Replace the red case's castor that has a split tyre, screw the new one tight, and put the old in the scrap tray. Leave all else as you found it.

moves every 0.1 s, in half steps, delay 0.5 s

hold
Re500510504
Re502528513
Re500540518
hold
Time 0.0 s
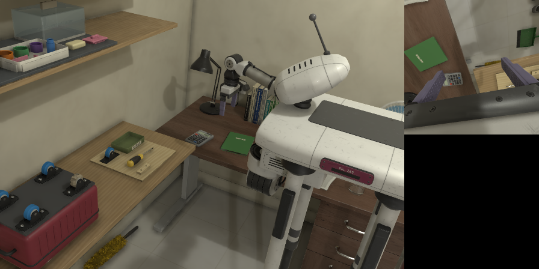C529 R551697671500600500451500413110e615661611

hold
Re499506503
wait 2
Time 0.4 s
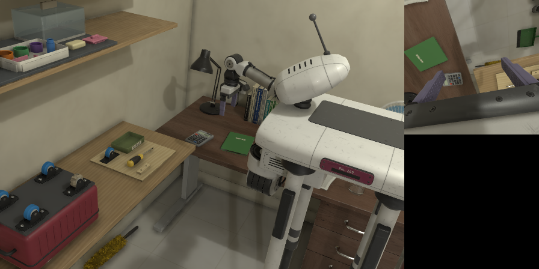C529 R551697670500600500451500413110e615663612

hold
hold
B506499500
B519495500
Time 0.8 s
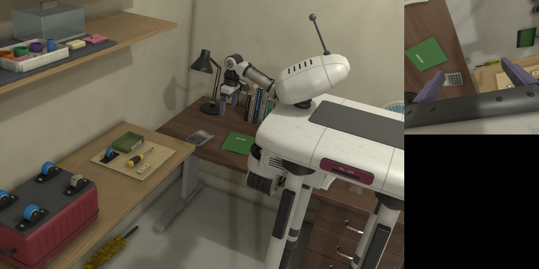C529 R551697670500600500451500413110e615668614

B535491501
B548488501
B557486501
B560485501
B558486501
B551488501
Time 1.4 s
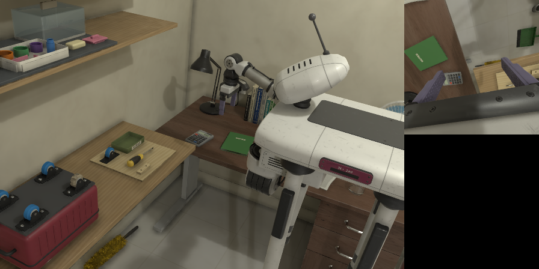C529 R550696672500600500451500413110e613668616

B539491501
B524494501
hold
hold
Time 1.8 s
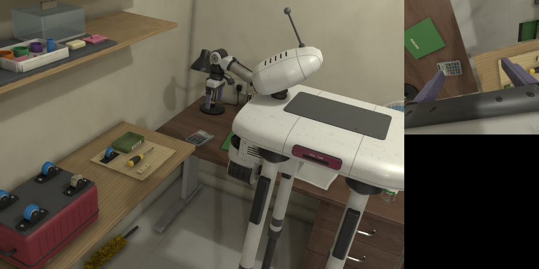C529 R533697687500600500451500413110e597667631

hold
hold
hold
hold
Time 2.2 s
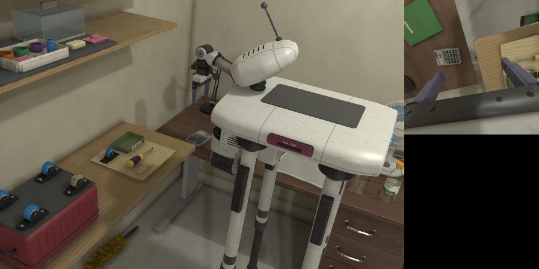C529 R519697699500600500452500412110e584667643

hold
R478506482498492496495
R453516462496482491485
R425524440494468483500e454496520
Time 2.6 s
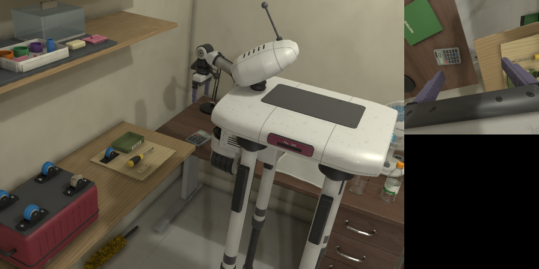C529 R520697699500600500452500412110e584667643

R413528428492458479472e437484521
R405528421492448475500e421464515
R405530421494444469469e408466515
R405530421498442468500e398476518
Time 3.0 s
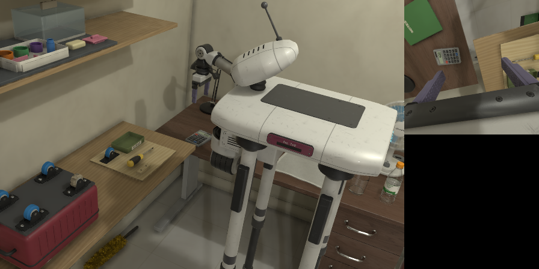C529 R519697698500600500453500412110e583668643

R406530423500440467488e391490517
R409530424502440468500e388494511
R409530424507440468495e385496504
R409530426512440470500e383494496
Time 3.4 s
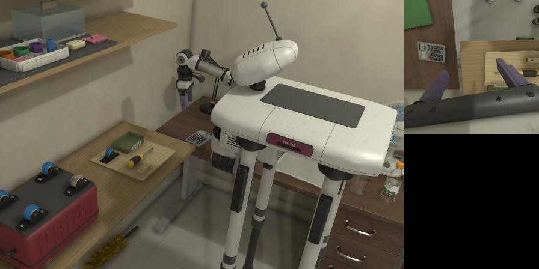C529 R500703683518598497484500401079e567663647

R409532426515438471500e383494487
R409534424517438474500e381494477
R409540424519440475500e382498470
R411548425521444479500e384508466
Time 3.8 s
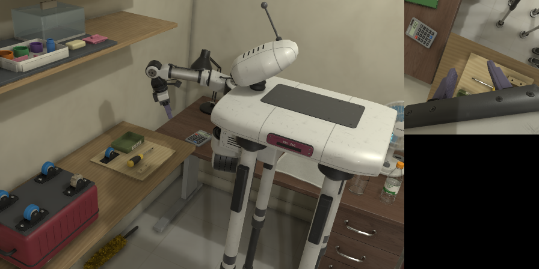C529 R483709669537593507520500402060e550661650

R418556430520450482500e392518465
R436564444518458487500
R455568461514466491500
R480562481509476496500e462516485
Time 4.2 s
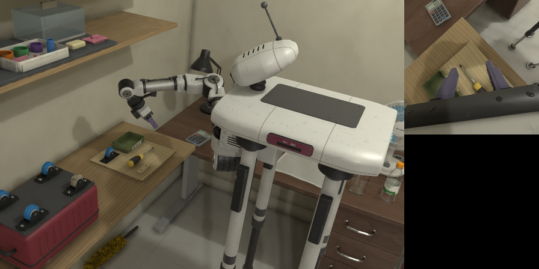C529 R465715654546582534559500419054e526660647

R493548494505484497500e479492483
R500526500504492498500e490484487
hold
hold
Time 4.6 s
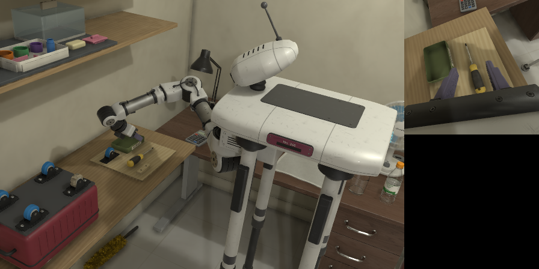C529 R448726641540569560583500445054e504663641

hold
R505528502
R509560505500502500500
R512584506500504500500
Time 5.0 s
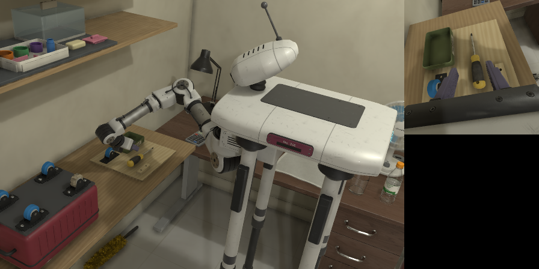C529 R445736638534564569590500456054e498664638

R509586505e483550506
R505574502501502502500e486538502
R502552499
R500526500
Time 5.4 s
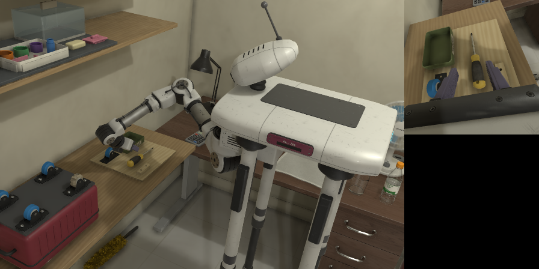C529 R446737638534564569590500456054e498665638

hold
hold
hold
hold
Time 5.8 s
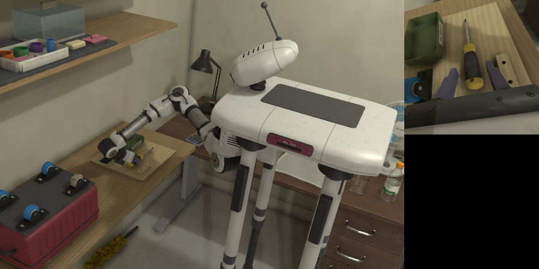C529 R448754639535564568589500454054e495674639

R500500500498500501495
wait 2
R500500500500500500495
hold
R500500500500502500495
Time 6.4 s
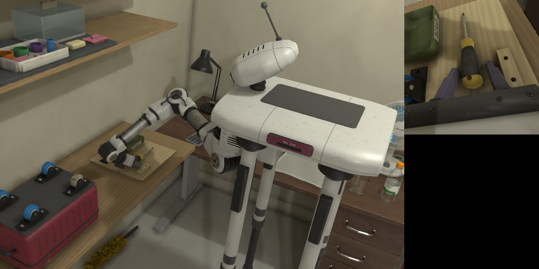C529 R448757639535564568589500454054e494676639

hold
R499500498500500500495
hold
R500500500500500500495
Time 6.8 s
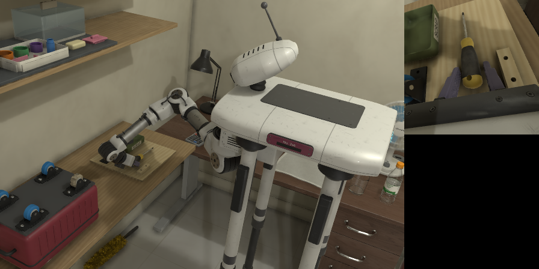C529 R448757639535565568589500454044e495676640

hold
hold
R500496500
R497476495491500504495
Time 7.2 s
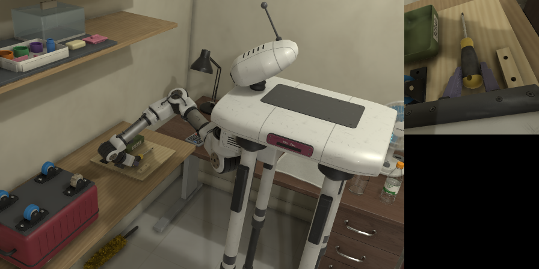C529 R448757639535565567588500453034e495676640

R495448489480500509500
R492416484464500517500
R490398485452500525500e594446531
R493394490443500529500e612458535
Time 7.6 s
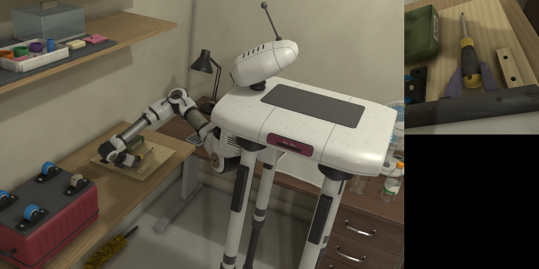C529 R447757639535565567588500453033e495676640

R498400496441500530500e615480536
R503410507439500531500e613508537
R508422516439500531500e607528534
R513434527439500531500e599546531
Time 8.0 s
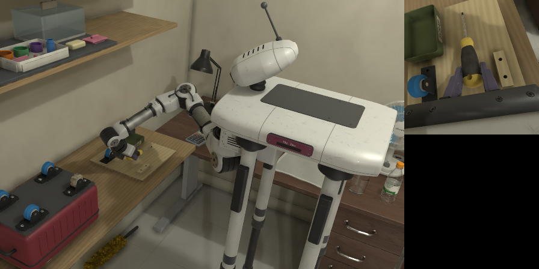C529 R446746637529578555589500453033e502671643

R515442533441500530500e585560526
R517452536439500531500e575572522
R518464538439500529500e561582517
R518482538440500528500e553592513
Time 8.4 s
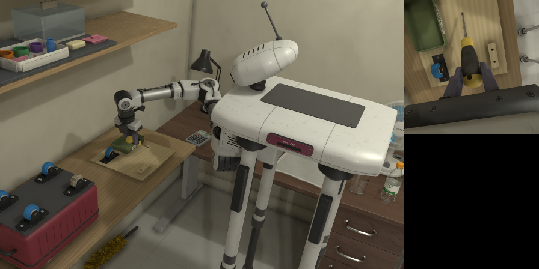C529 R446726636509598518589500454033e524666650

R518498533447500528500e539592508
R512516521463500520500e526572503
R504524509482500509500e513542500
R500518500
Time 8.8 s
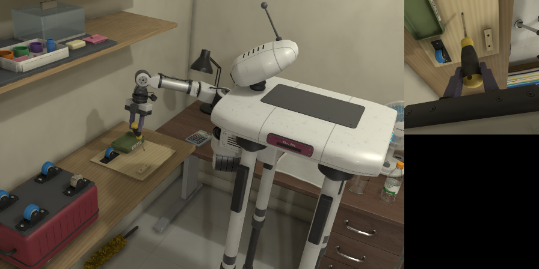C529 R449715643487596476589500454033e543677655

R500508500
R500502500500502500500
hold
R500498500500500500500
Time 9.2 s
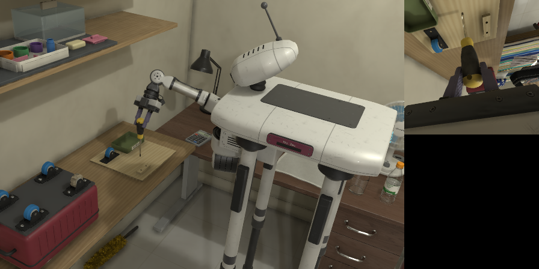C529 R453715649473580447589500454033e551695657

hold
R500500500
R500504500
R500506500
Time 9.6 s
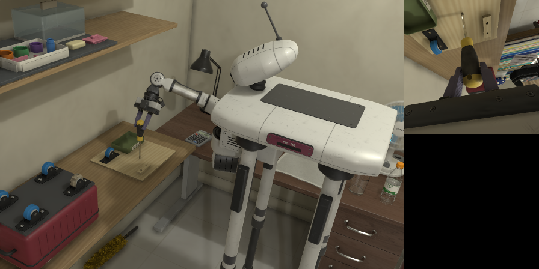C529 R452717649472580447588500453033e552697657

R500506500
R500508500502500499500
R501508502513500494500
R501508502524500486500
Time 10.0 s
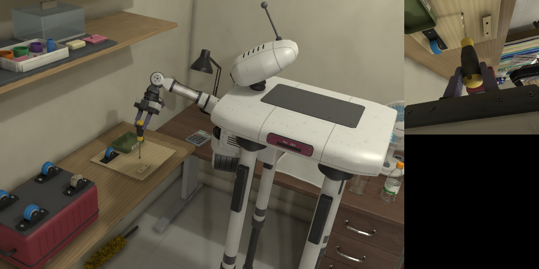C529 R452717649472580447589500454033e551697657

R499510503533500482500
R500510504536500483500
R500510504536500483500
R502510504534500484500
R502510504533500482500
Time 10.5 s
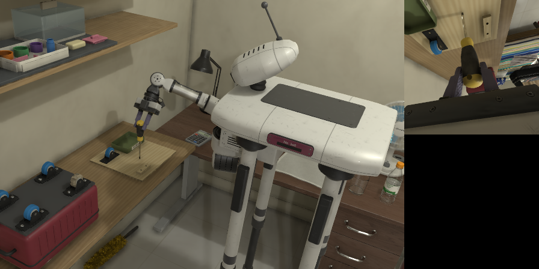C529 R453717649473581448589500454033e551696657

R502510504533500482500
R501508502535498481505
R502508504533498482500
R501508502523500487500
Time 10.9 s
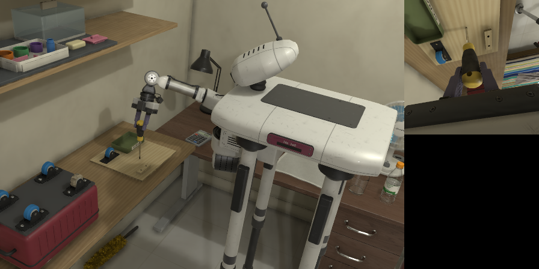C529 R453718649484593468589500454033e548687657

hold
hold
hold
hold
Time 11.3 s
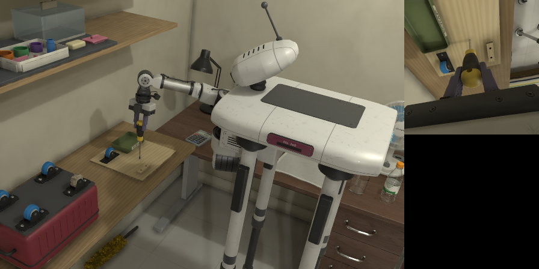C529 R453718650495599490589500454032e544679655

hold
R501514502
R501520502503500496500
R501526502
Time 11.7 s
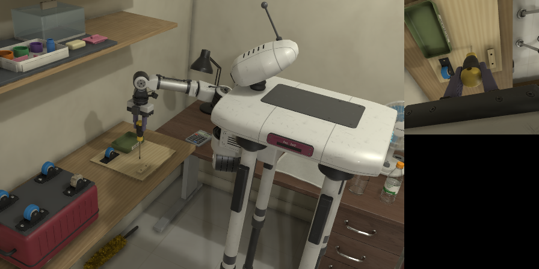C529 R453719650499600499589500454031e542675655

R501532502e501508502
R501536502e501508502
R500538500e504512503
R500536500e504514503
Re504512503
hold
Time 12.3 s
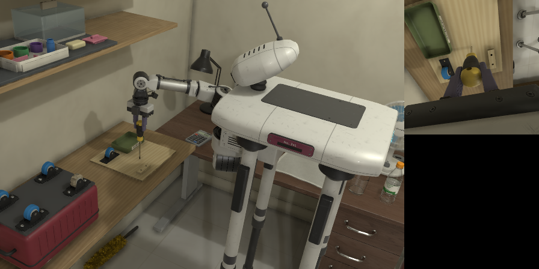C529 R453719650500600501589500454031e541675655

hold
hold
R499486498499504498490
R499444489499510498500e496468491
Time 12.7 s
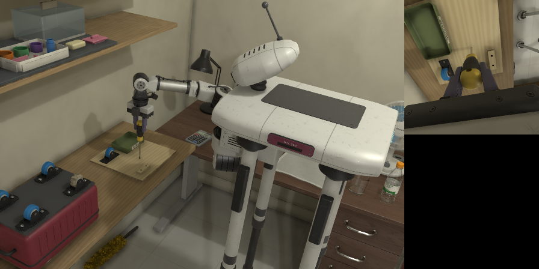C529 R453720650500600501589501454032e541675655

R497410457498528501500e490444483
R499406423500548500500e487432477
R497426395500564500500e484432475
R493444382498574501500
R489452375498582501500e466458479
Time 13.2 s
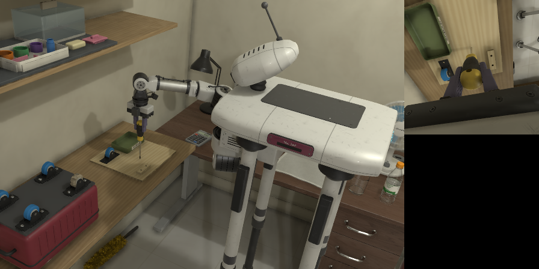C529 R453718650501600501588500452031e541675654

R485454374498588501500e448478485
R477454381498590501500e433490485
R471456383498590501500e422490480
R465454388498592501500e416486471
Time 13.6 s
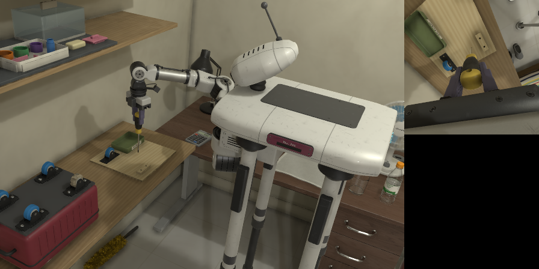C529 R452702634501600501566500425031e539662650

R461454390498592501500e411482462
R456454393498592501500e407482453
R450454391498590501500e403484444
R449454387500590500500e400486434
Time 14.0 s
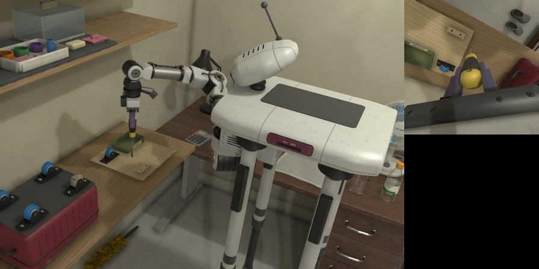C529 R449692609500600500512500401031e530656646

R448454385500588500500e402486425
R444462387500582500500e409482415
R441470391498574501500e418486411
R442484401499560503500e427496415
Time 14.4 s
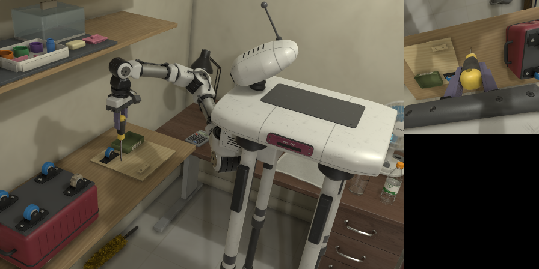C529 R440683587499600500451499413031e512653639

R449494416501546502500
R459500437500530500500
R470502456500516500500
R483502479
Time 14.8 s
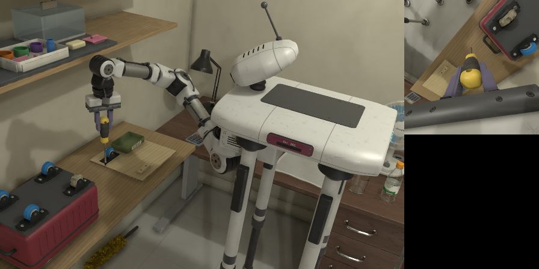C529 R429674564500600500411500454031e492649624

hold
hold
hold
R500500500
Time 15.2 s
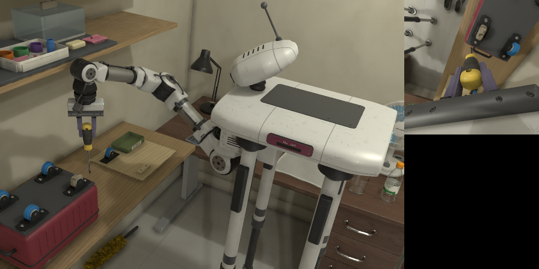C529 R420673548500600500402500482031e480648608

R496504500500486500500
R488510499500460500500
R486516498500440500500e485522501
R490520498500432500500e486524504
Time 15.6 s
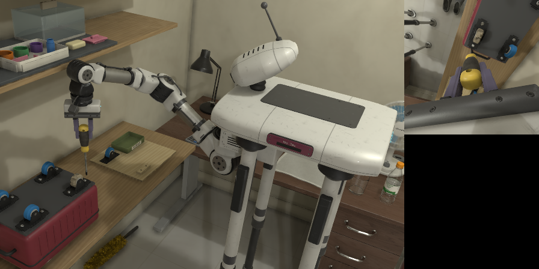C529 R418673547499600500402499483031e478648605

R497518499500432500500e488524508
R500516500500432500500e490524507
R500514500500446500500
R500516500500470500500
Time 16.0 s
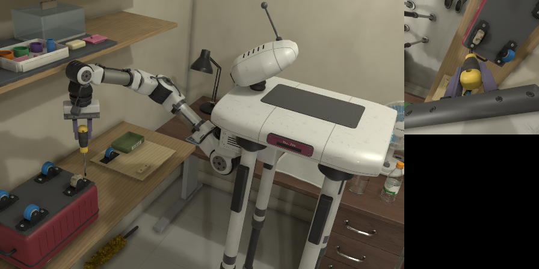C529 R417674547499600500406499466031e477650605

R500512500500478500500
R498512501500466500500
R497512499499450498500
R497510499500442500500e492516502
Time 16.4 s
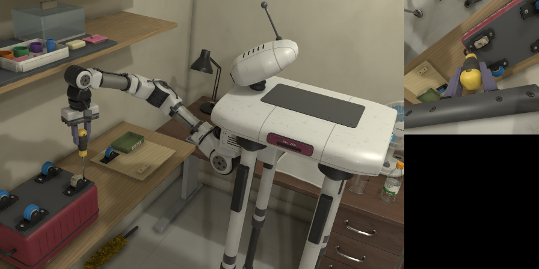C529 R416678546499600500432499427031e474654606

R499510498500438500500e494514501
R499510498500434500500e492516502
R499510498500422500500e492520502
R497510499500410500500e498504501
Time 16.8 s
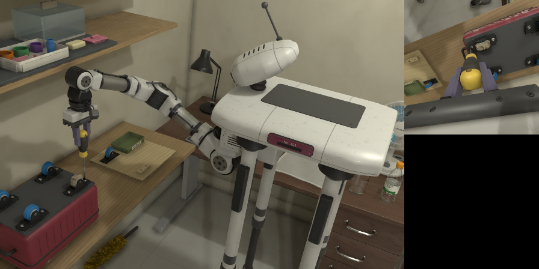C529 R416679546499600499450499413031e473657606

R499510498499398498500e500502500
R499510498499388498500e496508500
R499510498500380500500e499502503
R500510500500378500500e496504500
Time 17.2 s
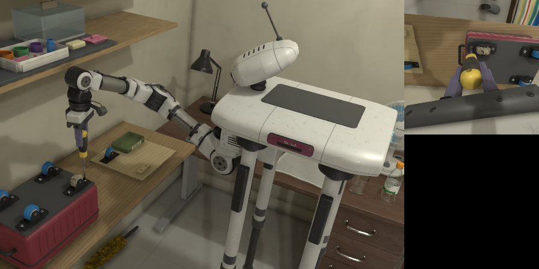C529 R416679546499600499491499400031e472659606

R500510500499378498500e499504503
R500510500502378499500e500502500
R500510500502380499500e498506501
R501510502500380500500e498502501
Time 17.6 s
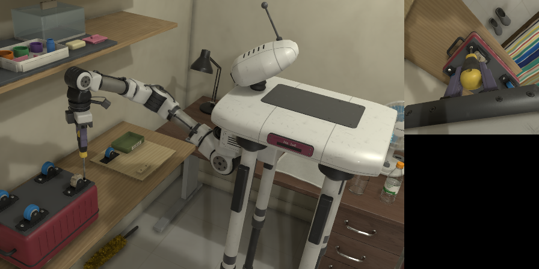C529 R417679546500600499567500426031e471660606

R499510503499378498500e502502504
R499510503501378497500e499506503
R501510502502380499500e501500502
R501510502502380499500e499504503
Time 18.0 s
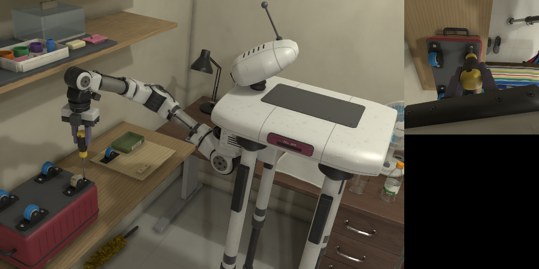C529 R417679546500600500600500491031e471660606

R499510503500378500500e504496505
R497510504502378499500e502500504
R497510504502378499500e496510502
R496510502502378499500e491520500
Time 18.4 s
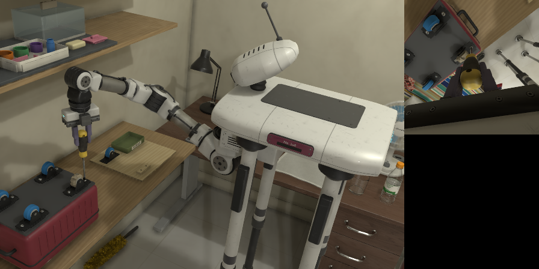C529 R417679546500600500574500568031e471660606

R496510502502404499500e494516501
R498510501500450500500
hold
R498510501500498500500
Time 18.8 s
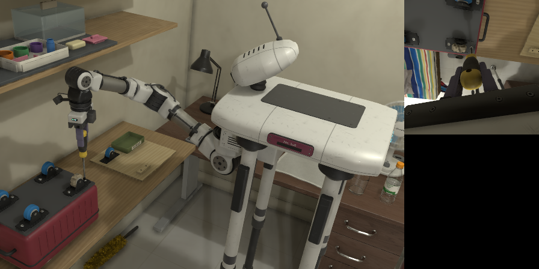C529 R417679546500600500488500599031e471660606

hold
hold
R498500501
R498490501500510500500e505484497
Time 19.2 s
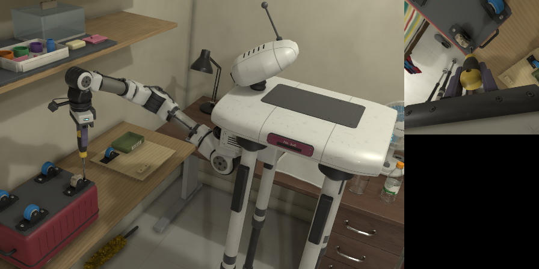C529 R417679546500600500448499585031e470661606

R498488501500552500500e513474498
R502490499501596502500e515468499
R502496499500622500500e516472501
R500500500500628500500
R500500500500630500500e517470499
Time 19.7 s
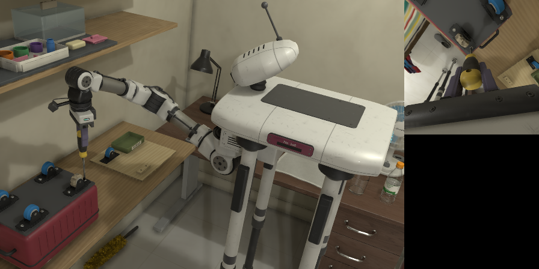C529 R417679546500600500447500585031e470662606

R501500497500628500500e521466497
R501498497500628500500
R499498498500630500500e505490497
R497500499500630500500
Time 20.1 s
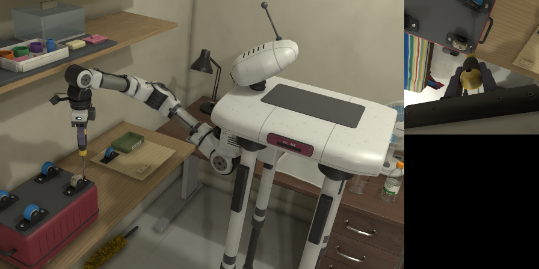C529 R417677546500600501498499600031e473656606

R497500499500628500500e497502499
R498500501500628500500
R500500500500630500500e498502501
R498500501500630500500e498504501
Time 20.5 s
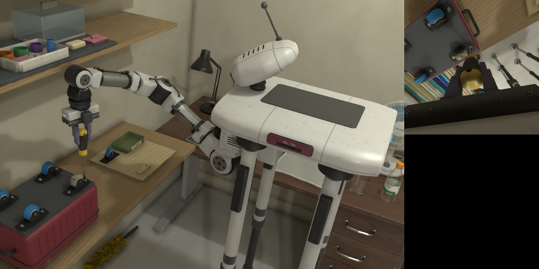C529 R417677546500600500577499564031e477650605

R499500498500628500500e496508502
R498500501500628500500
R498500501500630500500e503498501
R499498503500630500500e501500502
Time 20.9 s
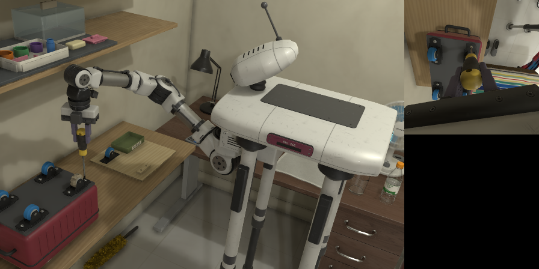C529 R417677546500600500598500480031e477650605

R499498503498630501500e499502503
R501500502500628500500e499504503
R501500502500628500500
R500502500500630500500e498504501
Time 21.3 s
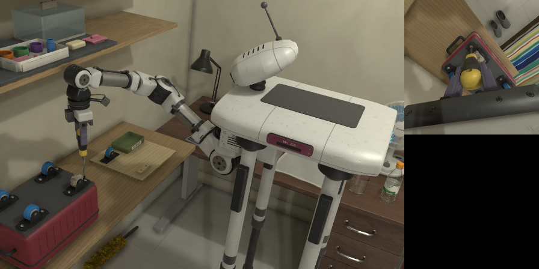C529 R416677546500600500546500411031e477650605

R501504502500622500500
R501510502500580500500
R501514502500526500500
R499510498498456501500
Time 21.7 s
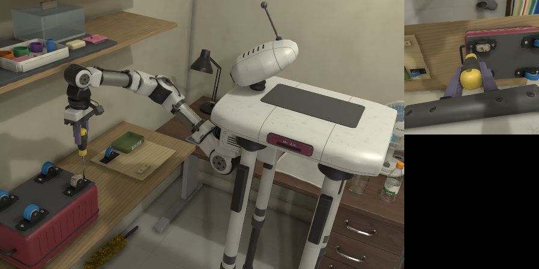C529 R416677546499600499459499409031e477650606

R497506499500404500500
R497506499500376500500e480532500
R499506498500370500500e487522502
R499506498500368500500
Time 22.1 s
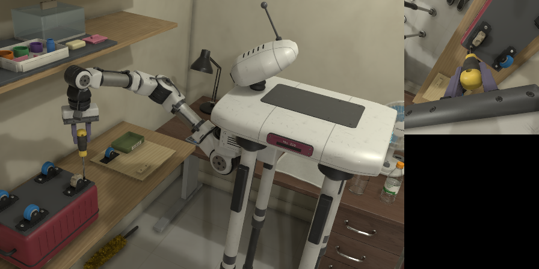C529 R416678547500600500407500463031e477650606

R499506498500368500500e484526499
R499506498500370500500
R501506497500370500500e491520500
R501506497500368500500e497504499
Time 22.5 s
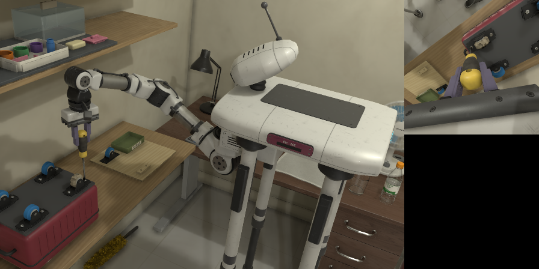C529 R416679546500600500436500423031e474655606

R500506500499368498500e497504499
R500506500499368498500e503498501
R500506500500368500500e497502499
R503506501500368500500
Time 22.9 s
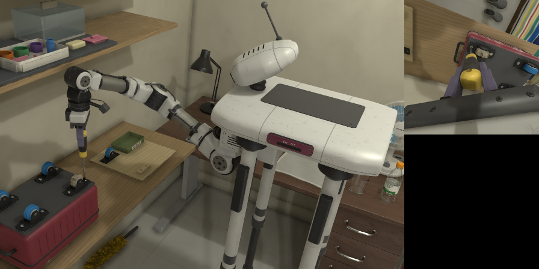C529 R416679546500600499520499402031e472659606

R501506502500370500500e491516500
R501506502502370499500e497506499
R501506502502368499500e500498500
R501506502502368499500e501500502
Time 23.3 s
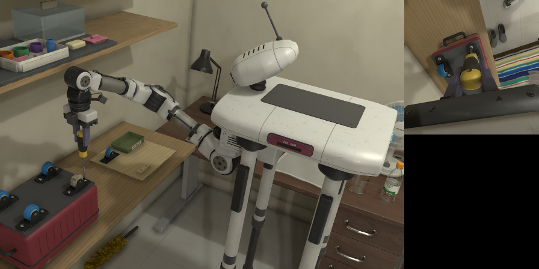C529 R417679546500600499589499454031e471660606

R499506503502368499500e501500502
R499506503500368500500e502502504
R497506504500368500500e499502503
R497506504500370500500e499504503
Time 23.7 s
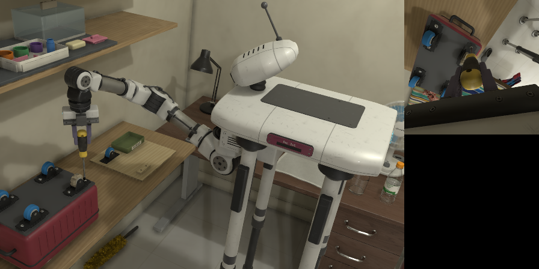C529 R417679546500600500591500541031e470661605

R497506504502378499500e498504501
R498506501500418500500
R498506501500464500500
hold
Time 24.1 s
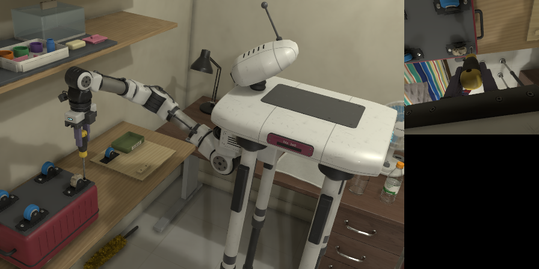C529 R417678546500600500525500597031e471661606

hold
R498498501e504490500
R498490501500506500500e508482498
R500488500501548502500e513474498
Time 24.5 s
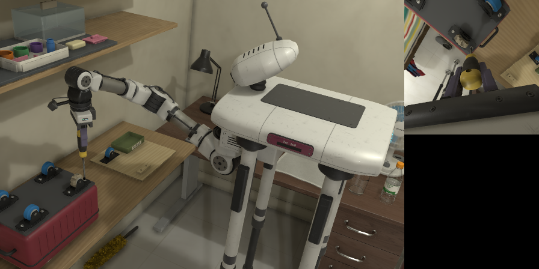C529 R417678546500600500450500587031e470661606

R502492499501596502500e513474498
R502496499500624500500e515472499
R500500500500628500500
R501500497500628500500e516468497
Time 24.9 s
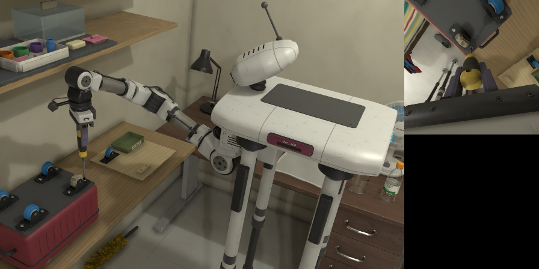C529 R417678546500600500448500585031e470661606

R501500497500628500500
R499498498500630500500e518468496
R498498501500630500500e507488497
R499498498500630500500
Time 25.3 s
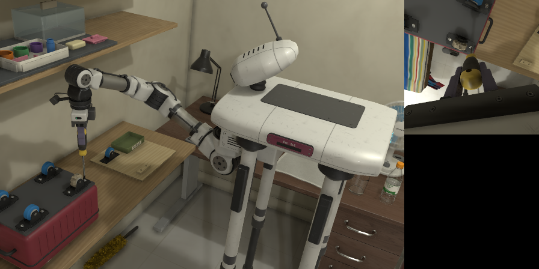C529 R417677546500600500499500600031e473656606

R499500498500628500500e498504501
R499500498500628500500e498502501
R498500501500628500500e496506502
R498500501500630500500
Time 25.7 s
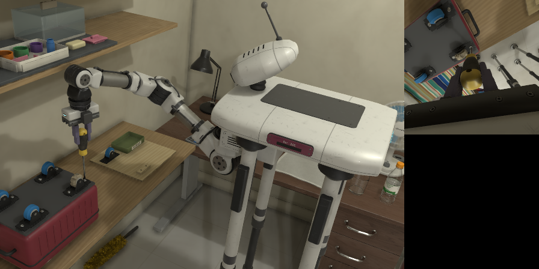C529 R417677546500600500577499564031e476650605

R498500501500630500500e501500502
R498500501500630500500e501502502
R498500501500628500500e499504503
R498500501500628500500e499506503
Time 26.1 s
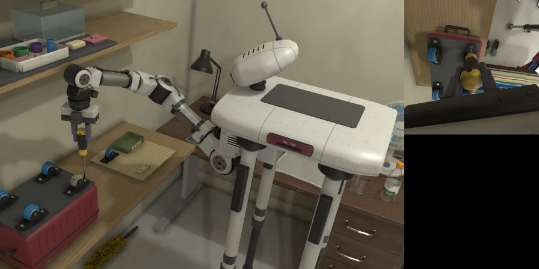C529 R417677546501600500598499480031e476650605

R501498502500630500500
R501500502500630500500e501502502
R501498502500630500500
R500502500500628500500e497508504
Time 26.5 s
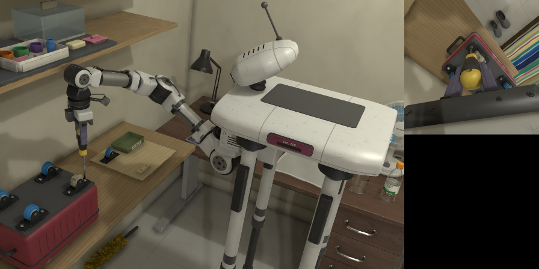C529 R416677546500600499546499411031e477650605

R501504502500620500500
R501510502500580500500
R501512502500526500500
R499508498500456500500
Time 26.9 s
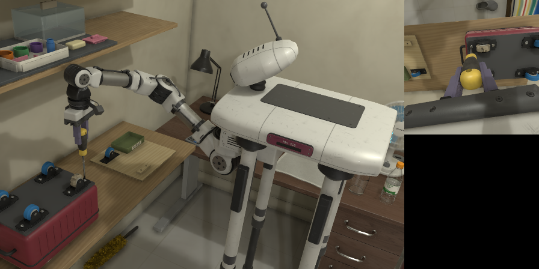C529 R416677546500600500459500409031e477650605

R497506499500404500500
R497504499500376500500e483530501
R499504498500370500500e489520501
R499504498500370500500
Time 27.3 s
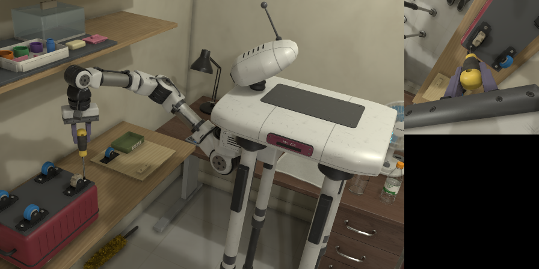C529 R416678547500600500407500463031e477650606

R499504498500370500500e484526499
R499504498500370500500
R501504497500368500500e488520499
R502504499500368500500e497504499
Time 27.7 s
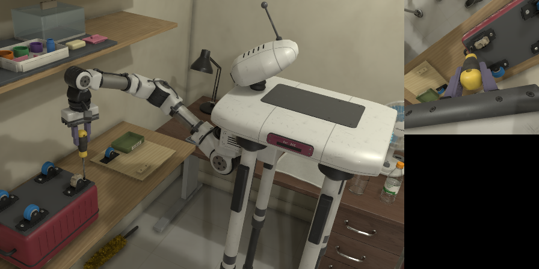C529 R416678546500600500437500423031e474654606

R500504500499368498500e500502500
R500504500499370498500
R502504499500370500500e493514499
R503504501500368500500e498504501
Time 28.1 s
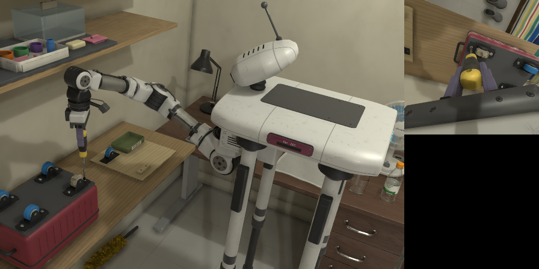C529 R416678546500600499520499402031e472659606

R503504501500368500500e501498502
R501504502502368499500e500500500
R501504502502370499500e500500500
R499504503502370499500e500500500
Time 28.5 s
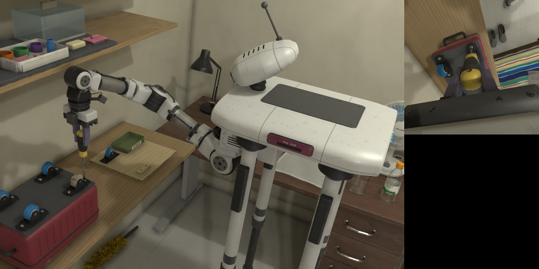C529 R417678546500600499589499454031e471661605

R499504503500368500500e501500502
R499504503500368500500e501500502
R499504503500368500500e502500504
R499504503500370500500e499502503
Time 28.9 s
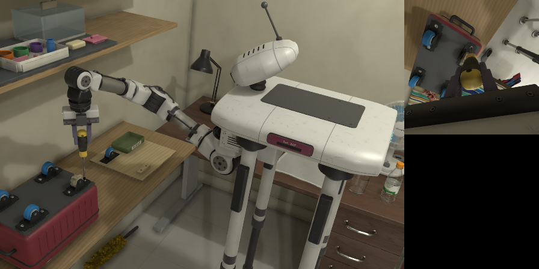C529 R417678546500600500591500541031e470661605

R497504504500378500500e499502503
R499504503500418500500
R498504501
hold
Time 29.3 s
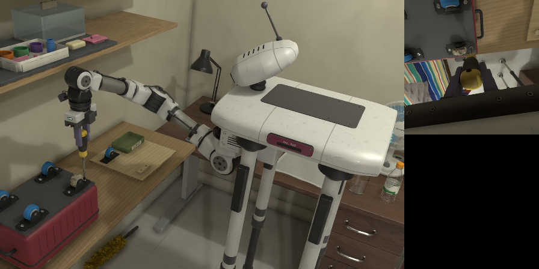C529 R417678546500600500525500597031e471661605

hold
R498496501
R498490501501506502500e507484497
R500488500501548502500e513474498
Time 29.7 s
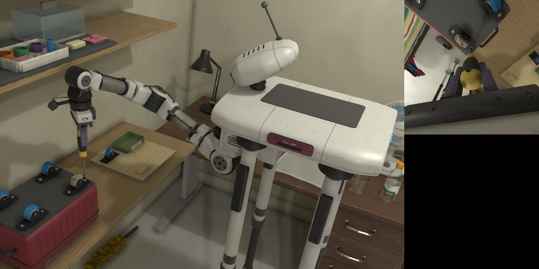C529 R417678547500600500450500587031e471661606

R502492499501596502500e515470499
R502496499500622500500e515470499
R499500498500628500500
R501500497500628500500e517470499
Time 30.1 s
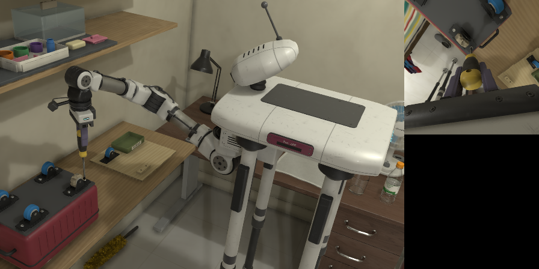C529 R417678547500600500448500585031e471660605

R501500497500630500500e521466497
R500498500500630500500
R498498501500630500500e506490499
R497500499500628500500e498504501
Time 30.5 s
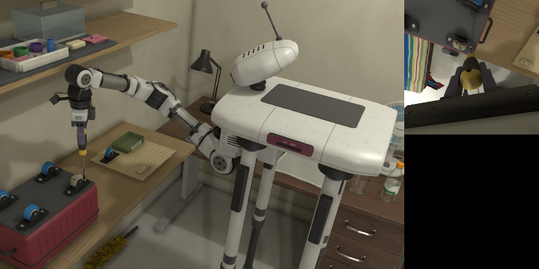C529 R417677546500600501498499600031e473656605

R499500498500628500500
R499500498500628500500e500502500
R500498500500630500500
R498500501500630500500e499504503
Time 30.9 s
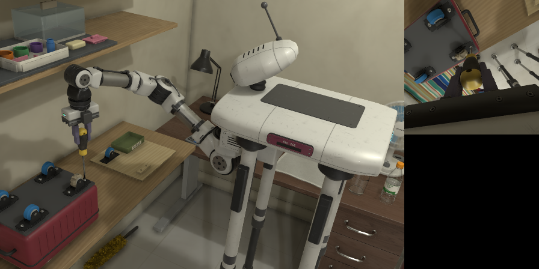C529 R417677546501600501577499564031e477650605

R498500501500630500500e501502502
R498500501500628500500e499504503
R498500501500628500500e503500501
R498498501500630500500e499504503
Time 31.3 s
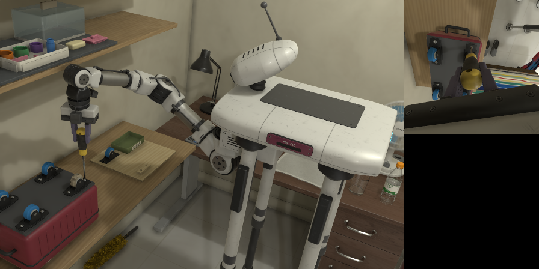C529 R417677546501600500598499480031e477650605

R501500502500630500500
R501500502500630500500e499502503
R501500502500628500500
R500502500500628500500e498504501
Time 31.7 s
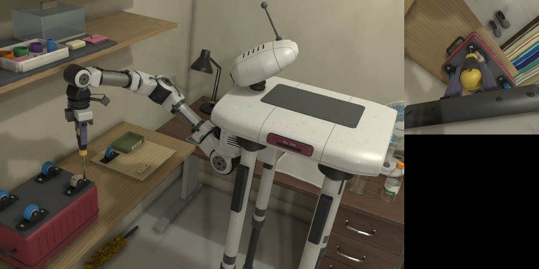C529 R416677546500600499546499411031e477650605

R501504502500622500500
R501510502500580500500
R501512502500526500500
R499510498500456500500
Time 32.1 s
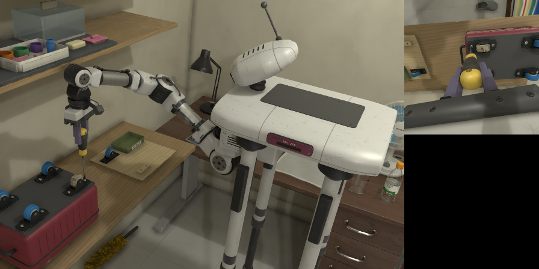C529 R416677546500600499459499409031e477650605

R497506499500404500500
R497504499500376500500
R499504498500370500500e488524503
R499504498500370500500
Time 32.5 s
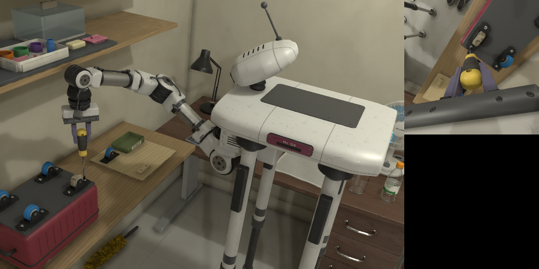C529 R416678547499600500407499463031e478649606

R499504498500370500500e488520499
R499504498500368500500
R499504498500368500500e486526498
R502504499500368500500e496508500
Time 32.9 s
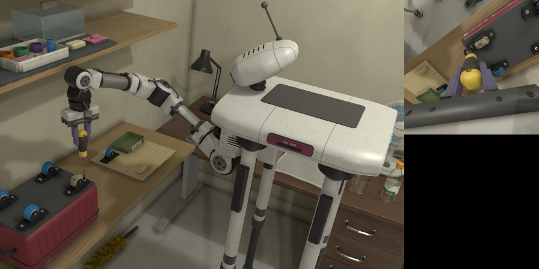C529 R416678546500600500436500423031e474654606

R500504500499370498500e497504499
R502504499500370500500e503496501
R502504499502370499500e500500500
R503504501500368500500e496508500
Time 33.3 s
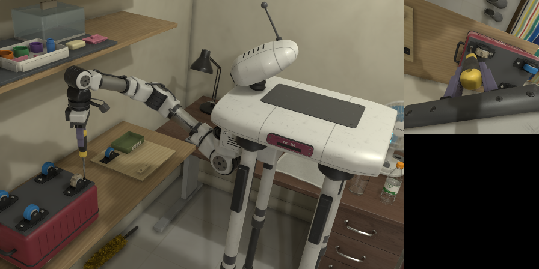C529 R416678546500600499520499402031e472658606

R501504502499368498500e493512499
R501504502501368497500e497508499
R501504502502370499500e500502500
R501504502500370500500e501502502
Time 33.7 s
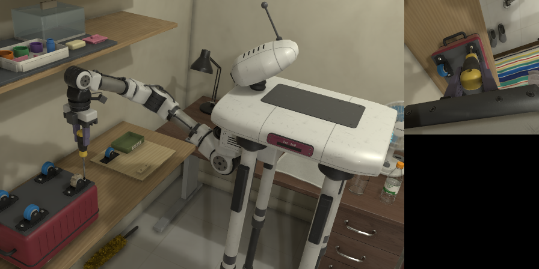C529 R417678546500600499589500454031e471660605

R500504504500370500500e502498504
R499504503502368499500e501500502
R499504503502368499500e501500502
R497504504502368499500e501502502
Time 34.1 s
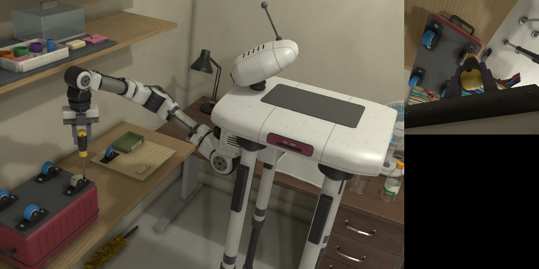C529 R417678546501600500591500541031e471661605

R497504504500378500500e499504503
R499504503500420500500
R498504501501464502500
hold
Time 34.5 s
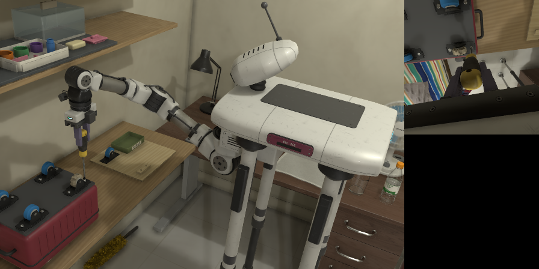C529 R417678546500600500525500597031e471660606

hold
R498496501e504490500
R498490501500508500500e507482497
R500488500500550500500e509476496
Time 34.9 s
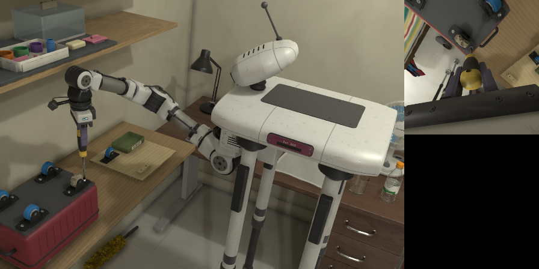C529 R417678546500600500450500587031e471661606

R502492499501596502500e513474498
R502496499500622500500e516470501
R500500500500628500500
R499500498500630500500e517470499
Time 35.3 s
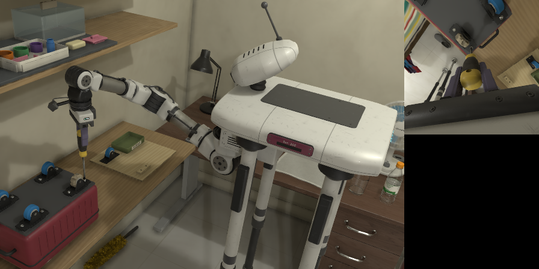C529 R417678546500600500447500585031e471661606

R499500498500630500500e520466495
R499498498500628500500
R500498500500628500500e505492497
R499500498500628500500
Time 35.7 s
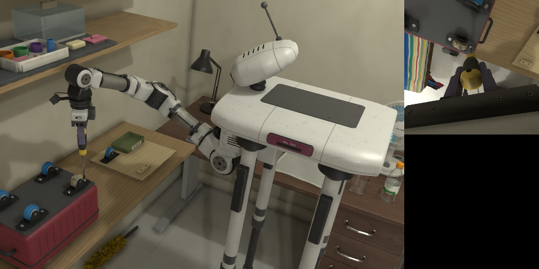C529 R417676546500600501498499600031e473656605

R499500498500630500500e498504501
R497498499500630500500
R497500499500630500500e498504501
R498500501500630500500e499502503
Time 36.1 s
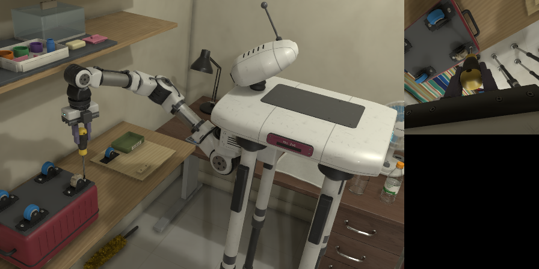C529 R417676546501600500577499564031e477650605

R500500500500628500500e499504503
R498498501500628500500e499504503
R498500501500628500500
R499500503500630500500e499502503
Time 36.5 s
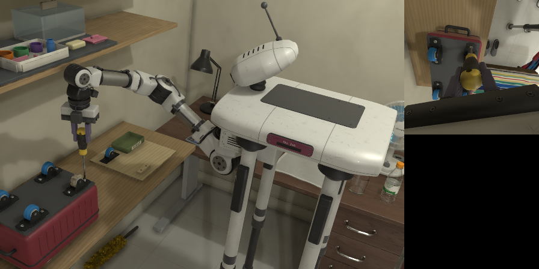C529 R417676546501600500598499480031e477650605

R501500502500630500500
R501500502500630500500e499504503
R501500502500630500500
R501502502500628500500e497508504
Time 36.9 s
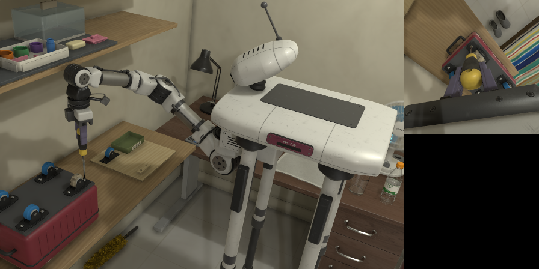C529 R416676546500600500546500411031e476650605

R501504502500620500500
R500510500500580500500
R500512500500526500500
R500508500500456500500
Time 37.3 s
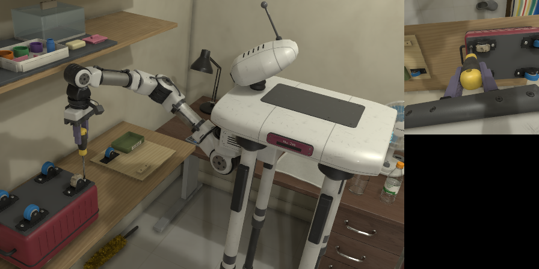C529 R416676546500600500459500409031e477650605

R497506499500404500500
R497506499500376500500e481534502
R499506498500370500500e489520501
R499506498498370501500
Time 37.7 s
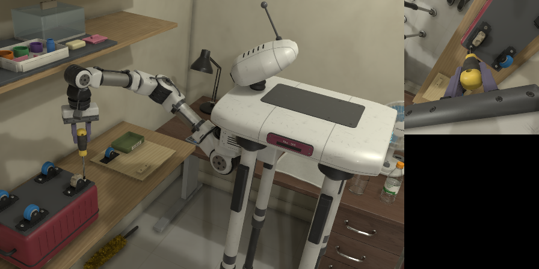C529 R416678546500600500406500465031e477650606

R499506498500370500500e487524500
R499506498499368498500
R499506498499368498500e485526496
R502506499500368500500e496508500
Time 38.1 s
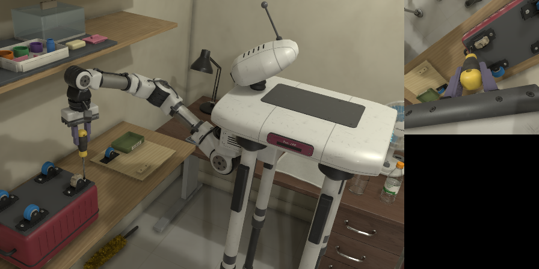C529 R416678546500600500445500416031e474655606

R502506499500368500500e498504501
R502506499500368500500e494510501
R500506500501368497500e492512497
R501506502501370497500e497506499
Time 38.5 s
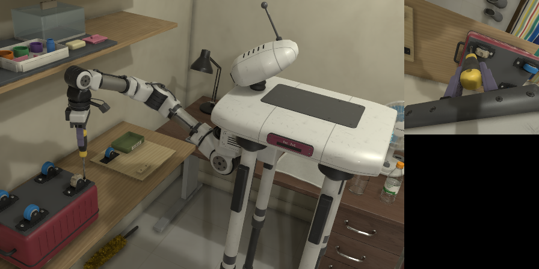C529 R416678546500600500531500405031e471660605

R501506502499370498500e500502500
R501506502500368500500e501500502
R501506502502368499500e501500502
R499506503502368499500e498502501
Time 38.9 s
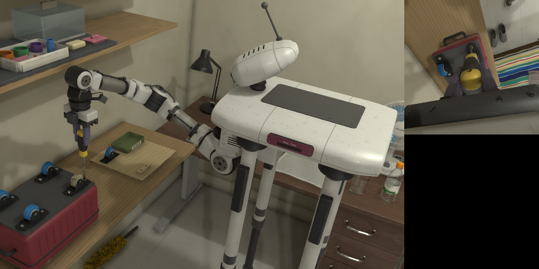C529 R417678546500600500589500455031e471660605

R500506504502368499500e499502503
R500506504500368500500e499502503
R499506503500370500500e502502504
R497506504502370499500e500502500
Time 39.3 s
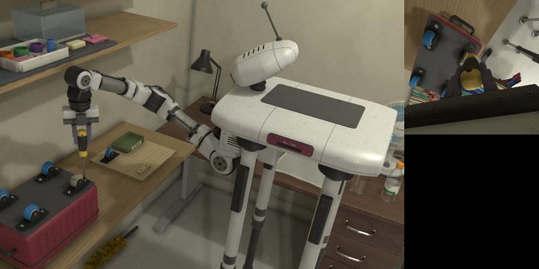C529 R417678546500600500591500541031e471660605

R497506504502376499500e498502501
R497506504500418500500
R499506503500464500500
R498506501
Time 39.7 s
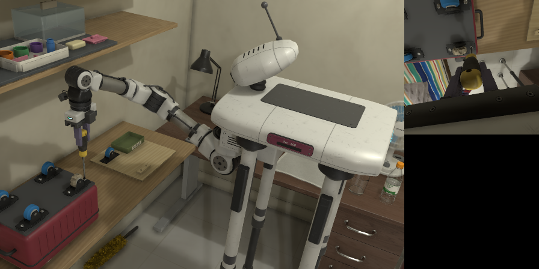C529 R417678546500600500525500597031e471660606

hold
hold
R498498501e504490498
R498490501500508500500e507482497
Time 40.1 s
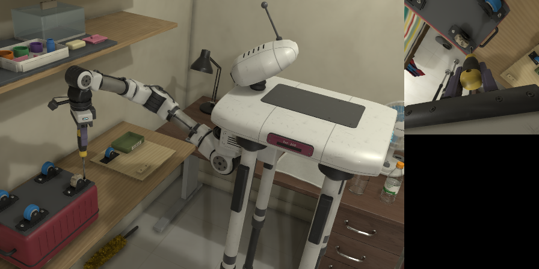C529 R417678546500600500450500587031e471661606

R500488500501550502500e512476497
R502492499501596502500e513474498
R502496499500622500500e515472499
R500498500500628500500e514470498
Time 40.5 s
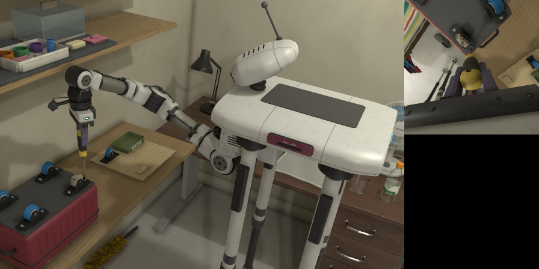C529 R417678546500600500447500585031e470661606

R500500500500628500500e517470499
R501500497500628500500e519468498
R499500498500628500500
R499498498500630500500e505490497
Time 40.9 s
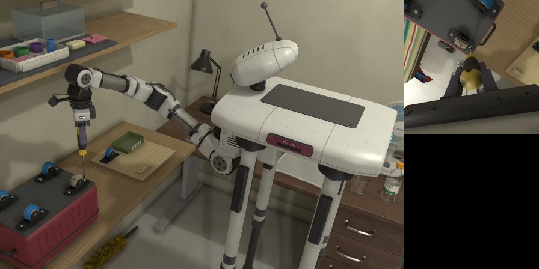C529 R417676546500600501477499597031e473657605

R497500499500630500500
R499500498500628500500e498504501
R497500499500628500500
R499500498500628500500e498504501
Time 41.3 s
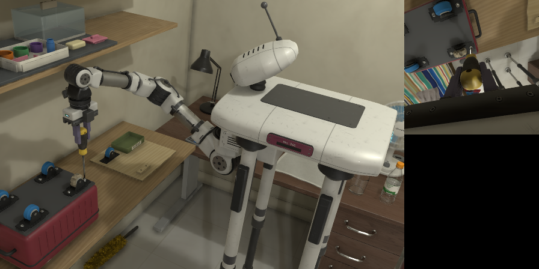C529 R417676546500600501561499579031e476651605

R498498501500630500500e496508502
R498500501500630500500
R498500501500630500500e501502502
R499500503500630500500
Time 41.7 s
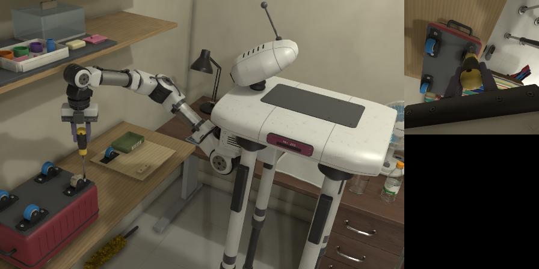C529 R417676546501600500600499502031e477649605

R499498503500628500500e500504504
R499498503500630500500
R500500500500630500500e496508502
R501500502500630500500
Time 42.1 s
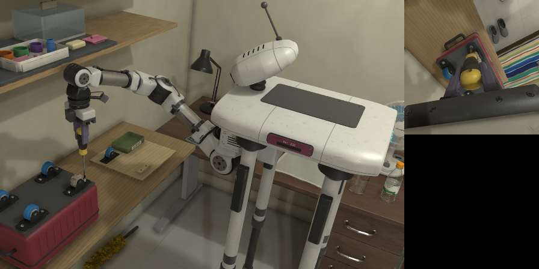C529 R416676546501600499564499423031e476650605

R501502502500628500500e497508504
R501504502500620500500
R502510499500580500500
R500512500500526500500
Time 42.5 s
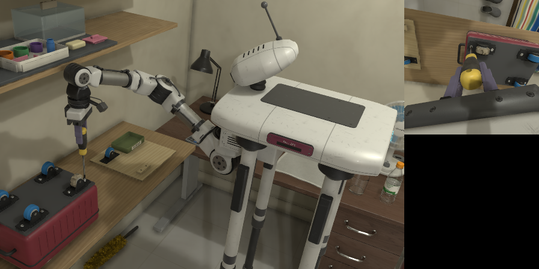C529 R416676546500600499481499402031e477650605

R500508500500458500500
R497506499500406500500
R499504498500378500500e483530501
R499504498500372500500e489518501
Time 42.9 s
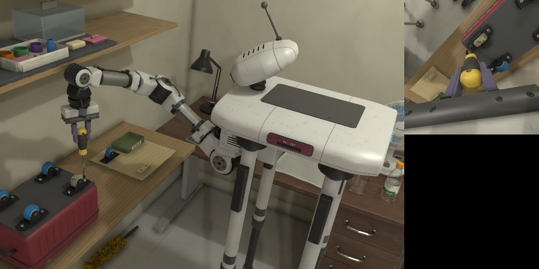C529 R416677547500600500412499452031e477650605

R499504498498370501500
R499504498500370500500e487524500
R499504498500372500500
R499504498500372500500e486524498
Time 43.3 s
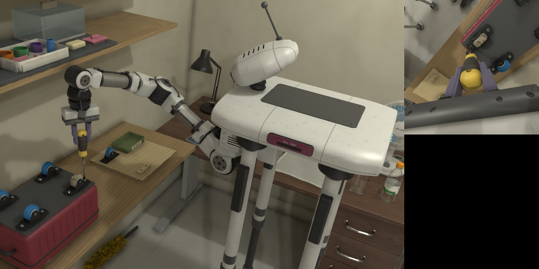C529 R416678546500600500421500439031e475653606

R500504500499372498500e498506501
R500504500499372498500
R502504499500372500500e492512497
R502504499500370500500e496510500
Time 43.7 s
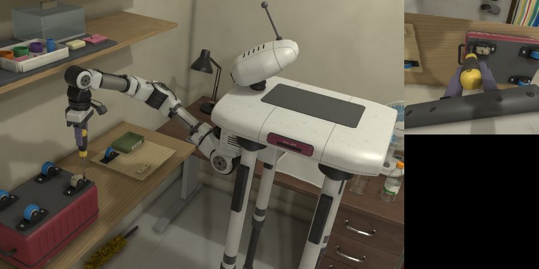C529 R416678546499600500497500400031e473657606

R503504501500370500500e498502501
R501504502500372500500e501500502
R501504502502372499500e500500500
R501504502502372499500e500498500
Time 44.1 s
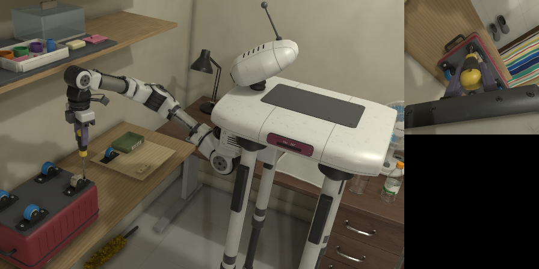C529 R417678546500600499582500442031e471660605

R501504502502370499500e501500502
R499504503500372500500e501500502
R499504503500372500500e501502502
R497502504500376500500e501500502
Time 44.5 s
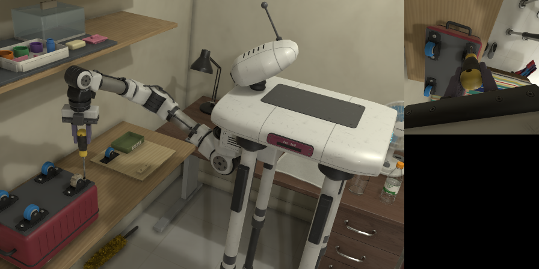C529 R417678546500600500599500516031e471660605

R499500503502400499500e504498503
R499494503500430500500
R499488503500460500500e505488497
R498484501500478500500e506482495
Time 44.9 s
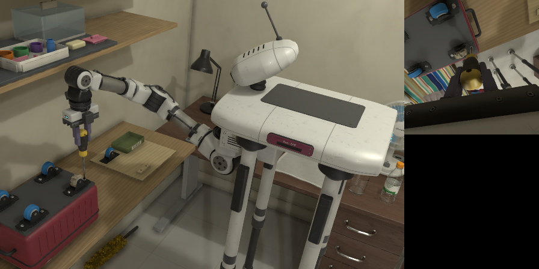C529 R417678546500600500551500586031e471660605

R500488500
R502494499501496502500
hold
R500500500500500500500
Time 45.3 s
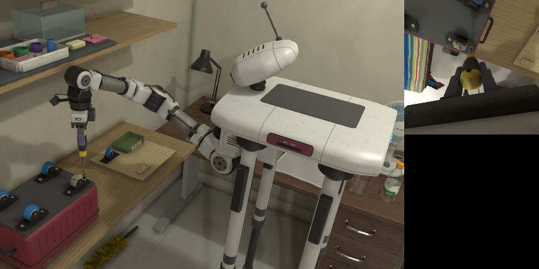C529 R417678546500600500484500599031e471660605

hold
R501496497500508500500
R503490492500520500500
R507488486500544500500
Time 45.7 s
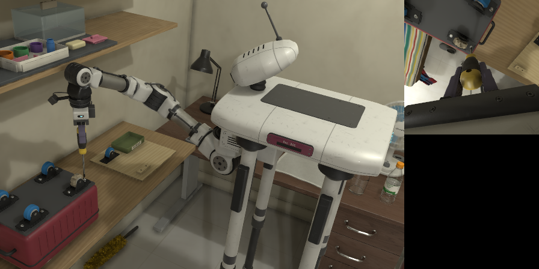C529 R417675546500600501474499596031e472658605

R508492480500574500500e508476489
R509496478501600502500e513470490
R509498476500612500500e515468489
R509498476498616501500e513470490
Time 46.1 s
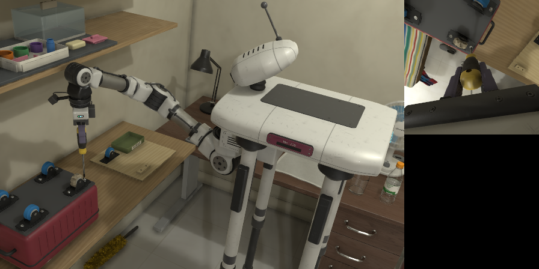C529 R417675546500600501477499597031e472658605

R508498479498616501500e513470490
R508498480500616500500e502488490
R506500480500616500500e499494489
R504500480500616500500e492504488
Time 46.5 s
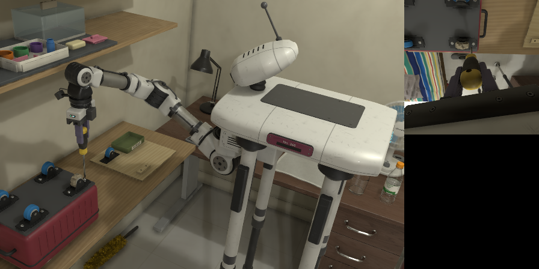C529 R419674542500600501531499595031e473653603

R500500482500618500500e497498488
R499498483498618501500e492504488
R496500482498618501500e496498486
R492502484500616500500e490506485
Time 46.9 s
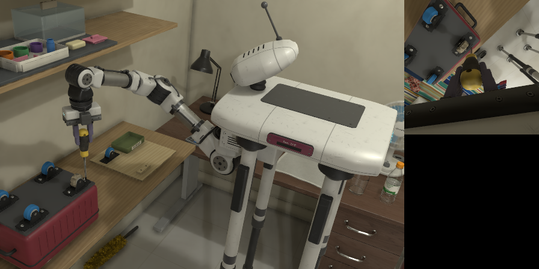C529 R420673538500600501590500544031e475649601

R489500485500616500500
R485500487500616500500e490504483
R484500490500618500500e492500484
R483502492500618500500
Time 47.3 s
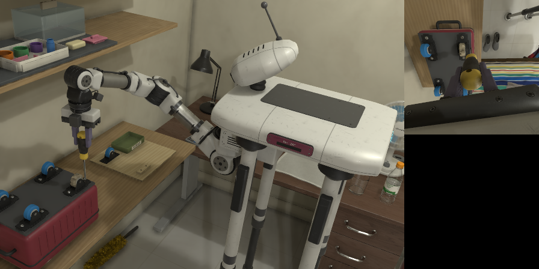C529 R420673534500600500594500465031e474649598

R481502493501616502500e496502486
R482502495501616502500
R480502496498616501500
R480502496498616501500e493504486
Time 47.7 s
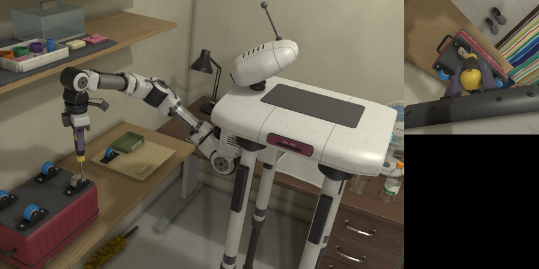C529 R418673531500600500540500408031e473649595

R480502496498616501500e492502484
R480502494500608500500e497496479
R480500496500596500500e495496480
R482500495501578502500e490508483
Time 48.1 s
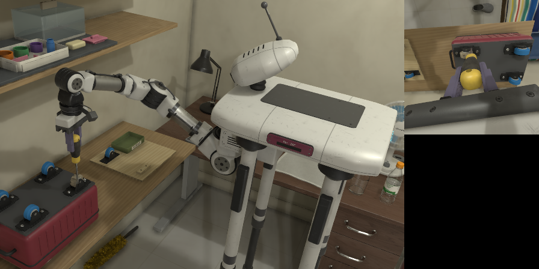C529 R414674530500600500461500408031e471649592

R486502498501558502500
R490502498500536500500
R497500499500518500500
hold
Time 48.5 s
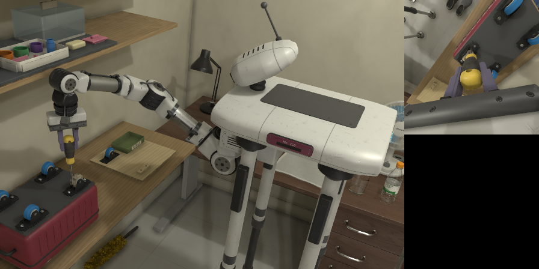C529 R410675529500600500408500461031e470649588

hold
hold
R498508501499452498500
R498514501499404498500e489522505
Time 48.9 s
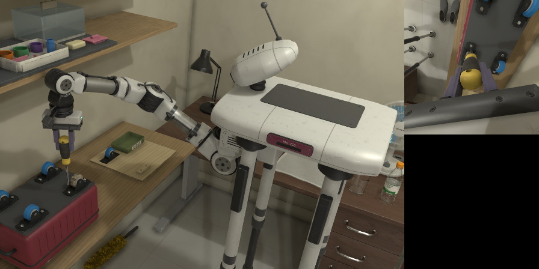C529 R407675529500600500400500497031e469650586

R496518500500376500500e487524506
R497514499500384500500e489520505
R499514498500424500500
R500514500500464500500
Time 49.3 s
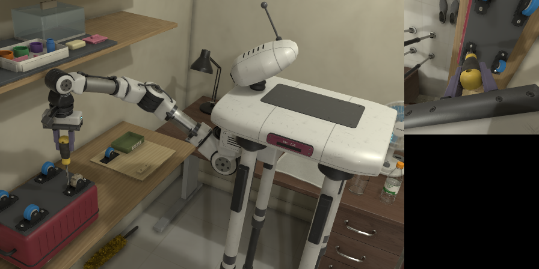C529 R408675529499600500400499496031e469650585

R500510500500470500500
R498510501500456500500
R497510499502444499500
R497508499502440499500e497508499
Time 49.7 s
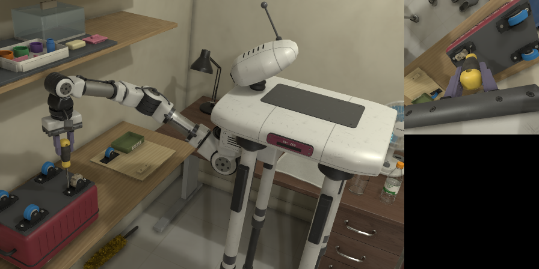C529 R407678529500600500432500426031e467654587

R499508498500436500500e497508499
R500508500500430500500e496510502
R499508498500416500500e494514501
R499508498502404499500e493514499
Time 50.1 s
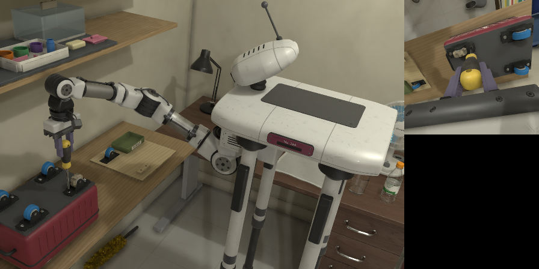C529 R407679529500600500454499411031e466656587

R499508498502392499500e492514497
R499508498500384500500e493516499
R500508500500380500500e490516498
R500508500500380500500e494514501
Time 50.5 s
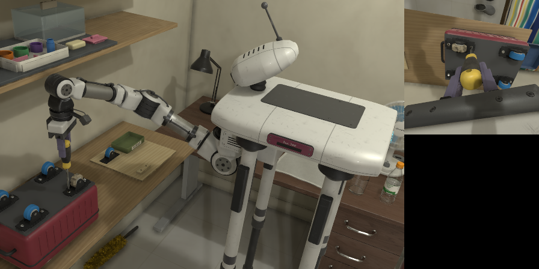C529 R407679528500600499497499400031e465658587

R500508500500380500500e496508502
R500508500502380499500e502504504
R500508500502380499500e502502504
R500508500502380499500e499502503
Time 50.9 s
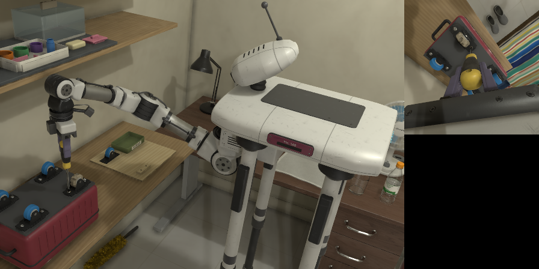C529 R407679528500600500567500426031e464660586

R499508503500378500500e500502504
R499508503500378500500e500502504
R499508503500380500500e500502504
R499508503500380500500e497502504
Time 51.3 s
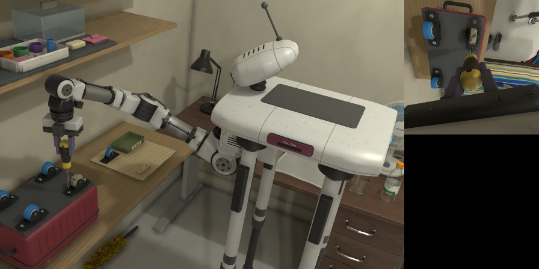C529 R408679528500600500600500499031e463661586

R499508503500380500500e501500506
R497508504500380500500e499502503
R496508502502380499500e497506499
R496508502502386499500e498504501
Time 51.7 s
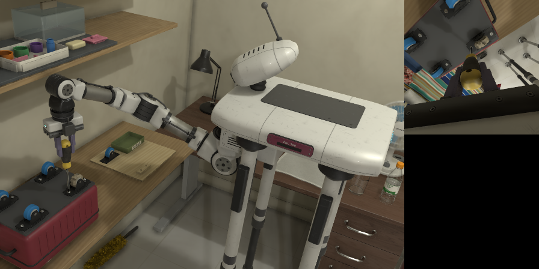C529 R408679528500600500567500574031e463661586

R498508501500426500500e499502503
R498508501500468500500e500502504
hold
hold
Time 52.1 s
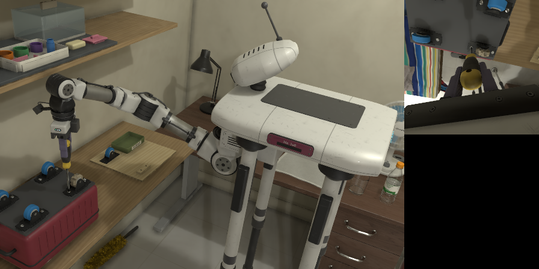C529 R408679529500600500491500600031e464661587

R498508501
R498502501
R498494501
R498488501500528500500e507484497
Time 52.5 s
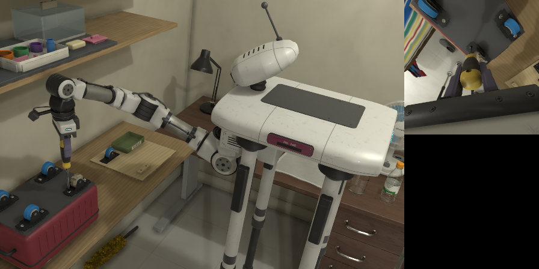C529 R408679529500600500449500586031e463661587

R500488500500576500500e510478498
R502494499500614500500e511478499
R501498497500626500500
R499500498500628500500e509484500
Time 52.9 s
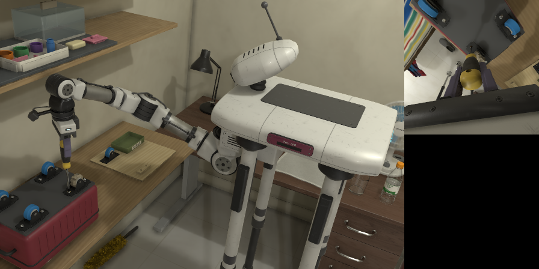C529 R408679529500600500449500586031e463661587

R499498498500628500500
R499500498500630500500e509482500
R499500498500628500500
R499500498500628500500e511478499
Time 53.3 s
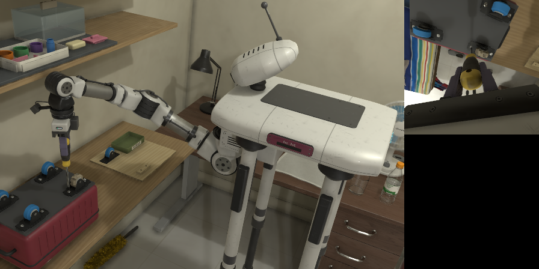C529 R408677528500600500501500600031e465658586

R499500498500628500500
R497498499500630500500e512478497
R498500501500630500500
R498498501500630500500e504494498
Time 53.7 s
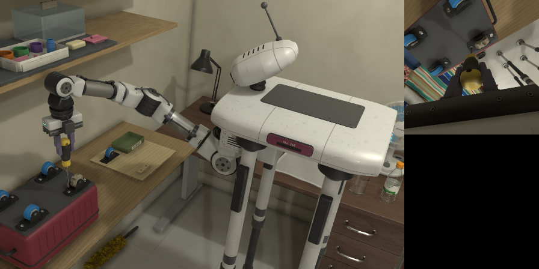C529 R408677528500600500579500562031e466655586

R498500501500628500500
R498500501500628500500
R499500503500630500500e500500500
R499500503500630500500
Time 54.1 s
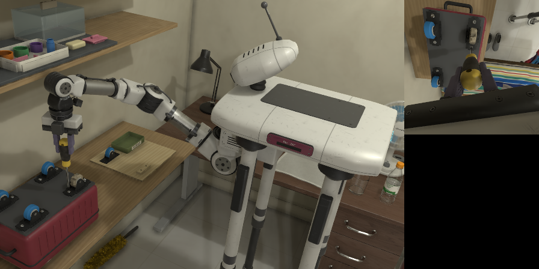C529 R407677528500600500598500478031e468651586

R499500503500630500500e496504502
R499498503500630500500
R501500502500628500500e499502503
R501502502500628500500
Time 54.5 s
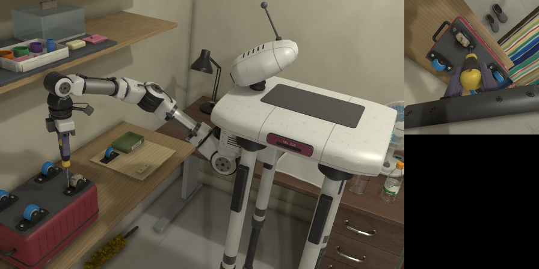C529 R407677528500600500544500410031e469650585

R501504502500630500500
R501506502500604500500e501504506
R503512501500556500500e494516510
R500512500500490500500e488522508
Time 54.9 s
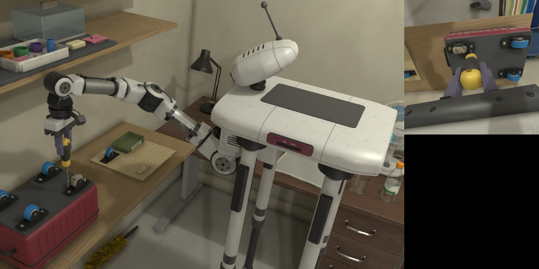C529 R407677529500600500457500410031e469650586

R497508499500426500500e488522503
R497506499500386500500e488522499
R499506498500372500500
R499506498500370500500e491518500
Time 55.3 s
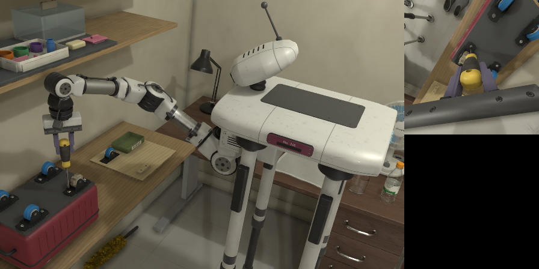C529 R407678529500600500406500466031e469650586

R498506496500368500500e495508498
R498506496500368500500
R499506498500368500500e490514498
R499506498500368500500
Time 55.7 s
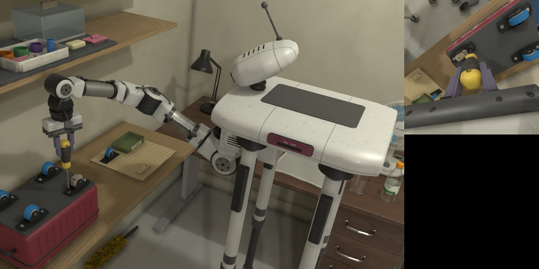C529 R407679529500600500443500418031e467655587

R501506497500368500500e491516500
R501506497500368500500
R502506499500368500500e493514499
R502506499500368500500
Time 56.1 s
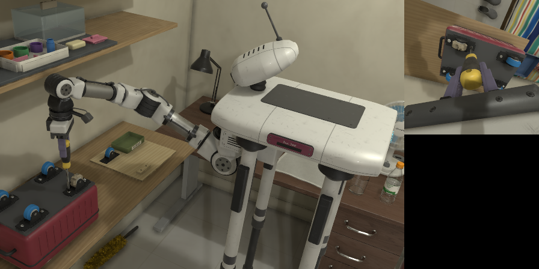C529 R407679528500600500518500402031e466656587

R502506499500368500500e496508502
R500506500502368499500e501502502
R501506502500368500500e499500503
R501506502500368500500e500502504
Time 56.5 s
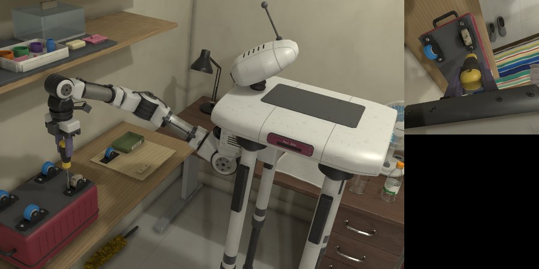C529 R407679528500600499588500452031e464659586

R499506503500368500500e500502504
R499506503502368499500e501502502
R499506503500368500500e499502503
R499506503500368500500e499502503
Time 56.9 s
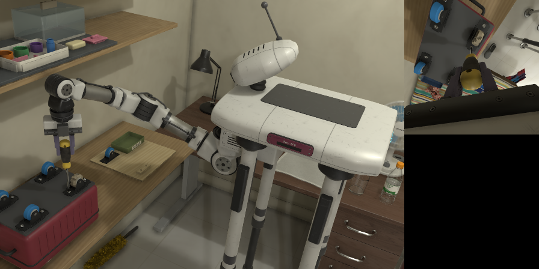C529 R408678528500600500592500539031e463661586

R497506504500370500500e499502503
R496506502500396500500
R498506501500442500500
hold
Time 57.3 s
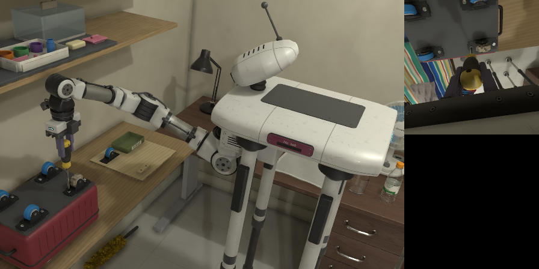C529 R408678528500600500516500599031e463661587

hold
hold
R497498499e506486499
R497490499502508499500
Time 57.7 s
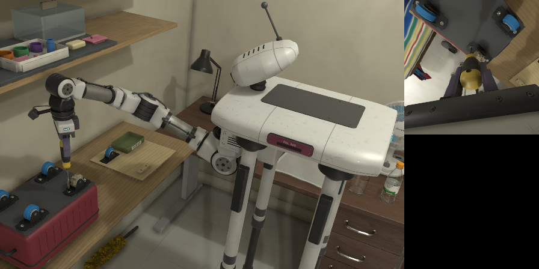C529 R408678529500600500452500588031e463661587

R499488498500548500500
R502490499501594502500e505484497
R502496499501622502500e510482502
R502500499500628500500
R500500496500630500500e508482498
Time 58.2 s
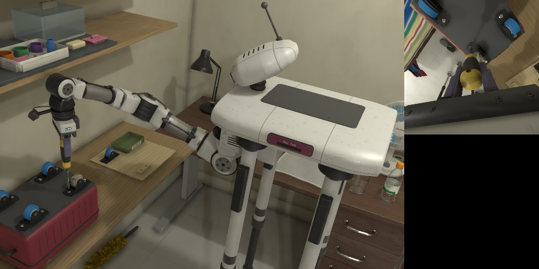C529 R408678529500600500449500586031e464661587

R498500496500630500500
R499498498500628500500e510478498
R499500498500628500500
R498500501500630500500e513480498
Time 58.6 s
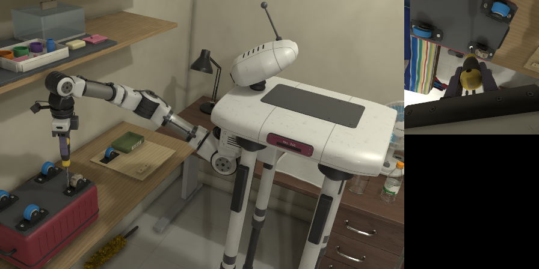C529 R408677529500600500512500599031e465657586

R497500499500630500500
R497498499500630500500e514478498
R497498499500628500500e508488498
R498498501500628500500
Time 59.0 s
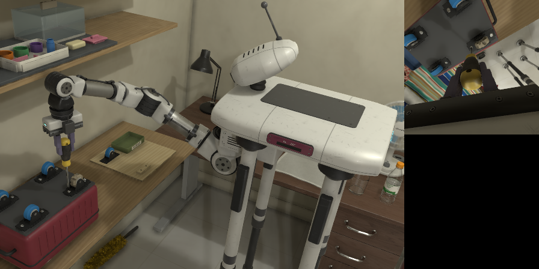C529 R408677528500600500578500562031e467654586

R499500503500628500500e499502503
R499500503500630500500e496506502
R499500503500630500500
R498500501500630500500e498504501
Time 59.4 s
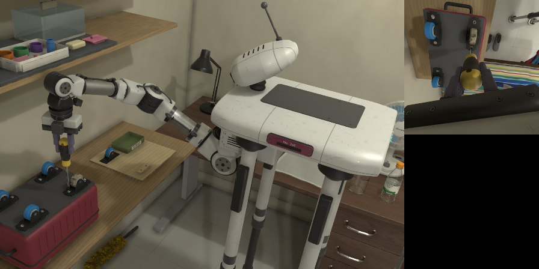C529 R407677528500600500597500478031e469650585

R498500501500628500500
R501500502500628500500
R502500504500630500500e502500504
R502502504501630502500
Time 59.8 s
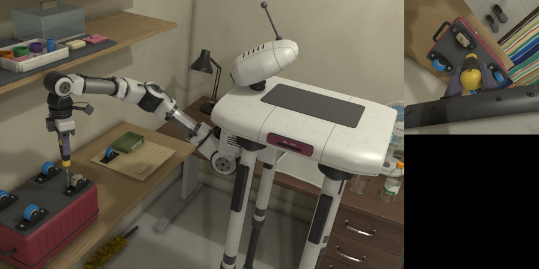C529 R407677528500600500544500410031e469650585

R501506502500622500500
R500510500500580500500e498506505
R500512500500526500500e490518507
R500510500500456500500e487524506
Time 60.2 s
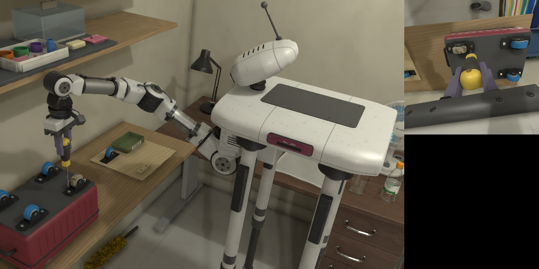C529 R407677528500600500458500409031e469650586

R497506499500404500500e488522503
R497506499500376500500
R497506499500370500500e488520499
R499506498500368500500e493514499
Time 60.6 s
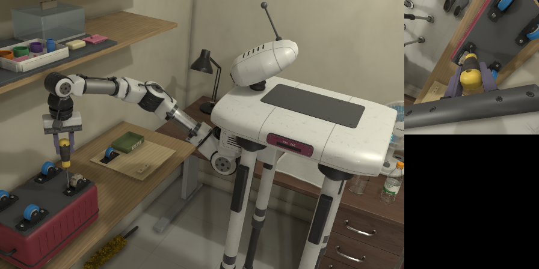C529 R407678529500600500406500466031e469650586

R499506498500368500500e495508498
R499506498500368500500
R499506498500368500500e489516496
R501506497500368500500
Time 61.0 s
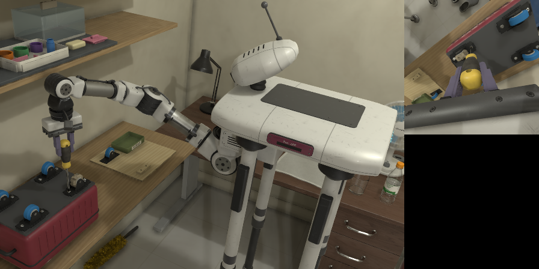C529 R407678529500600500434500424031e467654587

R501506497500368500500e492514497
R501506497500368500500
R502506499500370500500e493514499
R502506499500370500500e496510500
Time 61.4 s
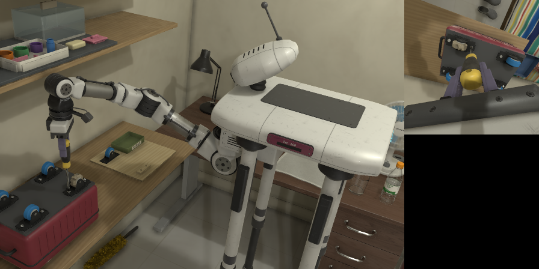C529 R407678528500600499518499402031e465657587

R501506502500368500500e496504502
R501506502500368500500e497504504
R501506502500368500500e500500504
R501506502502368499500
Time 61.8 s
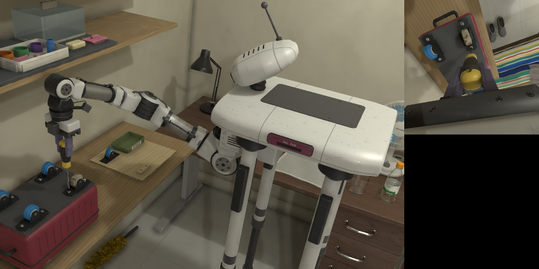C529 R407678528500600499588500453031e464659586

R499506503502368499500e501502502
R499506503500368500500e499500503
R499504503500370500500e503498505
R499504503500368500500e499502503
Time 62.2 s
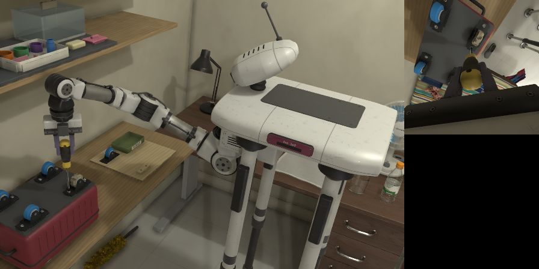C529 R408678528500600499592500539031e463661586

R496504502502376499500e500502500
R498506501500418500500
R498506501500464500500
hold
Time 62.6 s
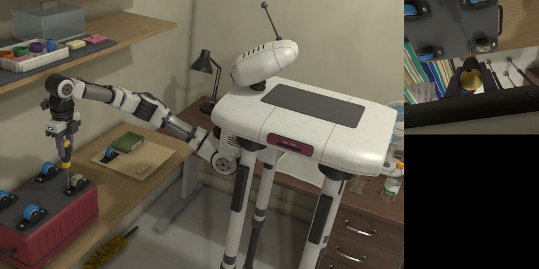C529 R408678528500600500527500596031e464660586

hold
hold
R498496501
R498490501500508500500e506484495
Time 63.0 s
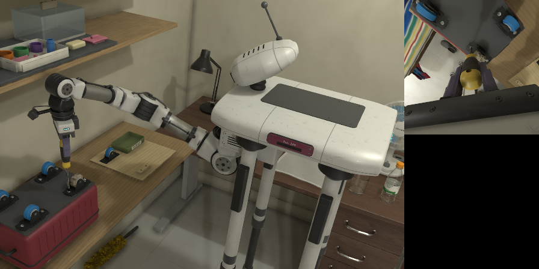C529 R408678529500600500452500588031e463661586

R500488500500550500500e509478496
R502492499501596502500e508478498
R501496497500622500500e509482500
R501500497500628500500
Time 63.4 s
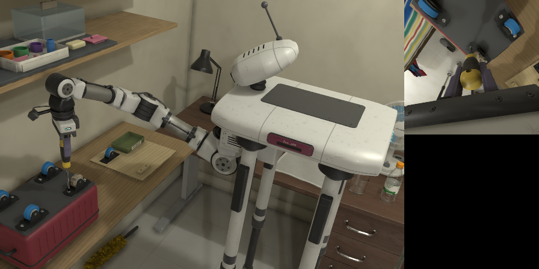C529 R408678529500600500449500586031e463661587

R501500497500628500500e508484498
R501498497500628500500
R499498498500630500500e510480498
R497500499500630500500
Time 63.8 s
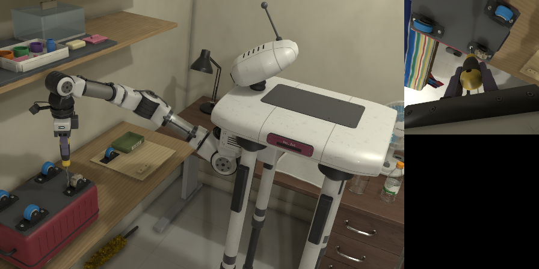C529 R408677529500600500490500599031e465658586

R497500499500630500500e510480498
R497500499500628500500
R497498499500628500500e512478497
R498500501500628500500e504492498
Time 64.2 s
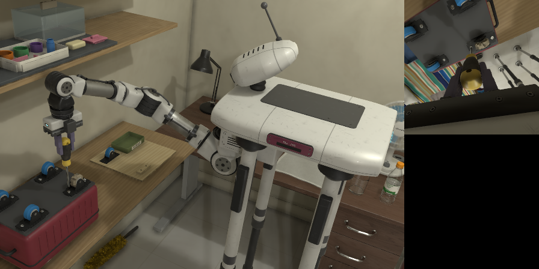C529 R408676528500600500571500571031e466655586

R498498501500630500500
R498500501500630500500
R498500501500630500500e500500500
R501500502500628500500
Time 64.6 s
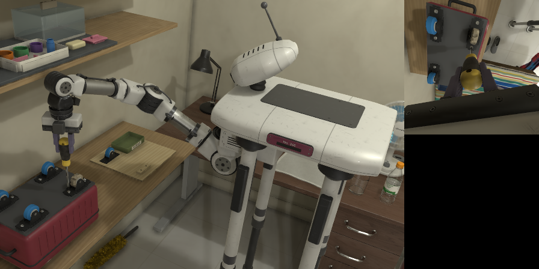C529 R407677528500600500599500489031e468651586

R499500503500628500500e499504503
R499500503500630500500
R501500502500630500500
R501500502500630500500e499502503
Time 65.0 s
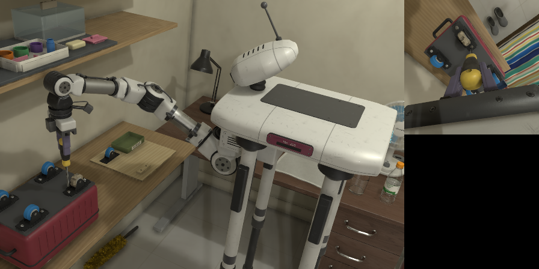C529 R407676528500600500553500415031e469650585

R501502502500628500500
R501506502500620500500e496508506
R501510502500580500500
R501512502500526500500
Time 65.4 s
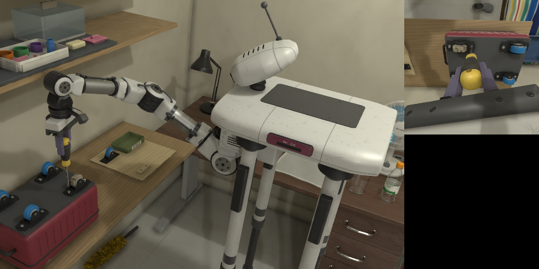C529 R407677528500600500467500405031e469650585

R500508500500458500500
R499504498501404502500
R496504497500376500500
R496504497500370500500e488522497
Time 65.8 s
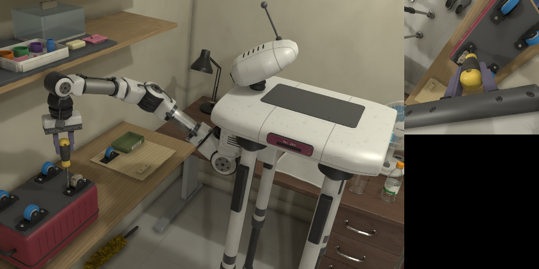C529 R407677529500600500408500462031e469650586

R499504498500368500500e493514499
R499504498500368500500e498506501
R499504498500368500500
R499504498500370500500e492514497
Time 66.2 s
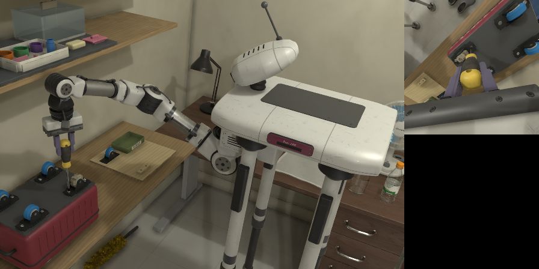C529 R407678529500600500435500424031e467654587

R501504497500368500500
R501504497500368500500e493516499
R502504499500368500500
R502504499500368500500e494514501
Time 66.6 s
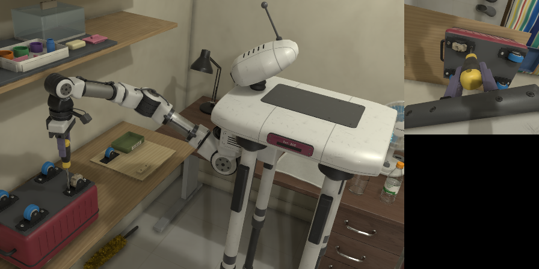C529 R407678528500600500507500400031e466656587

R502504499500368500500e496510500
R500504500500368500500e498504501
R501504502500370500500e499502503
R501504502500370500500e499502503
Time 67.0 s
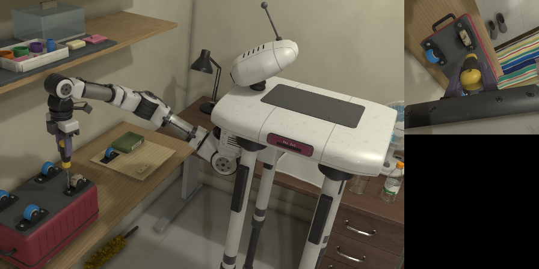C529 R407678528500600500582500443031e464659586

R501504502500368500500e502502504
R501504502500368500500e501500502
R499504503500368500500e501500502
R499504503500368500500e499500503
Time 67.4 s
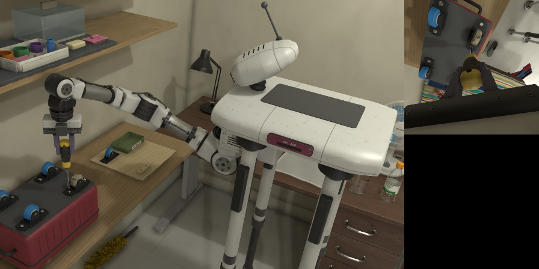C529 R408678528500600500596500529031e463660586

R499504503500368500500e499502503
R499504503501376502500e500500504
R498504501500418500500
hold
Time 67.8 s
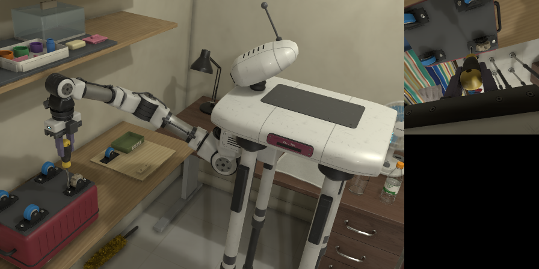C529 R408678528500600500538500592031e464660586

R498504501502492499500
hold
hold
hold
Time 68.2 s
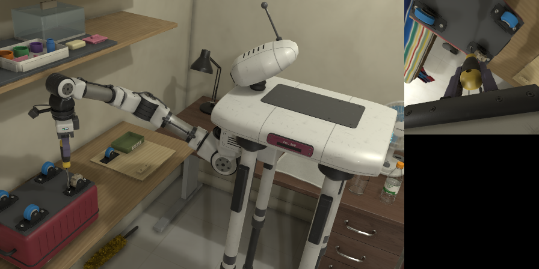C529 R408678529500600500455500589031e464660587

R500496500
R500490500501508502500e505484497
R500488500501548502500e507480497
R502490499500596500500e508480498
R501498497500622500500e507484497
R499500498500628500500
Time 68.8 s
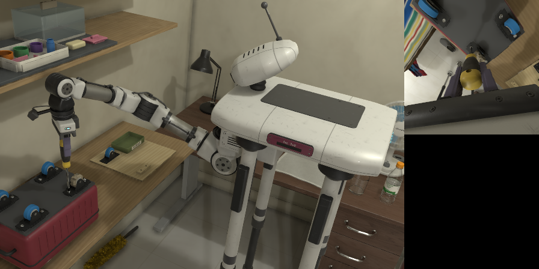C529 R408678529500600500449500586031e464660586

R499500498500628500500e508484498
R499498498500630500500
R499498498500630500500e511480499
R499500498500628500500
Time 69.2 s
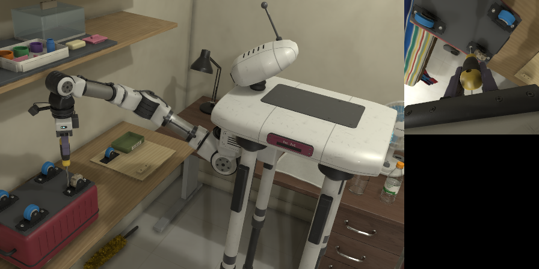C529 R408676529500600500479500598031e465658586

R497500499500628500500e511480499
R499500498500630500500
R499498498500630500500e514478498
R498500501500628500500e505494497
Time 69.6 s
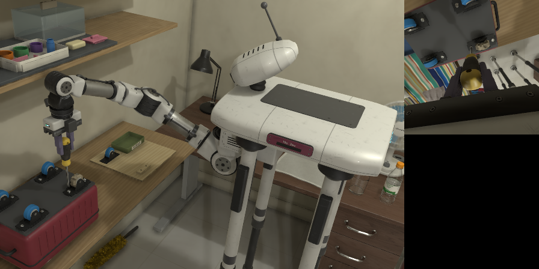C529 R408676528500600500563500578031e466654586

R496500502500628500500
R498500501500630500500
R498498501500630500500e498500501
R501498502500630500500
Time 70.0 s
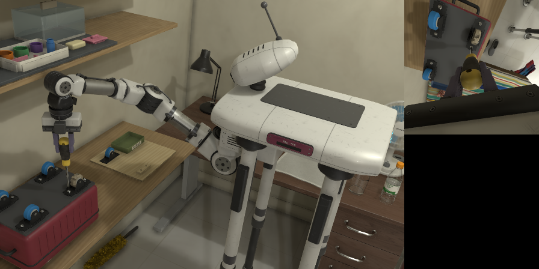C529 R407676528500600500600500500031e468651585

R499500503500628500500
R499500503500628500500e501500502
R501500502500630500500
R501500502500630500500e497506504
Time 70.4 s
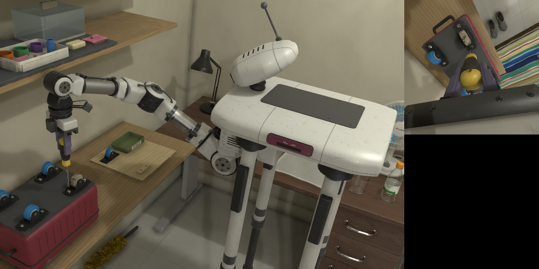C529 R407677528500600500563500422031e469649585

R501502502500630500500
R501506502500620500500e498508505
R501510502500580500500
R501514502500526500500
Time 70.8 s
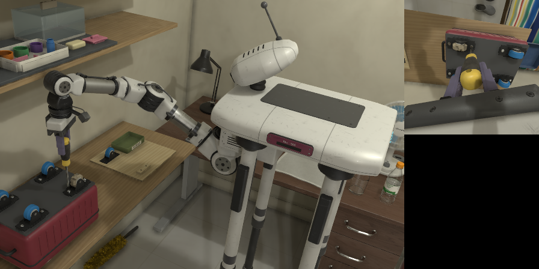C529 R407676528500600500479500402031e469649585

R500510500500458500500
R497506499501404502500
R496506497500376500500
R496506497500370500500e488520497
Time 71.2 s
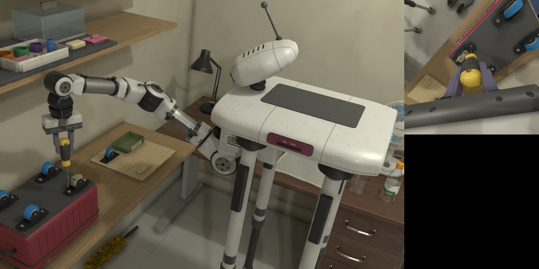C529 R407677529500600500411500454031e469650586

R499506498500368500500
R499506498500368500500e496508500
R499506498500368500500
R499506498500368500500e493510499
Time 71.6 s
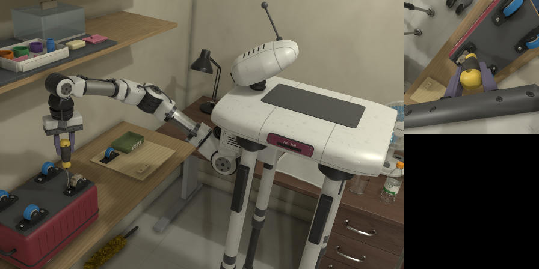C529 R407678529500600500420500441031e468653587

R501506497502368499500
R501506497502368499500e492514497
R502506499500368500500
R500506500500368500500e494514501
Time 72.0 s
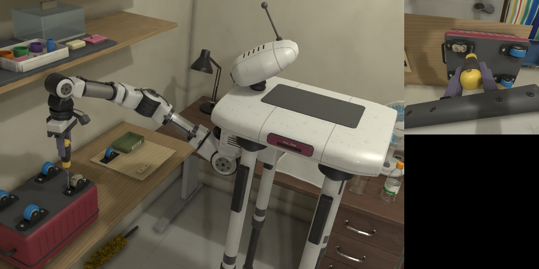C529 R407678528500600500496500400031e466656586

R500506500500370500500
R500506500502370499500e497506499
R501506502502368499500e498504501
R501506502500368500500e502498504
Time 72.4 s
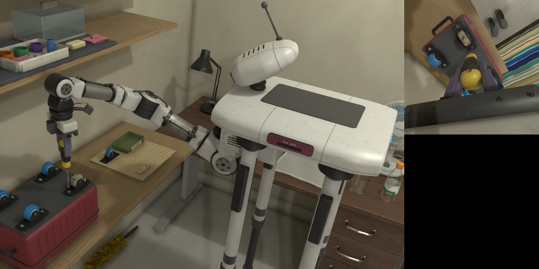C529 R407678528500600500575500434031e464658586

R501506502500368500500e502500504
R499506503500368500500e499500503
R499506503502368499500e499502503
R499506503500368500500e500502504
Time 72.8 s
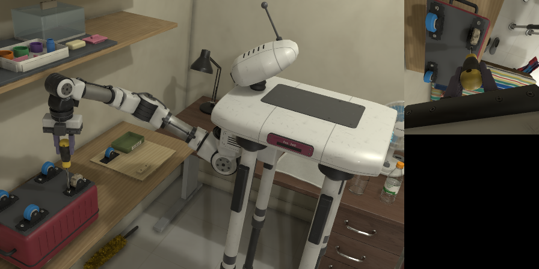C529 R408678528500600500599500517031e463661586

R499506503500370500500e500502504
R497506504500378500500e499504503
R498506501500418500500
R498506501500464500500
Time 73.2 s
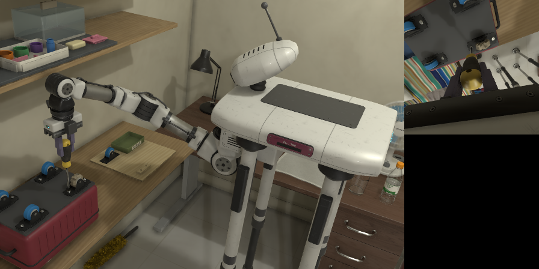C529 R408678528500600500548500588031e464660586

hold
hold
R498496501e504490498
R498490501502506499500e506484493
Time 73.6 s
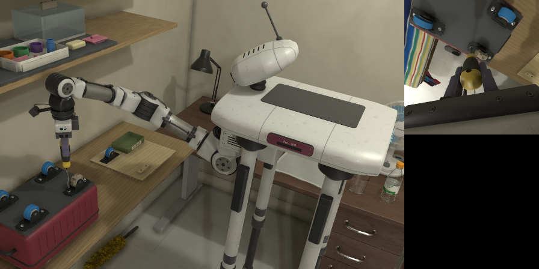C529 R408678529500600500463500593031e464660587

R499488498501548502500e506480493
R503492496501594502500e508482498
R502496499500622500500e509482500
R500498500500628500500
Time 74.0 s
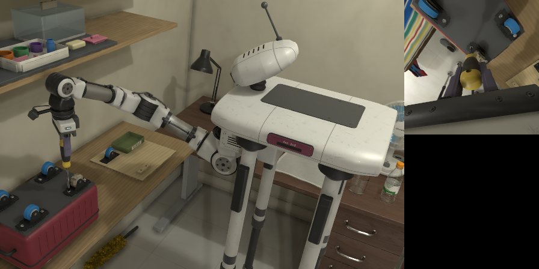C529 R408678529500600500450500586031e464661587

R499500498500630500500e509482500
R500500496500630500500
R499498498500630500500e510480498
R499500498500628500500
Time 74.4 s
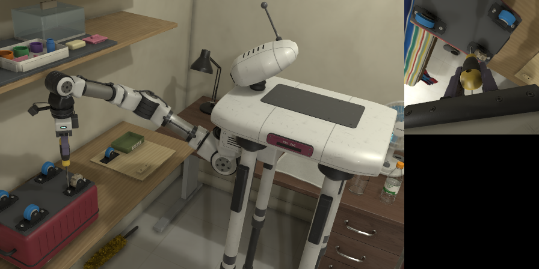C529 R408676528500600500479500598031e465657586

R497500499500628500500e510480498
R497500499500628500500
R497498499500630500500
R498500501500630500500
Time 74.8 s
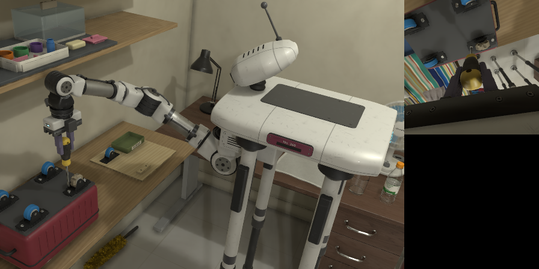C529 R408676528500600500563500578031e467654586

R498500501500630500500
R498500501500628500500e500500500
R498498501500628500500
R499500503500630500500
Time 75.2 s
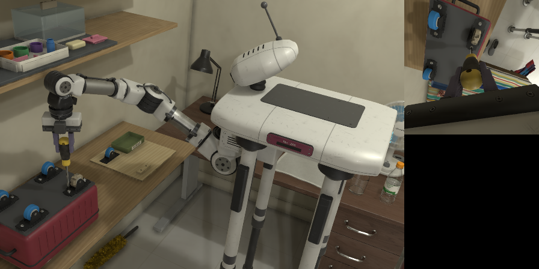C529 R407676528500600500599500489031e469650585

R499500503500630500500e499504503
R501500502500630500500
R501500502500628500500
R501500502500628500500e501500502
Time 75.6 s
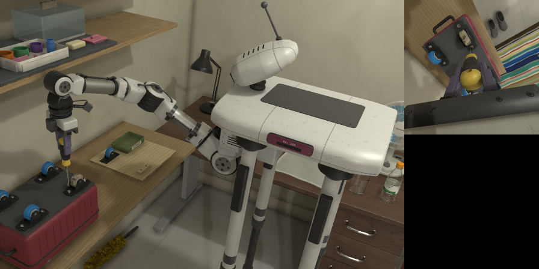C529 R407676528500600500563500422031e469649585

R501502502500630500500
R501506502500622500500e498506505
R501510502500580500500
R501512502500526500500
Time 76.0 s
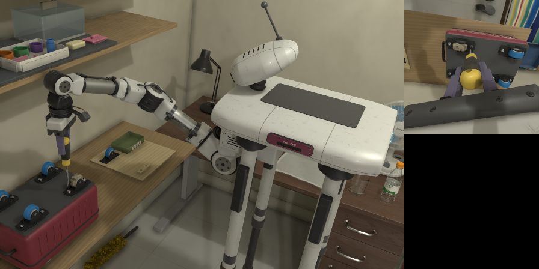C529 R407676528500600500478500402031e469650585

R500510500500458500500
R497506499500406500500
R497506499500376500500
R497506499500370500500e488522499
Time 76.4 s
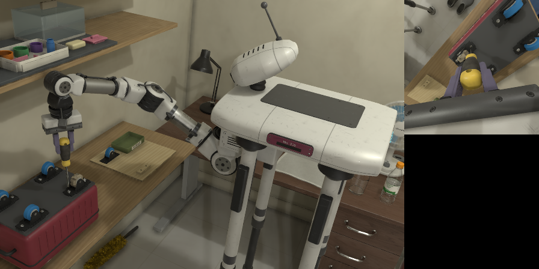C529 R407677529500600500411500455031e469650586

R499504498500370500500
R498504496500370500500e495508498
R498506496500370500500
R501506497500370500500e493510499
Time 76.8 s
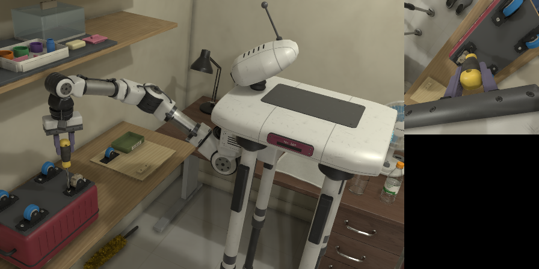C529 R407678529500600500419500441031e468652587

R501504497500370500500
R501504497500370500500e493514499
R502504499500370500500
R502504499500370500500e493514499
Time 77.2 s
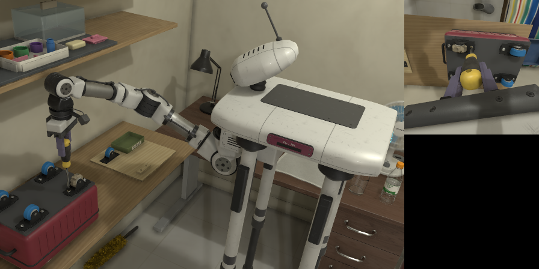C529 R407678528500600500494500400031e466656586

R500504500500370500500e495512498
R500504500502370499500e500504500
R501504502502370499500e498504501
R501504502500370500500e500500504
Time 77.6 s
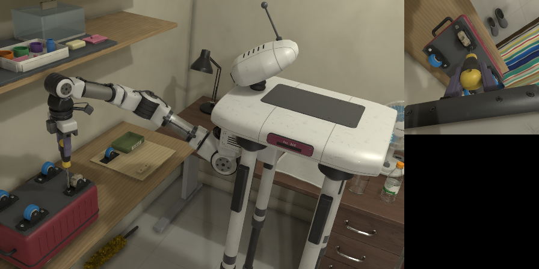C529 R407678528500600500574500432031e464658586

R501504502500370500500e500500504
R501504502500370500500e502500504
R501504502500370500500e498502501
R499504503500376500500e501500502
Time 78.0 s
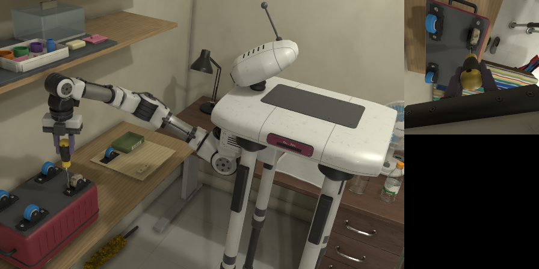C529 R408678528500600500599500514031e464660586

R499500503500400500500
R499494503500430500500e504490500
R498488501500458500500
R500482500501476502500
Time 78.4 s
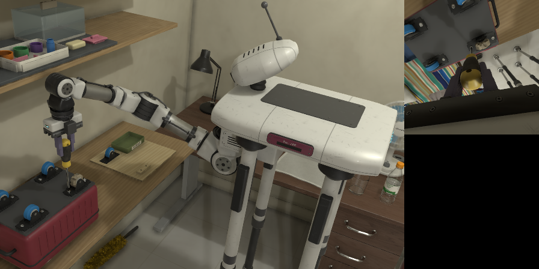C529 R408678528500600500551500586031e464660586

hold
R500496500500496500500
hold
hold
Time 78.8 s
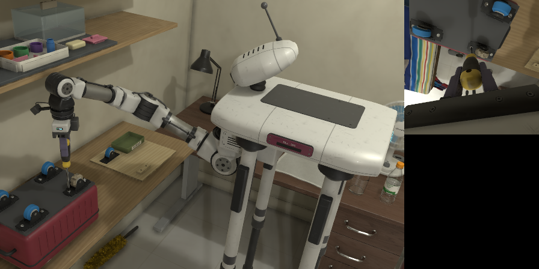C529 R408678529500600500485500599031e464660586

hold
hold
R521492503500506500505e510486517
R547484511500514500500e520480537
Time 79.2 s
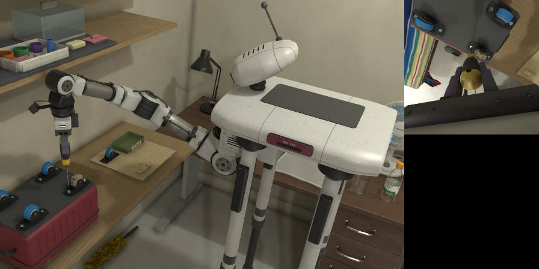C529 R408675529500600500474500597031e464658585

R575482531500534500500e530482568
R588488556500552500500e542486593
R584494584499570498500e557486610
R572498605499582498500e568486611
R559502611499588498500e577488605
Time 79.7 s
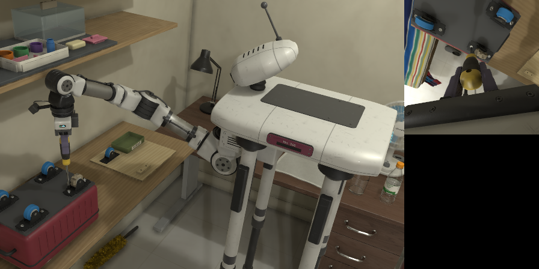C529 R409675529500600500475500597031e465658586

R554508609499588498500e583488596
R549516603499588498500e587490585
R548522601501588497500e590492577
R544528598501586497500e593494569
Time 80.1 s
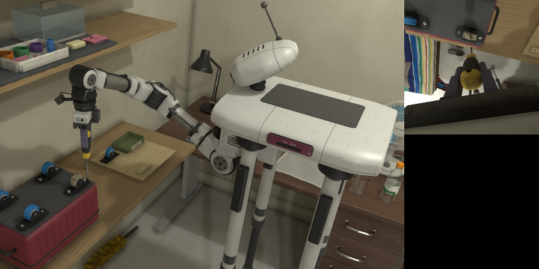C529 R425673539499600500507500600031e473654604

R544530598500586500500e597496565
R545534600500586500500e601500558
R546536602500586500500e604500550
R547540604504586498500e591520548
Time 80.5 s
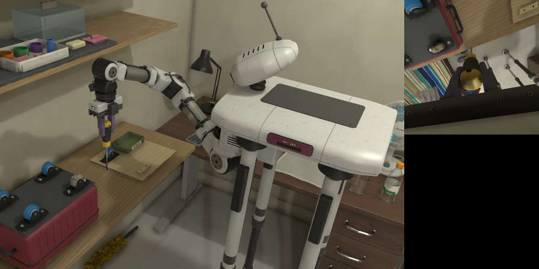C529 R436675560500600499563501578031e490652624

R544540603508584498500e581524539
R535544596517578494500e560506520
R522546589529568491500e539476497
R510550582538542486500e508470485
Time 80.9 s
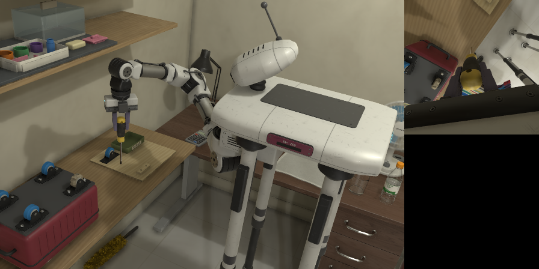C529 R445681580500600500596501528031e509651637

R502556579541516483500e488478484
R492562577541502478500e468488484
R486566578543498478500e455494484
R478568579544498477500e441502484
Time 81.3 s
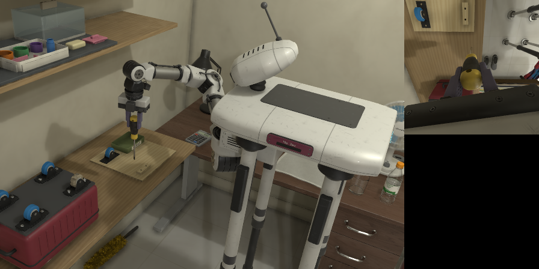C529 R454689600502600505596500471031e526654645

R475572583543498479500e438512485
R476578584542498480500e438522490
R483584586537498480500e445534497
R494582576530498484500e457538503
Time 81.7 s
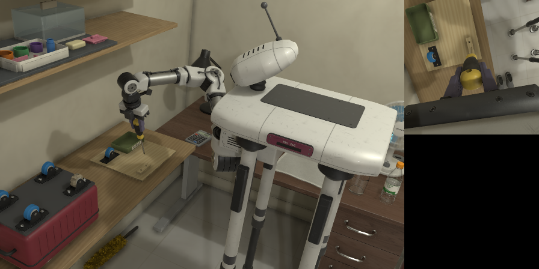C529 R455701617516594529588500453031e525650642

R504578564522498490500e473538508
R512562548513498494500
R511548532507498497500
R504538509
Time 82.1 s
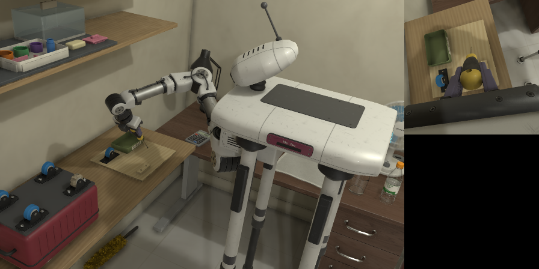C529 R451715633529578555588500453031e513652639

R495538489e479510492
R488546475e465514488
R484558470496500502505e463528491
R484566472496500502500e466542498
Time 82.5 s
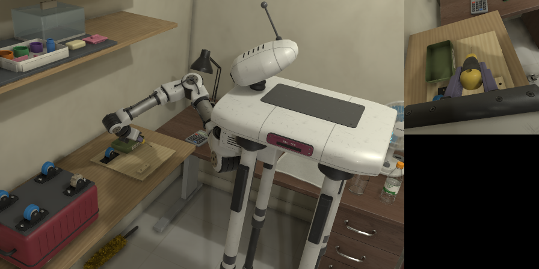C529 R452730647536565567588500453031e508659641

R489566477e469544499
R491560482e472540498
R494552487
R497540493
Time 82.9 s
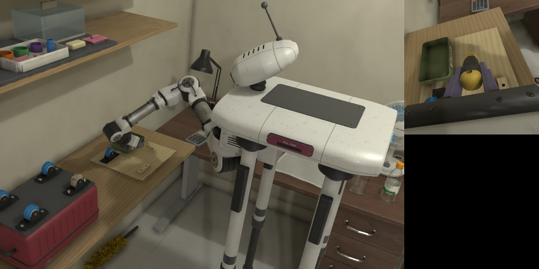C529 R451738646536563569589500454032e504662640

R498526496
R499514498
hold
R500502500496500502500
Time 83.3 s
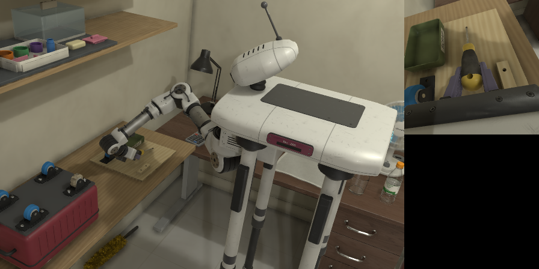C529 R449751642536564568589500454032e497670639

hold
hold
R500502500498500501518
hold
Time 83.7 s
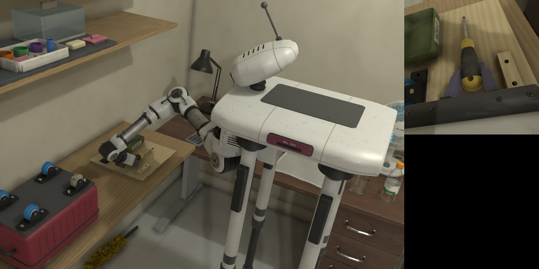C529 R448757641536564568589500454032e495675639

hold
hold
hold
hold
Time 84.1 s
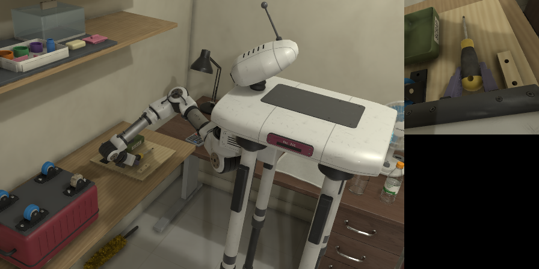C529 R448757641535564568589500454032e495675639

R499482498
R499452498
R493420486496500502500e514450491
R486398462491500504500e515438486
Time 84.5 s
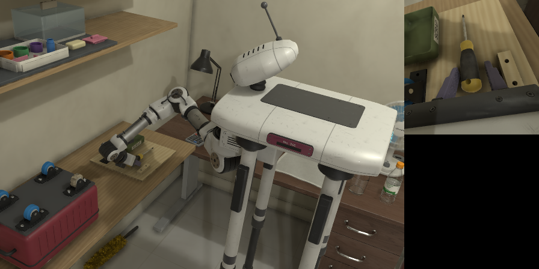C529 R448757641535564568589500454050e495675639

R476396432484500508500e509444482
R469412406478500510500e497460479
R463430389475500512500e485476478
R459438382471500514500e480482476
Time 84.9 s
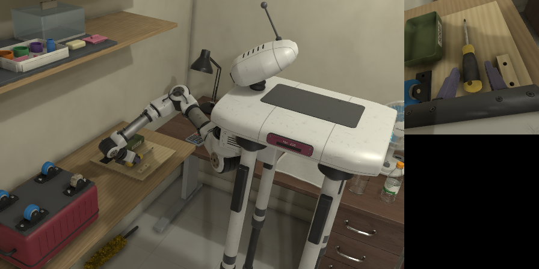C529 R448751640535565568589500454050e496672640

R459440380467500515500e478488477
R459442382466500516500e478490477
R459442380466500516497e476494478
R459442380466500516497e473496475
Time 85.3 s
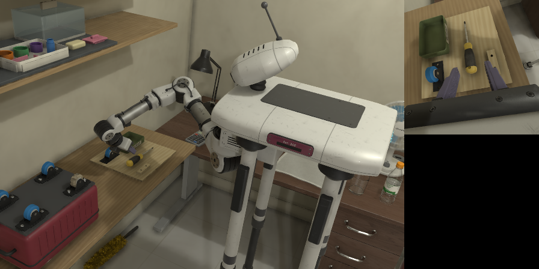C529 R443732625531574559589500454050e498662636

R459444380466500516500e470498474
R459446380467500518500e468498471
R458450378468500517496e466500465
R457454377469500515500e460500457
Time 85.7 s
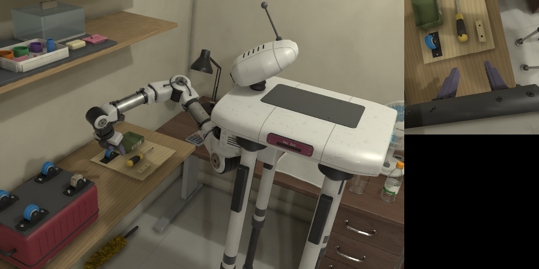C529 R435720601521589541589500455050e494659632

R456462375473500513500e454504451
R457472377477500511500e452504445
R460482384482500509500e451504439
R465490399e456502435
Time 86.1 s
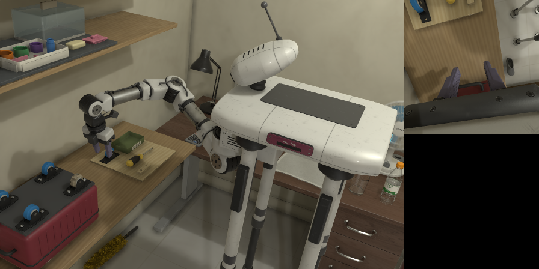C529 R426709577510598520589500455046e488658626

R475500423e464502442
R482512449
R489514472
R497510488
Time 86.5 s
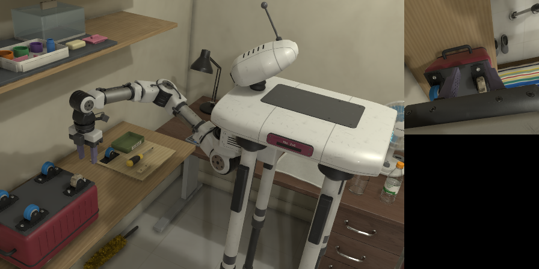C529 R417701552502600502589499455046e479658616

hold
hold
hold
R500518500
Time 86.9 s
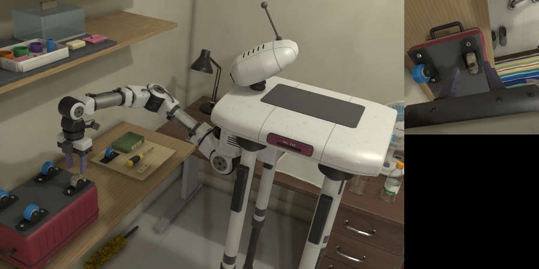C529 R412702538501600500589499455046e471659605

R500536500
R498550501
R498550501e497518508
R500542500
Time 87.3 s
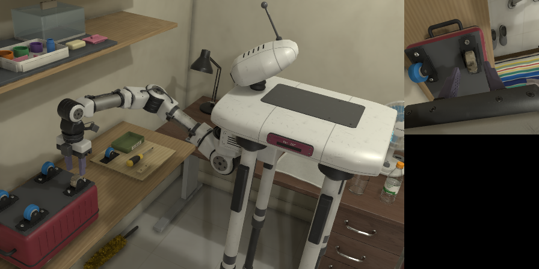C529 R412703537500600500589499455046e470660604

R500528500
R500514500
hold
hold
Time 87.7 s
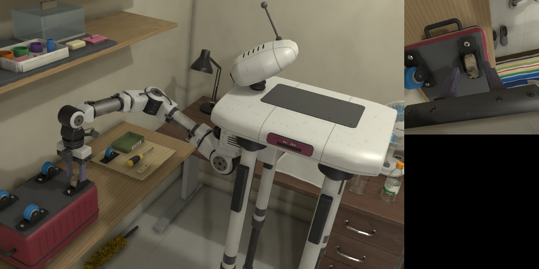C529 R412710537500600500589499455046e469663605

hold
R500500500501498502493
hold
R500500500500500500500
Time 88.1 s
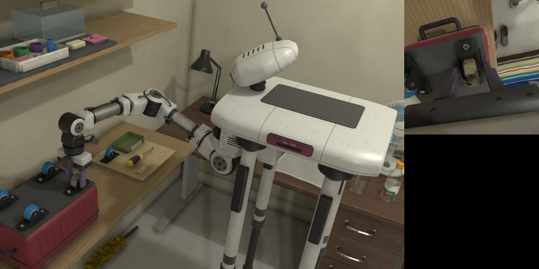C529 R412715537501600500589499455046e469665606

hold
R500500500500500500493
hold
R500500500500500500493
hold
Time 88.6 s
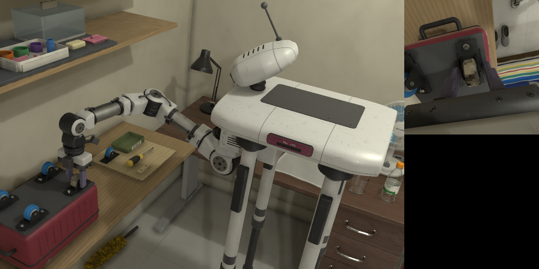C529 R412715537500600500590500455045e469665606

hold
hold
R500494500500500500493
R498484501
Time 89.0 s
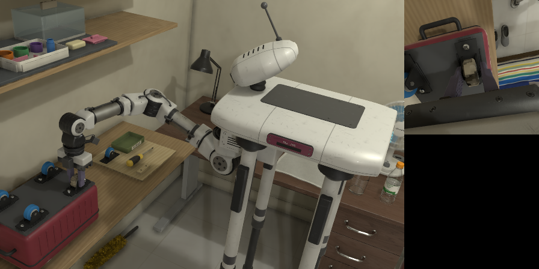C529 R412715537500600500589500455030e469665606

R500480500
R500488500
hold
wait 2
R501468502
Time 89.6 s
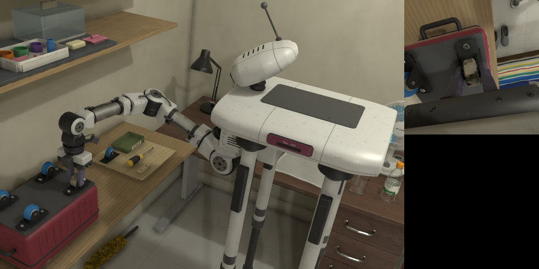C529 R412714537500600500589500455030e469665606

R502440508e511470495
R505422529e521462508
R510432557e531468527
R513456593e543484557
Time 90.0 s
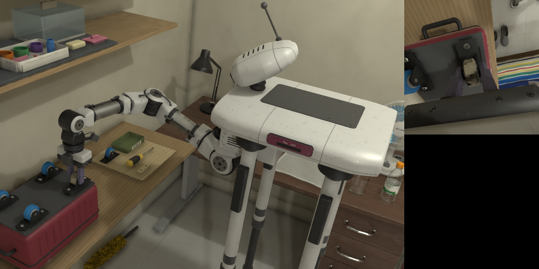C529 R412712537500600500589500455030e469664606

R518484618e554498576
R520506630e561510586
R521518632e562516584
R520524630e564520578
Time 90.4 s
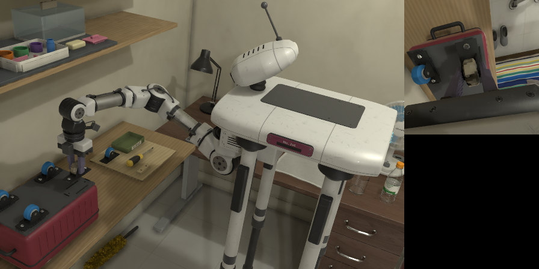C529 R413701541500600500589500455030e471659606

R520530630e563524572
R521534627e565528567
R521538627e564528560
R520540626e563530554
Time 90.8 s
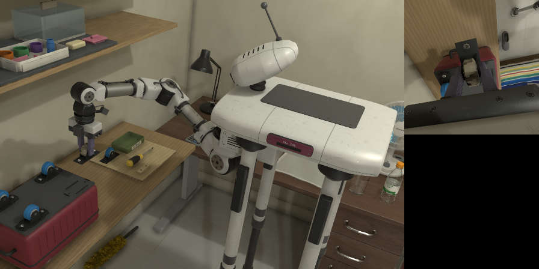C529 R416698564500600499589500455030e482658620

R519540628e560530547
R519540628e557532541
R521540627e555530536
R520540626e553532532
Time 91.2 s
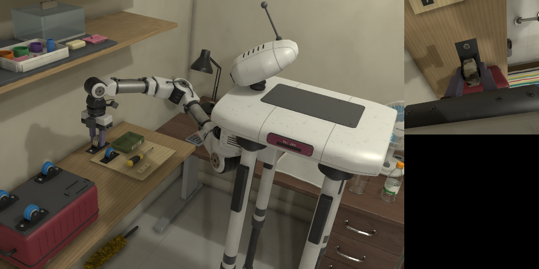C529 R421705590500600499589500455030e494663635

R520540626e546528527
R518540627e542528522
R518540627e537526518
R518540627e529528515
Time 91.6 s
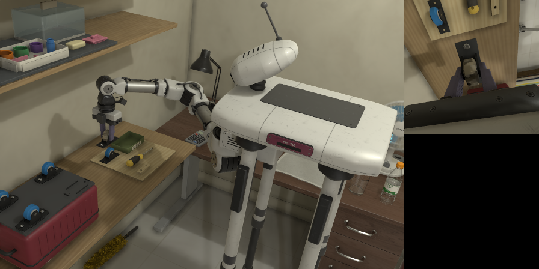C529 R425713616500600499589500455030e507669645

R520542626e521526512
R520540626e513526509
R519542619e510526506
R516546603e500526504
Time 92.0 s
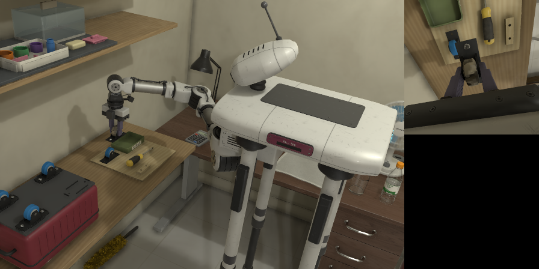C529 R429721641500600499589500455030e516675650

R512550581503500501500e497524504
R508548549
R504542522
R501528506
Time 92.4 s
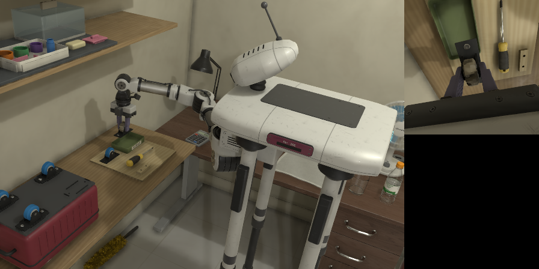C529 R433729667500600499589499455030e521681653

hold
hold
hold
hold
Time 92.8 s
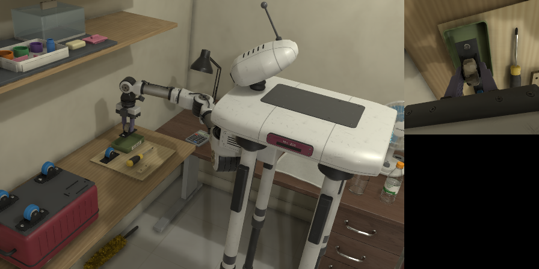C529 R435739681500600500589500455030e521686654

R499518498
R499536498
R499552498
R498550501
R498544501
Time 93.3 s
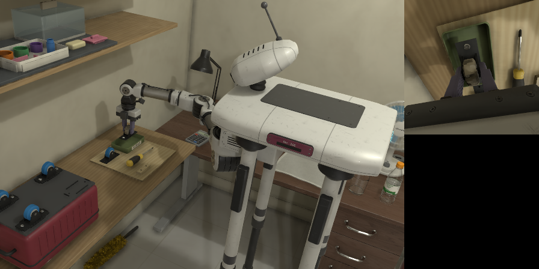C529 R435741681500600500589500455030e521688654

R497532499e496508500
R499518498e500500500
hold
hold
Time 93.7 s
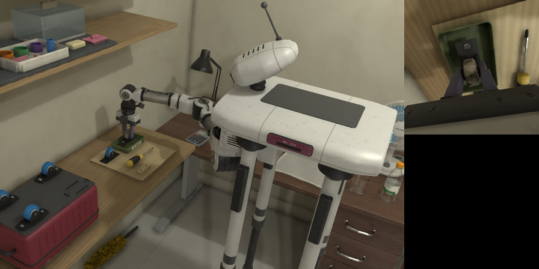C529 R435749681500600500589500455030e521692654

R500500500
hold
hold
hold
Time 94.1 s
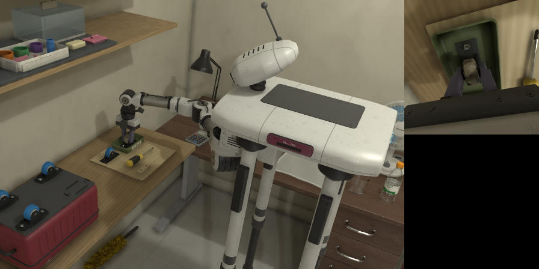C529 R435754681500600500589500455030e521694654

R500500500500500500516
hold
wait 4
R500492500
R500468500
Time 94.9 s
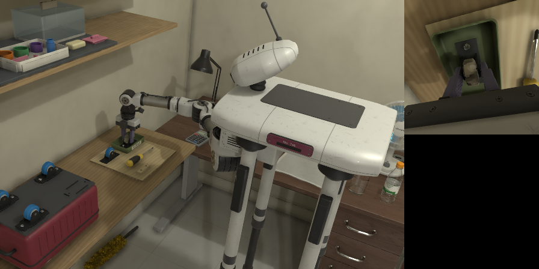C529 R435754681500600500589500455046e521694654

R501444497
R498428492
R489434477e491464495
R472458447e483472492
R462484420e474488492
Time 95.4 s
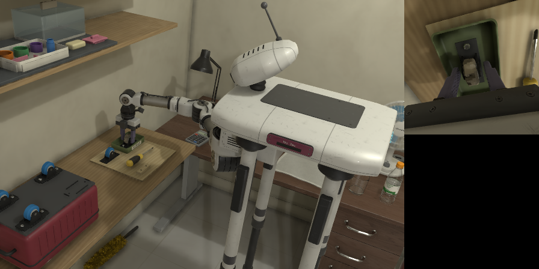C529 R435753681500600500589500455046e521694654

R453504401e469500490
R452510399e464500489
R456512408e461504488
R465510426e468504489
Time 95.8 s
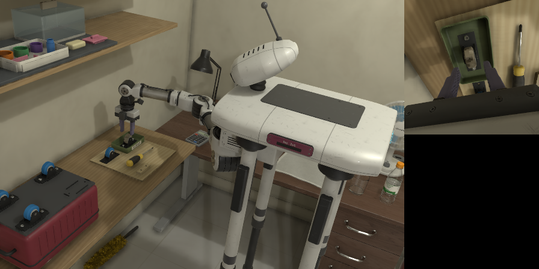C529 R433740678500600500589501455046e520688654

R472506445e475500490
R483504464
hold
R498500496
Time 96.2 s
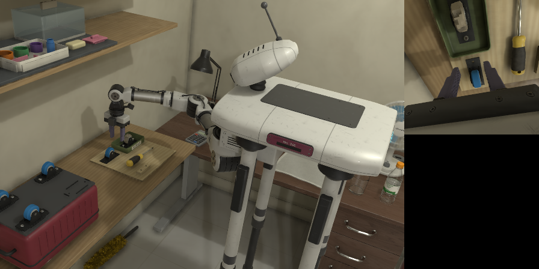C529 R424740659500600500589500455046e515687652

hold
hold
R499520498
R499540498
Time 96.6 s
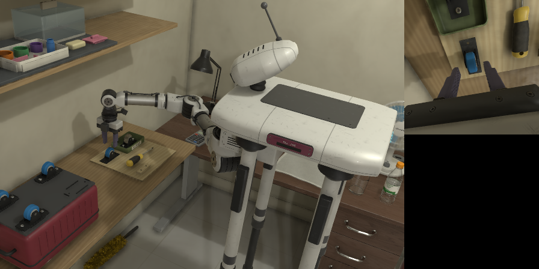C529 R419742649500600500589500455046e509687650

R498556496
R499556498499502498500
R499546498
R499532498
R497516499
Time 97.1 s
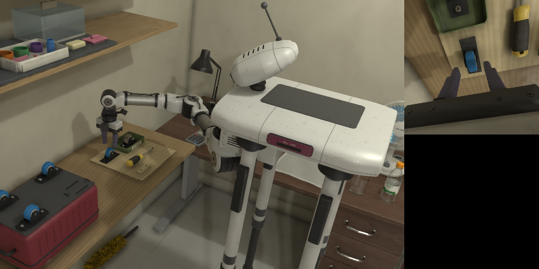C529 R419744649500600500589500455046e509689650

hold
R500500500
hold
hold
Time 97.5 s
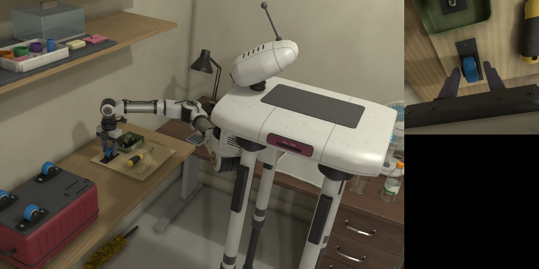C529 R419753648501600500589499454046e508694650

R500500500500500500493
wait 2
R500500500500500500493
R500500500500500500493
R500500500500500500493
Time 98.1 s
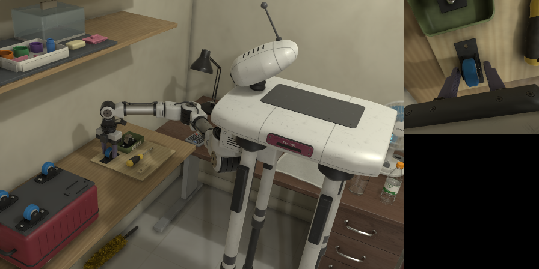C529 R419755648501600500589499454046e508695650

R500500500500500500493
hold
hold
R500500500500500500493
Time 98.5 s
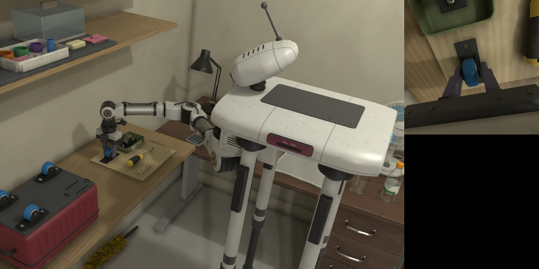C529 R419755648501600500589499454032e508695650

R500484500e504484500
R499456498e499470498
R499422485e501460497
R498400463e499450494
R496398436e490446489
R493410410e482454484
R492428391e475460481
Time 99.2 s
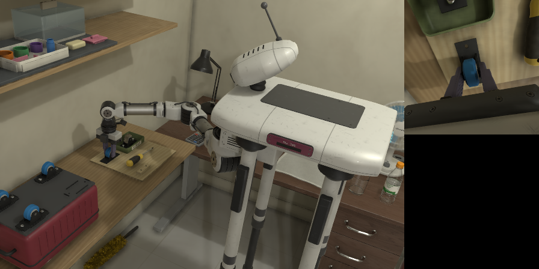C529 R419755648501600500589499454030e508694650

R492436384e472462478
R493440382e467464473
R492440380e463464469
R492440380e459464464
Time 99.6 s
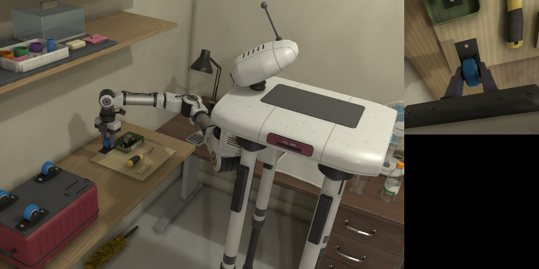C529 R418737642500600500589500454030e508685649

R492440380e456462459
R492442380e454466455
R492444380e451466448
R492448380e451468444
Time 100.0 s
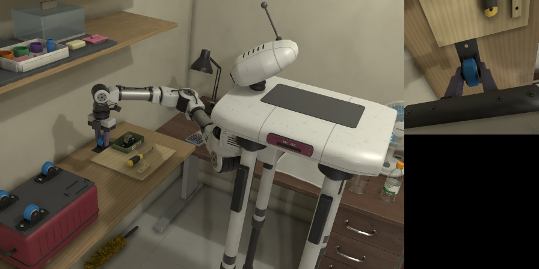C529 R417723619500600500589500454030e502677644

R492452375e450468437
R491460374e448472432
R492468371e448476427
R492478371e449484425
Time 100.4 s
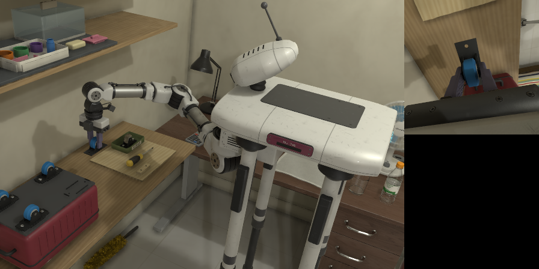C529 R415711595500600500589500454030e493669636

R491488374e452488421
R492496384e458494425
R493504401499498503500e465498435
R496514427
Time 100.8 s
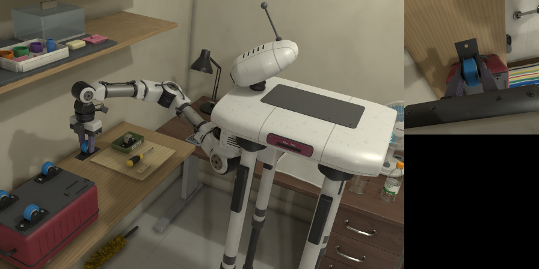C529 R413701570501600500589499454030e482663623

R497524457
R500526480
R499516494
hold
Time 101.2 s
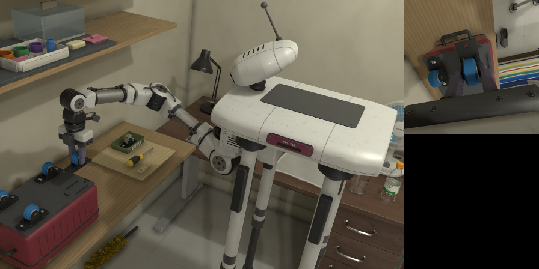C529 R411698545501600500589499454030e472660607

hold
R503514507
R507528514
R508540516
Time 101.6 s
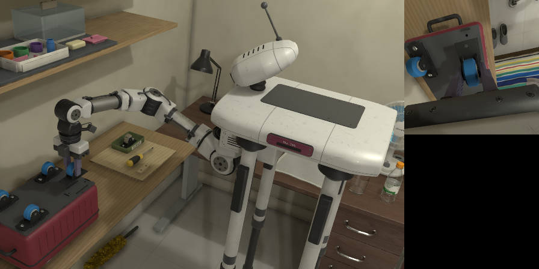C529 R410702534500600500589500455030e468662601

R506540513e504512518
R503534507
R502526504
R501518502
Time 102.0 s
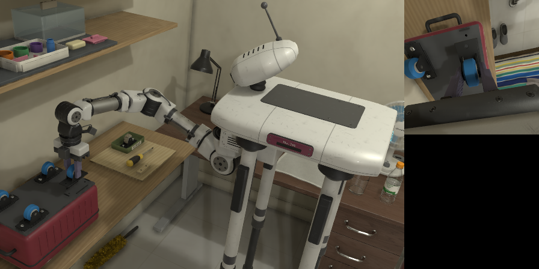C529 R411705535500600500589500455030e468662602

R501514502
R500510500
R500508500
hold
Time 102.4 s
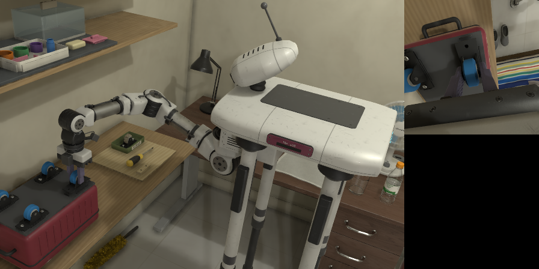C529 R412712537500600500589500455030e469665606

hold
R500502500500500500516
hold
hold
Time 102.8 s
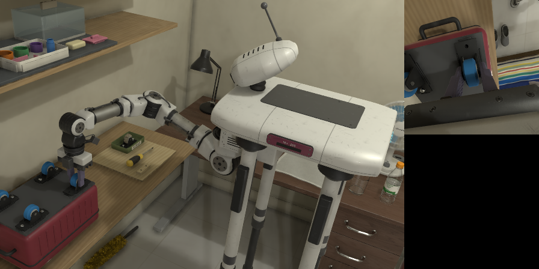C529 R412715537500600500589500455030e469667606

hold
R500494500
R500468500
R501440506e508470494
R505432529e518468509
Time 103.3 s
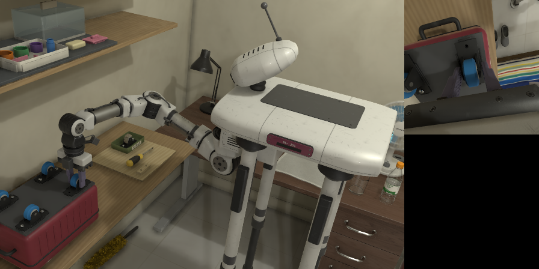C529 R412715537500600500589500455045e468667606

R510442557e531472532
R515470592e543488562
R521492619e554500581
R523510633e563512590
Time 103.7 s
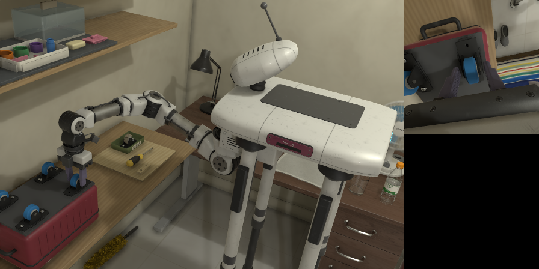C529 R412712537500600500589500455046e468667606

R522520636500500500497e568518587
R522526636500500500497e569520580
R523530633e568526574
R523534633e569528567
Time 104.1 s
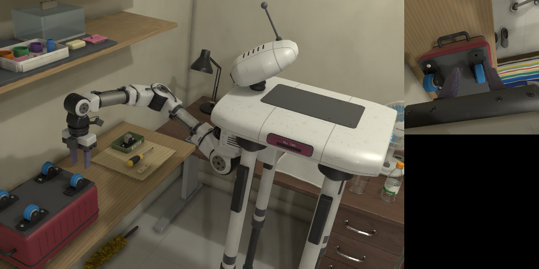C529 R414702550500600500589500455046e474661612

R522540631502500499492e568530559
R522542631e567530552
R522540631502500499496e564532547
R522540631e562532542
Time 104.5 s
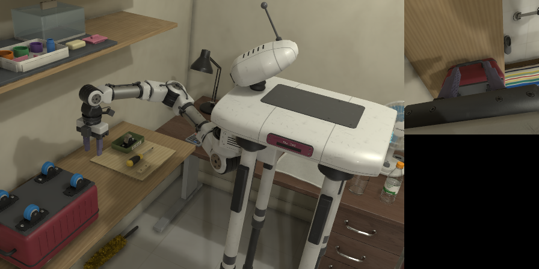C529 R419706578499600499589500455046e488664630

R521542629500500500496e558528534
R521544629e554532530
R522542631e550530525
R522542631e545528521
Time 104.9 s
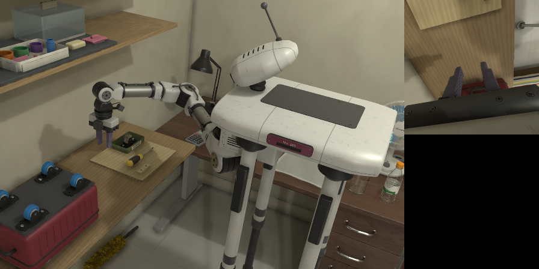C529 R424714604500600500589500455031e502671642

R522540631e536524516
R523542628e528526513
R523542628e520522510
R521542629
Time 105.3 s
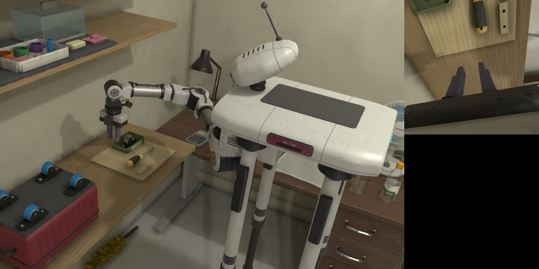C529 R429722630500600499589500455027e514677650

R521540627
R518536613502500499500
R517530596e493514499
R513524574e490506498
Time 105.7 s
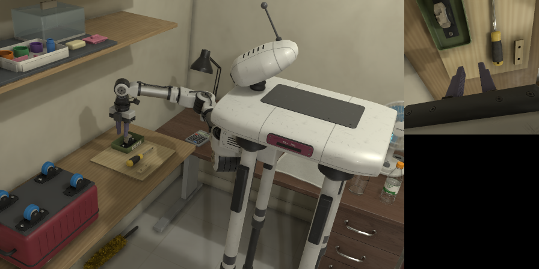C529 R433731656500600499589500455027e522683653

R509516556
R503508530
hold
hold
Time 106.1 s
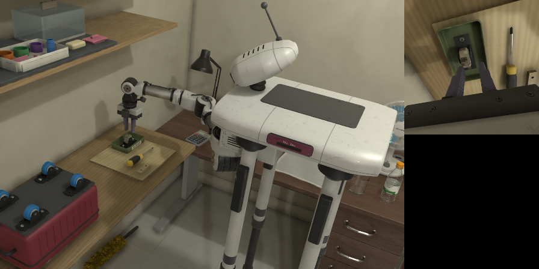C529 R438738681500600499589500455027e523688654

hold
hold
R500522500500500500497
R500542500500500500496
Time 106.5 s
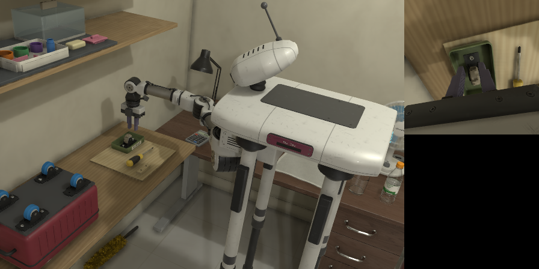C529 R440742690500600500589500455027e521689654

R501560497
R501560497
R499550498
R500536500e503512501
R500518500
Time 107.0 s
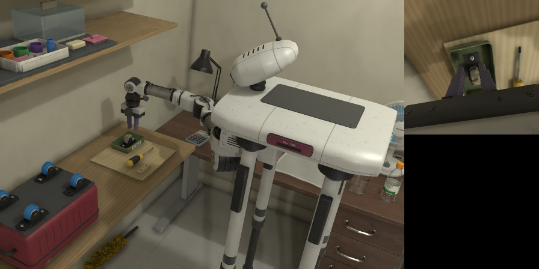C529 R439742690500600500589500455027e522690654

R500508500500500500494
hold
R500500500500500500494
hold
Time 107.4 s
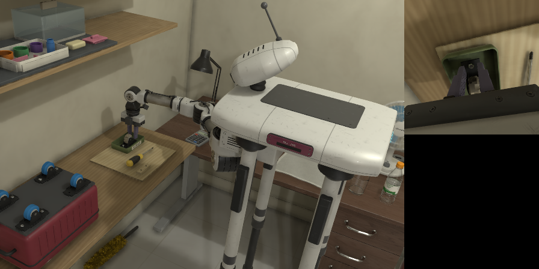C529 R440754690500600500589500455023e522696655

R500500500500500500497
hold
R500496500500500500497
R500470500
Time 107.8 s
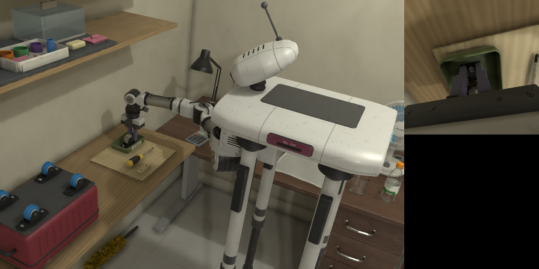C529 R440757690500600500589500455017e522697654

R499438498
R499406489
R496392473e503442496
R490402441e509444496
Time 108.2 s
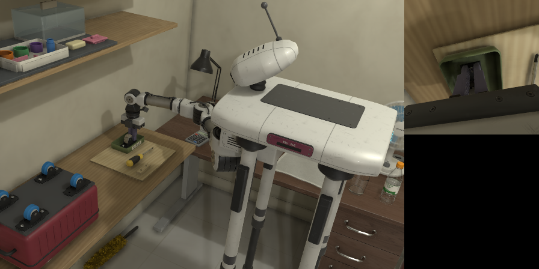C529 R440756690500600500589500455010e522697654

R486424409e512456497
R484448386e510472498
R481460376e503478496
R481466372e493480494
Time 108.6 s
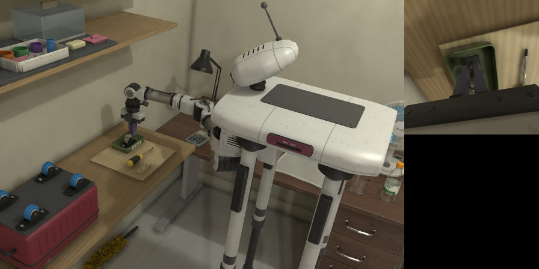C529 R439746689500600500589500455010e522692654

R480468370e483482492
R479466371e477478489
R479466371e469476486
R480466370e463472482
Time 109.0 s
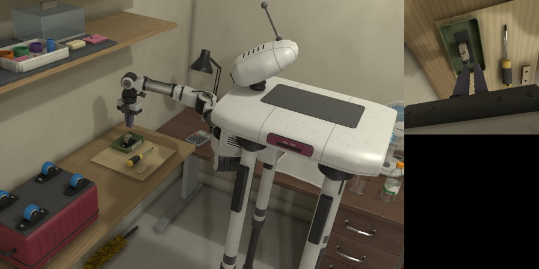C529 R437729673500600500589500455010e524683654

R481466372e457476480
R481466372e451478477
R479466373e446474470
R479466371e443470465
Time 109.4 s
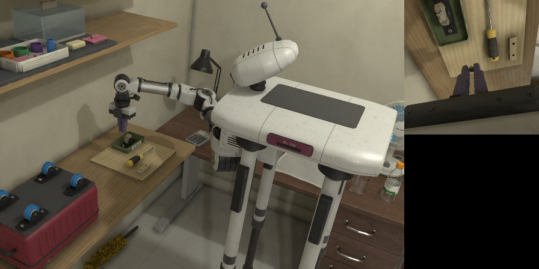C529 R433723647500600501589500455010e521679652

R479466371e439472460
R481466372498500501500e437472455
R481466372e436472449
R481468372e432472441
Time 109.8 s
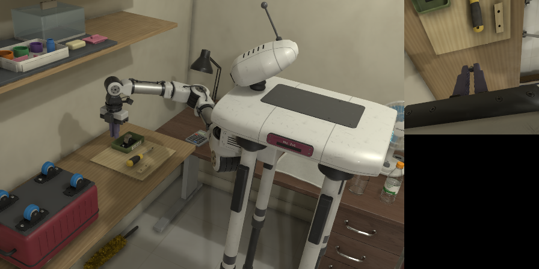C529 R429716622500600501589500455010e513673648

R479470371e432474435
R479476373e433476430
R481480376e436480426
R484484388e442486428
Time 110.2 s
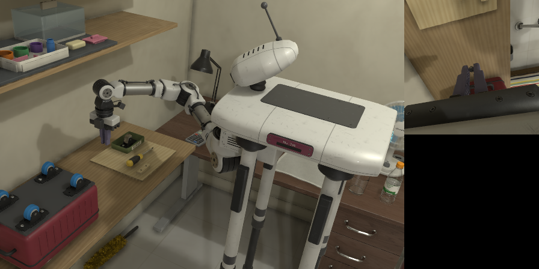C529 R424709596500600500589500455010e500667640

R485488403e452490436
R487494426e465492450
R492498446
R495498471
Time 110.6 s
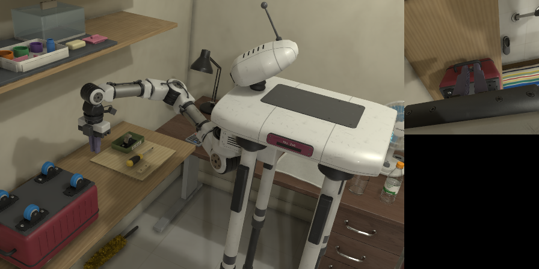C529 R420703570500600500589500455010e487662627

R498500490
hold
hold
hold
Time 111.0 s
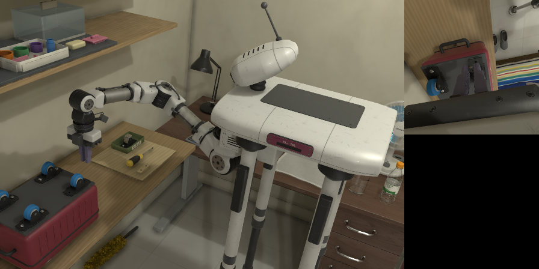C529 R417700550500600500589500455010e477659614

R502520499
R502542499
R500560500
R500560500e495522509
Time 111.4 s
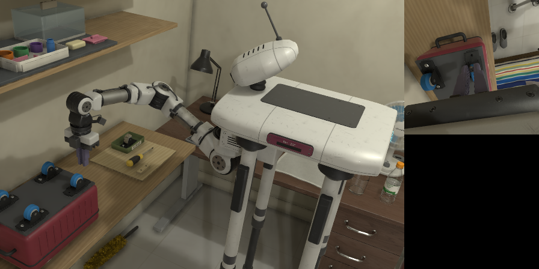C529 R416700546500600500589500455010e475659612

R502550499
R502534499
R500522500
R500514500
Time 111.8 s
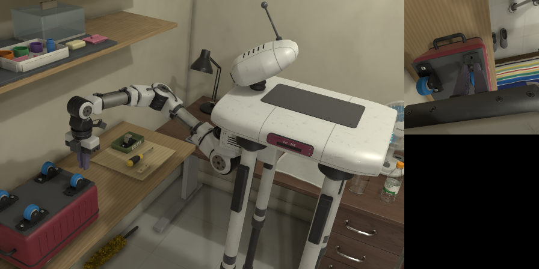C529 R417705546500600500589500455010e475661613

R500510500
R500510500
R500510500
R500508500
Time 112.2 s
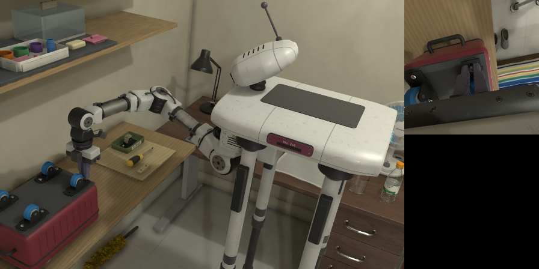C529 R417715546500600500589500455010e474665615

R500504500
hold
hold
R500500500500500500514
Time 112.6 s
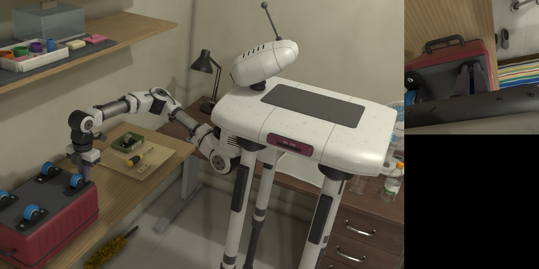C529 R417717546500600500589500455010e474667615

hold
hold
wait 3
R500484500
R500458500e505476491
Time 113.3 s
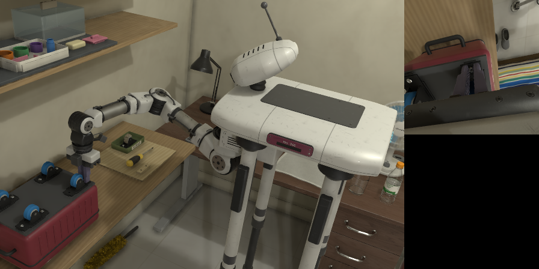C529 R417718546500600500589500455010e474667615

R501434506e510468493
R503426521e515466499
R504440551e527476520
R506468583e539490546
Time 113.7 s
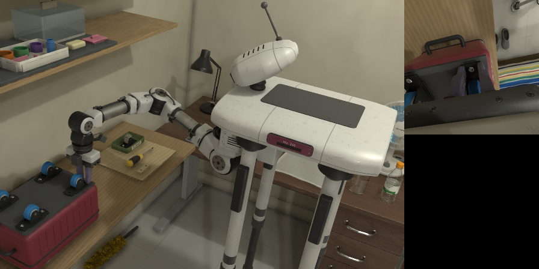C529 R417718546500600500589500455024e474667615

R512498609e551506565
R514518622e557518573
R513530626e558526572
R513536625e559528567
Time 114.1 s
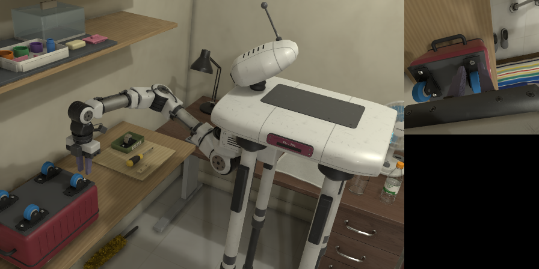C529 R417707547500600500589500455024e475662614

R513542625e560528560
R512544623e559530554
R512544623e556532549
R514544622e556532544
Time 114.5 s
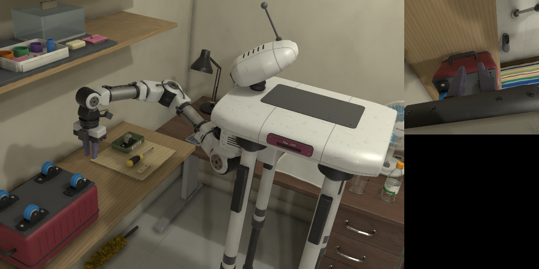C529 R419704567500600500589500455024e485662626

R514546622e554532539
R514546622e551532533
R512546623502500499503e547530529
R512544623e542530524
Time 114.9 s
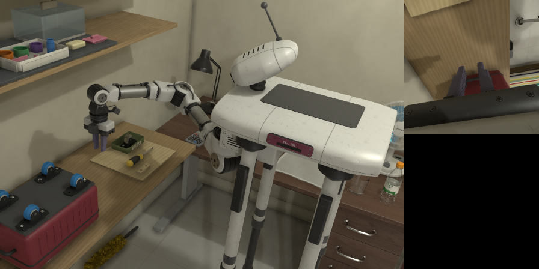C529 R422712592500600499589500455024e497668639

R512544623e536530520
R514546622e533532518
R513546620500500500503e527530514
R512544618500502500503e522522509
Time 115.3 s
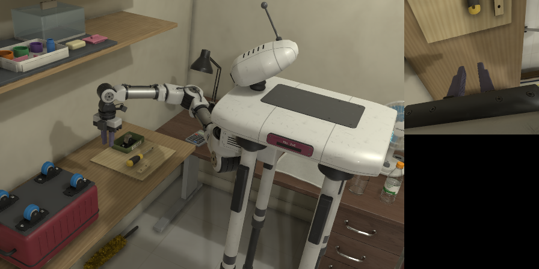C529 R425721617500600499589500455024e508675647

R510540610503500501503
R511534597503500501500
R507528576
R505522557
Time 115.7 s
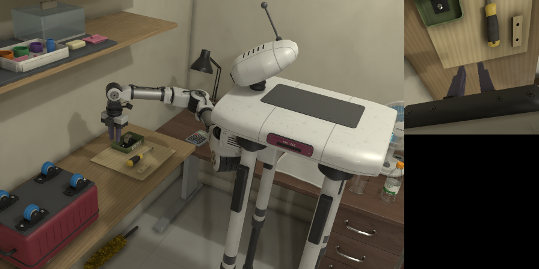C529 R427730642500600500589500455024e516681651

R504514536
hold
R500500504
hold
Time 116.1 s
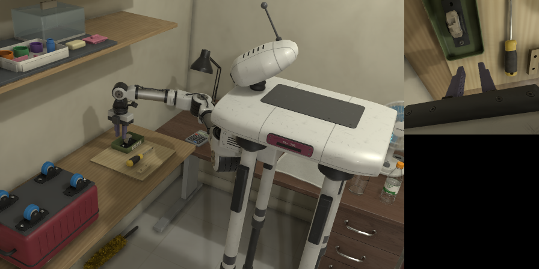C529 R430738664500600500589500455027e519686653

hold
R500522500500500500497
R500542500e501516502
R500560500e501522502
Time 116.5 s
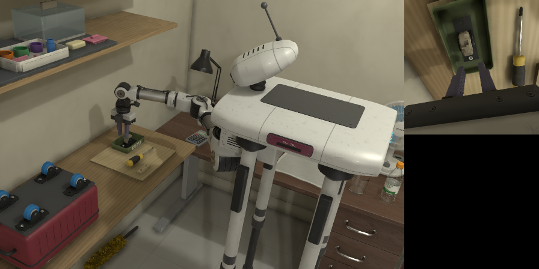C529 R431742672500600500589500455027e519689653

R498558501
R499550498
R497534499
R500520500
R500510500500500500494
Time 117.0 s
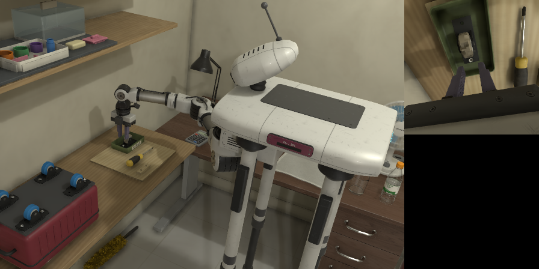C529 R431746672500600500589500455024e518690653

hold
hold
R500500500500500500494
hold
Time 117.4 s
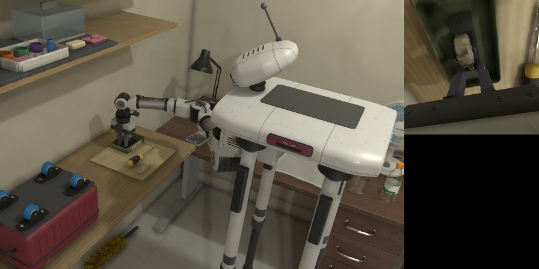C529 R430755672500600500589500455024e518695653

R500500500500500500495
hold
R500498500500500500497
hold
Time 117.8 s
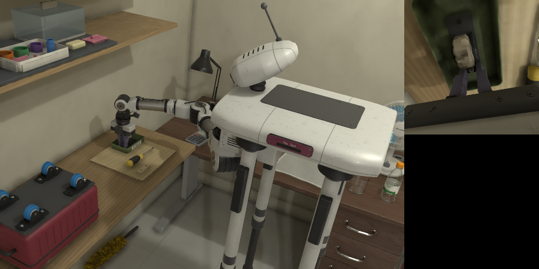C529 R430757672500600500589500455018e518696653

hold
R500496500500500500497
R500470500
R500438500
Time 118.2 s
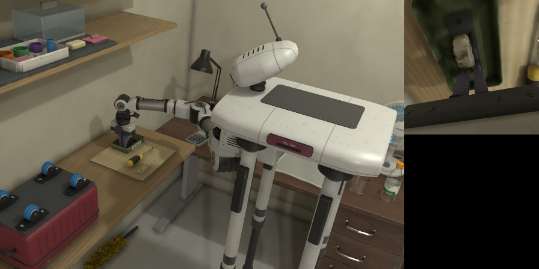C529 R430757672500600500589500455010e518696653

R498406490e498448496
R496390473e497440495
R491398440e492444493
R486422409e491456491
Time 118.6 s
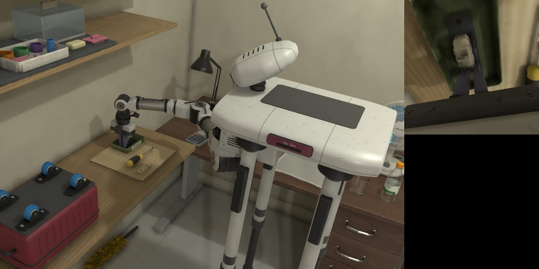C529 R430756672500600500589500455010e518696653

R481444385e484468490
R481454376e479472488
R481458372e475472485
R481460372e467474482
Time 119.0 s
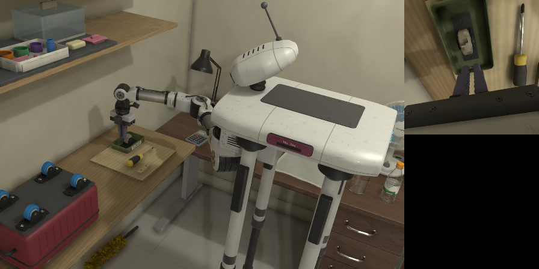C529 R430740670500600500589500455010e518687653

R481460372e461474479
R480460374e454474473
R480460374e450472469
R479460373e445474464
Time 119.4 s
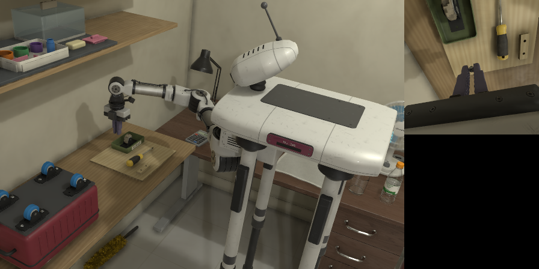C529 R427726649500600501589500455010e516680651

R481460372e443472459
R482460373e442470452
R480460374e439470447
R479462373e436472440
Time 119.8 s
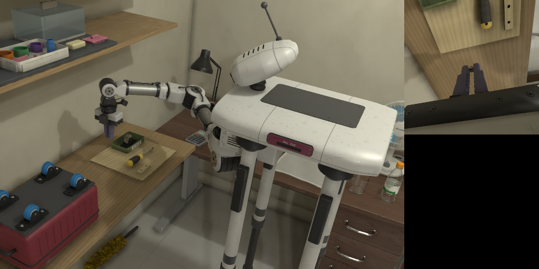C529 R423718624500600501589500455010e508674647

R479468371e436476435
R480474370e438480430
R480478370e437482424
R481482367e439484418
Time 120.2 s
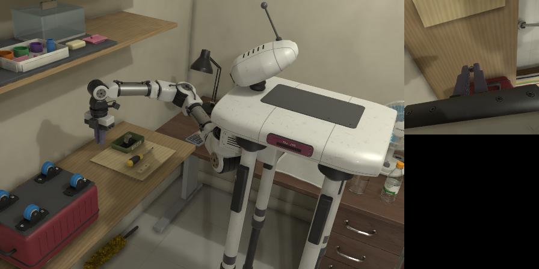C529 R419710598500600501589500455010e497668638

R479488368e441488413
R480492374e446494410
R482496387e455498415
R485496403e464498424
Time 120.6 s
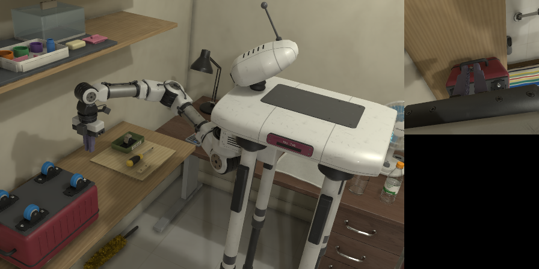C529 R414704572500600500589500455010e484663625

R489498426e474500441
R492498446e482500458
R495500471
hold
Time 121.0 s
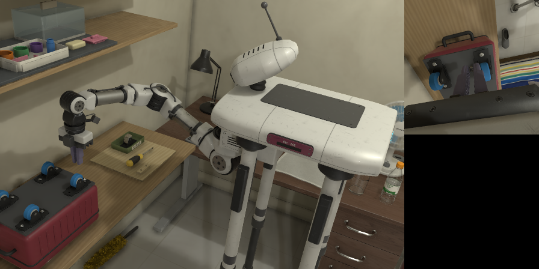C529 R410701546500600500589500455010e472660608

hold
hold
hold
R500522500
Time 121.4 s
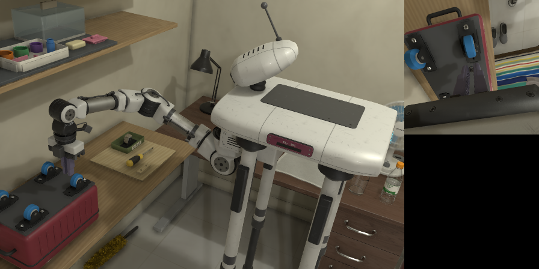C529 R408700530500600500589500455010e466660595

R500544500
R500560500
R501558497e496522511
R501550497e497516508
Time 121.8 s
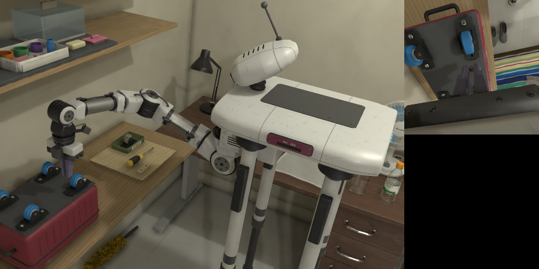C529 R407700528500600500589500455010e466660594

R502536499
R500522500
R500514500
R498510501
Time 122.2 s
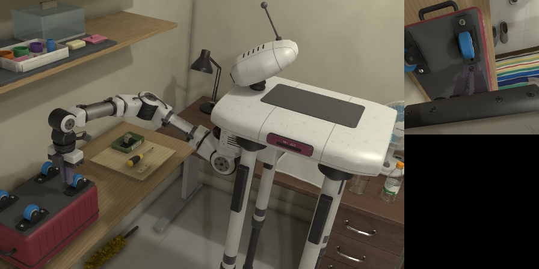C529 R407709528500600500589500455010e465664596

R500510500
R500510500
R500508500
hold
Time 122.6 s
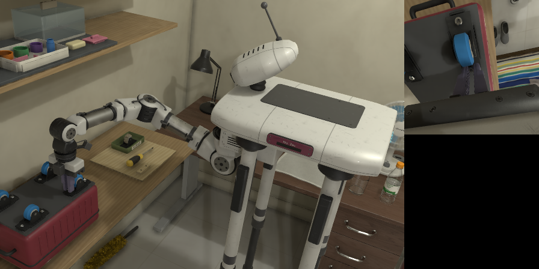C529 R408715528500600500589500455010e464667597

hold
hold
R500500500500500500514
hold
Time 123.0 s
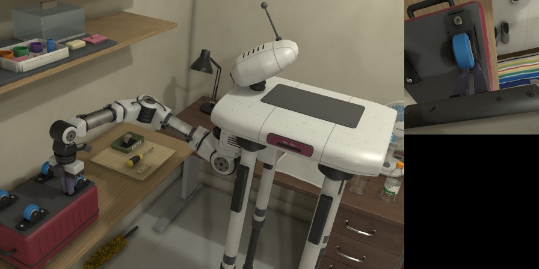C529 R407717528500600500589500455010e464668597

hold
hold
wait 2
R500484500
R500456500
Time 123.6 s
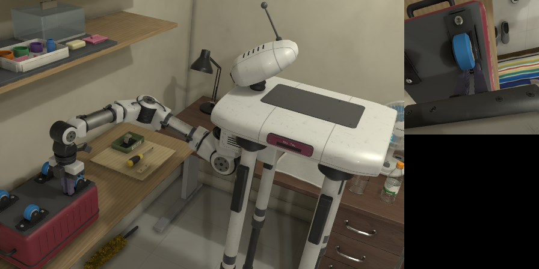C529 R407718528500600500589500455014e464668597

R504432509e512466497
R508424527e520460510
R518438558502502499505e530464535
R529466590507502497500e536478558
R540490612513500494514e542486571
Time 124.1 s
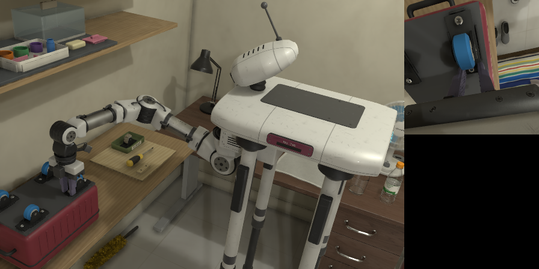C529 R407717528500600500589500455024e464668597

R543504623517500490500e544490570
R544512625523500487511e544490561
R544522625526500485500e543490553
R543530623529500486506e540494547
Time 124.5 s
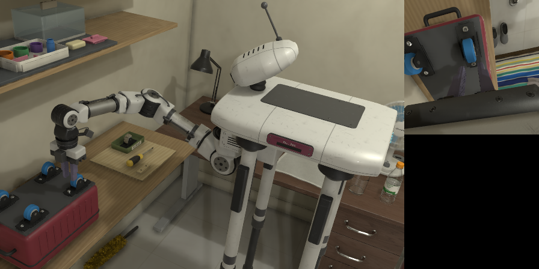C529 R409704533500600500589500455024e468661599

R542536622531500485500e538496544
R543542619531500485500e534500539
R542548617530500484500e532502536
R541552615532502483500e529504533
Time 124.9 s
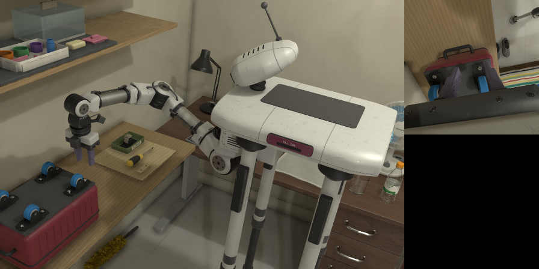C529 R418703557506599511589500454049e477658613

R540554616532502483500e527506529
R541554614531500485500e527508529
R541554614529500486500e527510529
R541552614527500487500e526510527
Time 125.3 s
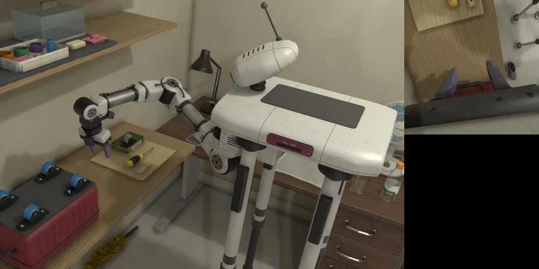C529 R428711584516593533589500455055e486658625

R540552612524500486500e526514527
R535550603521500488500e525514526
R531542589518500491500e522514523
R525534572515500495500e518510518
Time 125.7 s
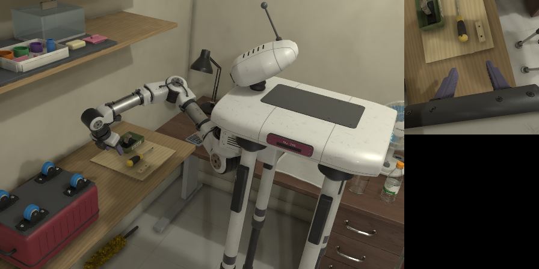C529 R435721604526583550589500454055e491659629

R519526555509500496500e516508515
R512516534505500497500
R505506515
hold
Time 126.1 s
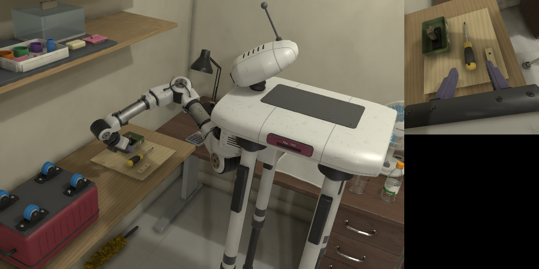C529 R443732627533571563589500454055e496662635

hold
R498528501
R498558501500502500500
R498582501
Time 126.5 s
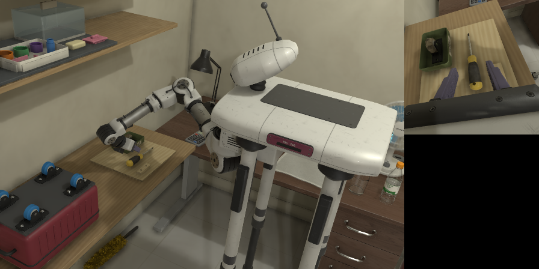C529 R447737639536565568588500453055e499663638

R498584501e477548502
R499570503
R498548501
R498524501
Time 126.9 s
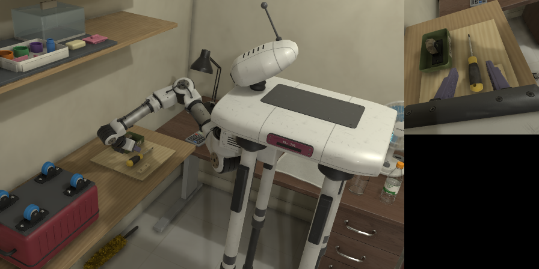C529 R447739639535564568589500453055e499664638

hold
R500502500
hold
hold
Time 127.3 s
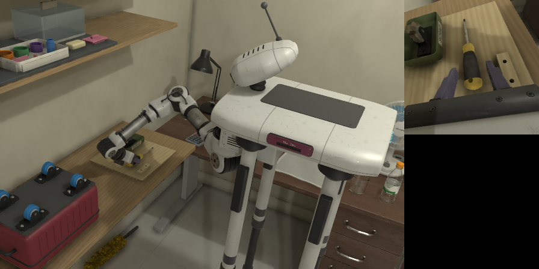C529 R447754640536564568588500453055e494674639

R500500500
R500498500498502501495
hold
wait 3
R500500500500500500495
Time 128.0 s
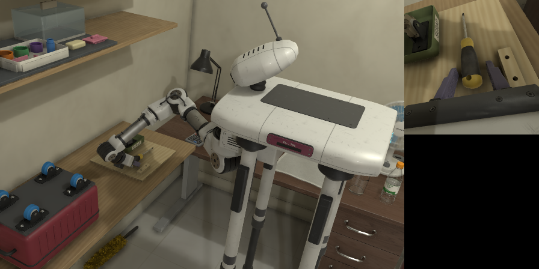C529 R447757640536564568588500453055e494676639

hold
R500500500500500500495
hold
R500500500500500500495
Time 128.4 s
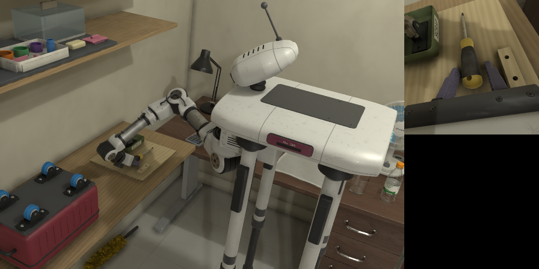C529 R447757640537565567588500452050e494676639

hold
R500500500500500500495
hold
hold
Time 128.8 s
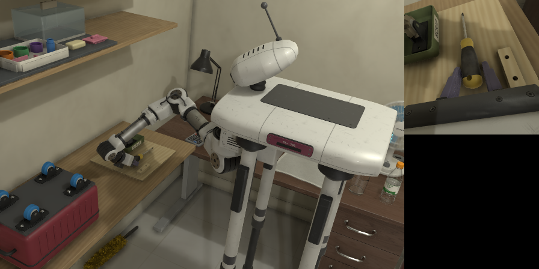C529 R447757640537565567588500452040e494676639

R500496500498500501500
R496476495491500504495
R493448490480500509500
R490418485465500519500e569448525
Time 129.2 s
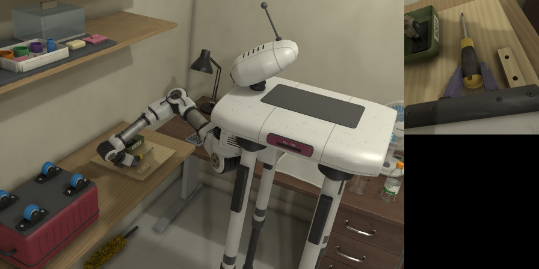C529 R447757640537565567588500452033e494676639

R492398484452500525500e597442532
R495392489446500530500e612456535
R498400496441500530500e615480536
R503412507439500531500e615504536
R508422516439500531500e608526535
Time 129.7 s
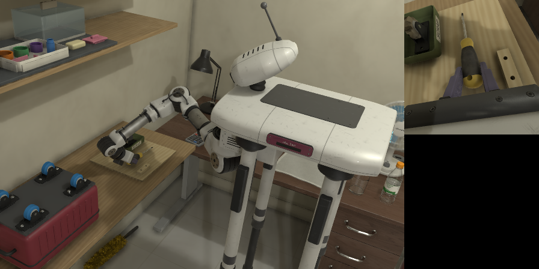C529 R446752639534570563588500452033e497673641

R513432527440500533500e602546533
R515442533440500533500e589560529
R517454536439502531500e577572523
R520464537441500530500e564582518
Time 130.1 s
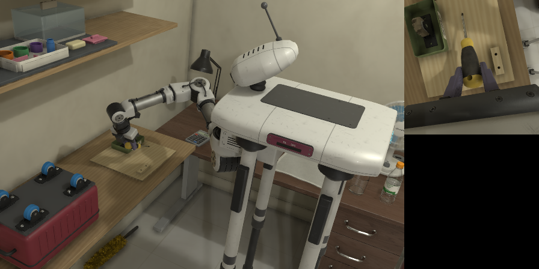C529 R445732636518593533588500452033e518665647

R520480537441500530500e553594515
R519496535445500528500e542592509
R511516523463500520500
R504526509482500509500
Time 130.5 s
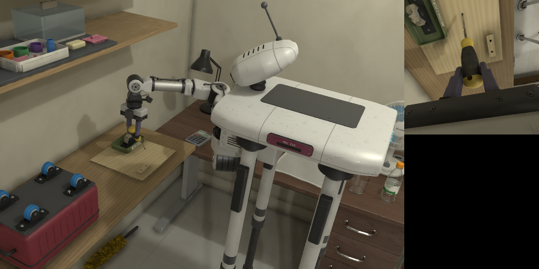C529 R447718641495600492588500453033e539673654

R499518498
hold
hold
hold
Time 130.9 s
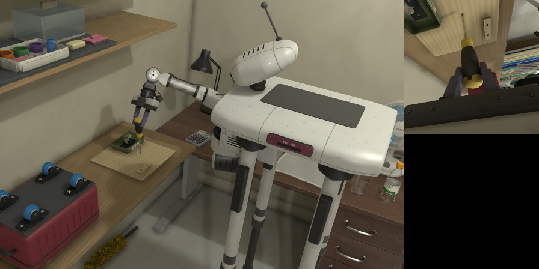C529 R451713648475585453588500453033e550690657

R500502500
R500506500
R500508500
R500508500502500499500
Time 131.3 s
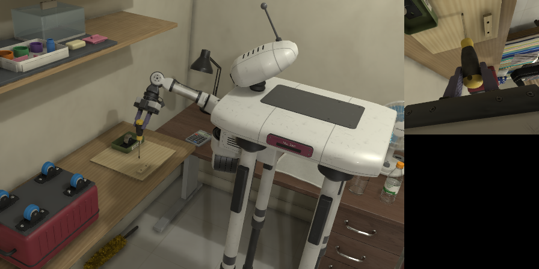C529 R452717649472580447588499453033e551696657

R500508500513500494500
R501510502525500488500
R502510504534500484500
R502512504535500481500
R500512504535500481500
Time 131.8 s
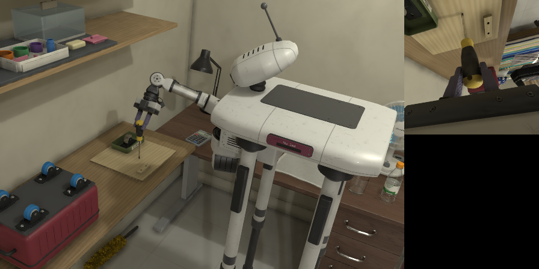C529 R452717649472580447588499453033e551696657

R500512504535500481500
R500510504536500483500
R502510504534500484505
R502510504533500482500
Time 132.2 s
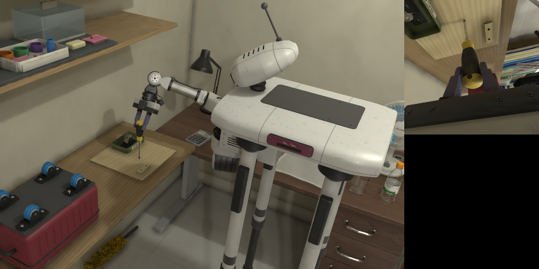C529 R452718649477588458588500453033e550691657

R502508504532500483500
R501508502523500487500
hold
hold
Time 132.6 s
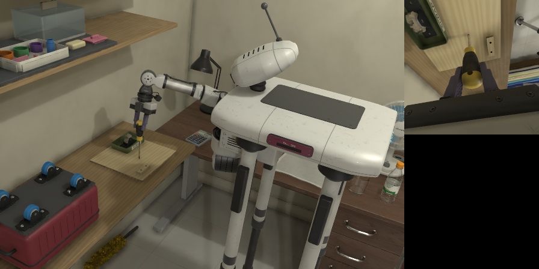C529 R452718650488597480588501453032e546682656

hold
hold
hold
R502514504503502496500e497494499
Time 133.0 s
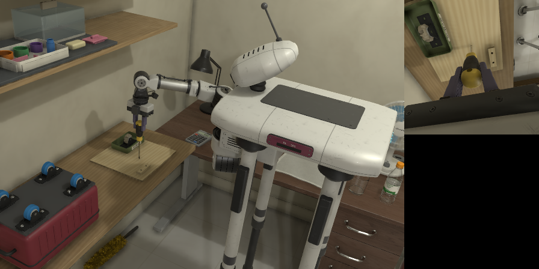C529 R452719650499600499588501453032e542675654

R502520504e496496500
R501526502
R501532502500500496500
R501536502
R501538502
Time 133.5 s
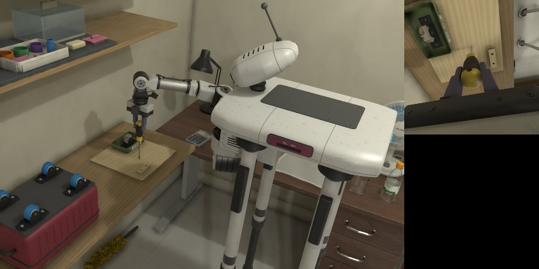C529 R453719650499600500588501453031e542674654

R501536502
hold
hold
hold
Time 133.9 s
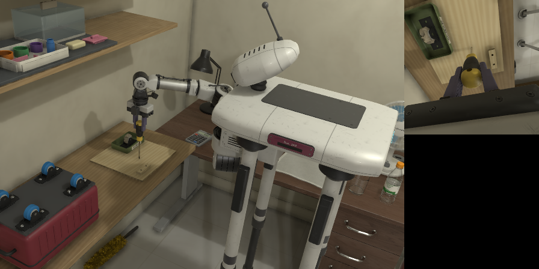C529 R453719650500600501588501452032e541673654

R501486497498496496490
R501444488498490496500e494472492
R498410459499472498500e487456486
R499408423500454500500e482456486
R497428395500438500500e474468488
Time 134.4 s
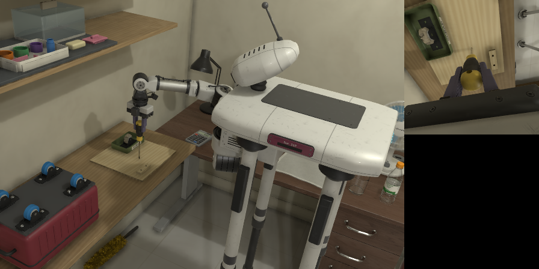C529 R453720650500600501588501452032e541674654

R495446383500430500500e466478489
R494454375499422498500e451488490
R487454374497418499500e436488486
R478454375497414499500e423490481
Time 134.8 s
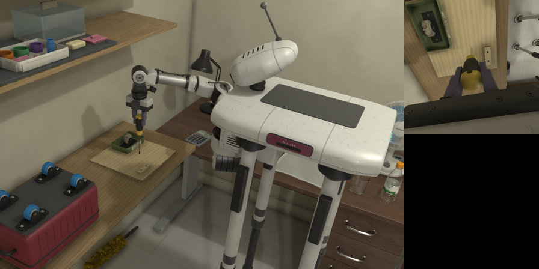C529 R453709645501600500593499464031e540670653

R471454379498412501500e412488473
R464454382500410500500e401488465
R459454385500410500500e397488456
R452454385500412500500e392488445
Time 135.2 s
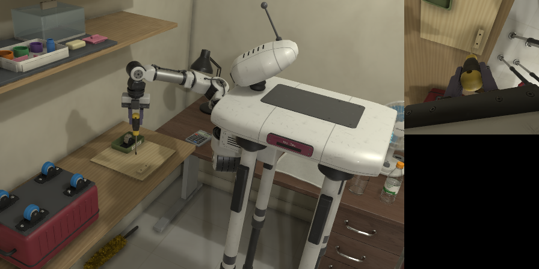C529 R452697621501600501599499513031e533665651

R450454386500412500500e394488435
R448454385500414500500e395486424
R445456384498416501500e402486414
R440462387498424501500e409484406
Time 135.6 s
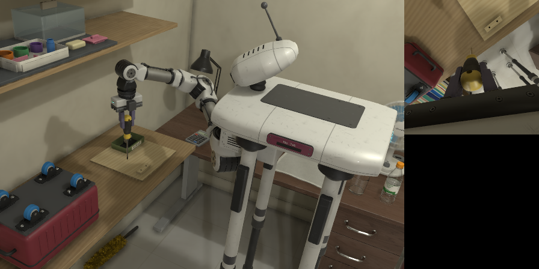C529 R445688597501600501573498569031e516662646

R436472393500432500500e421484403
R438484406501444502500e435486409
R443496421501456502500e449494420
R453502443498474501500e465498439
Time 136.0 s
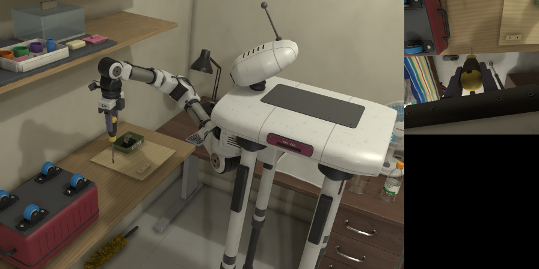C529 R435678574501600502520498598031e495659633

R463504460498486501500
R479502479
hold
hold
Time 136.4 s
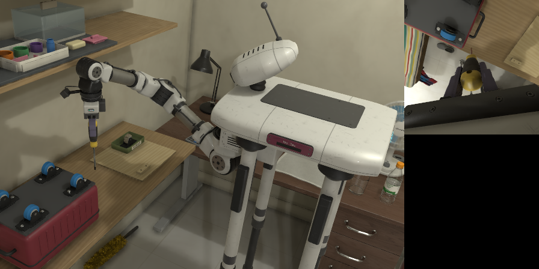C529 R422673553500600502475498597031e478656613

hold
hold
R504508500500498500500
R506516499500494500500
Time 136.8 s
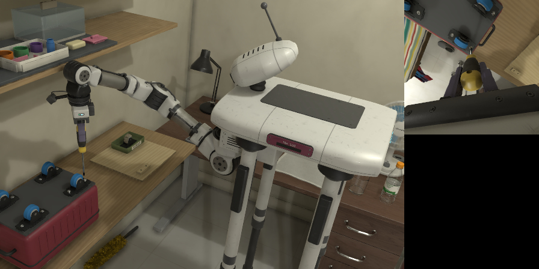C529 R416674546500600501466499594031e472656603

R504518500500492500500
R500514500500492500500
R500514500
R500514500500506500500
R500514500499546498500e504494505
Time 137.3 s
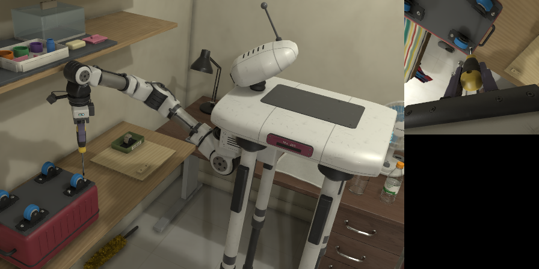C529 R416674546499600501466499594031e472656604

R498514501499590498500e511484504
R498514501499616498500e514478502
R500514500499622498500e514478502
R497514499499622498500e515476499
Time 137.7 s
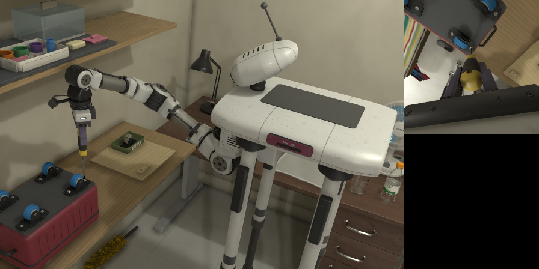C529 R417677546499600501461499592031e472658605

R497514499499622498500e515474499
R497514499499624498500e507492501
R498514501499624498500e504498505
R498514501499624498500e496510506
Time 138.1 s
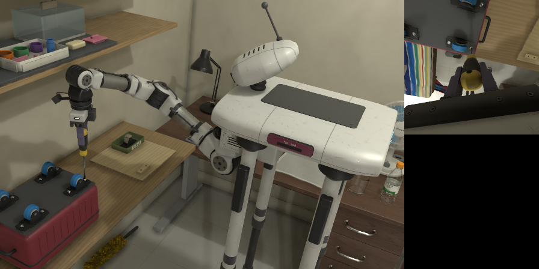C529 R417677546499600501510499599031e474655606

R498514501499622498500e498504505
R497514499499622498500e496510506
R497514499499624498500e500504504
R497514499500624500500e498510505
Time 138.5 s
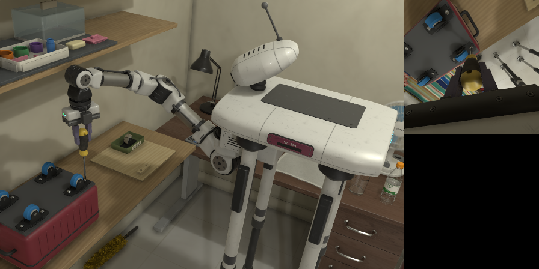C529 R417677546500600501581499559031e477650605

R498514501500624500500e501504506
R496514502500622500500e498510505
R496514502499622498500e501504506
R496514502500624500500e498508505
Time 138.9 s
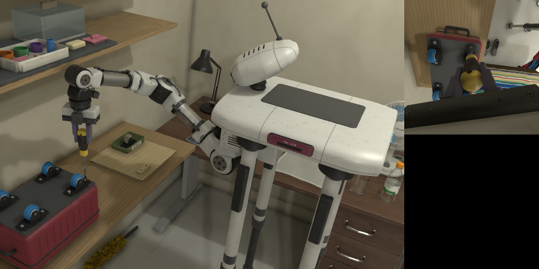C529 R417677546501600500598499479031e477650605

R496514502502624499500e502502504
R496514502502624499500e497508504
R496514502502622499500e502502504
R498514501502622499500e498508505
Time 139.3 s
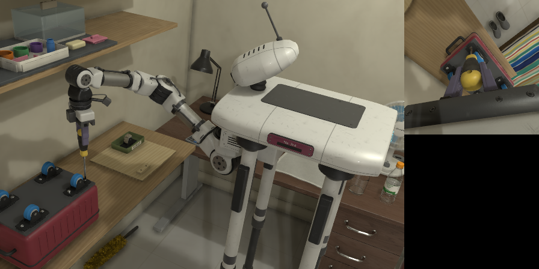C529 R417677546500600499549499413031e477651606

R499514503502624499500e502502504
R499514503502624499500e501500502
R499514503501624497500e501500502
R498514501501622497500e506492499
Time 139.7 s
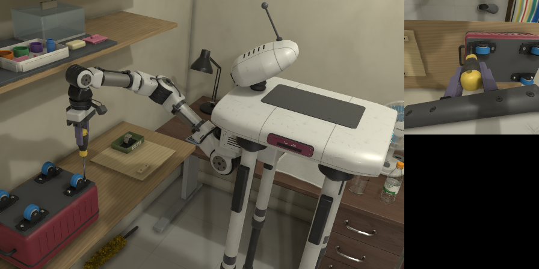C529 R417677546499600499468499405031e477651606

R498514501501616497500e512482497
R499514503501576497500
R499514503501534497500
hold
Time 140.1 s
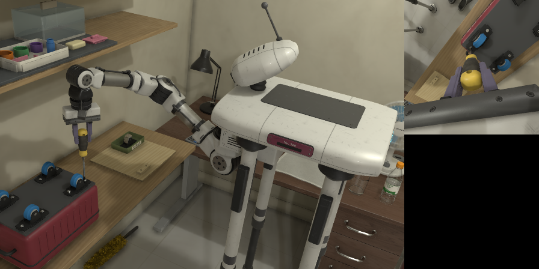C529 R417677546498600499408498461031e477651606

hold
R496502502
R496492500501492497500
R496488500502450499500
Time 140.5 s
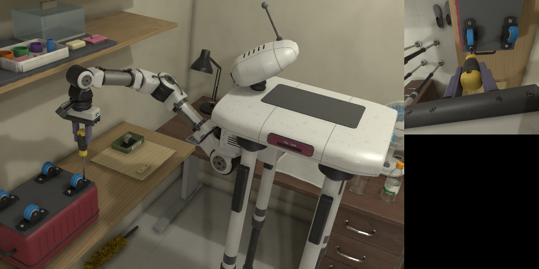C529 R417677546498600500405498532031e479648606

R501490497500404500500e487518500
R501496497500378500500e484526503
R501500497500374500500
R501500497500372500500
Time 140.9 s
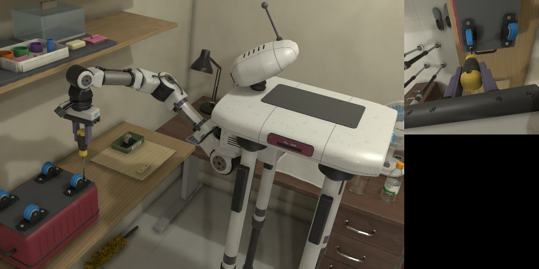C529 R417677546499600500406499535031e479647605

R504500498500372500500e483530501
R502502499500372500500
R502506499500380500500e487526500
R502512499500420500500
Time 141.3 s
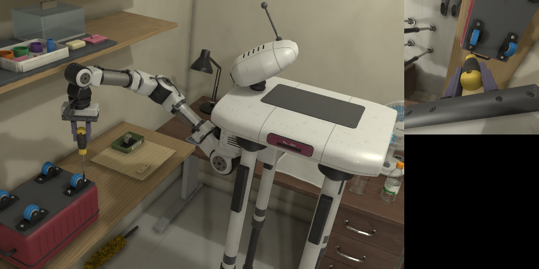C529 R417676546499600500402499482031e476651605

R501514502500474500500
R501510502500544500500
R498508501502596499500e511482504
R496508502501624497500e516472501
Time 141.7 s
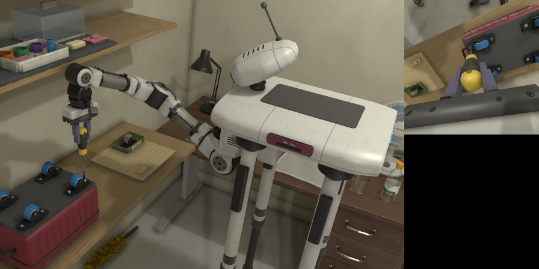C529 R417676546499600499452499412031e472657605

R496508502501630497500e518470500
R498508501501632497500e518472500
R498508501501632497500e520470500
R499508503501630497500e521468497
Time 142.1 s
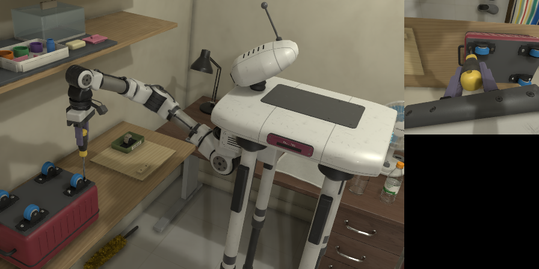C529 R417677545499600498474498403031e471660606

R499508503499622498500e519472498
R499508503499582498500e513482498
hold
hold
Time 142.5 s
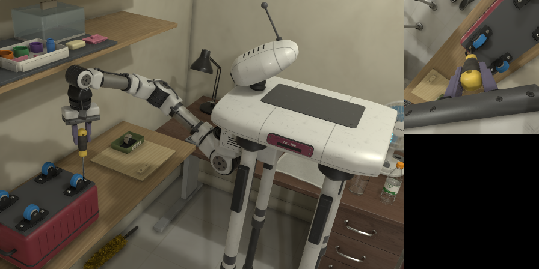C529 R417677546499600499410498457031e475654606

hold
R500498500
R500492500502494499500
R499488498500454500500
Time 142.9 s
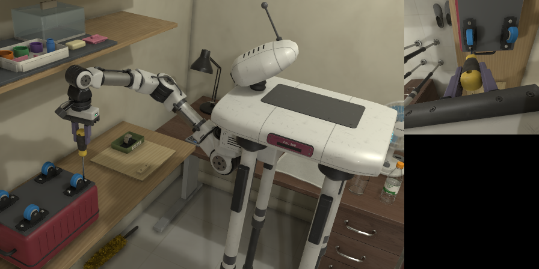C529 R417677546499600500405499531031e478648605

R501492497500406500500
R501498497500378500500e479530503
R501500497500372500500
R502498499500372500500e483526501
R502500499500370500500
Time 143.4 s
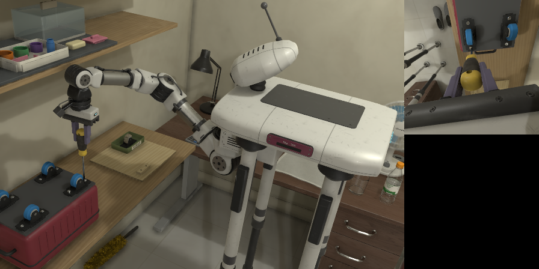C529 R416677546499600500406499533031e478648605

R502500499502370499500e485526496
R502502499502372499500e487524495
R503500501500372500500e493512499
R503500501500370500500e498504501
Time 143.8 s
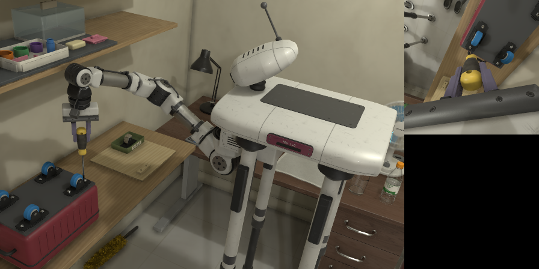C529 R417676546499600500408499461031e475653605

R503498501500370500500e503496501
R501500502500372500500e502496499
R501500502500372500500e503496501
R502500504500370500500e499496498
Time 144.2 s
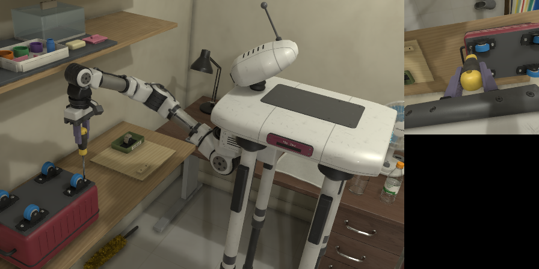C529 R417676545500600499473499404031e471658605

R501498502500370500500e502496499
R499498503500372500500e502496499
R499500503500372500500e502496499
R499500503500370500500e500498500
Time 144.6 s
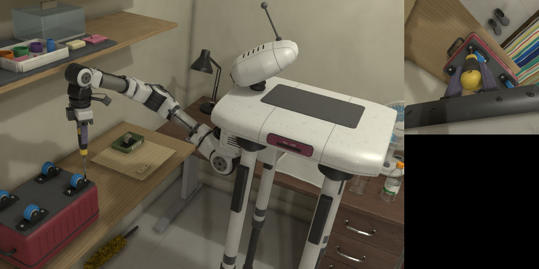C529 R417676546500600499558499419031e471659605

R498500501500370500500e502496499
R498500501501370502500e500500500
R498502501501370502500e501502502
R498506501500380500500e496506500
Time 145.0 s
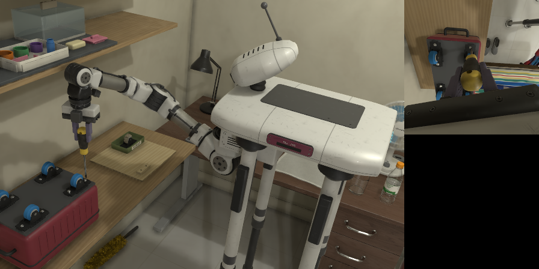C529 R417676546501600500600499495031e472658605

R497510499499422498500
R499514498500474500500
R500510500500542500500e507492506
R503506501500596500500e514480507
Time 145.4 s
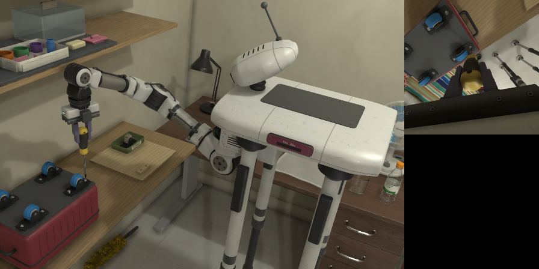C529 R417676546501600501567499575031e472658605

R501506502500624500500e518474505
R500506500500630500500
R500506500500632500500e518470500
R500506500500632500500e522466500
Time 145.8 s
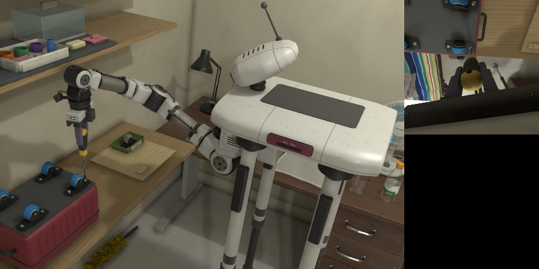C529 R417677546500600501517499599031e471659605

R499506498500632500500e512482501
R499506498502632499500
R499506498502632499500e500500500
R499506498500632500500
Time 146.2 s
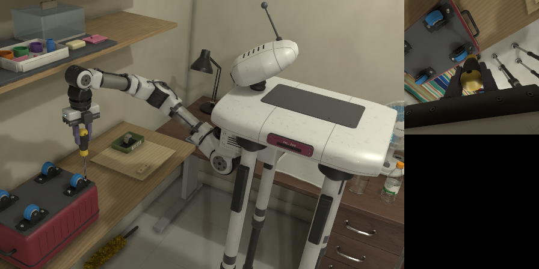C529 R417677546500600500578499562031e474655606

R497506499500632500500e497508504
R497506499500632500500
R497506499500632500500e496506502
R497506499500632500500e499504503
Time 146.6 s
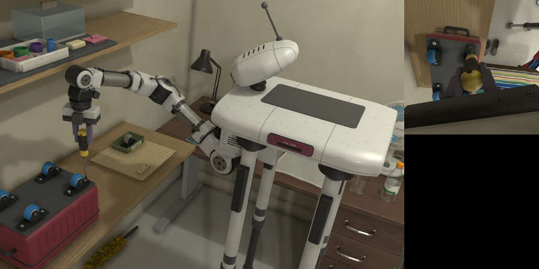C529 R418677546501600500597499478031e477650606

R496506500500632500500e496508500
R496506500500632500500
R496506502500632500500e498502501
R496506502500632500500
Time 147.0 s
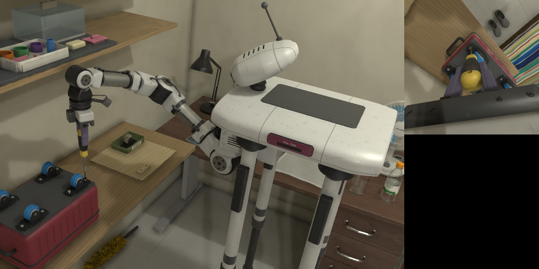C529 R417677546500600499544499410031e477650606

R496506502500632500500e498504501
R496506502500632500500
R499506503500632500500e498504501
R499506503500624500500
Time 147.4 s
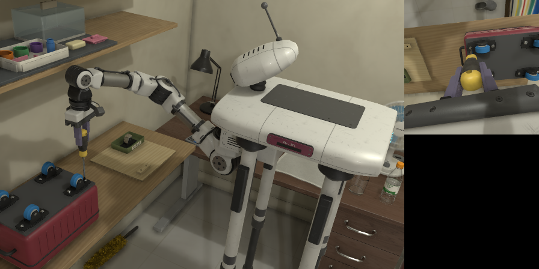C529 R417677545499600499457499410031e477650606

R499506503500582500500
hold
R498506501502508499500
hold
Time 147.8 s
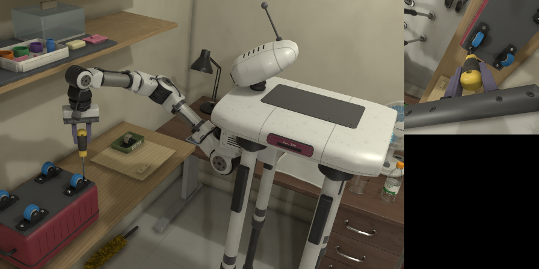C529 R417678546499600500403499477031e477650606

hold
R498498501
R498490501500494500500
R500488500500452500500
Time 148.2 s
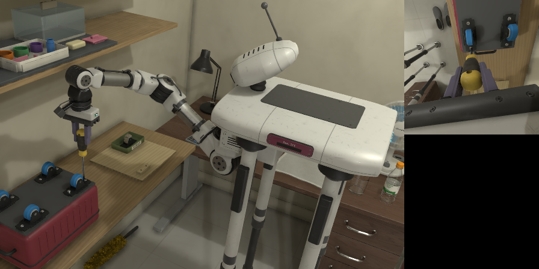C529 R417678546499600500406499534031e478649606

R501492497500406500500e485520501
R501498497500378500500e481528502
R501500497500372500500
R502500499500370500500e482530500
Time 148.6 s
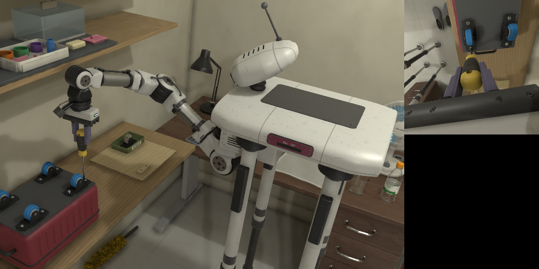C529 R417678546499600500406499535031e478649605

R502500499502370499500
R502500499502372499500e485524496
R504500498500372500500e491516500
R503500501500370500500e496506500
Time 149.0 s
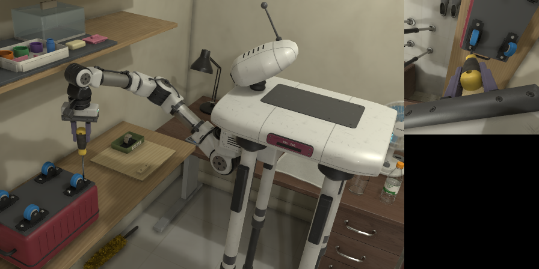C529 R416676546499600500402499482031e475652605

R504498503500370500500e500502500
R503500501500372500500e503496501
R501500502500372500500e503496501
R501500502500370500500e503496501
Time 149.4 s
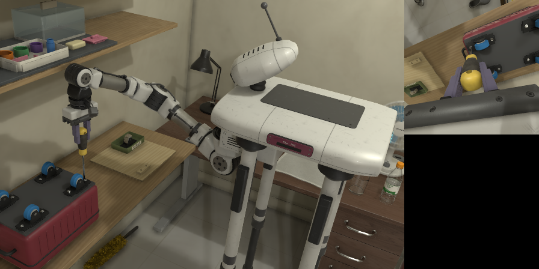C529 R417676545499600499452499412031e472658605

R501500502502370499500e502498499
R501500502500370500500e502496499
R499498503500372500500e502496499
R499498503500372500500e502498499
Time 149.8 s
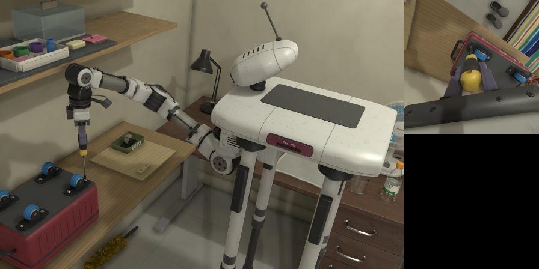C529 R417676546500600499539499408031e471659605

R499500503500370500500e500498500
R498500501500370500500e500498500
R496500502500370500500e500500500
R498502501500370500500e500502500
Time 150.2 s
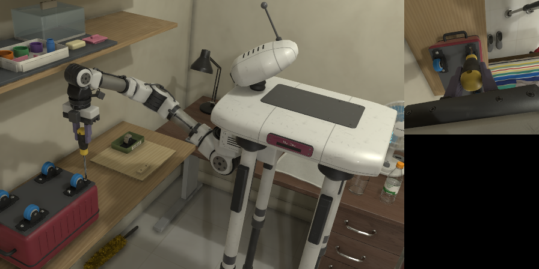C529 R418676546501600500596499473031e472658605

R497506499500380500500e502506504
R499510498500422500500
R500512500500474500500
R500508500500542500500e507494506
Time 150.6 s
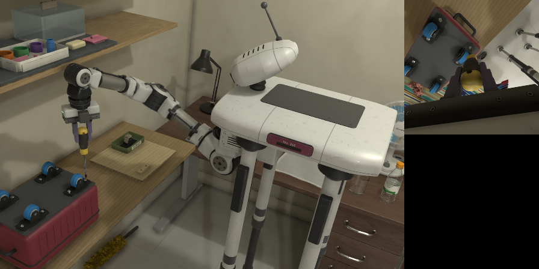C529 R417676547501600500581499558031e472658605

R501506502500596500500e514482507
R501506502500624500500
R502506499500630500500e518474505
R502506499500632500500
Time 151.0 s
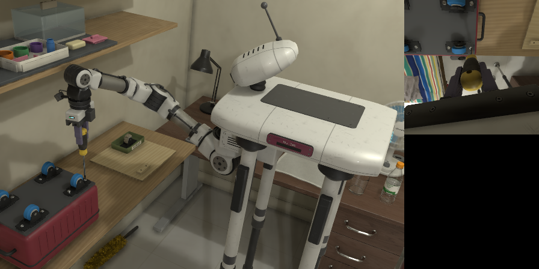C529 R417677546500600501518499598031e471659605

R501506497500632500500e522466500
R499506498500632500500e511482499
R499506498502632499500
R497506499500632500500e498502501
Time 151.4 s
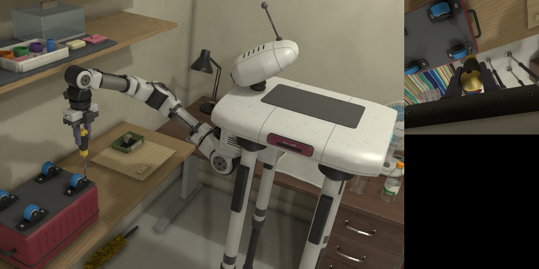C529 R417678547501600500563499578031e473656606

R497506499500632500500
R497506499500632500500e496508502
R497506499500632500500
R497506499500632500500e496506502
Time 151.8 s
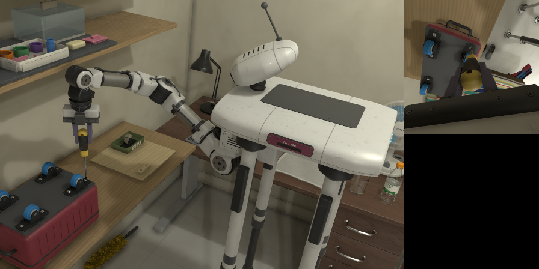C529 R418678546501600500600499500031e477651606

R497506499500632500500
R497506499502632499500e497502499
R496506502502632499500e498502501
R496506502500632500500e496506500
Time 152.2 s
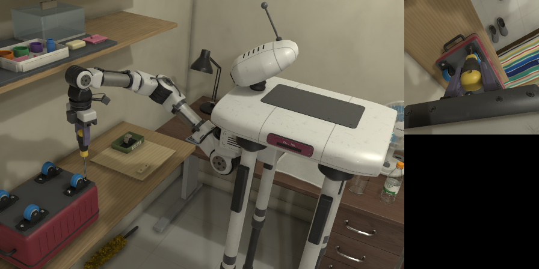C529 R418678546500600499562499422031e477651606

R496506502500632500500
R496506502500632500500e497502499
R497506504500632500500
R499506503500632500500e498502501
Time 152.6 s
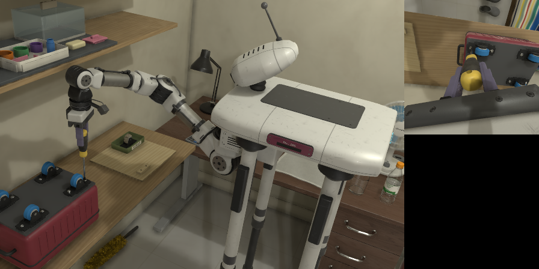C529 R417678545499600499478499402031e477650606

R499506503500624500500
R498504501502582499500
hold
R498504501500508500500
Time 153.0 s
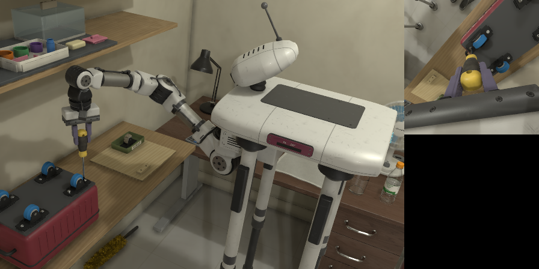C529 R417678546499600499410499456031e477650606

hold
hold
R500498500
R500490500500494500500
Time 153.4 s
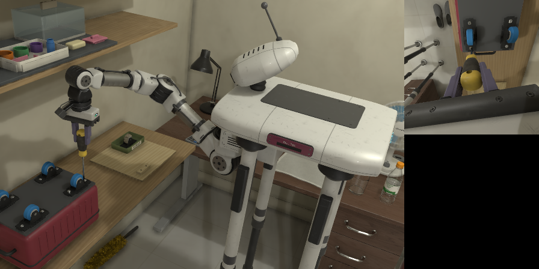C529 R417678546499600500405499532031e478649605

R500488500500452500500
R501492497500404500500e484522499
R501498497502376499500e483528501
R501500497500372500500
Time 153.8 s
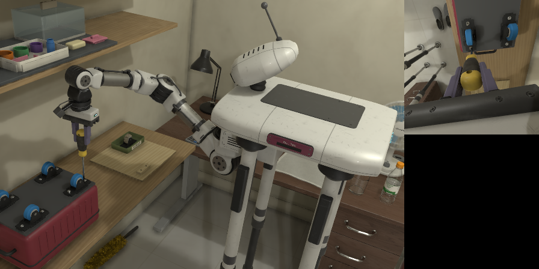C529 R417678546499600500406499535031e478649605

R502500499500372500500
R502500499500372500500e481530498
R502500499500370500500
R502500499502370499500e492514497
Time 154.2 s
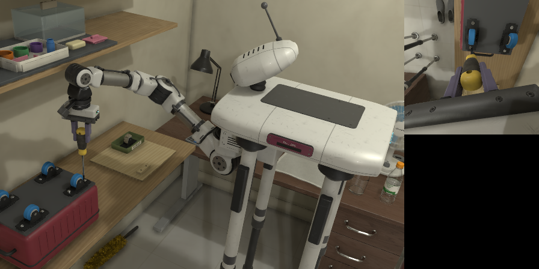C529 R417676546499600500400499504031e476651605

R503500501500372500500e497504499
R503498501500372500500e503496501
R503498501500370500500e503498501
R501500502500370500500e502496499
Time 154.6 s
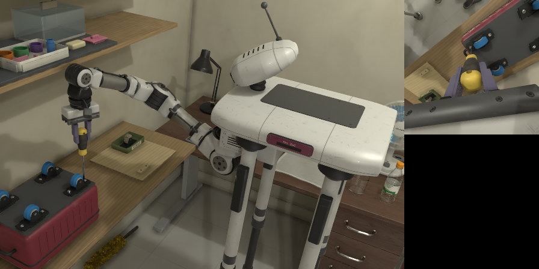C529 R417676546499600499434499425031e472658605

R501500502500372500500e502496499
R501500502500372500500e503496501
R501500502501370502500e502496499
R499500503501370502500e502496499
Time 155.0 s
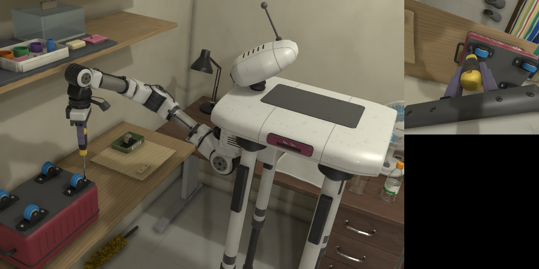C529 R417676546500600499517499402031e471659605

R499498503500370500500e502498499
R499498503500372500500e500496500
R498500501500372500500e500498500
R498502501500370500500e500500500
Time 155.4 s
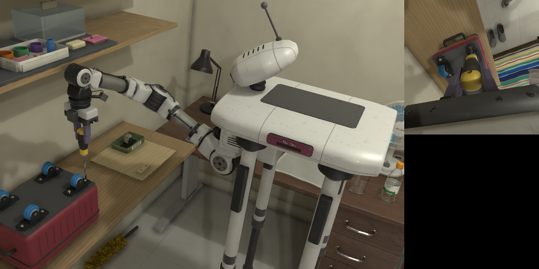C529 R418676546501600499588499452031e471659605

R498504501500370500500e497504499
R498504501500378500500e498504501
R497508499500420500500
R500512500500474500500
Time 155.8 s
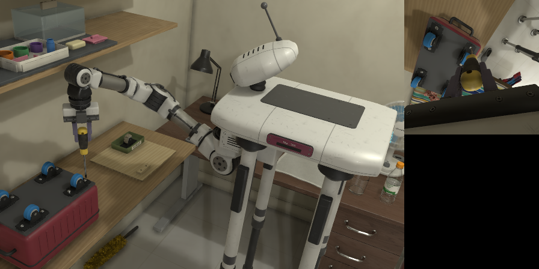C529 R417676546501600500592499538031e472658605

R500510500500544500500e507494506
R503506501500596500500e513480505
R502506499500624500500
R502506499500630500500e517472503
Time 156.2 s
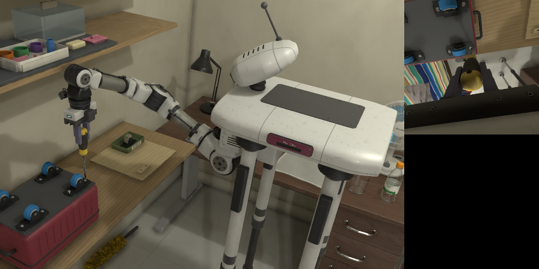C529 R417677547500600501529499596031e471659605

R500506500500632500500
R500506500500632500500e522466500
R499506498500632500500
R499506498500632500500e506488499
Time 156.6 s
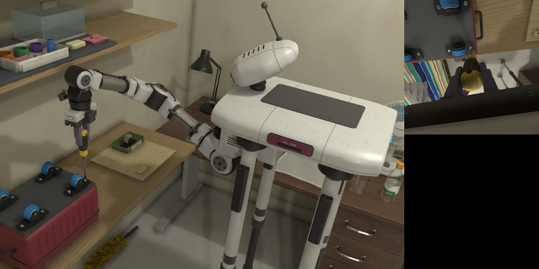C529 R417678547500600500544499590031e472658606

R499506498500632500500e495508503
R497506499500632500500
R497506499500632500500e498502501
R497506499500632500500
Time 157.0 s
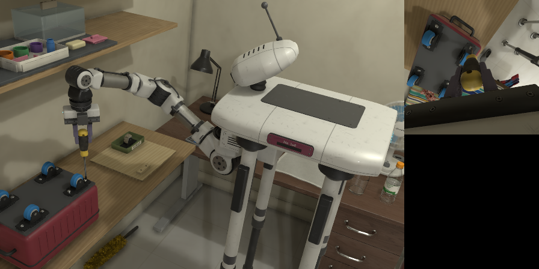C529 R418678546500600500598500522031e476652606

R497506499500632500500e496506502
R497506499500632500500
R497506499500630500500e496506500
R496506500500632500500e498504501
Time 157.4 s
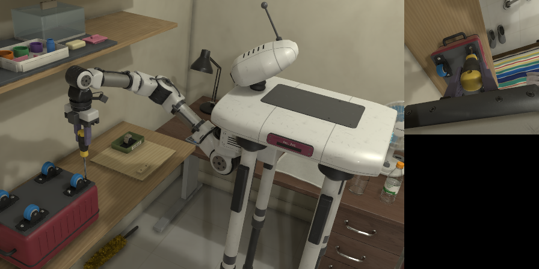C529 R418678546500600499578499438031e477651606

R496506502500632500500e496508500
R496506502500632500500
R496506502500630500500e500500500
R496506502500632500500
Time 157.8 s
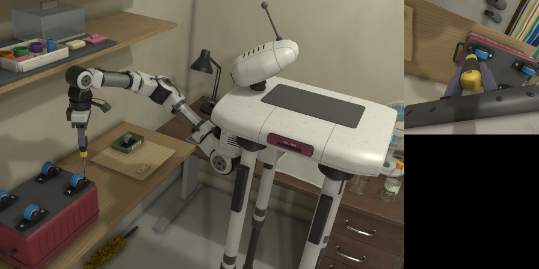C529 R417678545500600499500499400031e477651606

R497506504500632500500e500498500
R499506503500624500500
R499506503500582500500
R498506501502536499500
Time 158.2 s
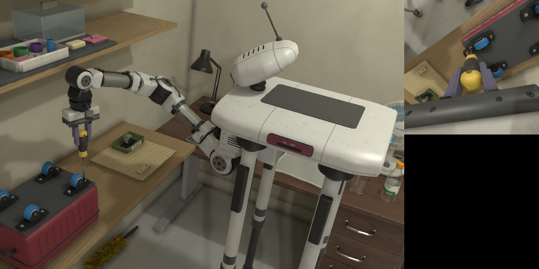C529 R417678545499600499422499437031e477651606

hold
hold
hold
R499498503
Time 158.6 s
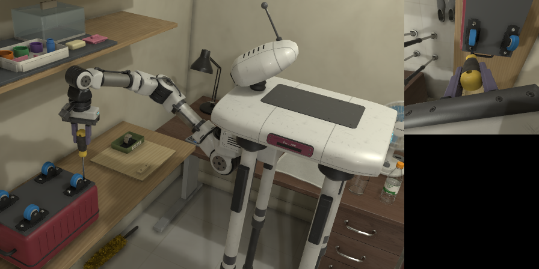C529 R417678546499600500402499520031e477650606

R498490501500494500500
R500488500500452500500
R501492497500404500500
R501498497500378500500
R501500497500372500500e480530500
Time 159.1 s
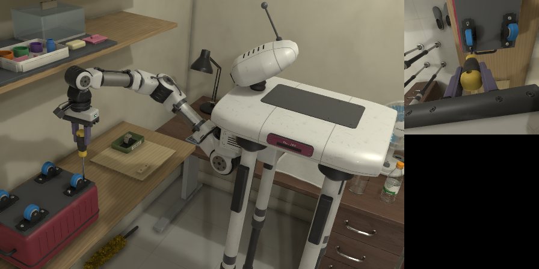C529 R417678546499600500406499535031e478649605

R504500498500372500500
R504498498500370500500e484526499
R502500499500370500500
R502500499502370499500e489516496
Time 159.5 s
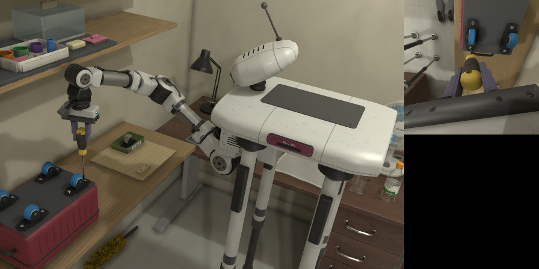C529 R417676546499600500400499504031e476651605

R503500501500372500500e497506499
R503498501500372500500e503496501
R501500502500372500500e503498501
R501500502500370500500e502496499
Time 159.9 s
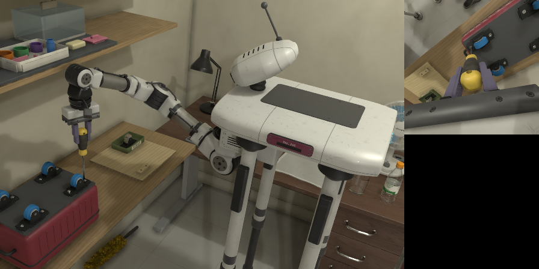C529 R417676545499600499434499425031e472657605

R501500502500370500500e502498499
R502498504500370500500e503496501
R501500502500372500500e502496499
R499500503500372500500e502496499
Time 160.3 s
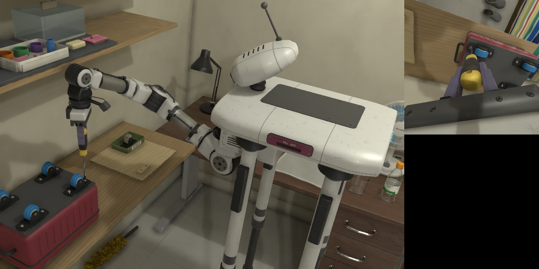C529 R417676546500600499517499402031e471660605

R498500501501370502500e499498498
R499500503501370502500e500498500
R498500501500370500500e500498500
R498500501500372500500e500498500
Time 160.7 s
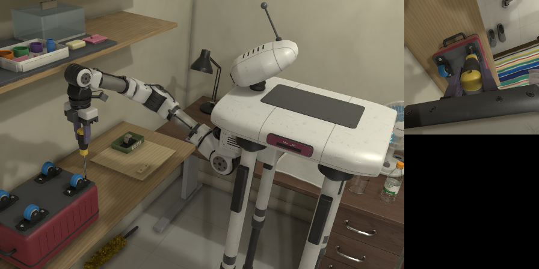C529 R418676546501600499588499452031e471659605

R498502501500372500500e500500500
R498506501500378500500e498504501
R498510501500420500500
R500514500500474500500
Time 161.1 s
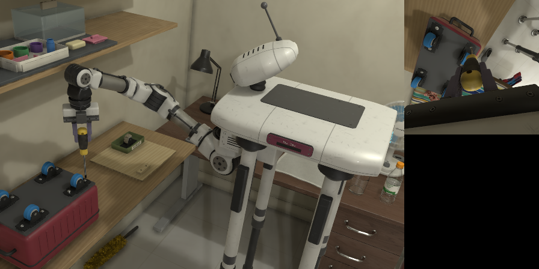C529 R417676546501600501592499539031e471659605

R500510500500542500500e504498505
R500508500500592500500e513482505
R502508499500618500500e515476504
R502508499500624500500e517474503
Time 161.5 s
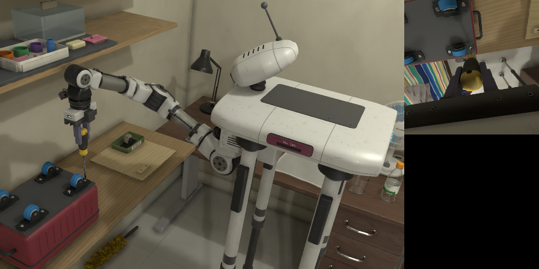C529 R417677547500600501530499596031e471659605

R502508499500626500500e517474503
R500508500499626498500e518472500
R499508498499626498500e516476501
R499508498500626500500e504492500
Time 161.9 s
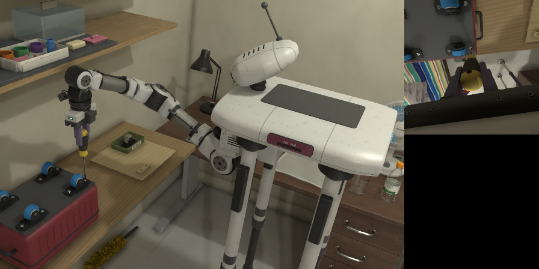C529 R417678547500600501543499590031e472658606

R499508498500626500500
R499508498500626500500e499504503
R497508499500626500500e501498502
R496508497500626500500e496506502
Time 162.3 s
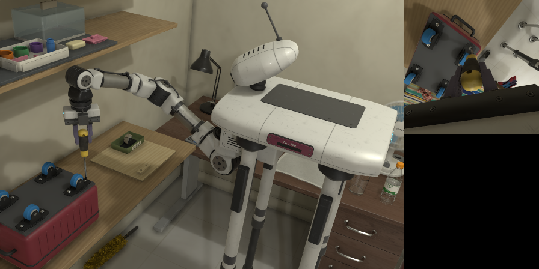C529 R418678546501600500599499517031e477651606

R497508499500626500500e496506502
R497508499500626500500e496506502
R496508500500626500500e498504501
R496508500500626500500e498502501
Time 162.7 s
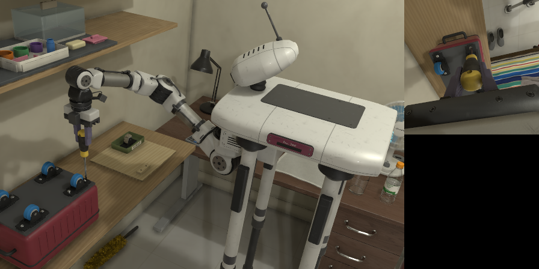C529 R418678546500600499583499445031e477650606

R496508500500626500500e500502500
R496508502500624500500e498502501
R496508502500604500500
R496508502500582500500
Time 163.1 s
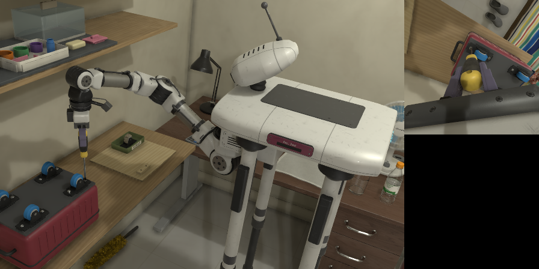C529 R418678545500600499513499401031e477651606

R496508502500560500500e500500500
R496508502500544500500e492512502
R498508501500524500500e492514502
Re496506502
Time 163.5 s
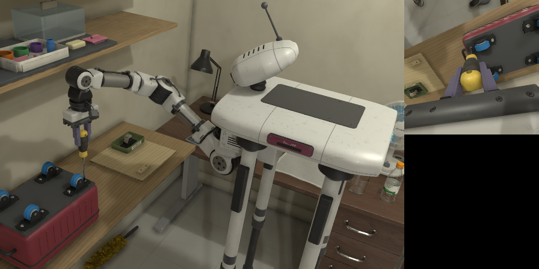C529 R417678545499600499434499425031e477651606

hold
hold
hold
R497508499500516500500
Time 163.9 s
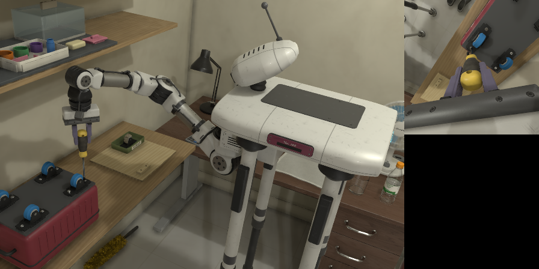C529 R417678546499600499408499460031e477651606

R498508501500530500500
R498508501500538500500
R498508501500540500500
R496508502502540499500
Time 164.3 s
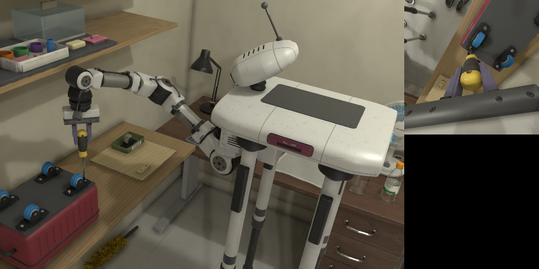C529 R417678546499600499407499464031e476652606

R496508502502536499500
R498508501503524501500
hold
hold
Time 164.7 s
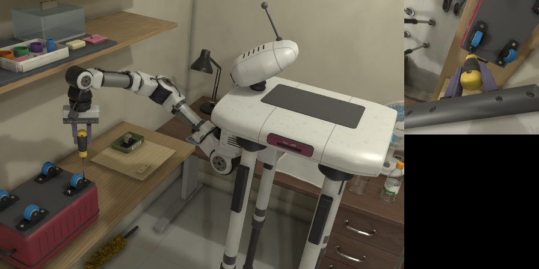C529 R417678546499600499402499482031e477651606

R496506502500502500500
hold
hold
R498506501501514502500
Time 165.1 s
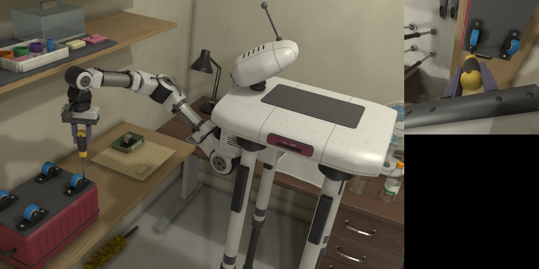C529 R417678546499600500400499501031e477649606

R498506501501530502500
R496506502501538502500
R496506502501538502500e495508503
R496504502501538502500
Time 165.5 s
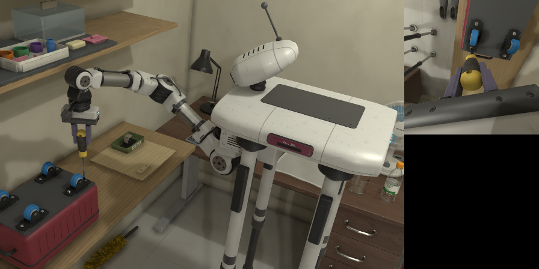C529 R417678546500600499400500502031e477649606

R496504502501536502500
R496504502502524504500
R498504501502512504500
R496504502
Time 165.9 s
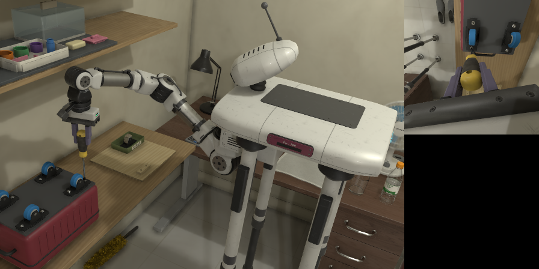C529 R417678546500600500402500520031e478649605

hold
hold
R496496502502496504500
R496488502502482504500
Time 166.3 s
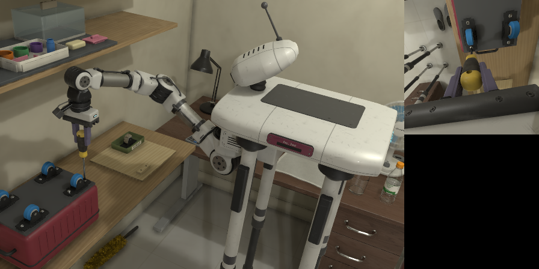C529 R417679546500600500408500539031e477649605

R497486499501446502500
R501492497500408500500
R501498497500386500500e483526501
R501500497500382500500
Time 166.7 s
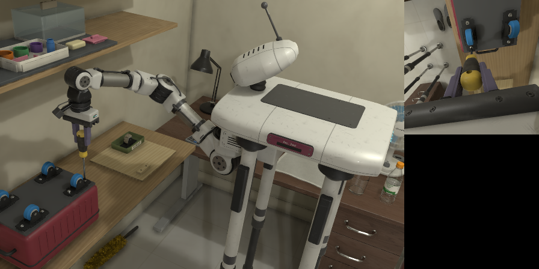C529 R417679546500600500408500539031e477649605

R502498499500382500500
R502500499500382500500e484526499
R502500499500382500500
R504500498500380500500e488518497
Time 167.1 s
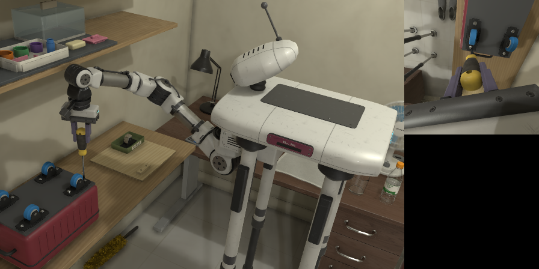C529 R417677546499600500400499496031e476652605

R502500499502380499500e492512497
R503500501502382499500e499502498
R501500502500382500500e502498499
R501500502500382500500e503498501
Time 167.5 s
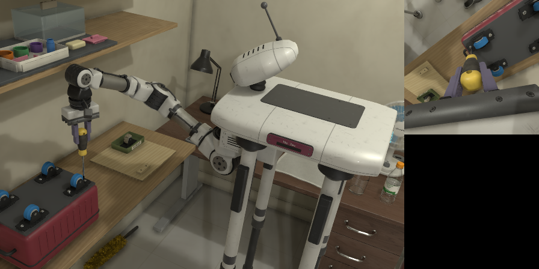C529 R417677546499600499435499424031e473657606

R501498502500380500500e503496501
R503500501500380500500e500496500
R501502502500382500500e501500502
R501506502500390500500e501502502
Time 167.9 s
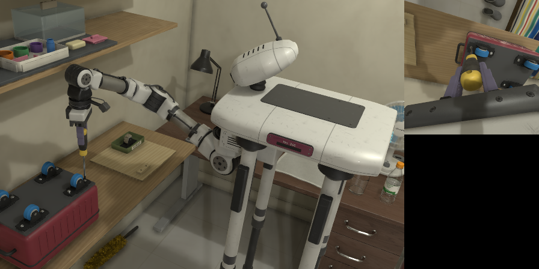C529 R417677546500600499512499401031e471660605

R501510502500426500500
R500514500500472500500
R500510500500518500500
R500508500500542500500
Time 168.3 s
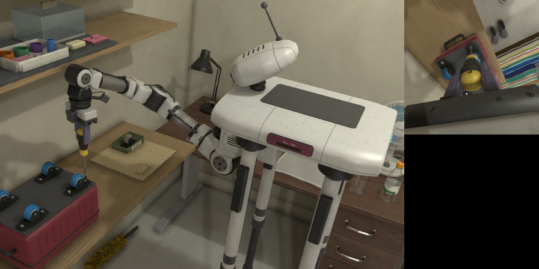C529 R418677546501600499581499441031e471659605

R498508501500536500500e507492506
hold
hold
hold
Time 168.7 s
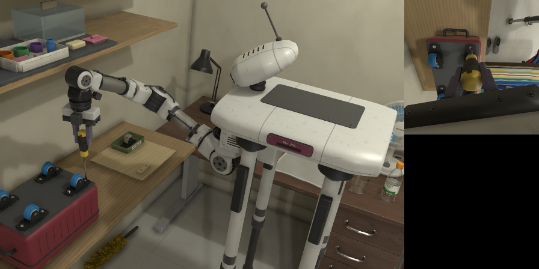C529 R418678546501600500598499479031e471660606

R497508499502516499500
R499508498502530499500
R499508498500538500500
R500508500500538500500
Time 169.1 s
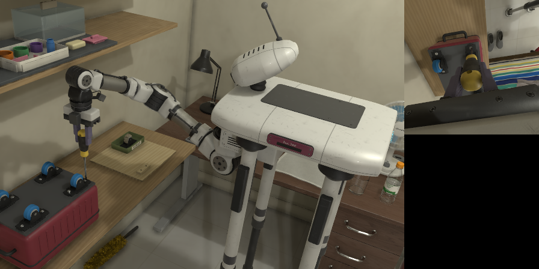C529 R418678546500600499592499461031e472659606

R497508499500538500500
R497508499500536500500e505492502
R497508499499524498500e505492502
Re504498503
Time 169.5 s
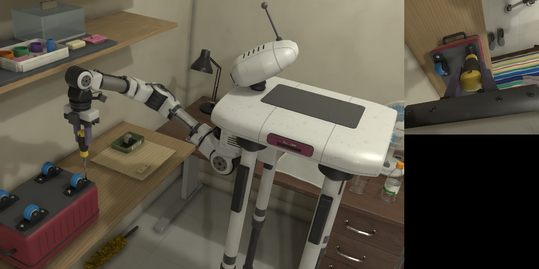C529 R418678546501600500587499450031e472658606

R499508498500504500500
hold
hold
hold
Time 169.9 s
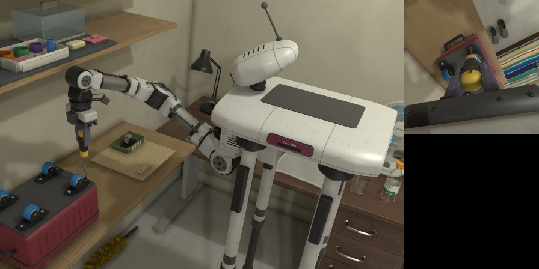C529 R418678546500600500572499431031e473657606

R498508501499514498500
R498508501499530498500
R497508499500538500500
R499508498500538500500
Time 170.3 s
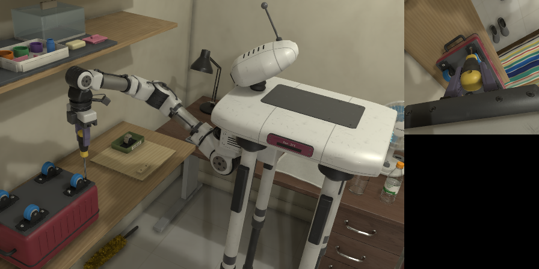C529 R418678546500600500571500429031e474656606

R499508498500538500500
R497508499498536501500
R498508501499524498500e506494504
R498508501499512498500
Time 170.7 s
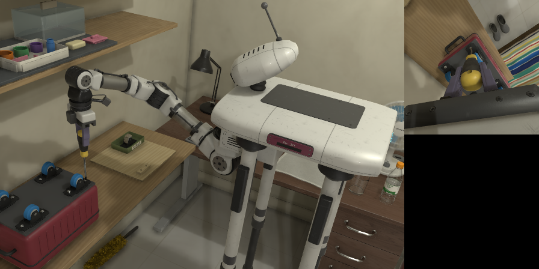C529 R418678546501600499561499421031e474656606

R499508498500504500500
hold
hold
R498508501500516500500
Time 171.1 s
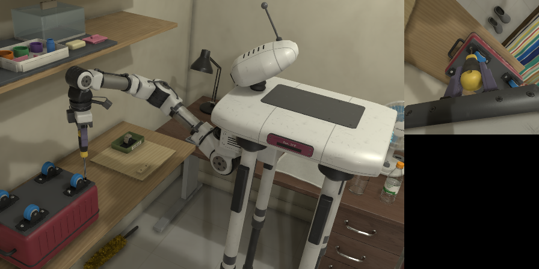C529 R418678546500600499541499409031e474655606

R498508501498530501500
R497508499498538501500
R497508499500538500500
R497508499500538500500
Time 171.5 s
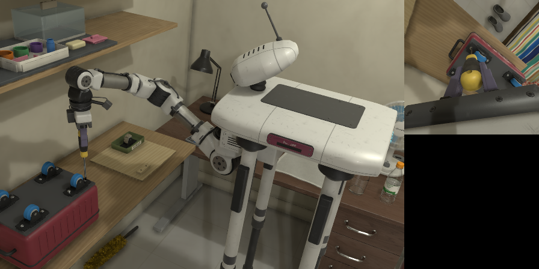C529 R418678546500600500539500408031e475654606

R497508499500536500500e507490501
R497508499500524500500
R497508499500512500500
hold
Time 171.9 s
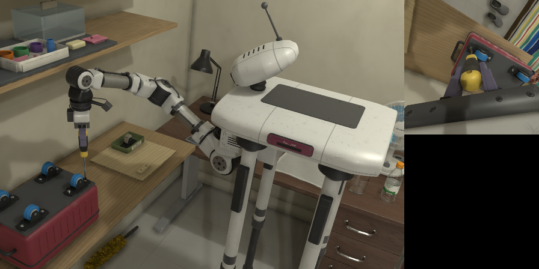C529 R418678546500600499521499402031e476653606

hold
R497508499500516500500
R497508499500530500500
R497506499500538500500e499504503
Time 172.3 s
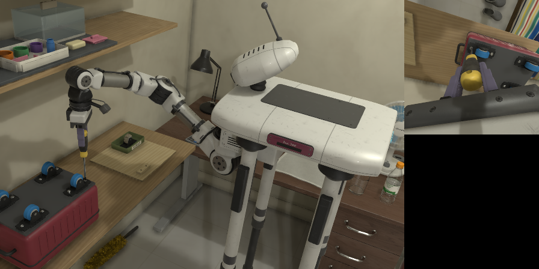C529 R417678546500600499502499400031e477651606

R497506499498538501500e494514505
R497506499498538501500
R497506499498536501500
R497506499500524500500
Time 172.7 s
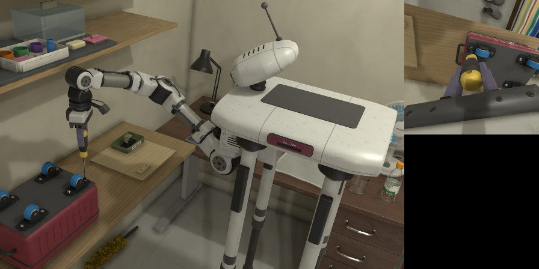C529 R417678546500600500495500400031e477651606

hold
hold
hold
R497506499499516503500
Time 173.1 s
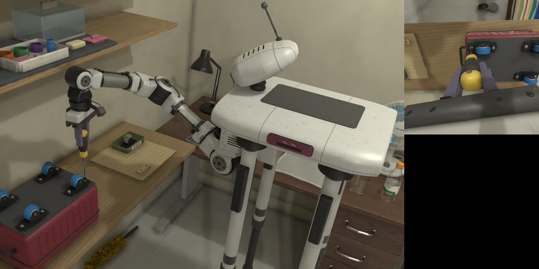C529 R417678546500600499471499404031e476652606

R497506499499530503500
R497506499499538503500
R497506499498538501500e500504504
R497506499498538501500e494512505
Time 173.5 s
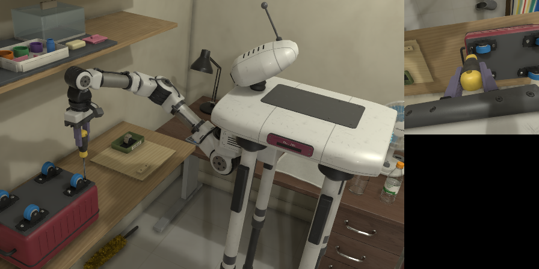C529 R417678546500600500464500407031e476651606

R497506499499536503500
R497506499499524503500
hold
hold
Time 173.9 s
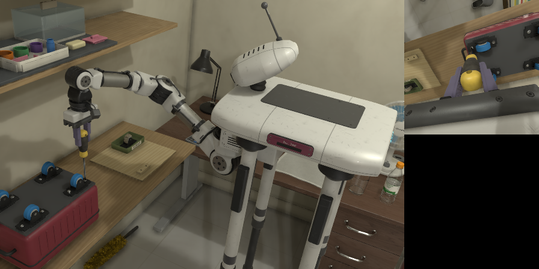C529 R417678546500600500447500415031e477650606

R495506498501516502500
R496506497501530502500
R497506499499538503500
R497502499496538502500
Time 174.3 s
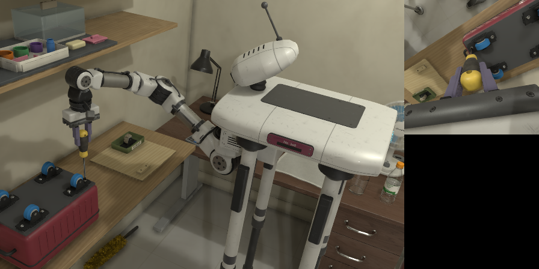C529 R417678546500600500432500427031e476651606

R497502499498538501500e499504503
R496502497499534503500e493514503
R499502498499522503500
R497502499
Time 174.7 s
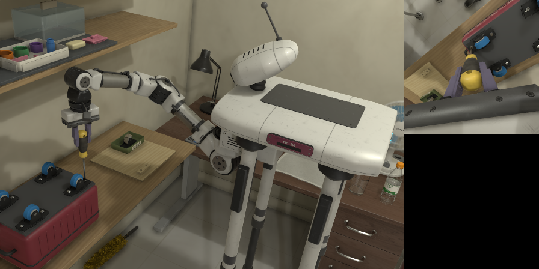C529 R417679546500600501423500436031e476651605

hold
hold
hold
R497502499499516503500
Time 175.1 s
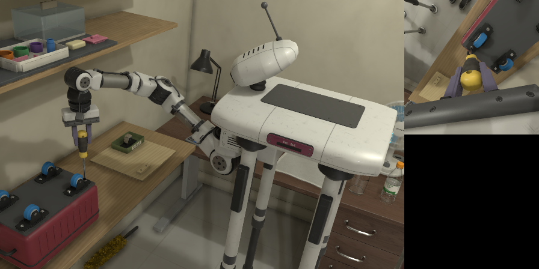C529 R417679546500600501410500456031e476651606

R497502499499532503500
R497502499499542503500
R498502501497542504500
R496502502497542504500
R496502500499540503500
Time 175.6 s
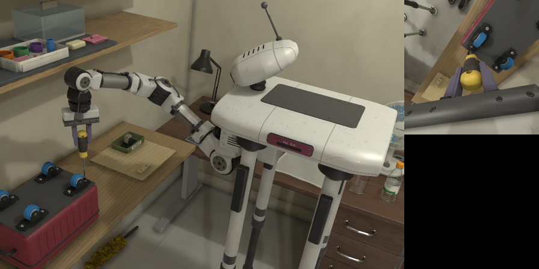C529 R417679546500600501409500458031e476652605

R497502499499526503500e501502502
R497502499
R497502499499508503500
hold
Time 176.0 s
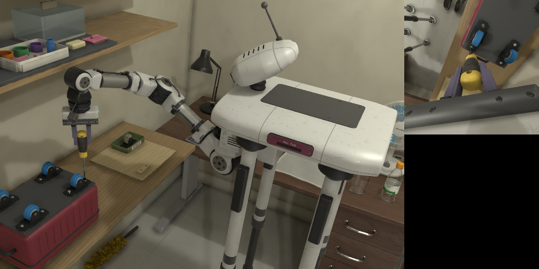C529 R417679546500600501402500480031e477650605

hold
R497498499499494503500
R497496499497482504500
R497490499497482504500
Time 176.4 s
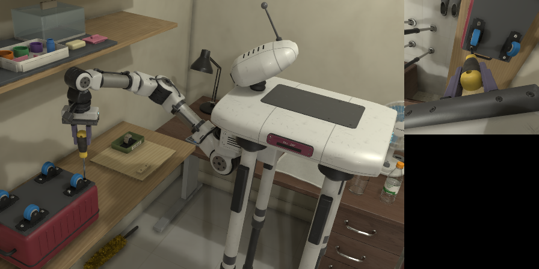C529 R417679546500600501400500495031e477651605

R497484499499486503500
R501478497499476503500
R506476495500454500500
R511482486500420500500e489508492
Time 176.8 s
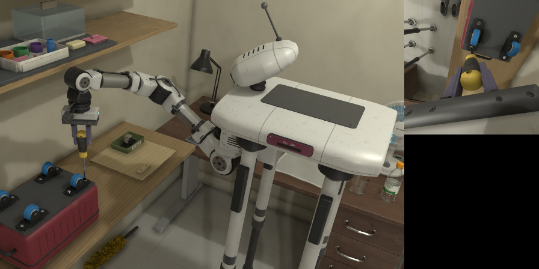C529 R417679546500600501400500494031e476651605

R512490479500394500500e482516491
R512498474500378500500e477526489
R512500474500376500500e478526486
R511500477502376499500e480524485
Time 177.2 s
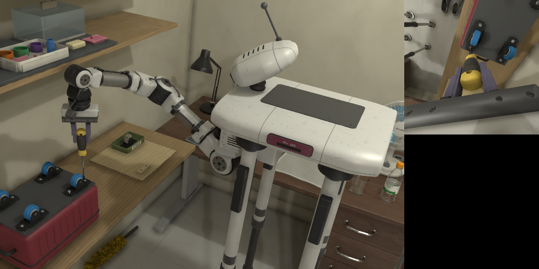C529 R417676546499600500402499481031e476651605

R510498480502376499500e487512486
R508498480500374500500e492504488
R508500480500374500500e497498488
R504498480500374500500e496496486
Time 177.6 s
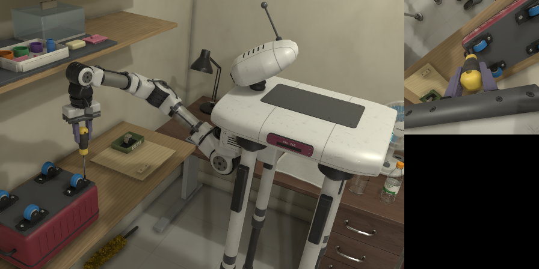C529 R419674542499600499434499425031e473654603

R500500482500376500500e495496485
R496500482500376500500e494496483
R492500484500374500500e495496480
R489498485500374500500e495494480
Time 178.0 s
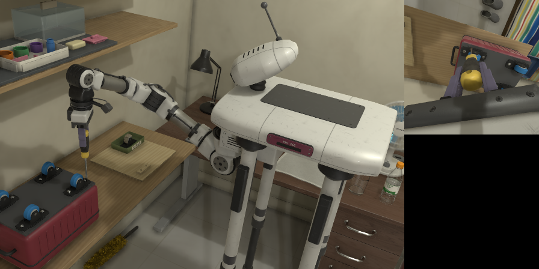C529 R421674538500600499515499401031e470657601

R486500489500376500500e495496480
R482500491500376500500e495496480
R479500492500374500500e495498480
R477500493501374502500e493498481
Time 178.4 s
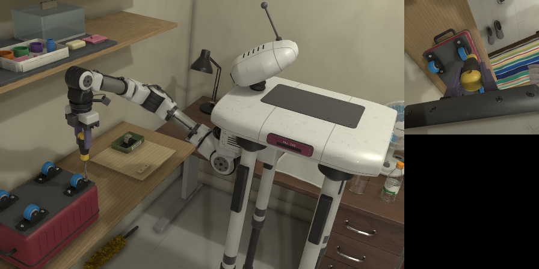C529 R421674534501600499585499447031e469657598

R475502494501374502500e493500481
R475502494500376500500e495500480
R474500492500378500500e494500478
R475500494500388500500e494500478
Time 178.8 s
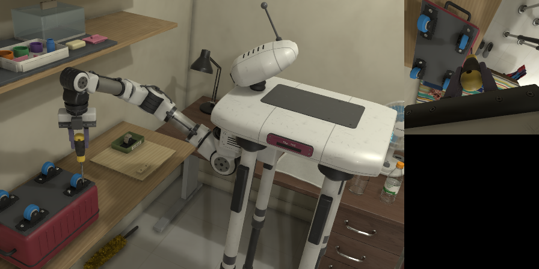C529 R418674531501600500595499530031e468656594

R477500493500402500500e494500478
R480500496500424500500e496502482
R484500494500444500500e498500486
R490500498500470500500
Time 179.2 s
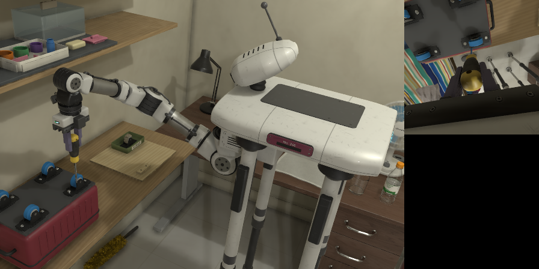C529 R413674530501600501538499592031e467656589

hold
hold
hold
R502504499500492500500
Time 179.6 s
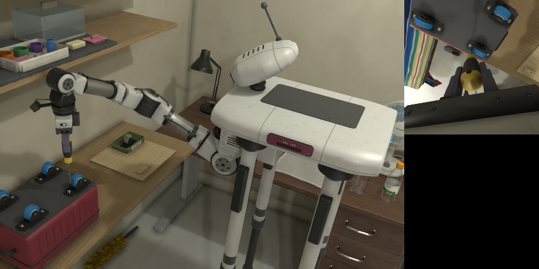C529 R409674529500600501471499596031e466656585

R502508499498484501500
R500512500498480501500
R499512503500482500500
R501514502500488500500
R500514500500502500500
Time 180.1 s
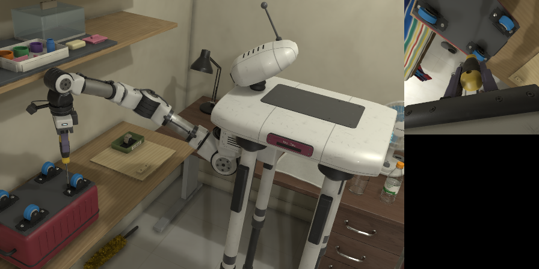C529 R407674529500600501459499591031e465656584

R500510500500548500500e503498505
R500508500500594500500e505490502
R500508500499620498500e508486503
R500508500499626498500e508486503
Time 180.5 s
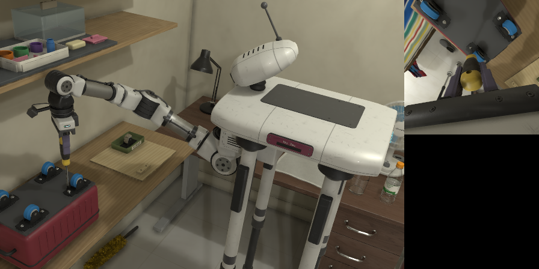C529 R407676529499600500448499586031e465658585

R502508499500628500500e508486503
R502508499500628500500e508486503
R502508499500628500500e511482504
R500508500499628498500e510484502
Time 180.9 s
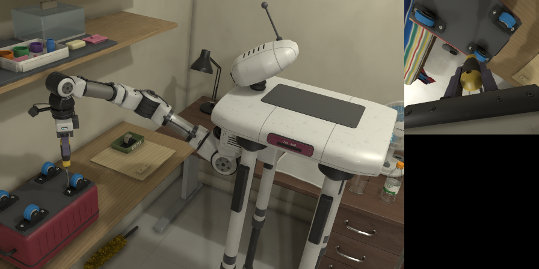C529 R408677529499600500474499597031e465657587

R499508498499628498500e509484500
R499508498501626497500e510484498
R498508496502626499500e502498499
R499508498502628499500e500502500
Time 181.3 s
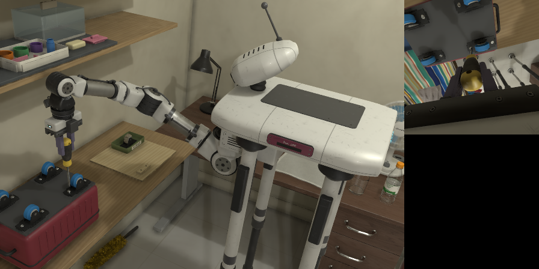C529 R408677529500600500557500582031e467654587

R499508498500628500500e497506504
R497508499500628500500e498504501
R497508499500628500500
R497508499501628497500e495508498
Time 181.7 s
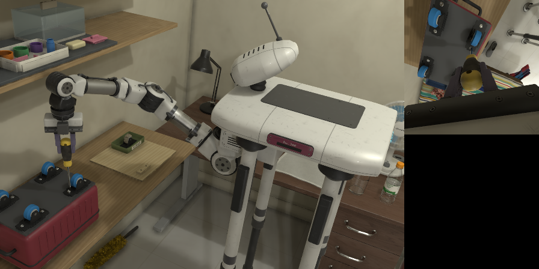C529 R409677528500600499600500510031e469650587

R496508500499628498500e498502501
R496508500499628498500e497502499
R496508502500628500500e498502501
R498508501502628499500e500498500
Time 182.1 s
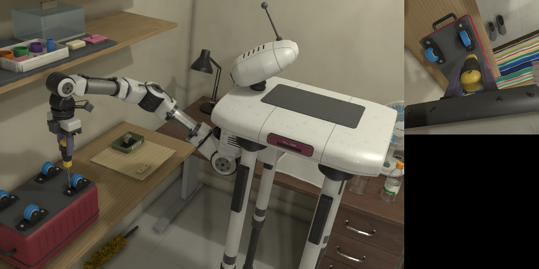C529 R409677528500600499572500430031e469650587

R496508502502628499500e498504501
R496508502500628500500
R497508504499628498500
R497508504500628500500e498504501
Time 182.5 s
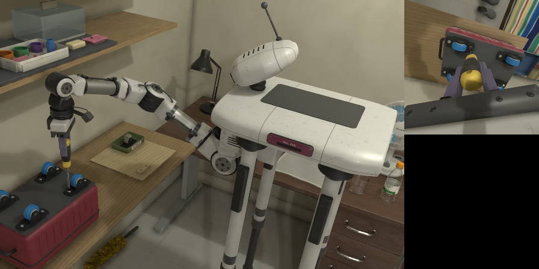C529 R408677528500600499492499400031e469650586

R499508503502628499500
R499508503502620499500
R499508503499580498500e507488501
hold
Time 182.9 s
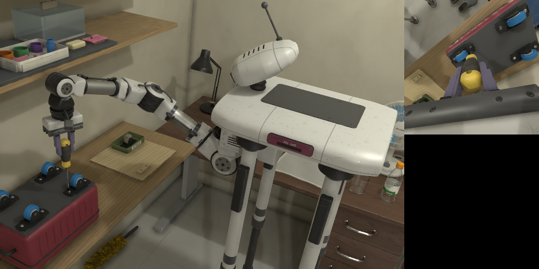C529 R408677528499600499419499442031e469650586

hold
R500508500502502499500
hold
hold
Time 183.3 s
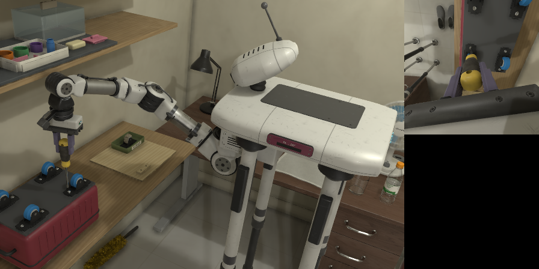C529 R407677528499600500403499523031e469650586

R498498501
R497492499501492497500
R497488499502450499500
R499492498500404500500
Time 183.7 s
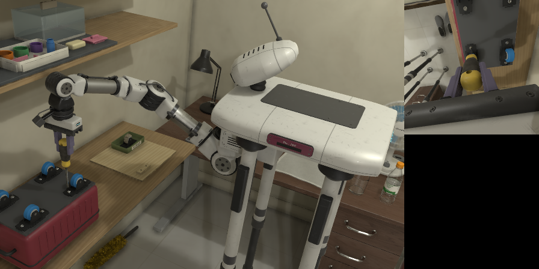C529 R407677528499600500407499537031e470648586

R501496497500378500500e489516501
R500500496500374500500
R503498496500372500500e491514500
R505500496499372498500
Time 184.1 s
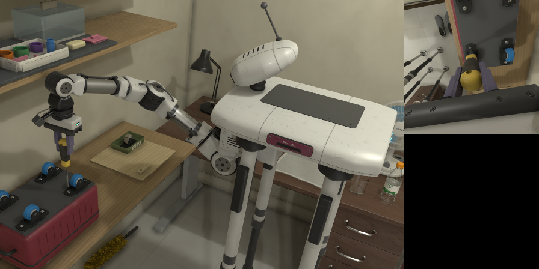C529 R407677528500600500407500536031e470648585

R504502498499372498500e491516500
R504506498500380500500
R503510501500420500500
R500512500500474500500
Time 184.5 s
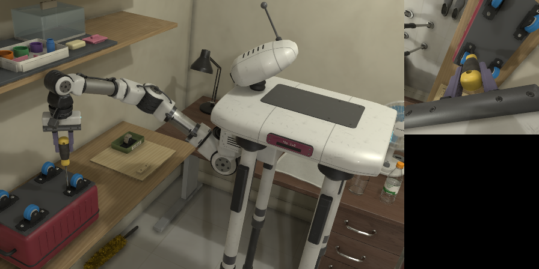C529 R407676528499600500407499464031e468652585

R498510501500544500500e504496505
R498506501500596500500e508486503
R496506502500624500500
R496506502500630500500e509482500
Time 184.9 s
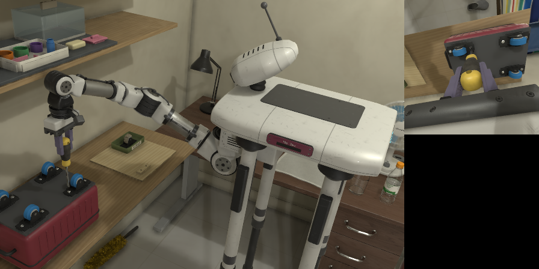C529 R408676527500600499468499405031e466655585

R496506502502630499500
R497506504502630499500e511480499
R497506504500630500500
R498506505500624500500e512480501
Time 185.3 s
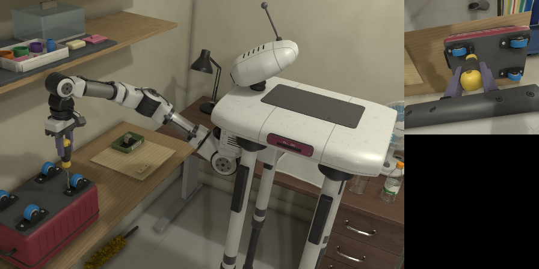C529 R408677527500600499453499412031e466655586

R499506503502582499500
R499506503502536499500
hold
hold
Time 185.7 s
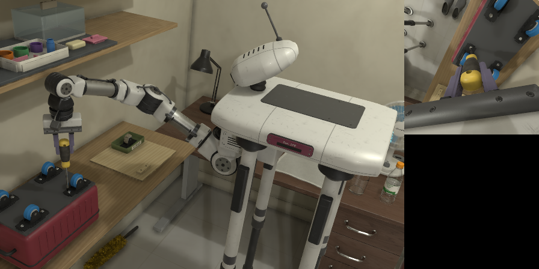C529 R407677528499600500402499480031e468652586

hold
R498498501
R498490501502494499500
R500488500500452500500
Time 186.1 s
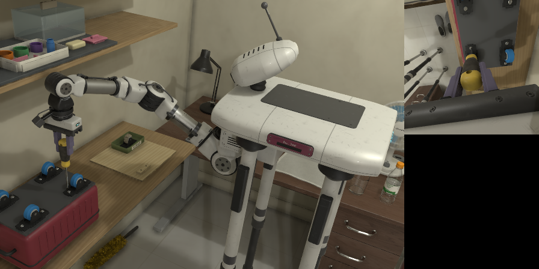C529 R407677528499600500407499537031e470649586

R501492497500404500500e493510499
R501498497500378500500e491514500
R500500496500372500500
R503500496500372500500e489520501
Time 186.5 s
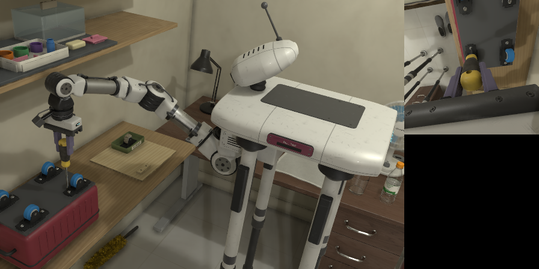C529 R407677528499600500407499537031e470649586

R504500498500370500500
R504500498500370500500e488516499
R504500498502370499500
R504498498502372499500e495512498
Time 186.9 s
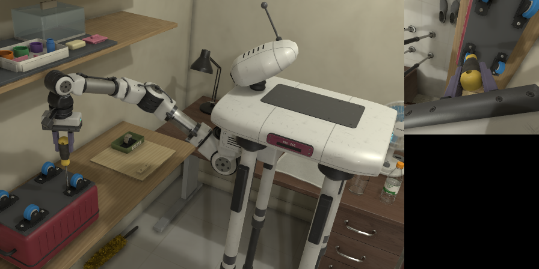C529 R407676528499600500401499485031e469650585

R504500500500372500500
R504500503499372498500e494512501
R502500504500370500500e496510500
R501498502500370500500e499500498
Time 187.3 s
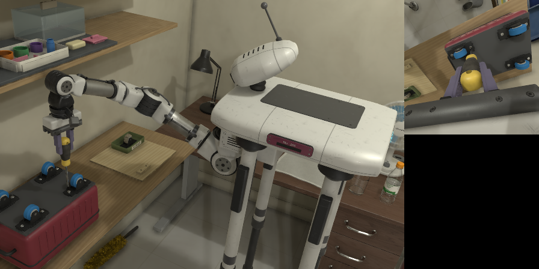C529 R408676528499600499450499413031e466655586

R503500501500370500500e500498500
R502500504502372499500e503496501
R500500504500372500500e501498502
R500498504500370500500e501498502
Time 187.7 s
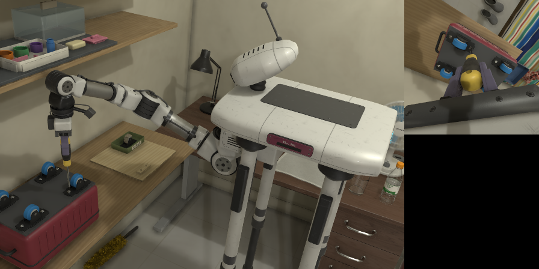C529 R408676528500600499536499407031e465658585

R499498503500370500500e504498503
R499500503500370500500e500500500
R496500502500372500500e499502498
R496502502500372500500e500500500
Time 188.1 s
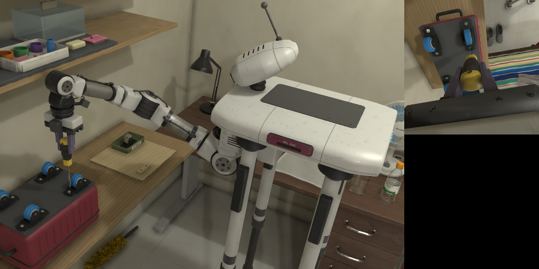C529 R409676528501600500595499470031e465658585

R496504502500378500500
R498508501500420500500e498506505
R500512500500474500500
R502510499500544500500
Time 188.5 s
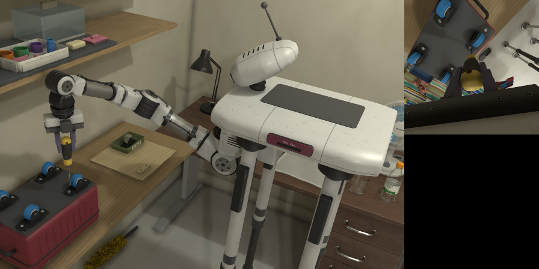C529 R409676529501600501583499556031e465657586

R502504499500596500500e506492504
R502504499500624500500
R502504499500630500500e511484504
R503504496500630500500
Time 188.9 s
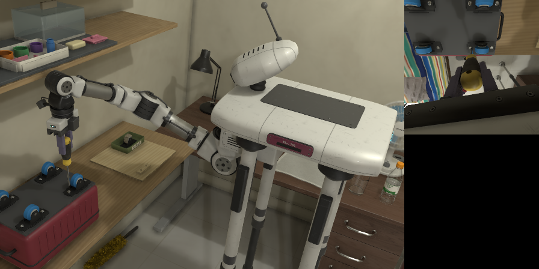C529 R408677529500600501520499598031e464659586

R501504497500630500500e510482502
R500504496500630500500
R498504496500632500500e511478499
R498504496500630500500
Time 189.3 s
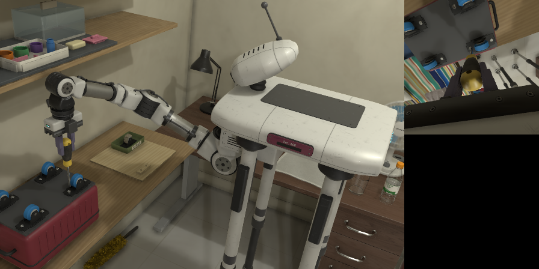C529 R408677529500600500565499576031e465657587

R498504496500630500500e514478498
R496504497500630500500e505492497
R497504499500630500500
R496504500500630500500
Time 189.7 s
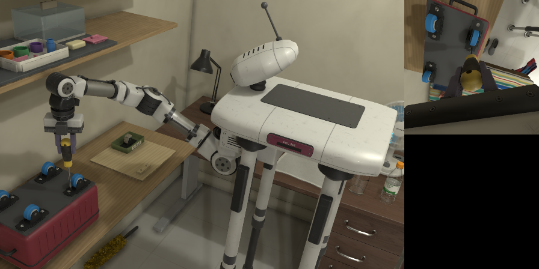C529 R409677528501600500600499497031e467654587

R496504500500630500500e497504499
R496504500502630499500
R496504500502630499500e495506498
R496504502500630500500
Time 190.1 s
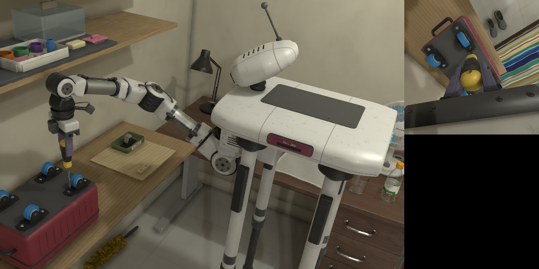C529 R409677528500600499559499420031e469650586

R497504504500630500500e497504504
R497504504500630500500
R497504504500630500500
R499504503500630500500
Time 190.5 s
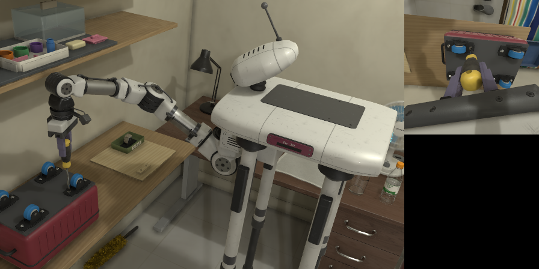C529 R408677527500600499474499403031e469650586

R499504503500620500500
R499504503502580499500
hold
hold
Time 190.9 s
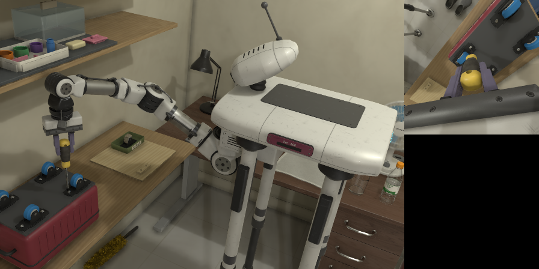C529 R407677528499600499409499460031e469650586

R500504500500500500500
Re504496500
hold
hold
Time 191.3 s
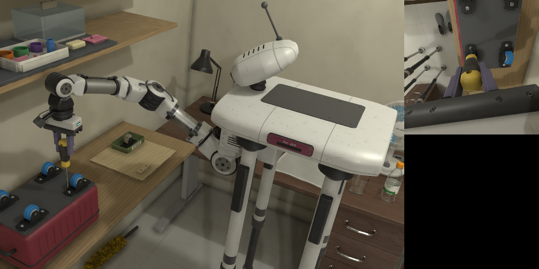C529 R407678528499600500406499535031e470648586

hold
R498498501
R498490501500492500500
R500488500500450500500
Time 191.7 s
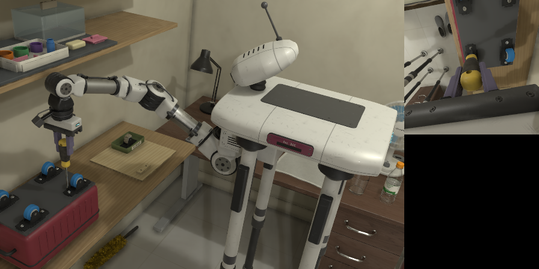C529 R407678528499600500408499538031e470648586

R503490496500404500500e490512498
R503498496502376499500e488516499
R500500496502372499500
R501500497500370500500e488520499
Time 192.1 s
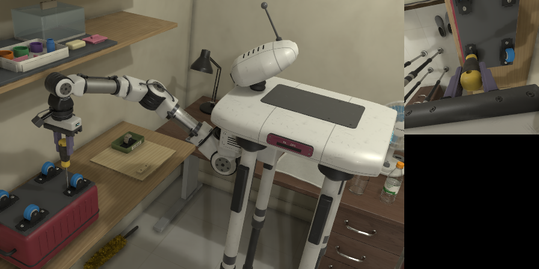C529 R407677528499600500407499538031e471648586

R503500496500370500500
R504500498500370500500e492516502
R504500498500372500500
R504500500500372500500e488514499
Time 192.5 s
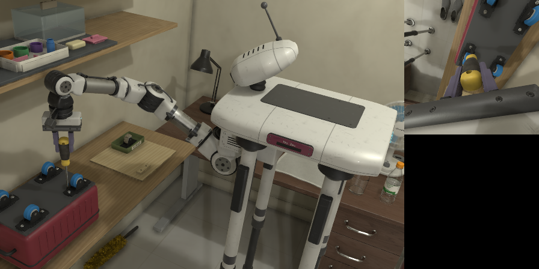C529 R407676528499600500403499474031e469650585

R503500501502372499500
R503498501502370499500e494512496
R503500501499370498500
R502500504500372500500e496508502
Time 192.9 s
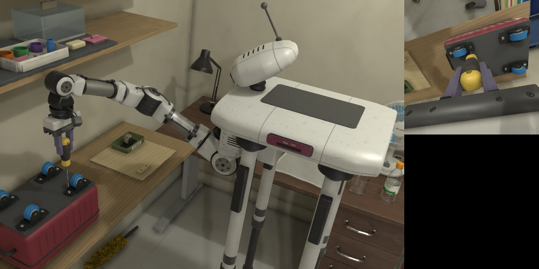C529 R408676527500600499460499408031e467654585

R502500504500372500500e499502503
R502498504500370500500e504494503
R502500504500370500500e501498502
R500500504500372500500e501498502
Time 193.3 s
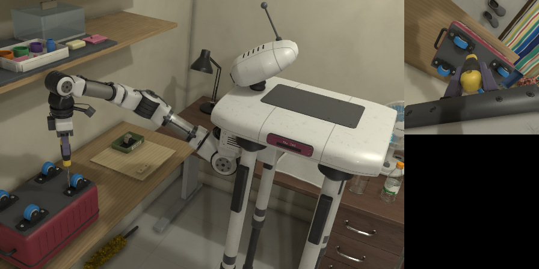C529 R408676527500600500547500412031e465657585

R497500504500372500500e500500500
R497498504500370500500e500498500
R498500501500370500500e500500500
R498502501500370500500e500502500
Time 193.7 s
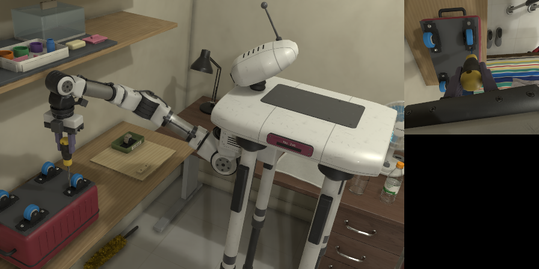C529 R409676528501600500598499481031e465658586

R496506502500378500500e498504501
R498510501500420500500
R500510500500476500500
R502508499500544500500
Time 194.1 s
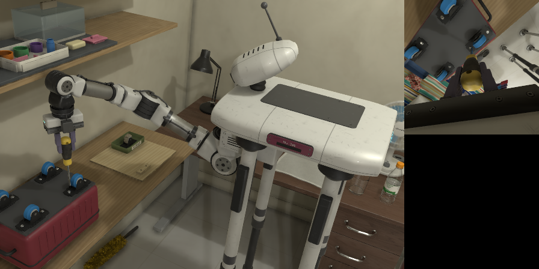C529 R408676529501600500576499565031e465658586

R502504499500596500500e506490504
R502504499500624500500
R502504499500630500500e509482505
R501504497500630500500
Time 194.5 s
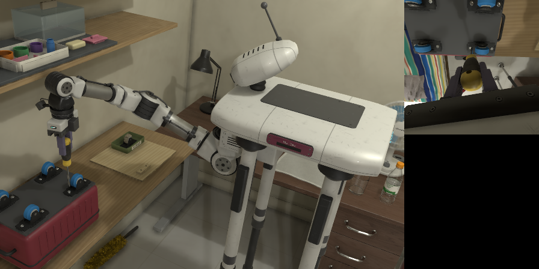C529 R408677529500600501519499598031e464658586

R501504497500630500500e510480502
R501504497502630499500
R498504496502630499500e514478498
R498504496500630500500
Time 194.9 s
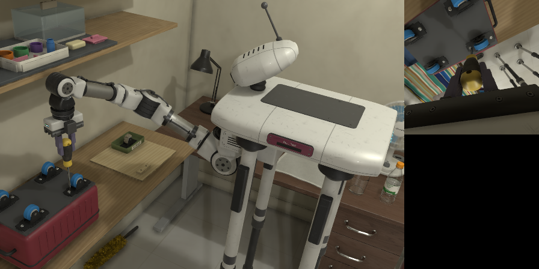C529 R408678529500600500573500568031e465657587

R499504498500630500500e513478498
R497504499500630500500e504492498
R496504497502630499500
R496504497502630499500e496504497
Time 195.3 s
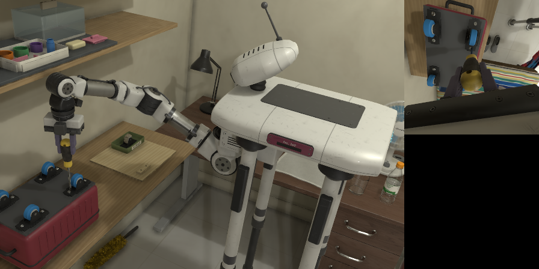C529 R409678528500600500599499485031e467654587

R497504499500630500500
R496504502500630500500
R496504502500630500500e497506499
R496504502500630500500
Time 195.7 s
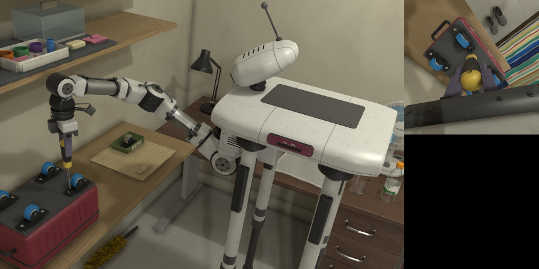C529 R408678528500600499550499413031e469650587

R496504502500630500500
R497504504500630500500e498502501
R497504504500630500500
R497504504500630500500
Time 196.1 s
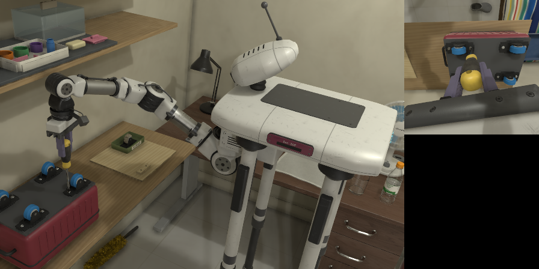C529 R408678527500600499464499407031e469650586

R497504504500620500500e513480498
R499504503500580500500
hold
hold
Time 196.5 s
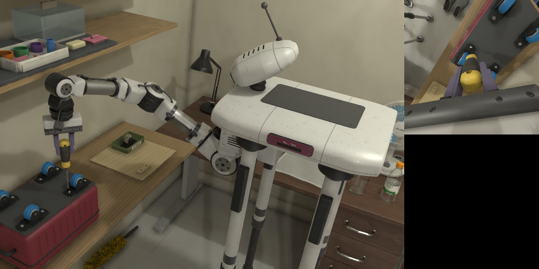C529 R407678528499600500402499481031e469651586

R498504501502500499500
hold
hold
R500498500
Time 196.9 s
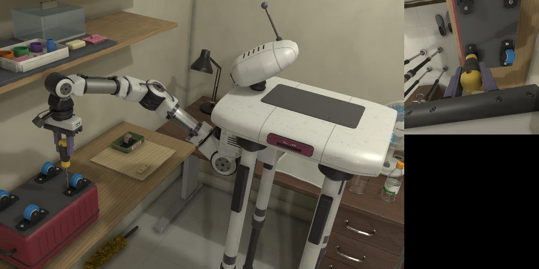C529 R407678528499600500407500537031e470648586

R500490500500490500500
R499488498500450500500
R501492497500404500500e491512500
R501498497500376500500e489516501
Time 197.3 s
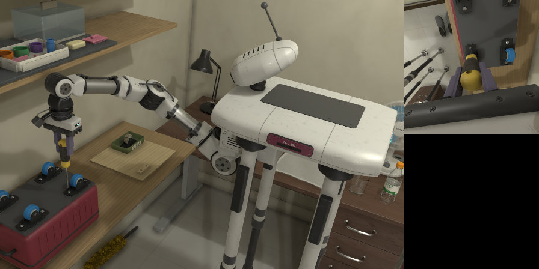C529 R407678528500600500408500538031e470648586

R501498497500372500500
R503500496500372500500
R503500496500372500500e489518501
R504500498500370500500
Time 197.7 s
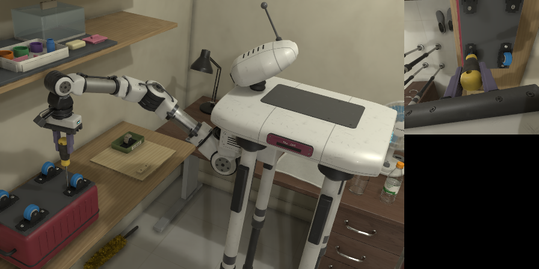C529 R407676528500600500402500518031e470648585

R504498498500370500500e493514499
R504500498500370500500
R503500501500372500500e493514499
R504500503500372500500
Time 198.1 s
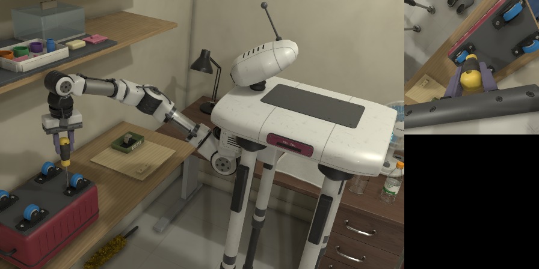C529 R407676528500600499424499435031e468652585

R504500503502370499500e496512500
R501500502502370499500e496508497
R501498502500372500500e500500500
R502500504500372500500e502500504
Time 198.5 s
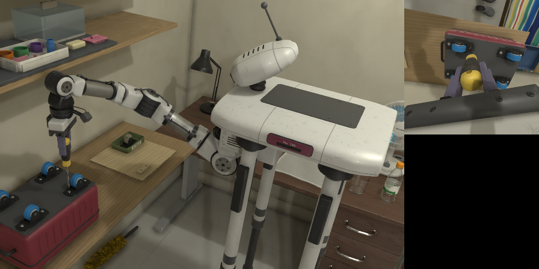C529 R408676527500600499504499400031e466656585

R500500504500370500500e502498504
R500500504500370500500e501498502
R499498503500370500500e501498502
R499500503500372500500e500500500
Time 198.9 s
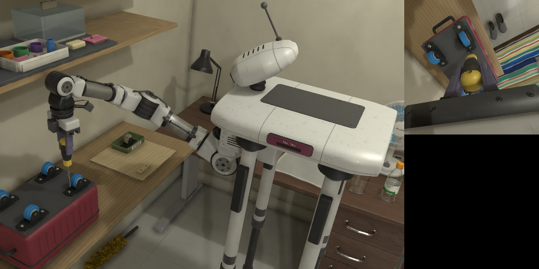C529 R409676528501600500580499440031e464658585

R496500502500372500500e500500500
R496502502500370500500e500502500
R496504502500378500500e498504501
R498510501500420500500
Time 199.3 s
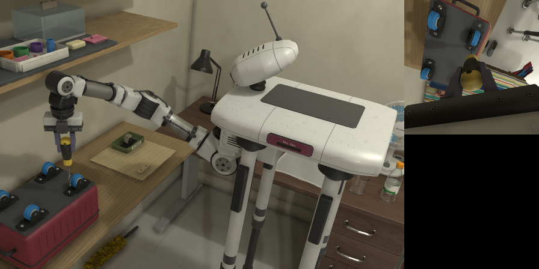C529 R409676529501600500597499525031e465658586

R500512500500474500500
R502510499500544500500e503498505
R504504498500596500500e506488504
R504504498500624500500
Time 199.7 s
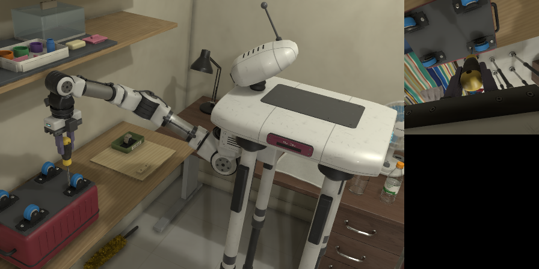C529 R408676529500600501541499591031e465658586

R501504497500630500500e508486503
R501504497500632500500
R501504497500632500500e510482502
R501504497500630500500e512480501
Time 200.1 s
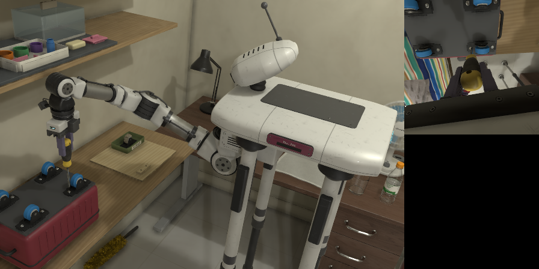C529 R408678529500600501538500593031e464659587

R499504498500630500500
R498504496500632500500e510482498
R496504497500632500500e512478497
R496504497500630500500e505490497
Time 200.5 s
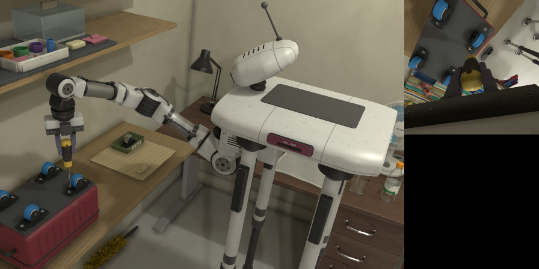C529 R409678528500600500596500529031e466656587

R497504499500630500500
R497504499500630500500
R496504500500632500500e498502501
R496504500500632500500
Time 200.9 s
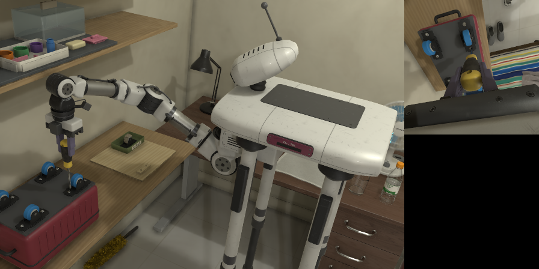C529 R409678528500600500583499444031e468652587

R496504500500630500500
R496504502500630500500e500500500
R496504502500630500500
R497504504500630500500e496506502
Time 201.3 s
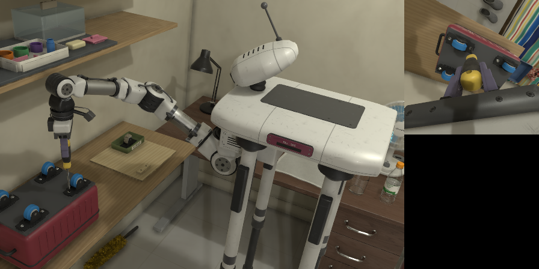C529 R408678527500600499508499400031e469650587

R497504504500630500500
R497504504500630500500
R499504503500624500500e510482498
R499504503502582499500
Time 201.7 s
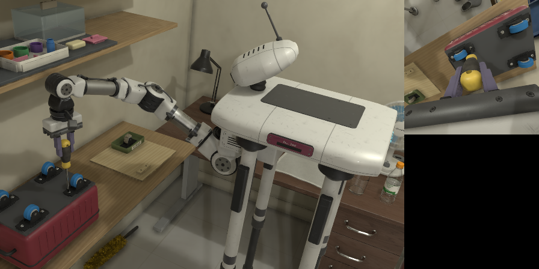C529 R408678528499600499427499431031e469650586

hold
hold
R501504502500502500500
hold
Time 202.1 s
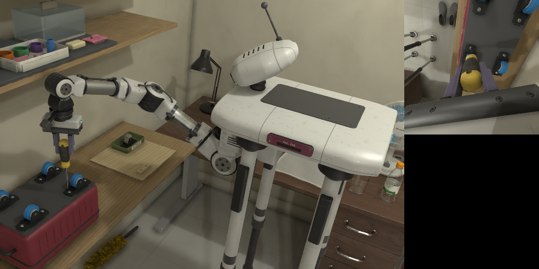C529 R407678528499600500401499513031e469650586

hold
hold
R500498500
R500490500502492499500
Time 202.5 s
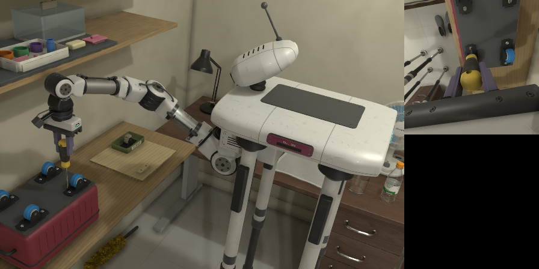C529 R407678528499600500407499537031e470648586

R499488498502450499500
R500492496500404500500e492510497
R500498496500376500500e489516501
R501498497500372500500
R503500496500370500500e489520501
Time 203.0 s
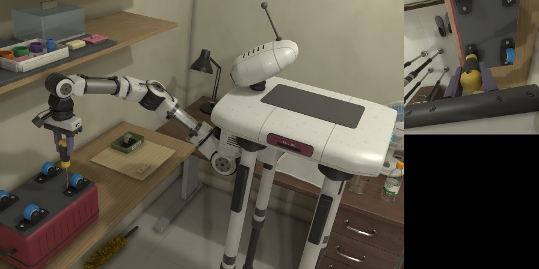C529 R407678528499600500407499538031e470648586

R504500498500372500500
R504500498500370500500
R502498499500370500500e490516498
R502500499502370499500
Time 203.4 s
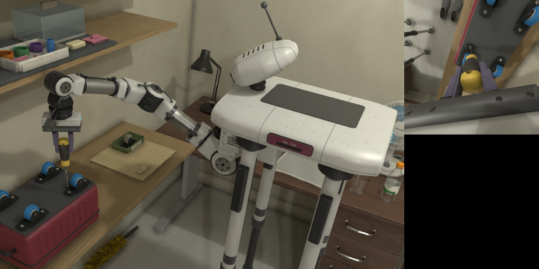C529 R407676528499600500407499463031e468651585

R504498500500372500500e493512499
R504500500500372500500
R504500503500372500500e494512501
R502500504502370499500e498508501
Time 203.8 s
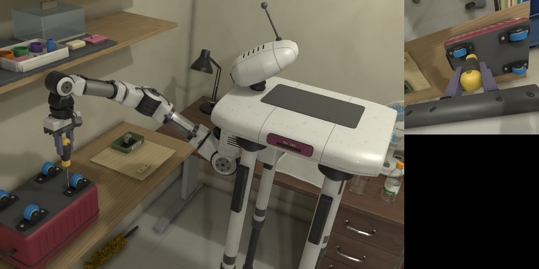C529 R408676527500600499460499408031e466654586

R502500504502370499500e500500500
R502500504500372500500e499502503
R500500504500372500500e502498504
R498500505500370500500e501498502
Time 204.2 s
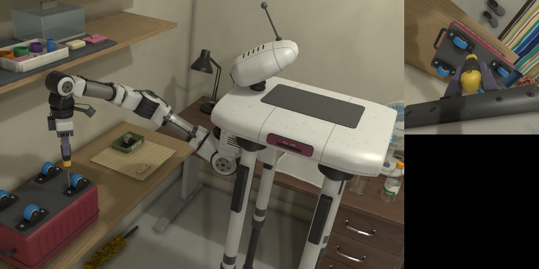C529 R408676528500600499556499417031e464658586

R499500503500370500500e503494501
R498500501500370500500e500498500
R496498502500372500500e499500498
R496502502500372500500e497504499
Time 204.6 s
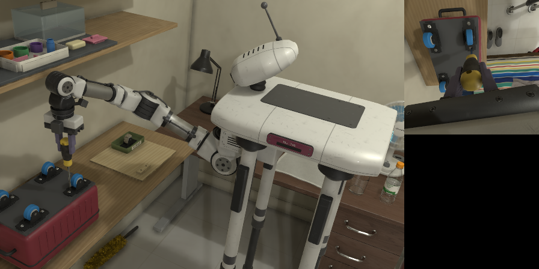C529 R409676528501600500598499481031e464658586

R496506502500380500500e498506501
R498512501500420500500
R500514500500472500500
R502510499500538500500
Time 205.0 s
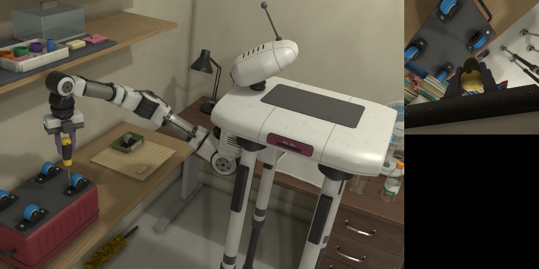C529 R408676529500600500576499565031e465658586

R502508499500586500500e505490506
R502508499500614500500e506486504
R502508499500618500500e509486505
R501508497500620500500e508488503
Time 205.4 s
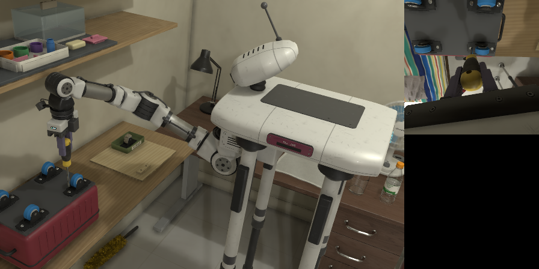C529 R408678529500600501519499598031e464659586

R501508497499620498500e508486503
R499508498499620498500e507486501
R499508498500620500500e507486501
R498508496500620500500e509484500
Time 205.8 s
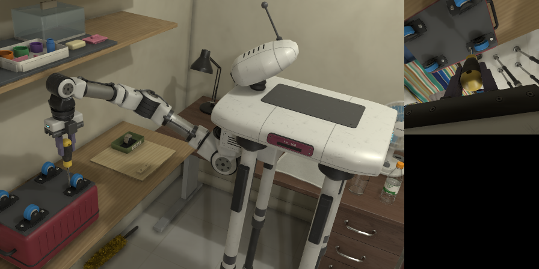C529 R409678529500600500569500572031e465658587

R498508496500620500500e509482500
R496508497500620500500e510482498
R496508497500620500500
R496508497500620500500e499502498
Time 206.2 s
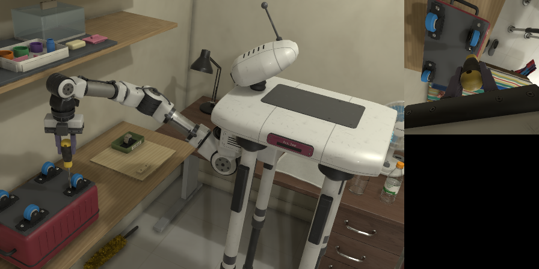C529 R409678528500600500600500500031e467655587

R496508500500620500500e498502501
R496508500499620498500e496504500
R496508500500620500500e498504501
R496508500500618500500
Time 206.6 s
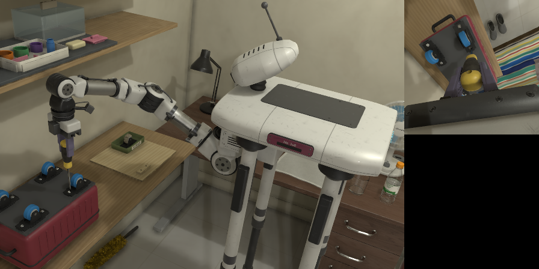C529 R409678528500600499569500427031e469651587

R496508502500616500500e496504500
R495508503500600500500e496506502
R496508502500580500500e498502501
R496508502500560500500e503496501
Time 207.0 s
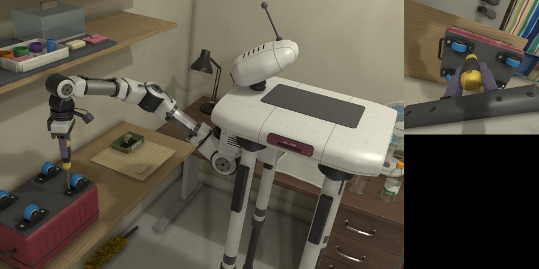C529 R408678527500600499494499400031e469650587

R498508501500544500500e504494503
R498508501500526500500
hold
hold
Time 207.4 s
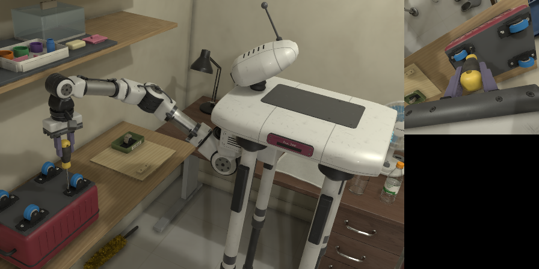C529 R408678527500600499430499429031e469651586

hold
R496508502502516499500
R496508502500530500500e495508503
R496508502500538500500e493514503
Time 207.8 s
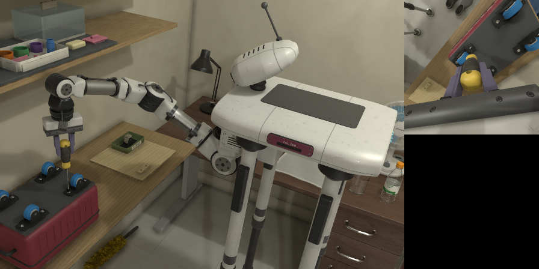C529 R408678528499600499414499449031e469650586

R498508501500538500500e495510503
R498508501500538500500
R498508501503536501500
R498508501500524500500
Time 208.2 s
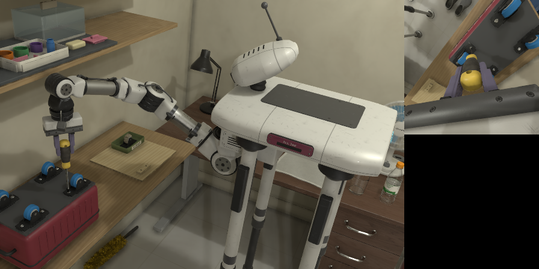C529 R407678528500600499411499454031e469650586

R496508502500512500500
hold
R498508501
hold
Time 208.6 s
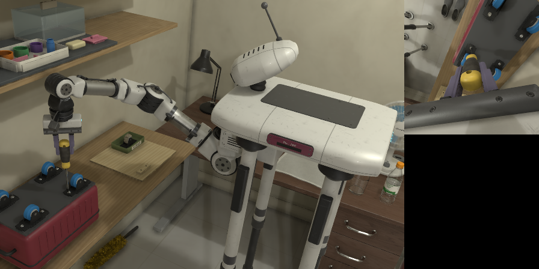C529 R407678528499600499403499478031e468651586

R498508501503510501500
R496508502502522499500
R497508504502534499500
R499508503500538500500
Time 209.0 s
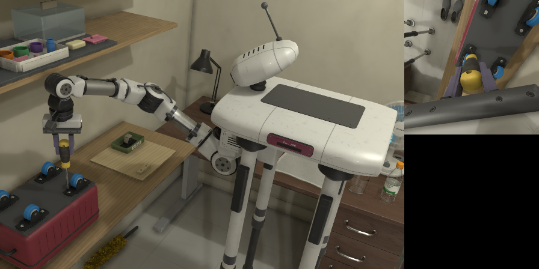C529 R407678528500600499401500485031e469651586

R499508503501538502500
R499508503503538501500e504490500
R496508502502532499500e505490497
Re504494498
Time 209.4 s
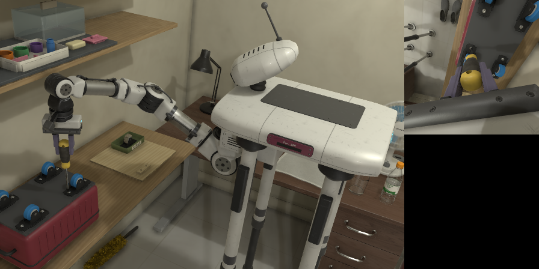C529 R407678528500600499400500494031e469651586

hold
R499508503503502501500
hold
hold
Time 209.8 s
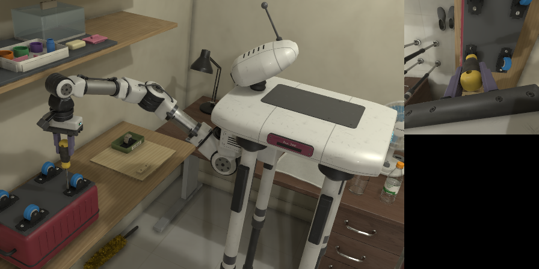C529 R407678528499600499402500519031e469650587

R496498502503496501500
R496490502503484501500
R498488501503446501500
R501490497500408500500
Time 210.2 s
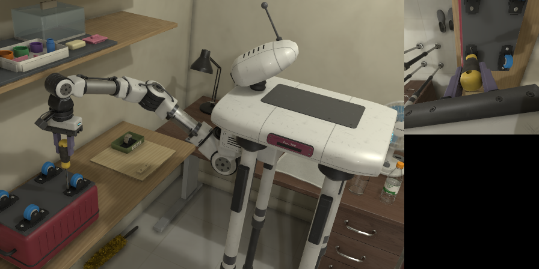C529 R407678528499600499403500523031e470649586

R503498496500386500500e489516501
R503500496500382500500
R504500498500382500500e491514500
R504500498500382500500
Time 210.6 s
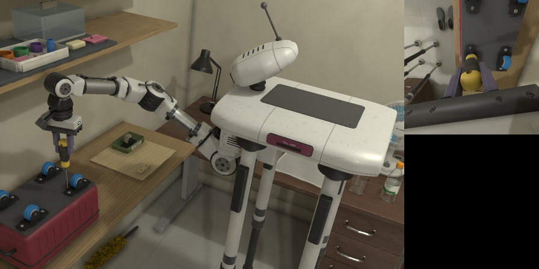C529 R407677528499600500401499515031e470649586

R502500499500380500500e490516498
R504500498500380500500
R504500498502382499500e492512497
R502500499502382499500
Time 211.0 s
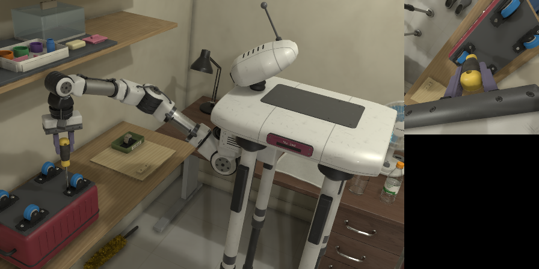C529 R407676528499600500419499442031e468652586

R503498501502380499500
R504500503499380498500e494514501
R502500504500382500500e499506503
R502500504500382500500e502500504
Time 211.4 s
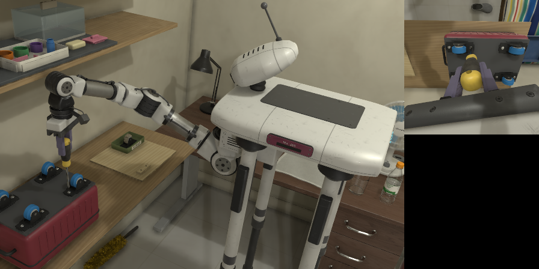C529 R408677527500600499488499401031e466655586

R502502504500382500500e499502503
R502506504500388500500e501500506
R499512503500426500500
R500514500500472500500
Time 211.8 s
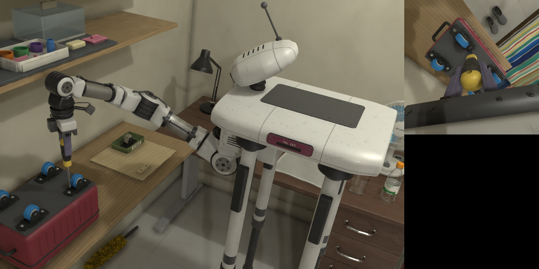C529 R409676528501600500565499424031e464658585

R499510498500518500500
R499508498500542500500
R499508498499536498500
hold
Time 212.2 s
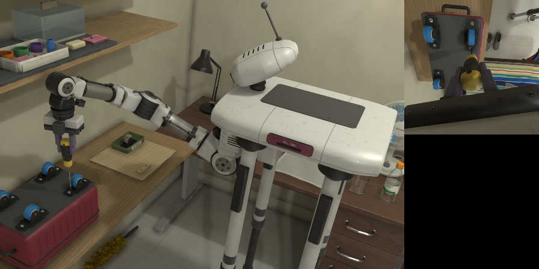C529 R409678528500600500600500495031e464659587

hold
hold
R499508498499516498500
R499508498499530498500
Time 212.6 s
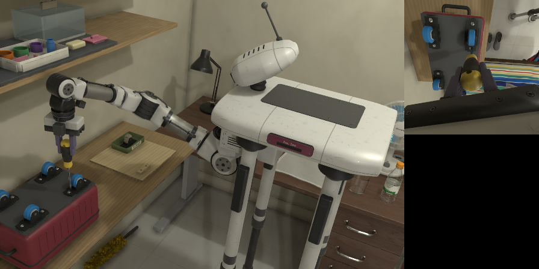C529 R409678528500600500598500480031e464659587

R499508498499538498500e504496503
R499508498500538500500
R499508498500538500500
R497508499499536498500
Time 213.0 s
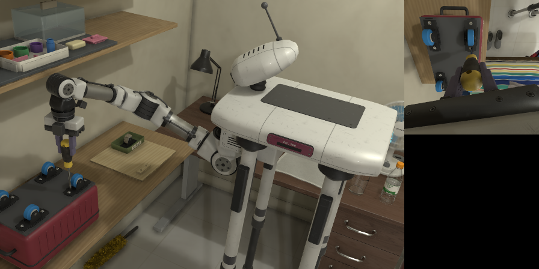C529 R409678528500600500597500474031e464659587

R497508499499526498500
hold
hold
hold
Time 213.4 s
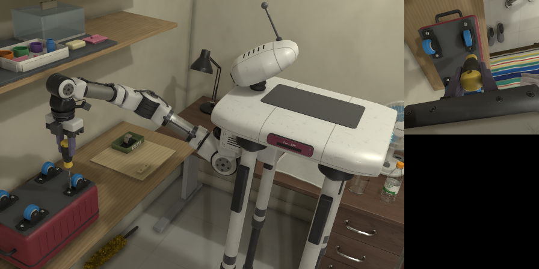C529 R409678528500600500589500454031e465658587

R497508499500516500500
R497508499500530500500
R497508499500538500500e504494503
R496508497500538500500
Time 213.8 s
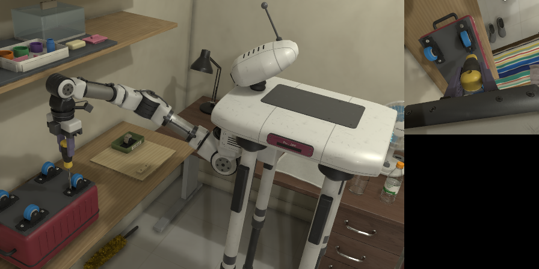C529 R409678528500600500582500442031e465658587

R497508499498538501500
R497508499498536501500
R497508499498524501500
R496508497500512500500
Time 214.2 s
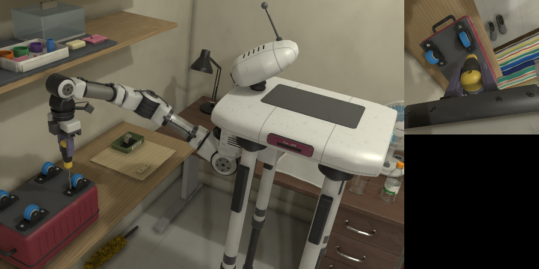C529 R409678528500600500574500433031e465658587

hold
hold
hold
R499508498498516501500
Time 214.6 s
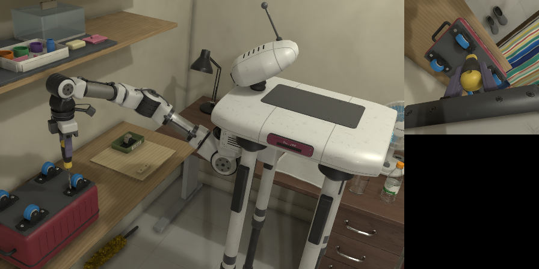C529 R409678528500600500556500417031e466656587

R497508499498530501500
R497508499500536500500e504494505
R496508497500538500500
R496508497500538500500
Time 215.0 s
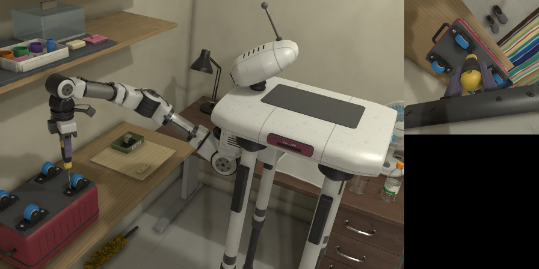C529 R409678528500600500554500416031e466656586

R497508499498536501500
R497508499498524501500
hold
R497508499500504500500
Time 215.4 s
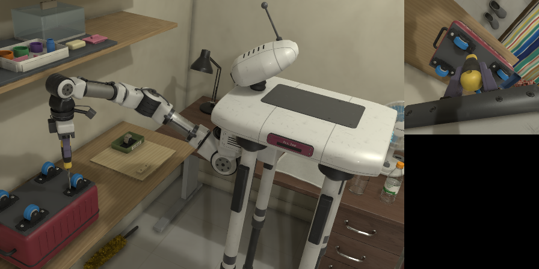C529 R409678528500600500538500407031e466656587

hold
hold
R497508499498516501500
R497508499500530500500
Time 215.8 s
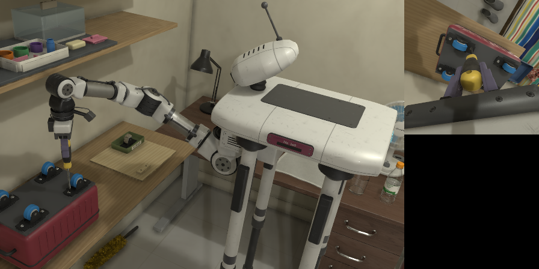C529 R409678528500600500519500402031e466655587

R497508499500538500500e503496501
R497508499500538500500e505492502
R497508499498538501500
R496506500498536501500
R496506500500524500500
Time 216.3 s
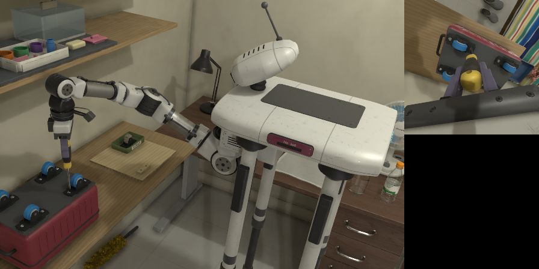C529 R408678528500600500516500401031e466655587

R497508499500512500500
hold
hold
hold
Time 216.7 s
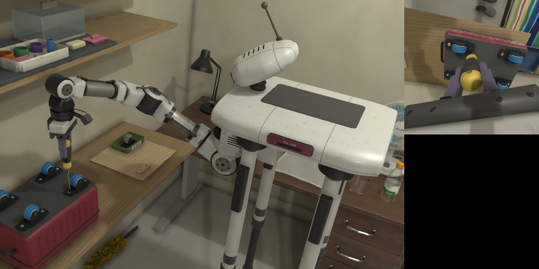C529 R408678527500600500491500400031e467653587

R497508499498514501500
R497508499498530501500
R496508500501538502500
R495508498501538502500
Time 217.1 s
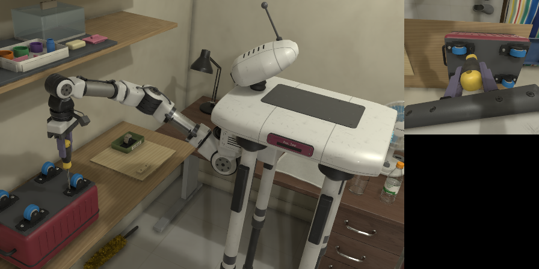C529 R408678527500600500480500402031e467653586

R496508500499538503500e504492505
R496508500499536503500e507490506
R496508500499524503500
hold
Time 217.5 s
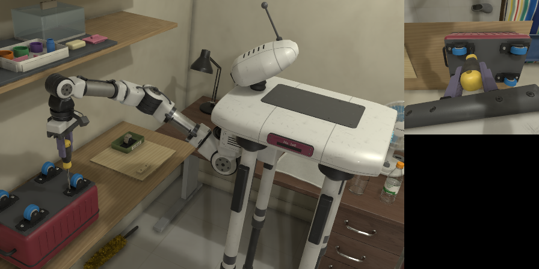C529 R408678528500600499472500404031e467653586

R496508500499504503500
hold
hold
R495508498499516503500
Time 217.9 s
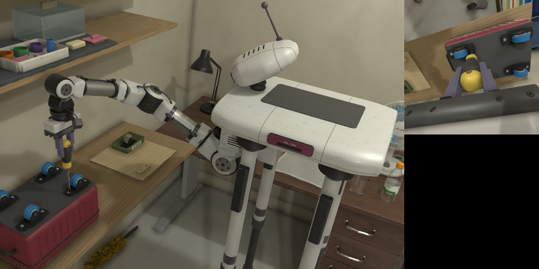C529 R408678528501600500449500414031e468651586

R495508498499530503500
R496508500499538503500
R494508501499538503500
R494506501499538503500
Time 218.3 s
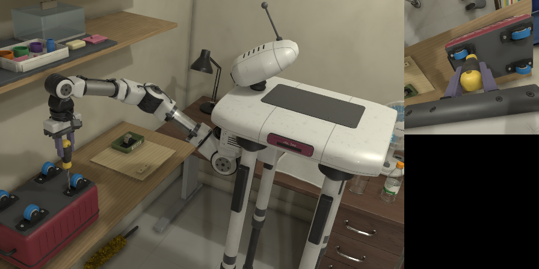C529 R408678528501600500445500416031e468651586

R493506499500536504500
R496506500500524504500
R496506500500512504500
hold
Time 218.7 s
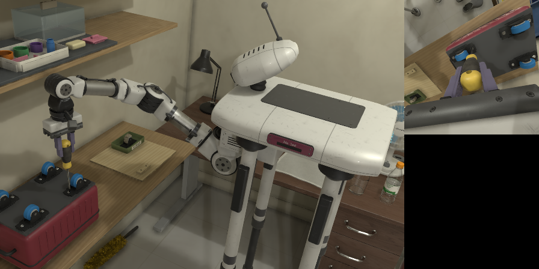C529 R408678528501600500433500426031e469651586

hold
R494508501500516504500
R494508501500530504500
R494508501500538504500
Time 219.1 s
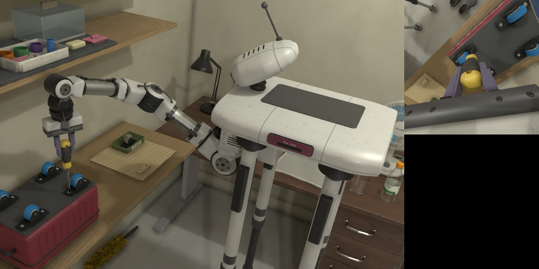C529 R408678528501600500418501442031e469650586

R494508501500538504500e496506506
R492508502500538504500e492514506
R492508502500536504500
R492508502500526504500
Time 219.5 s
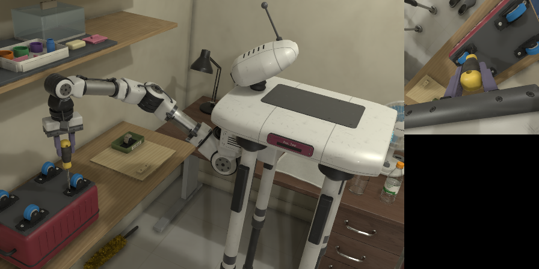C529 R408678528501600500416501445031e469650586

hold
hold
hold
R494508501501516506500
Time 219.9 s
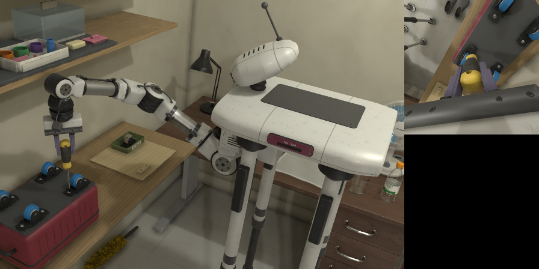C529 R408678528501600500405501468031e468651586

R494508501503530505500
R494508501503538505500
R492508502502538504500
R493508503500538504500
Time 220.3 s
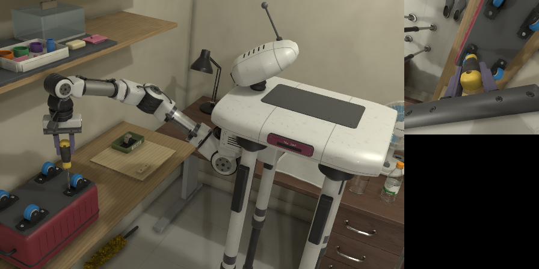C529 R408678528502600499402501478031e468652586

R493508503501536506500
R495508503503526505500
hold
hold
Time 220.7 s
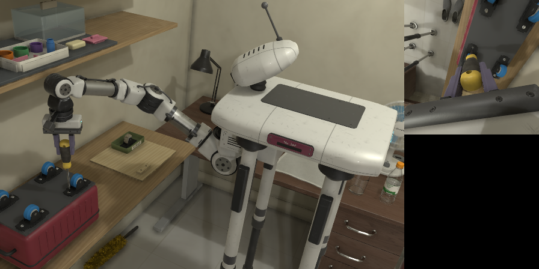C529 R408678528501600500400501493031e468651586

hold
R493498503503496505500
R492490502503484505500e508490498
R497488499500446504500e501496497
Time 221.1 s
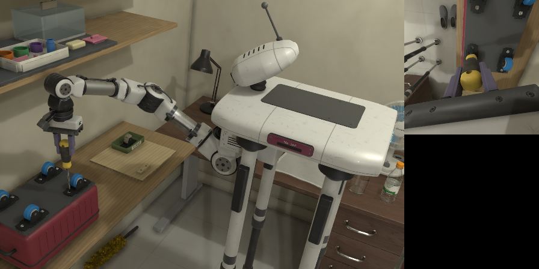C529 R408678528502600499401502515031e469651586

R503490496498408501500e493508499
R501498497499386498500e489518501
R501500497499382498500
R503500496500382500500
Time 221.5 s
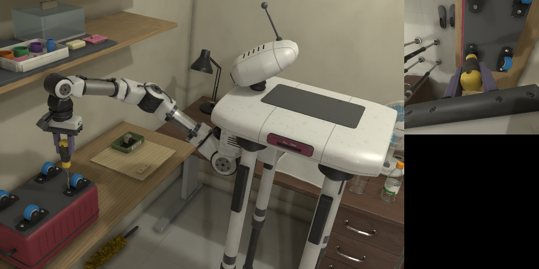C529 R407678528500600500401500514031e469651586

R504500498500380500500e491516500
R504500498500380500500
R502500499502382499500
R504500498500382500500e493514499
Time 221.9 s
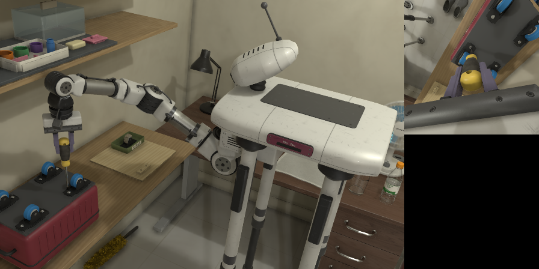C529 R407677528500600500412499453031e468651586

R503500501500382500500
R504498503500380500500e496510502
R504500503500380500500
R504500503500382500500e498504501
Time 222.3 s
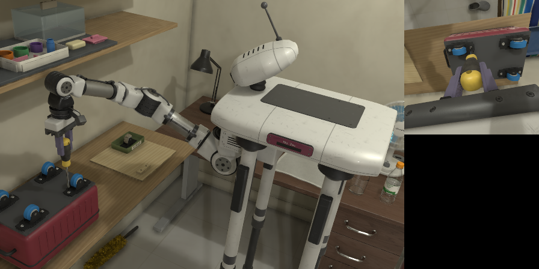C529 R408677527500600499475499403031e466655586

R502500504500382500500e501498502
R499500503500382500500e503496501
R499506503500388500500e499502503
R499512503500426500500
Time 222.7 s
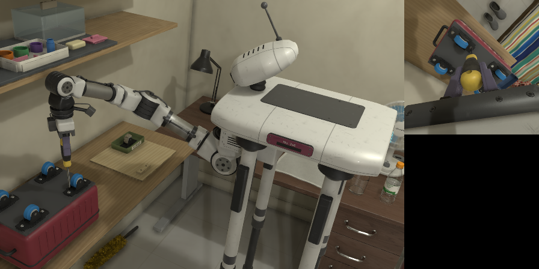C529 R409676528500600499562499422031e464659586

R501516502500472500500
R502510499500518500500
R501508497500542500500
R499508498502536499500
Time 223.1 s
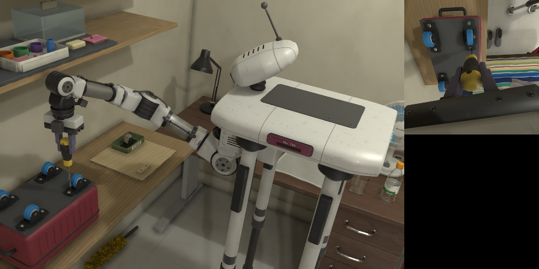C529 R409677528501600500598499481031e464658586

hold
hold
R498508501499502498500
hold
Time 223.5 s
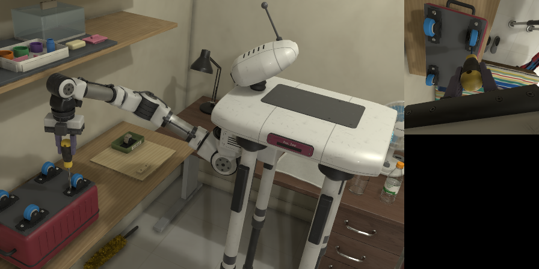C529 R409678528500600500600500495031e464660587

R498508501499510498500
R499508498500522500500e502498504
R499508498500534500500e504494503
R499508498500538500500e504494503
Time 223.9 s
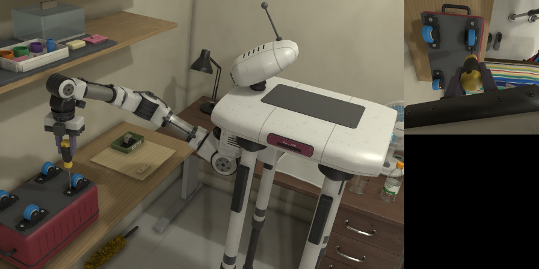C529 R409678528500600500599500484031e464659587

R497508499499538498500e501498502
R497508499499538498500e501498502
R497508499500532500500
R499508498500518500500
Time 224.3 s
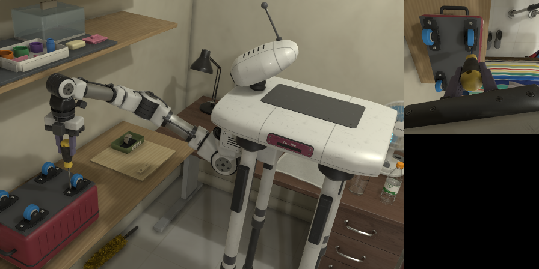C529 R409678528500600500597500475031e464659587

hold
hold
R497508499500516500500
R497508499500530500500
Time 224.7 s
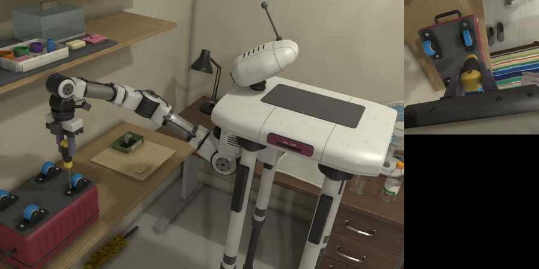C529 R409678528500600500588500452031e465658587

R497508499500538500500
R497508499500538500500
R499508498500538500500
R499508498500536500500e504494503
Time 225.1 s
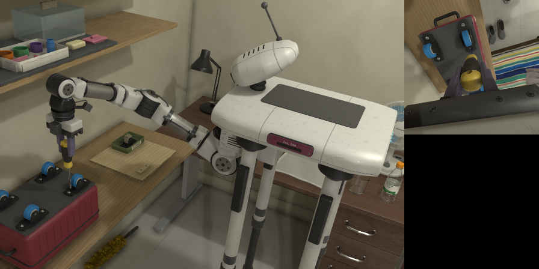C529 R409678528500600500585500448031e465657587

R499508498499524498500
R497508499497512499500
hold
hold
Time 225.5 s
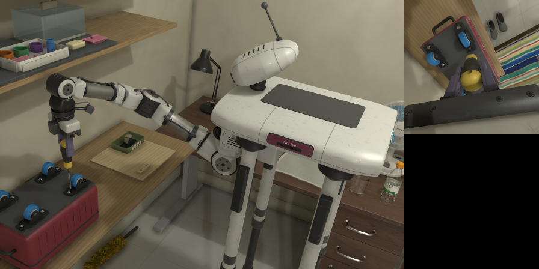C529 R409678528500600500570500429031e465657587

hold
R498508496500516500500
R496508497500530500500
R496508497500538500500
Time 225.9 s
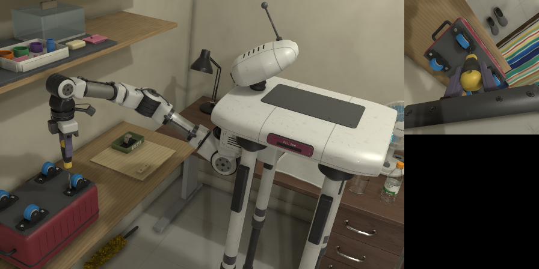C529 R409678528500600500560500420031e466656587

R497508499498538501500
R497508499498538501500
R497508499498536501500e504494505
R497508499500524500500
R497508499500512500500
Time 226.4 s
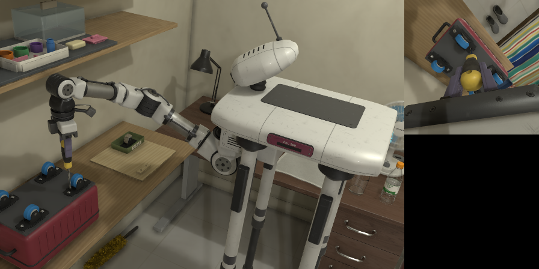C529 R409678528500600500552500415031e466656587

hold
hold
hold
R497508499500514500500
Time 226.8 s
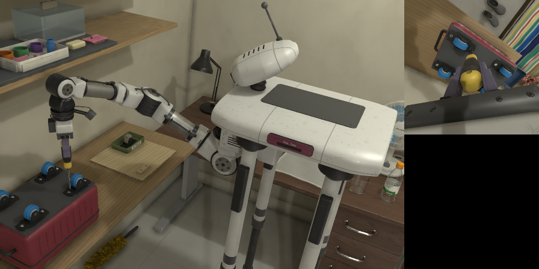C529 R409678528500600500530500405031e466655587

R497508499500530500500
R497508499498538501500
R497508499498538501500
R497508499500538500500e504494503
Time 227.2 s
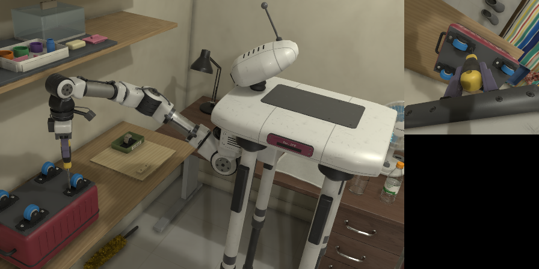C529 R408678528500600500525500403031e467654586

R496508497500536500500e505492502
R497508499500526500500
hold
hold
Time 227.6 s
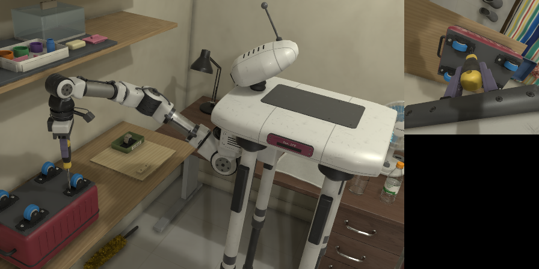C529 R408678528500600500510500401031e467654586

hold
R497506499500514500500
R497506499500528500500
R497506499500538500500
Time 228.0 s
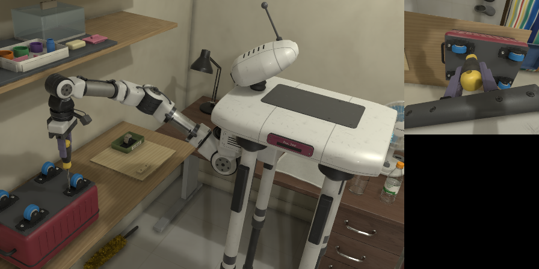C529 R408678527500600500488500401031e467653586

R497506499499538503500
R497508499499538503500
R496508500499536503500
R496508500498526501500e504494503
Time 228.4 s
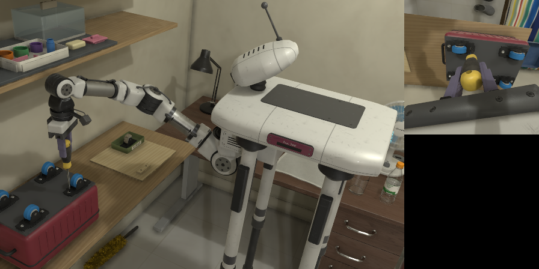C529 R408678528500600500484500401031e468653586

hold
hold
hold
R497506499499514503500
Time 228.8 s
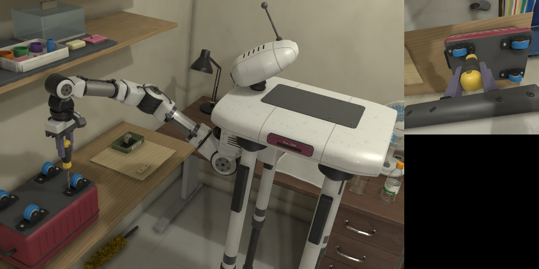C529 R408678528500600500461500408031e468652586

R496508500499530503500
R496508500499538503500
R495506498501538502500
R495506498501538502500
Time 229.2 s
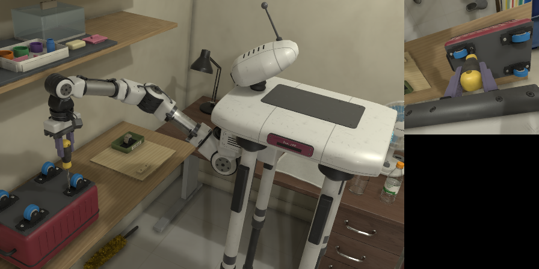C529 R408678528501600500451500413031e468651586

R496506500499536503500
R496506500499524503500
hold
R496506500499504503500
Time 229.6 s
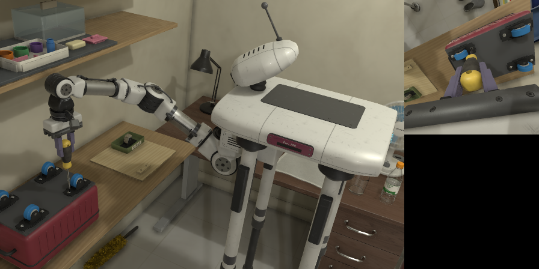C529 R408678528501600499438500421031e469651586

hold
hold
R496506500500516504500
R496506500500530504500
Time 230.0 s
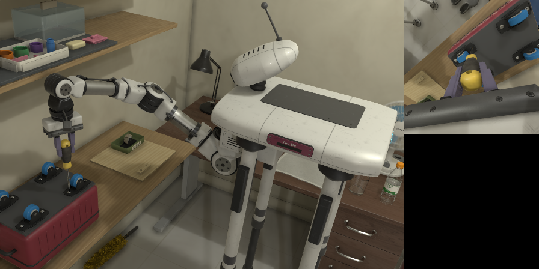C529 R408678528501600500423501437031e469650586

R494506501500538504500
R494506501499538503500e496506506
R494506501500538504500e492514506
R494506501500536504500
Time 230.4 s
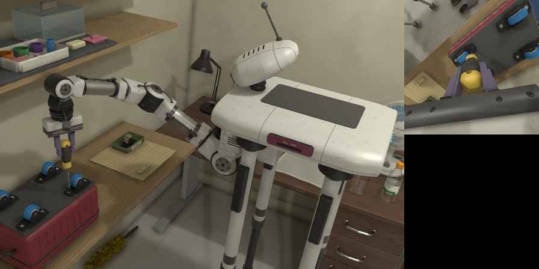C529 R408678528501600500422501437031e469650586

R494508501500526504500
hold
hold
hold
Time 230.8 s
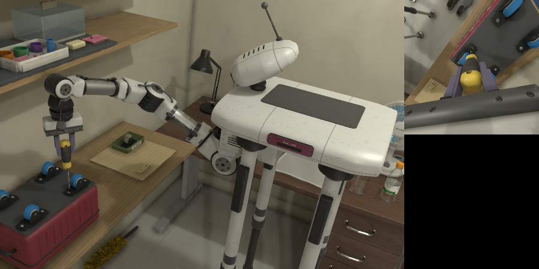C529 R408678528501600500410501456031e469650586

R494508501500516504500
R494508501500530504500
R494508501502538504500
R494508501502538504500
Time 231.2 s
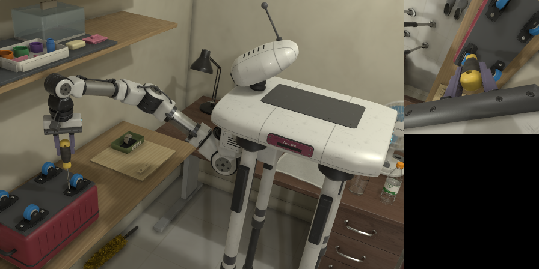C529 R408678528501600500404501471031e468652586

R494506501502538504500
R495506503500536504500
R495506503500524504500e508490507
hold
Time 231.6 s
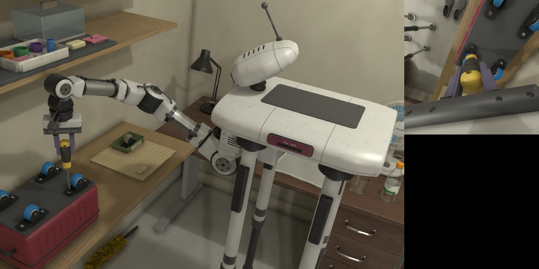C529 R408678528501600499402501480031e468651586

R494506501503504505500
hold
hold
R494498501500496504500
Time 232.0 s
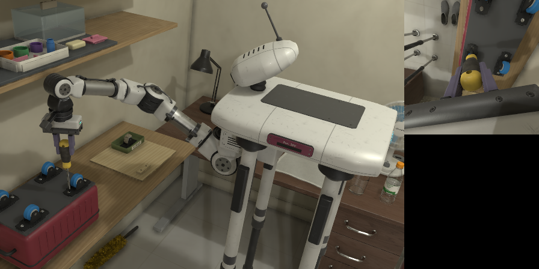C529 R408678528502600499400502505031e469651586

R494490501500484504500
R497488499500446504500
R502490499501408502500e493510499
R501498497500386500500e490514498
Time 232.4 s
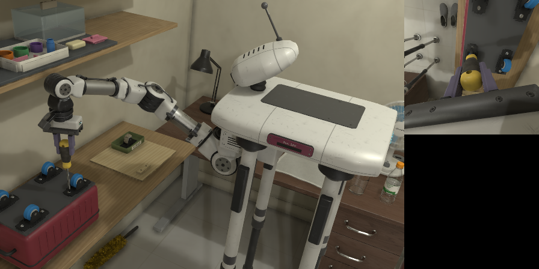C529 R408678528501600500400501509031e469650586

R501500497499382498500
R503500496500382500500
R504500498502382499500e491516500
R504500498502382499500
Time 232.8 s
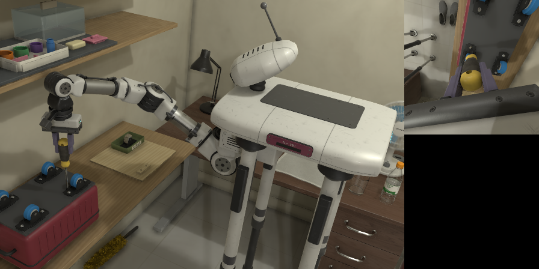C529 R407677528499600500400499493031e469650586

R504500500500382500500
R504500500500380500500e494514501
R504500503500380500500
R503498501502382499500e497510499
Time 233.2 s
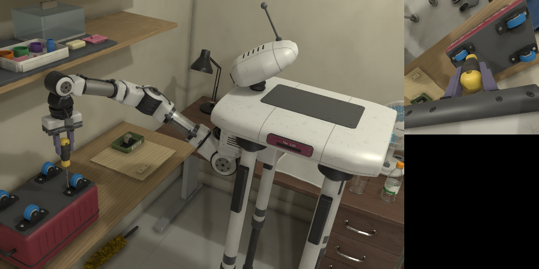C529 R407677528499600499435499424031e467654586

R501500502500382500500
R501500502500382500500e497504499
R502502504500380500500e498500501
R502500504500380500500e501496502
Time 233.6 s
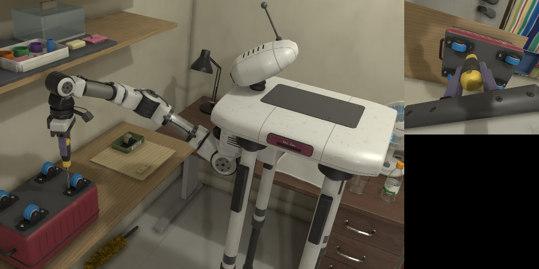C529 R408677528500600499512499401031e465657586

R500504504500388500500e499500503
R499512503500428500500
R500516500500474500500
R501510497500518500500
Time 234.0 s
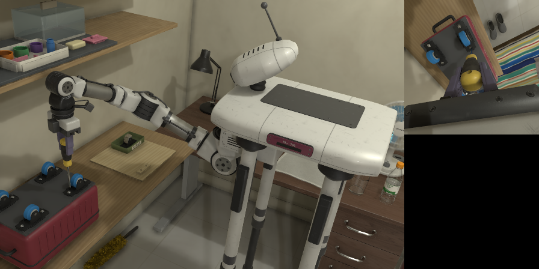C529 R409677528500600499581499441031e464659586

R499508498500540500500
R499508498499534498500
R497508499499518498500
hold
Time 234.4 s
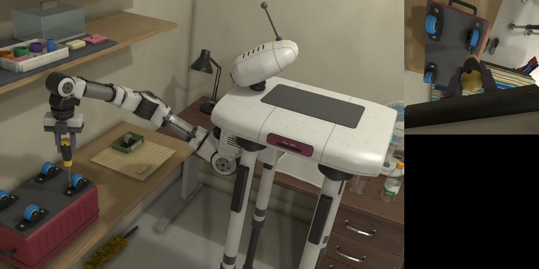C529 R409678529501600500600499509031e464659587

hold
R500508500500500500500
hold
hold
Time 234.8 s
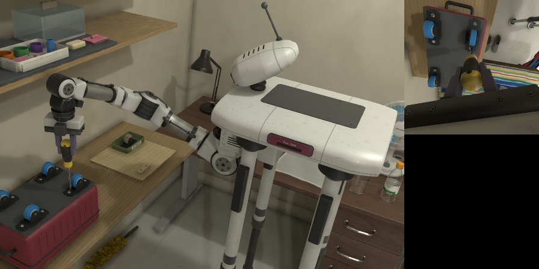C529 R409678528500600500600500493031e464659587

R497508499499516498500e503496501
R499508498499530498500
R499508498500538500500
R499508498500538500500
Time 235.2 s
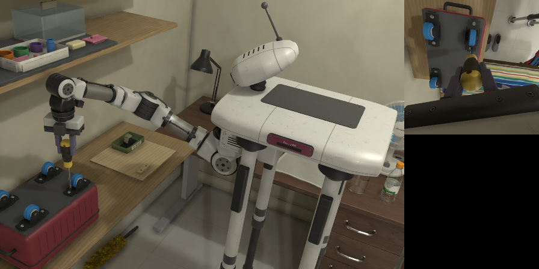C529 R409678528500600500600500491031e464659587

R497508499499538498500
R497508499499536498500
R499508498500526500500
R499508498500512500500
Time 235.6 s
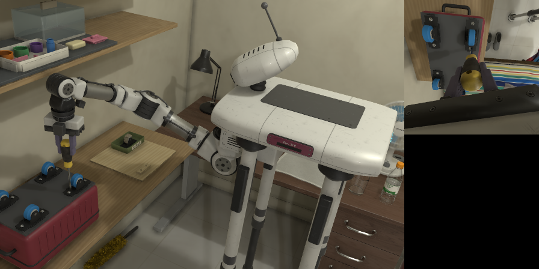C529 R409678528500600500598500482031e465658587

hold
hold
R497508499499516498500
R497508499499530498500e503494501
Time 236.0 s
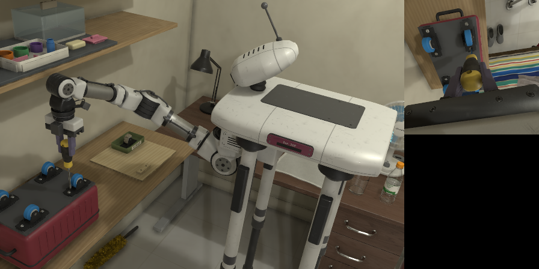C529 R409678528500600500591500458031e465658587

R499508498500538500500
R499508498500538500500
R497508499500538500500
R497508499499536498500
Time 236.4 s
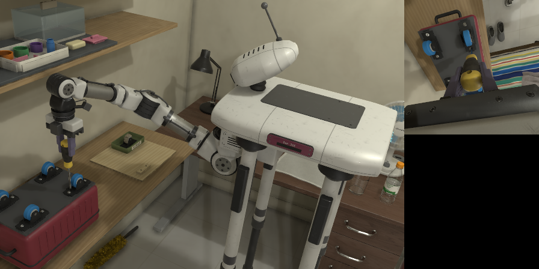C529 R409678528500600500589500454031e465658587

R497508499500526500500
hold
hold
hold
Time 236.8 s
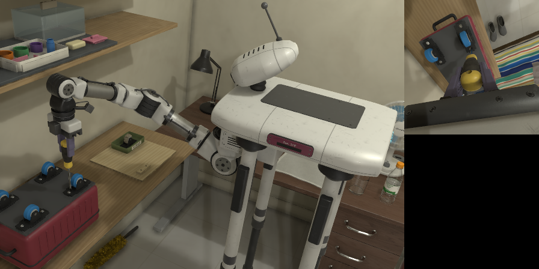C529 R409678528500600500577500436031e466657587

R497508499500516500500
R497508499500530500500
R497508499500538500500e504494503
R497508499498538501500e504492505
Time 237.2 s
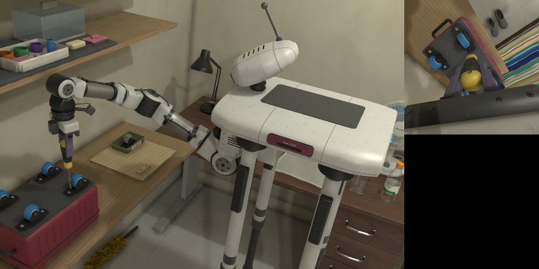C529 R409678528500600500565500424031e466656587

R497508499498538501500e502494504
R497508499500536500500e501498502
R496508497500524500500e501500502
R497508499
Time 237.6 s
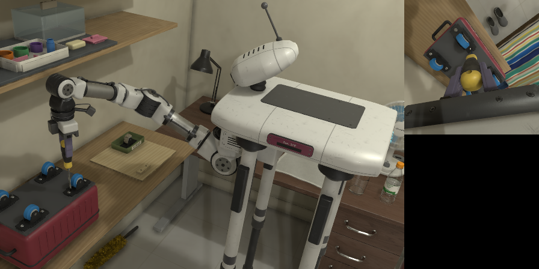C529 R409678528500600500558500419031e466656587

hold
hold
R497508499498516501500
R497508499498532501500
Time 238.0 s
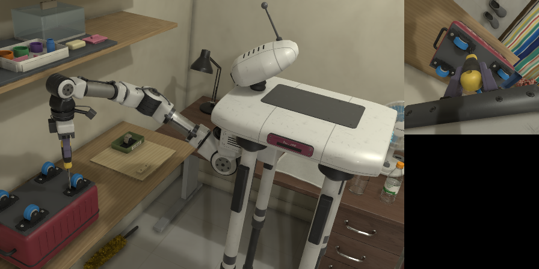C529 R409678528500600500536500407031e467655587

R496508500500538500500
R495508498500538500500
R496508500500538500500e504494503
R497508499498538501500e504492505
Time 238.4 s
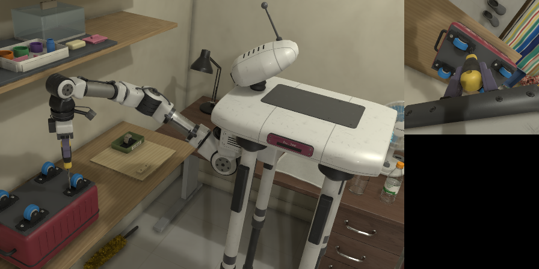C529 R409678528500600500532500405031e467654587

R497508499498526501500
hold
hold
hold
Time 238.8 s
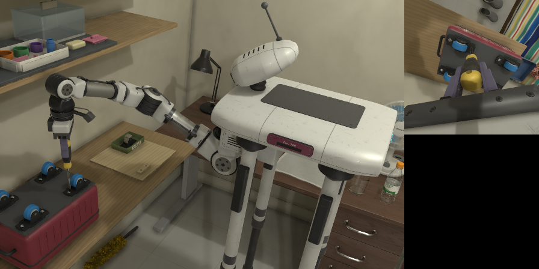C529 R408678528500600500511500401031e467654586

R497508499500516500500
R497508499500530500500
R497508499498538501500
R497506499498538501500
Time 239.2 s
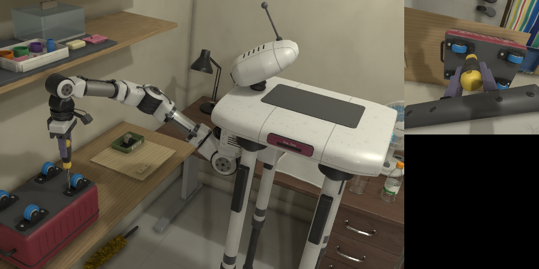C529 R408678528500600500494500400031e468653586

R497506499498538501500
R496506500500536500500e505492502
R497508499499524503500
hold
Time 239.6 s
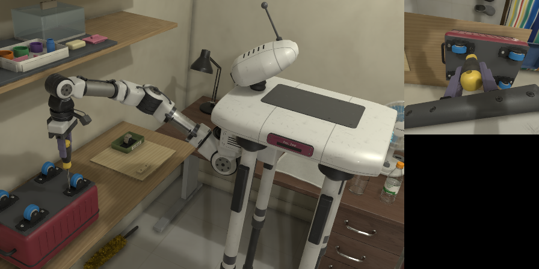C529 R408678527500600500485500401031e468653586

hold
R496508500500502500500
hold
hold
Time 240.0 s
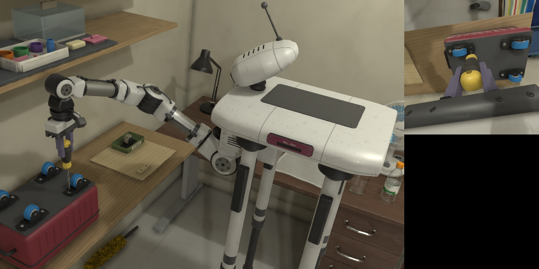C529 R408678528501600500461500408031e468652586

hold
R496508500499516503500
R496508500499530503500
R496508500499538503500
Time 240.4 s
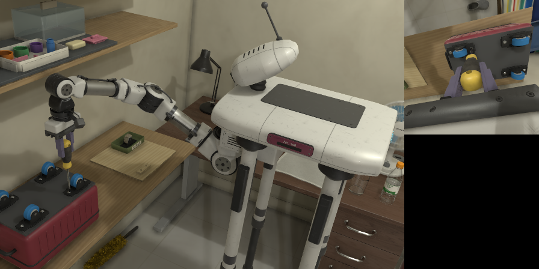C529 R408678527500600500457500410031e468651586

R496508500499538503500
R496506500499538503500
R494506501499536503500
R494506501499524503500
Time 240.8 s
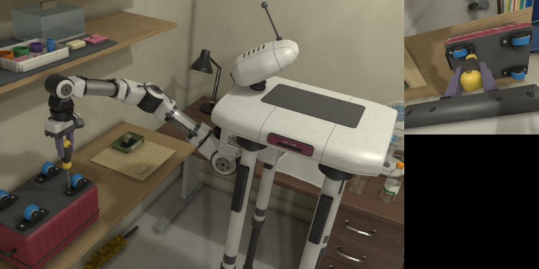C529 R408678528500600500452500412031e469651586

hold
hold
R496506500499516503500
R496506500500530504500
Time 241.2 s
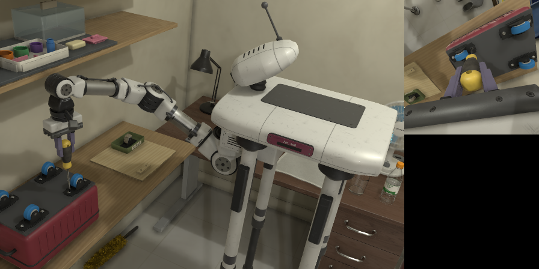C529 R408678528501600500434500425031e469650586

R496506500500538504500
R494506501500540504500e498506505
R494506501499540503500
R494506501499536503500e494512505
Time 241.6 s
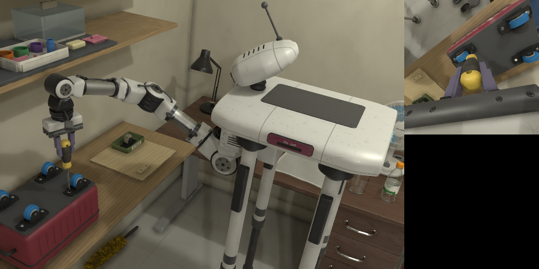C529 R408678528501600500427500432031e469650586

R494506501500524504500
hold
hold
R494506501500516504500
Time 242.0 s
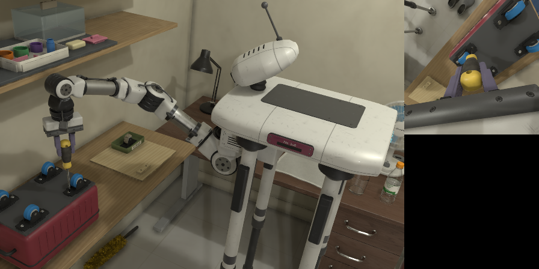C529 R408678528501600500412501452031e469651586

R494508501500530504500
R494508501500538504500
R494508501502538504500
R494506501502540504500
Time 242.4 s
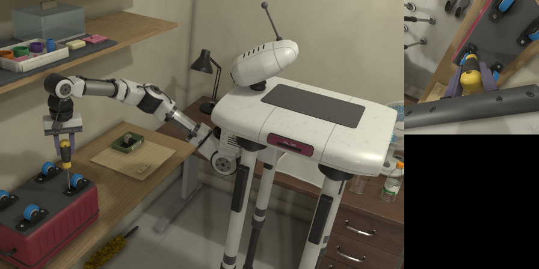C529 R408678528501600500407501464031e468652586

R494506501500538504500e507490506
R495506503500524504500
hold
hold
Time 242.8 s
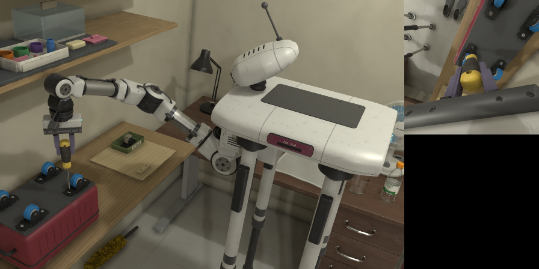C529 R408678528501600500402501479031e468651586

R494506501502518504500
R494506501503532505500
R495506503503538505500
R493508503501538506500
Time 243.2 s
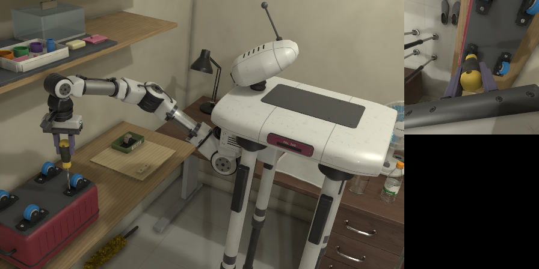C529 R408678528502600499400502501031e469650586

R493508503500538504500
R493508503502536504500e508488503
R495508503503526505500
hold
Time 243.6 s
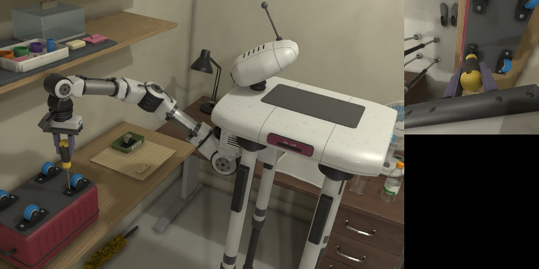C529 R408678528502600500401502511031e469650586

hold
hold
R492498502502496504500
R492490502502484504500
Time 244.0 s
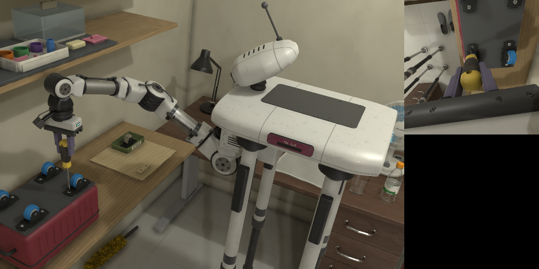C529 R408678528502600499406502535031e470649586

R497488499502446504500
R501490497501408502500e493512499
R501498497500386500500e491516500
R501500497499382498500
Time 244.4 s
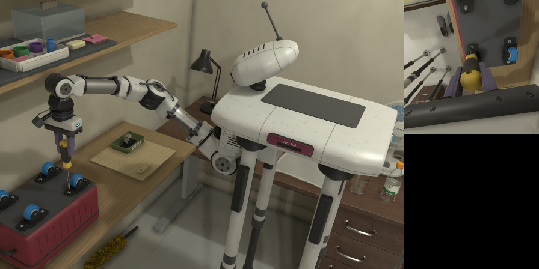C529 R408678528501600499408501539031e470648586

R503500496500382500500
R503498496500382500500e489516501
R504498498500380500500
R504500498502380499500e493514499
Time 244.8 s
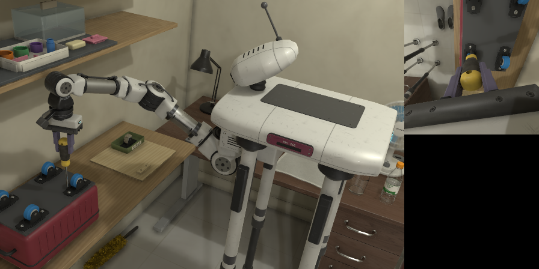C529 R407677528499600500400499506031e470649586

R504502498502382499500
R502500499502382499500e491516495
R503500501499382498500
R504500503499380498500e494512501
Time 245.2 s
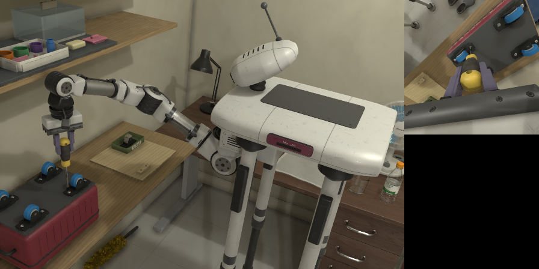C529 R407676528499600499427499431031e467653586

R504500503500380500500
R502498504500382500500e498506501
R501502502500382500500e498506501
R499506503500388500500e499504503
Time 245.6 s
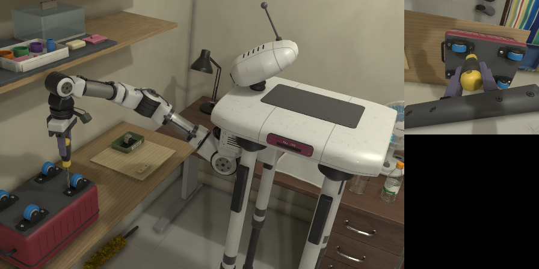C529 R408677527500600500501500400031e466656586

R501512502500426500500
R501514502500474500500
R500510500500518500500
R499508498500540500500
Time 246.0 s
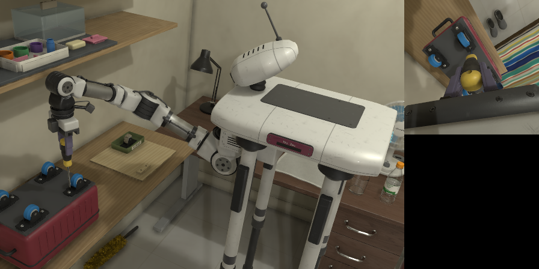C529 R409676528501600500574499433031e464659586

R499508498500536500500
hold
hold
hold
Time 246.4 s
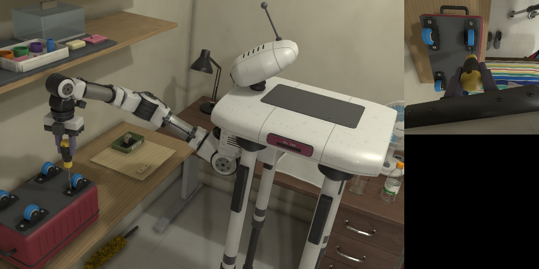C529 R409678528501600500598499479031e464660587

R497508499499516498500e503496501
R497508499499530498500e503494501
R499508498500538500500e501496502
R499508498500538500500e501498502
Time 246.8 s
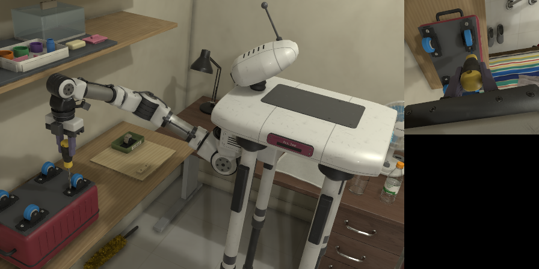C529 R409678528500600500592500461031e464660587

R497508499500538500500e501498502
R497508499499536498500e501498502
R497508499500524500500
R499508498500512500500
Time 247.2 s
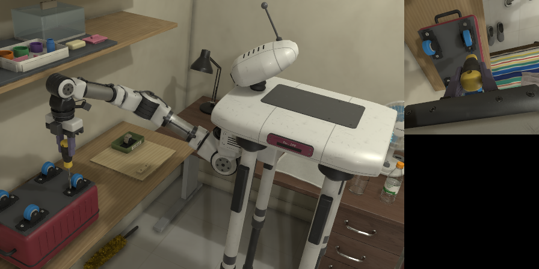C529 R409678528500600500588499452031e465659587

hold
hold
R497508499499516498500
R497508499499530498500
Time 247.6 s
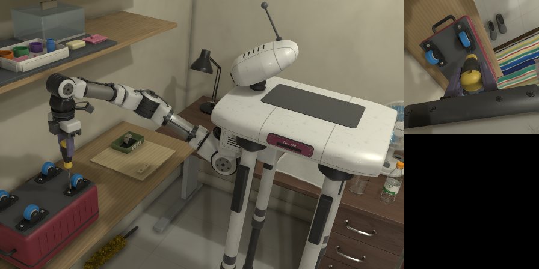C529 R409678528500600500574500432031e465658587

R497508499500538500500
R499508498500538500500
R497508499500538500500
R496508497500536500500
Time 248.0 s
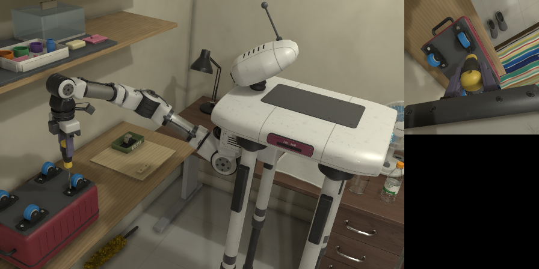C529 R409678528500600500570500429031e465657587

R497508499500524500500
hold
R497508499498504501500
Re504496503
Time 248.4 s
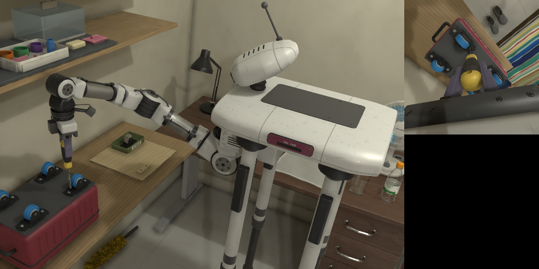C529 R409678528500600500553500415031e465657587

hold
R499508498
hold
hold
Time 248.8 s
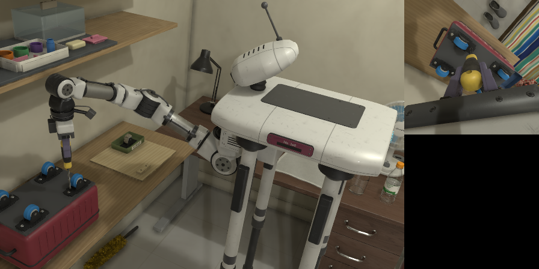C529 R409678528500600500539500408031e465657587

R497508499500516500500
R496508497500530500500
R496508497500538500500
R497508499498538501500
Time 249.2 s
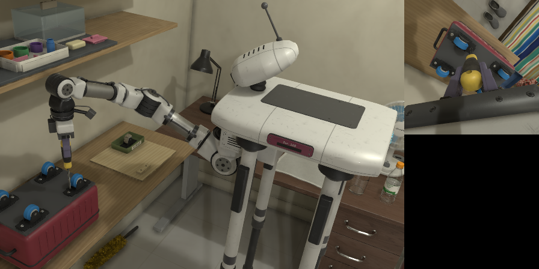C529 R409678528500600500538500408031e466656587

R497508499498538501500
R497508499498536501500
R496508497500524500500
hold
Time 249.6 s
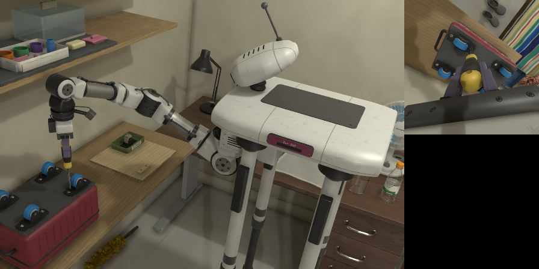C529 R409678528500600500530500405031e466656586

hold
hold
R497502499
R497496499498506501500e504492503
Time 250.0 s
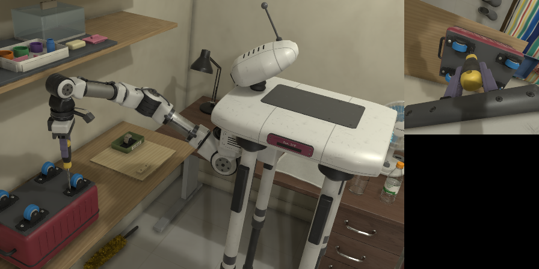C529 R408678528500600500506500400031e466655587

R498494501498526501500e505488502
R499494503500548500500
R498498505500562500500
R497500504500560500500e508488503
R499500503500540500500
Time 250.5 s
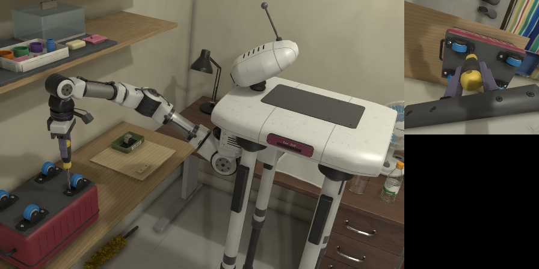C529 R408678527500600500502500400031e466655586

hold
hold
hold
R500502500500520500500
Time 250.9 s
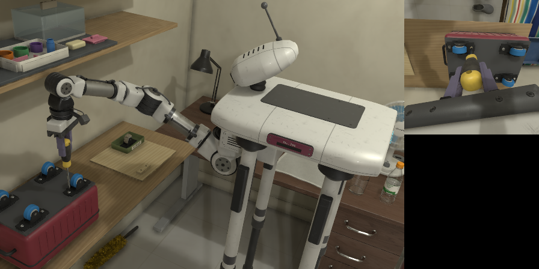C529 R408677528500600500474500403031e467654586

R500506500500538500500
R501508502500542500500
R499508503500534500500
R500508500500530500500
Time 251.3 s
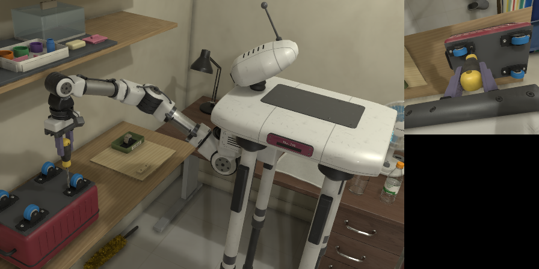C529 R408677528500600499458500409031e468652586

R500508500500530500500
R500508500500530500500e506492504
R500508500500528500500
R499508498500518500500
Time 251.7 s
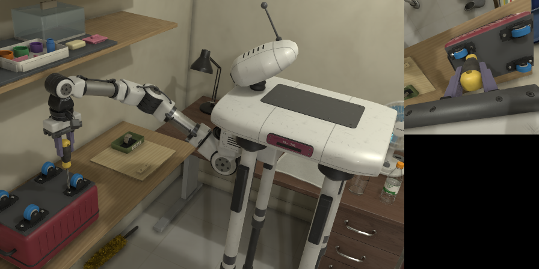C529 R408678528500600500441500419031e468652587

hold
hold
R497508499499516498500
R498508501500534500500
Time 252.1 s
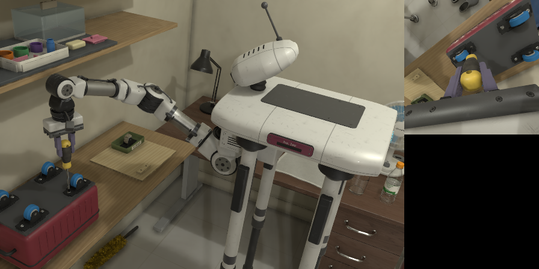C529 R408679529499600499425499434031e469651588

R500508500500544500500e495510504
R500508500500542500500e494514505
R497508499499528498500
hold
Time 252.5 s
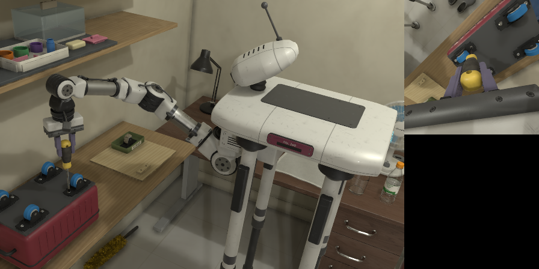C529 R408679528499600500420499440031e469650587

R497508499500504500500
hold
hold
R498508501500506500500
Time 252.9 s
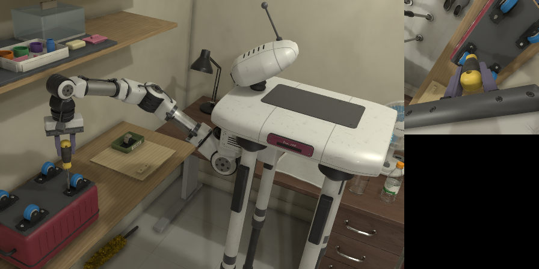C529 R408679528499600500408499461031e469651588

R498508501500510500500
R498508501500510500500
hold
hold
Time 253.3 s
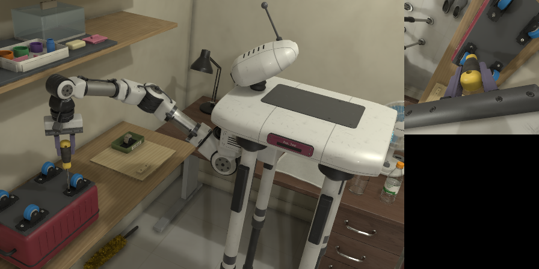C529 R408679528499600500406499466031e468652587

R498508501500506500500
R498508501500508500500
R498508501500508500500
hold
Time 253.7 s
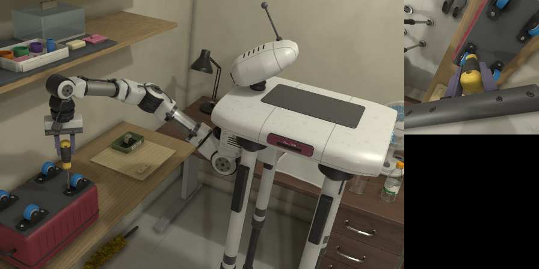C529 R408679528499600500405499469031e469651587

hold
R497508499500506500500
R497508499500510500500
hold
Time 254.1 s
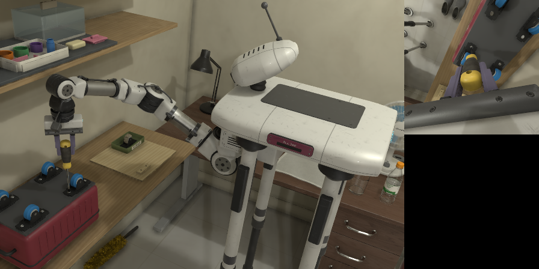C529 R408679528499600500404499472031e469651588

hold
hold
R498508501500508500500
R498508501500510500500
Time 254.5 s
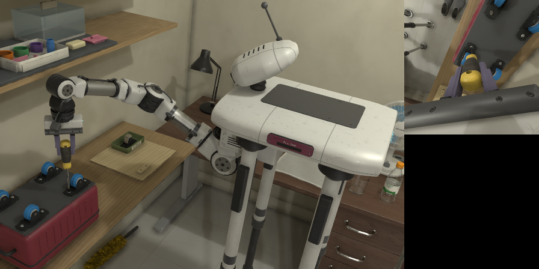C529 R408679528499600500403499474031e469651588

hold
hold
R497504499499494498505
R496502500499482498500
R497498499500482500500
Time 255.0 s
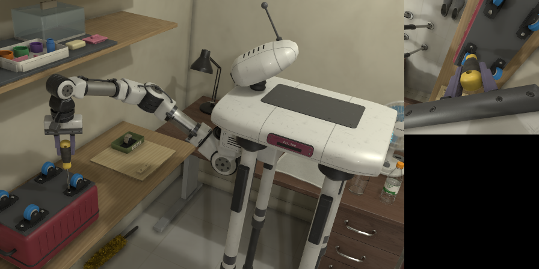C529 R408679528499600500403499476031e469651587

R500490500
R509476500499494503500
R521466503498492501500
R550472512500476500500e523480535
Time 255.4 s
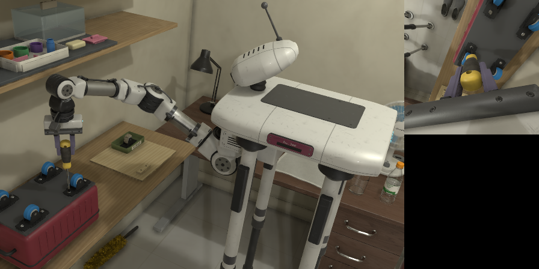C529 R408679528500600500403500474031e469651587

R575484527500460500500e530484563
R585494557500442500500e537498593
R581496586499428498500e542516606
R568500605501420497500e542530606
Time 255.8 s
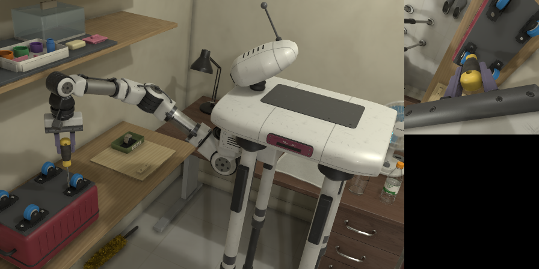C529 R409676528499600500406499467031e469651587

R558504608501416497500e537540597
R552510604501416497500e536548589
R548514601499416498500e542546584
R546520598500416500500e554538581
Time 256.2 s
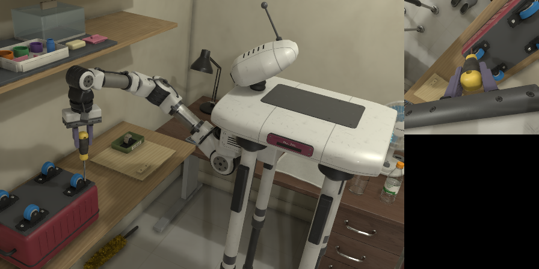C529 R423673536498600500420498440031e474649598

R545526596502416499500e563530576
R545530596502416499500e567530572
R544534597502416499500e573534569
R545536600500416500500e589524566
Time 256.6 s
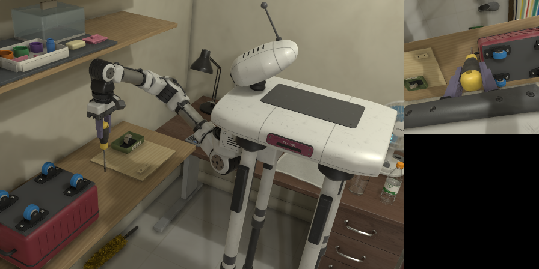C529 R435674557500600499465499406031e482656619

R545536600501418497500e607502558
R543538599506418493500e606486542
R536540596511422490500e590478526
R529544588519434484500e569468509
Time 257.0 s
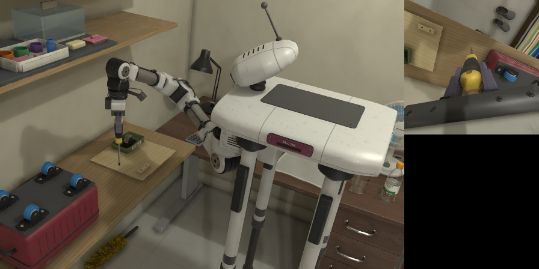C529 R444680576500600499523499403031e494663634

R521546581528452480500e539468499
R509550575534472479500e510480493
R498554574539490479500e489490492
R489562574542498480500e474492488
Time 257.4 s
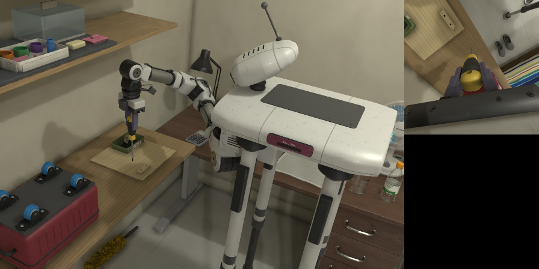C529 R453687596502600502572499430031e514665646

R482564575542500480500e464490484
R477566577542500480500e459494484
R475570583542500480500e453502485
R478576584538500482500e455514488
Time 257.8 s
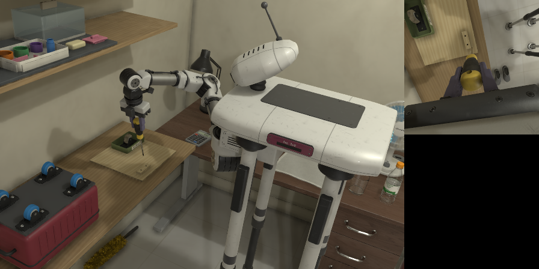C529 R456697612513597522589499454031e523660647

R484578583534500484500e460524495
R495578573527498487500e472532502
R504572560520498491500e483532506
R510560544514500496500
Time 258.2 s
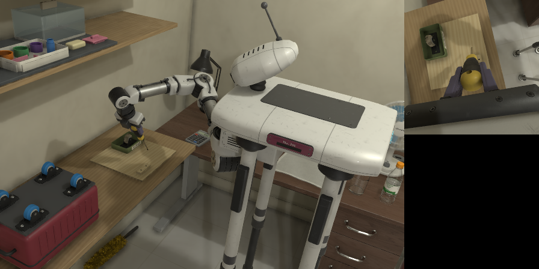C529 R453710628526583548588499453031e517659644

R510544531
R503538507e493504499
R496540486500500500500e476494487
R487546473e464504484
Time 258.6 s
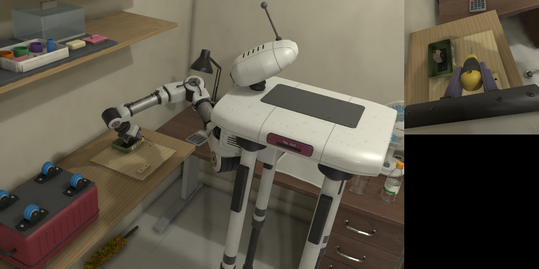C529 R451726644535568565589499454031e509663643

R484562470e465528492
R484568472495500503505e468532493
R488564475e464518484
R492560479e469516486
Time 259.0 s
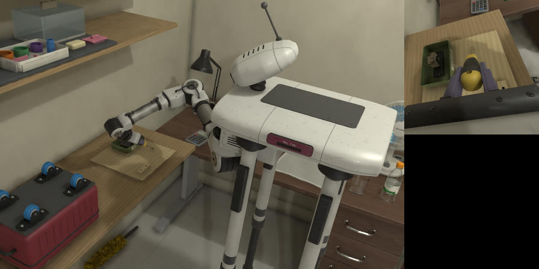C529 R453735649536564568588500453031e509667644

R494552487e477522493
R497540493496500502500e487524500
R498526496498500501500
R499514498
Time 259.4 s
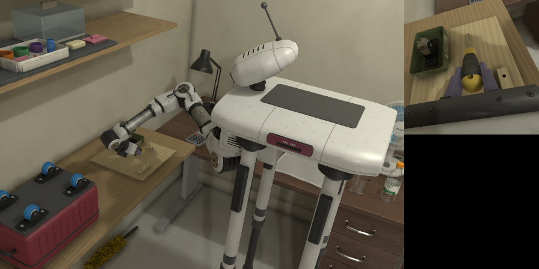C529 R449748643536563568588500453032e499671640

hold
hold
hold
R500500500498500501518
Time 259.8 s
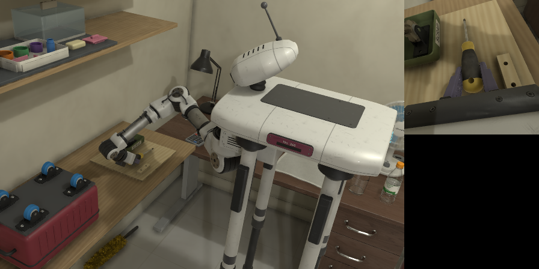C529 R449756641536564568588500453032e495674640

hold
hold
hold
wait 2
R500486500
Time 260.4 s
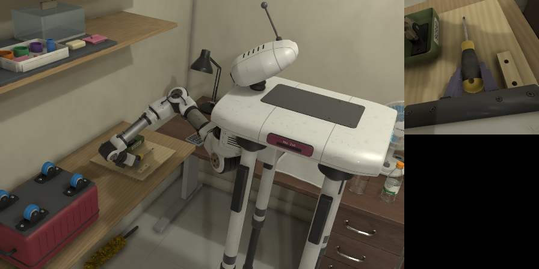C529 R448757641536563568588500453032e495675639

R500460500
R497428495500500500519
R494402487e516440488
R489396481500500500540e510436480
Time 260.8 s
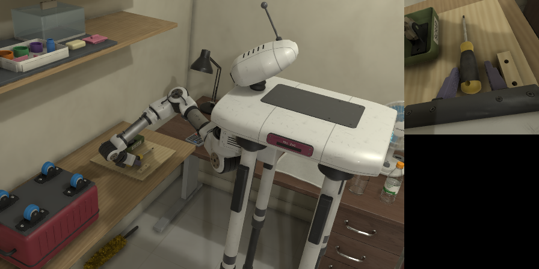C529 R448757641536564568588500453050e495675640

R486406476500500500540
R486428476500500500534
R489448481
R494468487
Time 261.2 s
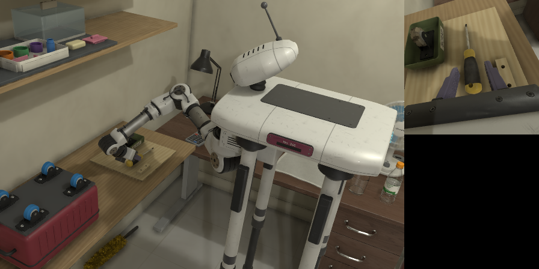C529 R448747640536564568588500453050e497671639

hold
R499498498
hold
hold
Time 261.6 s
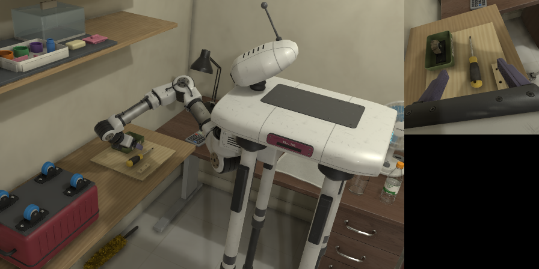C529 R446730635536564568589500454100e498660636

hold
hold
hold
hold
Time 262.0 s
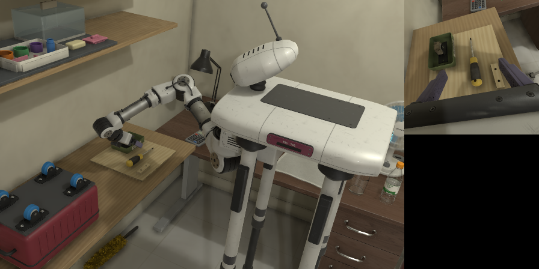C529 R445727634536564568589500454100e498658635

hold
hold
hold
hold
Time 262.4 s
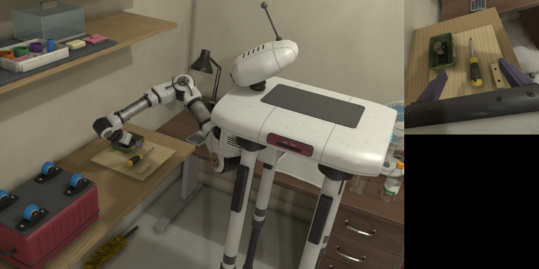C529 R445727634536564568589500454100e498659635

hold
hold
hold
hold
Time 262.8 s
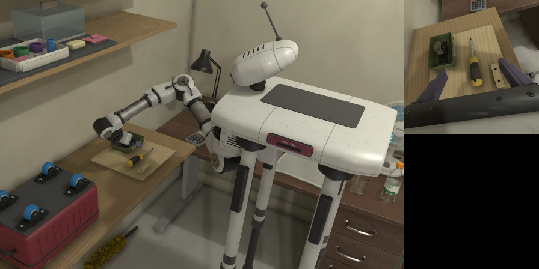C529 R445727634536564568589500454100e498659635

done
